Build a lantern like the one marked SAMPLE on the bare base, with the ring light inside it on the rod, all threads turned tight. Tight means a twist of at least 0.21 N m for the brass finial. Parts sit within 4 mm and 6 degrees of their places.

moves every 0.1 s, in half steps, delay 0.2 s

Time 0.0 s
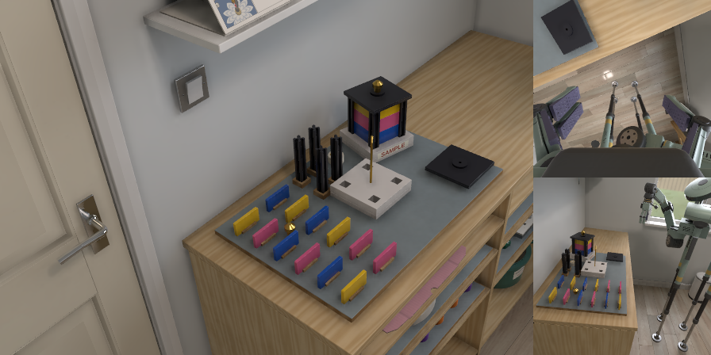C538 R670700583500600500592500540120e752676586

hold
B500501501
B501505503
B501510506
B502515509
B503520512
B504525515
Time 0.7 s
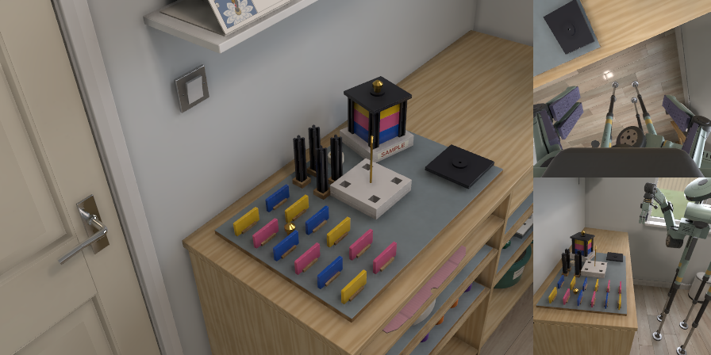C538 R667700582500600500591500541120e749676586

B504528518
B504533521
B504536522
B505539524
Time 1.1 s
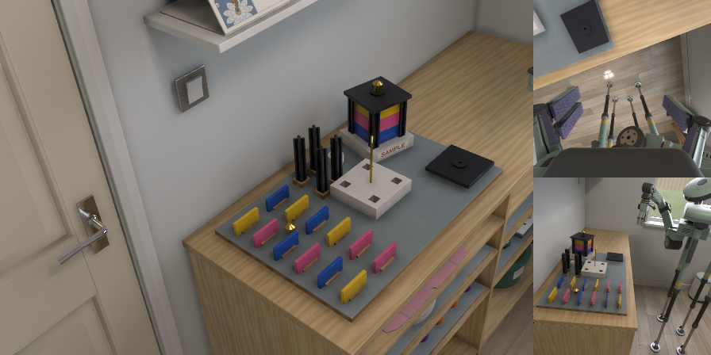C538 R651700575500600500589500545120e730676583

B505541525
B505543527
B505545528
B506544528
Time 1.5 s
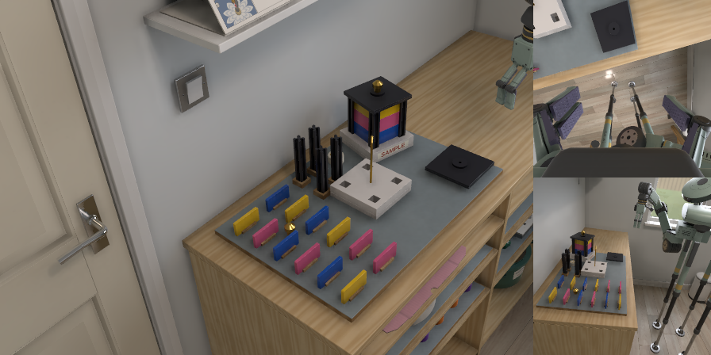C538 R629700565500600500586500552120e706676577

B506545528
B505544527
B505544527
B505543527
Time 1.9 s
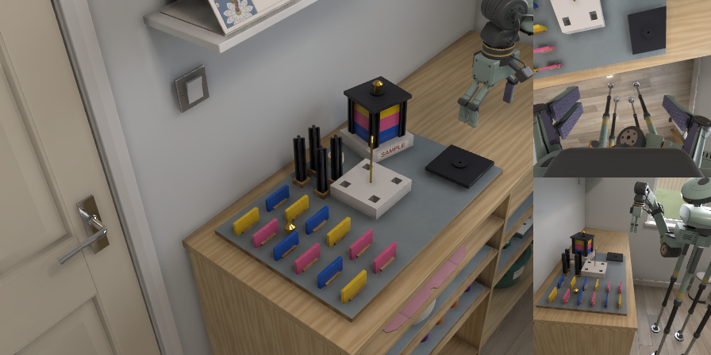C538 R603700550500600500581500558120e680676570

B505541526
B505538524
B505534521
B504531519
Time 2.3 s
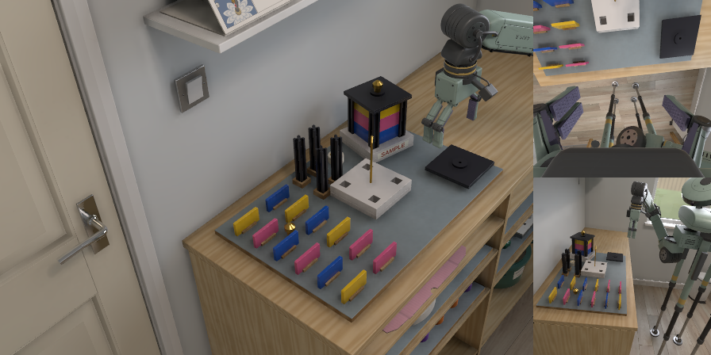C538 R583700536500600500577500564120e661676562

B503527516
B503522514
B503518511
B502513508
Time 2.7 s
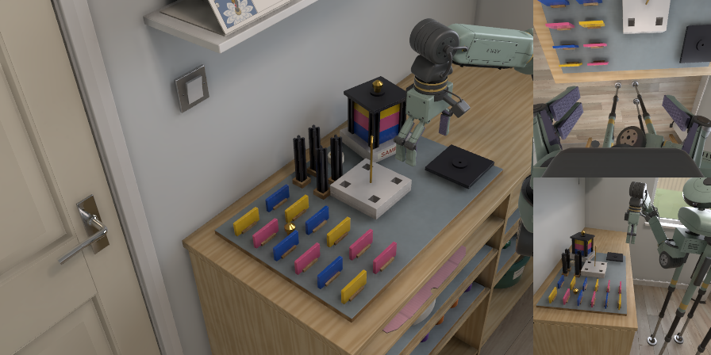C538 R566700523500600500573500568120e641676553

B501508505
hold
hold
hold
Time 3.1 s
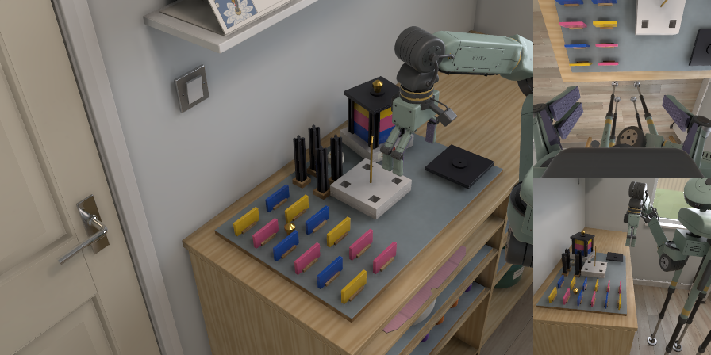C538 R560700518500600500572500570120e636676551

hold
hold
E490498
E466493
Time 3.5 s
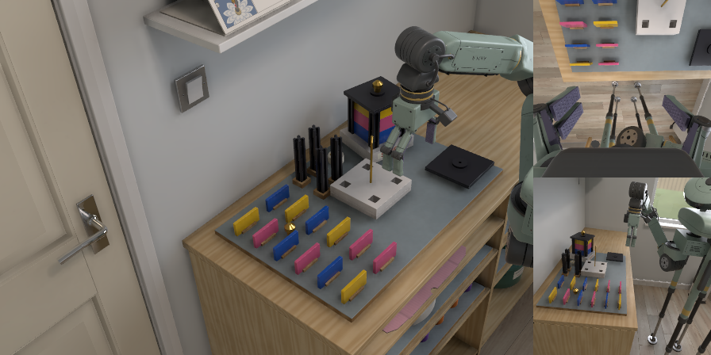C538 R561700518500600500572500570120e636676551

E432485
E399478
E376473
E369472
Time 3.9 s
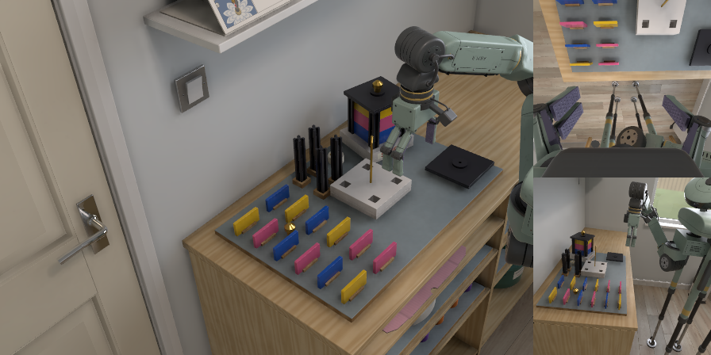C538 R561700518500600500572500570120e636676551

E379474
E405479
E442487
hold
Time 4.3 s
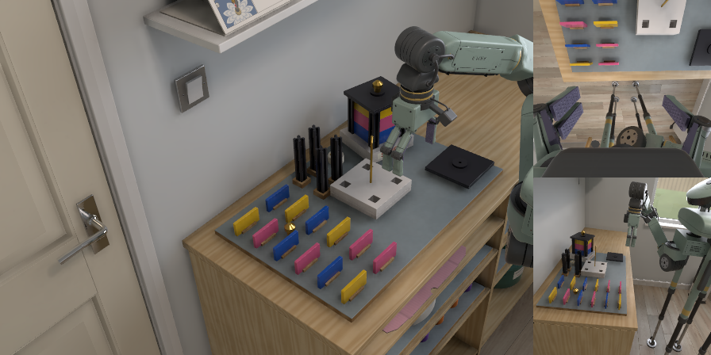C538 R561700518500600500572500570120e636676551

hold
hold
hold
hold
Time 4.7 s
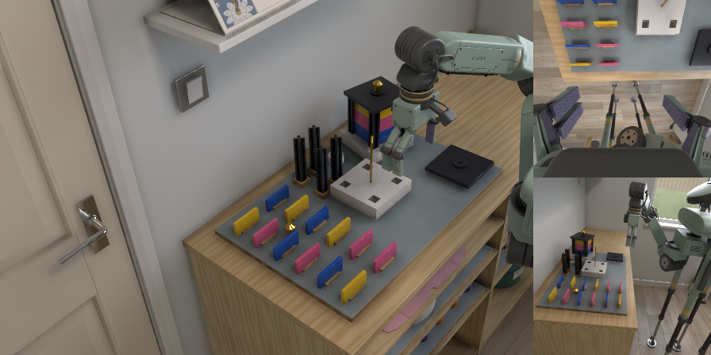C538 R561700518500600500572500570120e636676551

hold
R495500514506502505460
R490500534513504510460
R481508564516506512460
R471518589513506512460e513524512
R467524601512506511460
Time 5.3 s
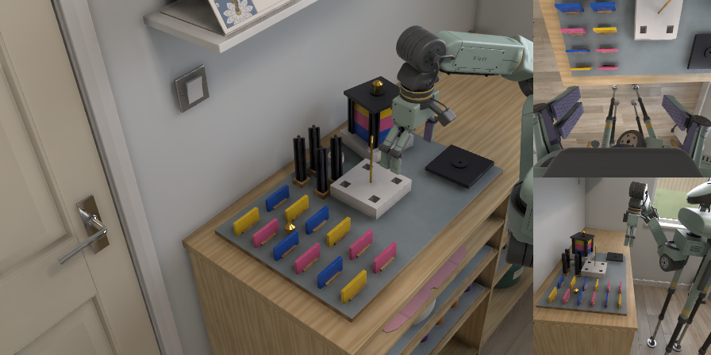C538 R560700521497600504572499569117e637677551

R466526606512504508460
R467526601512502508464
R466528603509504508500
R467530601509504508500
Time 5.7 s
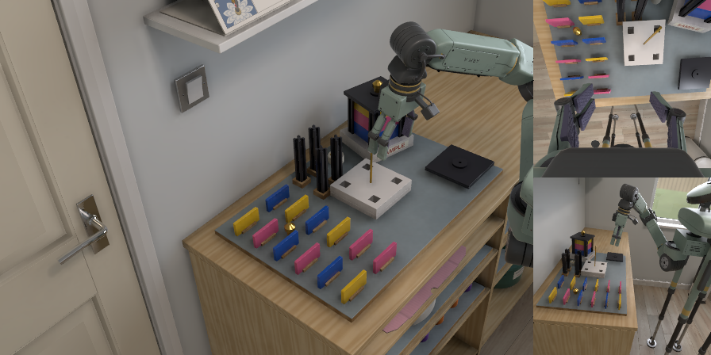C538 R552705544490599513575499566079e638684555

R468530604510502507500e495524514
R469530603510502507500e495520511
R467530601512504508500
R467530601513506510500
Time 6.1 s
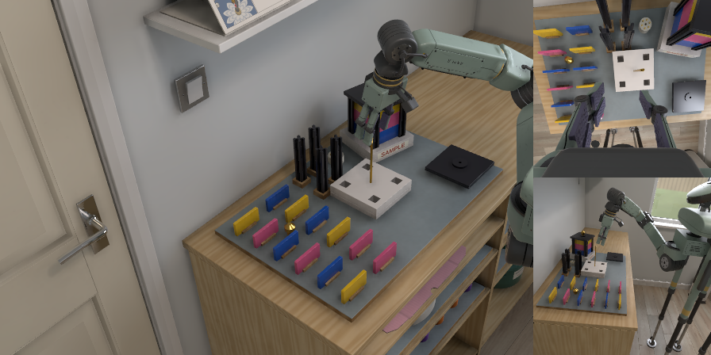C538 R546710562486597518576499564057e637689558

R467528601514504511500
R466528603513504512500
R468530604513504512500
R466530603514504511500
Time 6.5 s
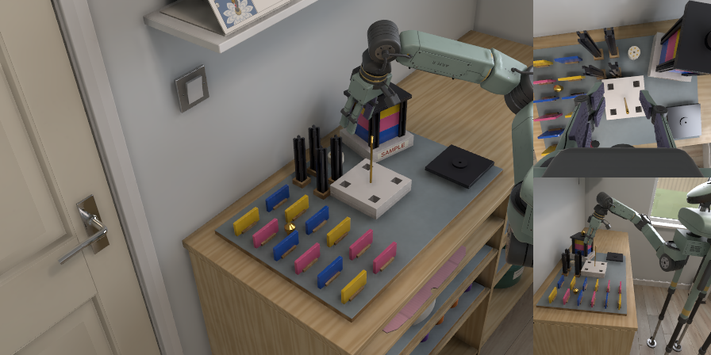C538 R539717586480594527579499562057e634695561

R467536599513504510500
R473554581512504508500
R480578559509504508500
R490596531
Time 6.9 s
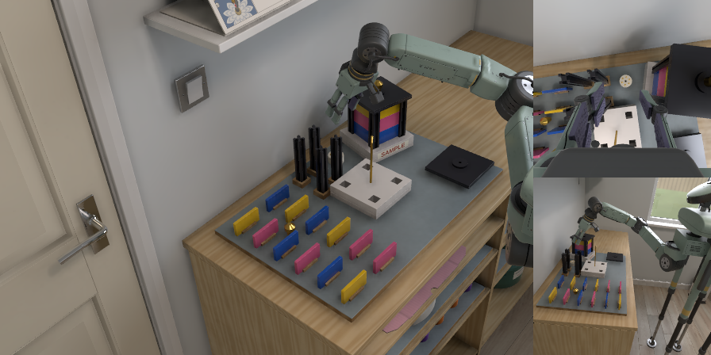C538 R533723605475591534580500560057e631699563

R496604510
R500596500
R500584497
R501560499e507536504
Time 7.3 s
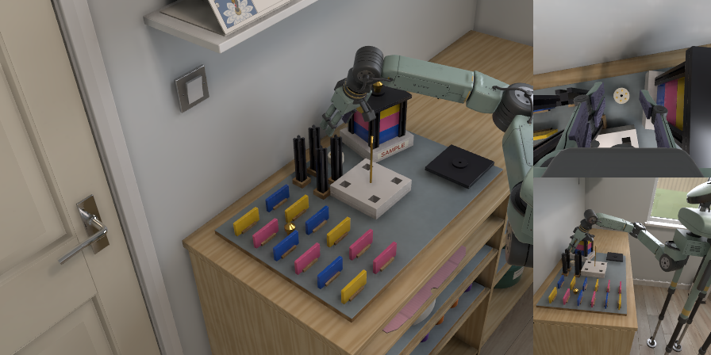C538 R530744613473588538581500558057e632711566

R500542500
R500522500
R500512500
hold
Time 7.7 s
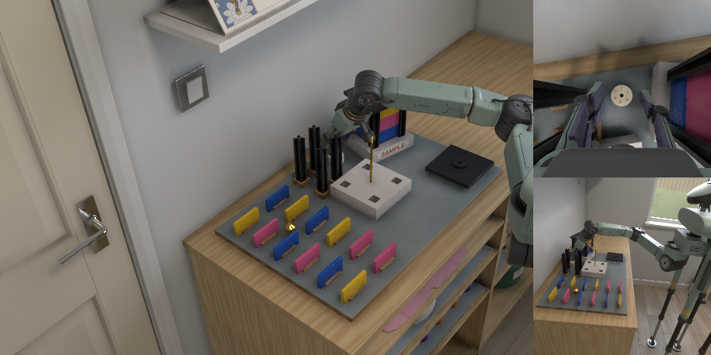C538 R530756613472588538581500558057e634717567

R500502500
hold
hold
R500516500
R500532500
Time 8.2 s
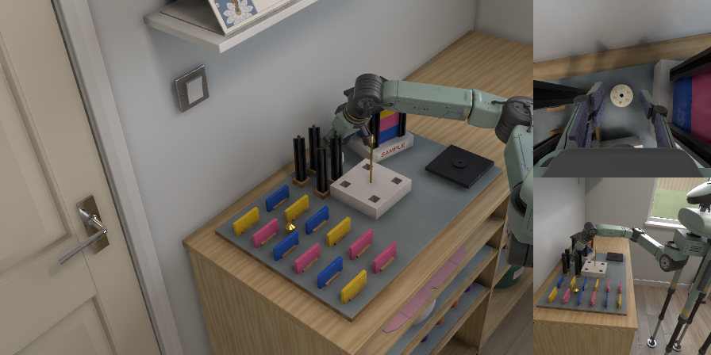C538 R530757613472588538581500558057e634717567

R499538501
R497532500500500500460
R499524499500500500460
R500516500500500500460
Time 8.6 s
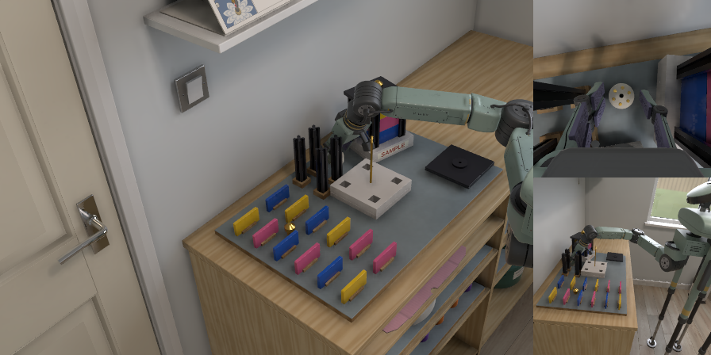C538 R530763613473588538581500558057e634720567

R500508500500500500460
R500502500500500500460
R500502500500500500490
R500502500500500500490
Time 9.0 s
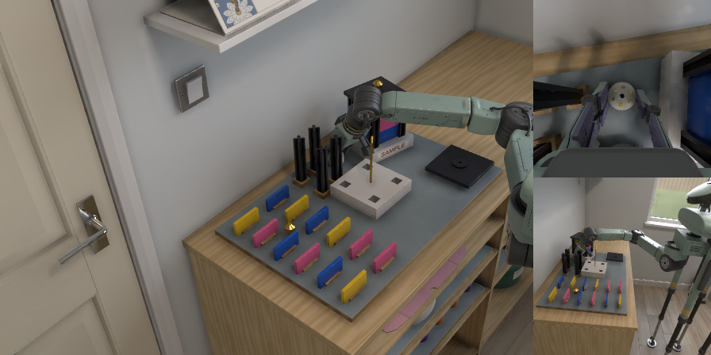C538 R530765613473588538581500558043e634721567

R500502500500500500490
hold
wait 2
R500476500500502500500
R501446499500504500500
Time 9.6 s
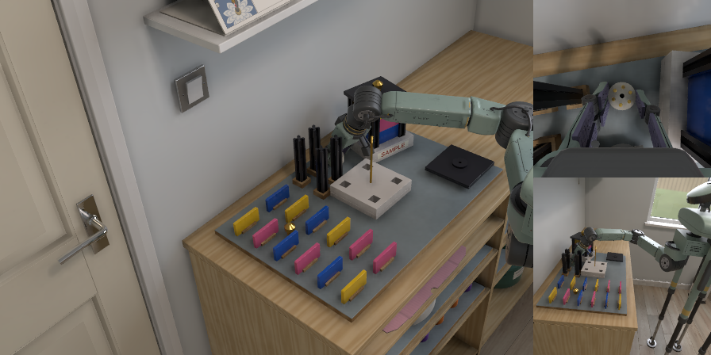C538 R530765613472588538581500558042e634721567

R503410494500508500500
R504392490500510500500
R508388483499512499500e488442492
R514388477499514499500e490444490
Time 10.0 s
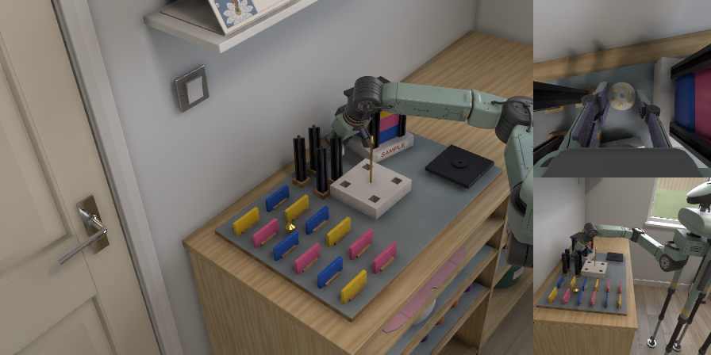C538 R531752612474588540584500555042e633712566

R520394464500516500500
R525402450501516499500
R533416433501518499500
R540432417500520500500
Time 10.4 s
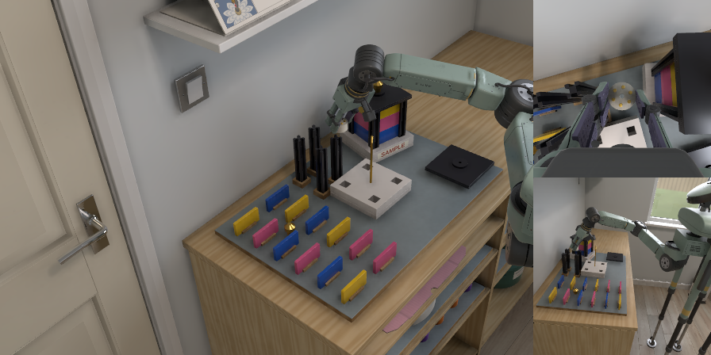C538 R534730606478588542589500546042e633700563

R546456408500516500500
R548468405499512499500
R543482417499510499500
R533490430499510499500
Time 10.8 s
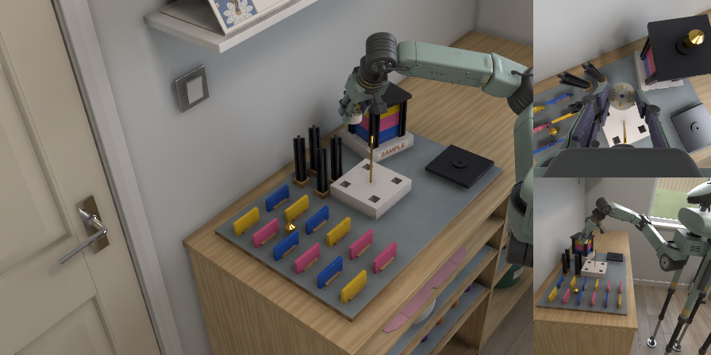C538 R542717588483587545594500535042e639691558

R523500453497508500500
R515506473497508500500
R507508487499506499500
hold
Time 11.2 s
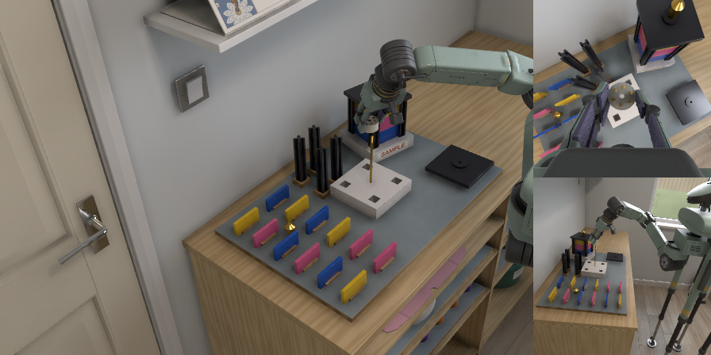C538 R548715576485588546595500530042e643689556

hold
R500502500
hold
hold
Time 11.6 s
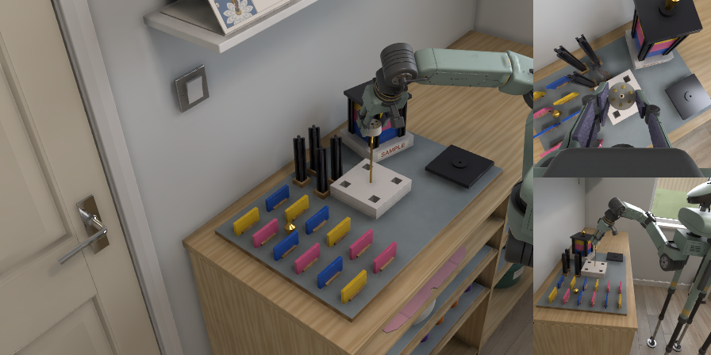C538 R549716574487588546596500527042e643688556

hold
R500510500
R500518500499500501500
R500518500
R500514500
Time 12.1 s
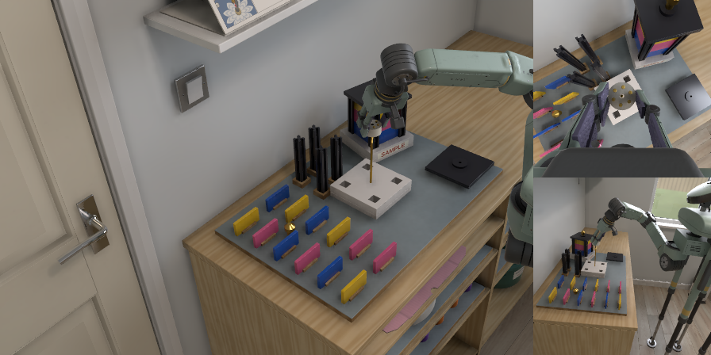C538 R549717574487588546596500527042e643689556

R500512500
R501510501
hold
hold
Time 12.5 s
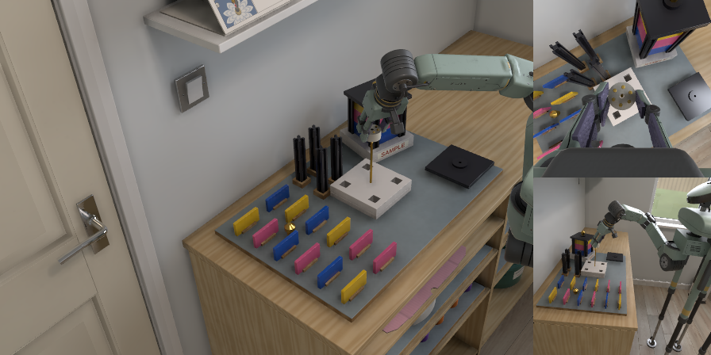C538 R549720574487588545596500527042e644690556

hold
R499522499
R499548499e502526510
R500570500
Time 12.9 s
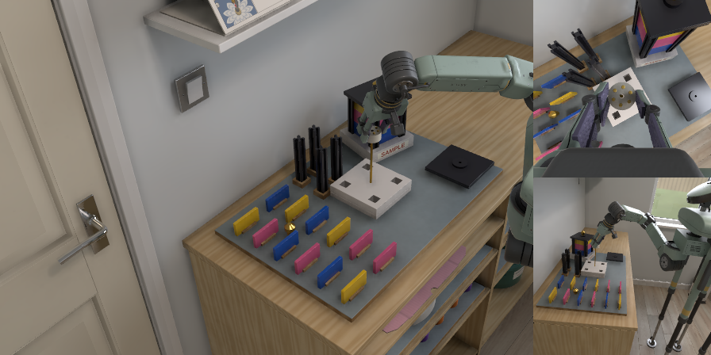C538 R549722574487588545596500527042e644691557

R500578500
R501582499
R500580500
R500578500
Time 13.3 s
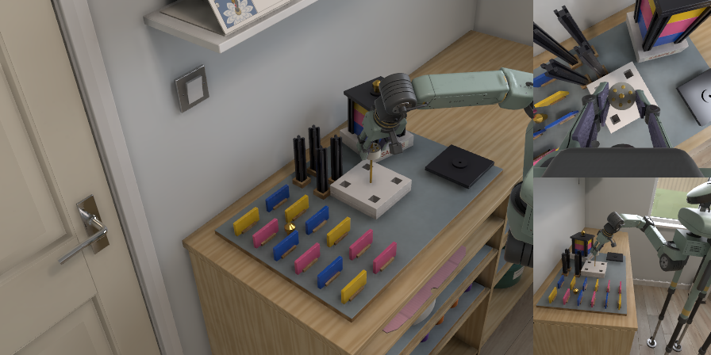C538 R549738574487588545596500527042e645698559

R500574500
R501558499
R501538499
R500524500
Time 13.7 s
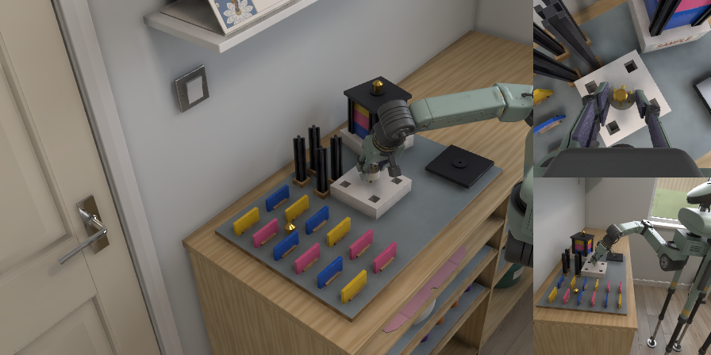C538 R549753574487588545596500527042e646705561

R500514500
hold
R500502500499500499500
hold
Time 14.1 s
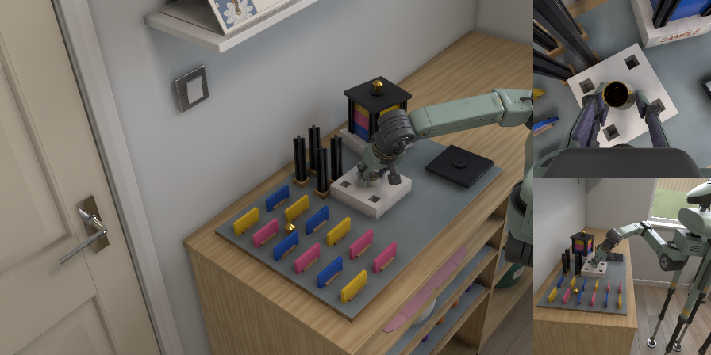C538 R549756574487588546596500527042e646706561

hold
R500502500500500500515
R500500500
R500496500
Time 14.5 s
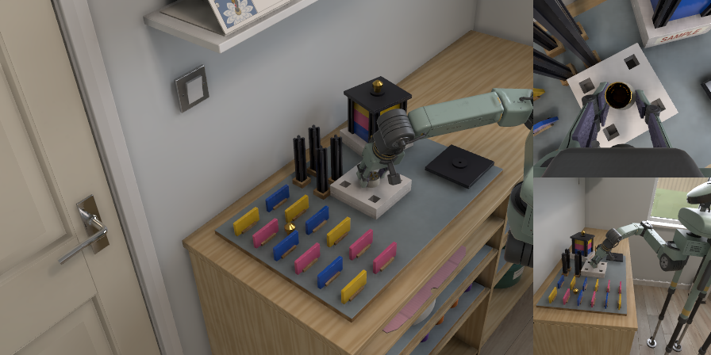C538 R549756574487588545596500527043e646706561

R500488497
R504472487
R506454476500502500485
R510430466e500470492
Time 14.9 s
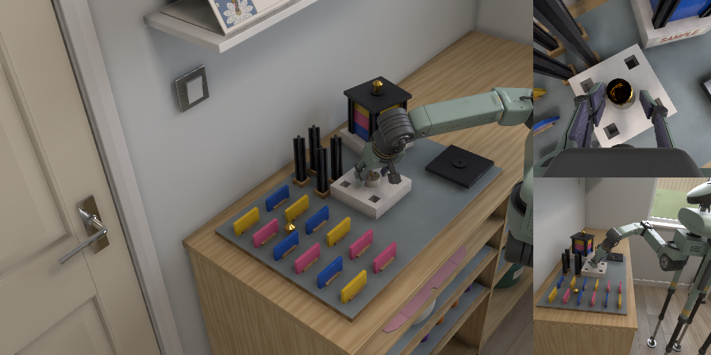C538 R549753573487588545596500527057e646704561

R512414461497506500500
R509412470490516502500
R504416484486528503500
R501422496483534503500
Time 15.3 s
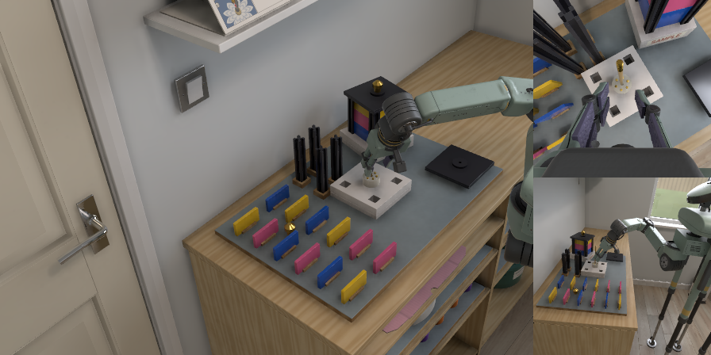C538 R552737566489589543598502522042e646697559

R499424501483536503500
R495434506483534503500
R488446513483536503500
R479460519485536505500
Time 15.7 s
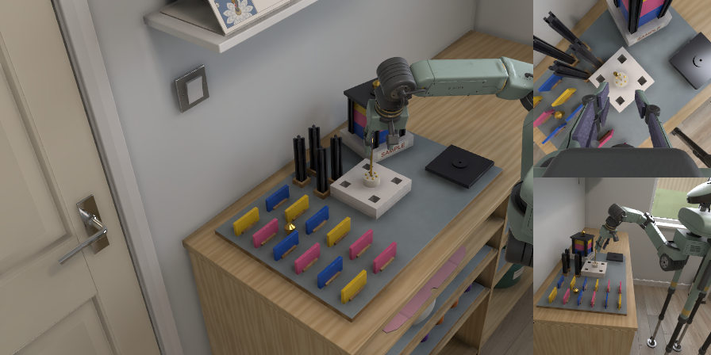C538 R551722566496594534600506497042e640688557

R472474526485534505500
R463488536485534505500
R457502545485534505500
R446516554485534505500
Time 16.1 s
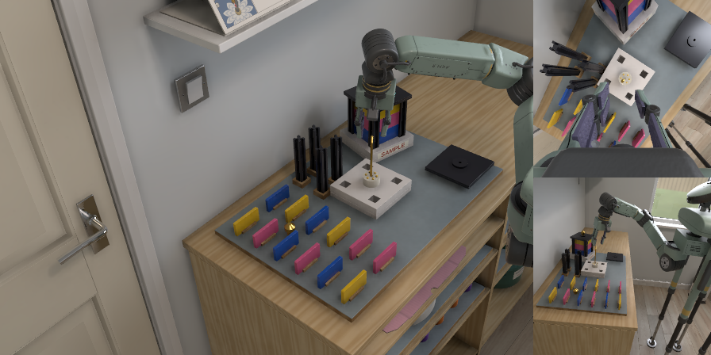C538 R546715572500597523596507471042e631685557

R439528561485534505500
R441536560485534505500
R448540552486532503500
R461538538487530505500
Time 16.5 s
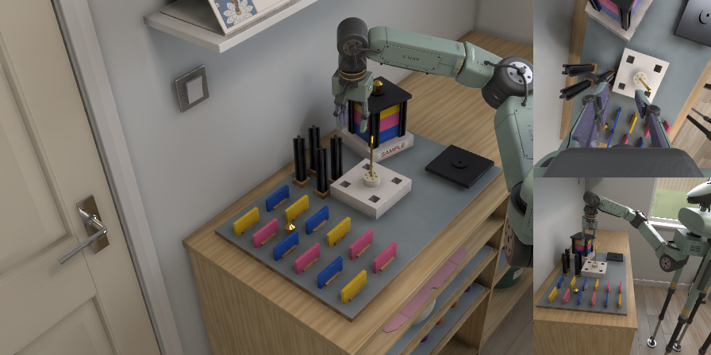C538 R534720583502599510585504447042e617687560

R475532523490526505500
R488524513493520504500
R495514506494514503500
R499508501
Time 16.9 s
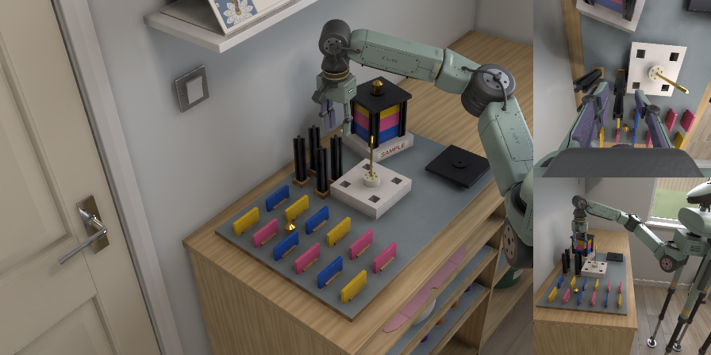C538 R528727589501600502574500432042e610692562

R500506500499504501500
hold
hold
hold
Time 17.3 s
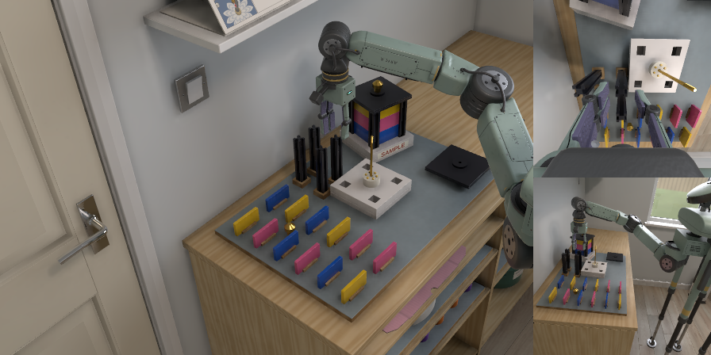C538 R528728589500600500571500429042e610693562

R500520500
R499540501
R499548501
R499540501500500500460
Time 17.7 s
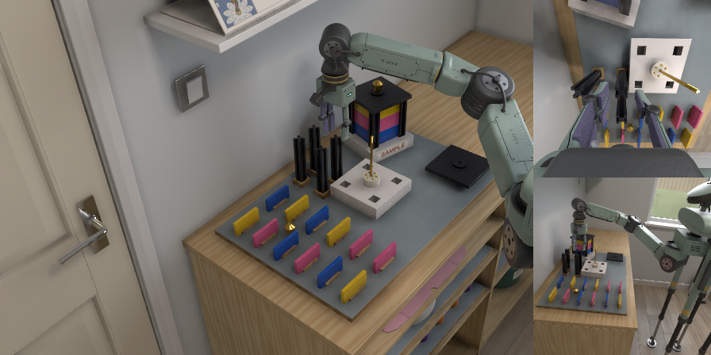C538 R528732589500600500571500429042e611695563

R500530500500500500460
R500520500500500500460
R500510500500500500462
R500504500
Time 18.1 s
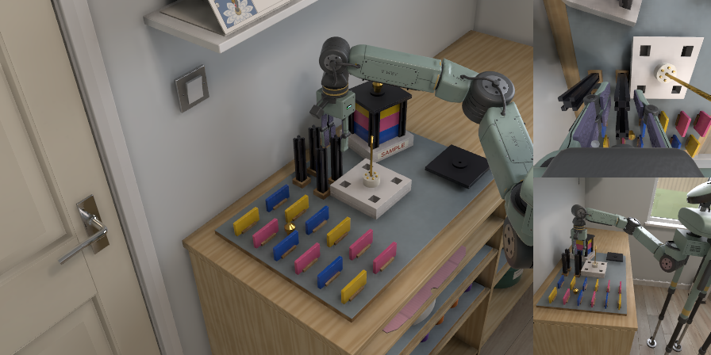C538 R528738589500600500571500429035e612697564

hold
hold
R500482500
R500460497
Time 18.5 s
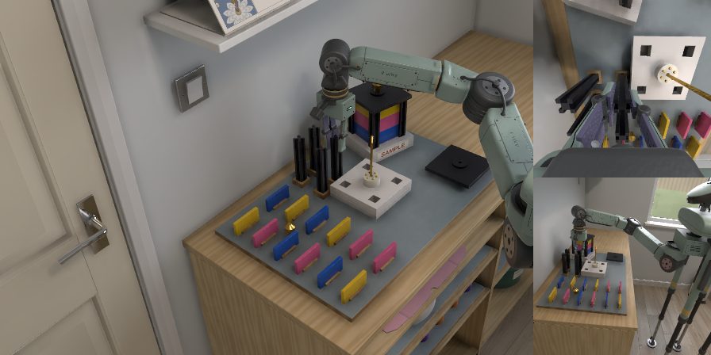C538 R528739590500600500571500429021e612698564

R501440490
R505436474
R508444445
R516460416500502500500
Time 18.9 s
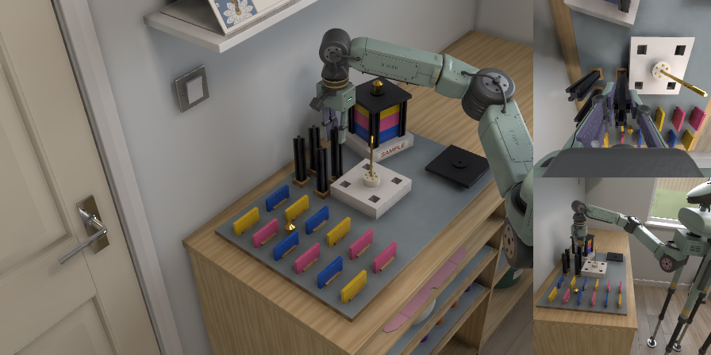C538 R528729587500600500571500429021e611693562

R521476399
R531490397
R550498415
R570500434
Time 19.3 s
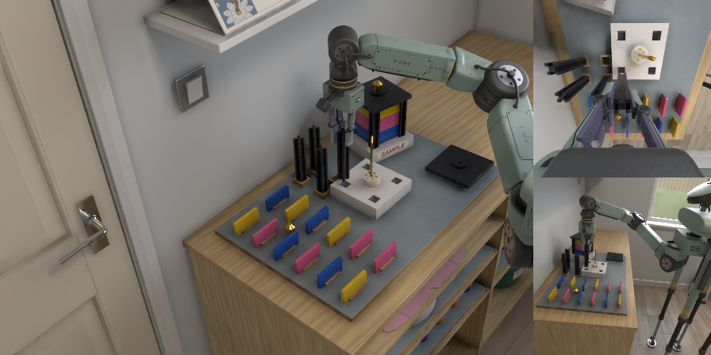C538 R531723571500600501570501429021e616689561

R573502464
R559508487
R537514499
R520514499
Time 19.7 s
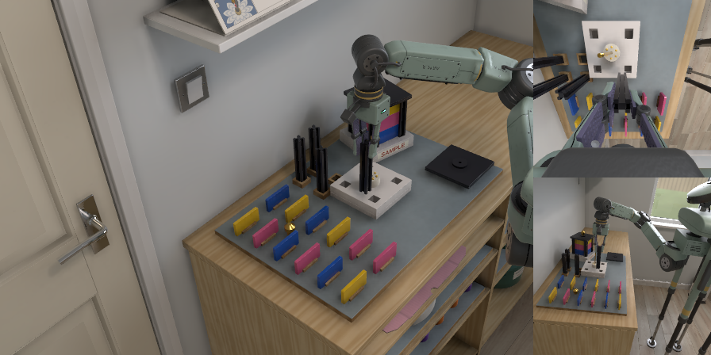C538 R545723559499600501570501429021e630688559

R508510500
R503506500
R501504501
hold
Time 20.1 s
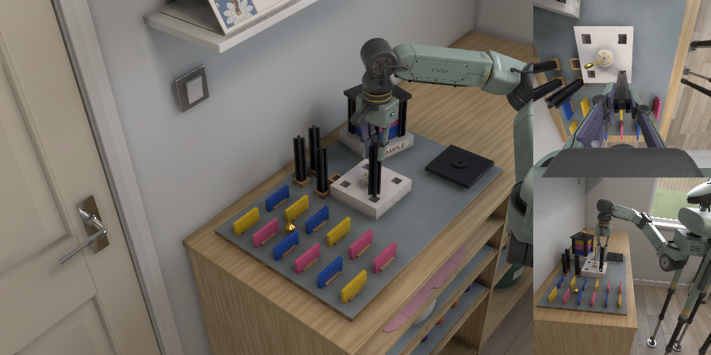C538 R548725559500600500570500429021e635690559

hold
hold
R499512499
R499522499
R500522500
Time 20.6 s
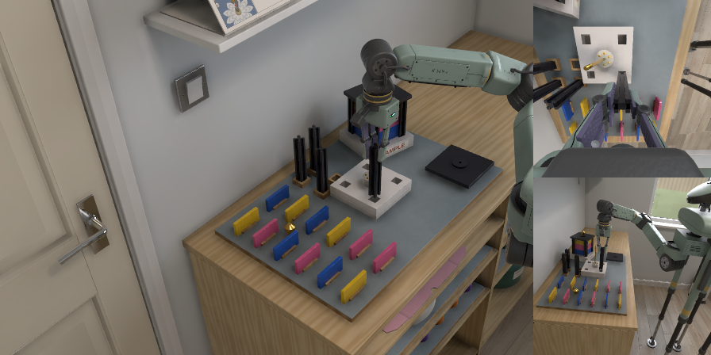C538 R548727559500600500570500429021e635690559

R500518500
R500522500
R500528500
R500526500
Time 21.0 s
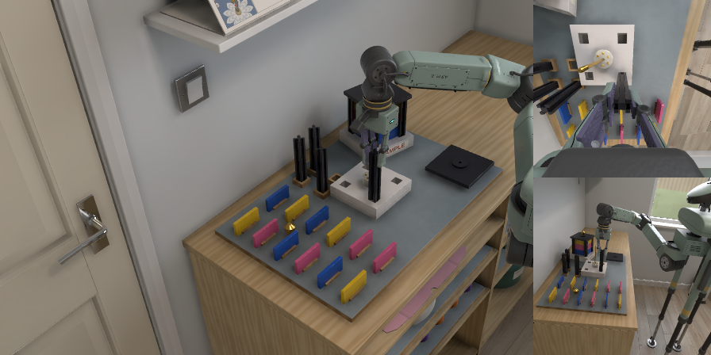C538 R548731559500600500570500429021e636692560

R500518500
hold
hold
R500502500500500500521
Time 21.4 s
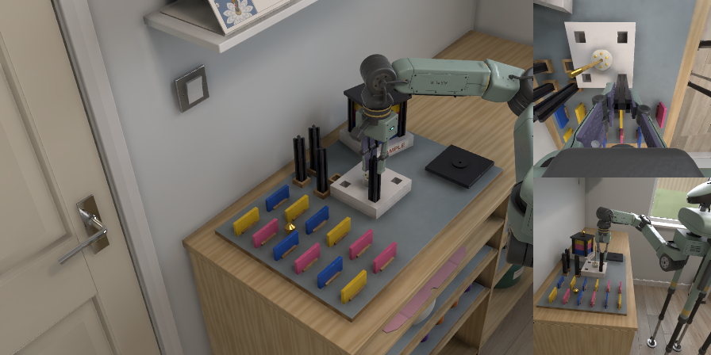C538 R548735559500600500570500429021e636694560

R500500500
R500496500
R501488499
R500472500
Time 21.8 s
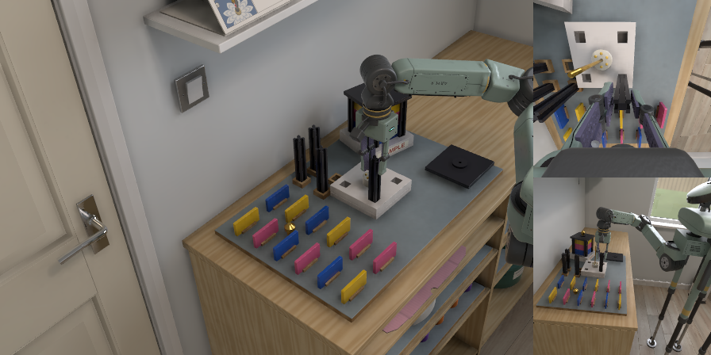C538 R548735559500600500570500429032e636694560

R497456503
R479446513
R460446525
R435466540
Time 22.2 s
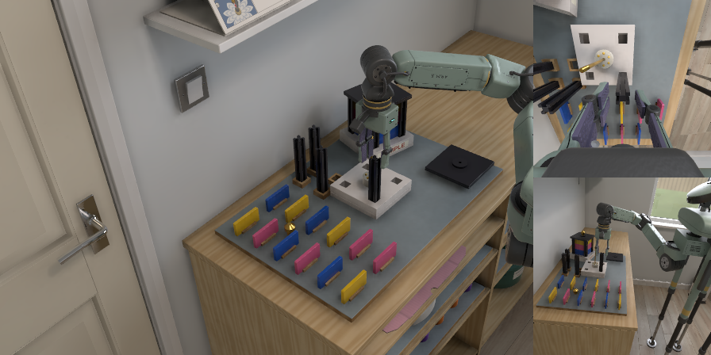C538 R548728560500600500570500429042e636692560

R421492549
R414510553
R415516552
R426518546
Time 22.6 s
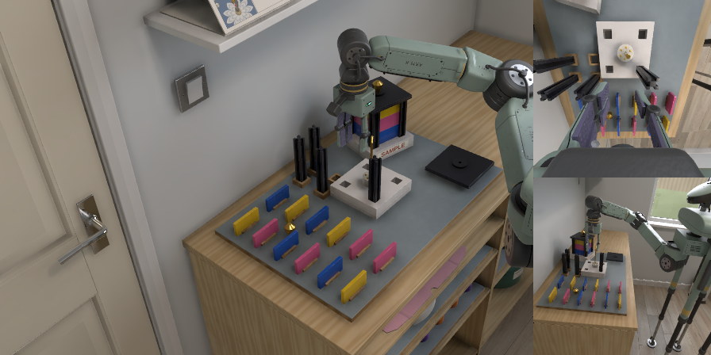C538 R532723570500600499570499429042e617689561

R440518537
R458516527
R474514516
R488510510
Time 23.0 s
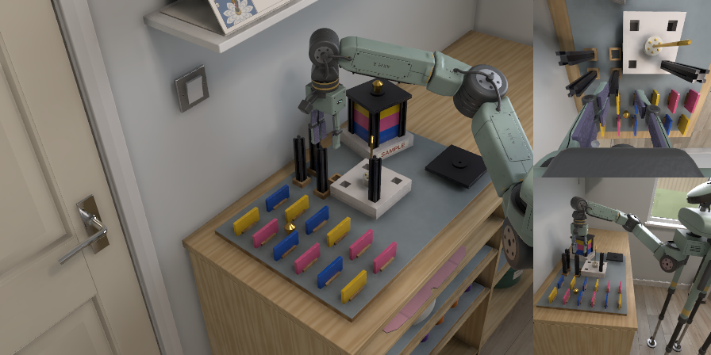C538 R519726577501600499570499429042e604691561

R493508504
R497506503
hold
hold
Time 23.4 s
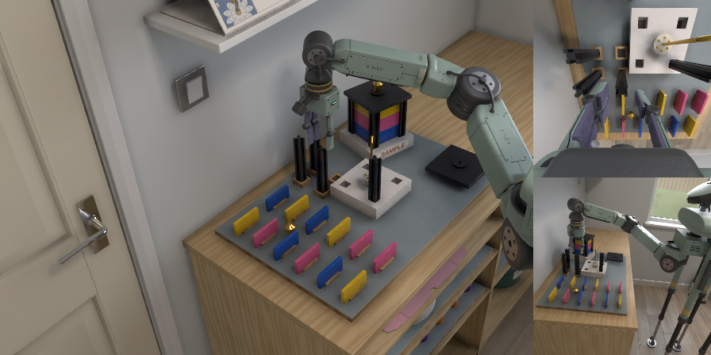C538 R517728579500600500570500429042e602692561

hold
R500520500
R500538500
R500548500
R499540501500500500460
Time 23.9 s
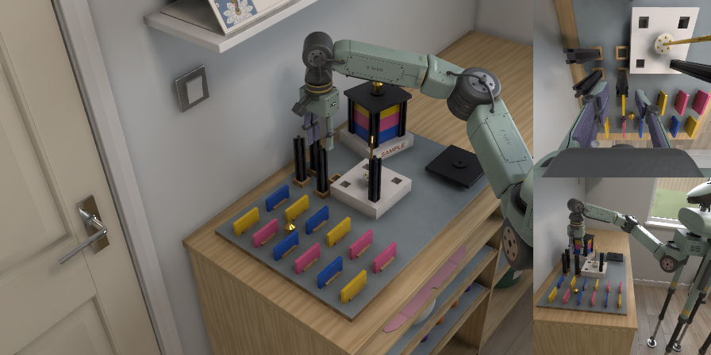C538 R517729579500600500570500429042e602693561

R500530500500500500460
R500520500500500500460
R500510500500500500462
hold
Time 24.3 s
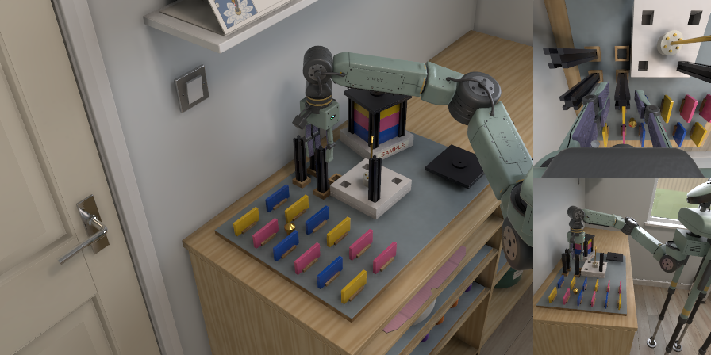C538 R517738579500600500570500429035e604697563

hold
R500480500
R501458501
R510436504
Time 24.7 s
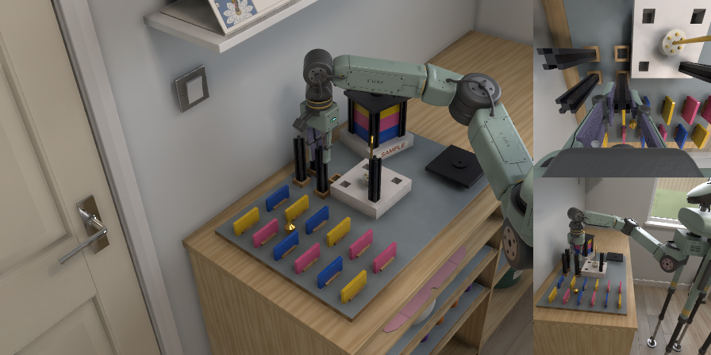C538 R517739579500600500570500429022e604697563

R524430509
R553438523
R580452535
R600464534
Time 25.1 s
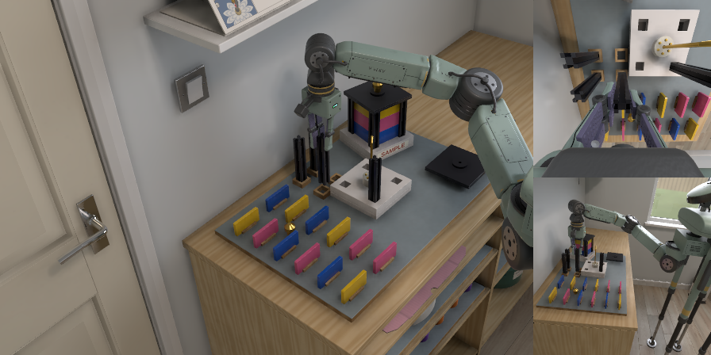C538 R520726580500600500570500429021e606691561

R604476524
R608480503
R607482480
R601490460
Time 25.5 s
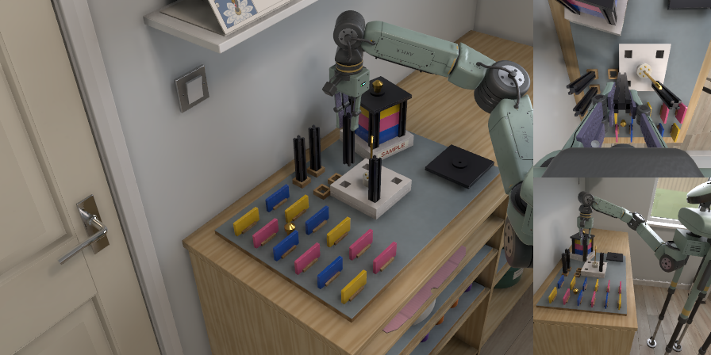C538 R541719586499600501570501429021e625689560

R592502452
R568524460
R543540472
R519540485
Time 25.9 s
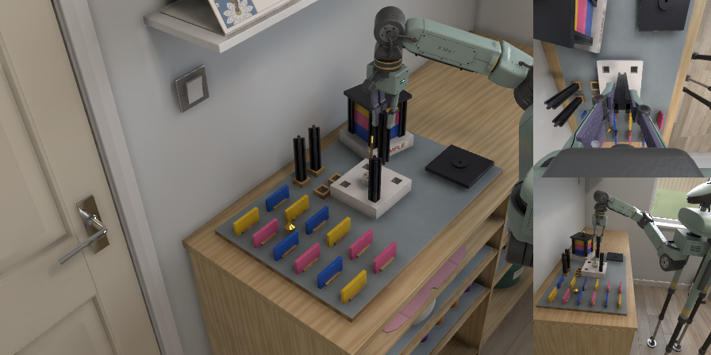C538 R561718578500600501570501429021e645690556

R507528496
R501516499
R500510500
hold
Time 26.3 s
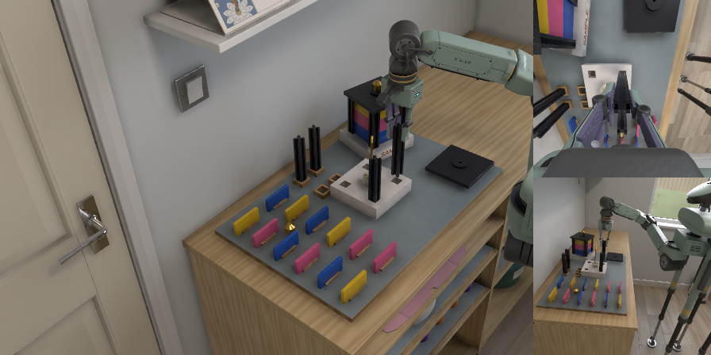C538 R565725576500600500570500429021e648693556

hold
hold
R499512499
R499522499500498500500
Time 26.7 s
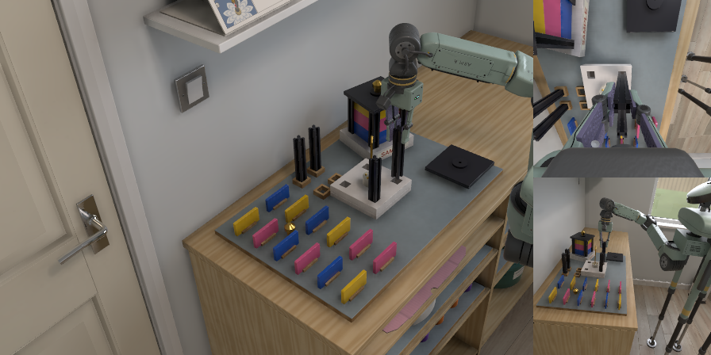C538 R565726576500600500570500429021e648694556

R500522500
R500516500
R500522500
R500530500
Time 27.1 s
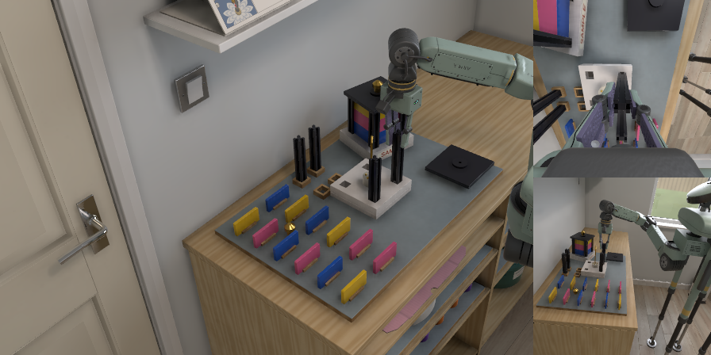C538 R565729576500600500571500429021e649695557

R500526500
R500516500
R501508499
hold
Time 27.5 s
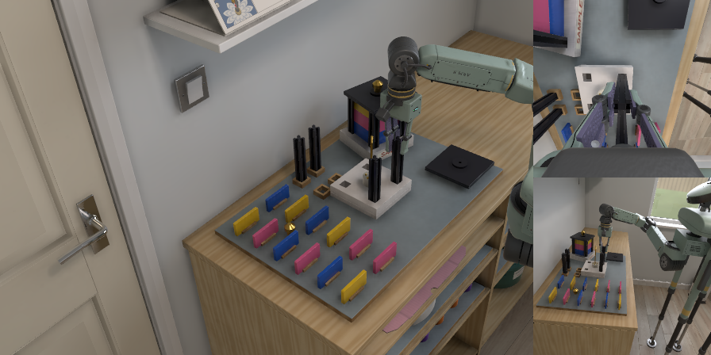C538 R565735576500600500571500429021e650698557

R500504500500500500500
hold
R500504500500500500521
R500502500
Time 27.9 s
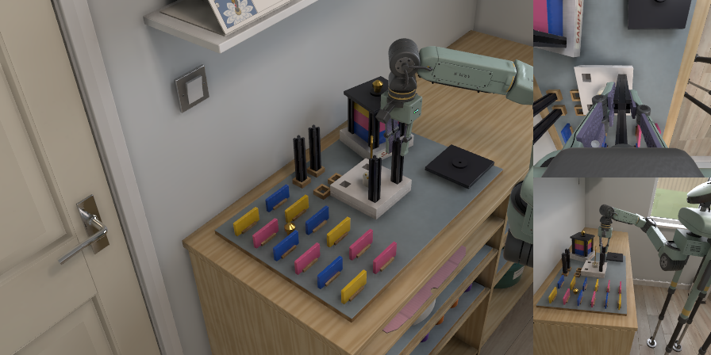C538 R565735576500600500571500429021e650698557

R500500500
R500492500
R500486500
R500472500
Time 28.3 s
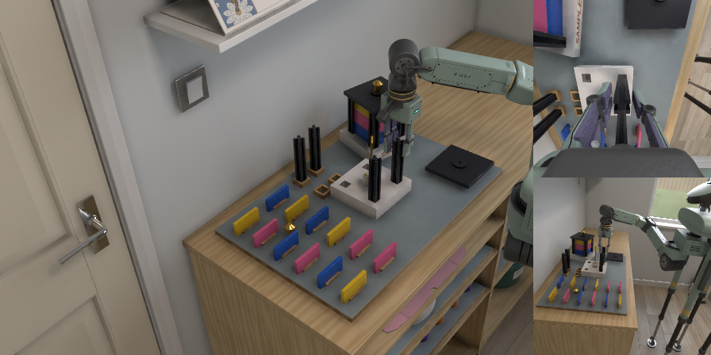C538 R565735576500600500571500429041e650698557

R496454502
R482438510
R461434521
R436452533
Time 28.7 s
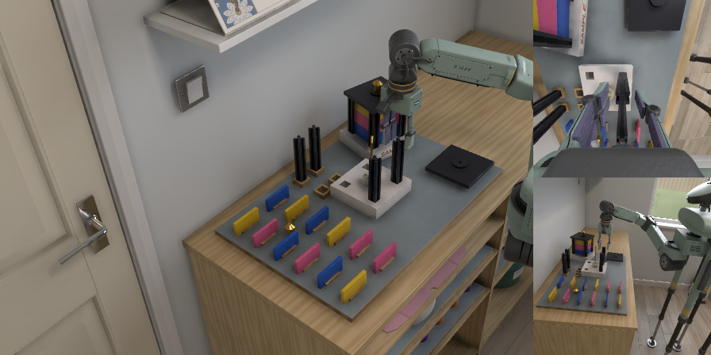C538 R565728576500600500571500429042e649696557

R419476542
R408496548
R407504549
R407508549
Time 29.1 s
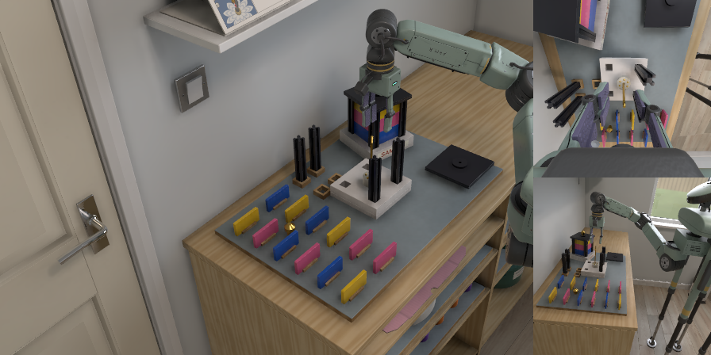C538 R548719585500600500571500429042e629690560

R408512548
R407516549
R409520549
R422524542
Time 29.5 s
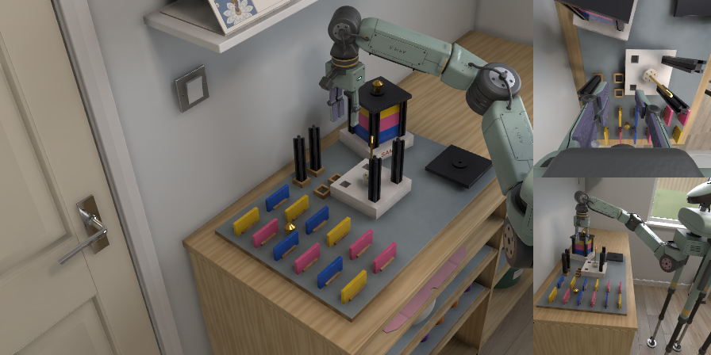C538 R532721593500600499571499429042e613690561

R439524533
R457524522
R475522515
R489516509
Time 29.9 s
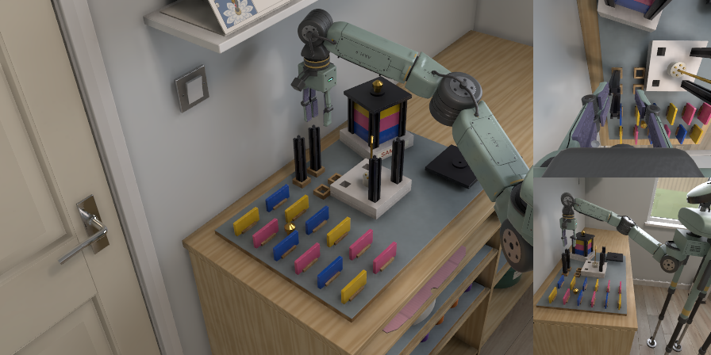C538 R517725601500600499571499429042e592693559

R496510504500500500500
R499506501
hold
hold
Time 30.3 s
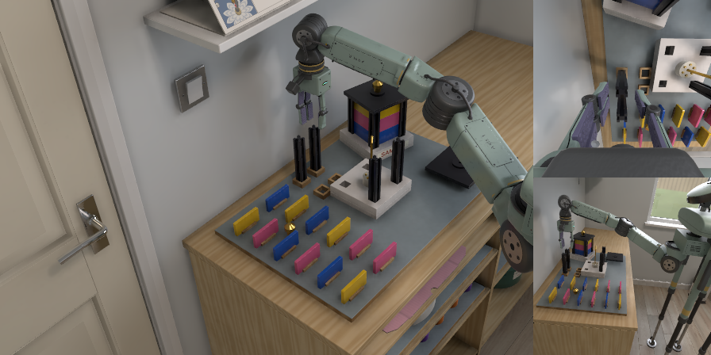C538 R514728603500600500571500429042e588695558

hold
R499520499
R499540499
R499548501500498500500
R500540503500498500460
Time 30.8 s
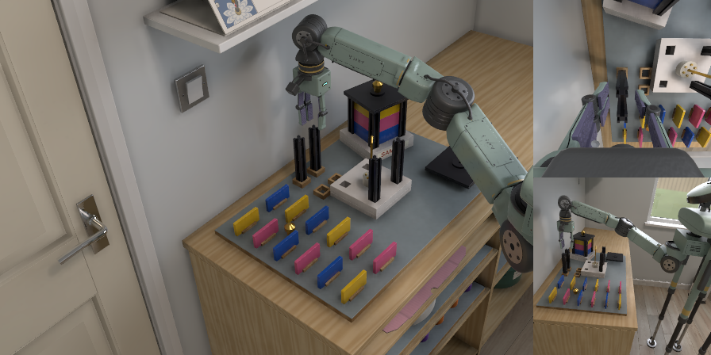C538 R514731602500600500571500429042e589697559

R500528500500500500460
R500520500500500500460
R500510500500500500461
hold
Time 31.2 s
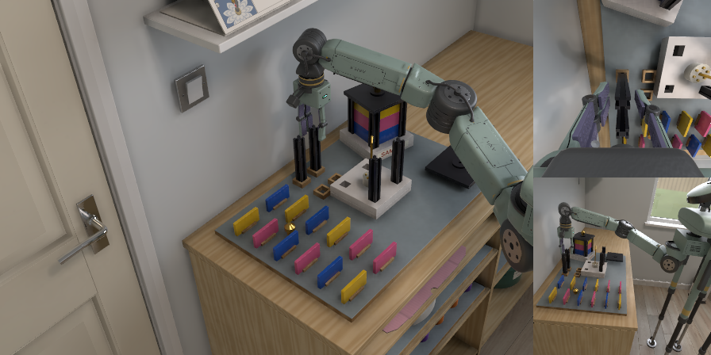C538 R514738603500600500571500430036e591700561

hold
hold
hold
hold
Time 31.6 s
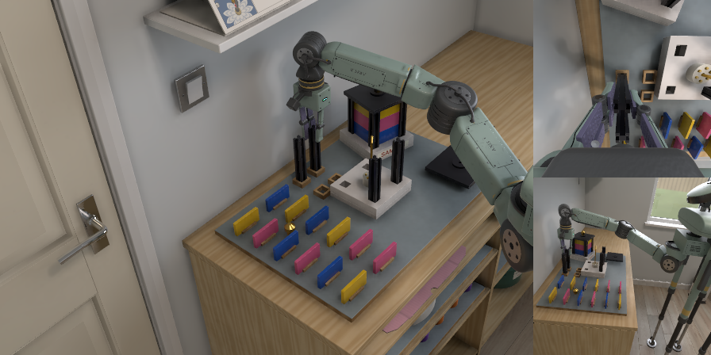C538 R514739603500600500571500430022e591700561

R500482500
R503464497
R511454483
R522456465
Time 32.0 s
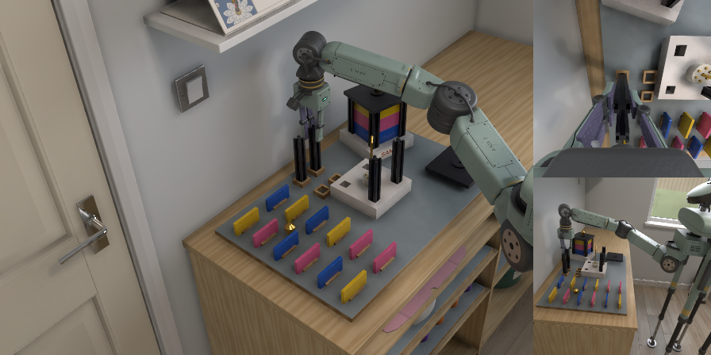C538 R514738603500600500571500430021e591700561

R539462444
R550466426
R554472419
R552478422497502500500
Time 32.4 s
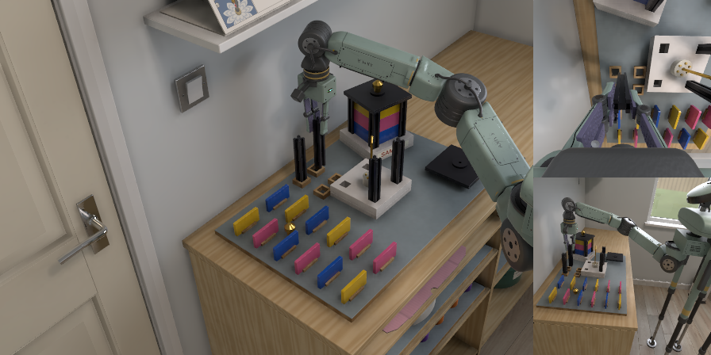C538 R520729594500600501571501430021e602694561

R545488435
R533496451
R519502468
R511506483
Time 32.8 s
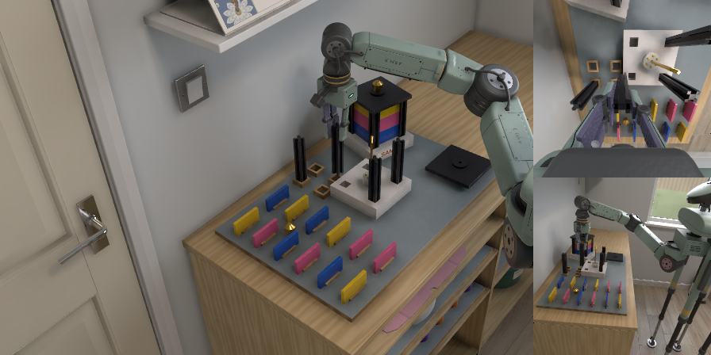C538 R529725581499600501571501429021e613691562

R505506491
R503506497
hold
R500502500
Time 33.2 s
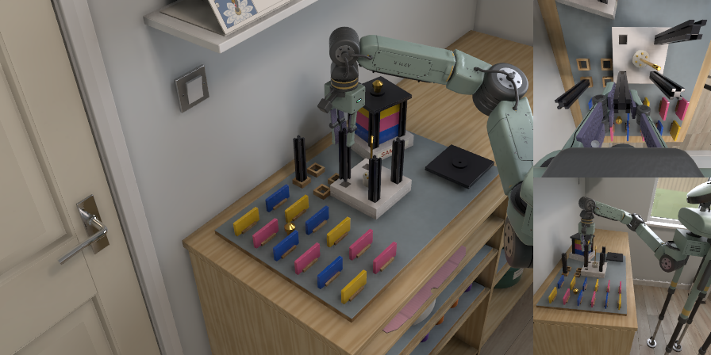C538 R532726576500600500570500429021e617692562

hold
hold
R499512499
R499522499501500499500
R499524499
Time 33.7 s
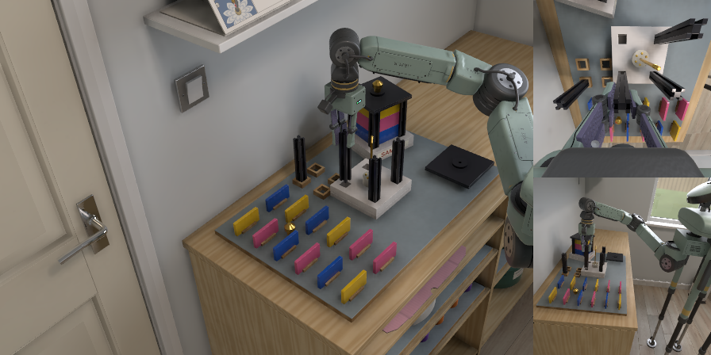C538 R532726576500600500570500429021e617692562

R500516500
R501520501
R500528500
R500528500
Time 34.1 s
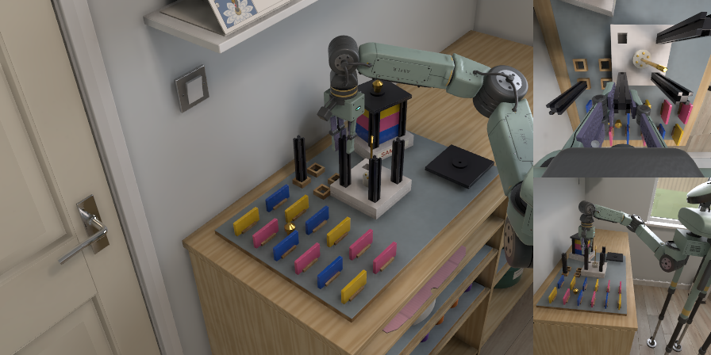C538 R532731576500600501570500429021e618694563

R500518500
R500508500
hold
hold
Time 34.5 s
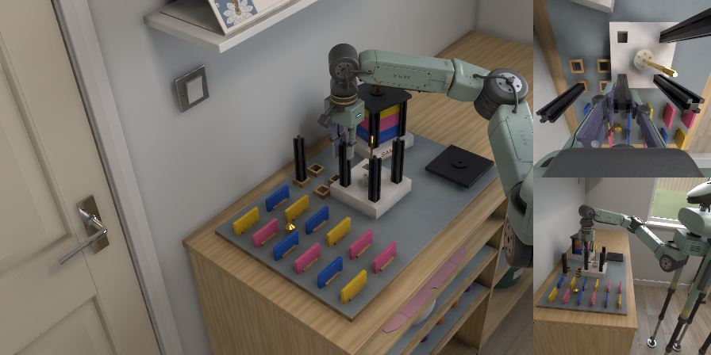C538 R532735576500600500570500429021e618696563

R500502500500500500521
R500500500
R500496500
R500488500
R500468500
R496450502
R472444515
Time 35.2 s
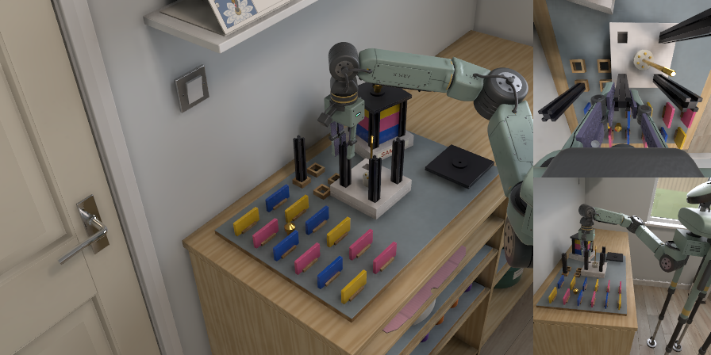C538 R532734576501600500570500429027e618695563

R444450533
R421476546500498500500
R409500552
R411516551
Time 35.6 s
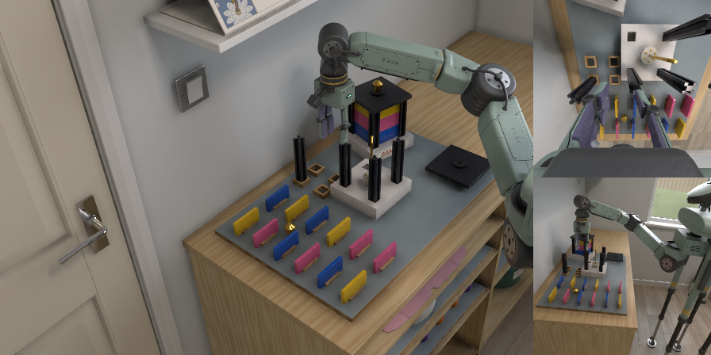C538 R522723581500600500571500429042e605691560

R422520545
R444520533
R467516521
R481514512
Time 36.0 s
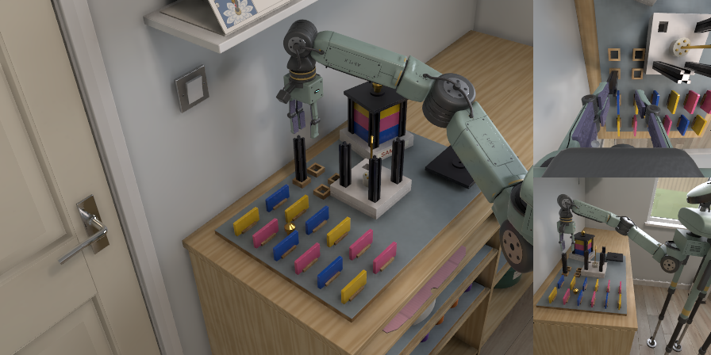C538 R506726590501600499571499430042e584693556

R490510507
R496506504
R499502501
hold
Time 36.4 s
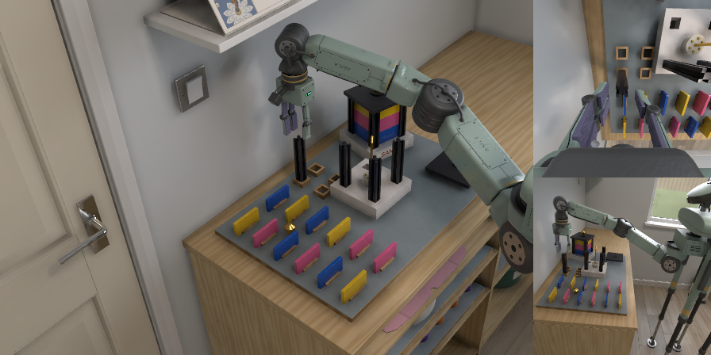C538 R504728592500600500571500430042e581695555

hold
R500520500
R500538500
R501548501
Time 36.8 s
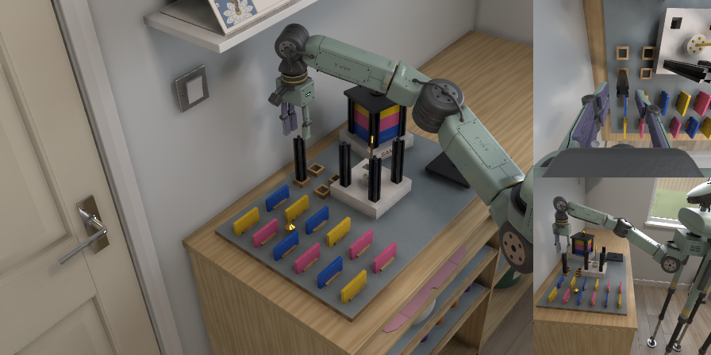C538 R504729592500600501571500430042e582695556

R500542500499500501460
R500530500499500501460
R500520500500500500460
R500510500500500500462
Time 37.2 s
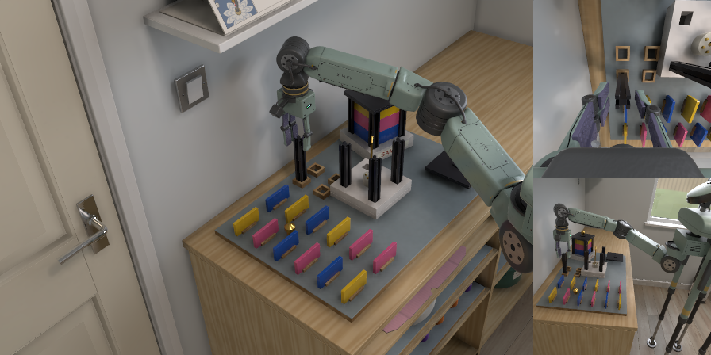C538 R504737592500600500571500430041e584699558

hold
hold
hold
R499480499
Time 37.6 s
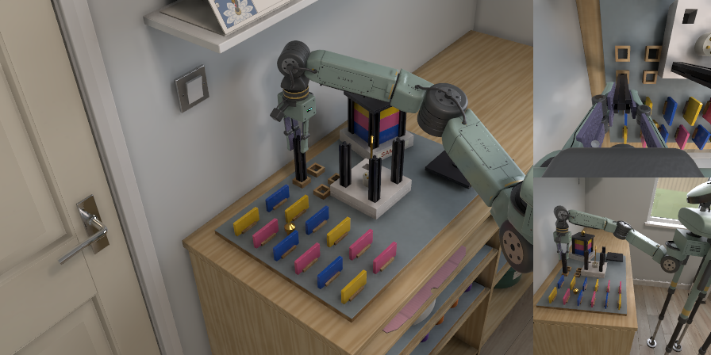C538 R504739592500600500571500430022e585700559

R503462500
R523456499
R547462500
R575466502
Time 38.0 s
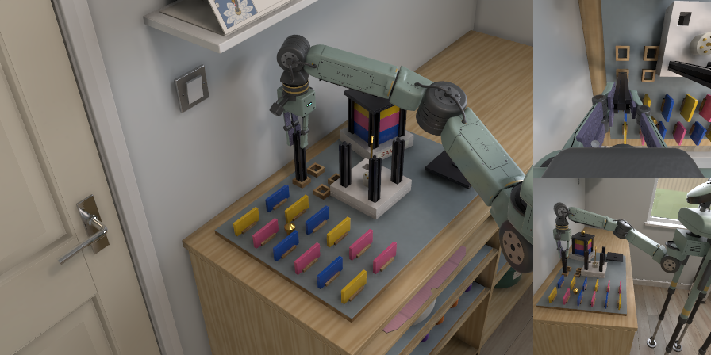C538 R504734592500600500571500430021e584698558

R593472503
R603478501499502499500
R606480501
R602484500
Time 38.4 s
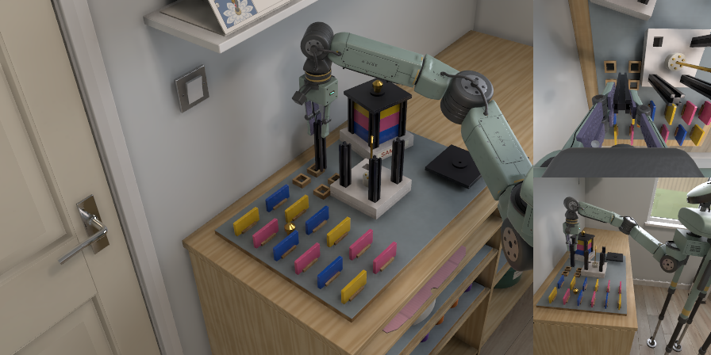C538 R523727592499600501571501429021e604693562

R600488501
R579494501
R559498501
R538504500
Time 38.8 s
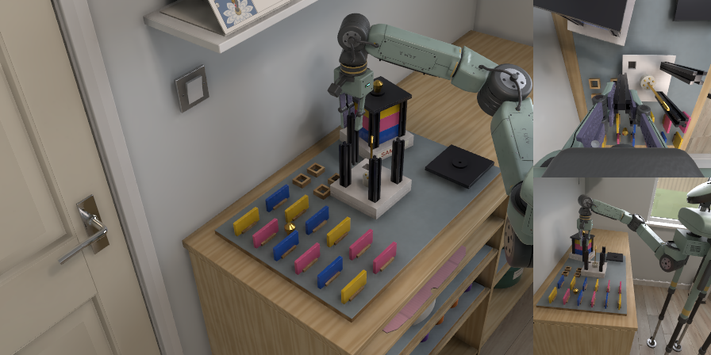C538 R543725592499600501571501429021e623692562

R524506501
R510506501
R503506500
hold
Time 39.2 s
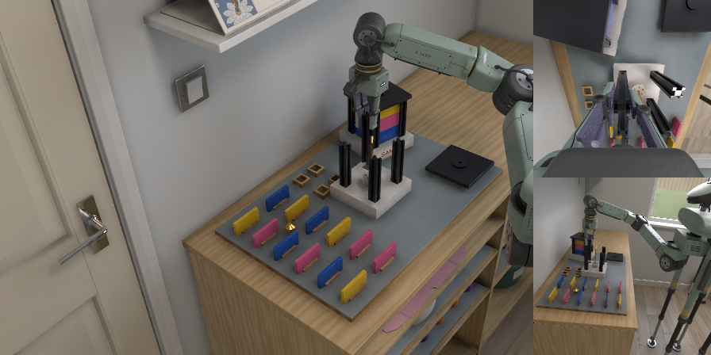C538 R548726592500600500571500429021e628693561

hold
R501500501
hold
hold
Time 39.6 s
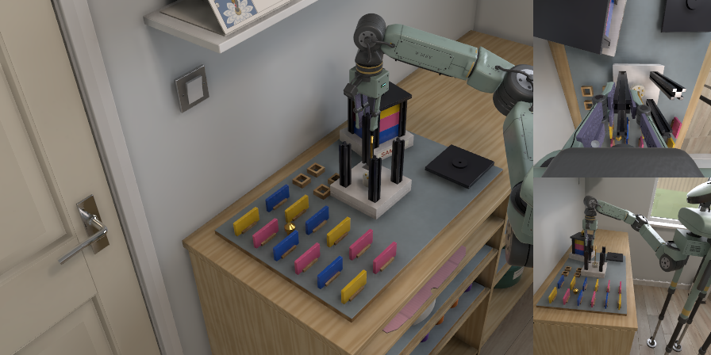C538 R549726592500600500571500429021e628693562

hold
R500510497
R500520497501500501500
R500522500
R500518500
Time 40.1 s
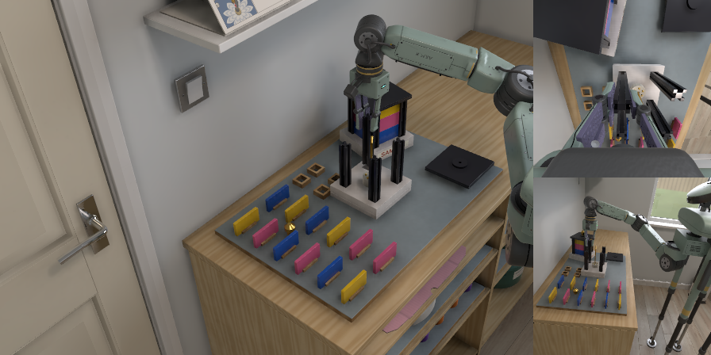C538 R549728592500600500571500429021e629694562

R500522500
R500528500
R500528500
R500520500
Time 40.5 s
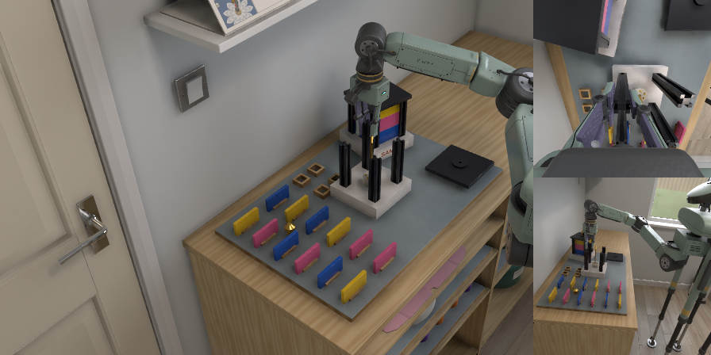C538 R549732592500600501570501429021e630696562

R500508500
hold
hold
R500502500500500500521
R500500500
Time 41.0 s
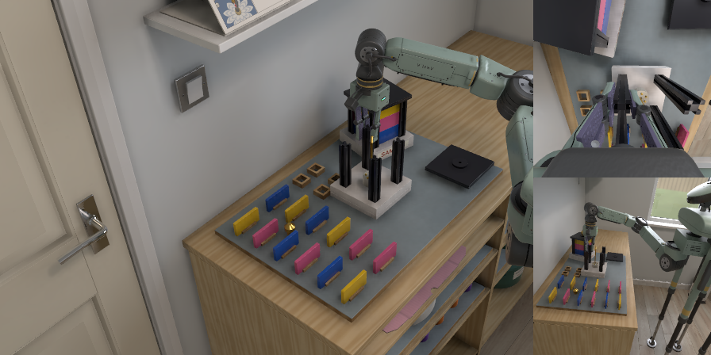C538 R549735592499600501571501429021e631698563

R500496500
R500486500
R500468500
R496448499500500500482
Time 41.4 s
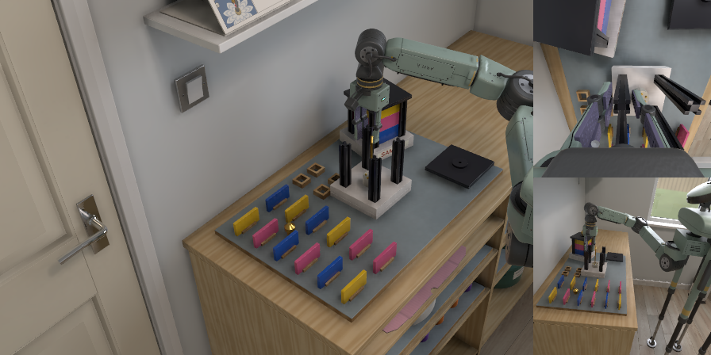C538 R549735592499600501570501429036e631698563

R476436491
R450434483
R423462474
R404496467499500499500
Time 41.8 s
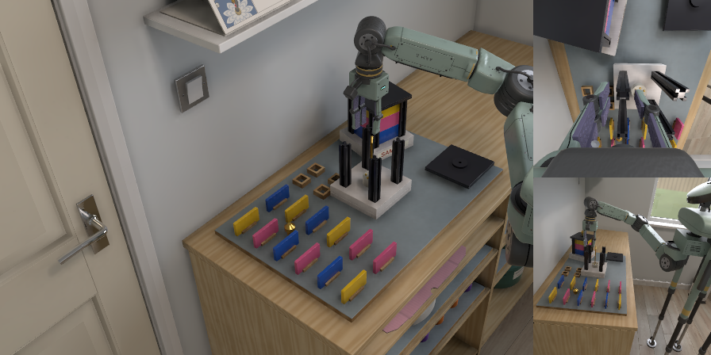C538 R545724591499600501570501429034e624691561

R397522466
R397532466
R399538465
R399544465501498501500
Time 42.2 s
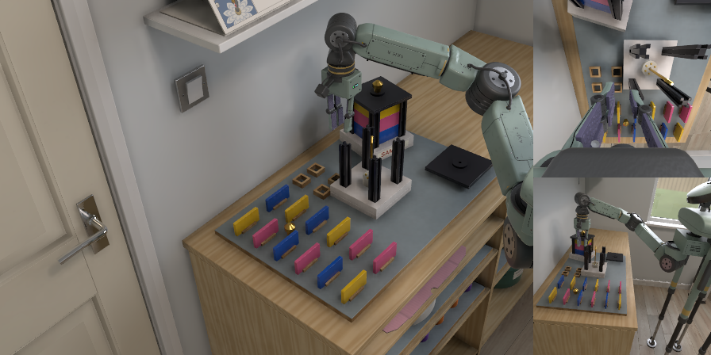C538 R528722586500600500571500429024e610690561

R401550467
R406554469
R411560471
R417570471
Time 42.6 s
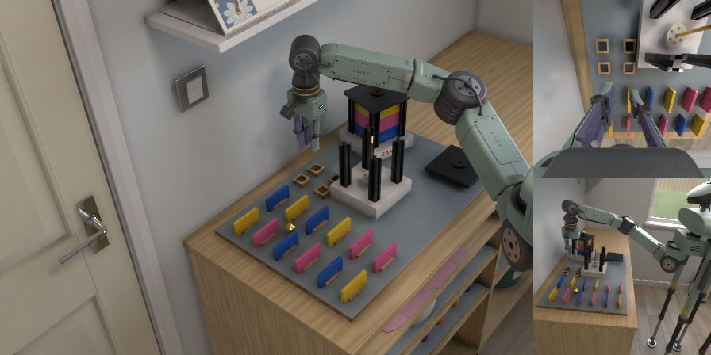C538 R505733578501600500571500430024e588695558

R434574479
R451574484
R474558492
R489542497
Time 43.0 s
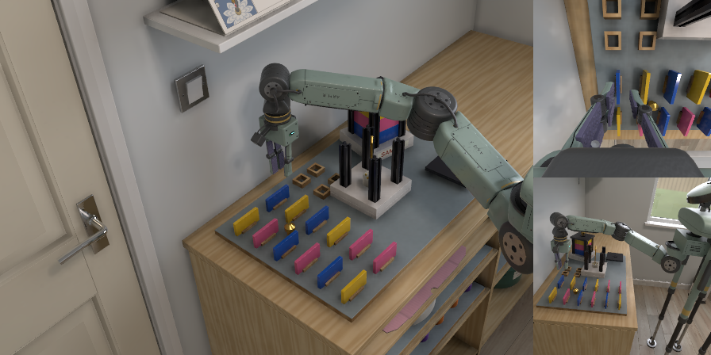C538 R490747572501600500571500430024e576703556

R497524500
R500514500
R500506500
hold
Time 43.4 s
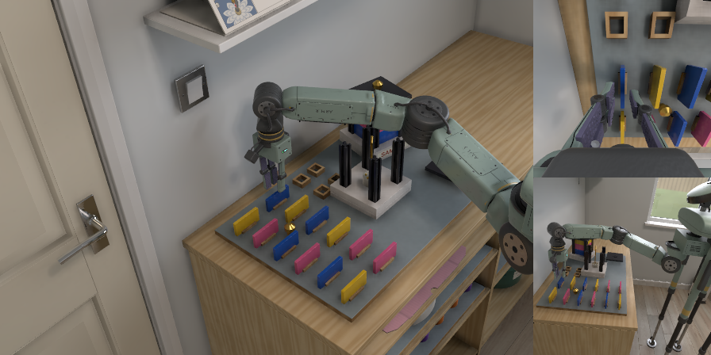C538 R487754571500600500571500430024e575706556

hold
R500512500
R500526500499498499500
R500532500
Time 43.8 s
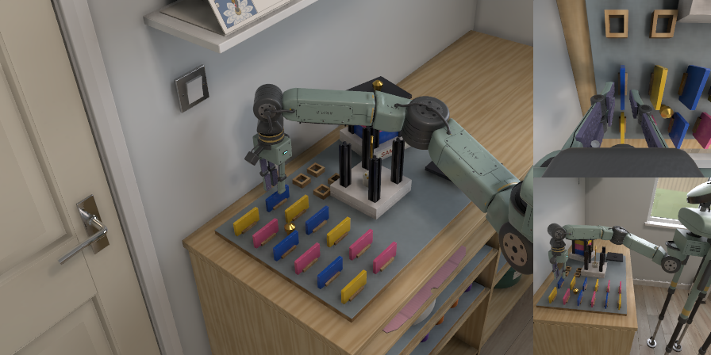C538 R487756571500600501571501430024e575706557

R500526500500500500476
R501518499
R500512500
R500506500
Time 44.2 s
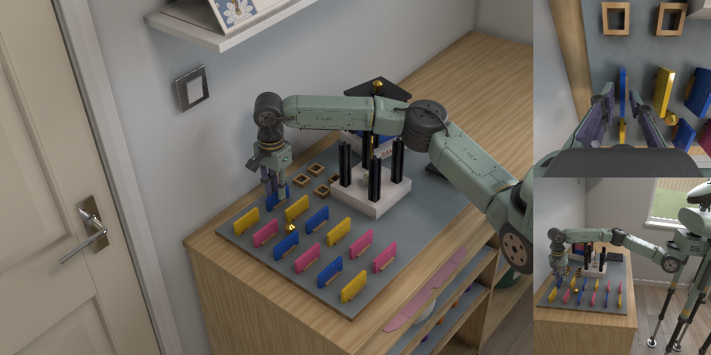C538 R487761571500600500571500430021e576709557

hold
hold
hold
R500482500
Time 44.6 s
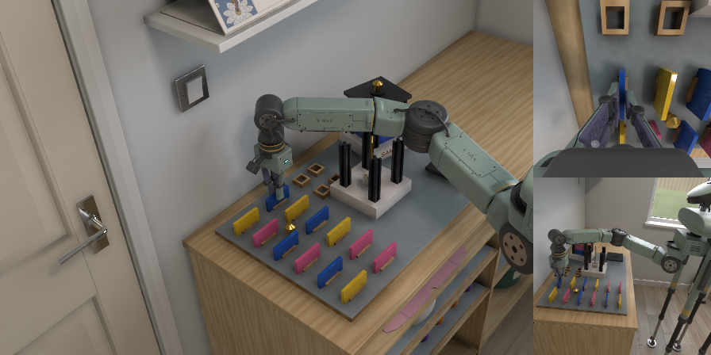C538 R487762571500600500571500430007e576709558

R500458500
R506434500
R514420502
R530408509
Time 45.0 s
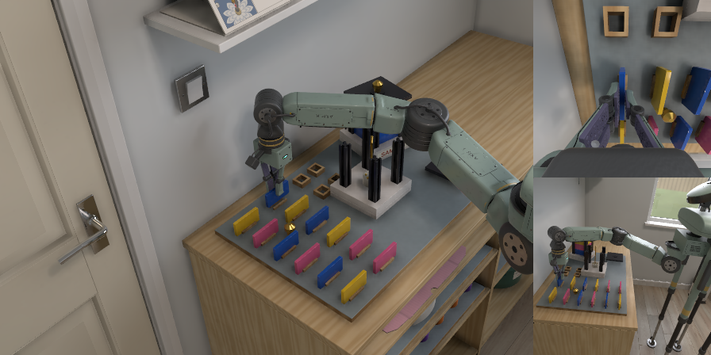C538 R487755571500600500571500430007e576706557

R548408513
R566414515
R577426518
R584434522
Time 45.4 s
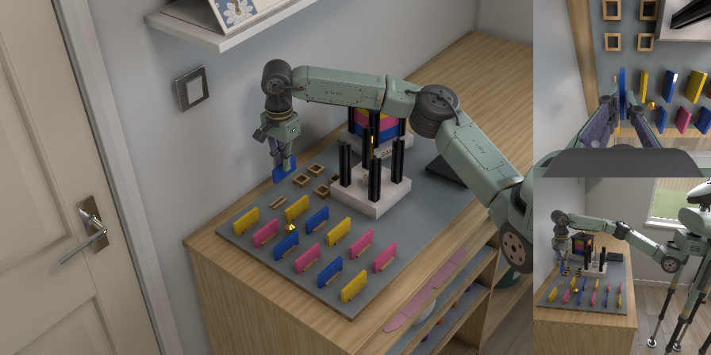C538 R495738573500600501571501430007e580699556

R590442522
R595448524499502499500
R597452523
R598458524
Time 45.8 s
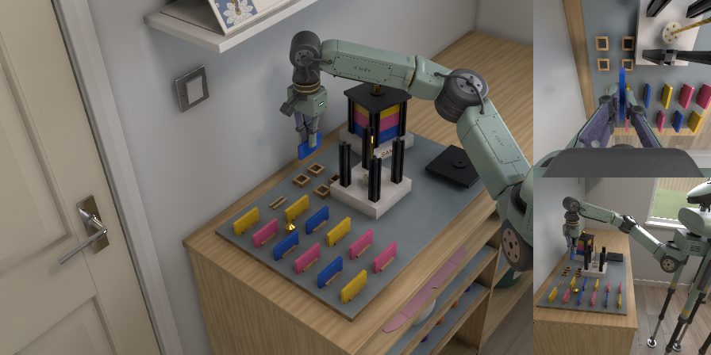C538 R515723578500600501571501430007e599690559

R595464521
R585476520
R566488515
R540502510
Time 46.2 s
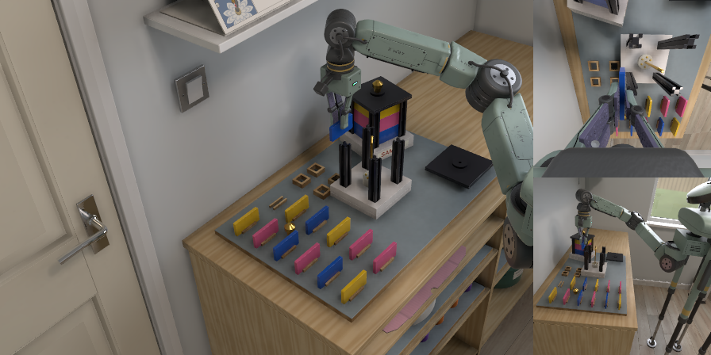C538 R534716582500600500571501429007e616687560

R521510506
R509510503
R503506503
R500504500
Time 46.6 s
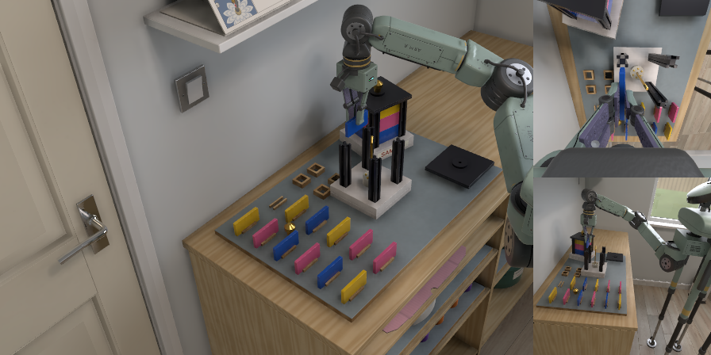C538 R540717584500600500571500429007e621688560

hold
hold
hold
R500510500
R500518500501500501500
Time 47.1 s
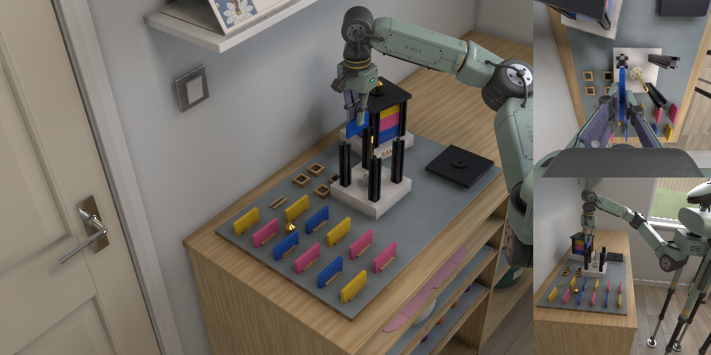C538 R540717584500600500571500429007e621688560

R500520500
R500518500
R499534499
R499552501e511518505
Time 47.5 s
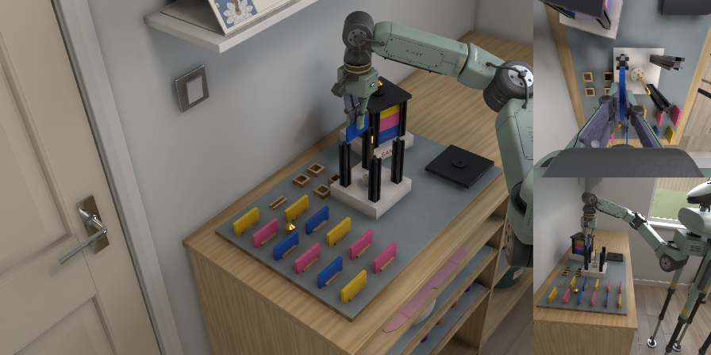C538 R540721584500600501571501429007e623690561

R499570501
R500582500497500500500
R500588500
R500584500
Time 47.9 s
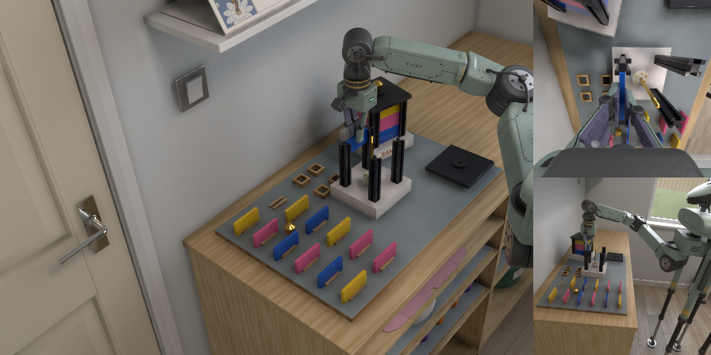C538 R540733584500600501571500429007e624693562

R500570500
R501554499
R501536501
R500522500
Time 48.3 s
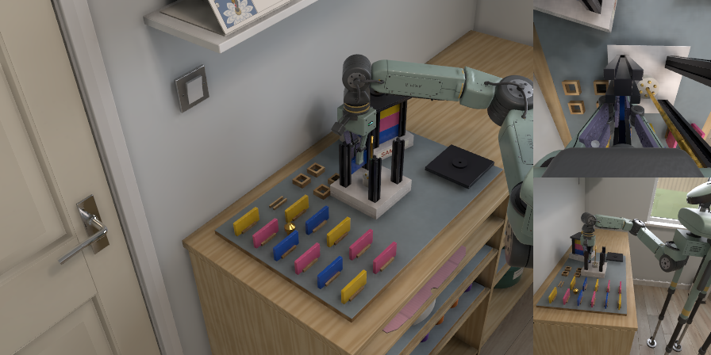C538 R540750584500600499571500429007e627703565

hold
hold
R500502500
R500502500499500499518
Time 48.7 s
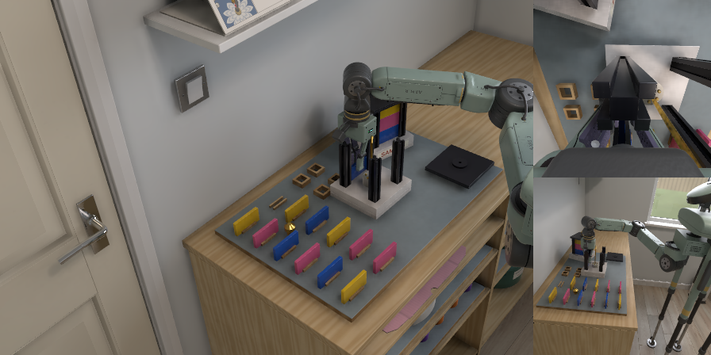C538 R540753584500600500571500429007e628704565

hold
R500498500
R500494500
R500486500
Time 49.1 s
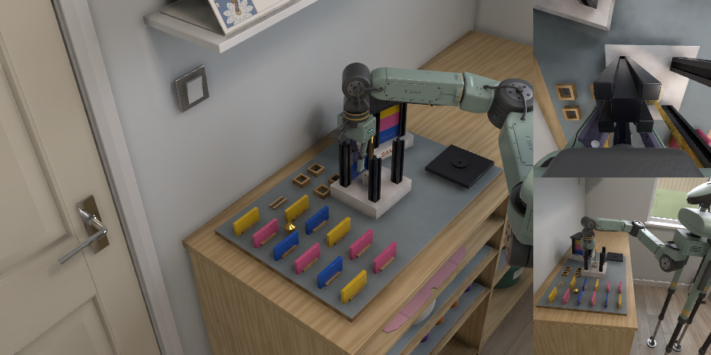C538 R540753584501600499571499429017e627704565

R500470500
R500450500
R500426500
R500408500
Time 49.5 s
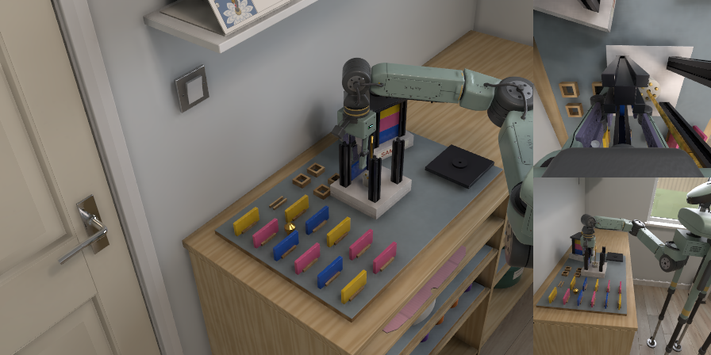C538 R540748584501600499571499430025e627703565

R496398496
R490400488
R469428463
R450460436
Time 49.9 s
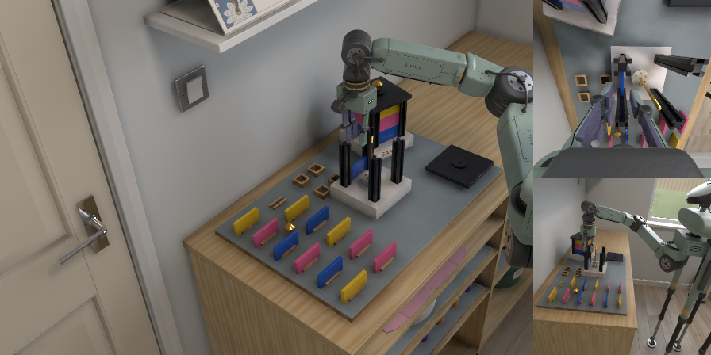C538 R539727583500600499571499430025e623692561

R434486418
R434504416
R435518417
R438530422501498501500
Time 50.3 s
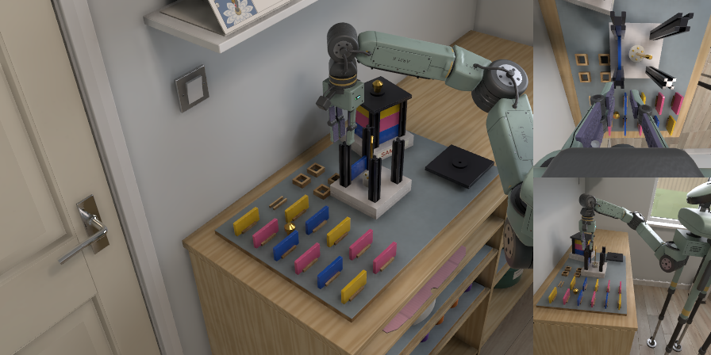C538 R529721570501600499571499430025e616688560

R441550428
R452568438
R463586452
R472594465499500501500
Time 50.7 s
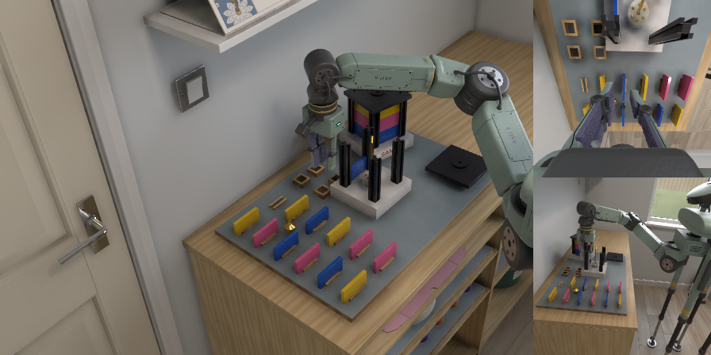C538 R516731553501600501572500430025e603689560

R484590479
R491574489
R497554494
R499536499
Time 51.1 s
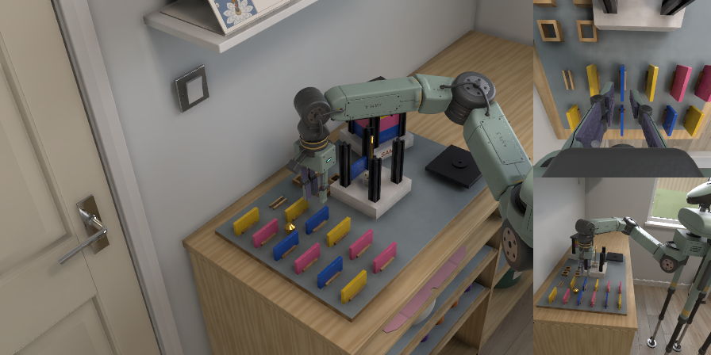C538 R512748548501600500572500430025e600695562

R500520500
R500512500
hold
hold
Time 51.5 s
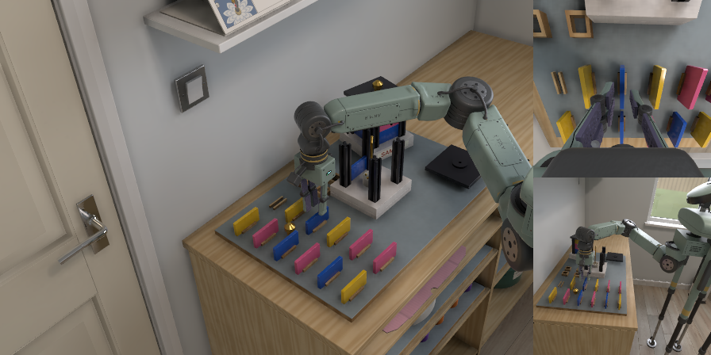C538 R511755547500600500572500430025e600699563

hold
R500514500
R500526500
R500530500
R500524500500500500475
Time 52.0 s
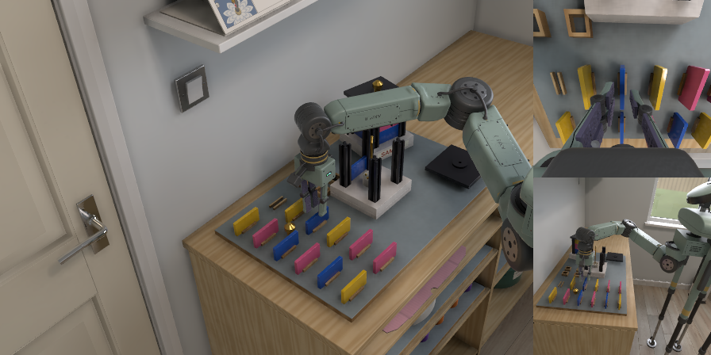C538 R511756548500600500572500430025e600700563

R500518500
R500514500
hold
hold
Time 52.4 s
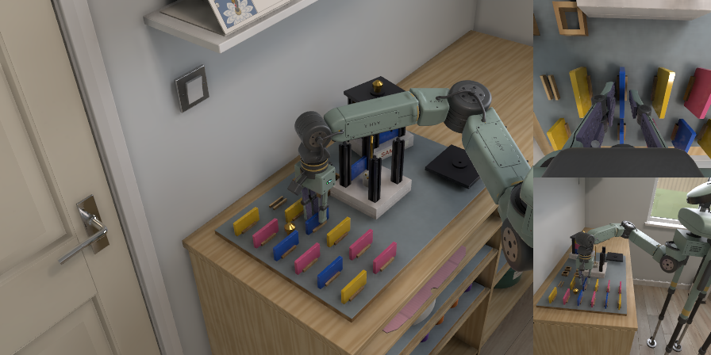C538 R511762548500600500572500430016e600703564

hold
R500480500
R500458500
R501434501
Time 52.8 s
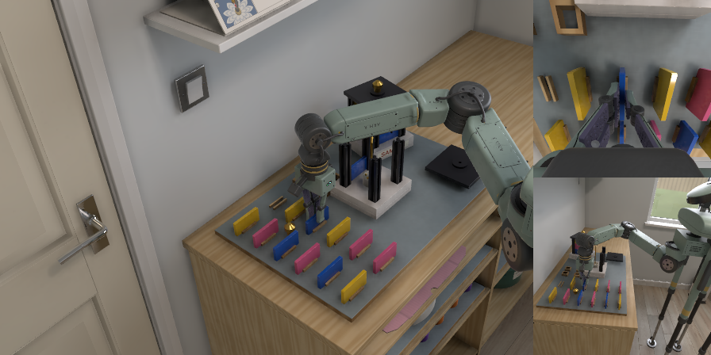C538 R511762547500600500572500430007e600702564

R506418503
R516404507
R526400511
R539402517500502500500
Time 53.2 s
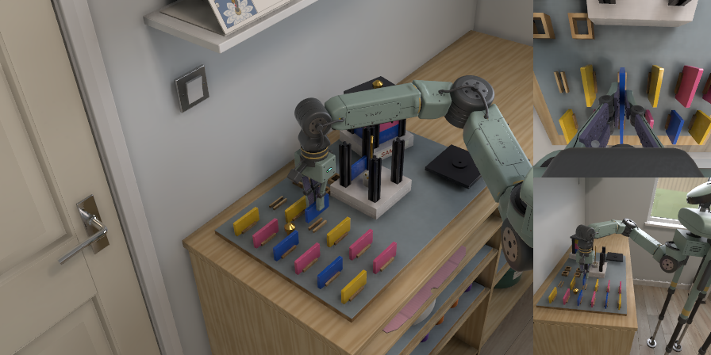C538 R512747548500600500572500430007e602695562

R553408525
R567422531
R580434535
R589450537
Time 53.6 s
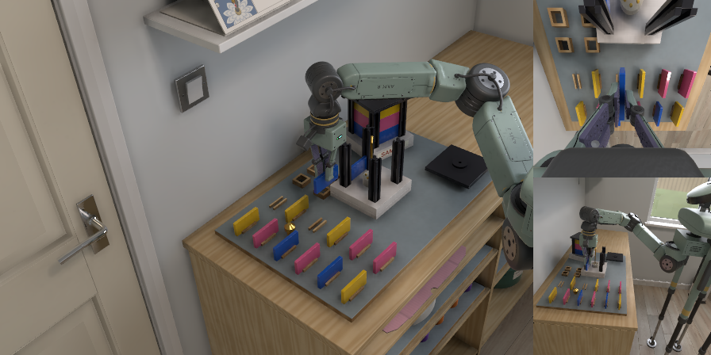C538 R521728552499600500571501430007e611687559

R593462541
R596470544
R595478543
R582490536500502497500
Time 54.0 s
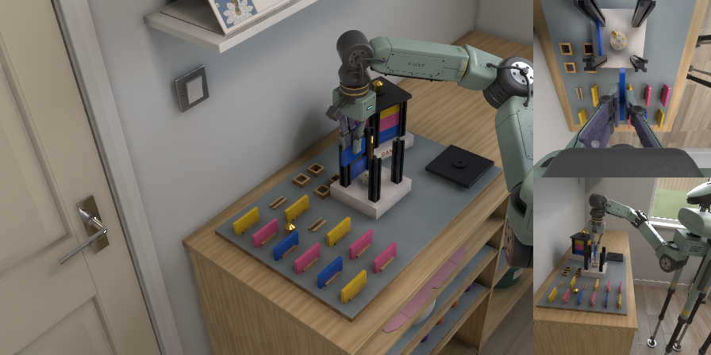C538 R540717560499600500571501430007e628686558

R563500527
R537510516
R519514509
R509512505
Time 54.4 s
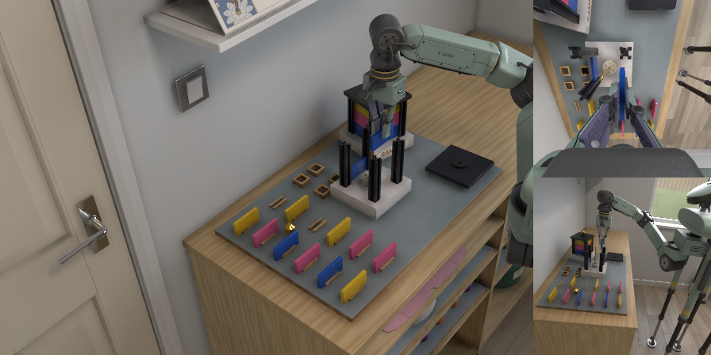C538 R555715567500600500570500429007e639688557

R501508501e507498498
R500504500
hold
hold
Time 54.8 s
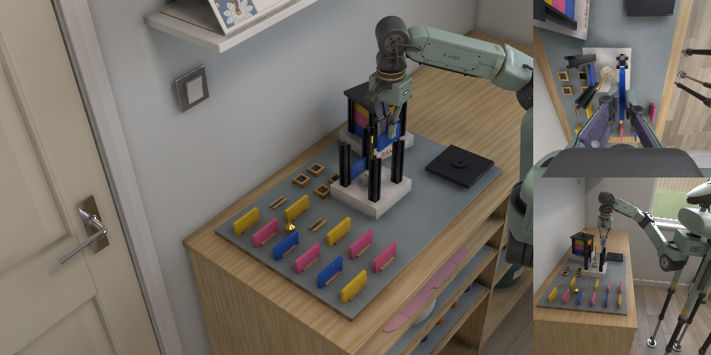C538 R557718567500600500570500429007e640689557

R500510500
R499518499499500501500
R499520499
R500520500
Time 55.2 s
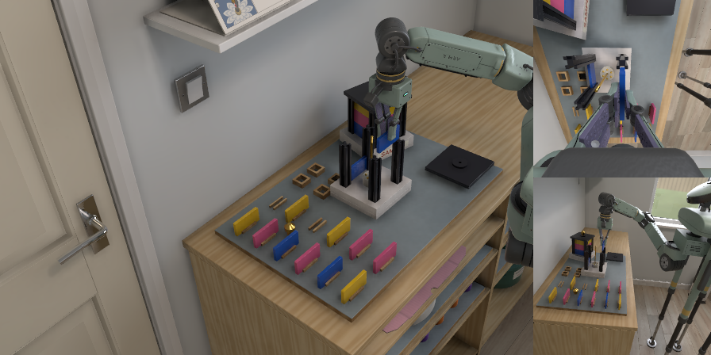C538 R557719567500600500570500429007e640689557

R501534501
R501554501
R500572500
R500582500501500501500
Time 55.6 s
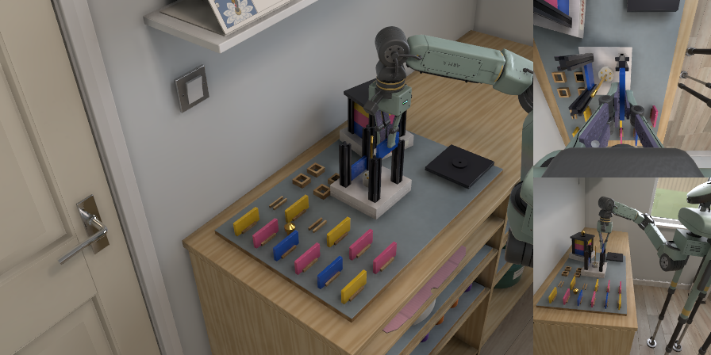C538 R557725567500600500570500429007e642692558

R499588499
R500584500
R500572500
R500552500
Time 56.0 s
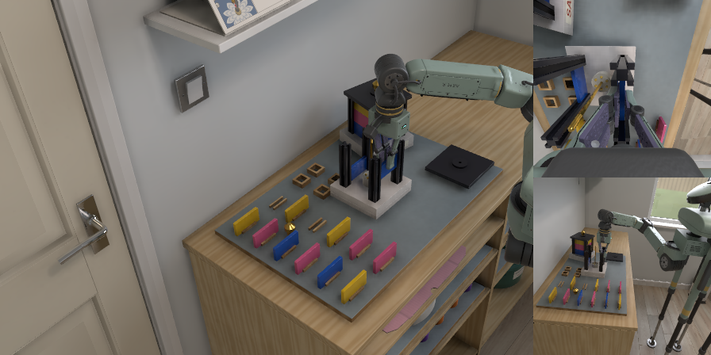C538 R557742567500600500570500429007e645700560

R500534500501500501500
R500522500
hold
hold
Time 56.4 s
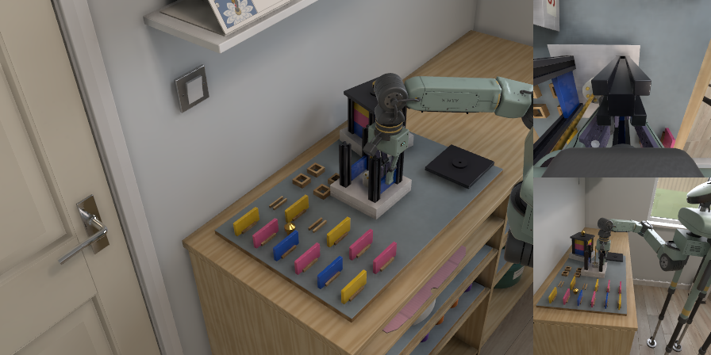C538 R557753567499600501570501429007e646706561

R500502500500500500518
R500500500
R500496500
R500488500
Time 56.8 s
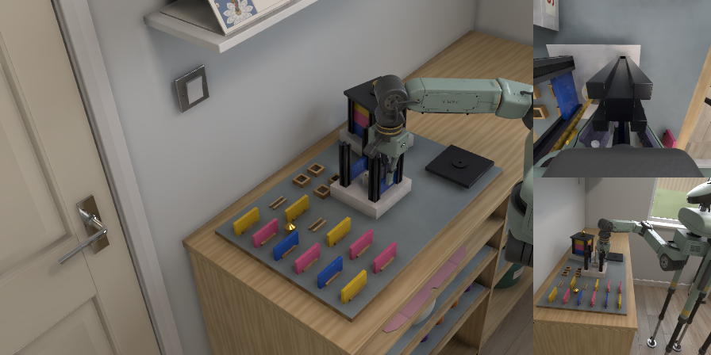C538 R557753567499600501570501429011e646706561

R500468500
R500444500
R500418500
R500400497
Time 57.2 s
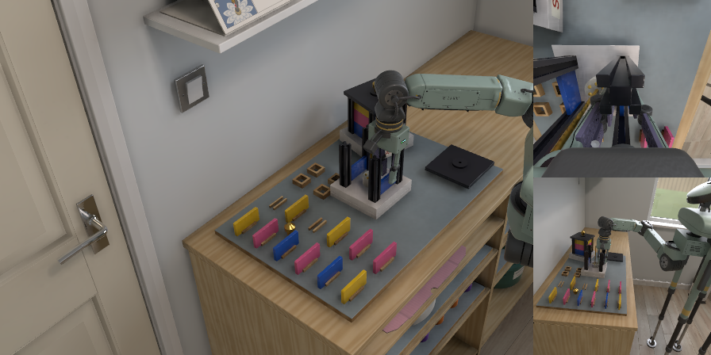C538 R557747567499600501570501429025e646703561

R495394490
R485400478
R466436449499498499500
R450478422
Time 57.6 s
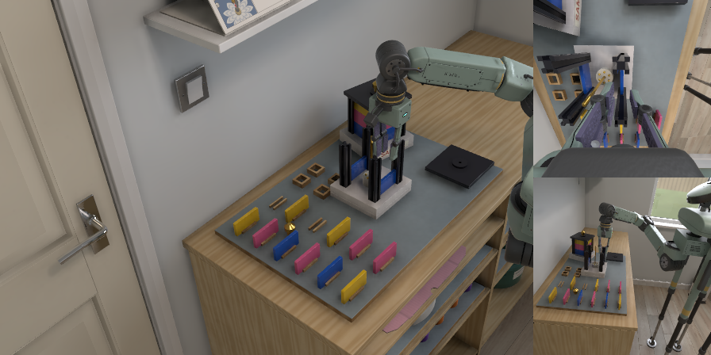C538 R556725565499600501570502429025e642693558

R439508410
R438520406
R441528408
R441534408e432500508
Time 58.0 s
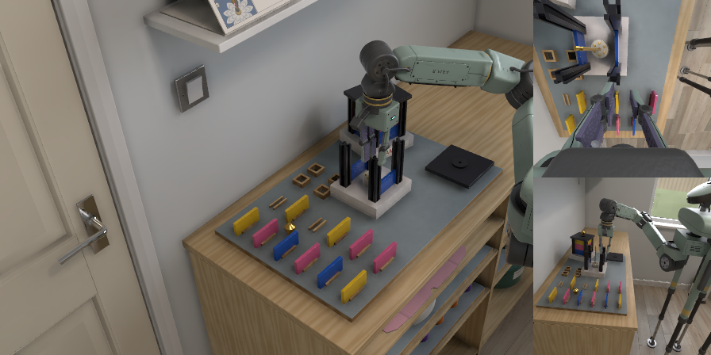C538 R544724548500600501571501430025e631687558

R444538411e424516513
R442542410e420514509
R442542412e413520508
R445546415e408532507
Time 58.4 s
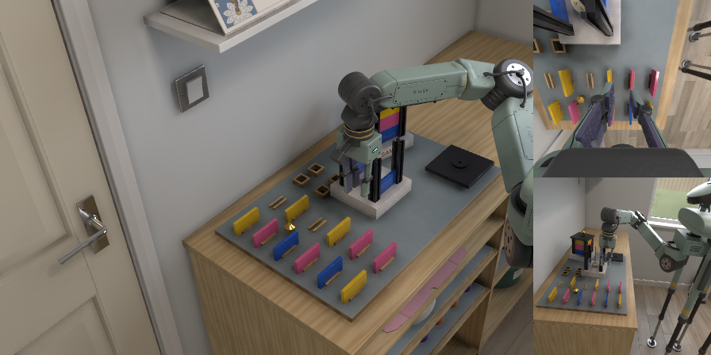C538 R533731531500600501571501430025e619687560

R445554415
R448558421
R456560430
R466560446497500500500
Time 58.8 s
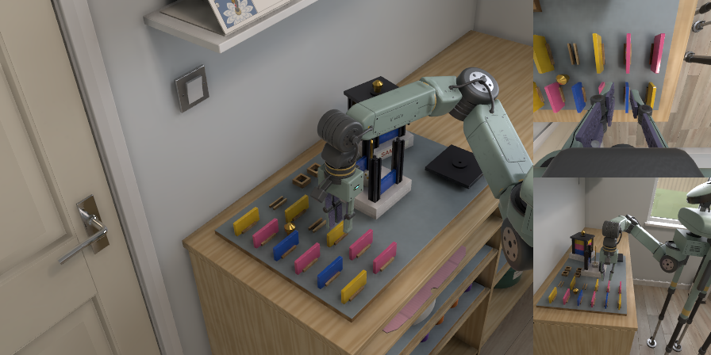C538 R521743511500600501571500430025e596692559

R481550468
R490538485
R496522496
R499514499
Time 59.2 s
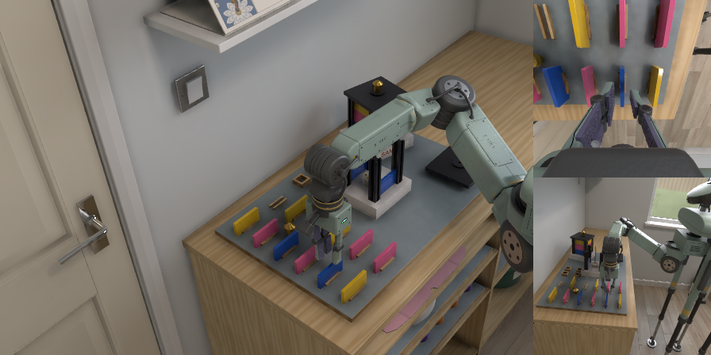C538 R516753503501600500571499430025e588695558

hold
hold
hold
hold
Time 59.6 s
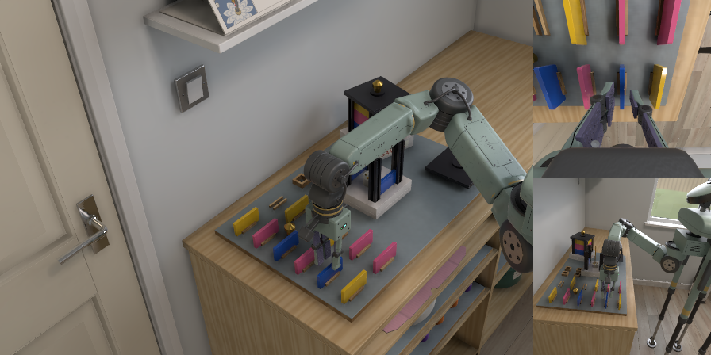C538 R515755503500600500571500430025e587696558

R500518500500498500500
R500536500500498500475
R500536500
R501524501
R500512500501500501500
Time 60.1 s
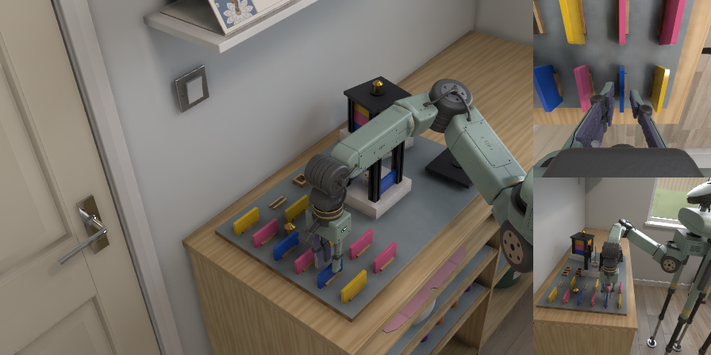C538 R515760503500600499572500430021e587698559

hold
R500504500
hold
hold
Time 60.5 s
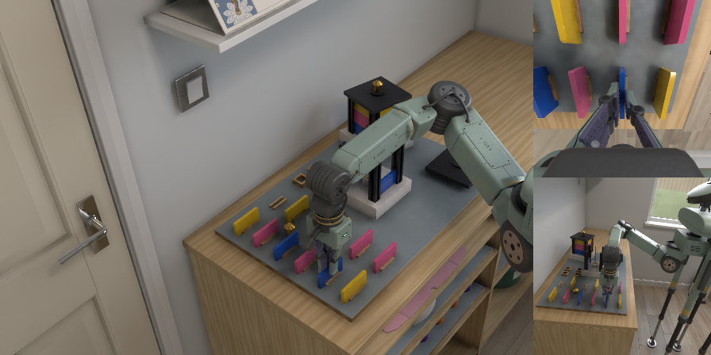C538 R515762503500600500572500430007e587699559

R500484500
R500466500500498500500
R500464503500488500500
R503474506501476499500
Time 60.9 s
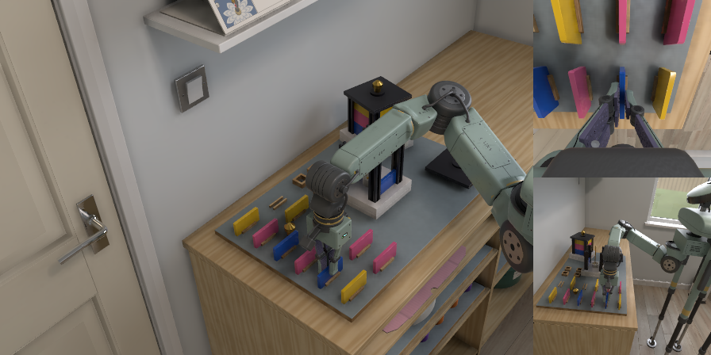C538 R515760503499600500572500430007e587697559

R505476515501468499500
R508472524500464500500
R512466534500462500500
R518462542500462500500
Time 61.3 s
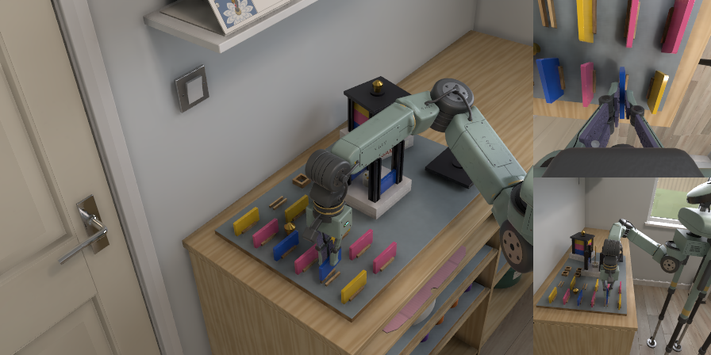C538 R516754504500600501581500441007e588697559

R521456553500462500500
R523452563501462499500
R527446573501462499500
R530446578501464499500
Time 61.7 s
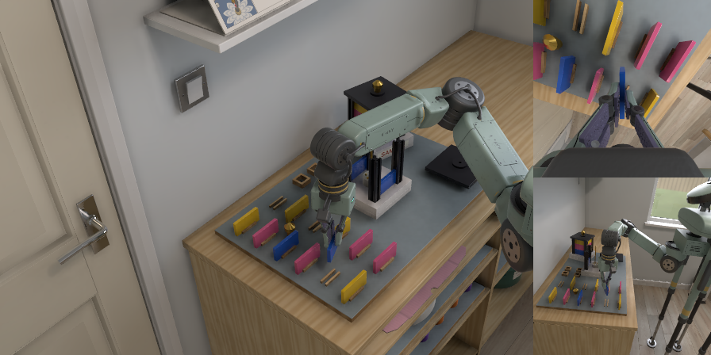C538 R520745515499600500595501469007e598698562

R534442587501466499500e558490505
R534444587501468499500e558474497
R532444588501466499500e552480497
R534446590501464499500e547478494
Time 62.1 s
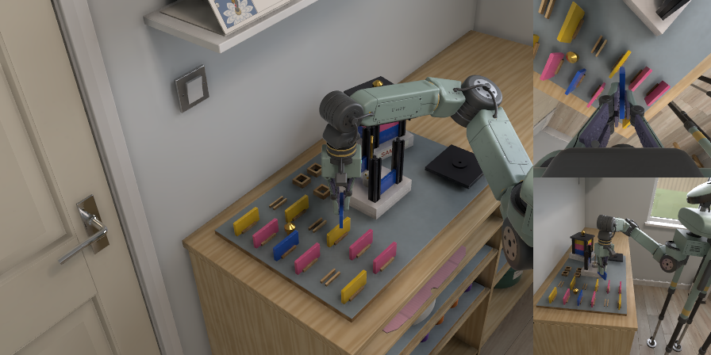C538 R526733531499600500600501494007e609697563

R534450587500464500500e544476492
R532452580500464500500e534484493
R529460574501462499500e524490495
R523470563501462499500e522480491
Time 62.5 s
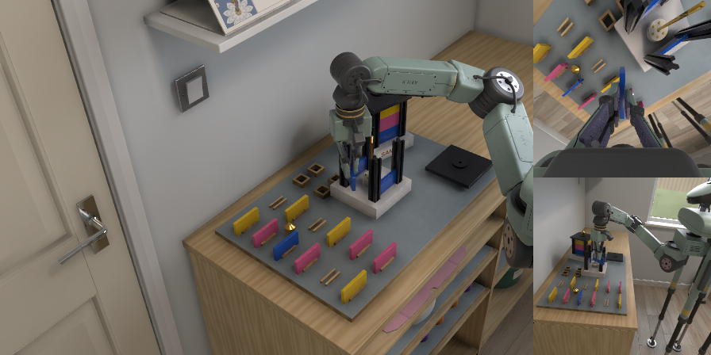C538 R533722550499600500598501520007e618693562

R520478555503462500500e518484492
R517484543503462500500e511496497
R512492536500462500500e510498498
R509498528500464500500e510490495
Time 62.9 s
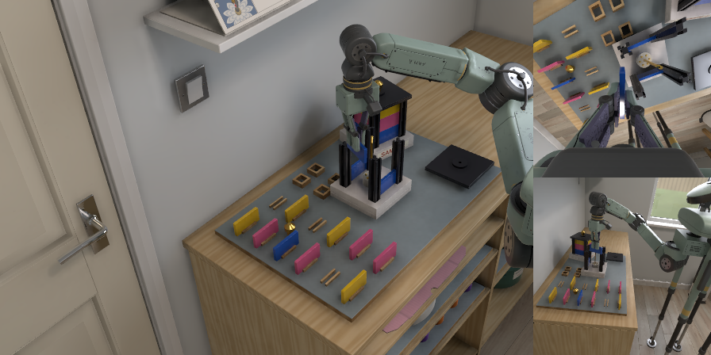C538 R538716562500600500589500545007e622691561

R506504517500470500500e508494497
R504506507503476500500
R500506503503484500500
R500504500500492500500
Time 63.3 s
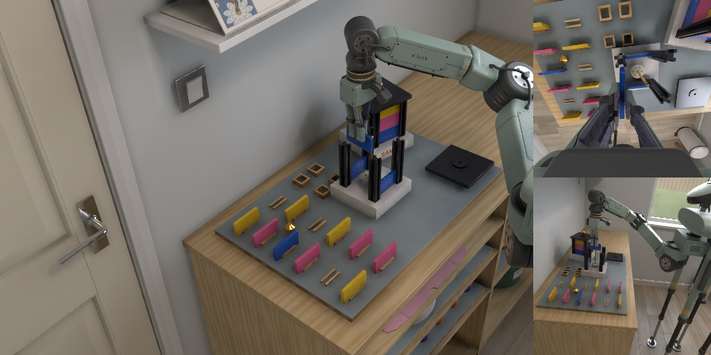C538 R540716567500600500577500564007e623690561

R500502500500496500500
R500502500500498500500
R500500500500498500500
hold
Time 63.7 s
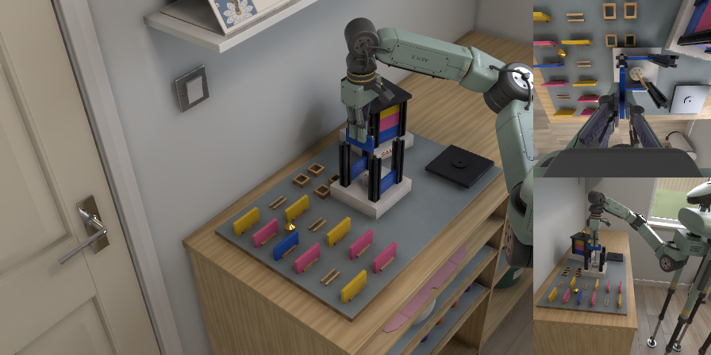C538 R540717568500600501572500570007e623691561

hold
hold
R500510500
R500518500499500499500
R500520500
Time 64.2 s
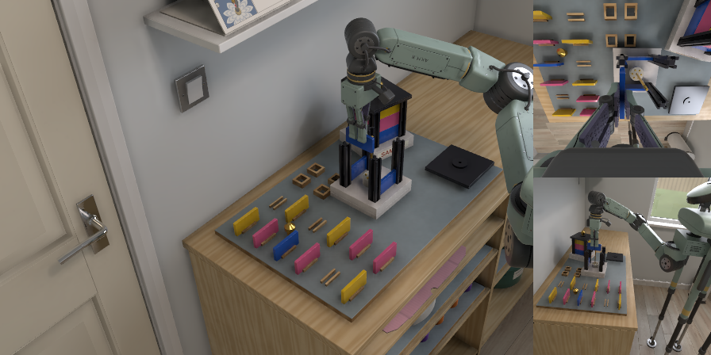C538 R540717567500600500571500570007e623691561

R499518499
R500532500
R500552500
R500572500
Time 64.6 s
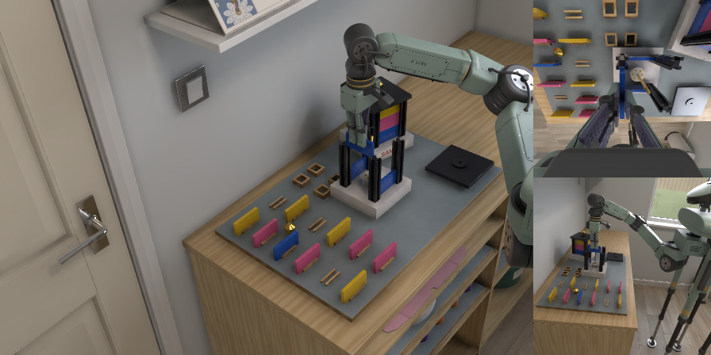C538 R540721567501600500571500570007e624693562

R499584499e520520505
R500586500e523506499
R501584501503500500500
R500570500
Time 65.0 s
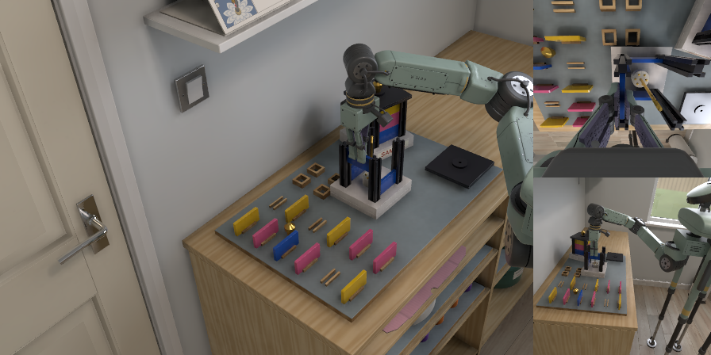C538 R540737567501600500571499570007e627698563

R500556500
R500534500
R500520500
hold
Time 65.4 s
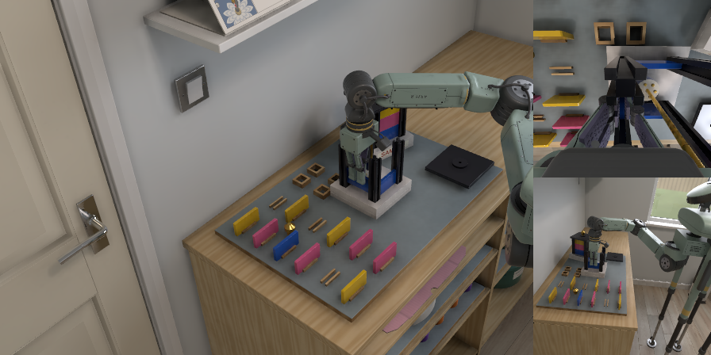C538 R540751567501600501571499570007e629703565

hold
R500502500500500500518
R500500500
R500496500
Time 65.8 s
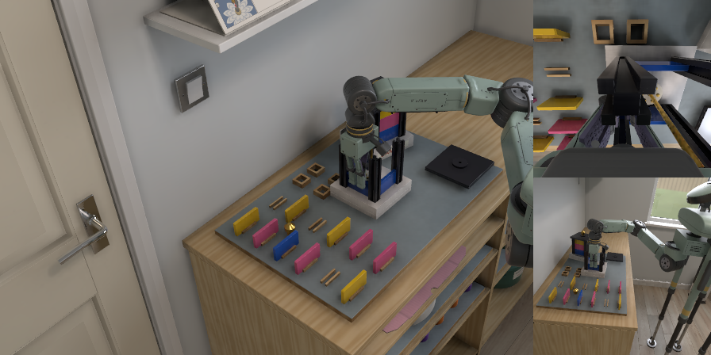C538 R540752567501600501571499570007e629704565

R500486500
R500466500
R500444500
R500418500
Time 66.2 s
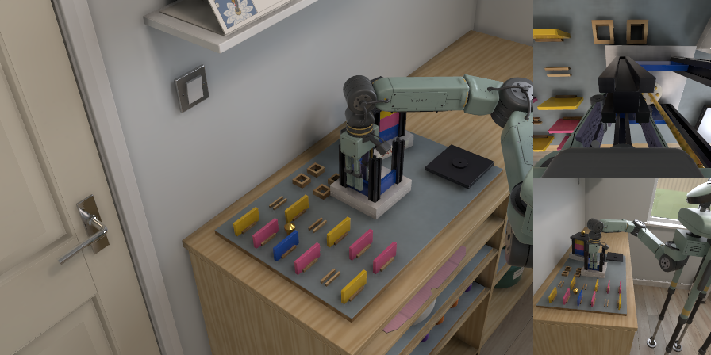C538 R540751567501600501571499570025e629703565

R501400499
R500410497500508500500
R497432497499518499500
R491462495499530499500
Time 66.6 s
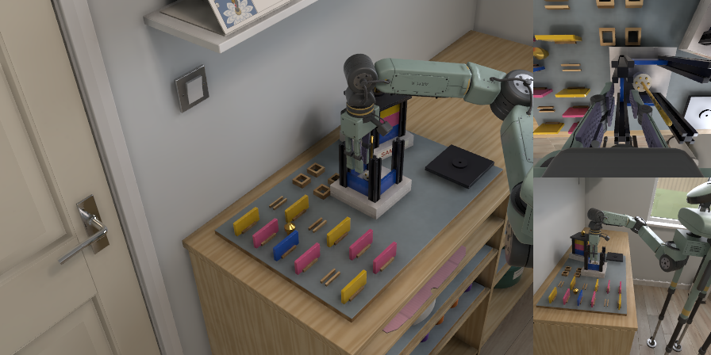C538 R540733567501600501571499570025e627694562

R486486489500536500500
R478502482500540500500
R471506475500540500500e479476491
R462512470500540500500
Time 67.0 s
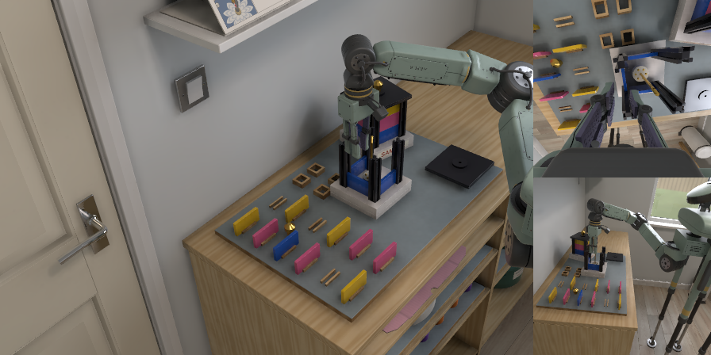C538 R538726566501600500585499553025e624689560

R455518463500540500500
R448526456500540500500e452512507
R441532452501540501500e444522510
R433540445501540501500
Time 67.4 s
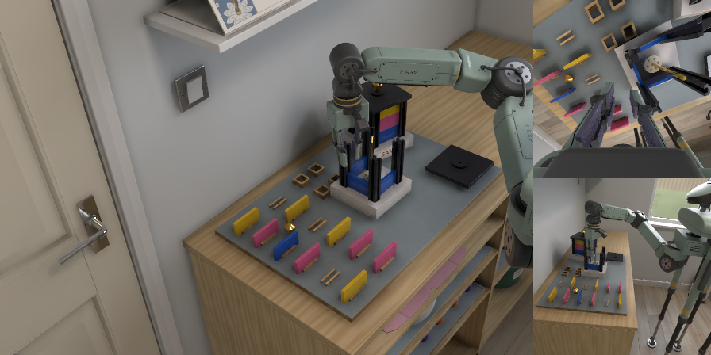C538 R530729559502600500597498526025e616687559

R426544438499540501500e428518501
R423546436499538501500e421530502
R420550436499538501500e418528497
R428548440501538501500
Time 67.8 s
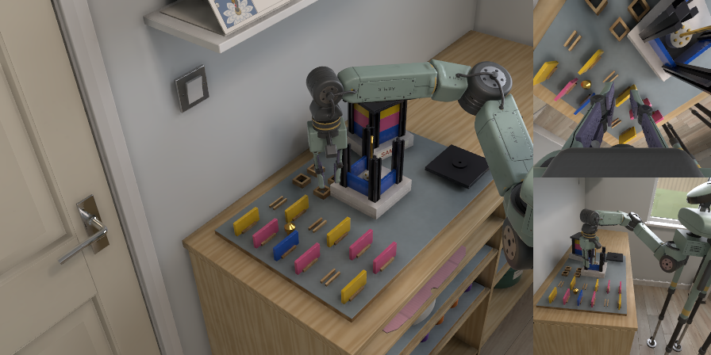C538 R515737547501600500600499497025e601691560

R433544442501540501500
R442540451500540503500
R449536460500540503500
R459530467500540503500e459514488
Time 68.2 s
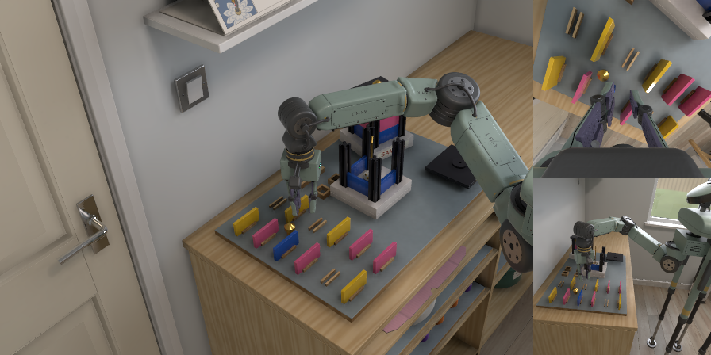C538 R501747535501600500595499469025e586693557

R468524473499540501500e465530497
R478520482499536501500e476526499
R486516489501532501500e486512498
R494510495501524501500
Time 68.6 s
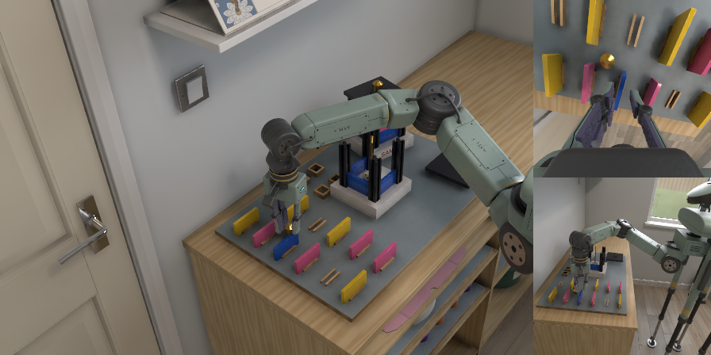C538 R493752528501600500584499446025e579696555

R497504497500516500500
R500502500500510500500
R500502500500506500500
hold
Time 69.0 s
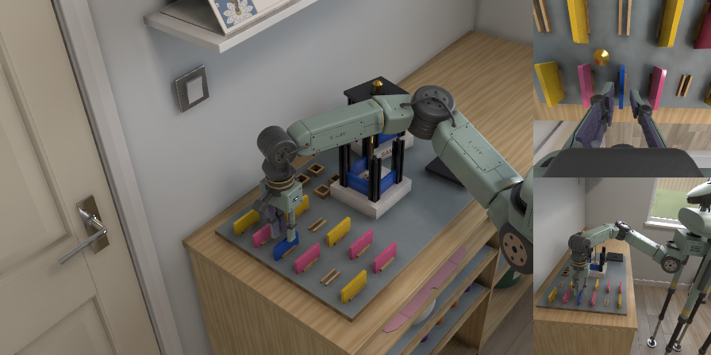C538 R491755527500600500572500431025e577698555

hold
hold
R500512500
R500524500
R499530501
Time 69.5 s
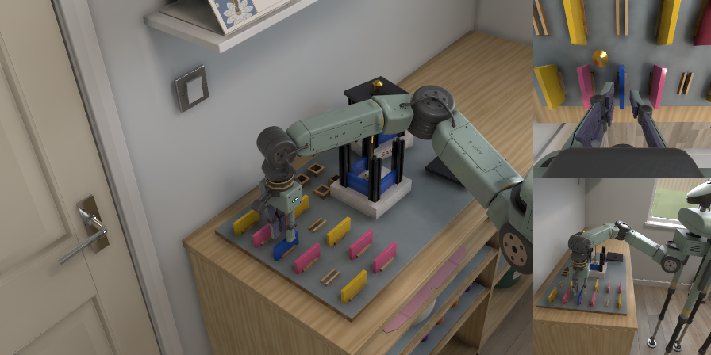C538 R491755527500600500571500430025e577698555

R500526500500500500475
R501520499
R500514500
hold
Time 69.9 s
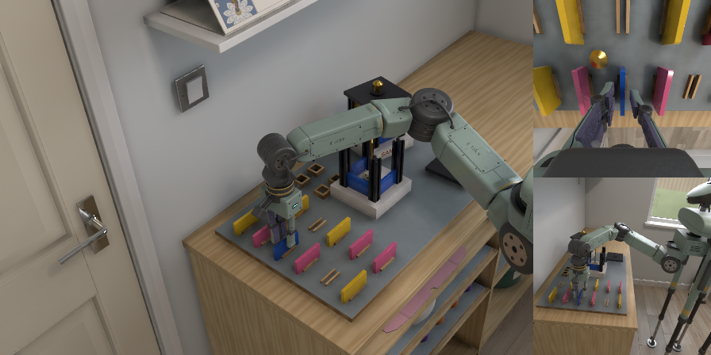C538 R491761527501600500571500430021e577701555

hold
hold
R500480500
R500460500500498503500
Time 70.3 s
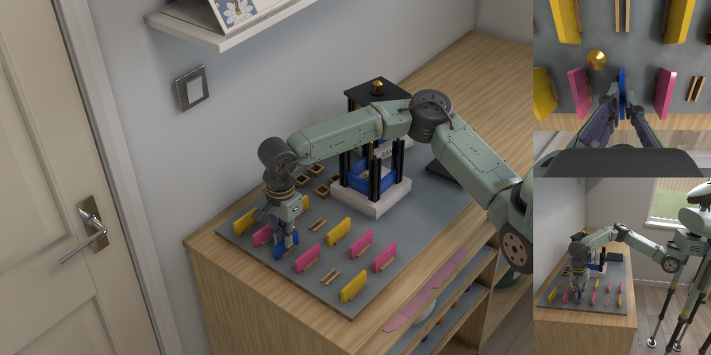C538 R491762527501600500571500430007e577701556

R503444503501486501500
R507438504500474500500
R513434510499466499500
R520430519500464500500
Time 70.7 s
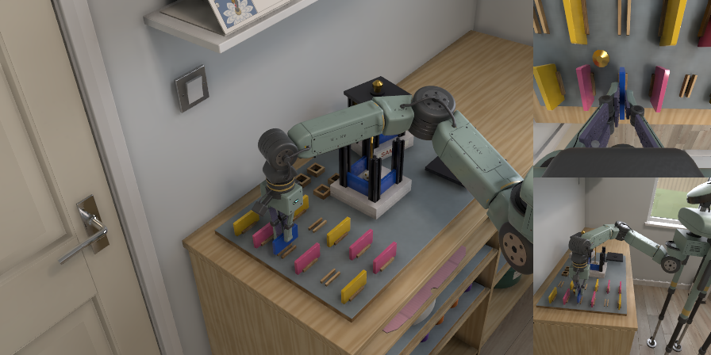C538 R492753527500600500576501435007e578697555

R532430527500462500500
R539432534501462499500
R548436543501460499500
R555438549500460497500
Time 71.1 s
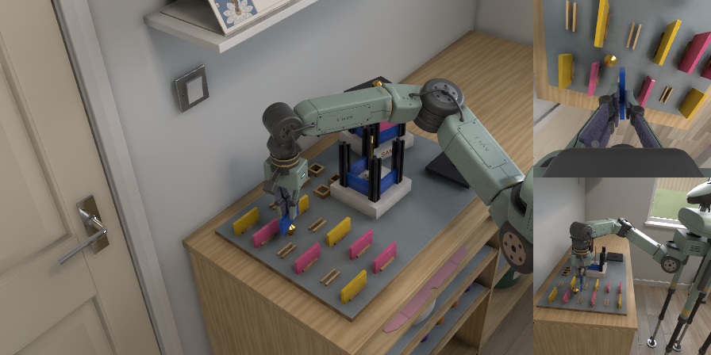C538 R497739532499600500590501457007e584693556

R565444556499462499500
R571448562500462500500
R577452567501464499500
R577456567500468497500
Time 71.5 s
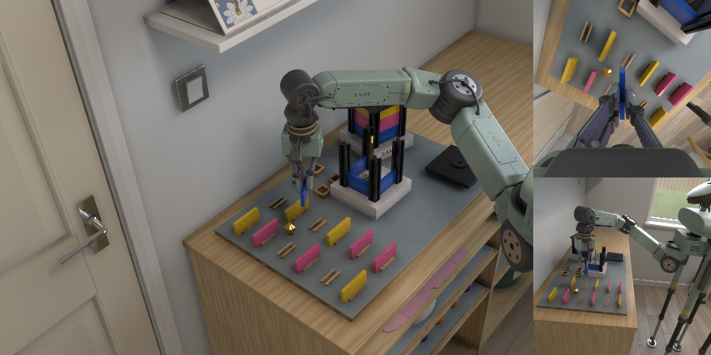C538 R507728540500600500598500480007e592691558

R580460570500470497500
R581466571501470499500
R583470573501470499500e572492499
R583472573500470500500e573482492
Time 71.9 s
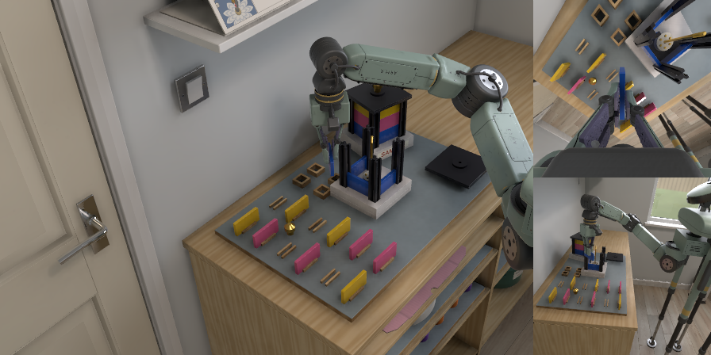C538 R523718555499600500600501505007e607691561

R581474571500468500500e566492494
R580480570501464499500e562494493
R571492565501462499500e555492491
R562500556501460499500e547500494
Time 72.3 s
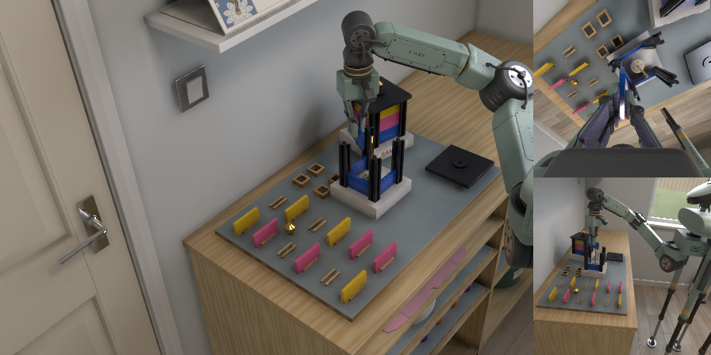C538 R542712571499600500595501530007e625689560

R548510543501460499500e535508498
R536520532501462499500e532500492
R523524519501468499500e524500495
R514522511500474500500e516508501
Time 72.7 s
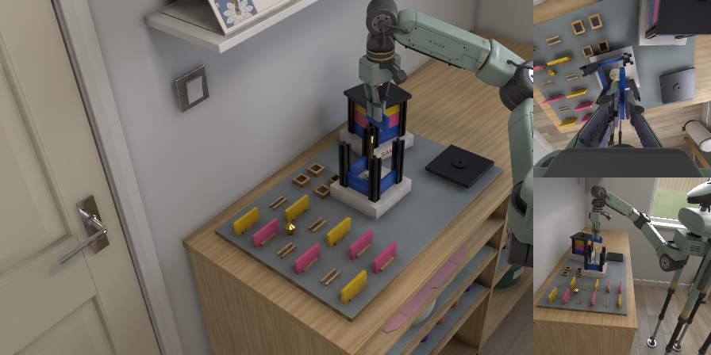C538 R554712582500600500583500556007e634690559

R504516504500484500500
R501512501500490500500
R500506500
R500504500500498500500
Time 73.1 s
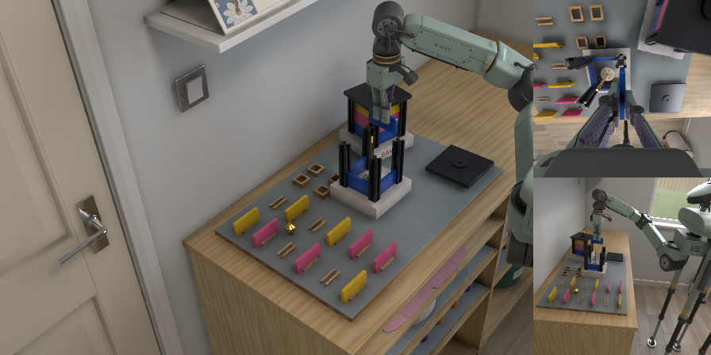C538 R557716584500600500573500568007e636691559

hold
hold
hold
R500510500499498499500
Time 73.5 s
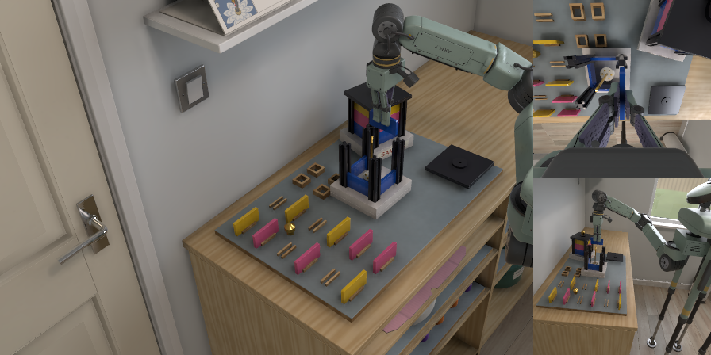C538 R557717584500600500572500570007e636692559

R500518497
R499520499
R500518500
R500532500
R500552500
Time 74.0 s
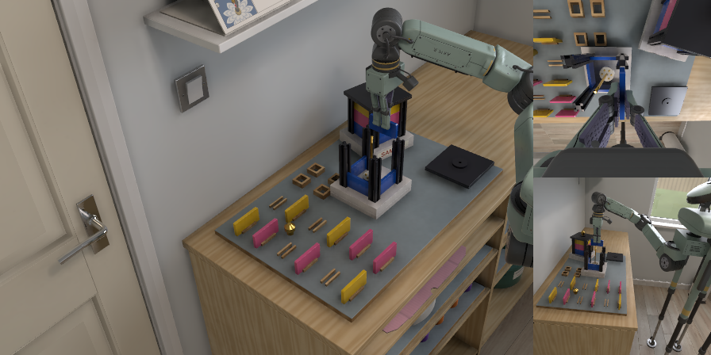C538 R557721584501600500571500570007e637694560

R500572500
R500582500e519534507
R500588500499498501500e523520499
R501584501e521512498
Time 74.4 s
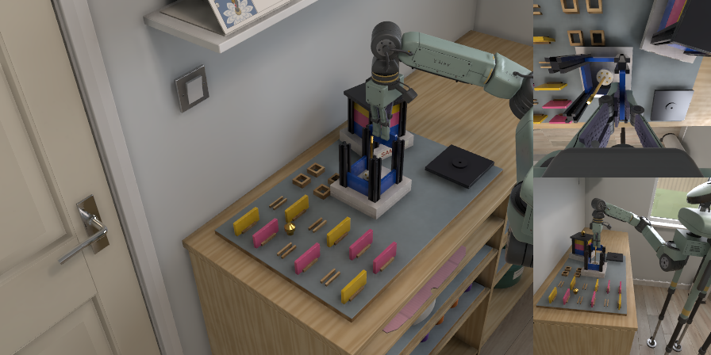C538 R557733584501600500571500570007e640700562

R500568500
R500554500
R500536500
R501522499
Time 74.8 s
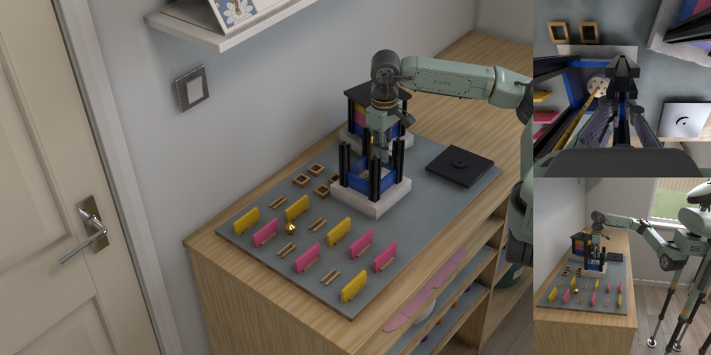C538 R557747584500600499570500571007e643702561

R500508500
hold
hold
R500502500500500500518
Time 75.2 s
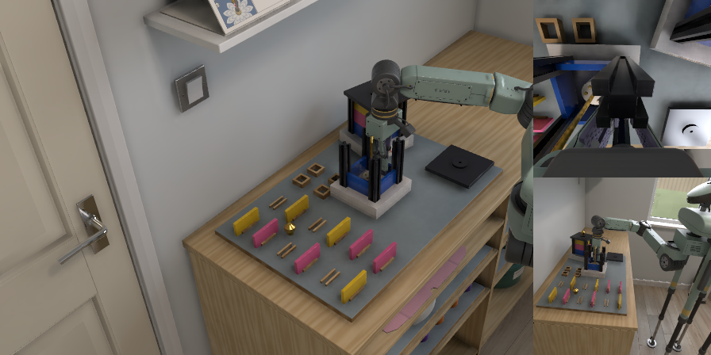C538 R557753584500600500571501571007e644705562

R500500500
R500496500
R500488500
R500470500
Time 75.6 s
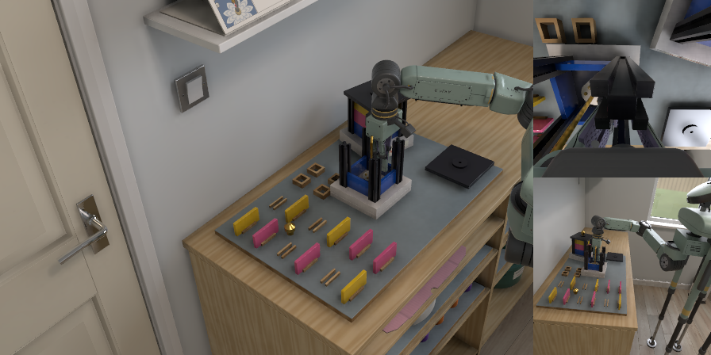C538 R557753584500600499571501571017e644705562

R500446500
R500420500
R500404500499502499500
R500402500499508499500
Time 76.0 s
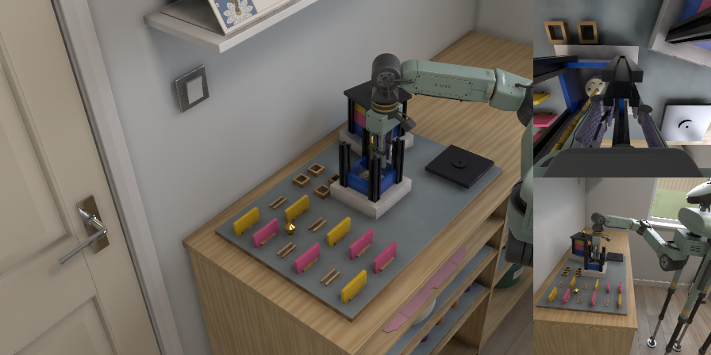C538 R557744584500600500570501571025e642700561

R499406499500514500500
R491422495500524500500
R486440492500534500500
R477460486500538500500
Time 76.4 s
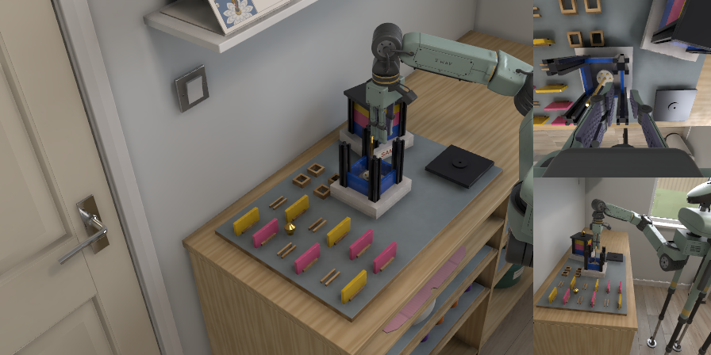C538 R557727584500600499574501567025e639693559

R470470482500538500500
R460480478501538499500e467466488
R451488473500538500500e461468488
R444500466500538500500e458486498
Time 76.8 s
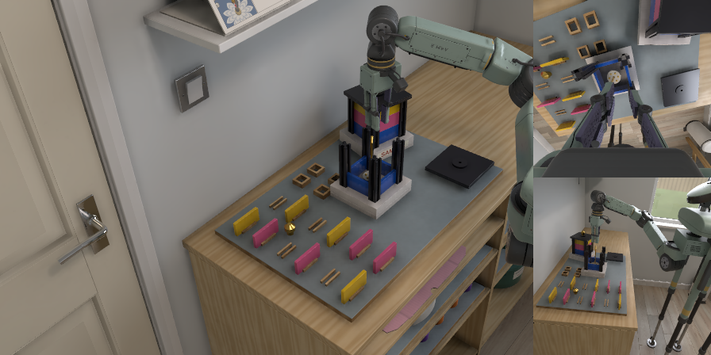C538 R551716581499600499590501543025e632684556

R435512461500538500500e449508513
R427524458500538500500e440512514
R419534454500536500500e437508509
R415540450500536500500e430522513
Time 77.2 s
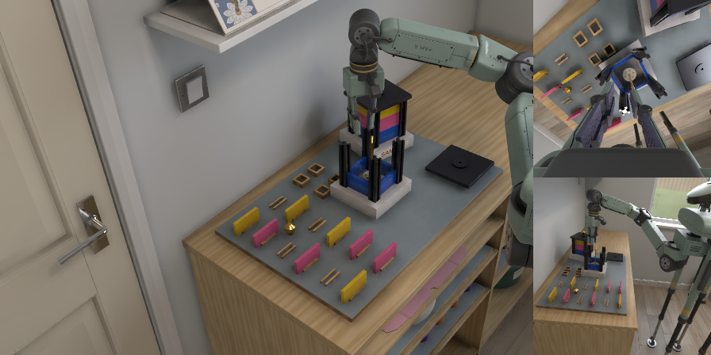C538 R539717573500600500599500517025e622683557

R415544450500532500500e428526512
R414550451500528503500
R414552451501526501500
R418552453500524500500
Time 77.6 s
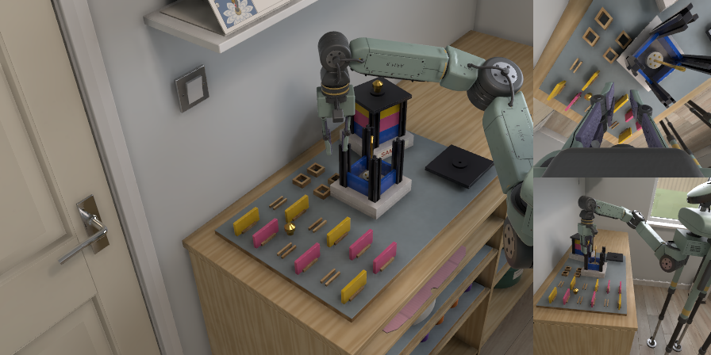C538 R524724565501600499600499495025e610686559

R415556450499524501500
R418556453500524503500
R419554451501526501500
R421554453501530501500
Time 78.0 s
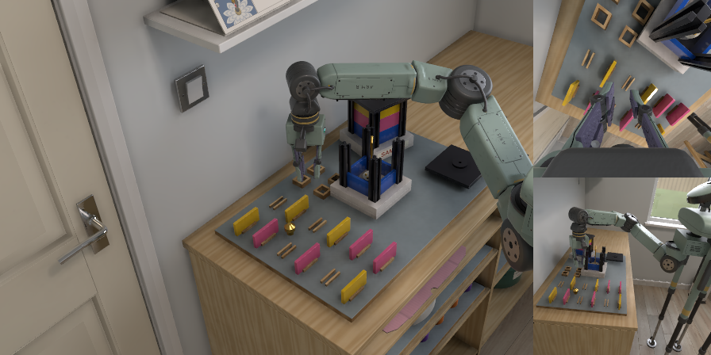C538 R504737553501600499597499474025e590690557

R419556454500532503500
R430550461500534503500
R443542468500536500500
R461532477500534500500
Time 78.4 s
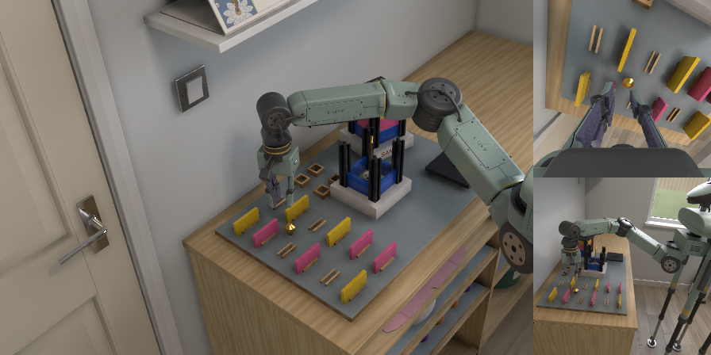C538 R489747544500600500590499456025e578694554

R474522487501530501500
R489512495501522501500
R494506497500514503500
R499504499499508501500
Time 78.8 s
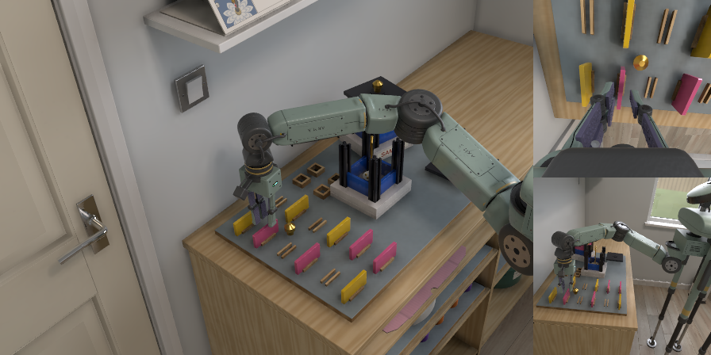C538 R480754539501600500577499436025e569697549

R500502500500504500500
hold
hold
hold
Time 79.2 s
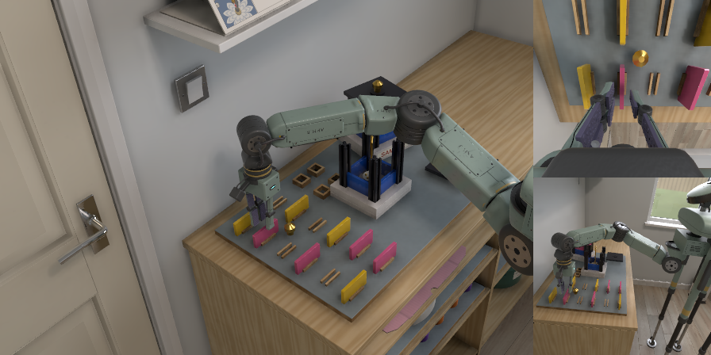C538 R479755539500600500572500430025e569697549

R500516500
R500530500
R501538501500502500500
R501530501500502500475
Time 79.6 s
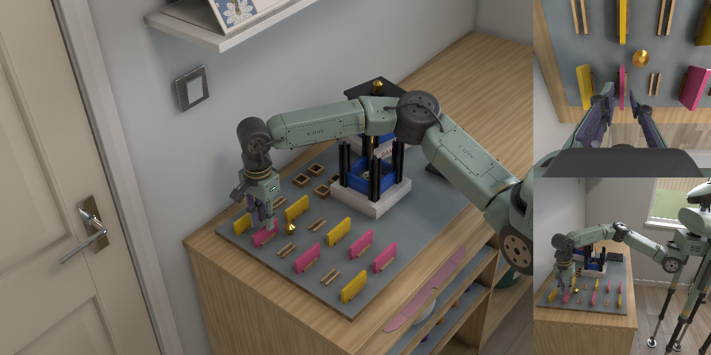C538 R479758539500600500572500430025e568698550

R500522500
R500514500
R500508500
hold
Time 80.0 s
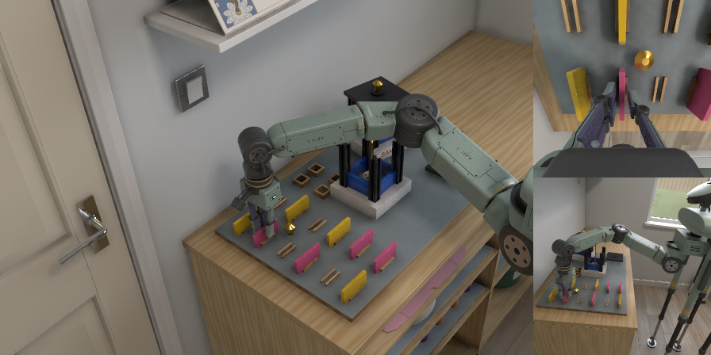C538 R479763539500600500571500430011e568701551

hold
hold
R500482500
R500460500
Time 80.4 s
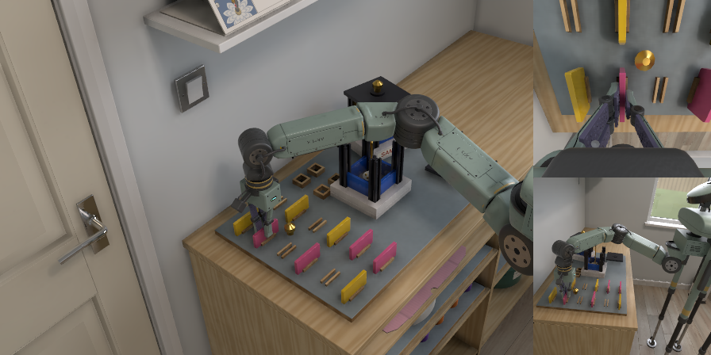C538 R479763539500600500571500430007e568701551

R503434503
R507418504
R519406515
R530404523
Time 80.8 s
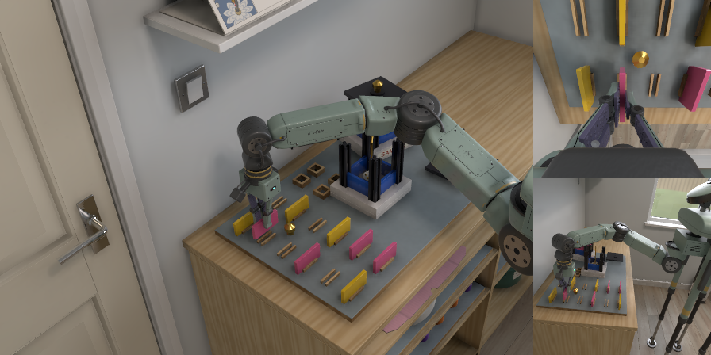C538 R480751539500600500571500430007e569695549

R545408534500502500500e538474509
R556418542e546480516
R569430552
R577440556
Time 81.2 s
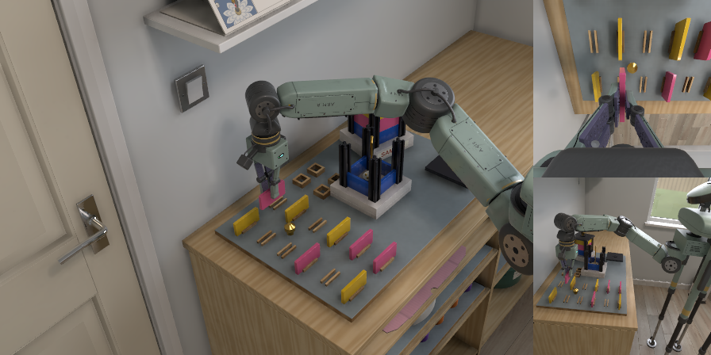C538 R488733546499600500571501429007e577689551

R579454559
R582464561
R584472563
R587474565
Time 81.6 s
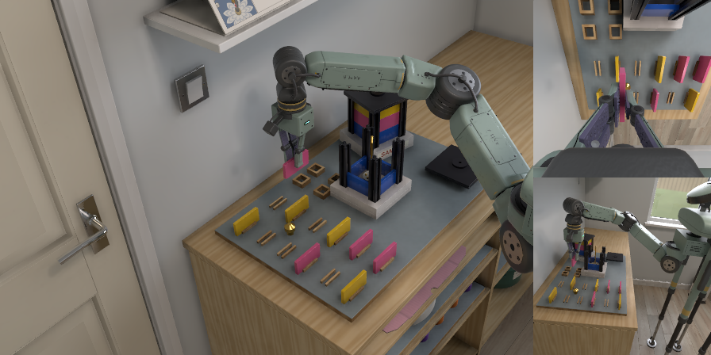C538 R505722558500600500571500429007e592685555

R587478565
R588480564
R588486564
R584490563500502500500
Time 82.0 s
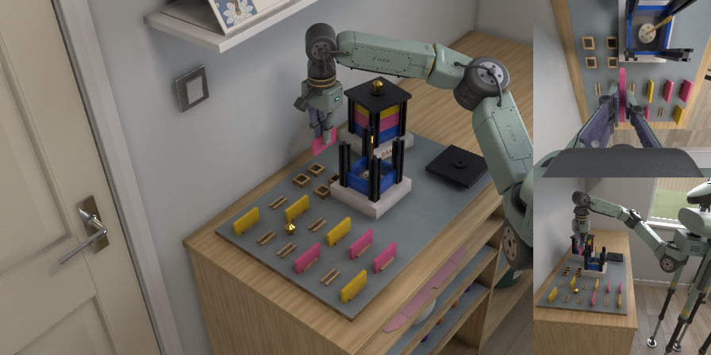C538 R523717571500600500571500429007e608684557

R569498552
R553504540
R533510526
R517512514
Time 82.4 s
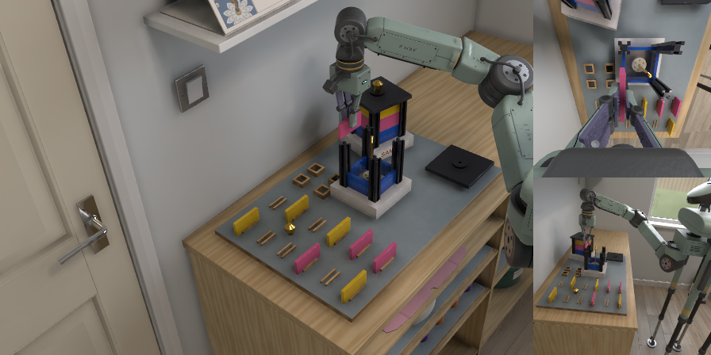C538 R537716581499600500570501429007e618684558

R506510505
R501508501
hold
hold
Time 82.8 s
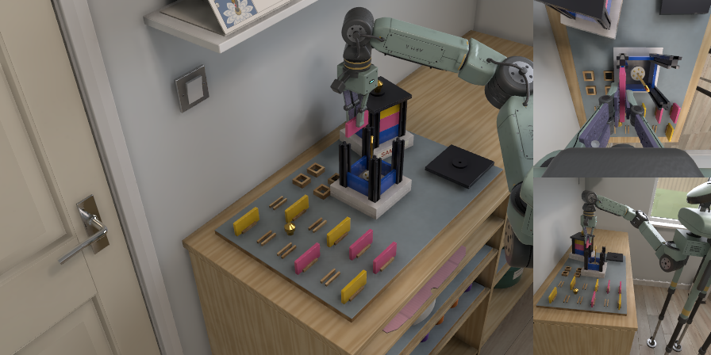C538 R540718584500600500570500429007e622686559

R501500501
hold
hold
hold
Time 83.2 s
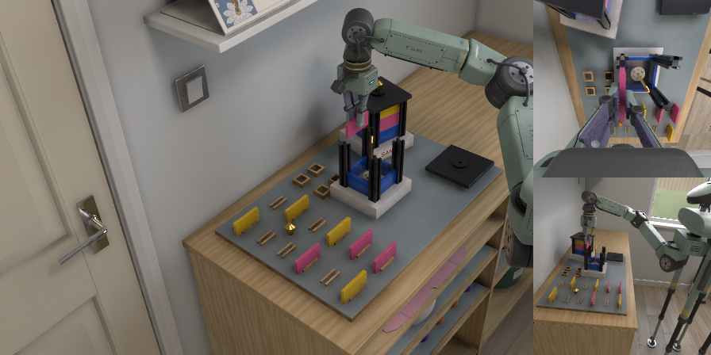C538 R540719584500600500570500429007e622686559

R499510499499500499500
R499520499497500497500
R499522499
R500518500
R500530500
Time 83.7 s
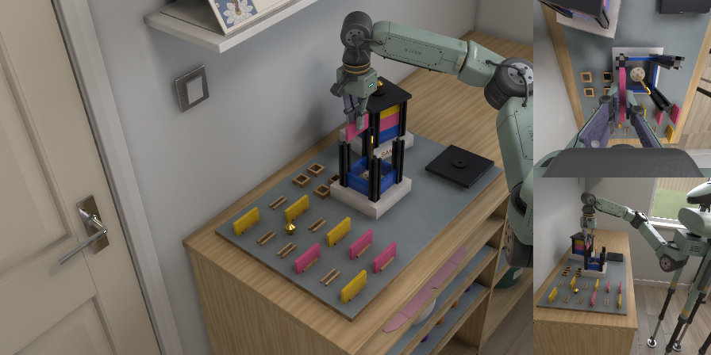C538 R540722584501600499570498429007e622687560

R500550500
R499570501
R500576500
R500566500
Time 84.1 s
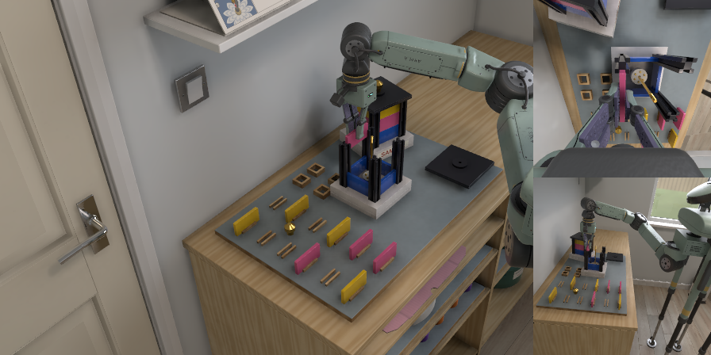C538 R540729584501600499570498429007e623690561

R500552500
R500532500
R500518500
R500508500
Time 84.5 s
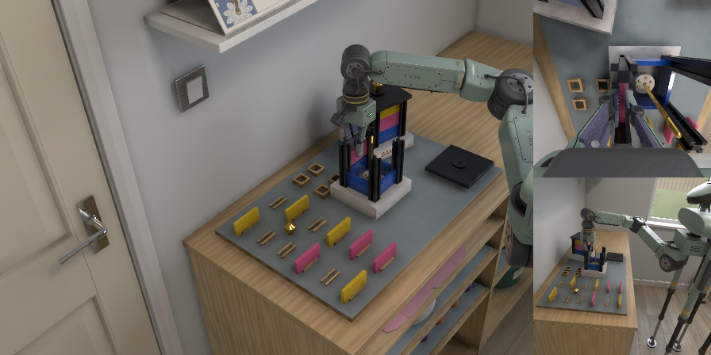C538 R540742584501600499570498429007e626696563

hold
hold
R500502500500500500518
R500500500
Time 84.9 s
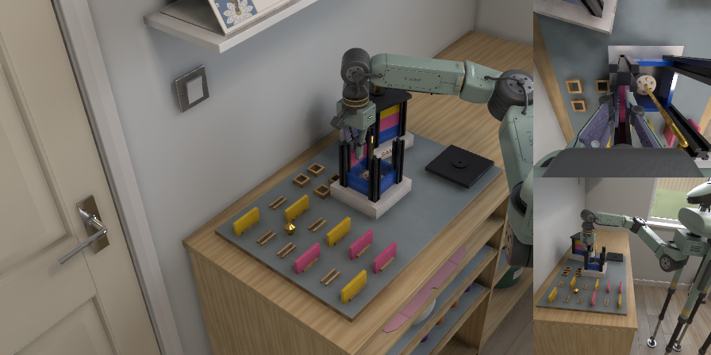C538 R540743584501600499570499429007e626697563

R500496500
R500488500
R500466500
R500444500
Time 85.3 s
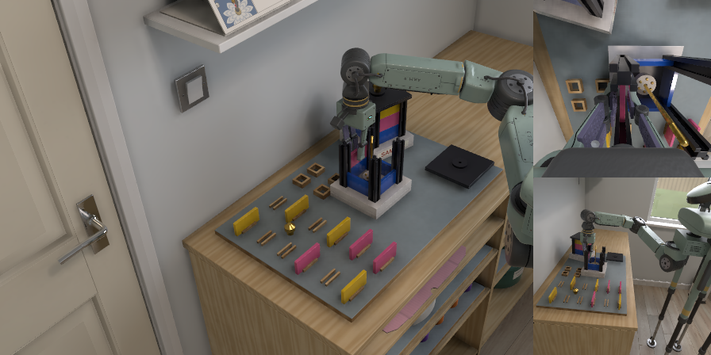C538 R540743584501600499570499429025e626697563

R500416497
R500400489
R497414456
R495444424500498500500
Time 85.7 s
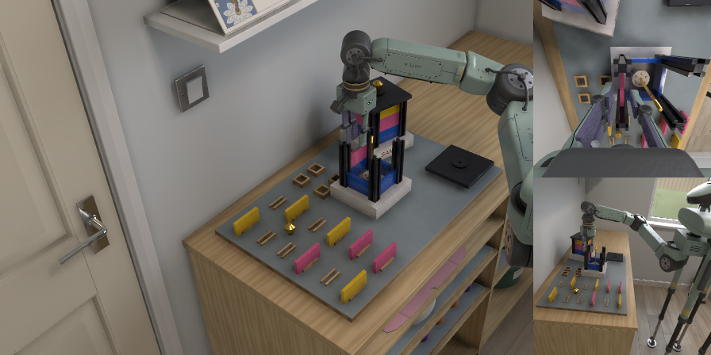C538 R540727583501600499570499429025e623690561

R493488400e514474485
R491522396
R491546396
R494556398e500534517
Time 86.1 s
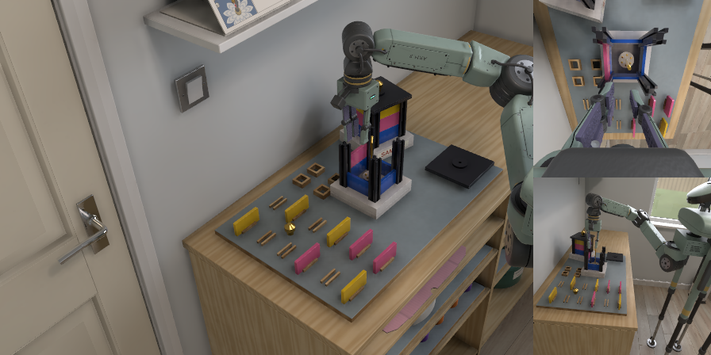C538 R539722565501600500571499429025e625684558

R493564400499500501500e494542521
R493566403e488530516
R493568403
R495570407
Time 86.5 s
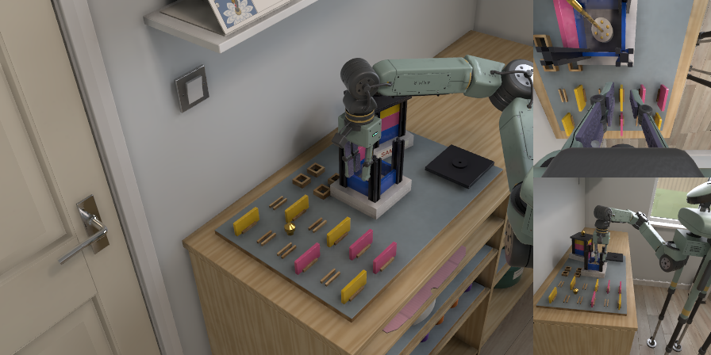C538 R537734544500600500571500429025e624689560

R495572421e468544519
R494570434499498501500e465552522
R496558455e475538515
R499540475e487514505
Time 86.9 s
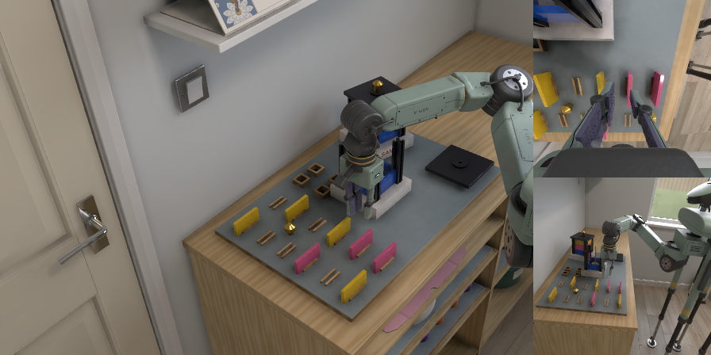C538 R536749527500600500571500430025e618696563

R500524489e494512503
R498514496
R500506500
hold
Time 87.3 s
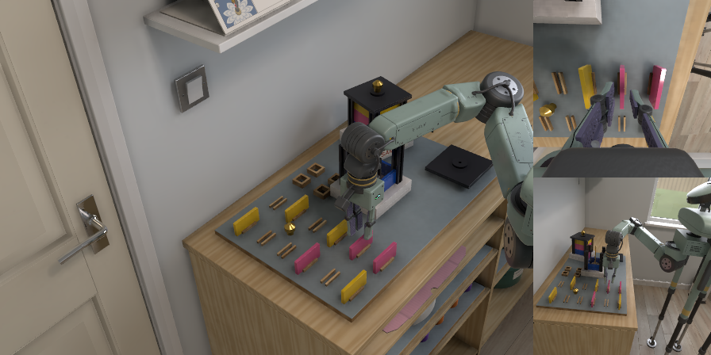C538 R536755524500600500571500430025e616699564

hold
hold
R500516500
R500530500
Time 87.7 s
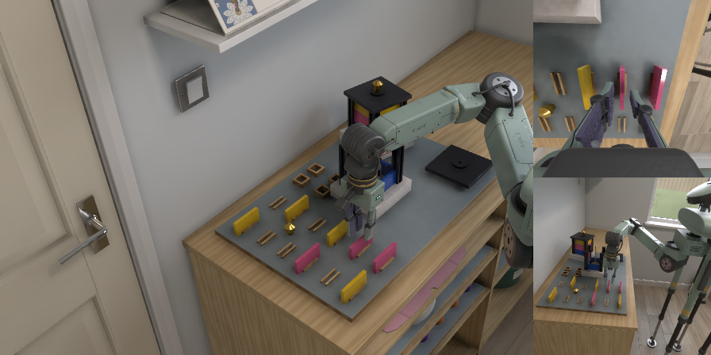C538 R536755524500600500571500430025e617699564

R500536500
R500530500500500500475
R500522500
R500514500
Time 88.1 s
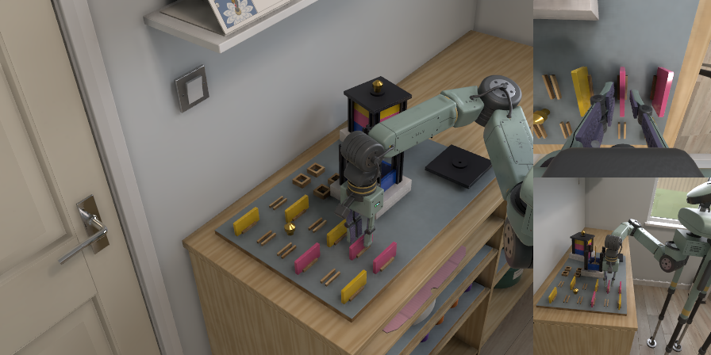C538 R536762524500600500571500430025e616702565

R500508500
hold
hold
R500482500
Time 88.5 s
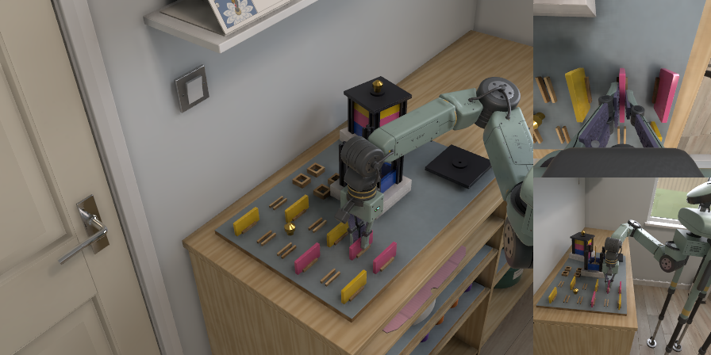C538 R536763524500600500571500430007e616702565

R500460500
R500434503
R503418506
R506408514
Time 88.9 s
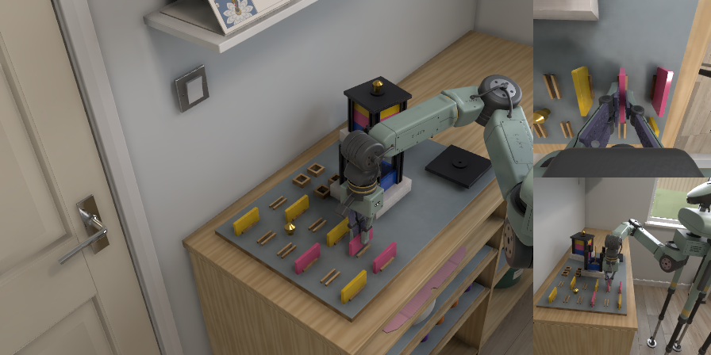C538 R536758524500600500571500430007e616701565

R511400524
R519404538
R525406552501502499500
R532422566
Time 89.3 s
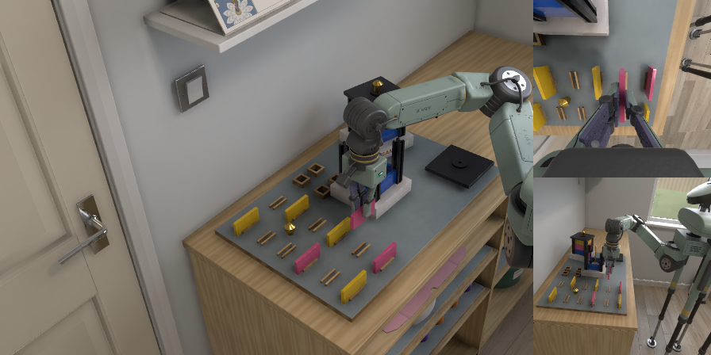C538 R538736529499600500571500430007e621692562

R535434574
R541450585
R544458594
R547468596
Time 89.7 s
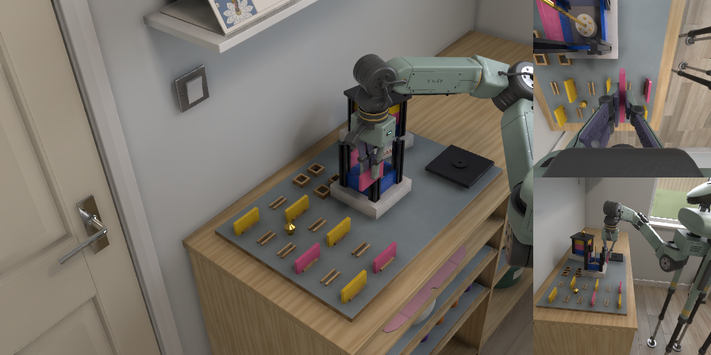C538 R545721543500600500571500430007e629690560

R544478591e539496490
R538490577e538482483
R527500559e529488486
R517508538
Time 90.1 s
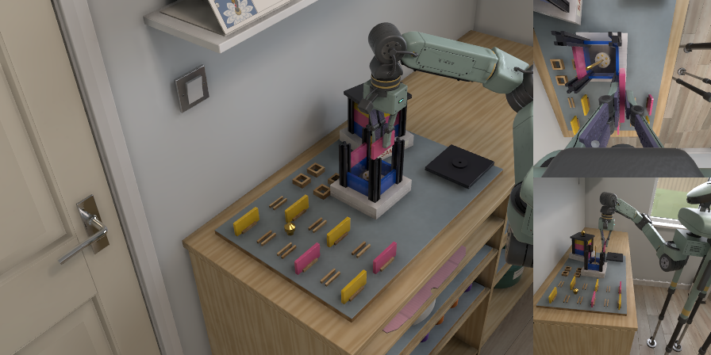C538 R554716562500600499571500429007e637690558

R508512518500502500500
R504512507
R501508501
R500504500
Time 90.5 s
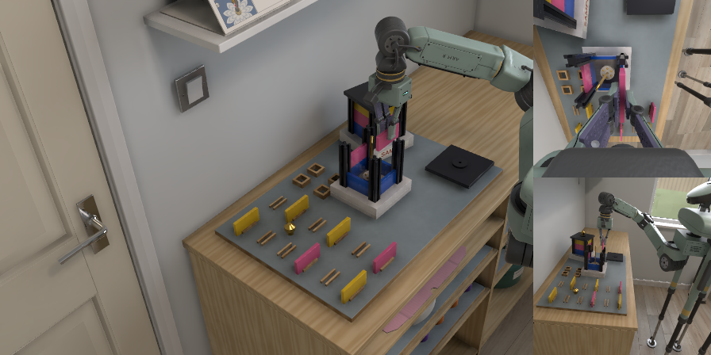C538 R557718567500600500570500429007e640691558

hold
hold
R500510500
R500518500
R500520500
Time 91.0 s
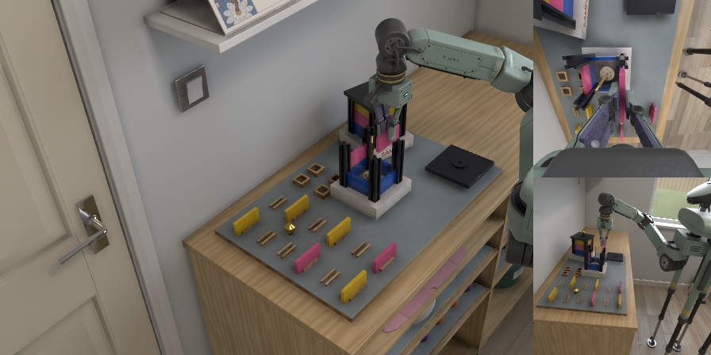C538 R557719567500600500570500429007e640691558

R500518500
R500532500
R500550500
R499568501
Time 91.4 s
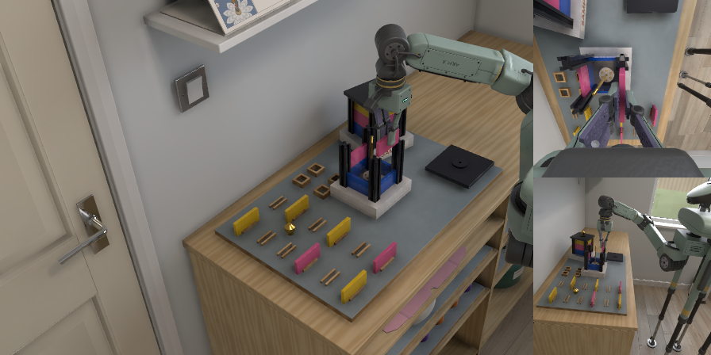C538 R557723567500600500570500429007e641694559

R500576500
R500566500
R500550500500500500500
R500532500e506504500
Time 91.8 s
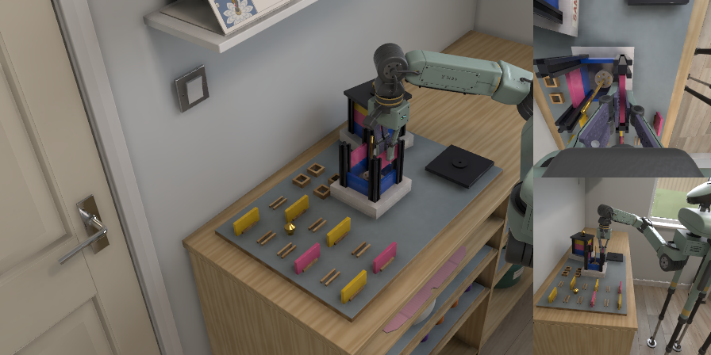C538 R557735567500600500570500429007e643699560

R500520500e505488494
hold
hold
R500502500
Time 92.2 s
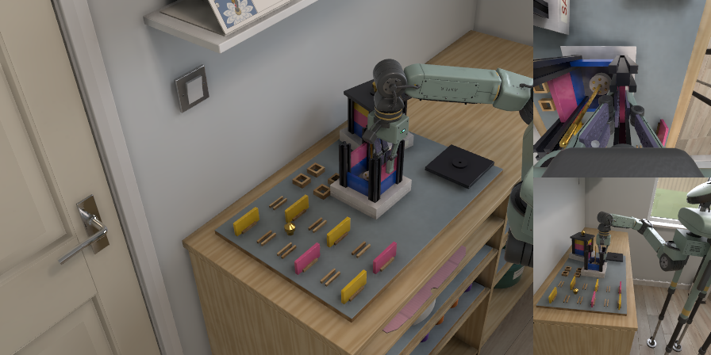C538 R557743567500600500570500429007e644701560

hold
R500502500500500500518
hold
R500500500
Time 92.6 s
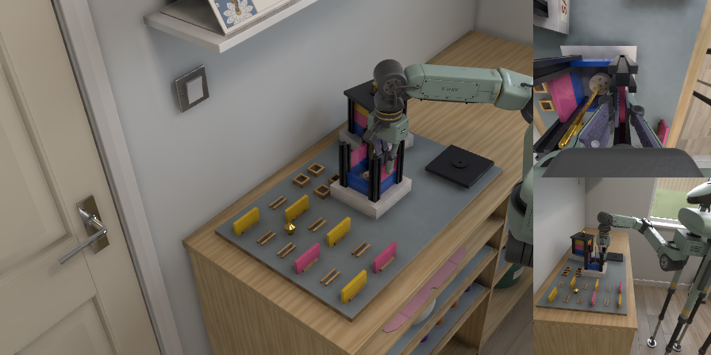C538 R557743567500600500570500429007e645701560

hold
hold
hold
hold
hold
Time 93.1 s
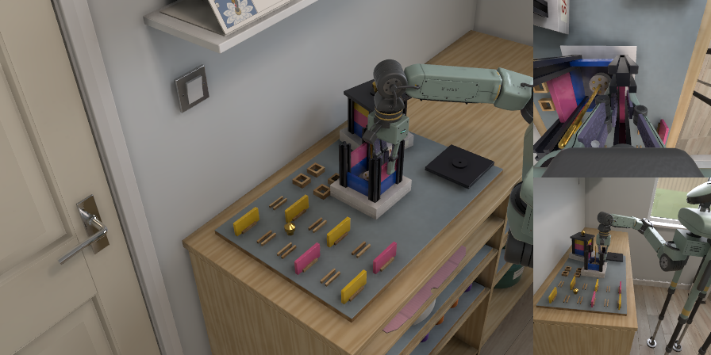C538 R557743567500600500570500429022e645701560

hold
R500496500
R500488500
R500470500
R500448500
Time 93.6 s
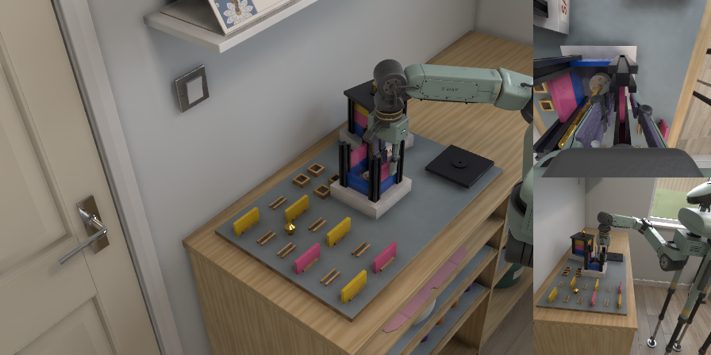C538 R557743567500600500570500429025e645700560

R498422496
R497410486
R493428452
R488462420
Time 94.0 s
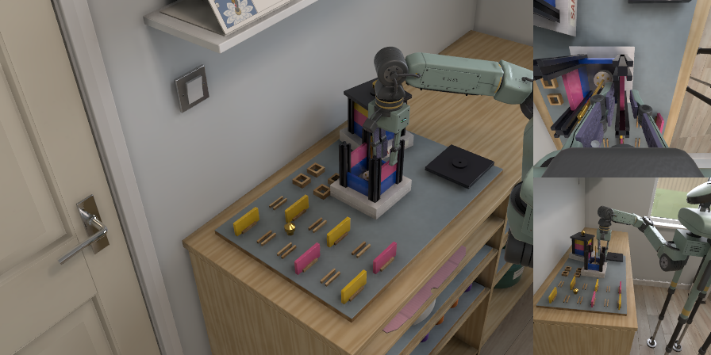C538 R557733567500600500570500429025e643696559

R484496400501498499500
R483518393
R484534394
R483542399
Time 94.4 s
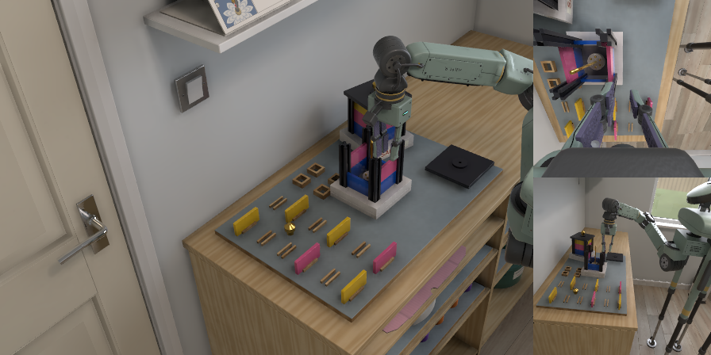C538 R554723553500600500571500429025e641689557

R484548400e468508514
R485552403e457524522
R485562408
R486570421e450528521
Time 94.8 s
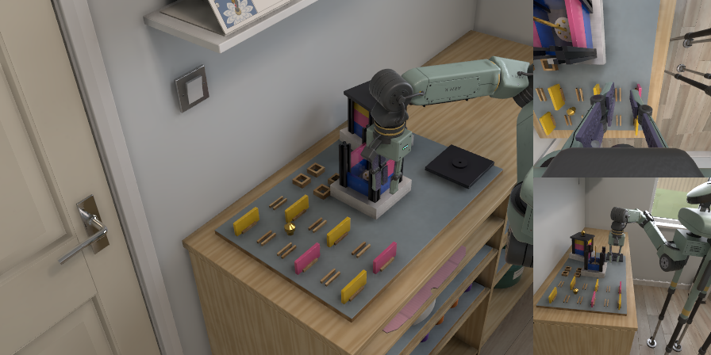C538 R551731532501600501571500429025e635687557

R491574437499498501500e450546527
R493574455e461546524
R496558475
R498538487
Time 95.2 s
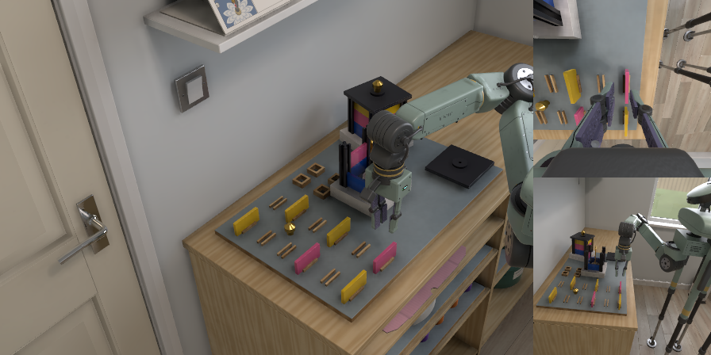C538 R548745515501600501571500430025e625693562

R498522496
R500514500
hold
hold
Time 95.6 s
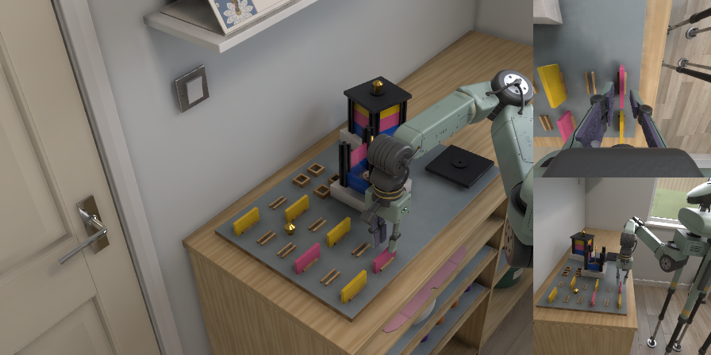C538 R548755512500600500571500430025e621697564

hold
R500516500
R499532501
R500536500
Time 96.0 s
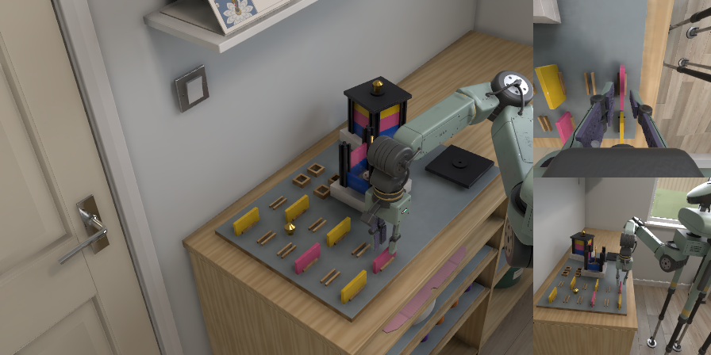C538 R548755512500600500571500430025e622698564

R500530500500500500475
R500522500
R500516500
R500508500
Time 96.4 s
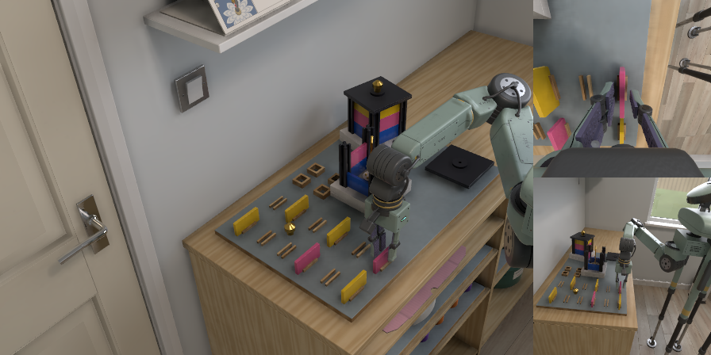C538 R548762512500600500572500430024e621701565

hold
hold
R500480500
R500460500500498500500
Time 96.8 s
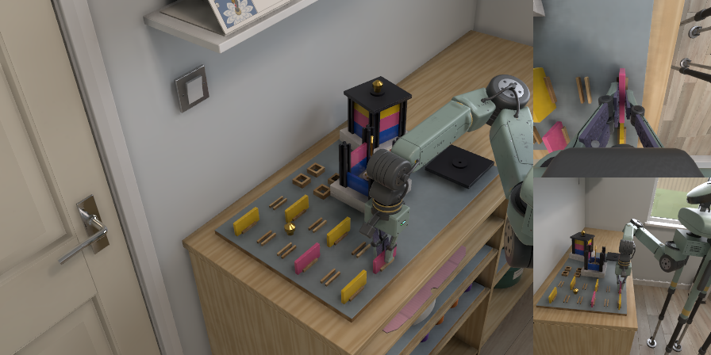C538 R548764512500600500571500430008e621701565

R500444503500488500500
R500436506500476500500
R502428513500468500500
R503426520500464500500
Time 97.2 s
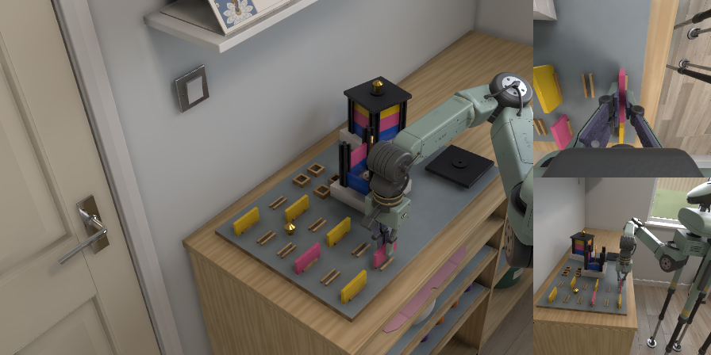C538 R548757512500600500574500432007e622699564

R504426528500462500500
R504430537500462497500
R505434544500462497500e510496498
R506438552501462499500e522480491
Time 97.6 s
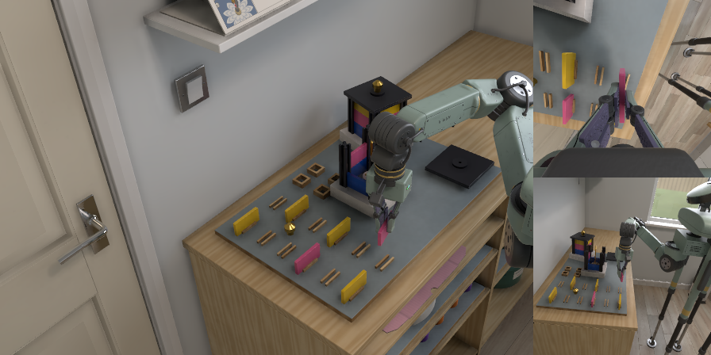C538 R548741516499600500588501453007e624698564

R507442562501462499500e531476488
R508446571501462499500e532476486
R509452578500462500500e538474483
R511456587501462501500e534478485
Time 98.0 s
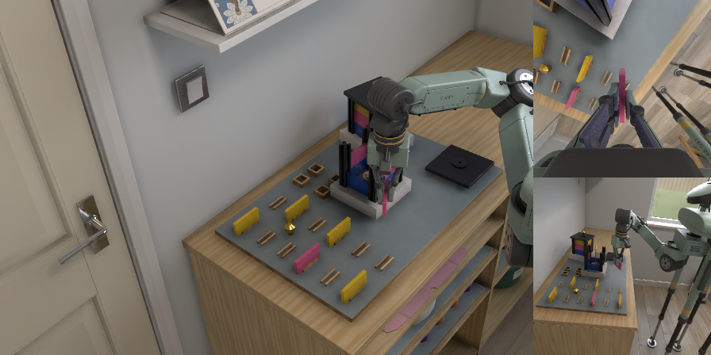C538 R550728527500600500598500479007e628695562

R513460594501464501500e531480485
R511466599503466500500e519484488
R513470603503466500500e511494494
R514472604501466499500e507488493
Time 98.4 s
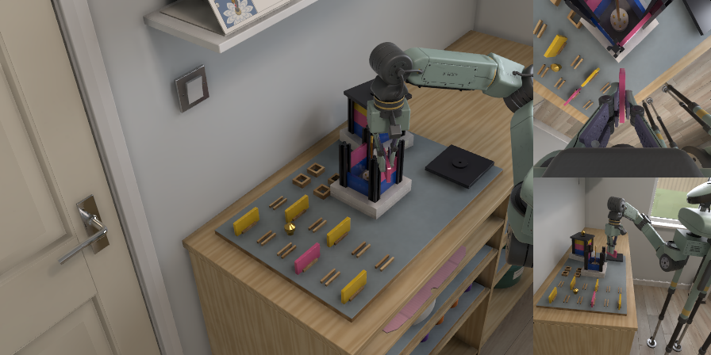C538 R552718544500600499600501505007e635691559

R513480600501466499500e501492496
R511486593503464500500e498490496
R508498582503462500500e501492496
R508506571503462500500e497500500
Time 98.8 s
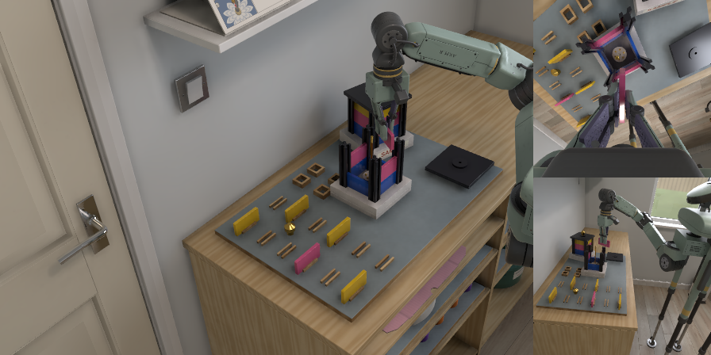C538 R555712568500600499594500533007e636689558

R506516555501462501500
R503524541501464501500
R502526524503470500500
R500524511501476499500e507506501
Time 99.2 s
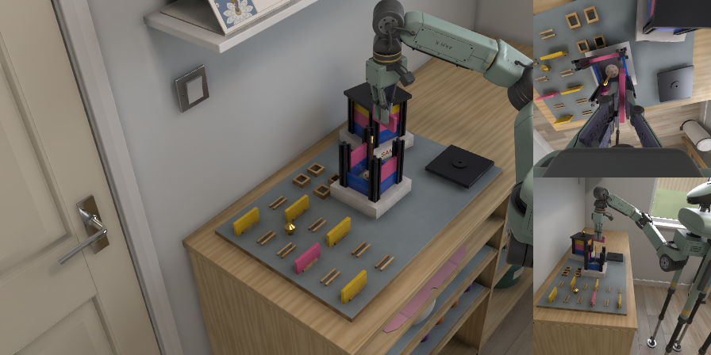C538 R557714582500600499582501557007e635692559

R500516506500484500500e508490494
R499510501500492500500e507486493
R500506500500496500500e504492496
R500504500e504498498
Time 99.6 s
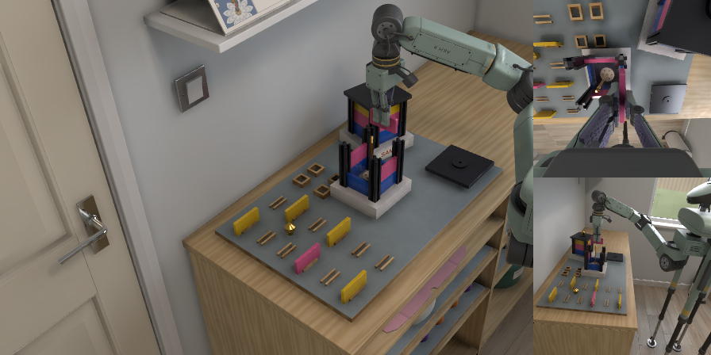C538 R557718584500600500573500569007e636692559

R500502500500498500500e503502500
hold
R500500500
hold
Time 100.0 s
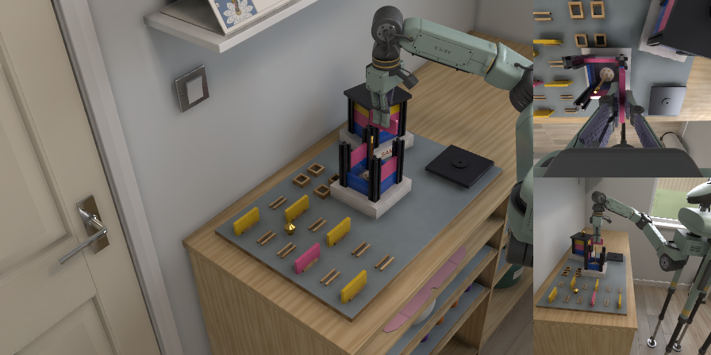C538 R557719584500600500571500570007e637691559

hold
R501510499
R500518497
R499518499
R500516500
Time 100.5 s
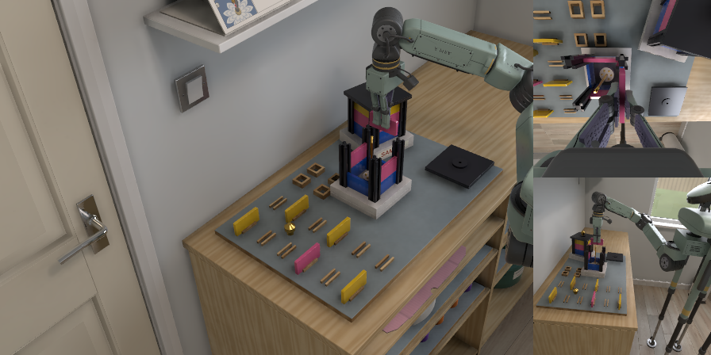C538 R557721584500600500571500571007e637692559

R500532500
R500550500
R500568500
R500576500
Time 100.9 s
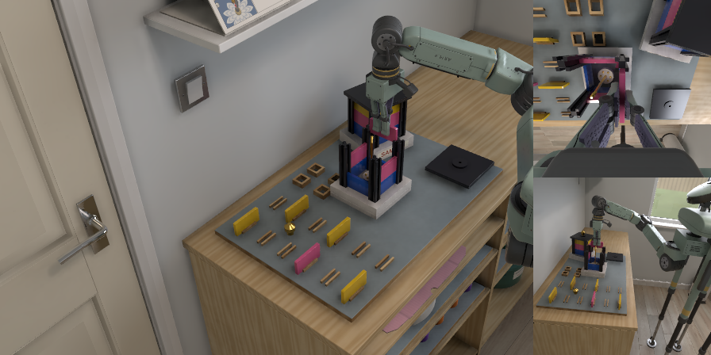C538 R557728584500600500571500570007e639695560

R500566500
R500550500
R500532500
R500520500
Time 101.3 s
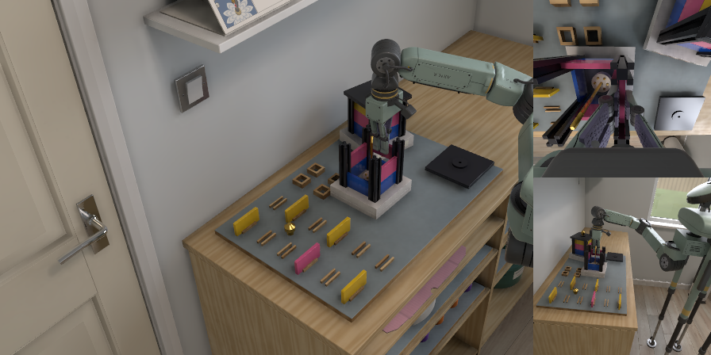C538 R557741584500600500571500570007e641702562

R500508500
hold
hold
R500500500500500500518
hold
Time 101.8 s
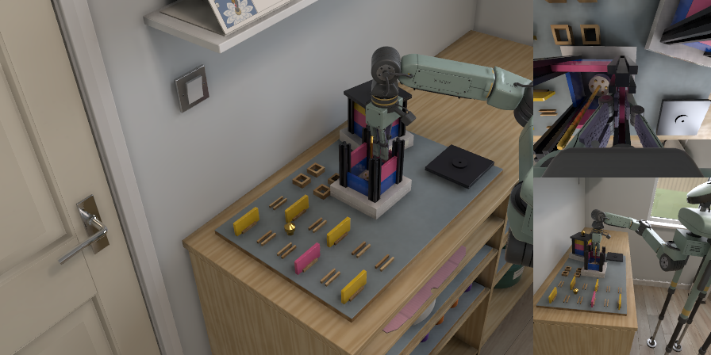C538 R557744584500600500571500570007e642704562

hold
hold
hold
hold
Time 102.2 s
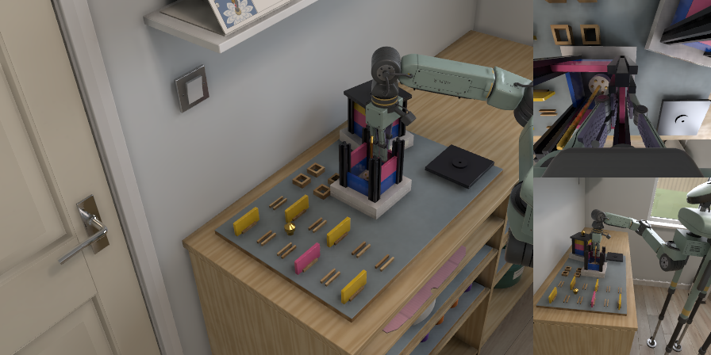C538 R557744584500600500571500570019e642704562

R500498500
R500494500
R500480500
R500460500
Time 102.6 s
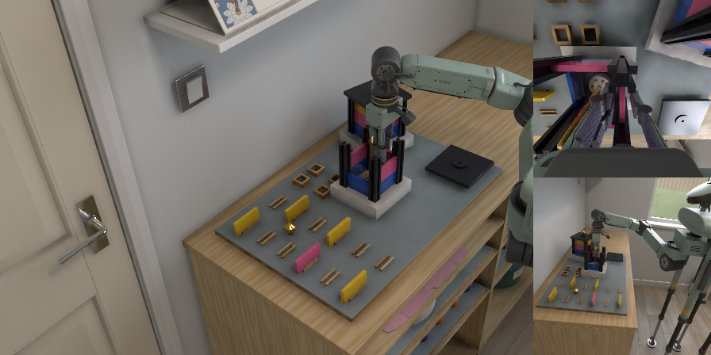C538 R557743584500600500571500570025e642703562

R500436500500504500500
R500416500500508500500
R498412496500518500500
R494422492500528500500
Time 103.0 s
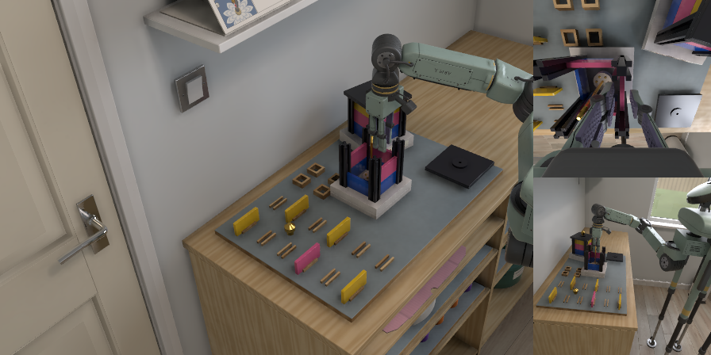C538 R557731584500600500573500568025e640697561

R488438486500536500500
R482452478500538500500
R477464470500538500500e481460485
R474474464499538499500e481462485
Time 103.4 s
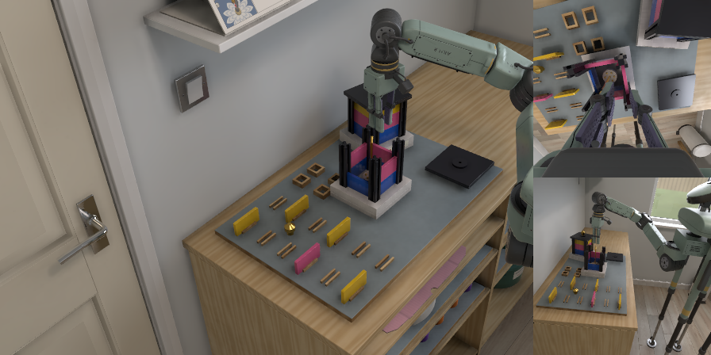C538 R555717581500600500587500550025e636688558

R466486457500538500500
R459498450500538500500
R454512440500538500500e472494501
R450522436500538500500e466510509
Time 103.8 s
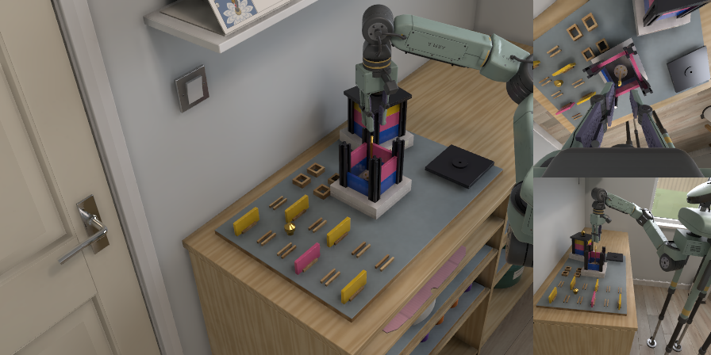C538 R549714574500600500596500527025e633683556

R446534429499538501500e462512511
R440542424499538501500e454520517
R441550422499532501500e450518516
R441554425499528501500e448514511
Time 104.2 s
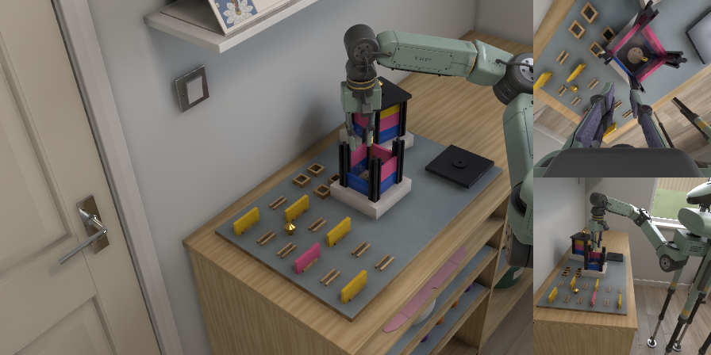C538 R538719560500600500600500500025e626683557

R441556425500526500500e440528514
R440558424500524500500e434530512
R441560425499524501500
R443558424499524501500e432522502
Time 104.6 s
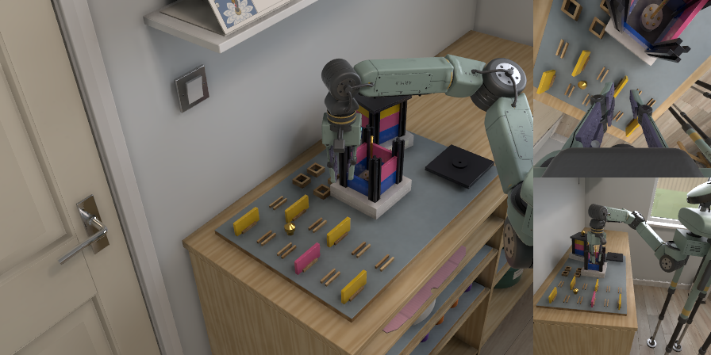C538 R524732542501600500597499478025e610689560

R444558425499526501500e428534503
R443560427499530501500e426528496
R447556434500534500500e432512488
R453552439500536500500e439512486
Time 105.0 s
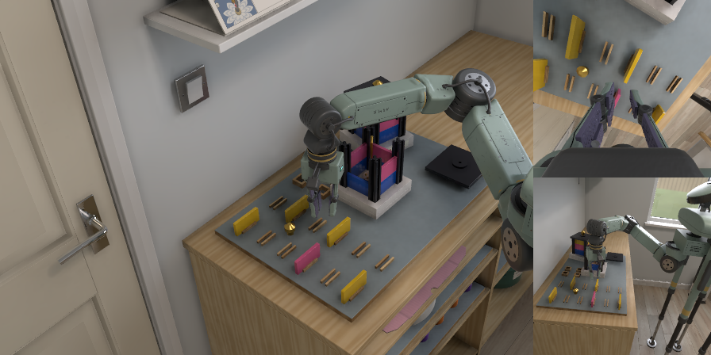C538 R514743528501600500593499462025e599692560

R462544450500536503500e446530493
R474532467500532503500e463532498
R487520482499526501500e482518499
R494510495499518501500e493504499
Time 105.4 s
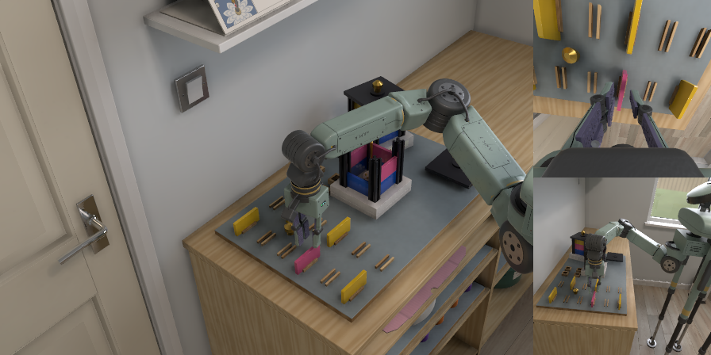C538 R504754516501600500578500438025e584698558

R499504499500512500500
hold
R500502500500502500500
R500500500
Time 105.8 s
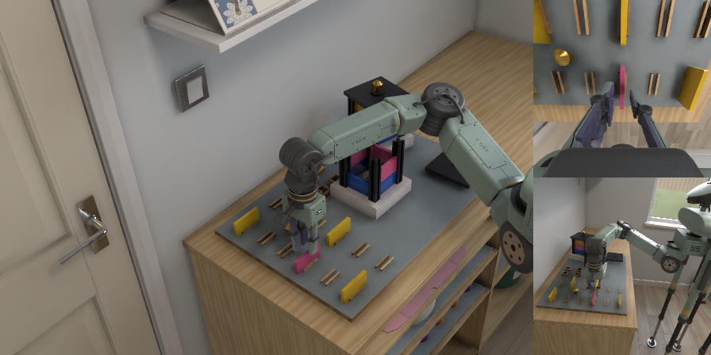C538 R503755515501600500572500431025e583698558

hold
hold
R500516500
R500532500500502500500
R500538500
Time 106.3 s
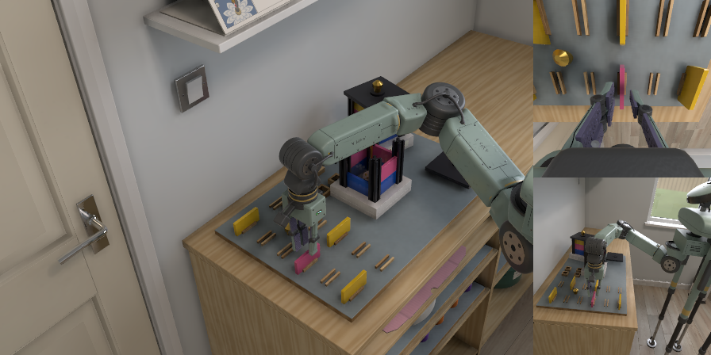C538 R503756515500600500572500430025e583699558

R500530500500500500475
R500522500501500501500
R499514501
R500508500
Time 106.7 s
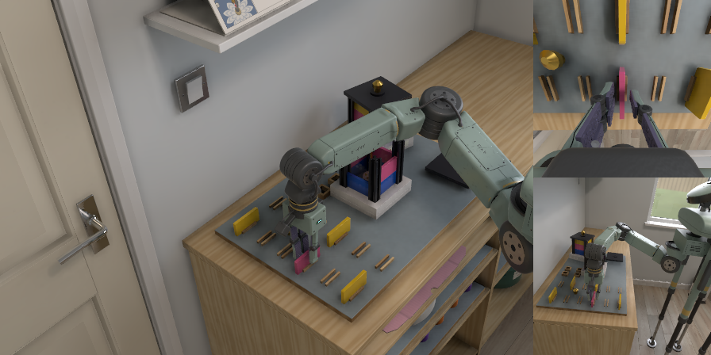C538 R503763515500600500571500430021e582702558

hold
hold
hold
R500480500
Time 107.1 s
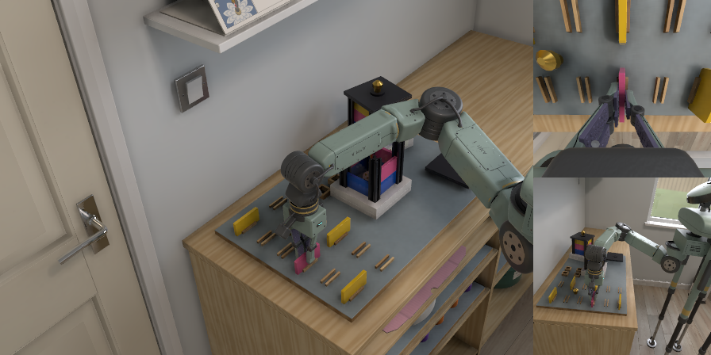C538 R503763515500600501571500430007e582702559

R501462501499498499500
R502454504500486500500
R503458506500472500500
R507460513500464500500
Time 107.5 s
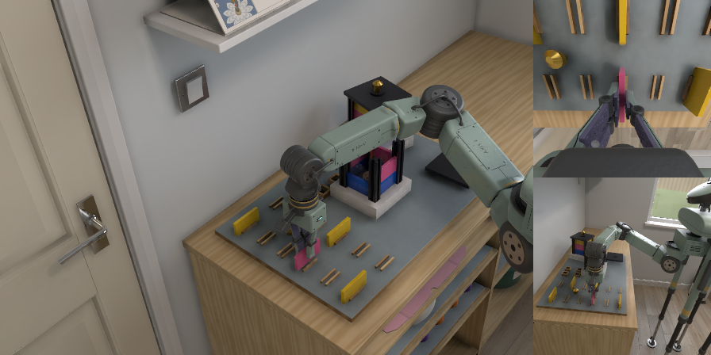C538 R504757515500600500574500433007e583700558

R515456519500462500500
R519454529500460500500
R524454533500460500500
R531450543501460499500
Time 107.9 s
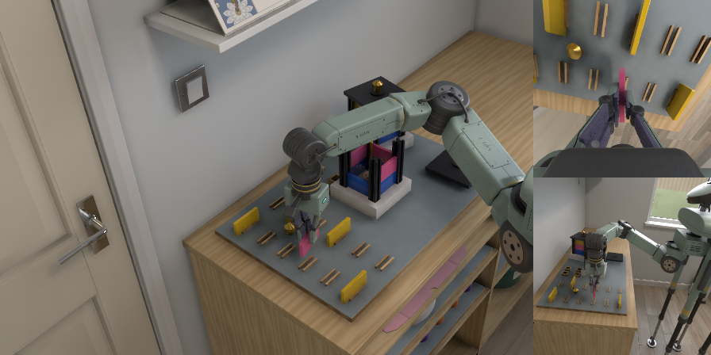C538 R506748519499600500589501455007e587698559

R535450550501460499500
R541448558501460499500
R546448565499460499500
R550448572499462499500
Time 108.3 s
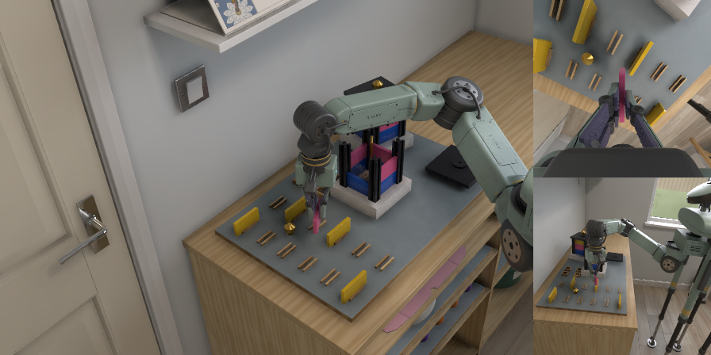C538 R512739528500600500598501479007e593697561

R556446580501462499500e562484504
R557448582501462499500e566472497
R557448582501462499500e559482498
R555454579501460499500e554482496
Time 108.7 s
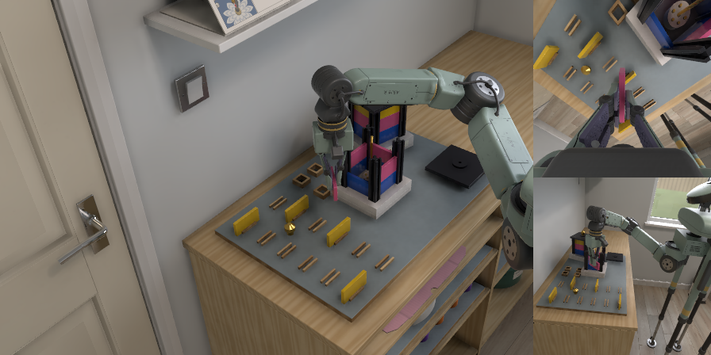C538 R523728543500600500600500507007e605696563

R550464572501460499500e549478492
R541472558501460499500e538488495
R534480551500460500500e532490495
R527490542500460500500e528488494
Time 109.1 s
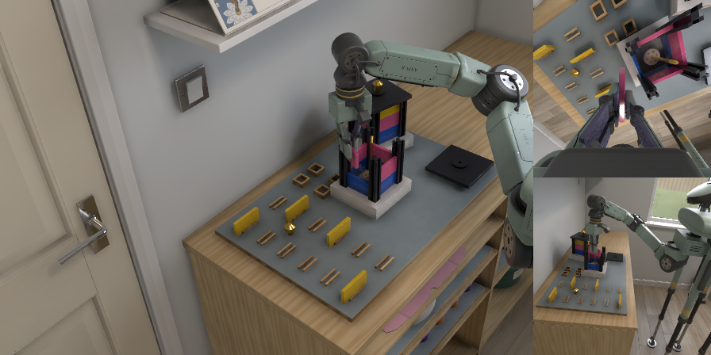C538 R535718560500600500592500538007e619692562

R522496532501460499500e520496497
R515502519503466500500e511508503
R506508511500472500500e507512504
R503508506500482500500e502510504
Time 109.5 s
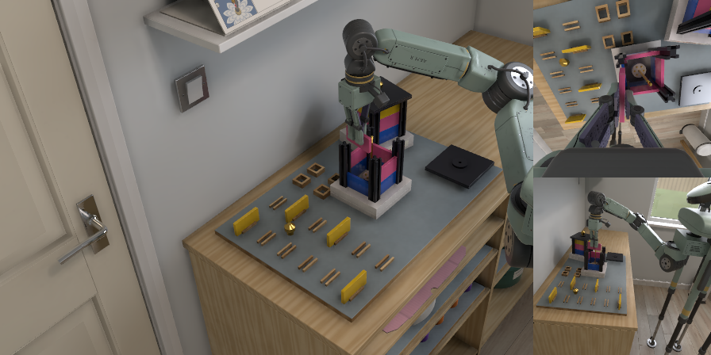C538 R540717567500600500579500562007e623691561

R501506501500490500500
R500502500500494500500
R500502500500496500500
hold
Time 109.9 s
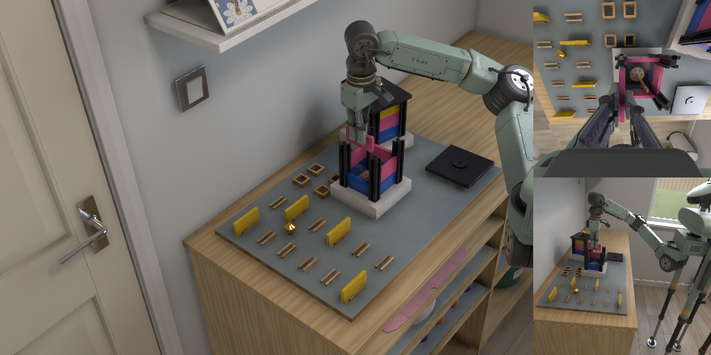C538 R540719568500600500572500569007e623693562

hold
hold
R499510499499500501500
R500518497499498501500
R500520497499498501500e510504501
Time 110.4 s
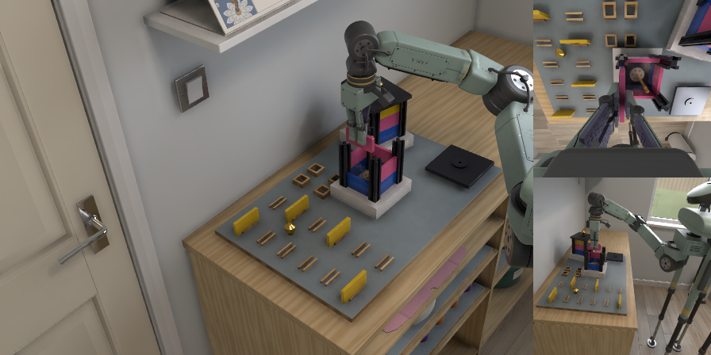C538 R540719568500600500571500570007e623694562

R500518500e513492495
R500530500e514490494
R500550500e516506501
R500570500e514524508
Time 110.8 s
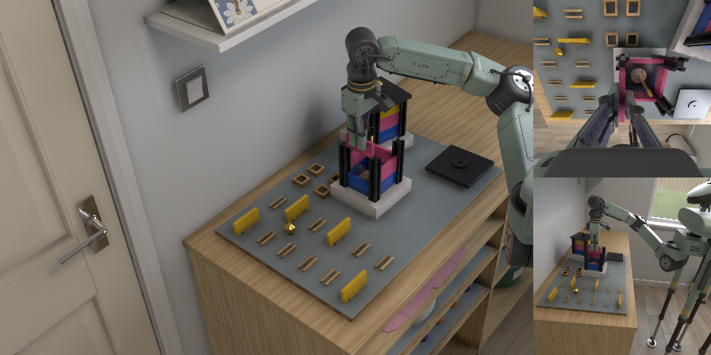C538 R540724567499600499571501571007e626693562

R500576500
R500568500
R500552500
R500532500
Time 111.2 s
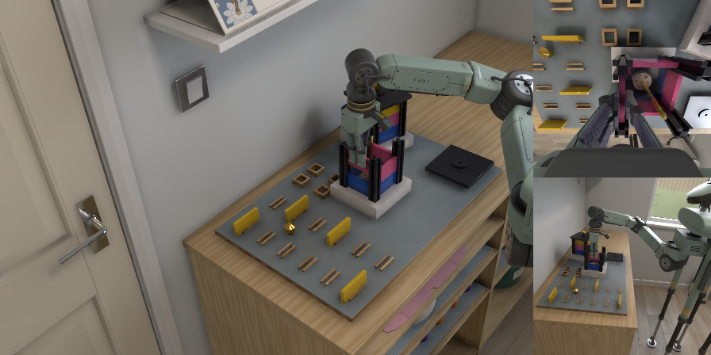C538 R540739567499600499571501571007e628699564

R500520500
hold
R500502500
hold
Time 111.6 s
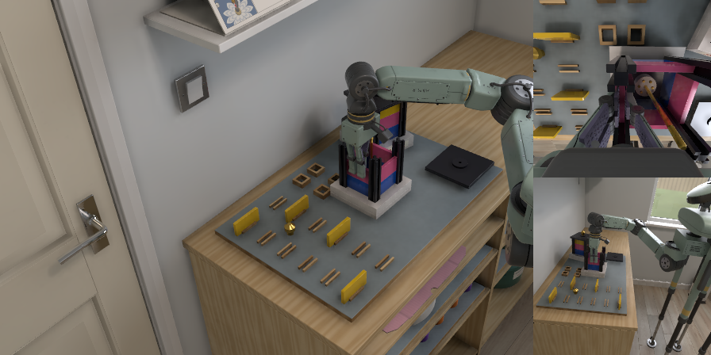C538 R540744567499600499571501571007e629702564

hold
R500502500500500500518
hold
R500500500
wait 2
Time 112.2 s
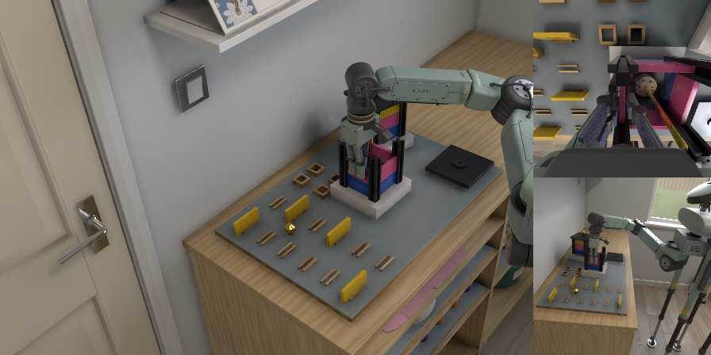C538 R540744567499600499571501571015e629702564

hold
R500496500
R500492500
R500480500
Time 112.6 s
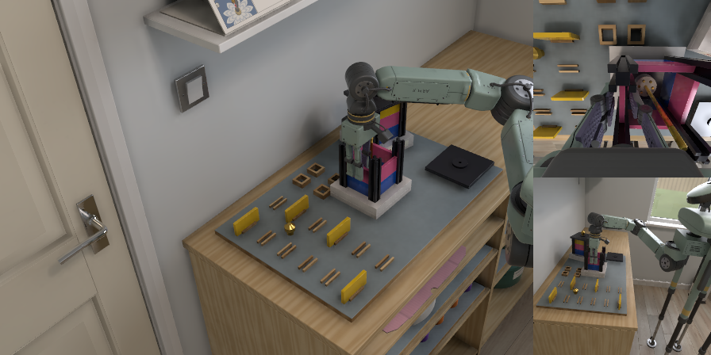C538 R540744567499600499571501571025e629702564

R500460500
R500438500500504500500
R500422500500508500500
R496428499500518500500
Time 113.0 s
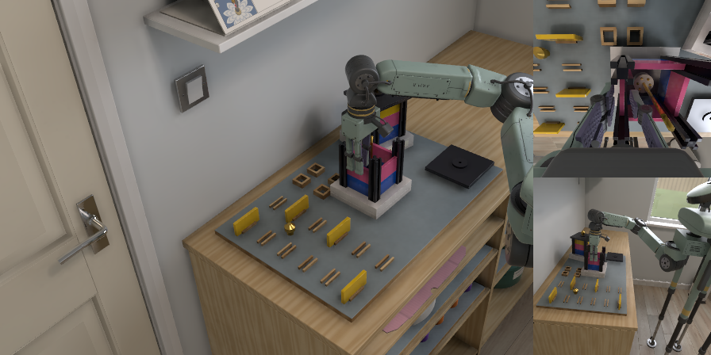C538 R540738567499600499571501571025e629700564

R489448497500530500500
R482468496499536499500
R473478494499538499500
R464488491500538500500
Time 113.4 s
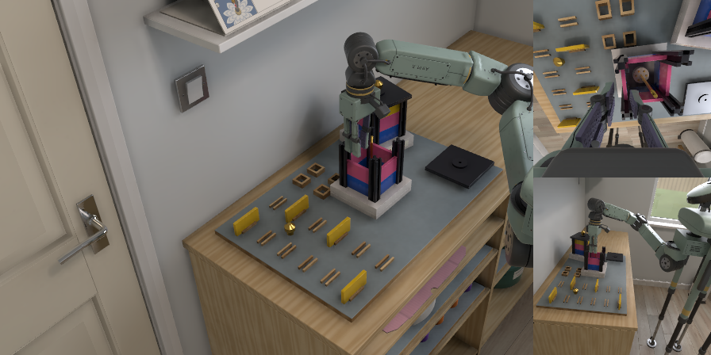C538 R538724567499600499583501555025e624690561

R454494490501540499500
R446502487500540500500
R437512485500538500500
R427522484500538500500
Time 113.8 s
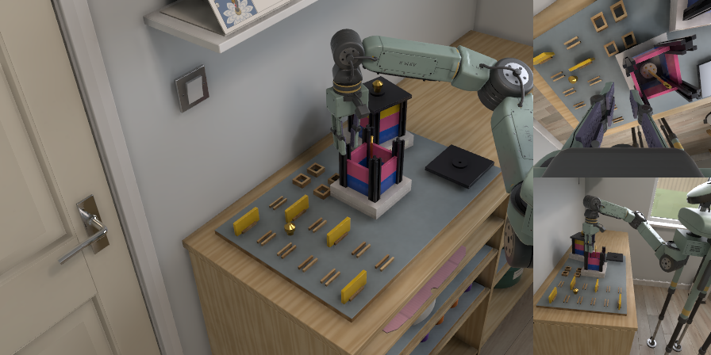C538 R529722565499600499595501530025e616686559

R420530482500538500500
R412538480501538501500e419522498
R407544479501536501500e414532498
R400552477501534501500
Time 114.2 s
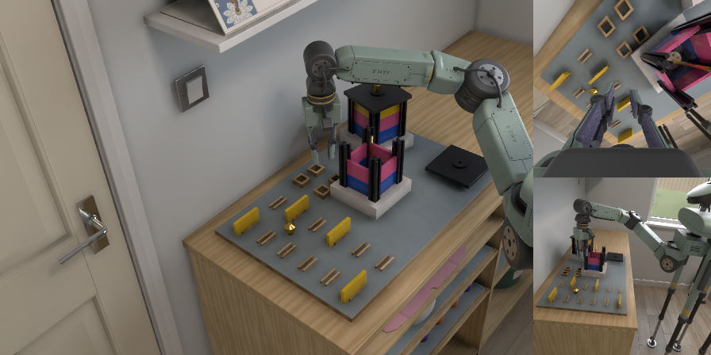C538 R513728561500600499600500502025e601687558

R400554477501532501500
R402556476501530501500
R403556477500532500500
R406554480501534501500
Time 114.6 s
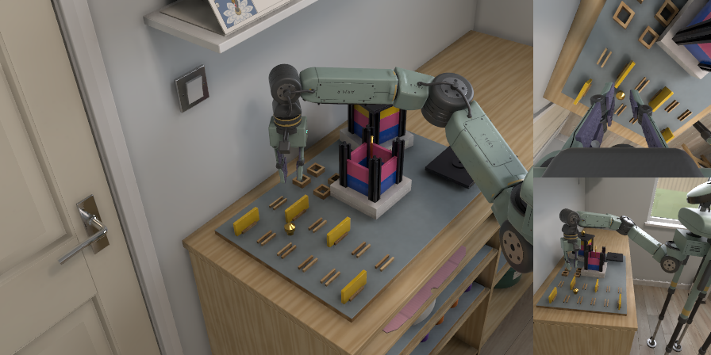C538 R495737557500600500598500481025e586692556

R413552481501536501500
R423546482501538501500
R439540486501538501500
R453532489501536501500
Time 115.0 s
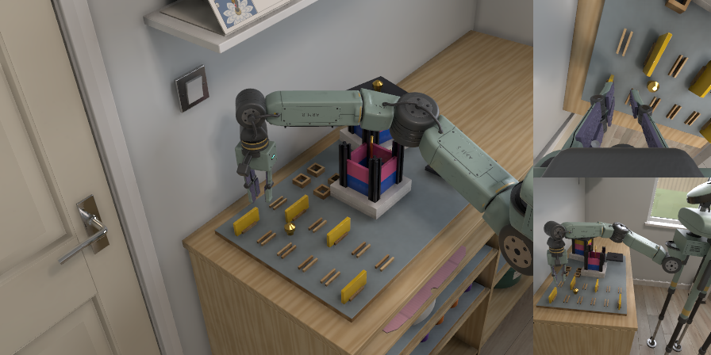C538 R474749552501600500589499454025e563700547

R469524495501532501500
R483516498501526501500
R492510500500520503500
R497504500499512501500
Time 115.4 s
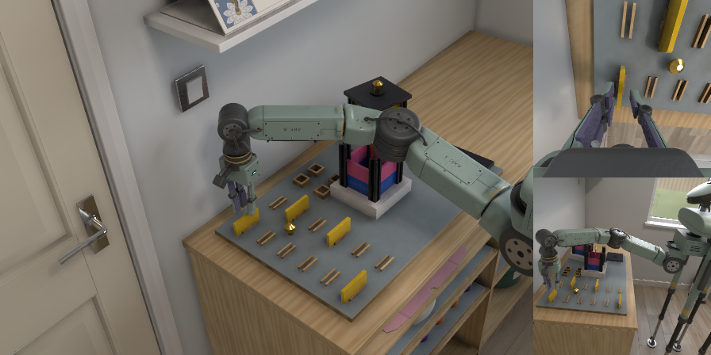C538 R467754551501600500576500435025e556703542

R500502500500506500500
hold
hold
hold
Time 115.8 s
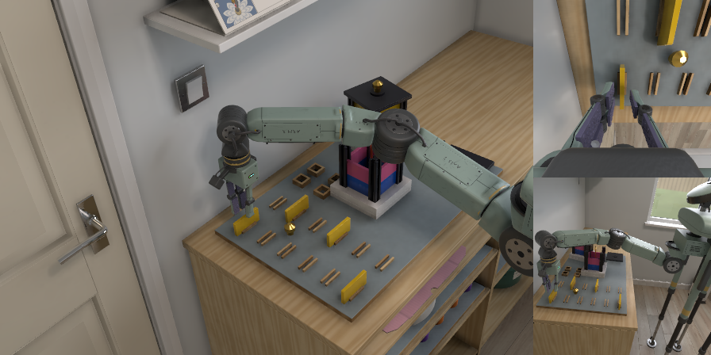C538 R467755551500600500572500430025e556703542

hold
R500516500500502500500
R500530500
R501538501
R501530501500500500475
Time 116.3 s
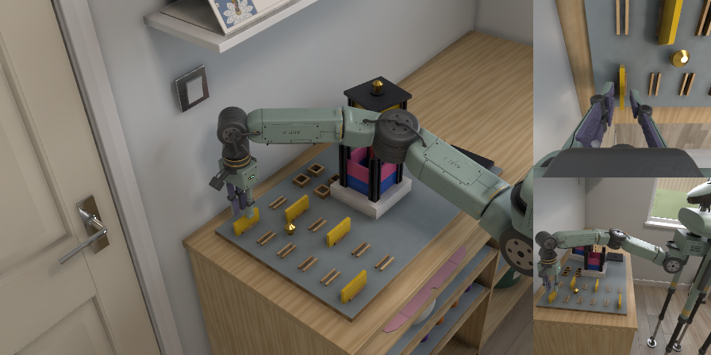C538 R467757551500600500571500430025e556704542

R501524501
R500516500
hold
hold
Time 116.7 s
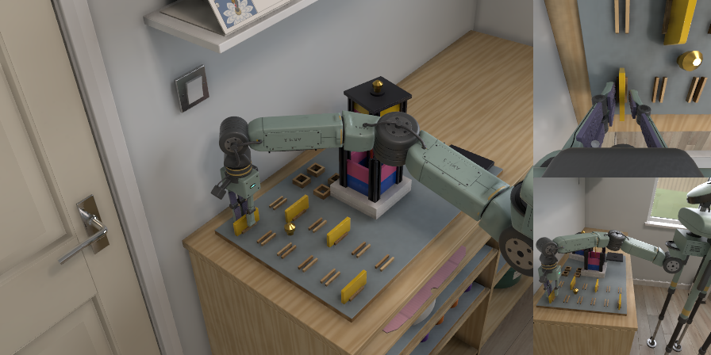C538 R467763551500600500571500430019e557707544

hold
hold
hold
R500480500
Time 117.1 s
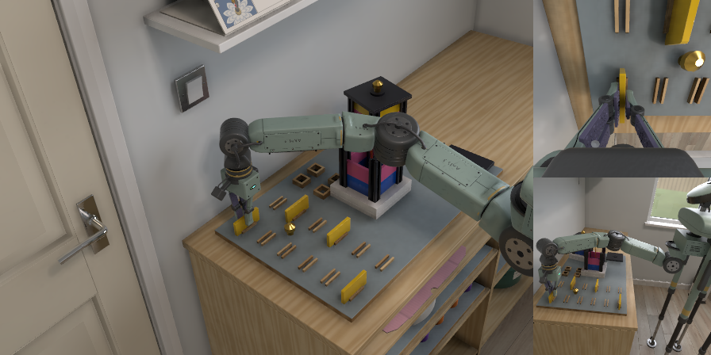C538 R467764551500600500571500430007e557707544

R500464500500498500500
R503464500500488500500
R507478501500476500500
R520480505500468500500
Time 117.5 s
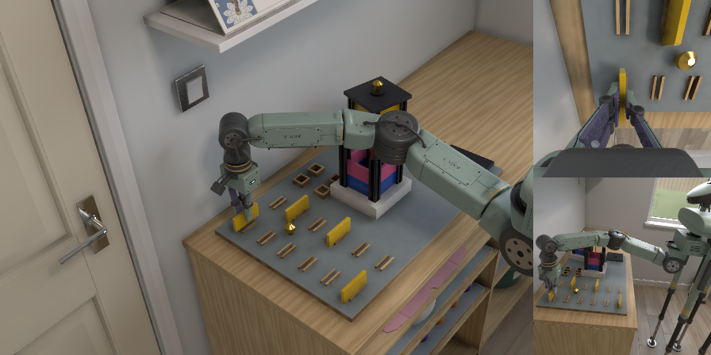C538 R467758551500600500573500432007e557705543

R531472508500462500500
R547464511500462500500
R557458513499462499500
R570450516499462499500
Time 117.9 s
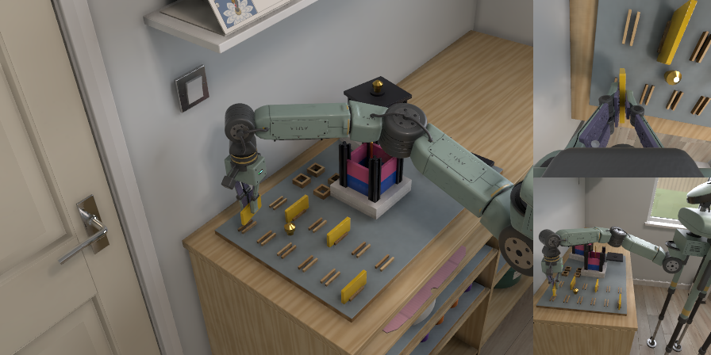C538 R474753552500600501588500453007e563701547

R583444520499462499500
R590440522499464499500
R593438521499466499500
R593440521499470499500
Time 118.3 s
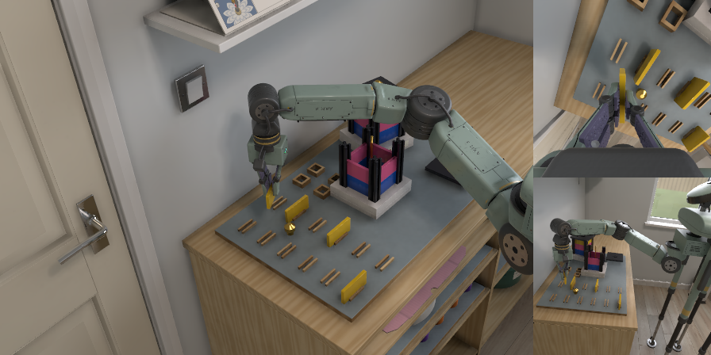C538 R490742556499600500598501478007e579695555

R594440523499470499500
R593442521500470497500
R593442521500466497500
R593446521499464499500
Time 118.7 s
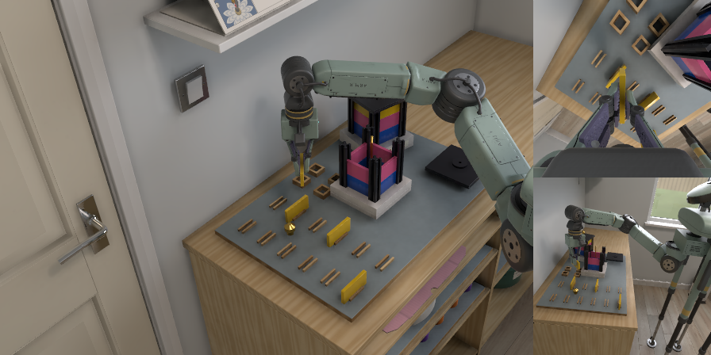C538 R509729560499600500600501500007e597689558

R587452522499462499500
R578460519500462497500e564490500
R570468516500462497500
R558478514499460499500
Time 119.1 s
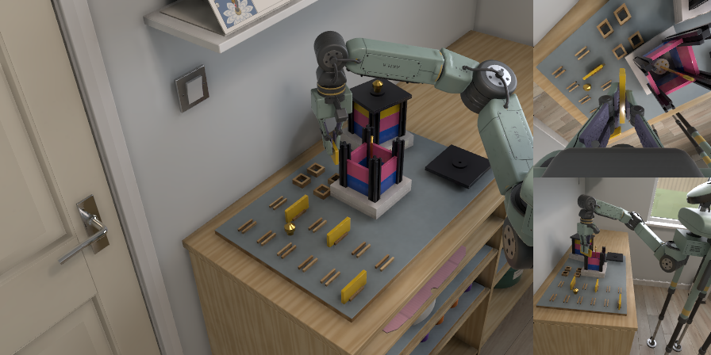C538 R527719565499600500596500527007e613687560

R547488511499462499500
R538498509499462499500
R529504508500464500500
R519510507500468500500
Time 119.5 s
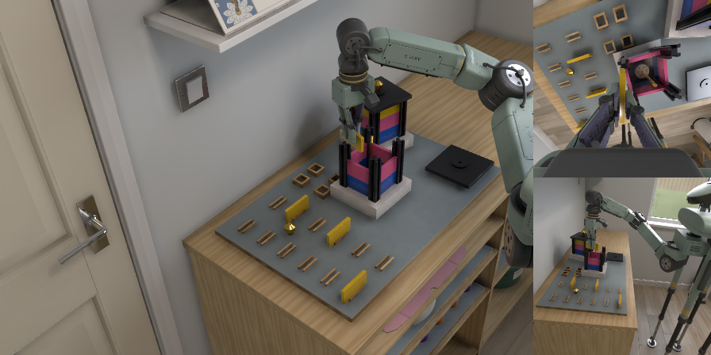C538 R537716567500600500585500553007e621689560

R509512503501474499500
R503510500501484499500
R501506499500490500500
hold
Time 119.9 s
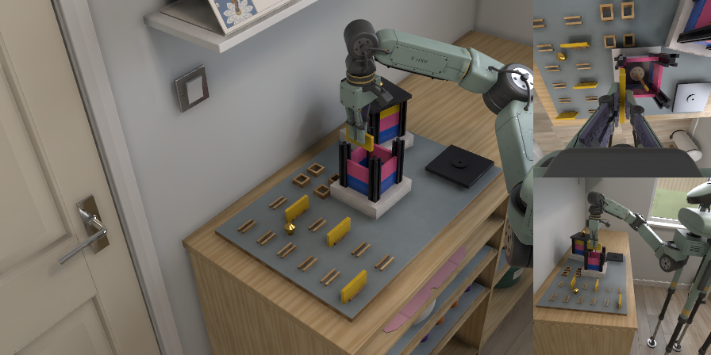C538 R540718568500600500573500568007e623692562

R500502500500498500500
hold
hold
hold
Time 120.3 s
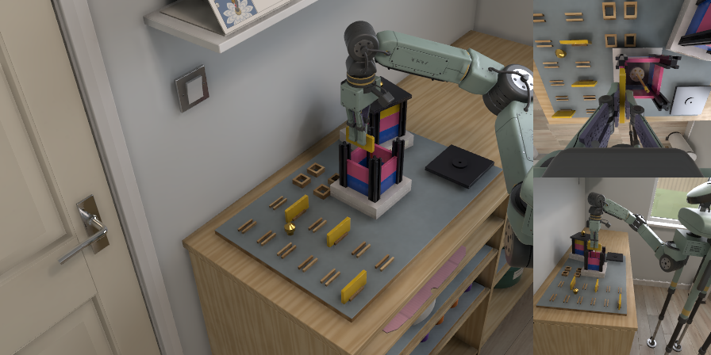C538 R540719568500600500572500570007e623693562

R500510500500498500500
R499520499
R499522499501498499500
R500518500
R500528500500500500500
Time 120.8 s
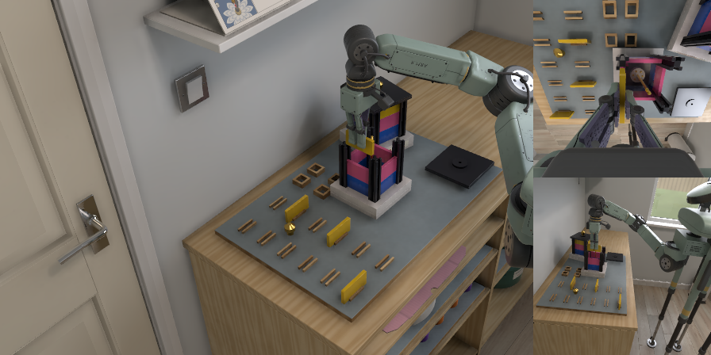C538 R540722567500600501571499571007e623694562

R500542500
R500546500e511516505
R500538500e516500498
R501526499e514490494
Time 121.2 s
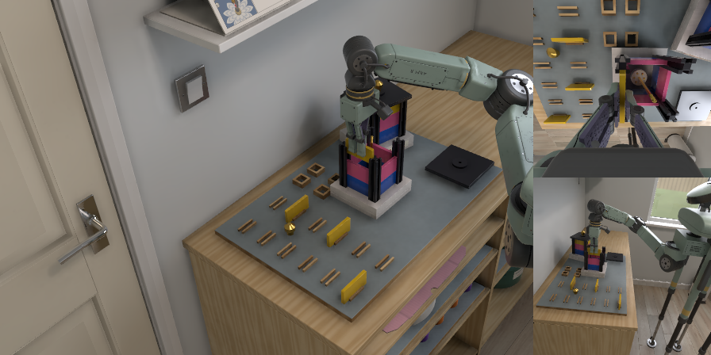C538 R540729567501600501571499571007e625697563

R500516500e508488494
R500508500e506492497
hold
hold
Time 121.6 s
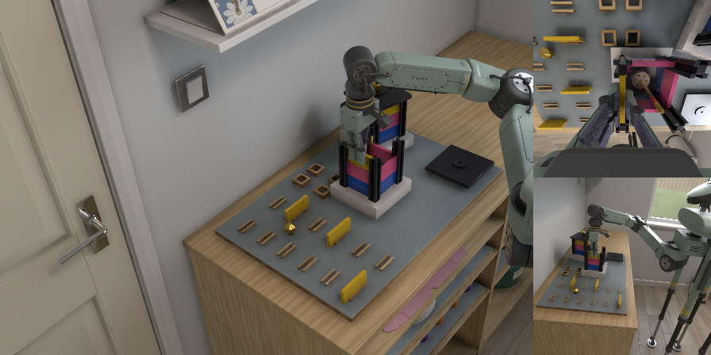C538 R540733567501600501571499570007e627696563

hold
R500502500500500500518
R500500500
hold
hold
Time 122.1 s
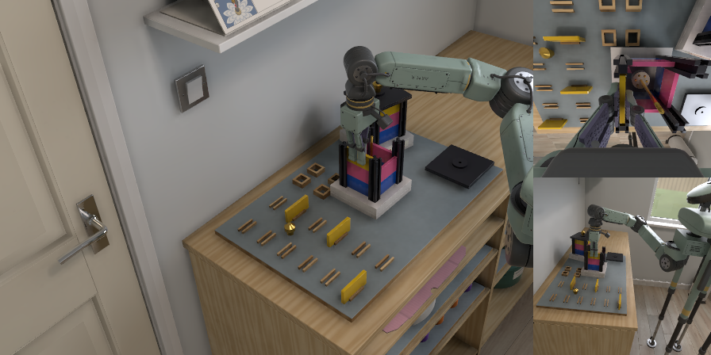C538 R540733567500600501571499570011e627695562

hold
hold
R500498500
R500494500
R500484500500502500500
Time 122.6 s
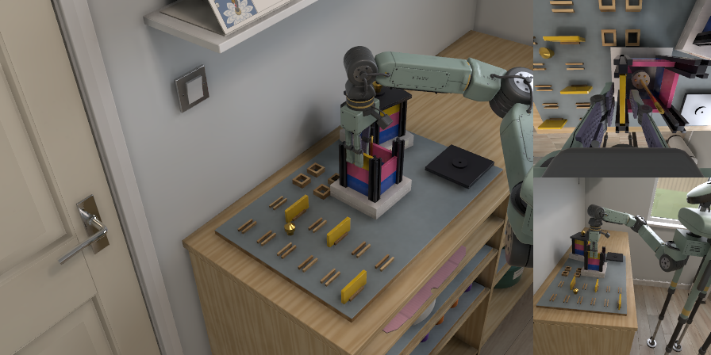C538 R540733567500600501571499570025e627695562

R500470500500506500500
R498464496500514500500
R498464490500526500500
R497472480500536500500
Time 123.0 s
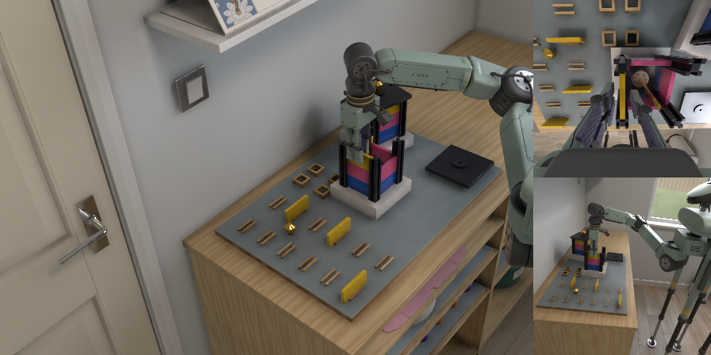C538 R540729567500600501573499568025e626692561

R495480470500538500500
R493490458500538500500
R493496446500538500500
R491504437500538500500
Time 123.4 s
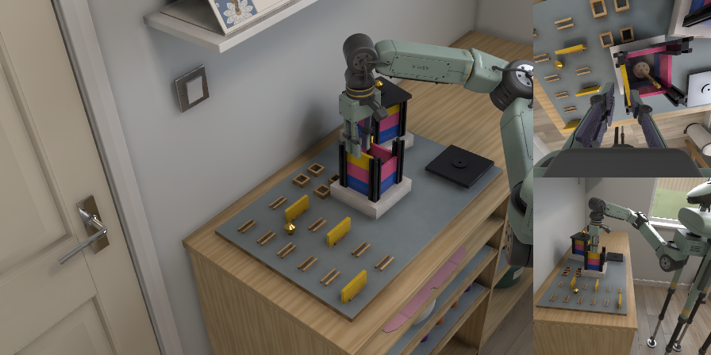C538 R539724562500600501588499548025e625687559

R488512425499540501500e489500500
R486520415499538501500e482508505
R483528404499538501500e471518511
R482532397500536500500e463512510
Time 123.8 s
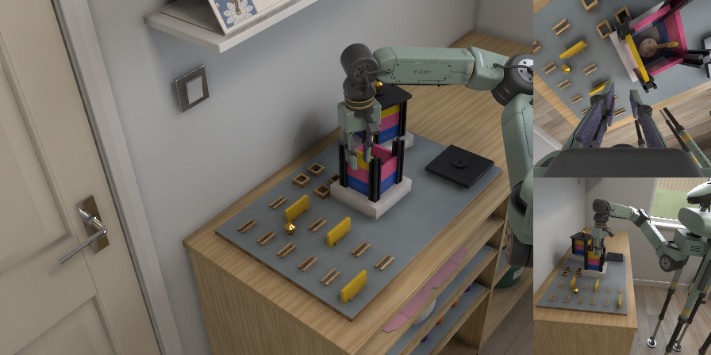C538 R537725548500600501598499522025e624685558

R483538396497534500500e452520513
R484540397497534500500e451516508
R483542399499534501500e441522507
R483544401499534501500e436516503
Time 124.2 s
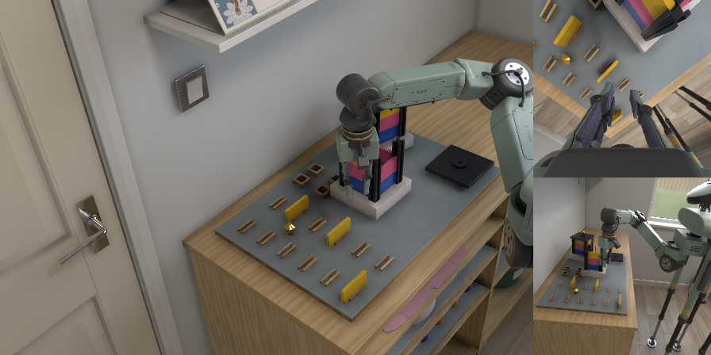C538 R533732527500600501600500496025e614688560

R483546401497536500500e428524503
R486544413499538501500e433514495
R488544423499538501500e439518495
R491542434499540501500e443518493
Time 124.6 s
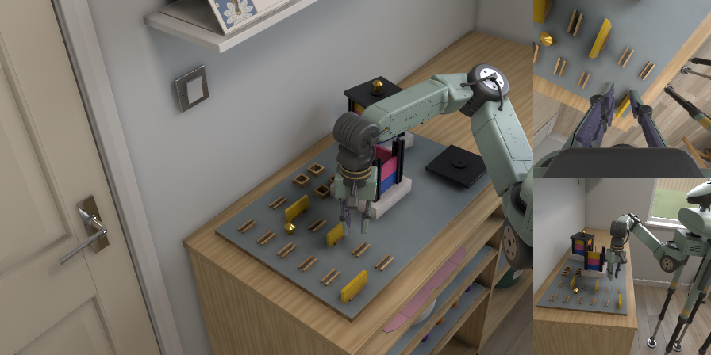C538 R530741507500600501596500472025e600692560

R491540448497540500500e453518494
R493536461499538501500e460526498
R495530476500534500500e469528501
R497524486500526500500e483514500
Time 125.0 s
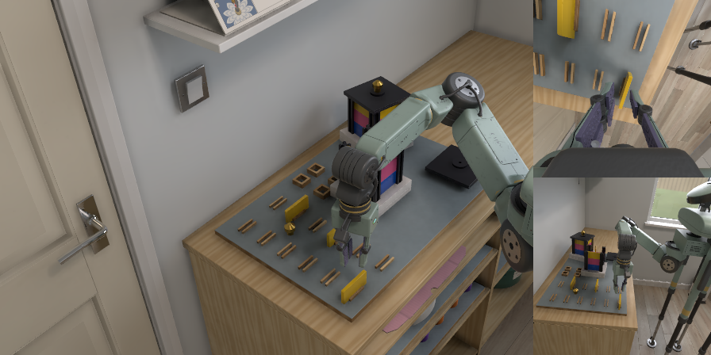C538 R528750494500600500584500446025e589695559

R498516493499518501500
R500508497499510501500
R500504500500506500500
R500502500500504500500
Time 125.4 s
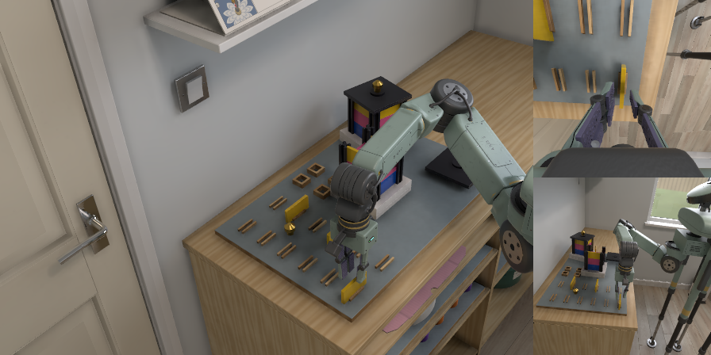C538 R528755491500600500573500432025e587697559

hold
hold
R501516501
R501532501
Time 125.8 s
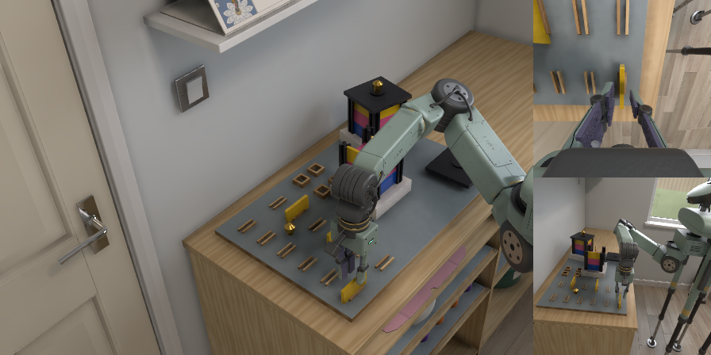C538 R528755491500600500572500430025e587697559

R500536503500502500500
R500530500500502500475
R500522500
R500516500
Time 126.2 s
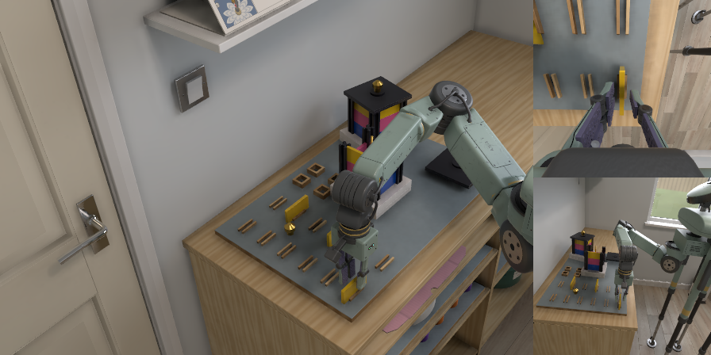C538 R528761491500600500571500430025e587700560

hold
hold
hold
R500480500
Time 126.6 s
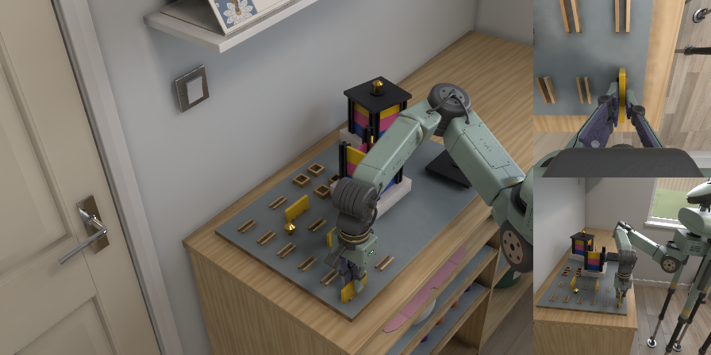C538 R528764491500600500571500430008e587700560

R502460504
R508446521
R515442542
R523438563
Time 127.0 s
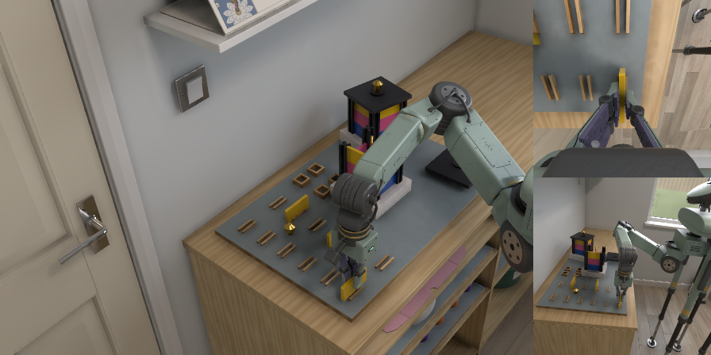C538 R528760492500600500571500430007e587699559

R529440577
R532442585
R534444587501502499500
R534448587
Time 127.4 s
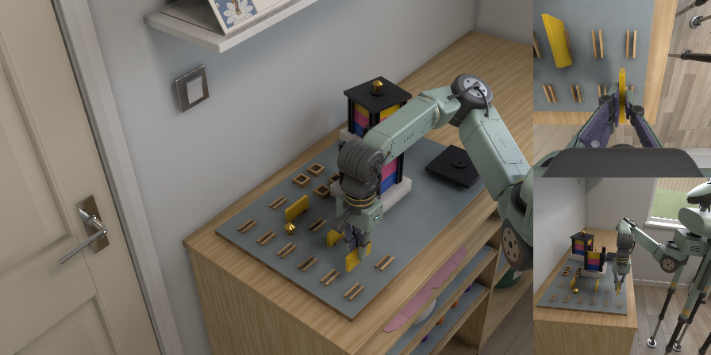C538 R533746506499600500571500430007e605697563

R534448587
R534450587e568490495
R534448590e570474487
R534450590e559480487
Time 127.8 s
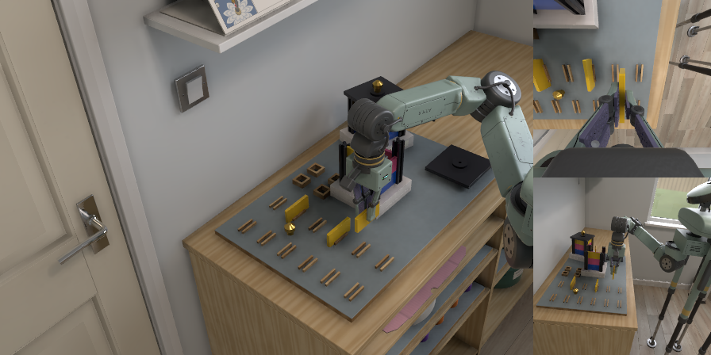C538 R539736521499600500571501429007e616697564

R532452588e546494492
R534456590e546484486
R534456592e548470479
R537460592e538480483
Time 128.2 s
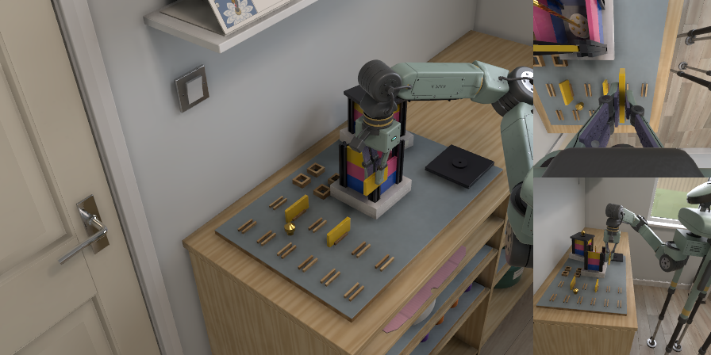C538 R547724542499600500571500429007e631694561

R534468587e525498494
R528484576e518506498
R521498556e518494492
R512510534501502499500e515488490
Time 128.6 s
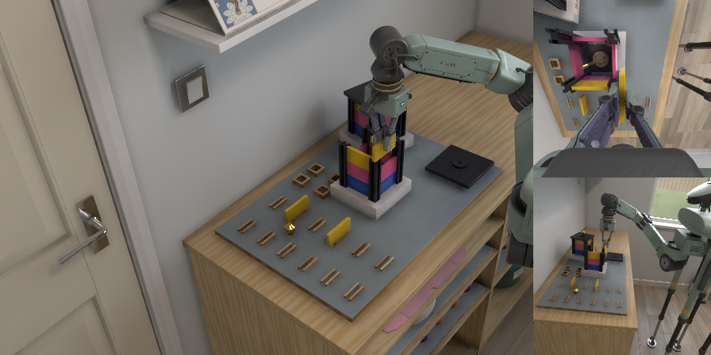C538 R554717559500600500571500429007e637691559

R505512515e512486490
R500512506e508494494
R500508503e504500498
hold
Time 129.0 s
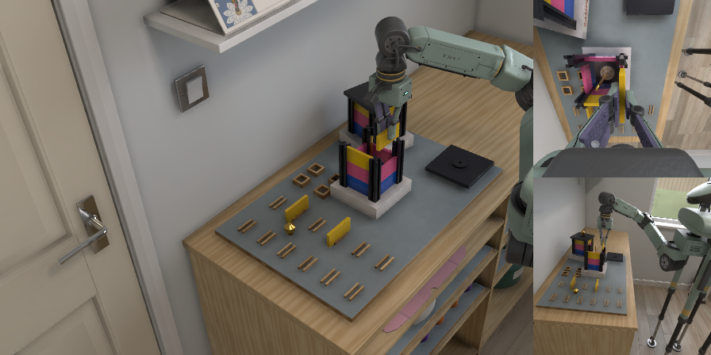C538 R557718567500600500570500429007e640690557

hold
hold
R499510499
R499520499
R500520500500498500500
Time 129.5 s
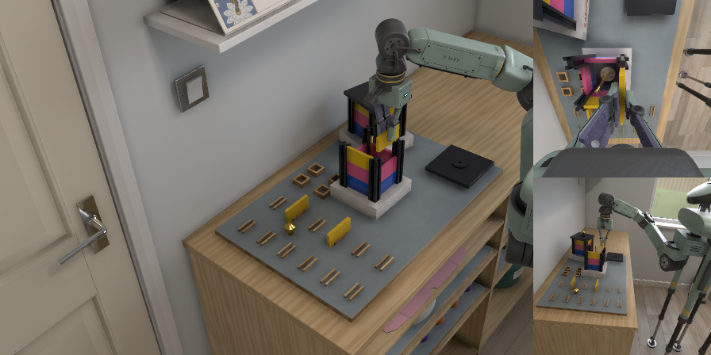C538 R557719568500600500570500429007e641690557

R500518500
R500528500
R500542500
R500544500
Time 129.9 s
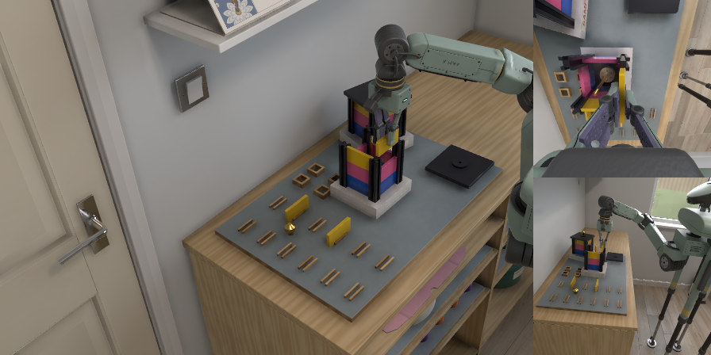C538 R557723567500600500571500429007e641693558

R501538499
R500528500
R500518500
R500508500
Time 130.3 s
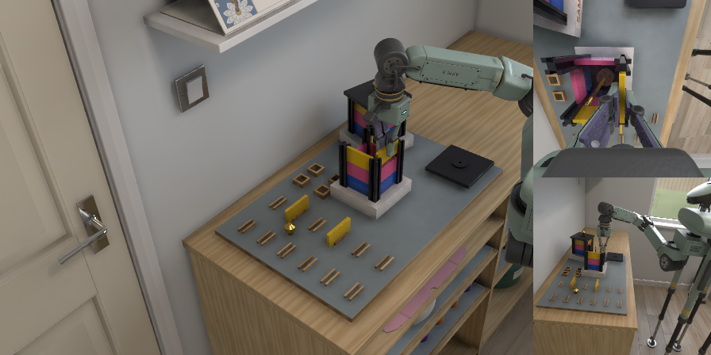C538 R557731567500600500571500429007e643696559

hold
hold
R500502500500500500518
hold
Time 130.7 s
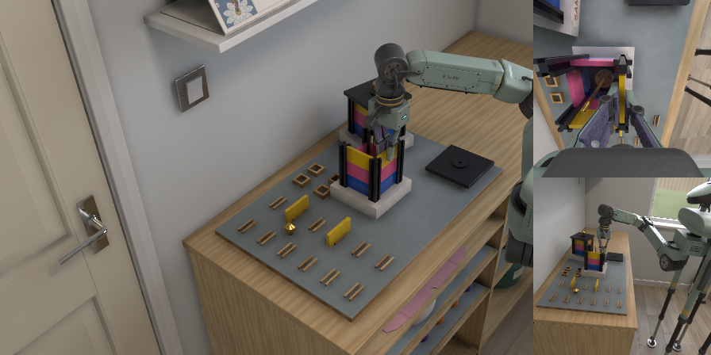C538 R557733567500600500571500429007e643697559

R500500500
hold
hold
hold
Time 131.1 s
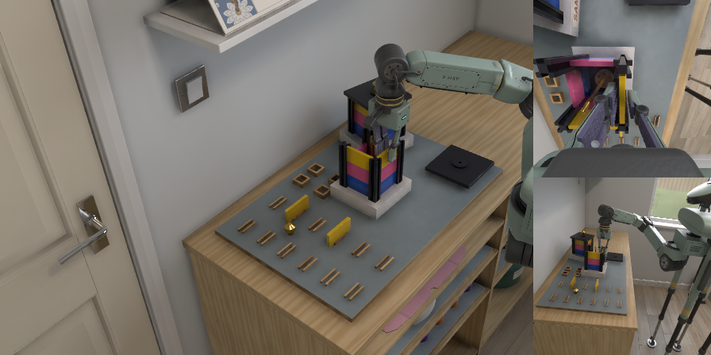C538 R557733567500600500571500429025e643697559

hold
R500496500
R500488500
R499470499
R493454493
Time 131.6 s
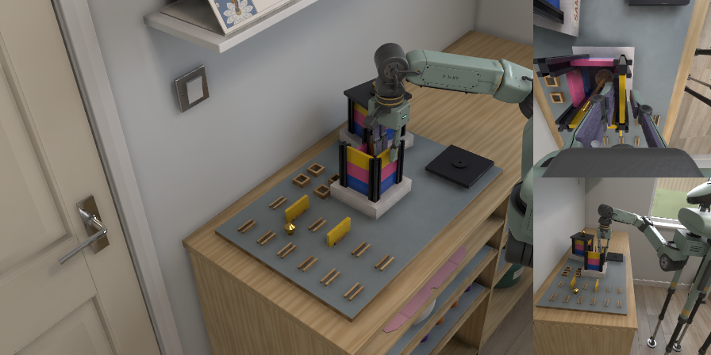C538 R557732567500600500571500429025e643697559

R469452471
R446460449
R429478433
R424496429
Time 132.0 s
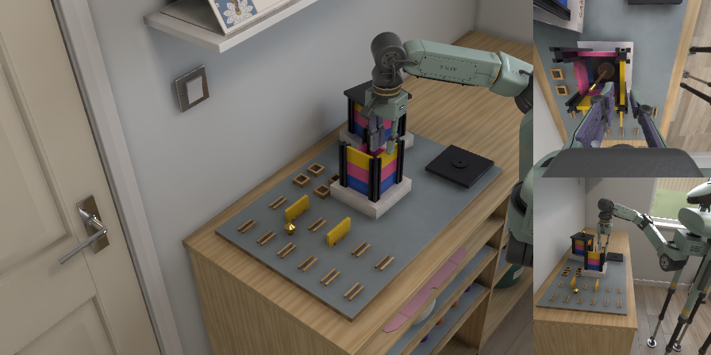C538 R551723562500600500571500429025e636691559

R426512427
R424526426499498501500
R432546435
R440564444
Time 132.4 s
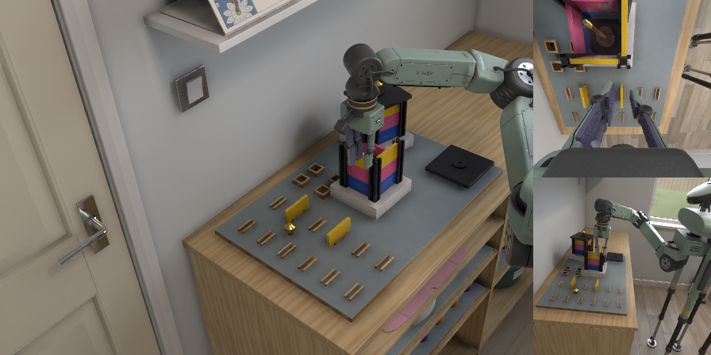C538 R537724549500600501571500429025e625687559

R455582457
R467592468
R480590481
R490580490500498500500
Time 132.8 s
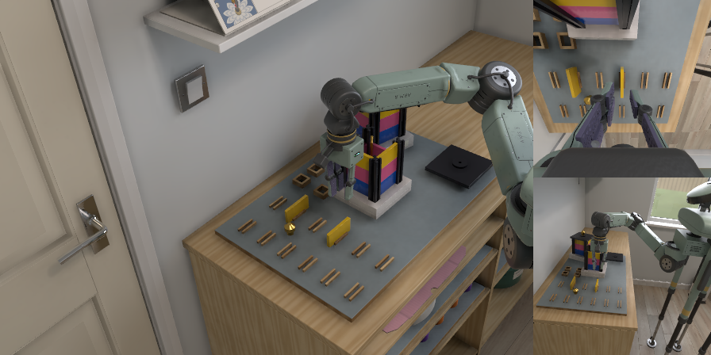C538 R526738538500600500571500430025e613689560

R496558496
R499536499
R501522499
R500514500
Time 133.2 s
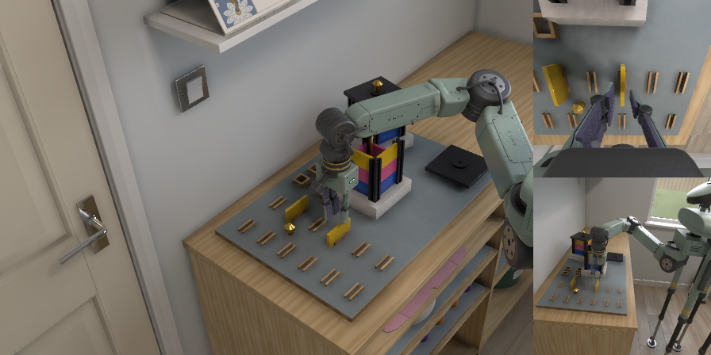C538 R523753536501600500572500430025e609695563

hold
hold
hold
hold
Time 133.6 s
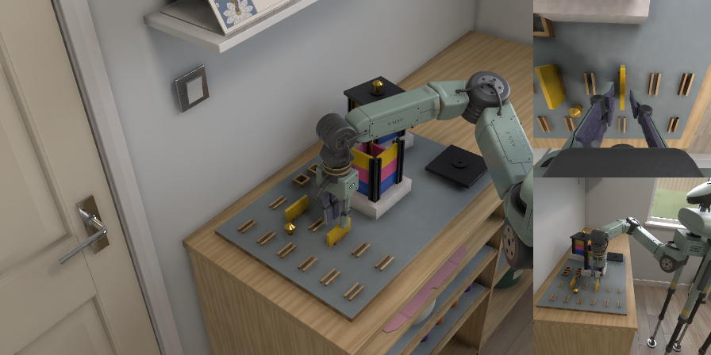C538 R523755536500600500572500430025e609697563

R501516501
R501530501
R500536500
R500530497499500501475
R501522499
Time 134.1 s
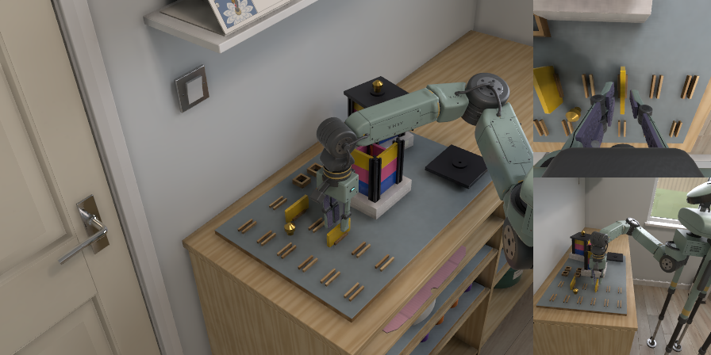C538 R523760536500600500572500430025e609699564

R501514501
R500508500
hold
hold
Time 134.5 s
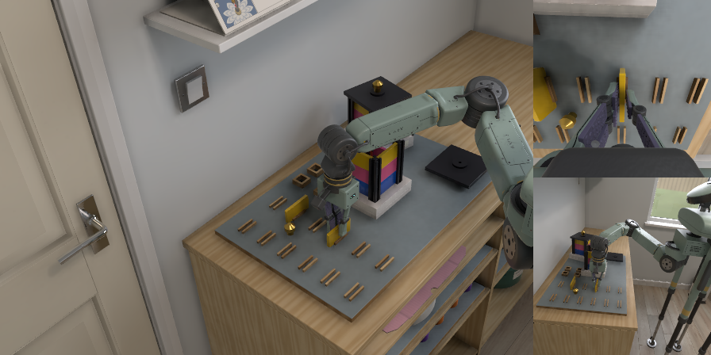C538 R524763536500600500572500430008e609701565

R500482500
R500458500
R500430503
R502412507
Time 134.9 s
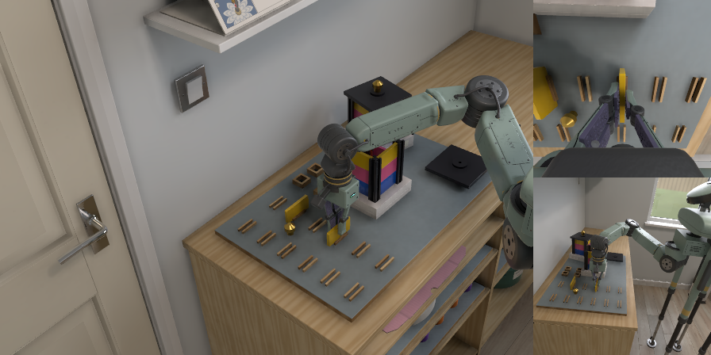C538 R524760536500600500572500430007e610699564

R506398514
R508394524501502499500
R512394539
R517402552
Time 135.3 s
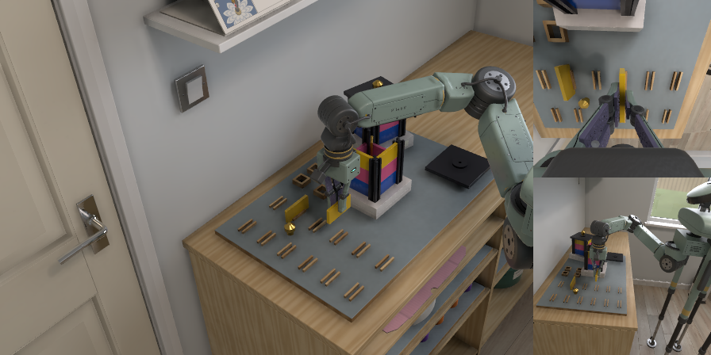C538 R524742538499600500572500430007e611693562

R523416569
R528430584
R532450594500502500500
R535466602
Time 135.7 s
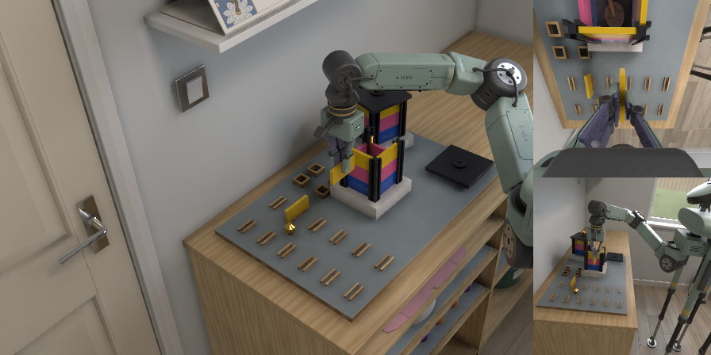C538 R528723550500600500571500430007e614686559

R536478608
R537486606
R531498590
R523506569
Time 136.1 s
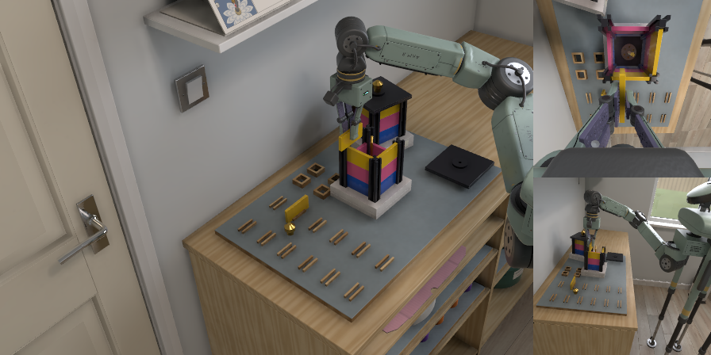C538 R536715574499600499571500429007e620687559

R515512545
R508516524
R502514510
R500508503
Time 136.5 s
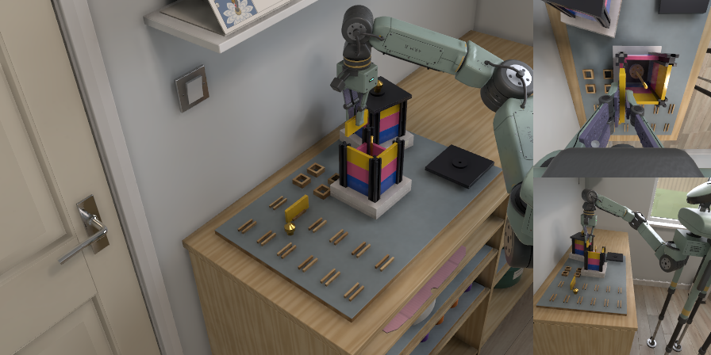C538 R540717584500600500570500429007e621689560

R500504500
hold
hold
hold
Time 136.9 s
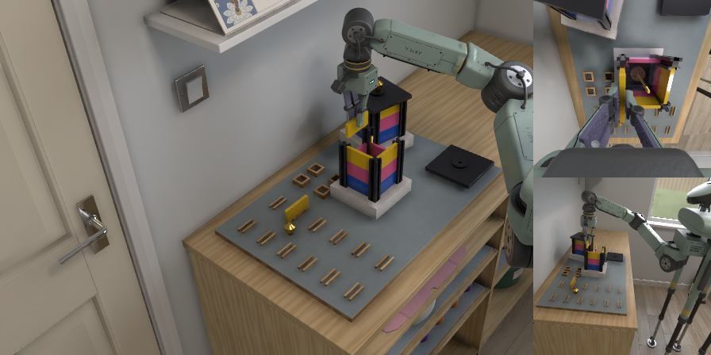C538 R540719584500600500571500429007e621690561

R499510499499500499500
R499518499e501502501
R500520500
R500516500
R500528500
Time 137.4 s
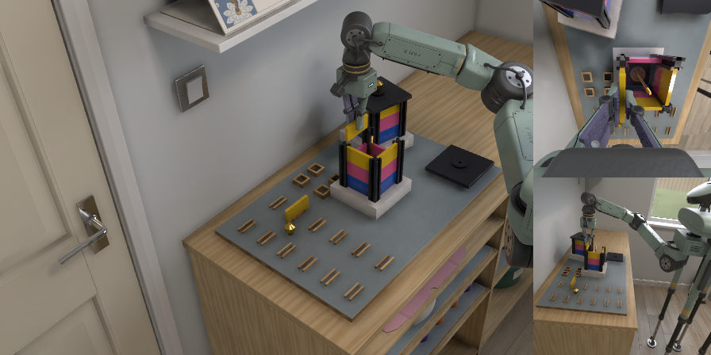C538 R540721584500600500571499429007e622690561

R500542500
R500546500
R501540501
R501526501
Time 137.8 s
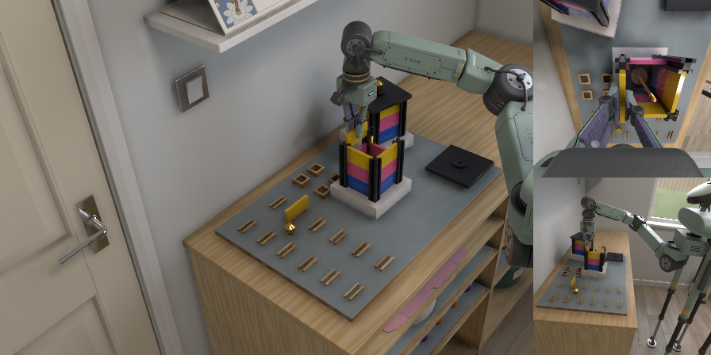C538 R540728584500600500571499429007e623693562

R500518500
hold
hold
hold
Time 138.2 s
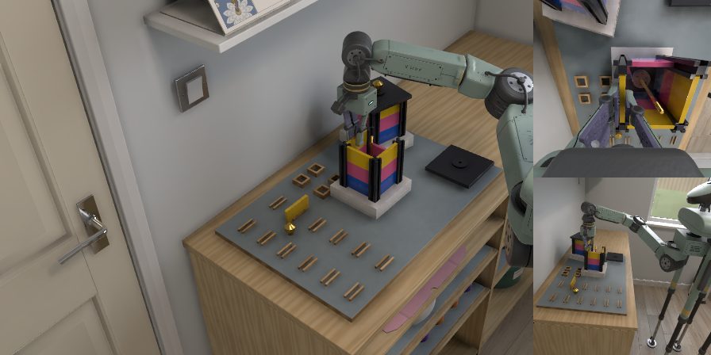C538 R540733584500600500570500429007e624696563

R500502500500500500518
R500500500
R500496500
R500488500
R499470499
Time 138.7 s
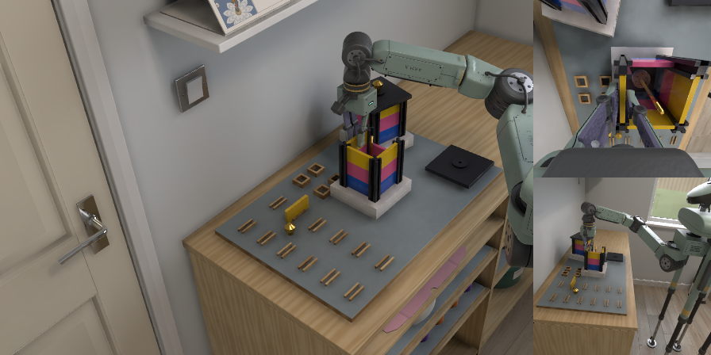C538 R540733584500600499570499429017e624696563

R491456495
R464454477
R435466461
R415488447500498500500
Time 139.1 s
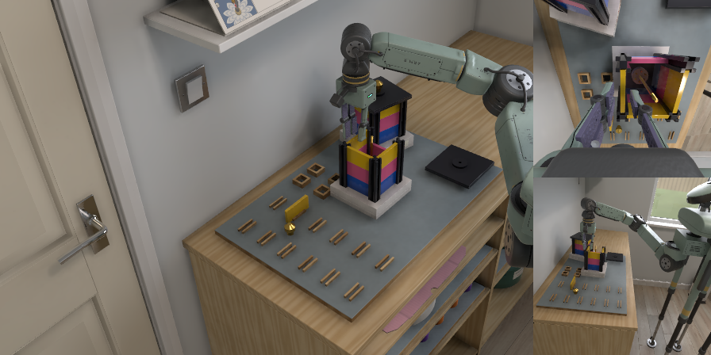C538 R539726584500600499570500429025e623693562

R411508446
R411520446
R412530447
R419544451
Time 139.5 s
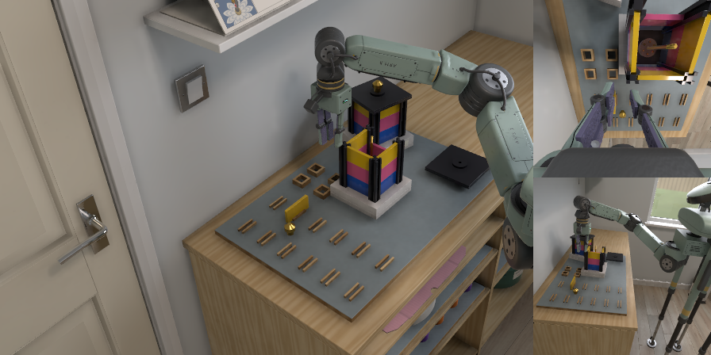C538 R519725572500600499571499430025e605691560

R427556455
R438574464501498501500
R451586470
R468586481
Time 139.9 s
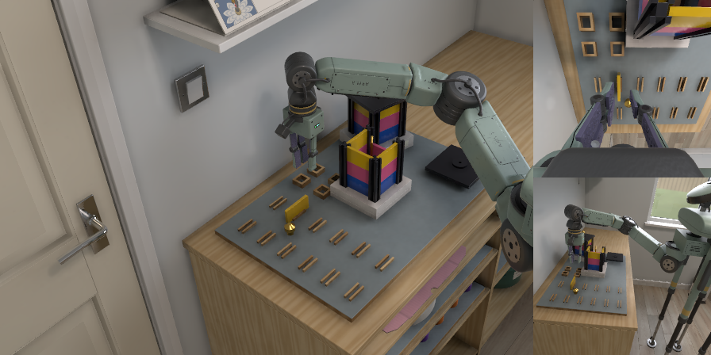C538 R504737562501600500571499430025e592695559

R483572489
R494552497
R499536499
R500520500
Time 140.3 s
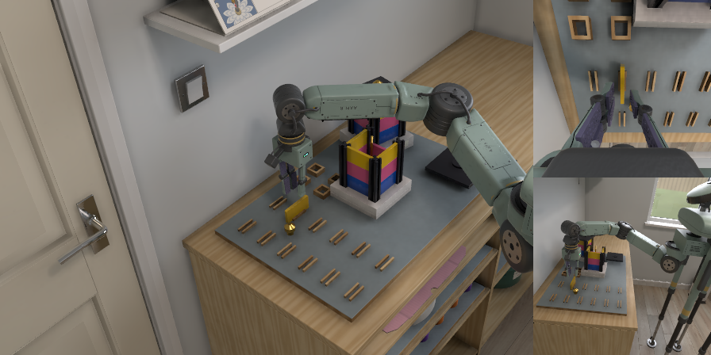C538 R499751559500600500572500430025e589701561

R500512500
hold
hold
hold
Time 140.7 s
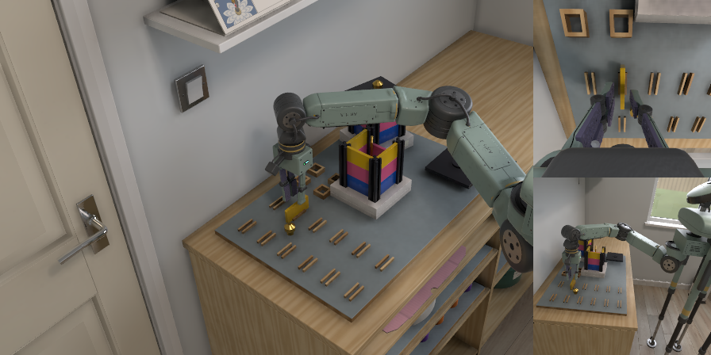C538 R499755559500600500571500430025e589704561

R501516499
R501532499
R500536500
R500530500500500500475
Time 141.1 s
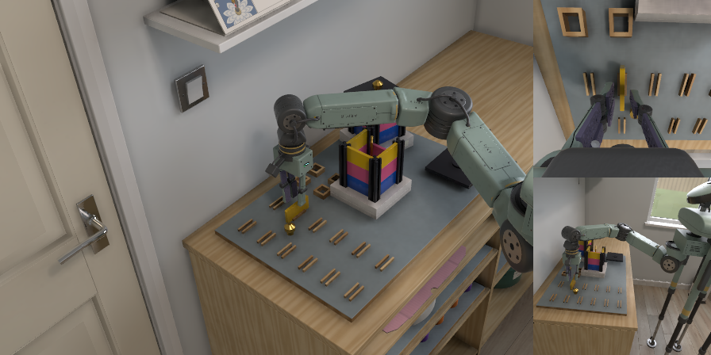C538 R499757559500600500572500430025e589704562

R500522500
R500514500
R500508500
hold
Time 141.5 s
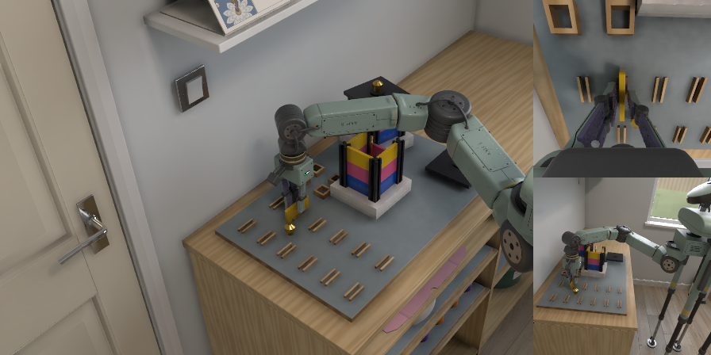C538 R499763559500600500572500430009e589707563

hold
R500482500
R500460500500496500500
R501438501500486500500
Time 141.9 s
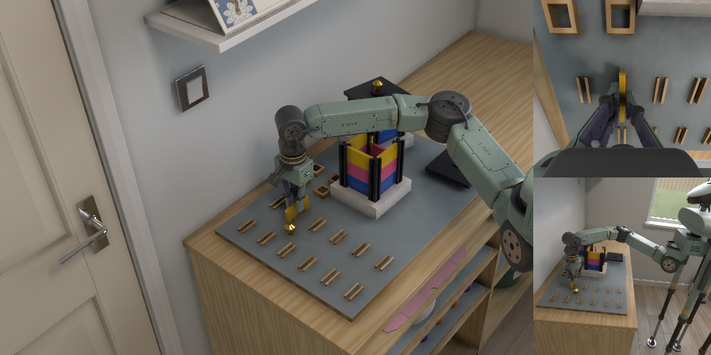C538 R499762559500600500572500430007e589707562

R506428503500474500500
R511422505500466500500
R519422507500462500500
R526422511500460500500
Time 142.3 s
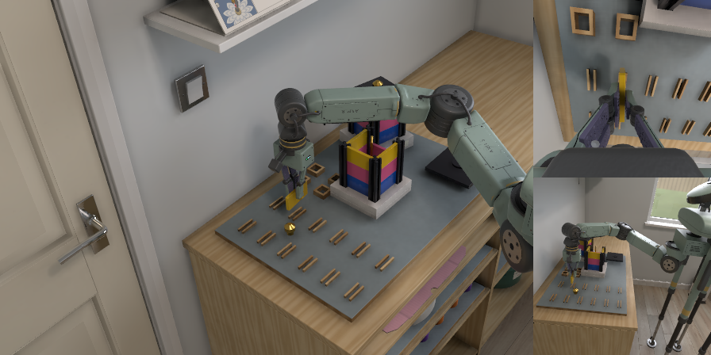C538 R500748560500600500582500442007e590701561

R533424515500458500500
R540432519501460499500
R546438521501460499500
R554442524499460499500
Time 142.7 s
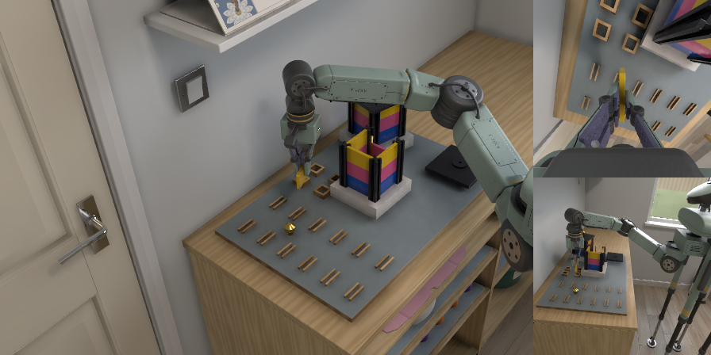C538 R507733563499600500595501469007e595695560

R562448525499462499500
R570450531501460499500
R577454535501460499500
R586458537499462499500
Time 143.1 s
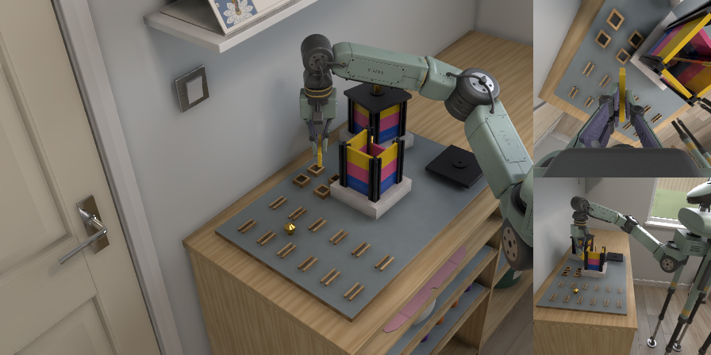C538 R520721568499600500600501497007e604692561

R592464540499464499500
R593470541500462500500e578480491
R592476540501460499500e577480488
R580486535500460497500e562496493
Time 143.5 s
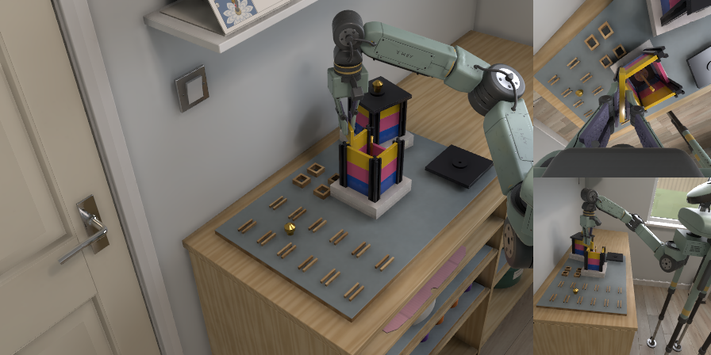C538 R536714575499600500598501522007e615692562

R566500529499460499500e552500494
R552512524499460499500e548498490
R542518517501462499500e538506495
R526524511501466499500e526518502
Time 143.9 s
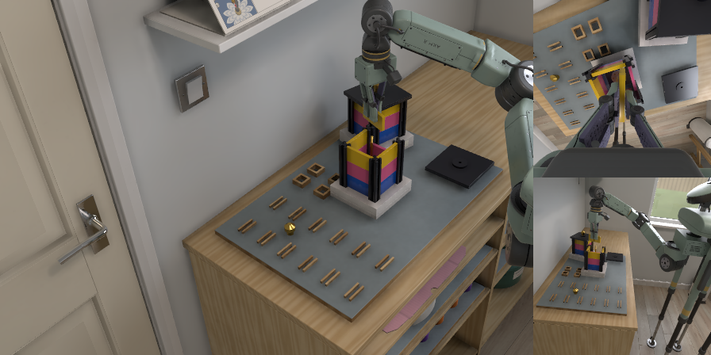C538 R552712582500600500587501549007e629690560

R513526507500474500500
R506520503500482500500
R503514500500488500500
R500508500
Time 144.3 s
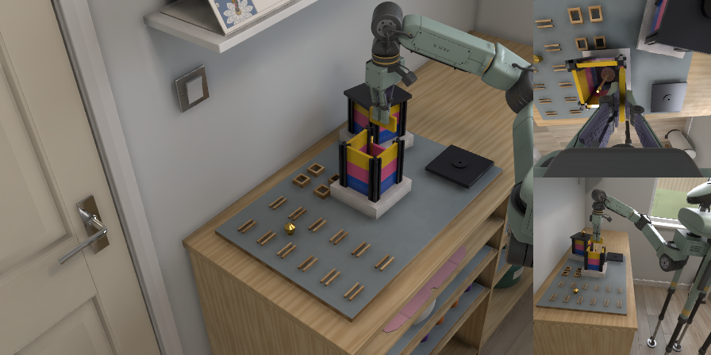C538 R557717584500600500574500567007e635692560

R500504500500498500500
R500502500
hold
hold
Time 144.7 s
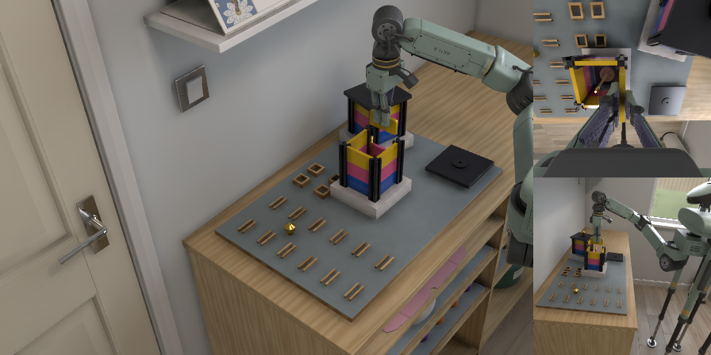C538 R557719584500600500572500570007e636694560

R500510500500498500500
R500518497499498499500
R501520499
R500518500
R500528500e514500497
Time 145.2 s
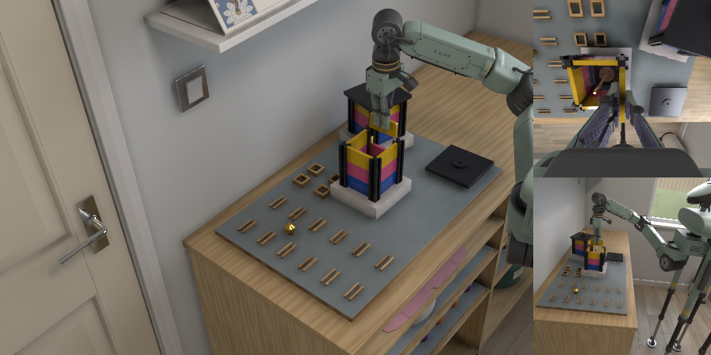C538 R557721584500600500571500571007e636695561

R500542500e518492492
R500544500e520500494
R500538500e514512500
R500526500e509512503
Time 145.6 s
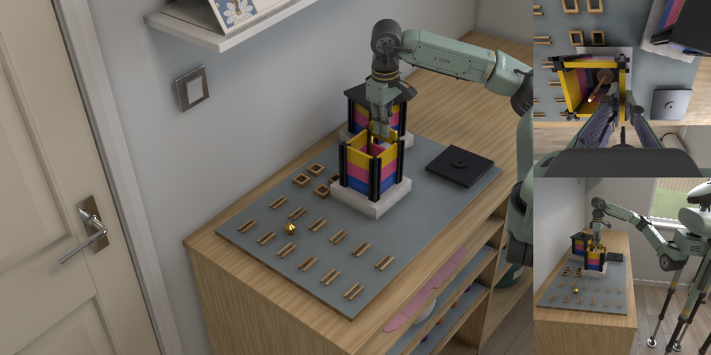C538 R557729584501600500571500570007e639695560

R500518500
hold
R500504500
hold
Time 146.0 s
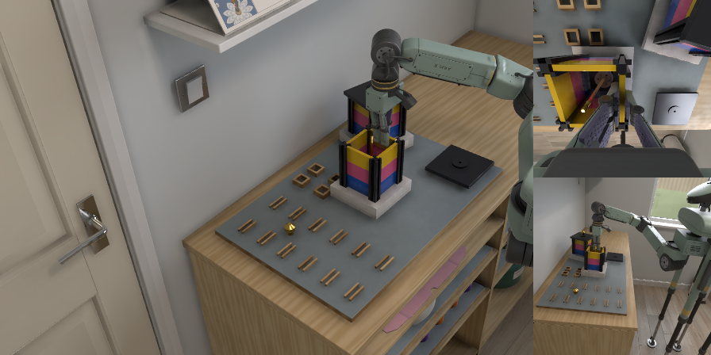C538 R557733584500600500571500570007e640697560

hold
R500502500500500500518
hold
R500500500
hold
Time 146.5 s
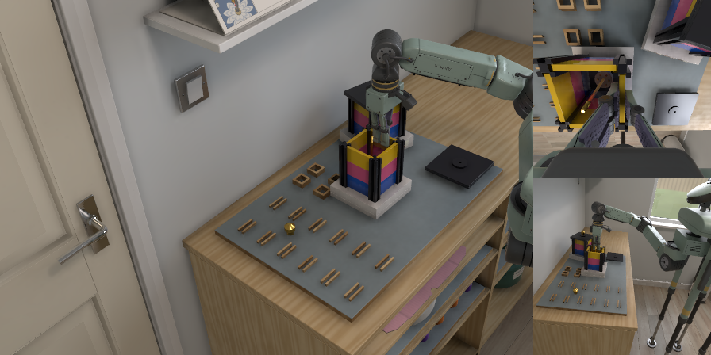C538 R557733584500600500571500570012e640697560

hold
hold
R500498500
R500494500
R501480501500502500533
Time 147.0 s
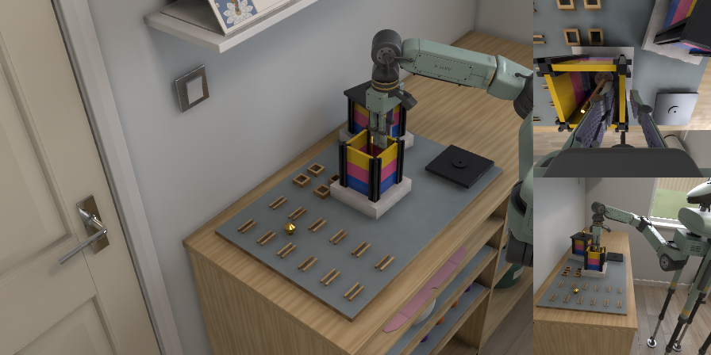C538 R557733584500600500571500570025e640697560

R503458500500504500500
R524448504500508500500
R561454511500516500500
R592480519500520500500
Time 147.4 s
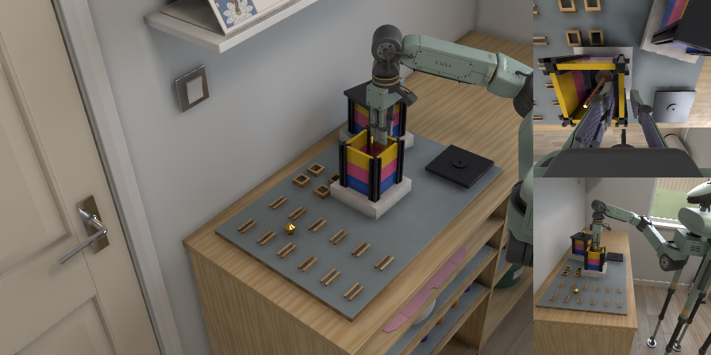C538 R557727584500600500572500569032e640693559

R605506520500518500500
R605526520500514500500
R604538518500512500500
R602546520499512499500e578512455
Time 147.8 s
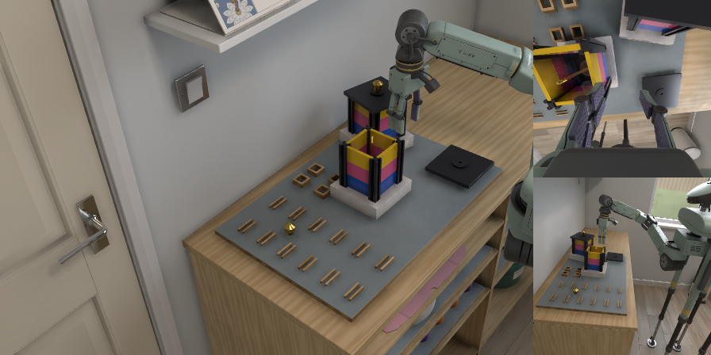C538 R576724587500600500580500559058e656696553

R598554518499512499500e572498447
R590562516500512500500e567514453
R584576513500514500500
R565582512500516500500
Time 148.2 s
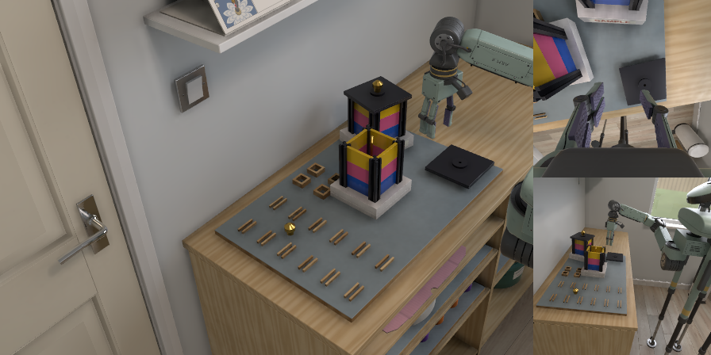C538 R595733591500600500585500553058e669698546

R548584510501516499500
R528572505501512499500
R513554501500508500500
R504532501
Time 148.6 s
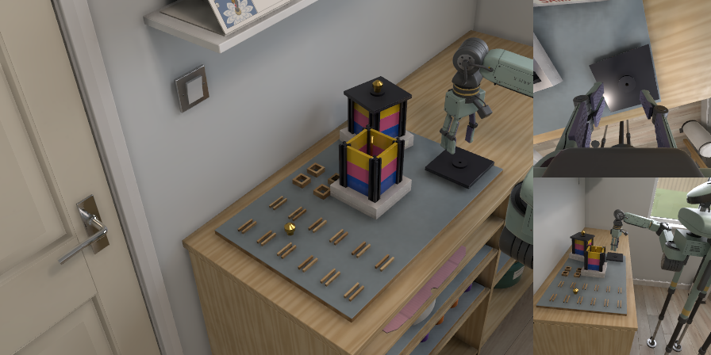C538 R609749594500600500590500544058e680706540

R501518501500502500500
R500508500
R500504500
hold
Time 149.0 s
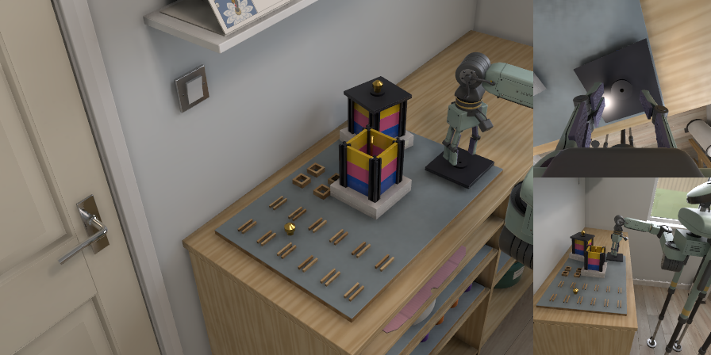C538 R611758594500600500592500540058e681710539

hold
hold
R499514499500502500500
R499526499500502500460
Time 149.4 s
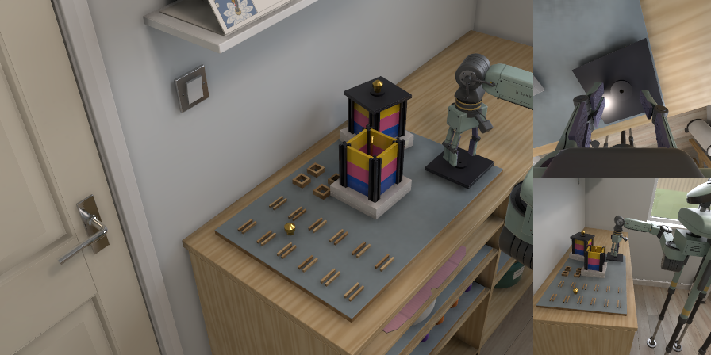C538 R611758594500600500592500540058e682710539

R500528500500500500460
R500520500500500500460
R500510500500500500460
R500504500500500500460
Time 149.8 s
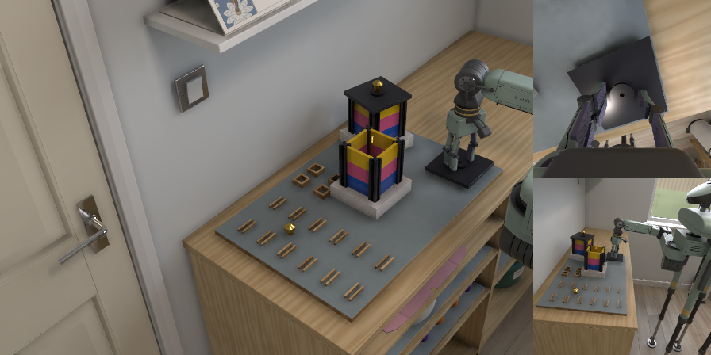C538 R611763594500600500592500539047e682712539

R500504500500500500490
R500504500500500500490
R500504500500500500490
hold
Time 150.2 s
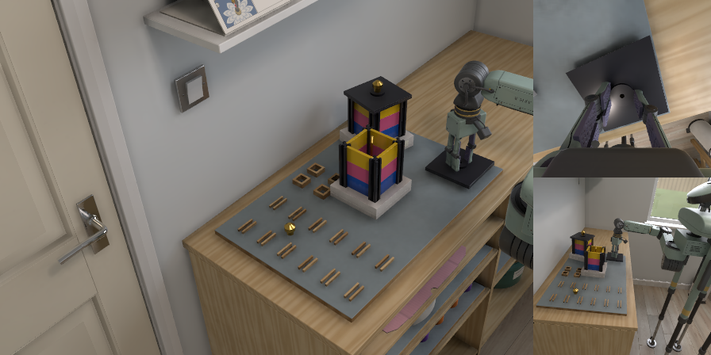C538 R611763594500600500592500539037e682713539

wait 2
R500480500
R497452500
R490416499
R483400495
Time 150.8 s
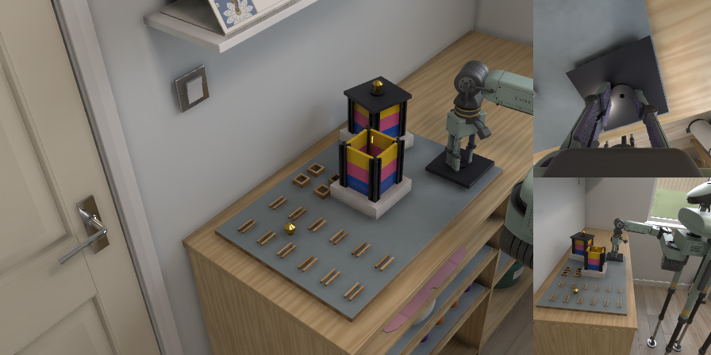C538 R611762594500600500592500539036e682712539

R470394491
R460396487
R444404483
R433416481500502500500e448442517
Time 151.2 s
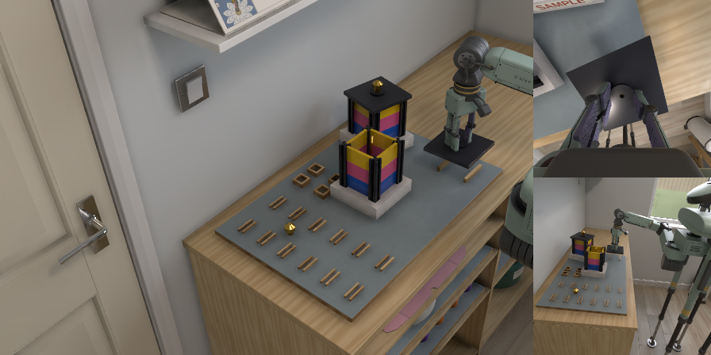C538 R606740592500600500592500539036e676700541

R422428478e443450523
R413438476e437468531
R407450473
R402460470
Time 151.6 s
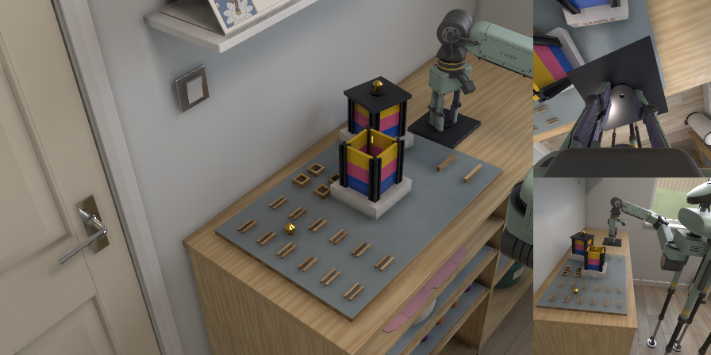C538 R592723588500600500592500538036e664690546

R397466469e420480532
R394472469
R397482472
R399488470
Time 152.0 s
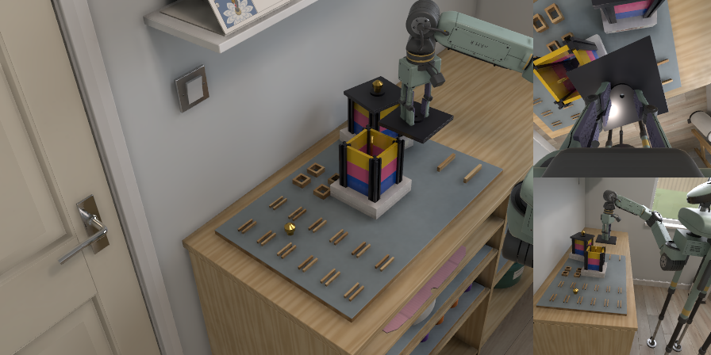C538 R571715582500600500592500538036e647685552

R414500474
R440514482
R464520491
R484518496
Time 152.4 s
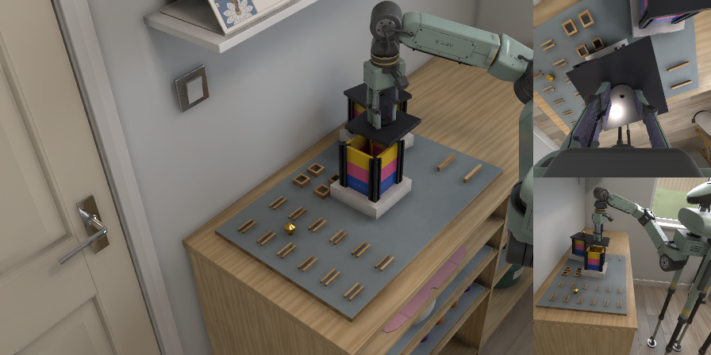C538 R553713577501600500592499538036e635683555

R496512499
R500508500
hold
hold
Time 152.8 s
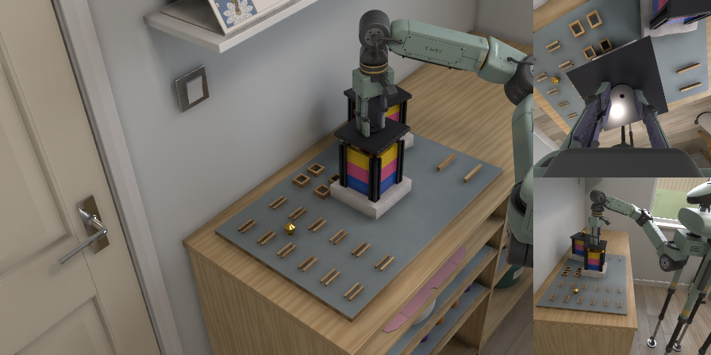C538 R548717576500600500592500538036e632684556

hold
R500506500
R501514501
R501516501
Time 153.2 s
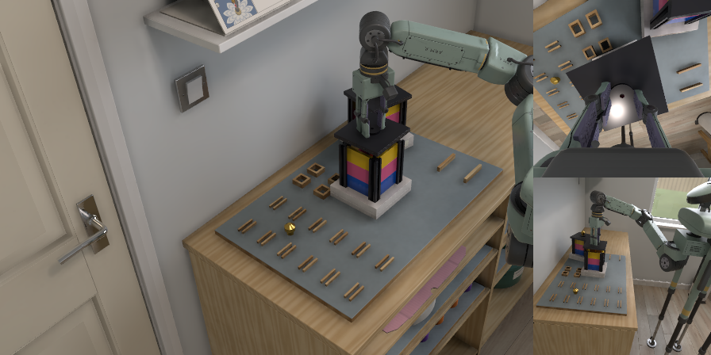C538 R548718576500600500592500538036e632684557

R500514500501502501500
R500510500
R500510500500500500500
hold
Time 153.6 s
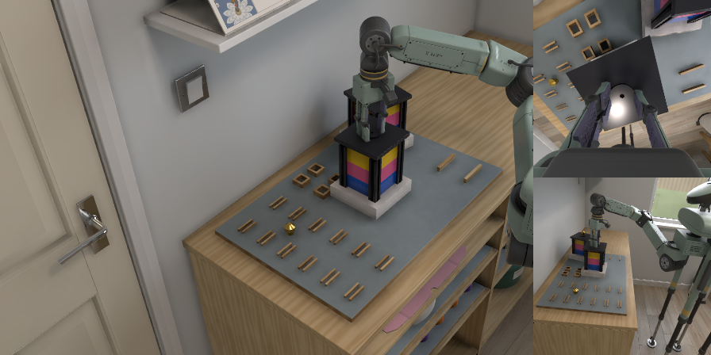C538 R549721576499600501593500538036e634686557

hold
hold
R500508500
R500518500
R500520500
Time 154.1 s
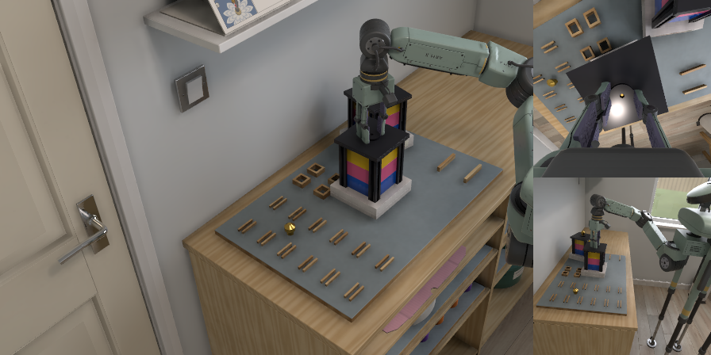C538 R548722576500600501592500538036e634686557

R500514500
hold
hold
hold
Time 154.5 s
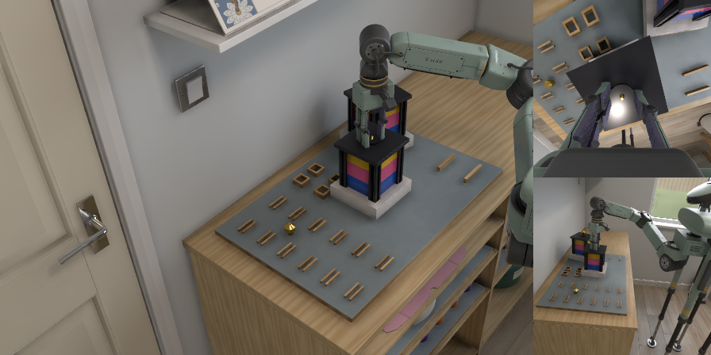C538 R549725576500600500593500538036e634688558

R500502500500500500521
R500500500
R500496500
R500490500501500501505
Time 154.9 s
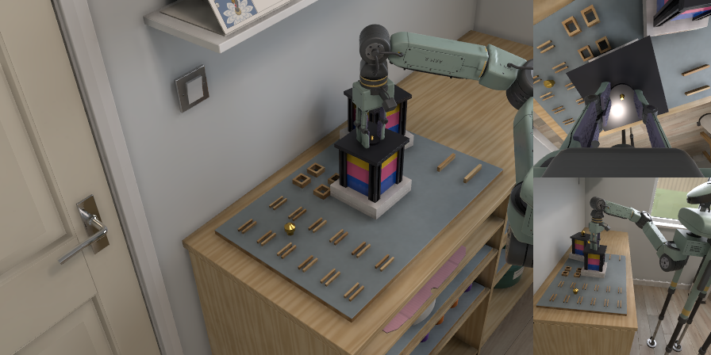C538 R548725576500600500593500538041e634688558

R500478500501504501500e500482492
R497468497500510500500
R486468492500522500500
R470480482500532500500
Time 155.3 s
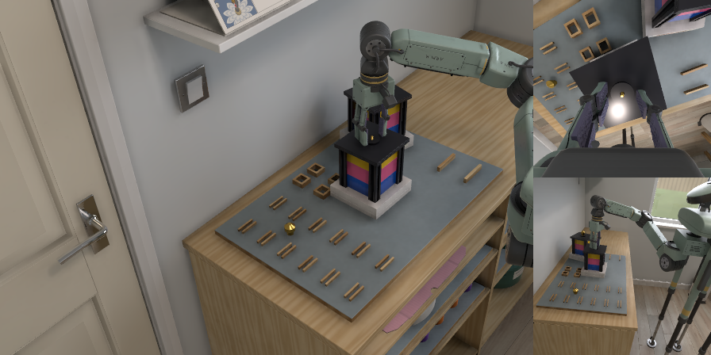C538 R548721576499600501594500535046e633685557

R450492469499538501500e455500507
R431500457499538501500e438504510
R415508450500536500500e421512514
R407512445500534500500e413512511
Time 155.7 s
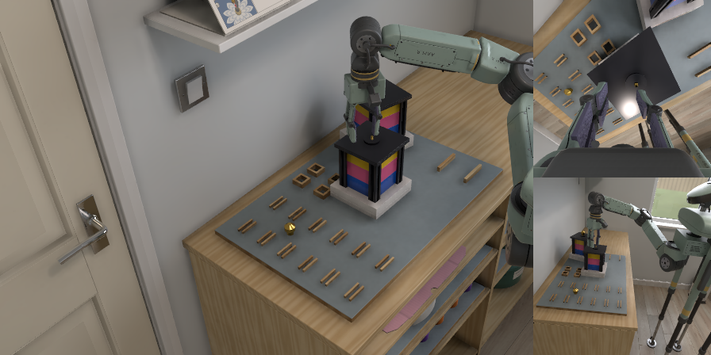C538 R541718571499600500599501514046e628683556

R408518443500532500500
R409522445500532500500
R415526447500534500500e419512495
R421532453499536501500e425526501
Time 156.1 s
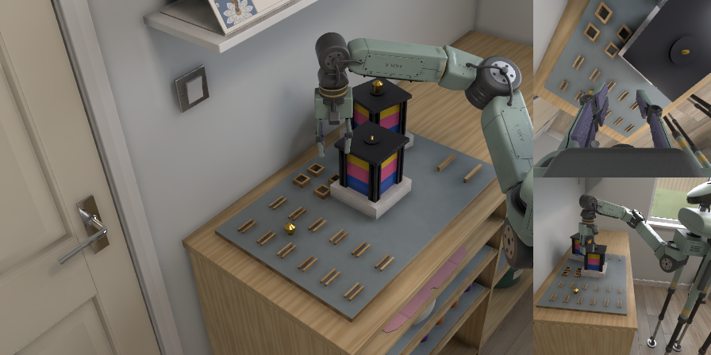C538 R519722558500600500599500486046e606684557

R430542458499538501500e436524498
R437548462501538501500e446516493
R447556466501538501500e457514493
R454562473500540503500
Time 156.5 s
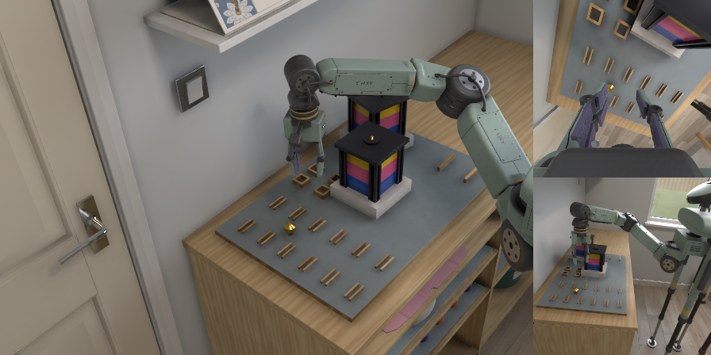C538 R504730549501600500592499460046e592688556

R463568478499540501500
R471572481499538501500
R480574486499534501500
R487568493501530501500
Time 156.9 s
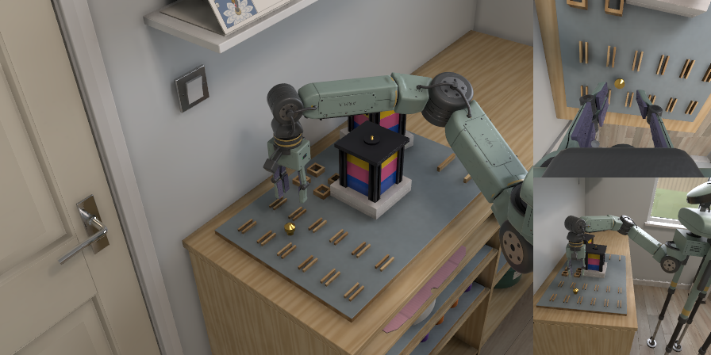C538 R496744544501600500577499436046e585692556

R494552497501522501500
R499534499500514500500
R500520500499508501500
R500512500499504501500
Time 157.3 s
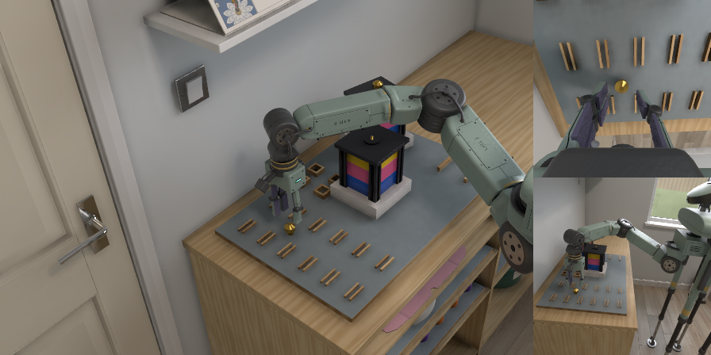C538 R494756543500600500565500424046e583696557

R500506500500502500500
hold
hold
hold
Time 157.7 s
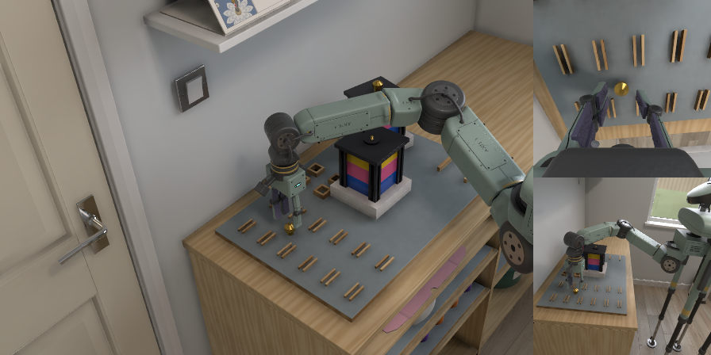C538 R494757543500600500563500422046e583697557

R500518500
R500534500
R499542501500502500500
R499536501500502500460
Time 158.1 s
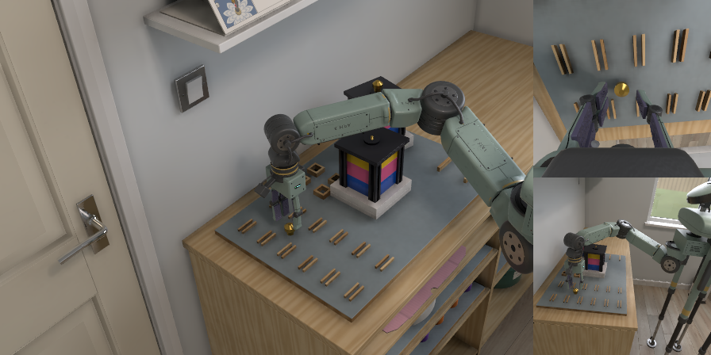C538 R494761543500600500563500422046e583698558

R500526500500500500460
R500518500500500500460
R500508500501500501460
hold
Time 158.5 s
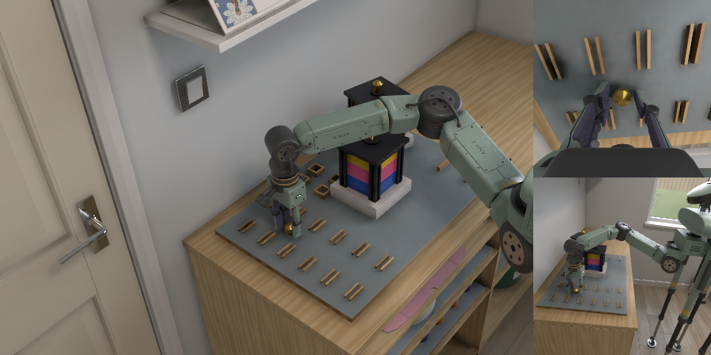C538 R494767543500600500563500422032e583701558

hold
hold
R500480500500492500500
R501460501500484500500
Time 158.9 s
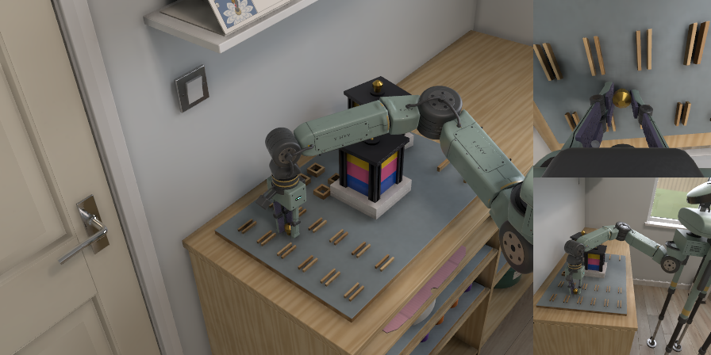C538 R494767543500600500563500422026e583701559

R503444503500474500500
R506438503499466499500
R509436505499460499500
R510438507500460500500
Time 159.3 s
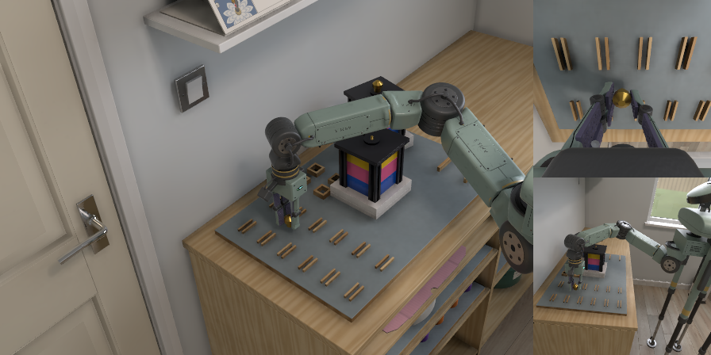C538 R495757543500600500575500434026e584698558

R513442510500460500500
R517444511500460500500
R522448512500460500500
R523450514500460500500
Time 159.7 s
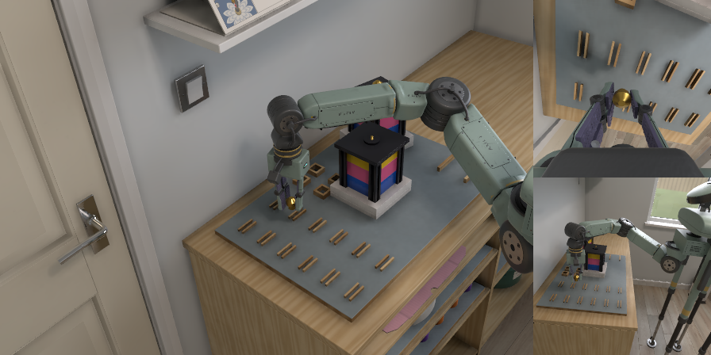C538 R497746545500600500589500455026e586695557

R526456516501462499500
R529458516501460499500
R532460519500460500500
R535462522500462500500
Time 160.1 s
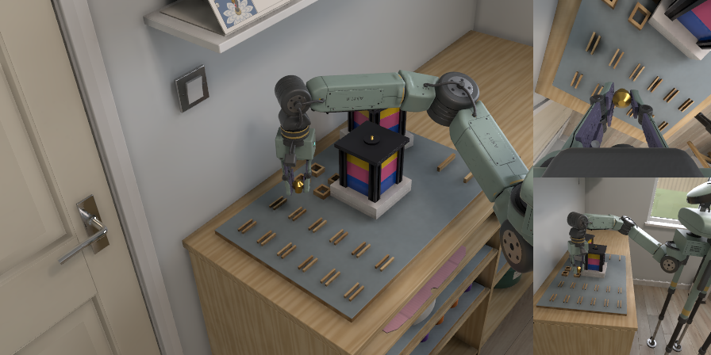C538 R502736548500600500598500483026e590692558

R537466524500460500500
R540468524500460497500
R546472527500460497500
R547474528500460500500
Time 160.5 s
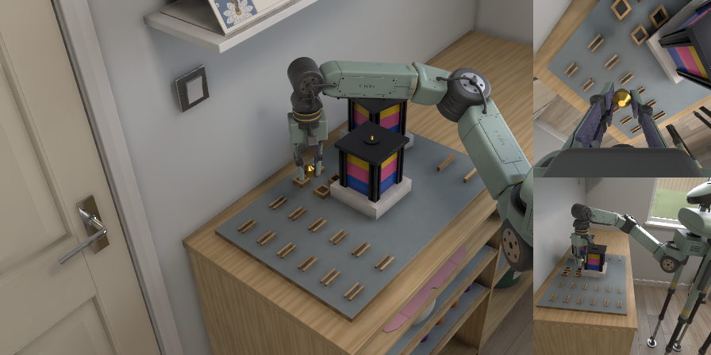C538 R510728553500600500599500515026e597691559

R553478531500460500500
R559478537500460500500
R572478543501462499500
R582476550501462499500
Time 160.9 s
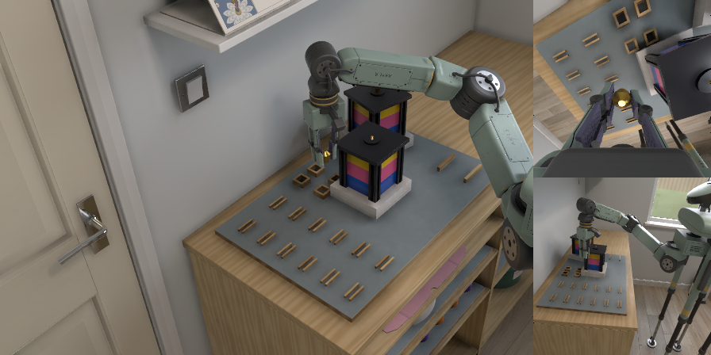C538 R521723560499600500590501543026e607692561

R582478550499460499500e568500501
R573482545499460499500e566484491
R560486538501462499500e555488491
R553490531501460499500e541502497
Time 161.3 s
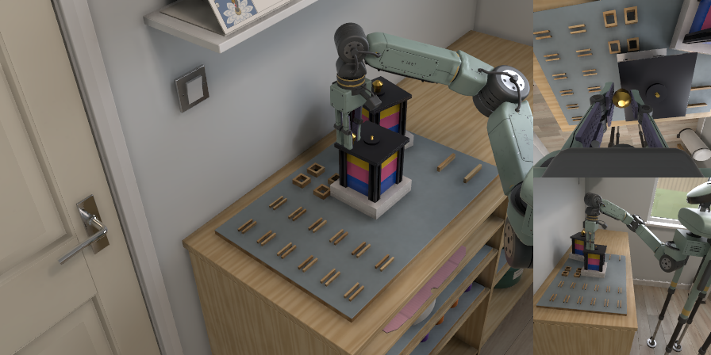C538 R538718570499600500575501567026e621692562

R540496524500460500500
R530500520500462500500
R519502512501468499500
R511504505501474499500
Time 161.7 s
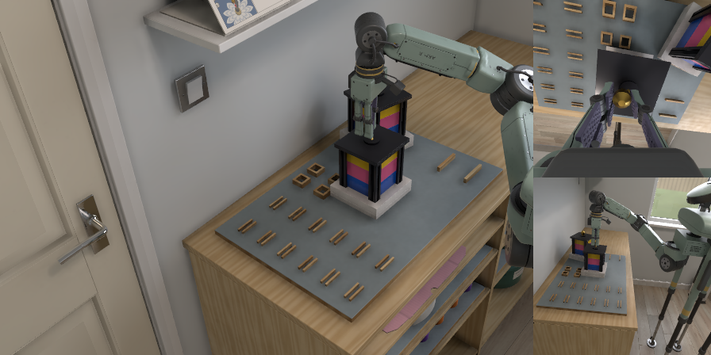C538 R546717575499600500556501583026e627693562

R506504503500482500500e506500500
R501502501500490500500e504490496
R500500500500494500500e505482491
R500500500e505482491
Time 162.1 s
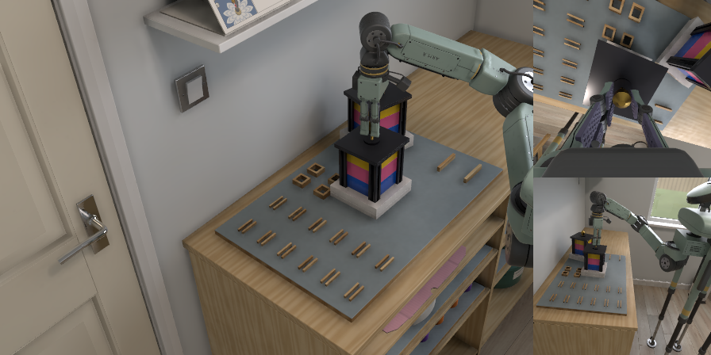C538 R549718576500600500540500592026e630694562

Re504490496
R500500500500500500500
hold
hold
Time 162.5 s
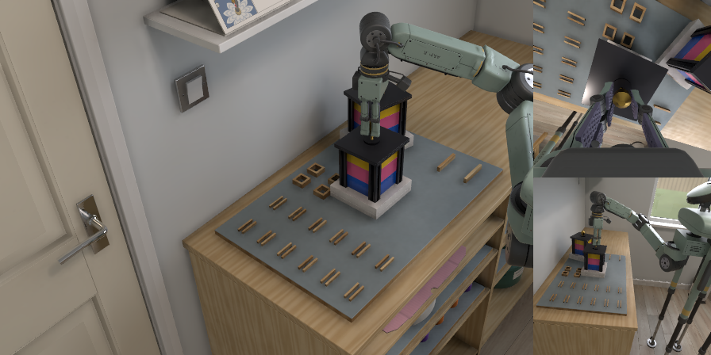C538 R549718576500600500539500592026e631692561

hold
R501506499
R500514497500498500500
R501516499
R500514500
R500512500
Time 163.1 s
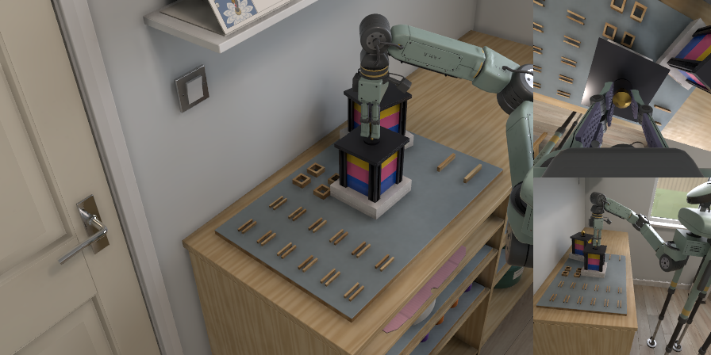C538 R549720576500600500538500592026e631693561

R500512500
hold
hold
R500506500499546499500
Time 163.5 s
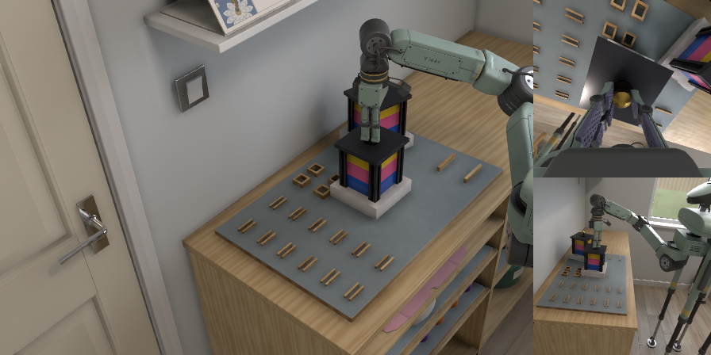C538 R549722576500600500538500592026e631694561

R500506500499592499500
R500506500500614500500e512464481
R500506500500616500500
R500506500499614499500
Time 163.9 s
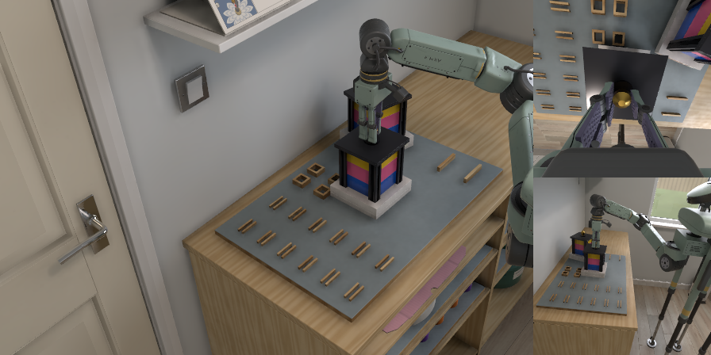C538 R549722576500600500572500569026e632692560

R500506500499616499500e504482490
R500506500500616500500
R501506501500616500500e503500500
R501506501500618500500
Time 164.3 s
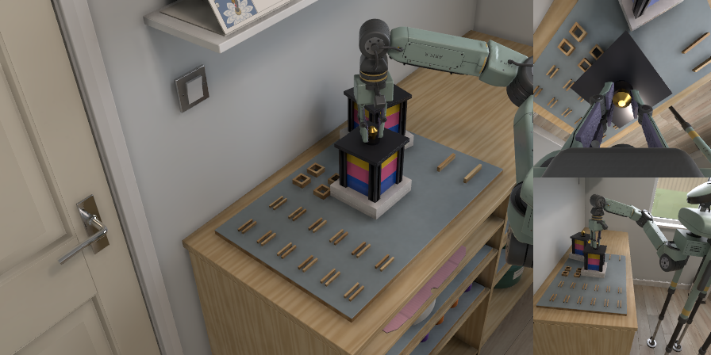C538 R549722576500600500600500495026e633685557

R501504501500618500500e500506503
R501504501500618500500e501504501
R501504501500616500500e502510504
R503504500500616500500e503500500
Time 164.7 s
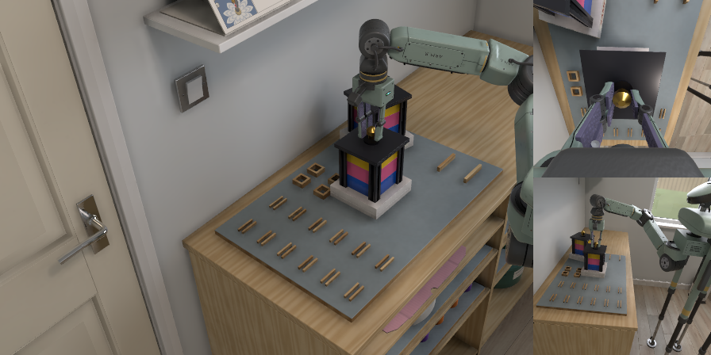C538 R548722576500600500564500423026e634684556

R503504500500616500500e503502500
R503504500500614500500e503504503
R503504500499614499500e503502500
R503504500499614499500e503500500
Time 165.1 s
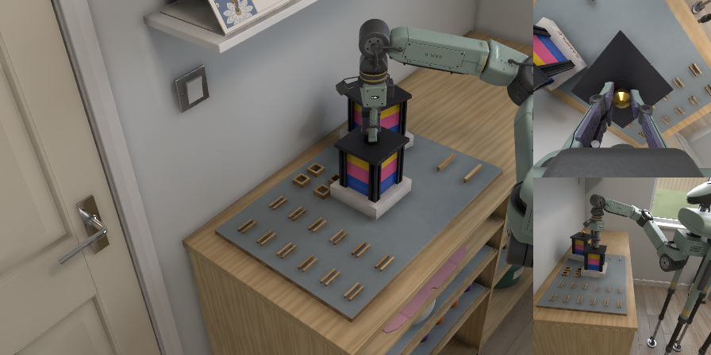C538 R548722576500600500487500401026e633684556

R503504500500616500500e503498497
R503504500500616500500e503506503
R503504500497616500500e501498499
R501504499497614500500e501502501
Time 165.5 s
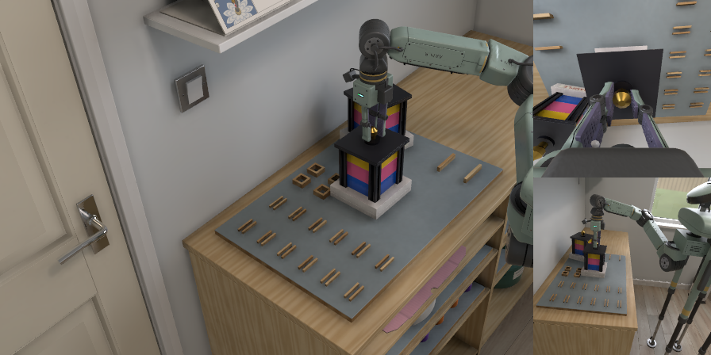C538 R548722576500600501413500451026e634684556

R501502499500614500500e501502501
R501502499500616500500e502508504
R501502499500616500500e503498497
R501502499500614500500e501500499
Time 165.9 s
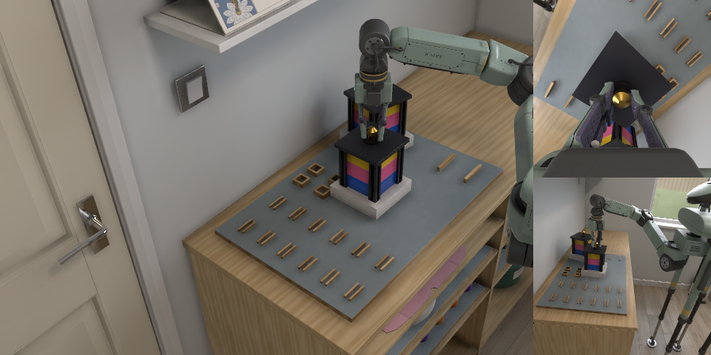C538 R548722576500600500402500521026e634684556

R501502499500614500500
R501502499500614500500e503496497
R501502499500606500500
R501502499499568501500e503494497
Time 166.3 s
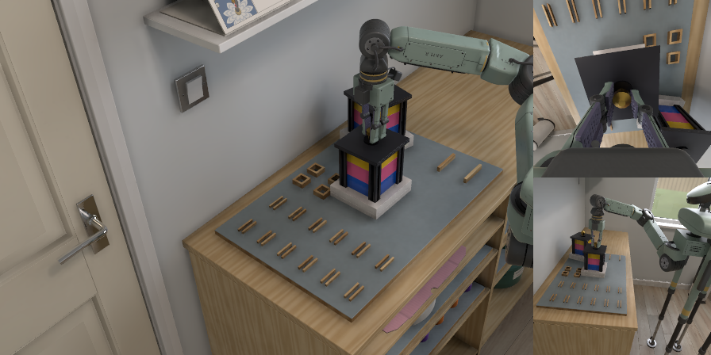C538 R549722576500600500449500586026e634683555

R500502500500528500500
hold
hold
R500502500500498500510
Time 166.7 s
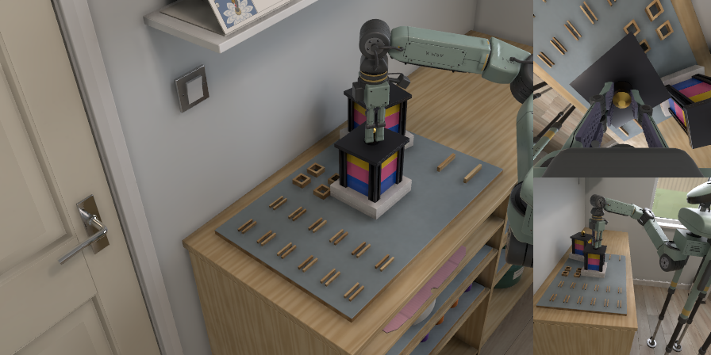C538 R549722576500600500487500599026e634682555

R500502500500488500500
R500502500500450500500
R500500500500410500500
R500500500500392500500
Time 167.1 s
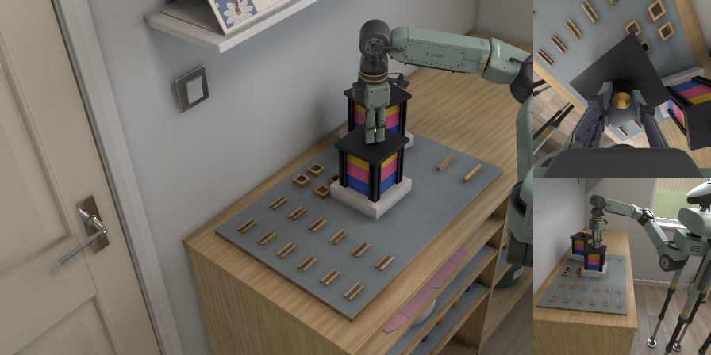C538 R549722576500600500472500596036e634683556

R500500500500388500500e489542523
R499500499500386500500
R500500500500386500500
R500500500500388500500e496508504
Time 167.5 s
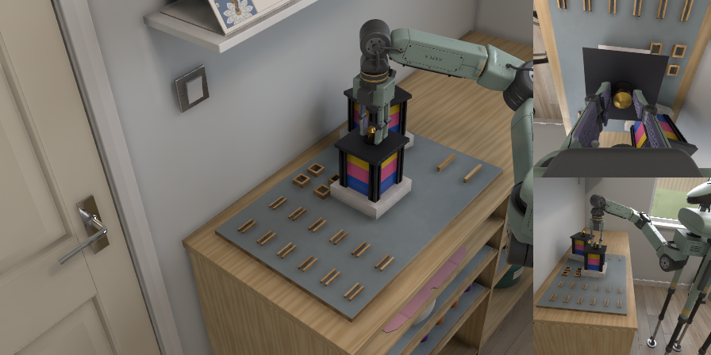C538 R549722576500600500412500547036e632692560

R500500500500386500500e500500500
R500500500500388500500e503492497
R500502500500388500500
R500500500500386500500e501498499
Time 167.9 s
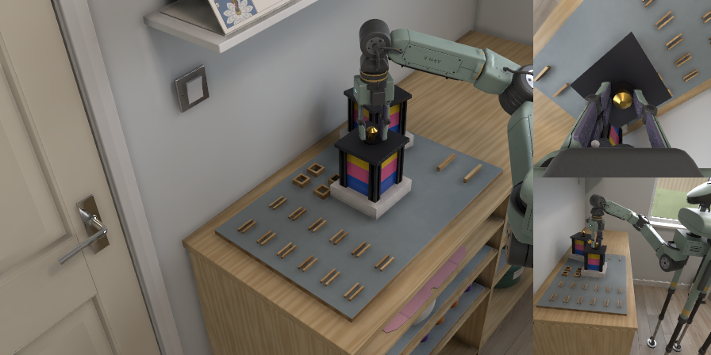C538 R549722576500600499402500478036e632693561

R500500500500384500500
R500498500501386501500e503494497
R500502500501386501500
R500500500500388500500e501498499
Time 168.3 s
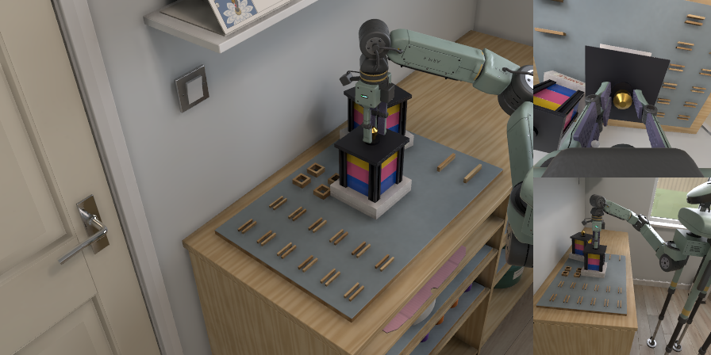C538 R549722576500600499450500413036e632693561

R500500500500386500500e499498499
R500498500500384500500e501492496
R500500500500384500500e500500500
R500500500500386500500e501496499
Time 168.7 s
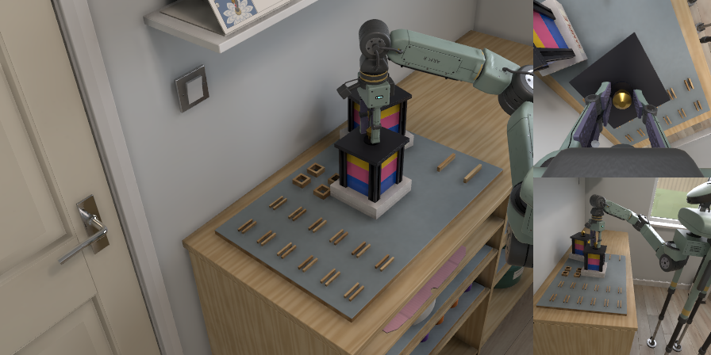C538 R549722576500600500538500408036e632693561

R500502500500386500500e500500500
R500500500500388500500e500506503
R500500500500386500500e500500500
R500500500500388500500e500500500
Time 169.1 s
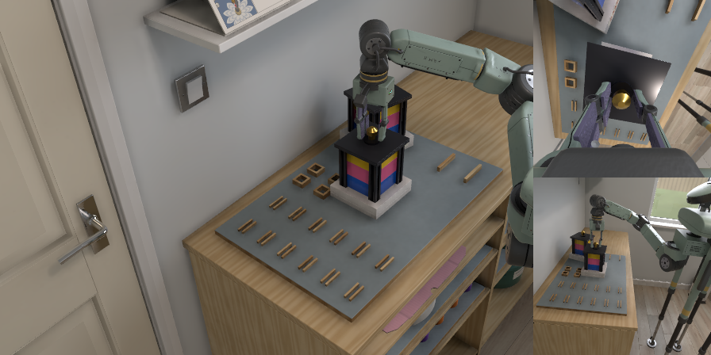C538 R549722576500600500590500456036e632693561

R500500500500388500500e503496497
R500500500500386500500
R500500500500386500500e501500499
R500500500500386500500e500502500
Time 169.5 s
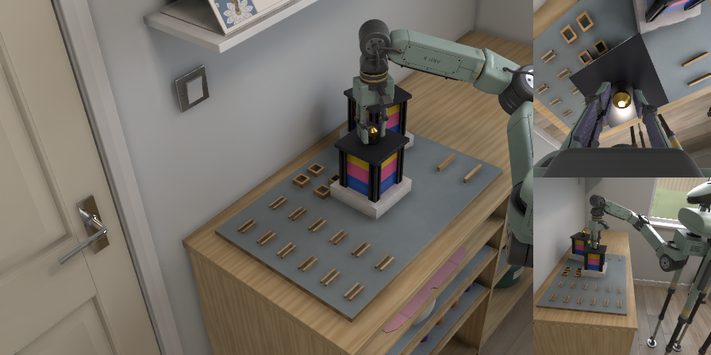C538 R549722576500600500594500535036e632693561

R500498500501394501464
R500500500500434500500
R500502500500484500500
R500500500500544500500
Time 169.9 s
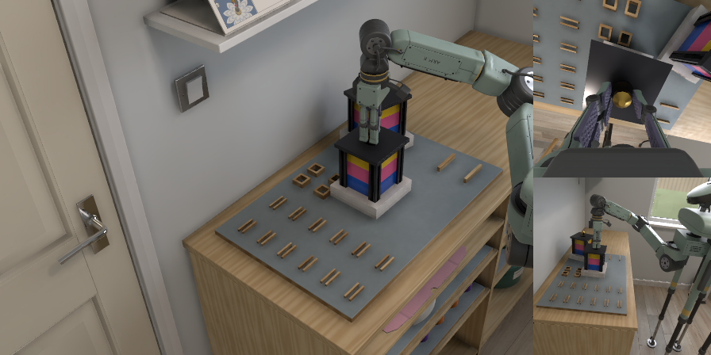C538 R549722576500600500542500591031e631695562

R500500500500588500500
R500500500500610500500e511462483
R500500500500614500500
R500500500500614500500
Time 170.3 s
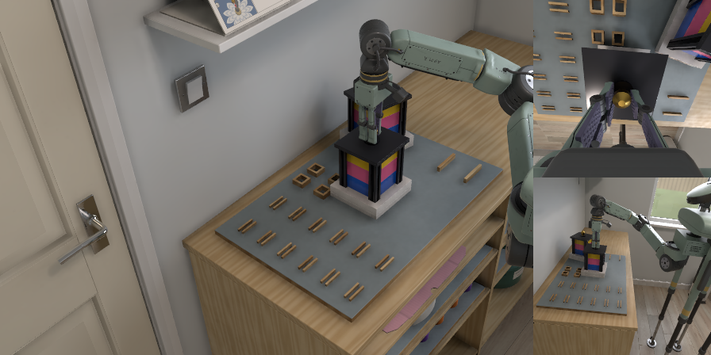C538 R549722576500600500573500568026e632694561

R500500500500614500500
R501500501500614500500e503480489
R501500501500614500500e501492496
R501500501500616500500e499502501
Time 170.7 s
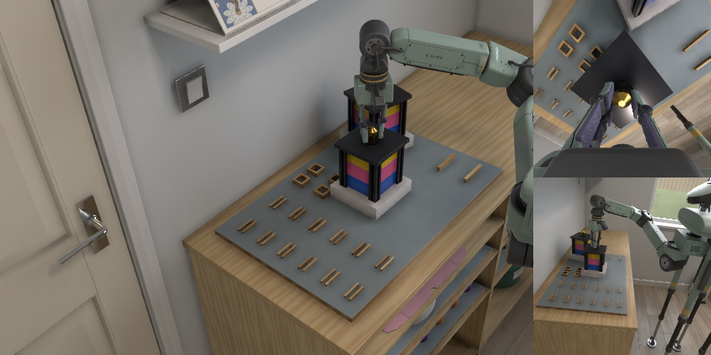C538 R548722575500600500599500484026e634685556

R501500501500612500500e500498500
R501500501500614500500e500502500
R501500501500614500500e503496497
R503500500500614500500e500500500
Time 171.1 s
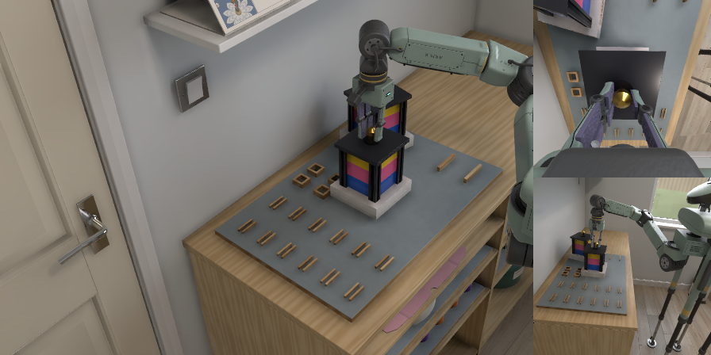C538 R548722576500600500563500422026e634685556

R503500500500612500500e500504503
R503500500499612499500e501504501
R503500500500612500500e500500500
R503500500500614500500e503498497
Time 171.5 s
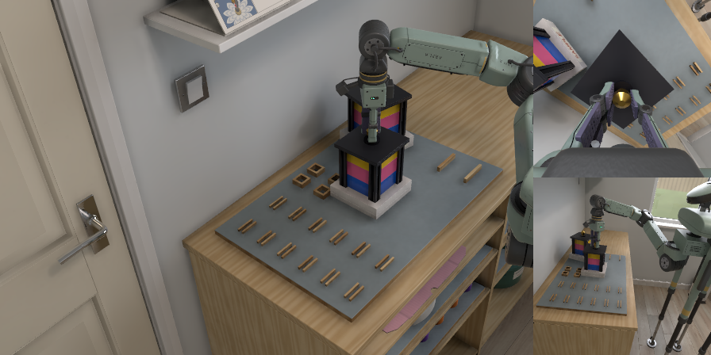C538 R548722576500600500476500403026e633685556

R503500500497614500500e500506503
R504500498497614500500e501498499
R504500498500612500500e501502501
R503500497500614500500e501502501
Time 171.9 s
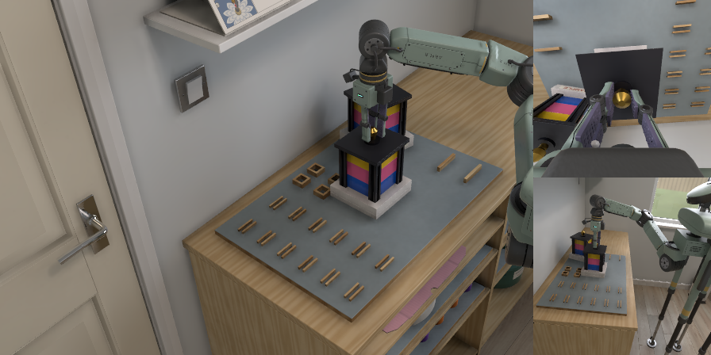C538 R548722576500600500413500451026e634684556

R501500499500614500500e502506504
R501500499499614501500e501498499
R501500499499614501500e503502500
R501500499500616500500e500506503
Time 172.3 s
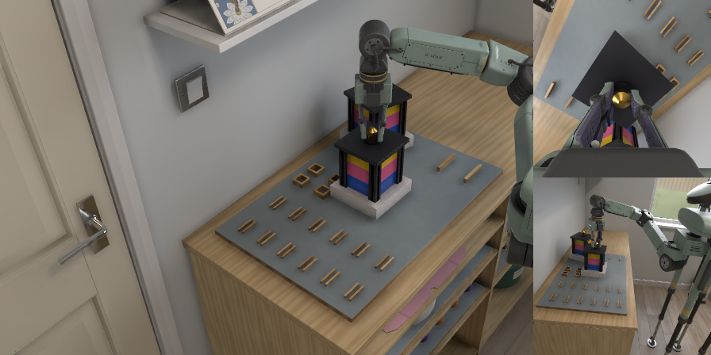C538 R548722576500600500402500520026e634685556

R501500499500612500500e501502501
R501500499499614501500
R500500497500608500500
R500500497500568500500
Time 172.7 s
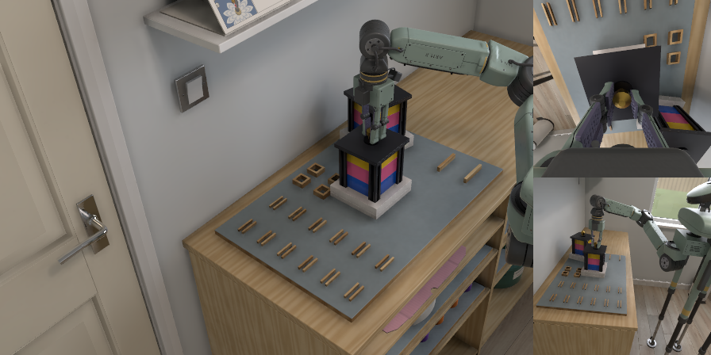C538 R549723576500600500458500591026e634683556

hold
R500500500500504500500
hold
R500500500500500500510
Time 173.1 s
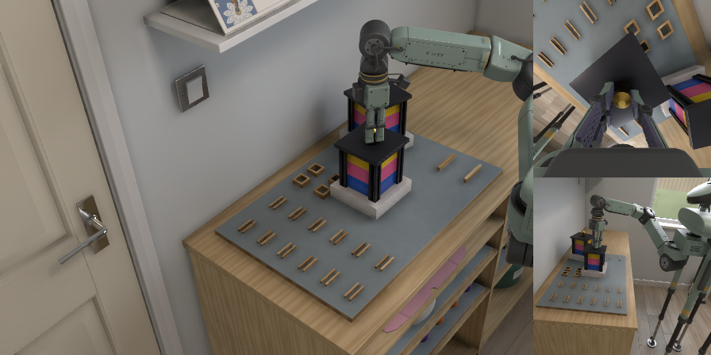C538 R549723576500600500487500599026e634680553

R499500499500498500500
R499500499500488500500
R500500500500450500500
R501500501500412500500e496540524
R500500500500390500500
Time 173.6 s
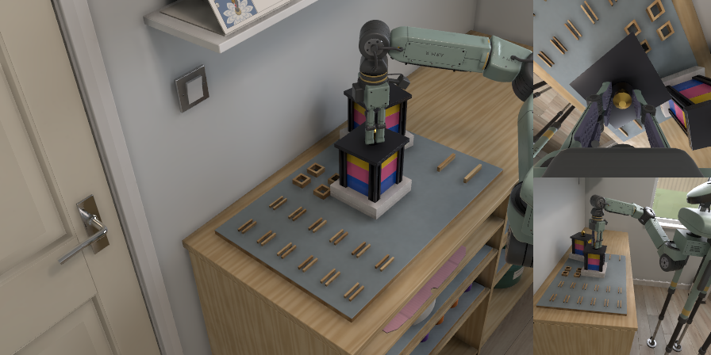C538 R549723576500600500480500598036e634681554

R500502500500386500500
R499500499500384500500
R500500500500386500500
R500500500500386500500
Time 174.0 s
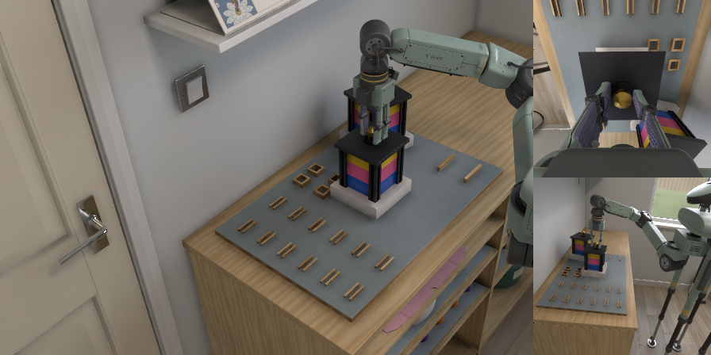C538 R549723576500600500417500557036e633690559

R500502500500386500500e496510504
R500500500500386500500e500500500
R500500500501384499500e504492496
R500500500500386500500e500500500
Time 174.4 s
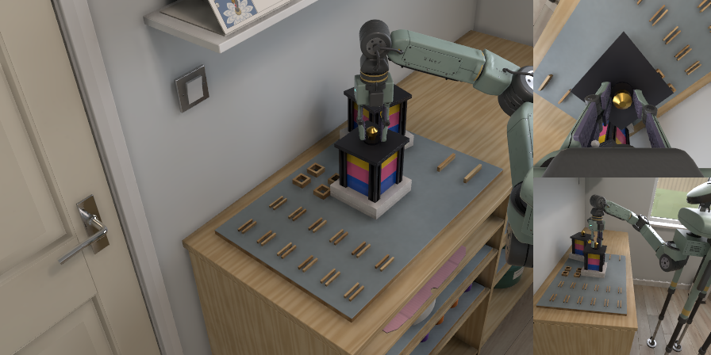C538 R549723576500600499402500478036e632693561

R500500500500386500500e501496499
R500500500500388500500
R500500500501386501500e501498499
R500502500500388500500
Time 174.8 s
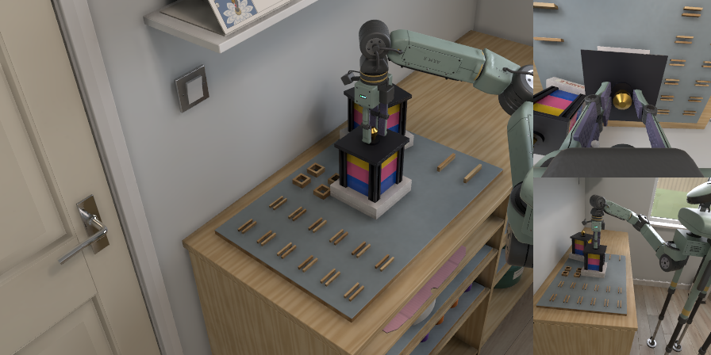C538 R549722576500600500450500413036e632694561

R501498501500386500500e501492496
R500500500500384500500
R500500500500386500500e501498499
R499500499500388500500e500500500
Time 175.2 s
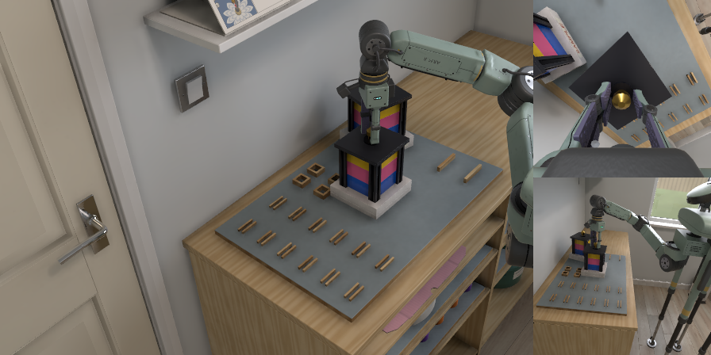C538 R549723576500600500529500404036e632694561

R500500500500386500500e503492497
R500500500500388500500e500498500
R500500500500388500500e501496499
R500500500500386500500e500500500
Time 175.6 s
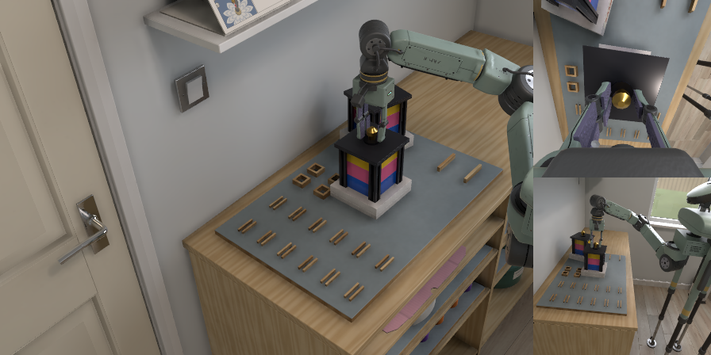C538 R549723576500600500590500456036e632693561

R500500500500384500500e497506503
R500500500500386500500e500502500
R499500501500388500500
R500500500500384500500e497514506
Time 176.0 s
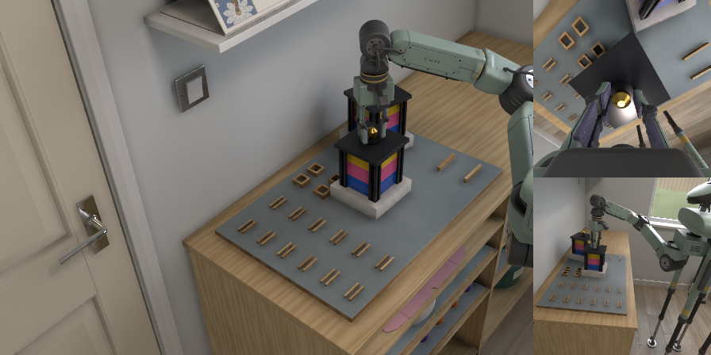C538 R549723576500600500594500535036e632694561

R500500500500394500464e500500500
R500500500500432500500
R500500500500486500500
R500500500500544500500
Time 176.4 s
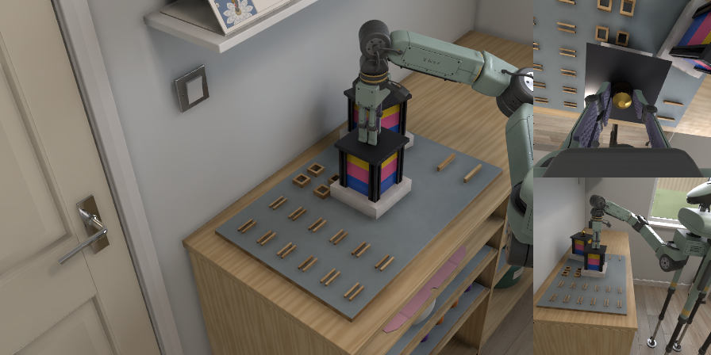C538 R549723576500600500548500588035e631695562

R500500500500588500500e509466484
R500500500500608500500
R500500500500614500500
R500500500500614500500
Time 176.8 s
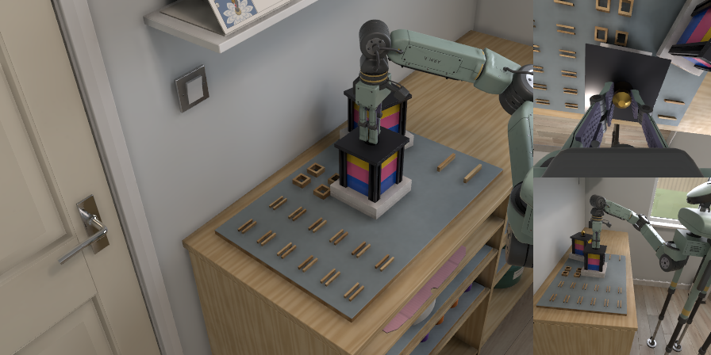C538 R549723576500600500573500568026e633689559

R500500500500614500500e504482490
R500500500500616500500
R501500501500616500500e499498499
R501500501500616500500e499502501
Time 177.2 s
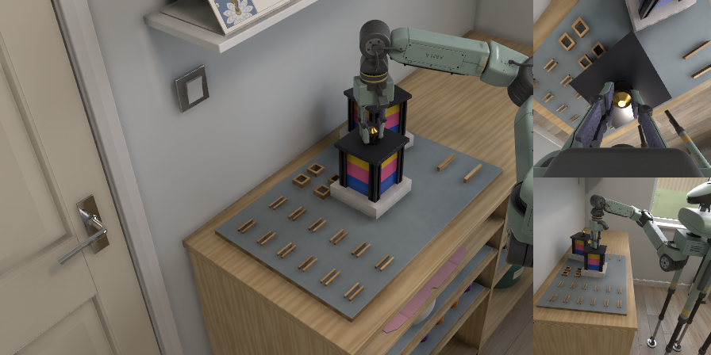C538 R549723576500600500600500494026e634684556

R501500501499614499500e499508504
R501500501499614499500e499496499
R501500501499616499500e500500500
R503500500499614499500e500504503
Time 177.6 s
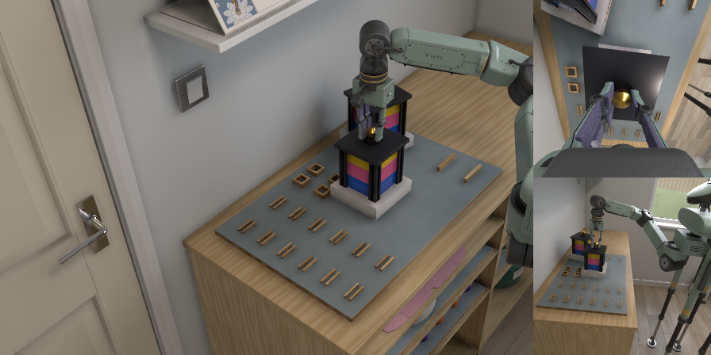C538 R548723576500600500563500423026e634685556

R503500500499612499500e499502501
R503500500499616499500e500502500
R503500500499614499500e501498499
R503500500499614499500e499506504
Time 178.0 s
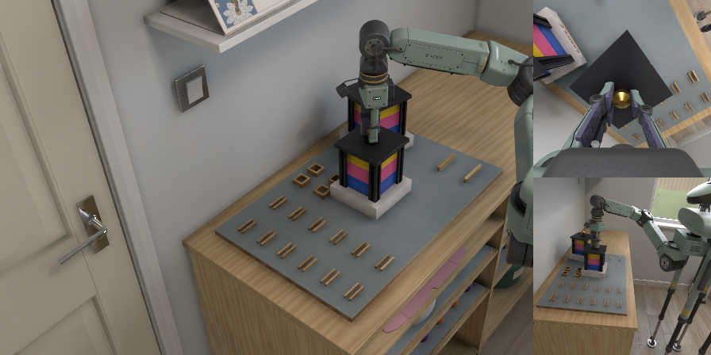C538 R548723576500600500487500401026e634685556

R503500500500614500500e501498499
R503500500500614500500e501504501
R503500500500616500500e501502501
R501500499497616500500e500506503
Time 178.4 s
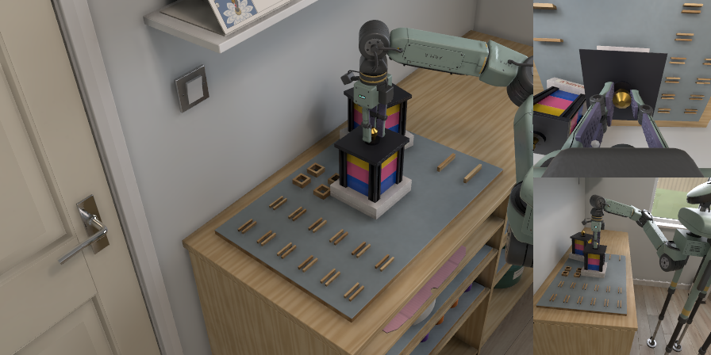C538 R548723576500600500419500442026e634684556

R501500499497614500500e501498499
R501500499500614500500e503502500
R501500499500614500500e503506503
R501500499500616500500e501502501
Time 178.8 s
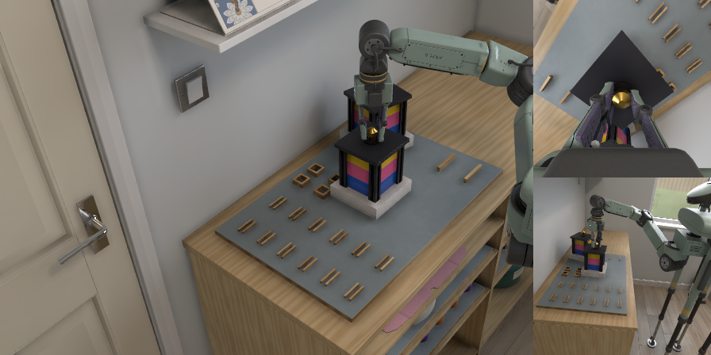C538 R548723576500600500402500520026e634685556

R501500499500612500500
R501500499500612500500e503490494
R501500499500606500500e501494496
R501500499500568500500
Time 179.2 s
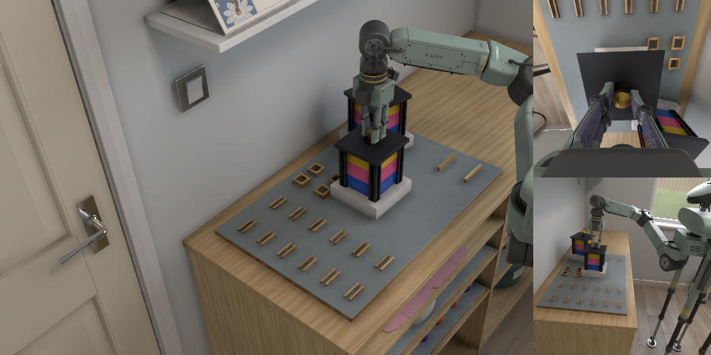C538 R549723576500600500449500586026e634683556

R500500500500526500500
hold
hold
R500500500500498500510
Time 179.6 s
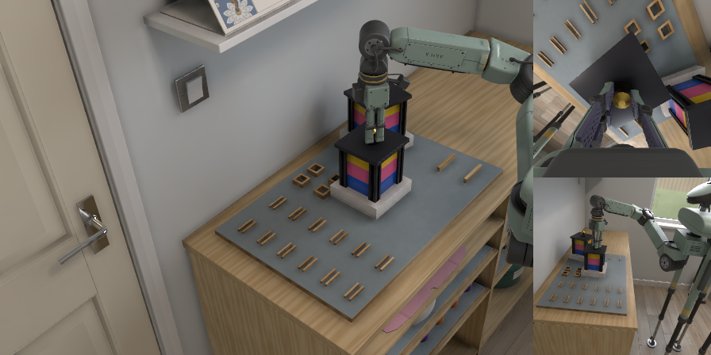C538 R549723576500600500487500599026e634682555

R500500500500488500500
R500500500500452500500
R500500500500412500500
R499500499500392500500
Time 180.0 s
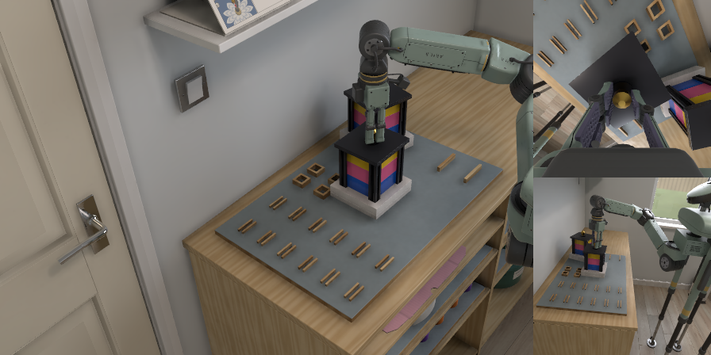C538 R549723576500600500480500598035e634684556

R500502500500386500500
R500502500500384500500e491544521
R500500500500388500500
R500500500500386500500e495512506
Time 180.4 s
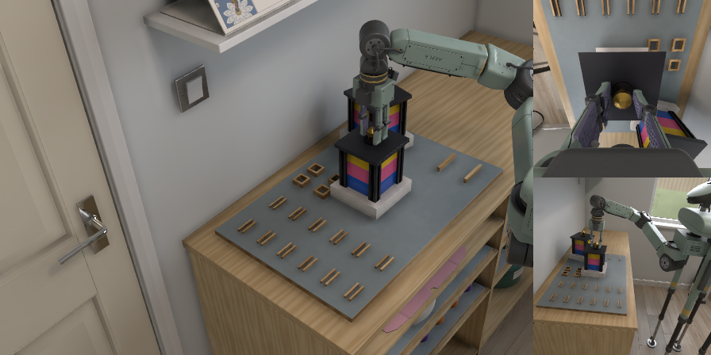C538 R549723576500600500423500564036e633689559

R500500500500386500500
R500500500500384500500e503494497
R500502500500386500500
R500498500500386500500e503492497
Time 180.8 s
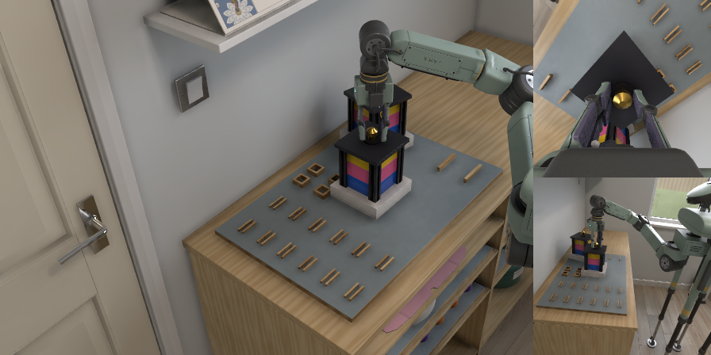C538 R549723576500600500402500478036e632694561

R499500499500388500500e500500500
R500500500500386500500e503490494
R500502500500384500500
R501498501500386500500e500500500
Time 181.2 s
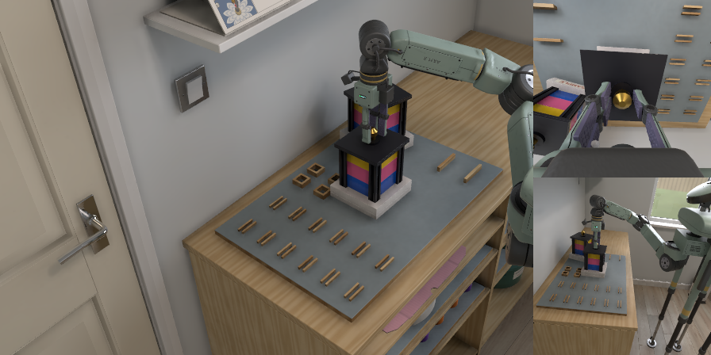C538 R549723576500600500450500414036e632693561

R500500500500386500500e503500500
R500500500500388500500e503494497
R500500500500388500500e500500500
R500500500500384500500e500506503
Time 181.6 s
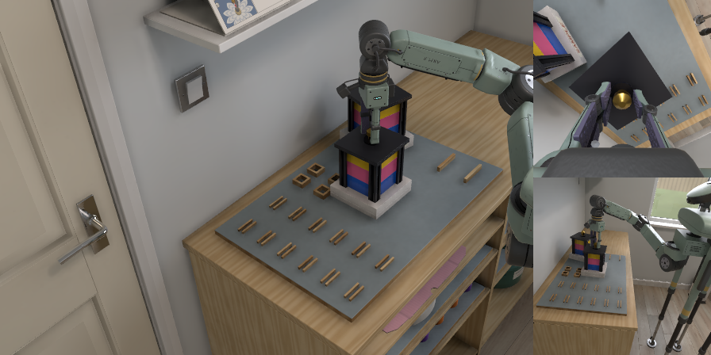C538 R549723576500600500520500402036e632693561

R500500500500384500500e500500500
R500500500500386500500e500500500
R500500500500388500500e503496497
R500500500500386500500e500500500
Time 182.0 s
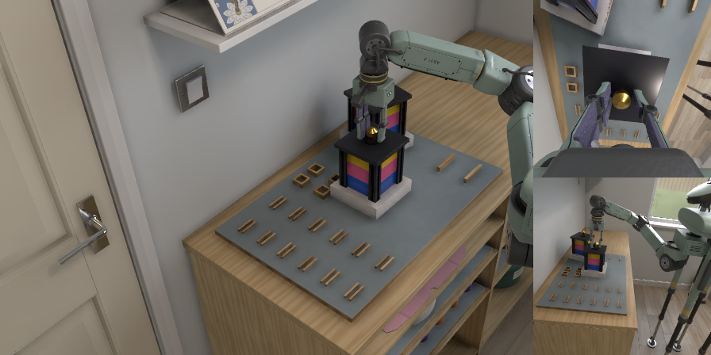C538 R549723576500600500590500456036e632693561

R500500500500386500500e501496499
R500500500500384500500
R500500500500386500500e501498499
R499500501500386500500e500502500
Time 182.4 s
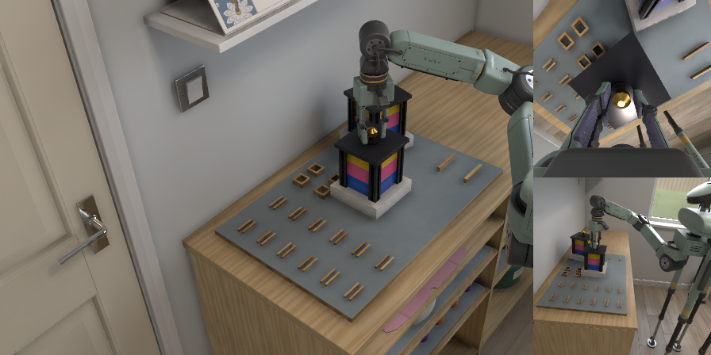C538 R549723576500600500597500525036e632693561

R500498500500394500464
R500500500500434500500
R500502500500484500500
R500500500500544500500
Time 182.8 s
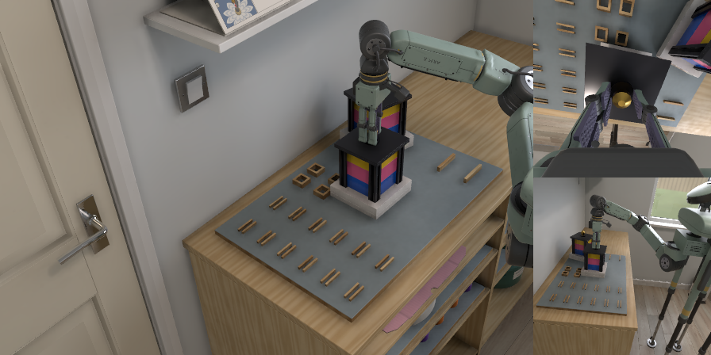C538 R549723576500600500543500590035e631696562

R500500500500588500500
R500500500500610500500e512462481
R500500500500614500500
R500500500500614500500
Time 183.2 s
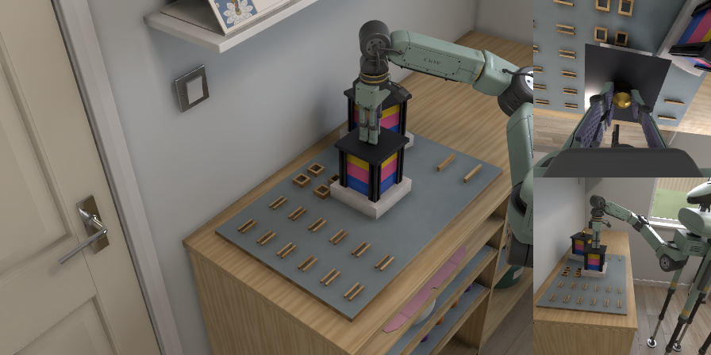C538 R549723576500600500573500568026e632692560

R500500500500616500500
R500500500500614500500e503480489
R500500500500612500500e501492496
R501500501500614500500e500502503
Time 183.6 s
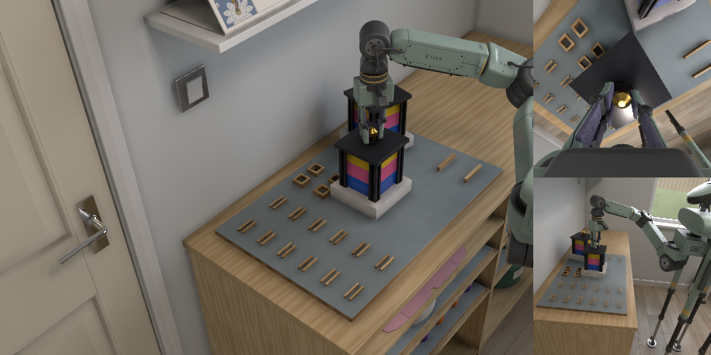C538 R549723576500600500600500493026e634685556

R501500501500616500500e501498499
R501500501500614500500e500500500
R501500501500612500500e500506503
R501500501500614500500e501502501
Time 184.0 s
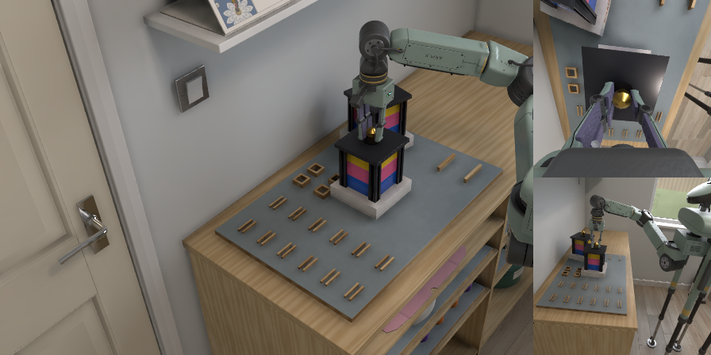C538 R548723576500600500563500422026e634685556

R503500500500614500500e500500500
R503500500500616500500e501498499
R503500500500612500500e500506503
R503500500500614500500
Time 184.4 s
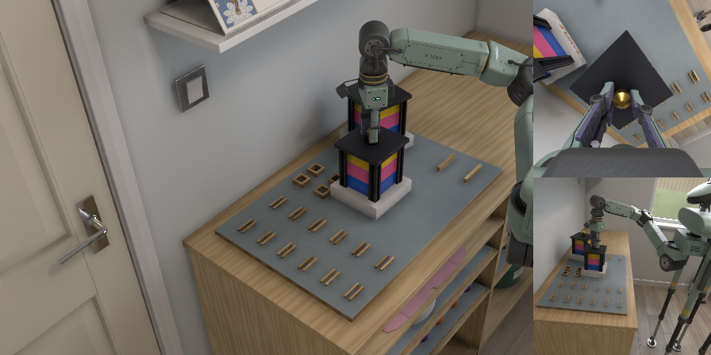C538 R548723576500600500486500401026e634685556

R503500500500614500500e501502501
R503500500500614500500
R503500500499616501500e500504503
R503500500499616501500e501504501
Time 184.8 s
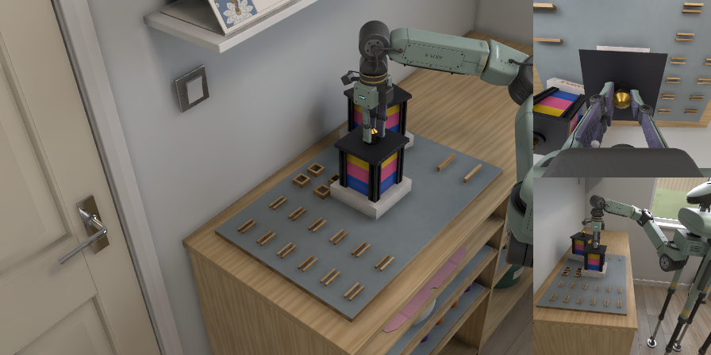C538 R548723576500600500418500442026e634684556

R501500499497616500500e499508504
R501500499499614499500e501498499
R501500499500612500500e500500500
R501500499500614500500e500506503
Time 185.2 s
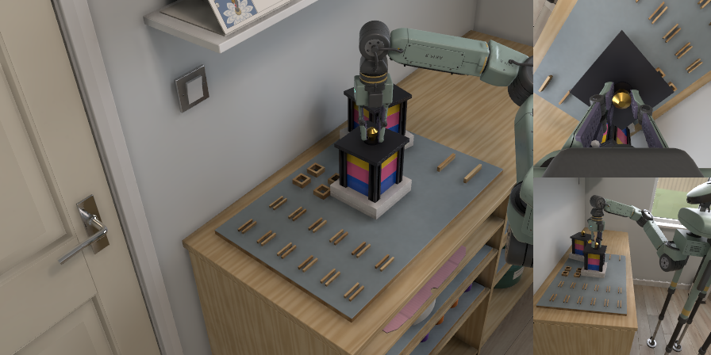C538 R548723576500600500402500521026e634685556

R501500499500616500500e500502500
R501500499500616500500
R501500499500606500500
R501500499500570500500
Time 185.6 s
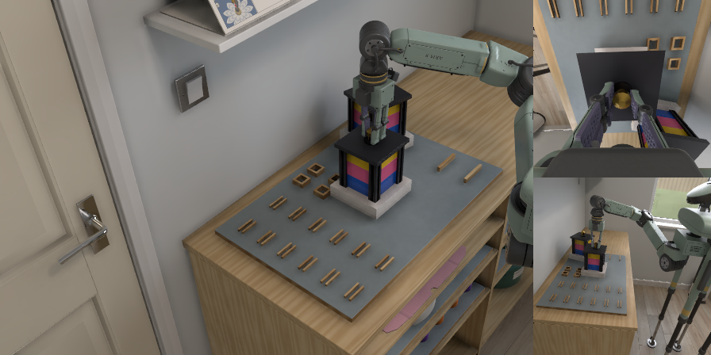C538 R549723576500600500440500580026e634685556

hold
hold
hold
R501500499500498500510
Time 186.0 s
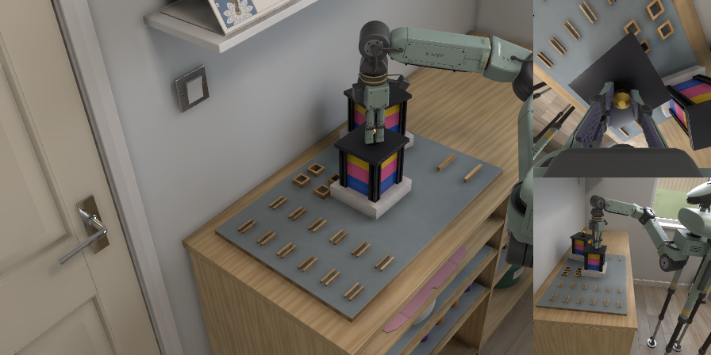C538 R549723576500600500487500599026e634680553

R501500499500488500500
R500500500500454500500
R499500501500418500500e495536523
R499500501500398500500
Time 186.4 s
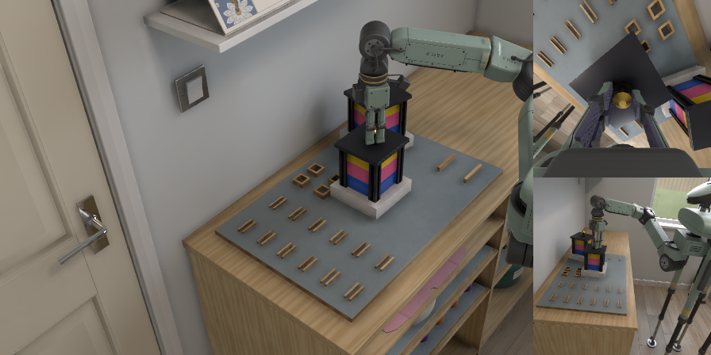C538 R549723576500600500481500598036e634681554

R500500500500394500500
R500500500500394500500
R500500500500396500500
R500500500500396500500
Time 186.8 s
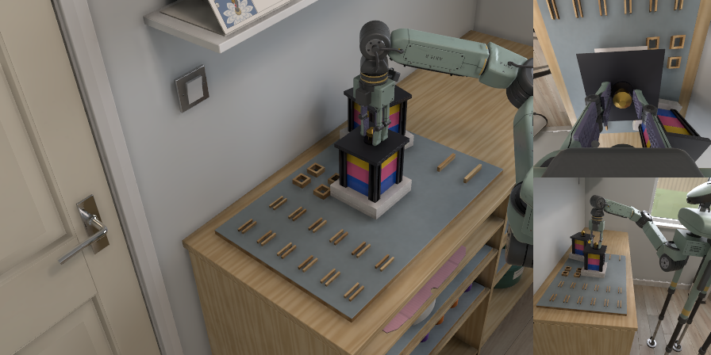C538 R549723576500600500421500561036e633689559

R500502500500396500500e496512507
R499502499500394500500
R500500500501394499500e500500500
R500500500500396500500e499498499
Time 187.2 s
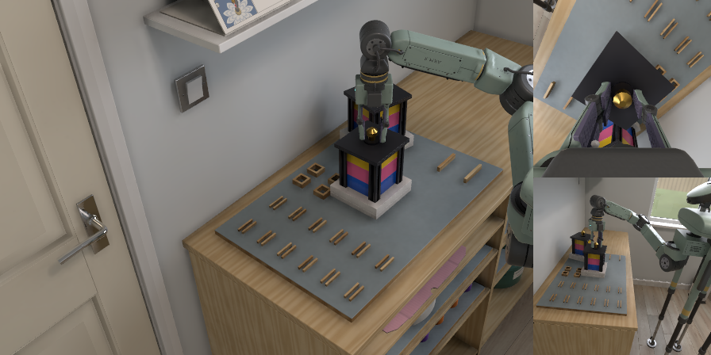C538 R549723576500600500400500490036e632693561

R500500500500394500500e500500500
R500500500500394500500e501498499
R500500500500396500500
R500500500500394500500e503496497
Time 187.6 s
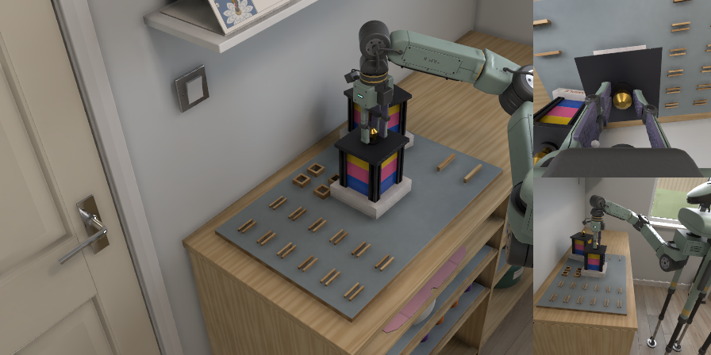C538 R549723576500600500428500431036e632693561

R500500500500396500500
R500500500500394500500e503496497
R500500500500392500500e501498499
R501500501500394500500e501502501
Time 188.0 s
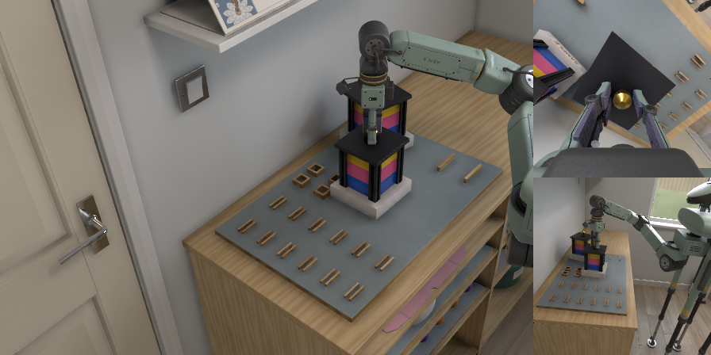C538 R549723576500600500504500400036e632694561

R500500500500394500500e503500500
R500500500500394500500
R500500500500402500464e503494497
R500500500500440500500e504486493
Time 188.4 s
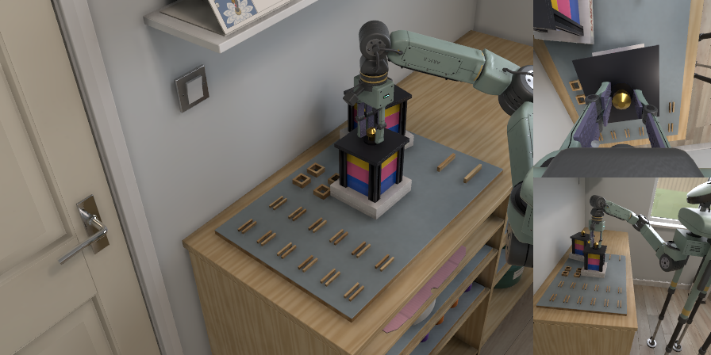C538 R549723576500600500572500431036e632694561

R500498500500486500500
R500500500500542500500
R501500499500584500500
R501500499500606500500
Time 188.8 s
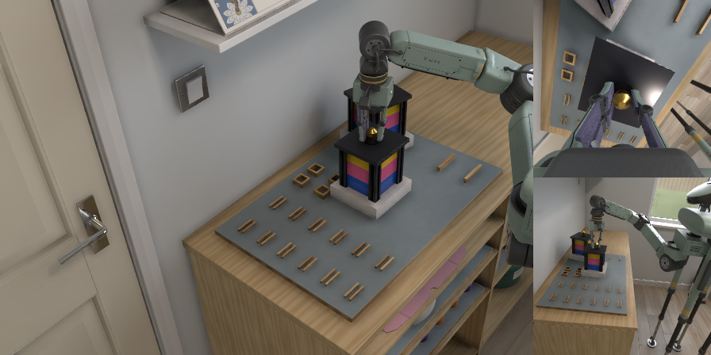C538 R549723576500600500590500457026e632691560

R500500500500612500500
R500500500500614500500e505478489
R500500500500610500500e503486491
R500500500500608500500e500500500
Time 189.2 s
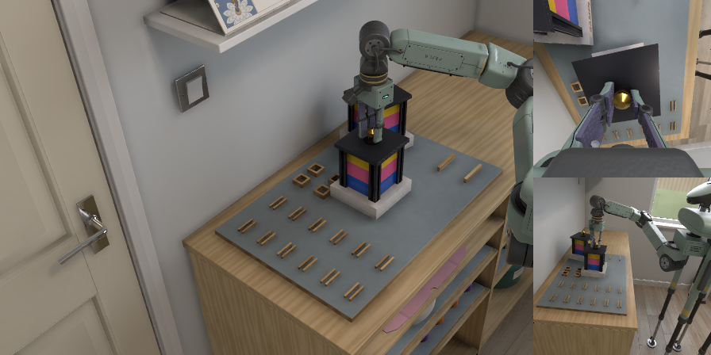C538 R549723576500600500536500407026e634685557

R500500500500608500500e499502501
R500500500500612500500e499506504
R500500500500608500500e500498500
R500500500500610500500e500502500
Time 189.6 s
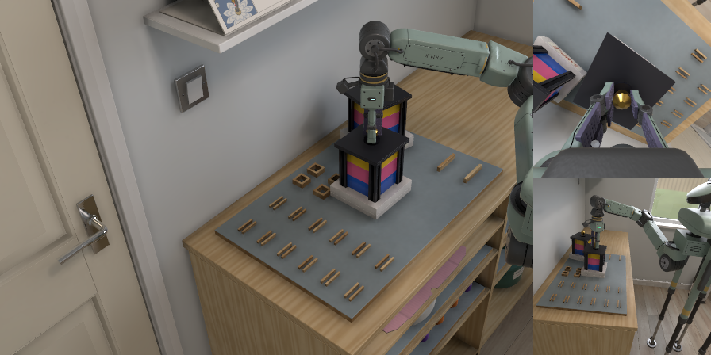C538 R549723576500600500469500405026e634685556

R500500500500608500500e500496497
R501500501500608500500e500502500
R501500501500610500500e501496499
R501500501500608500500e500500500
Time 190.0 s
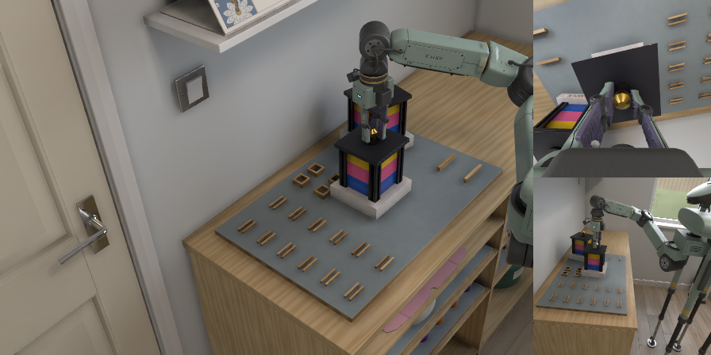C538 R548723576500600500411500455026e634685556

R501500501500610500500e501496499
R503500500500610500500e500500500
R503500500500604500500e501502501
R501500499500570500500
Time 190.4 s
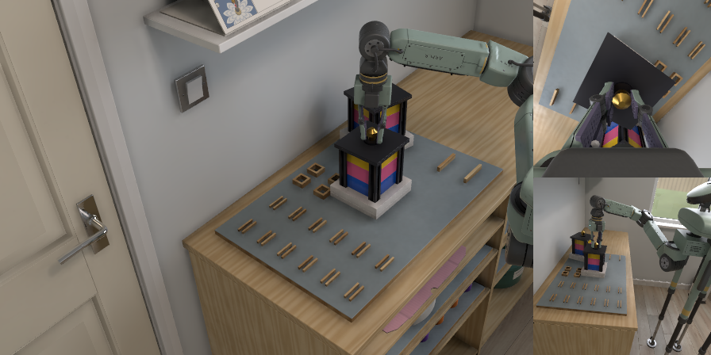C538 R548723576500600500405500530026e634685556

hold
hold
R501500499499502501500
R501500499499502501512
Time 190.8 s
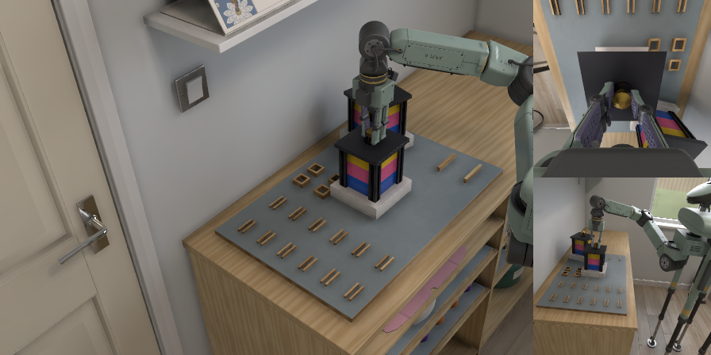C538 R549723576500600500430500572026e634684556

hold
hold
hold
R500496500500500500508
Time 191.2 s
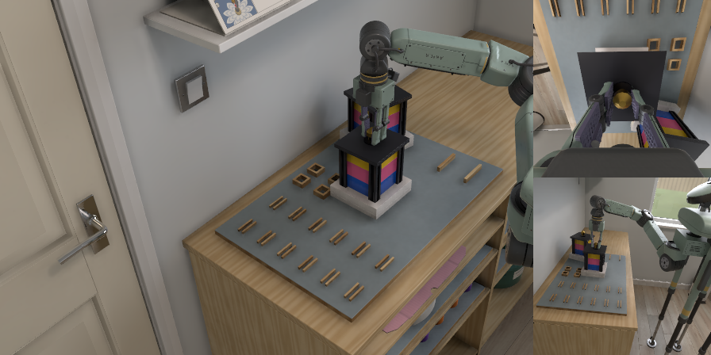C538 R549723576500600500431500573035e634685556

R500480500
R501460499500500500529
R510440490
R519430480e505474483
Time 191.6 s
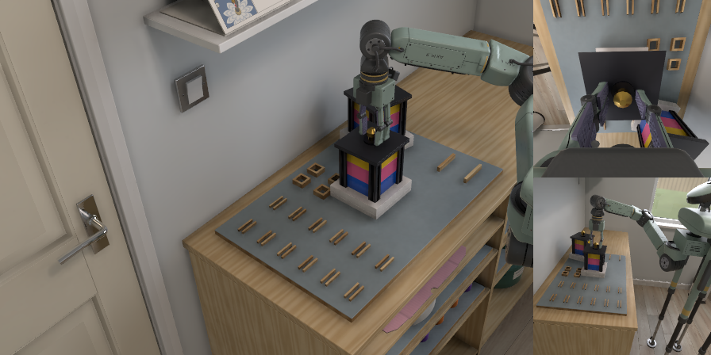C538 R549721576500600500431500573047e634683555

R537438464e525478480
R548454455
R544470456
R534478466e525504494
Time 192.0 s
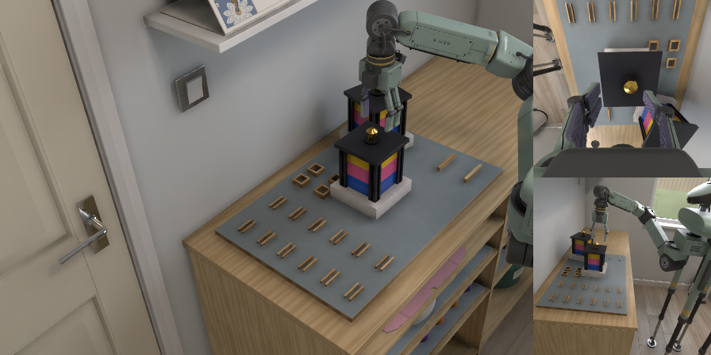C538 R554708570499600500431500573070e638678551

R522486480e510516507
R514492488e503518511
Re499510507
hold
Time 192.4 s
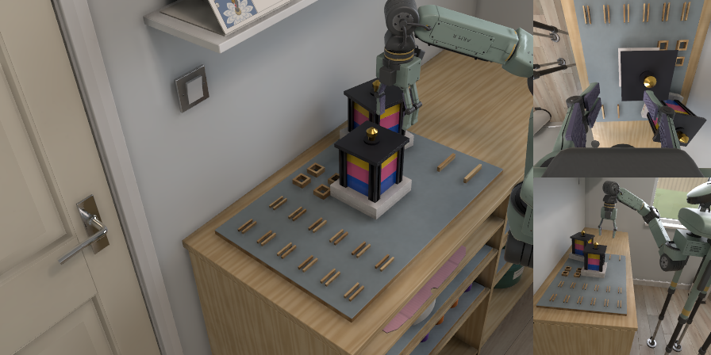C538 R560704564499600500431499573070e642679550

R500500500
hold
hold
hold
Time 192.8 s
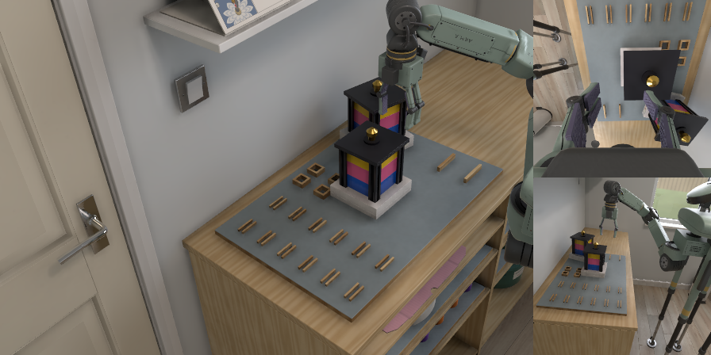C538 R561703564500600500431500573070e642680551

hold
hold
hold
hold
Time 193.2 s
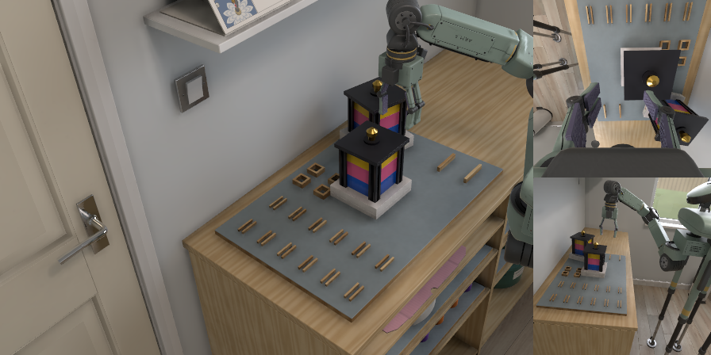C538 R561703563500600500431500573070e642680551

hold
hold
hold
hold
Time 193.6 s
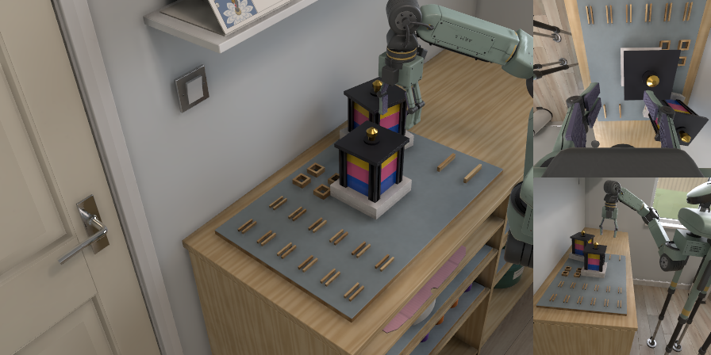C538 R561703564500600500431500573070e642680551

done
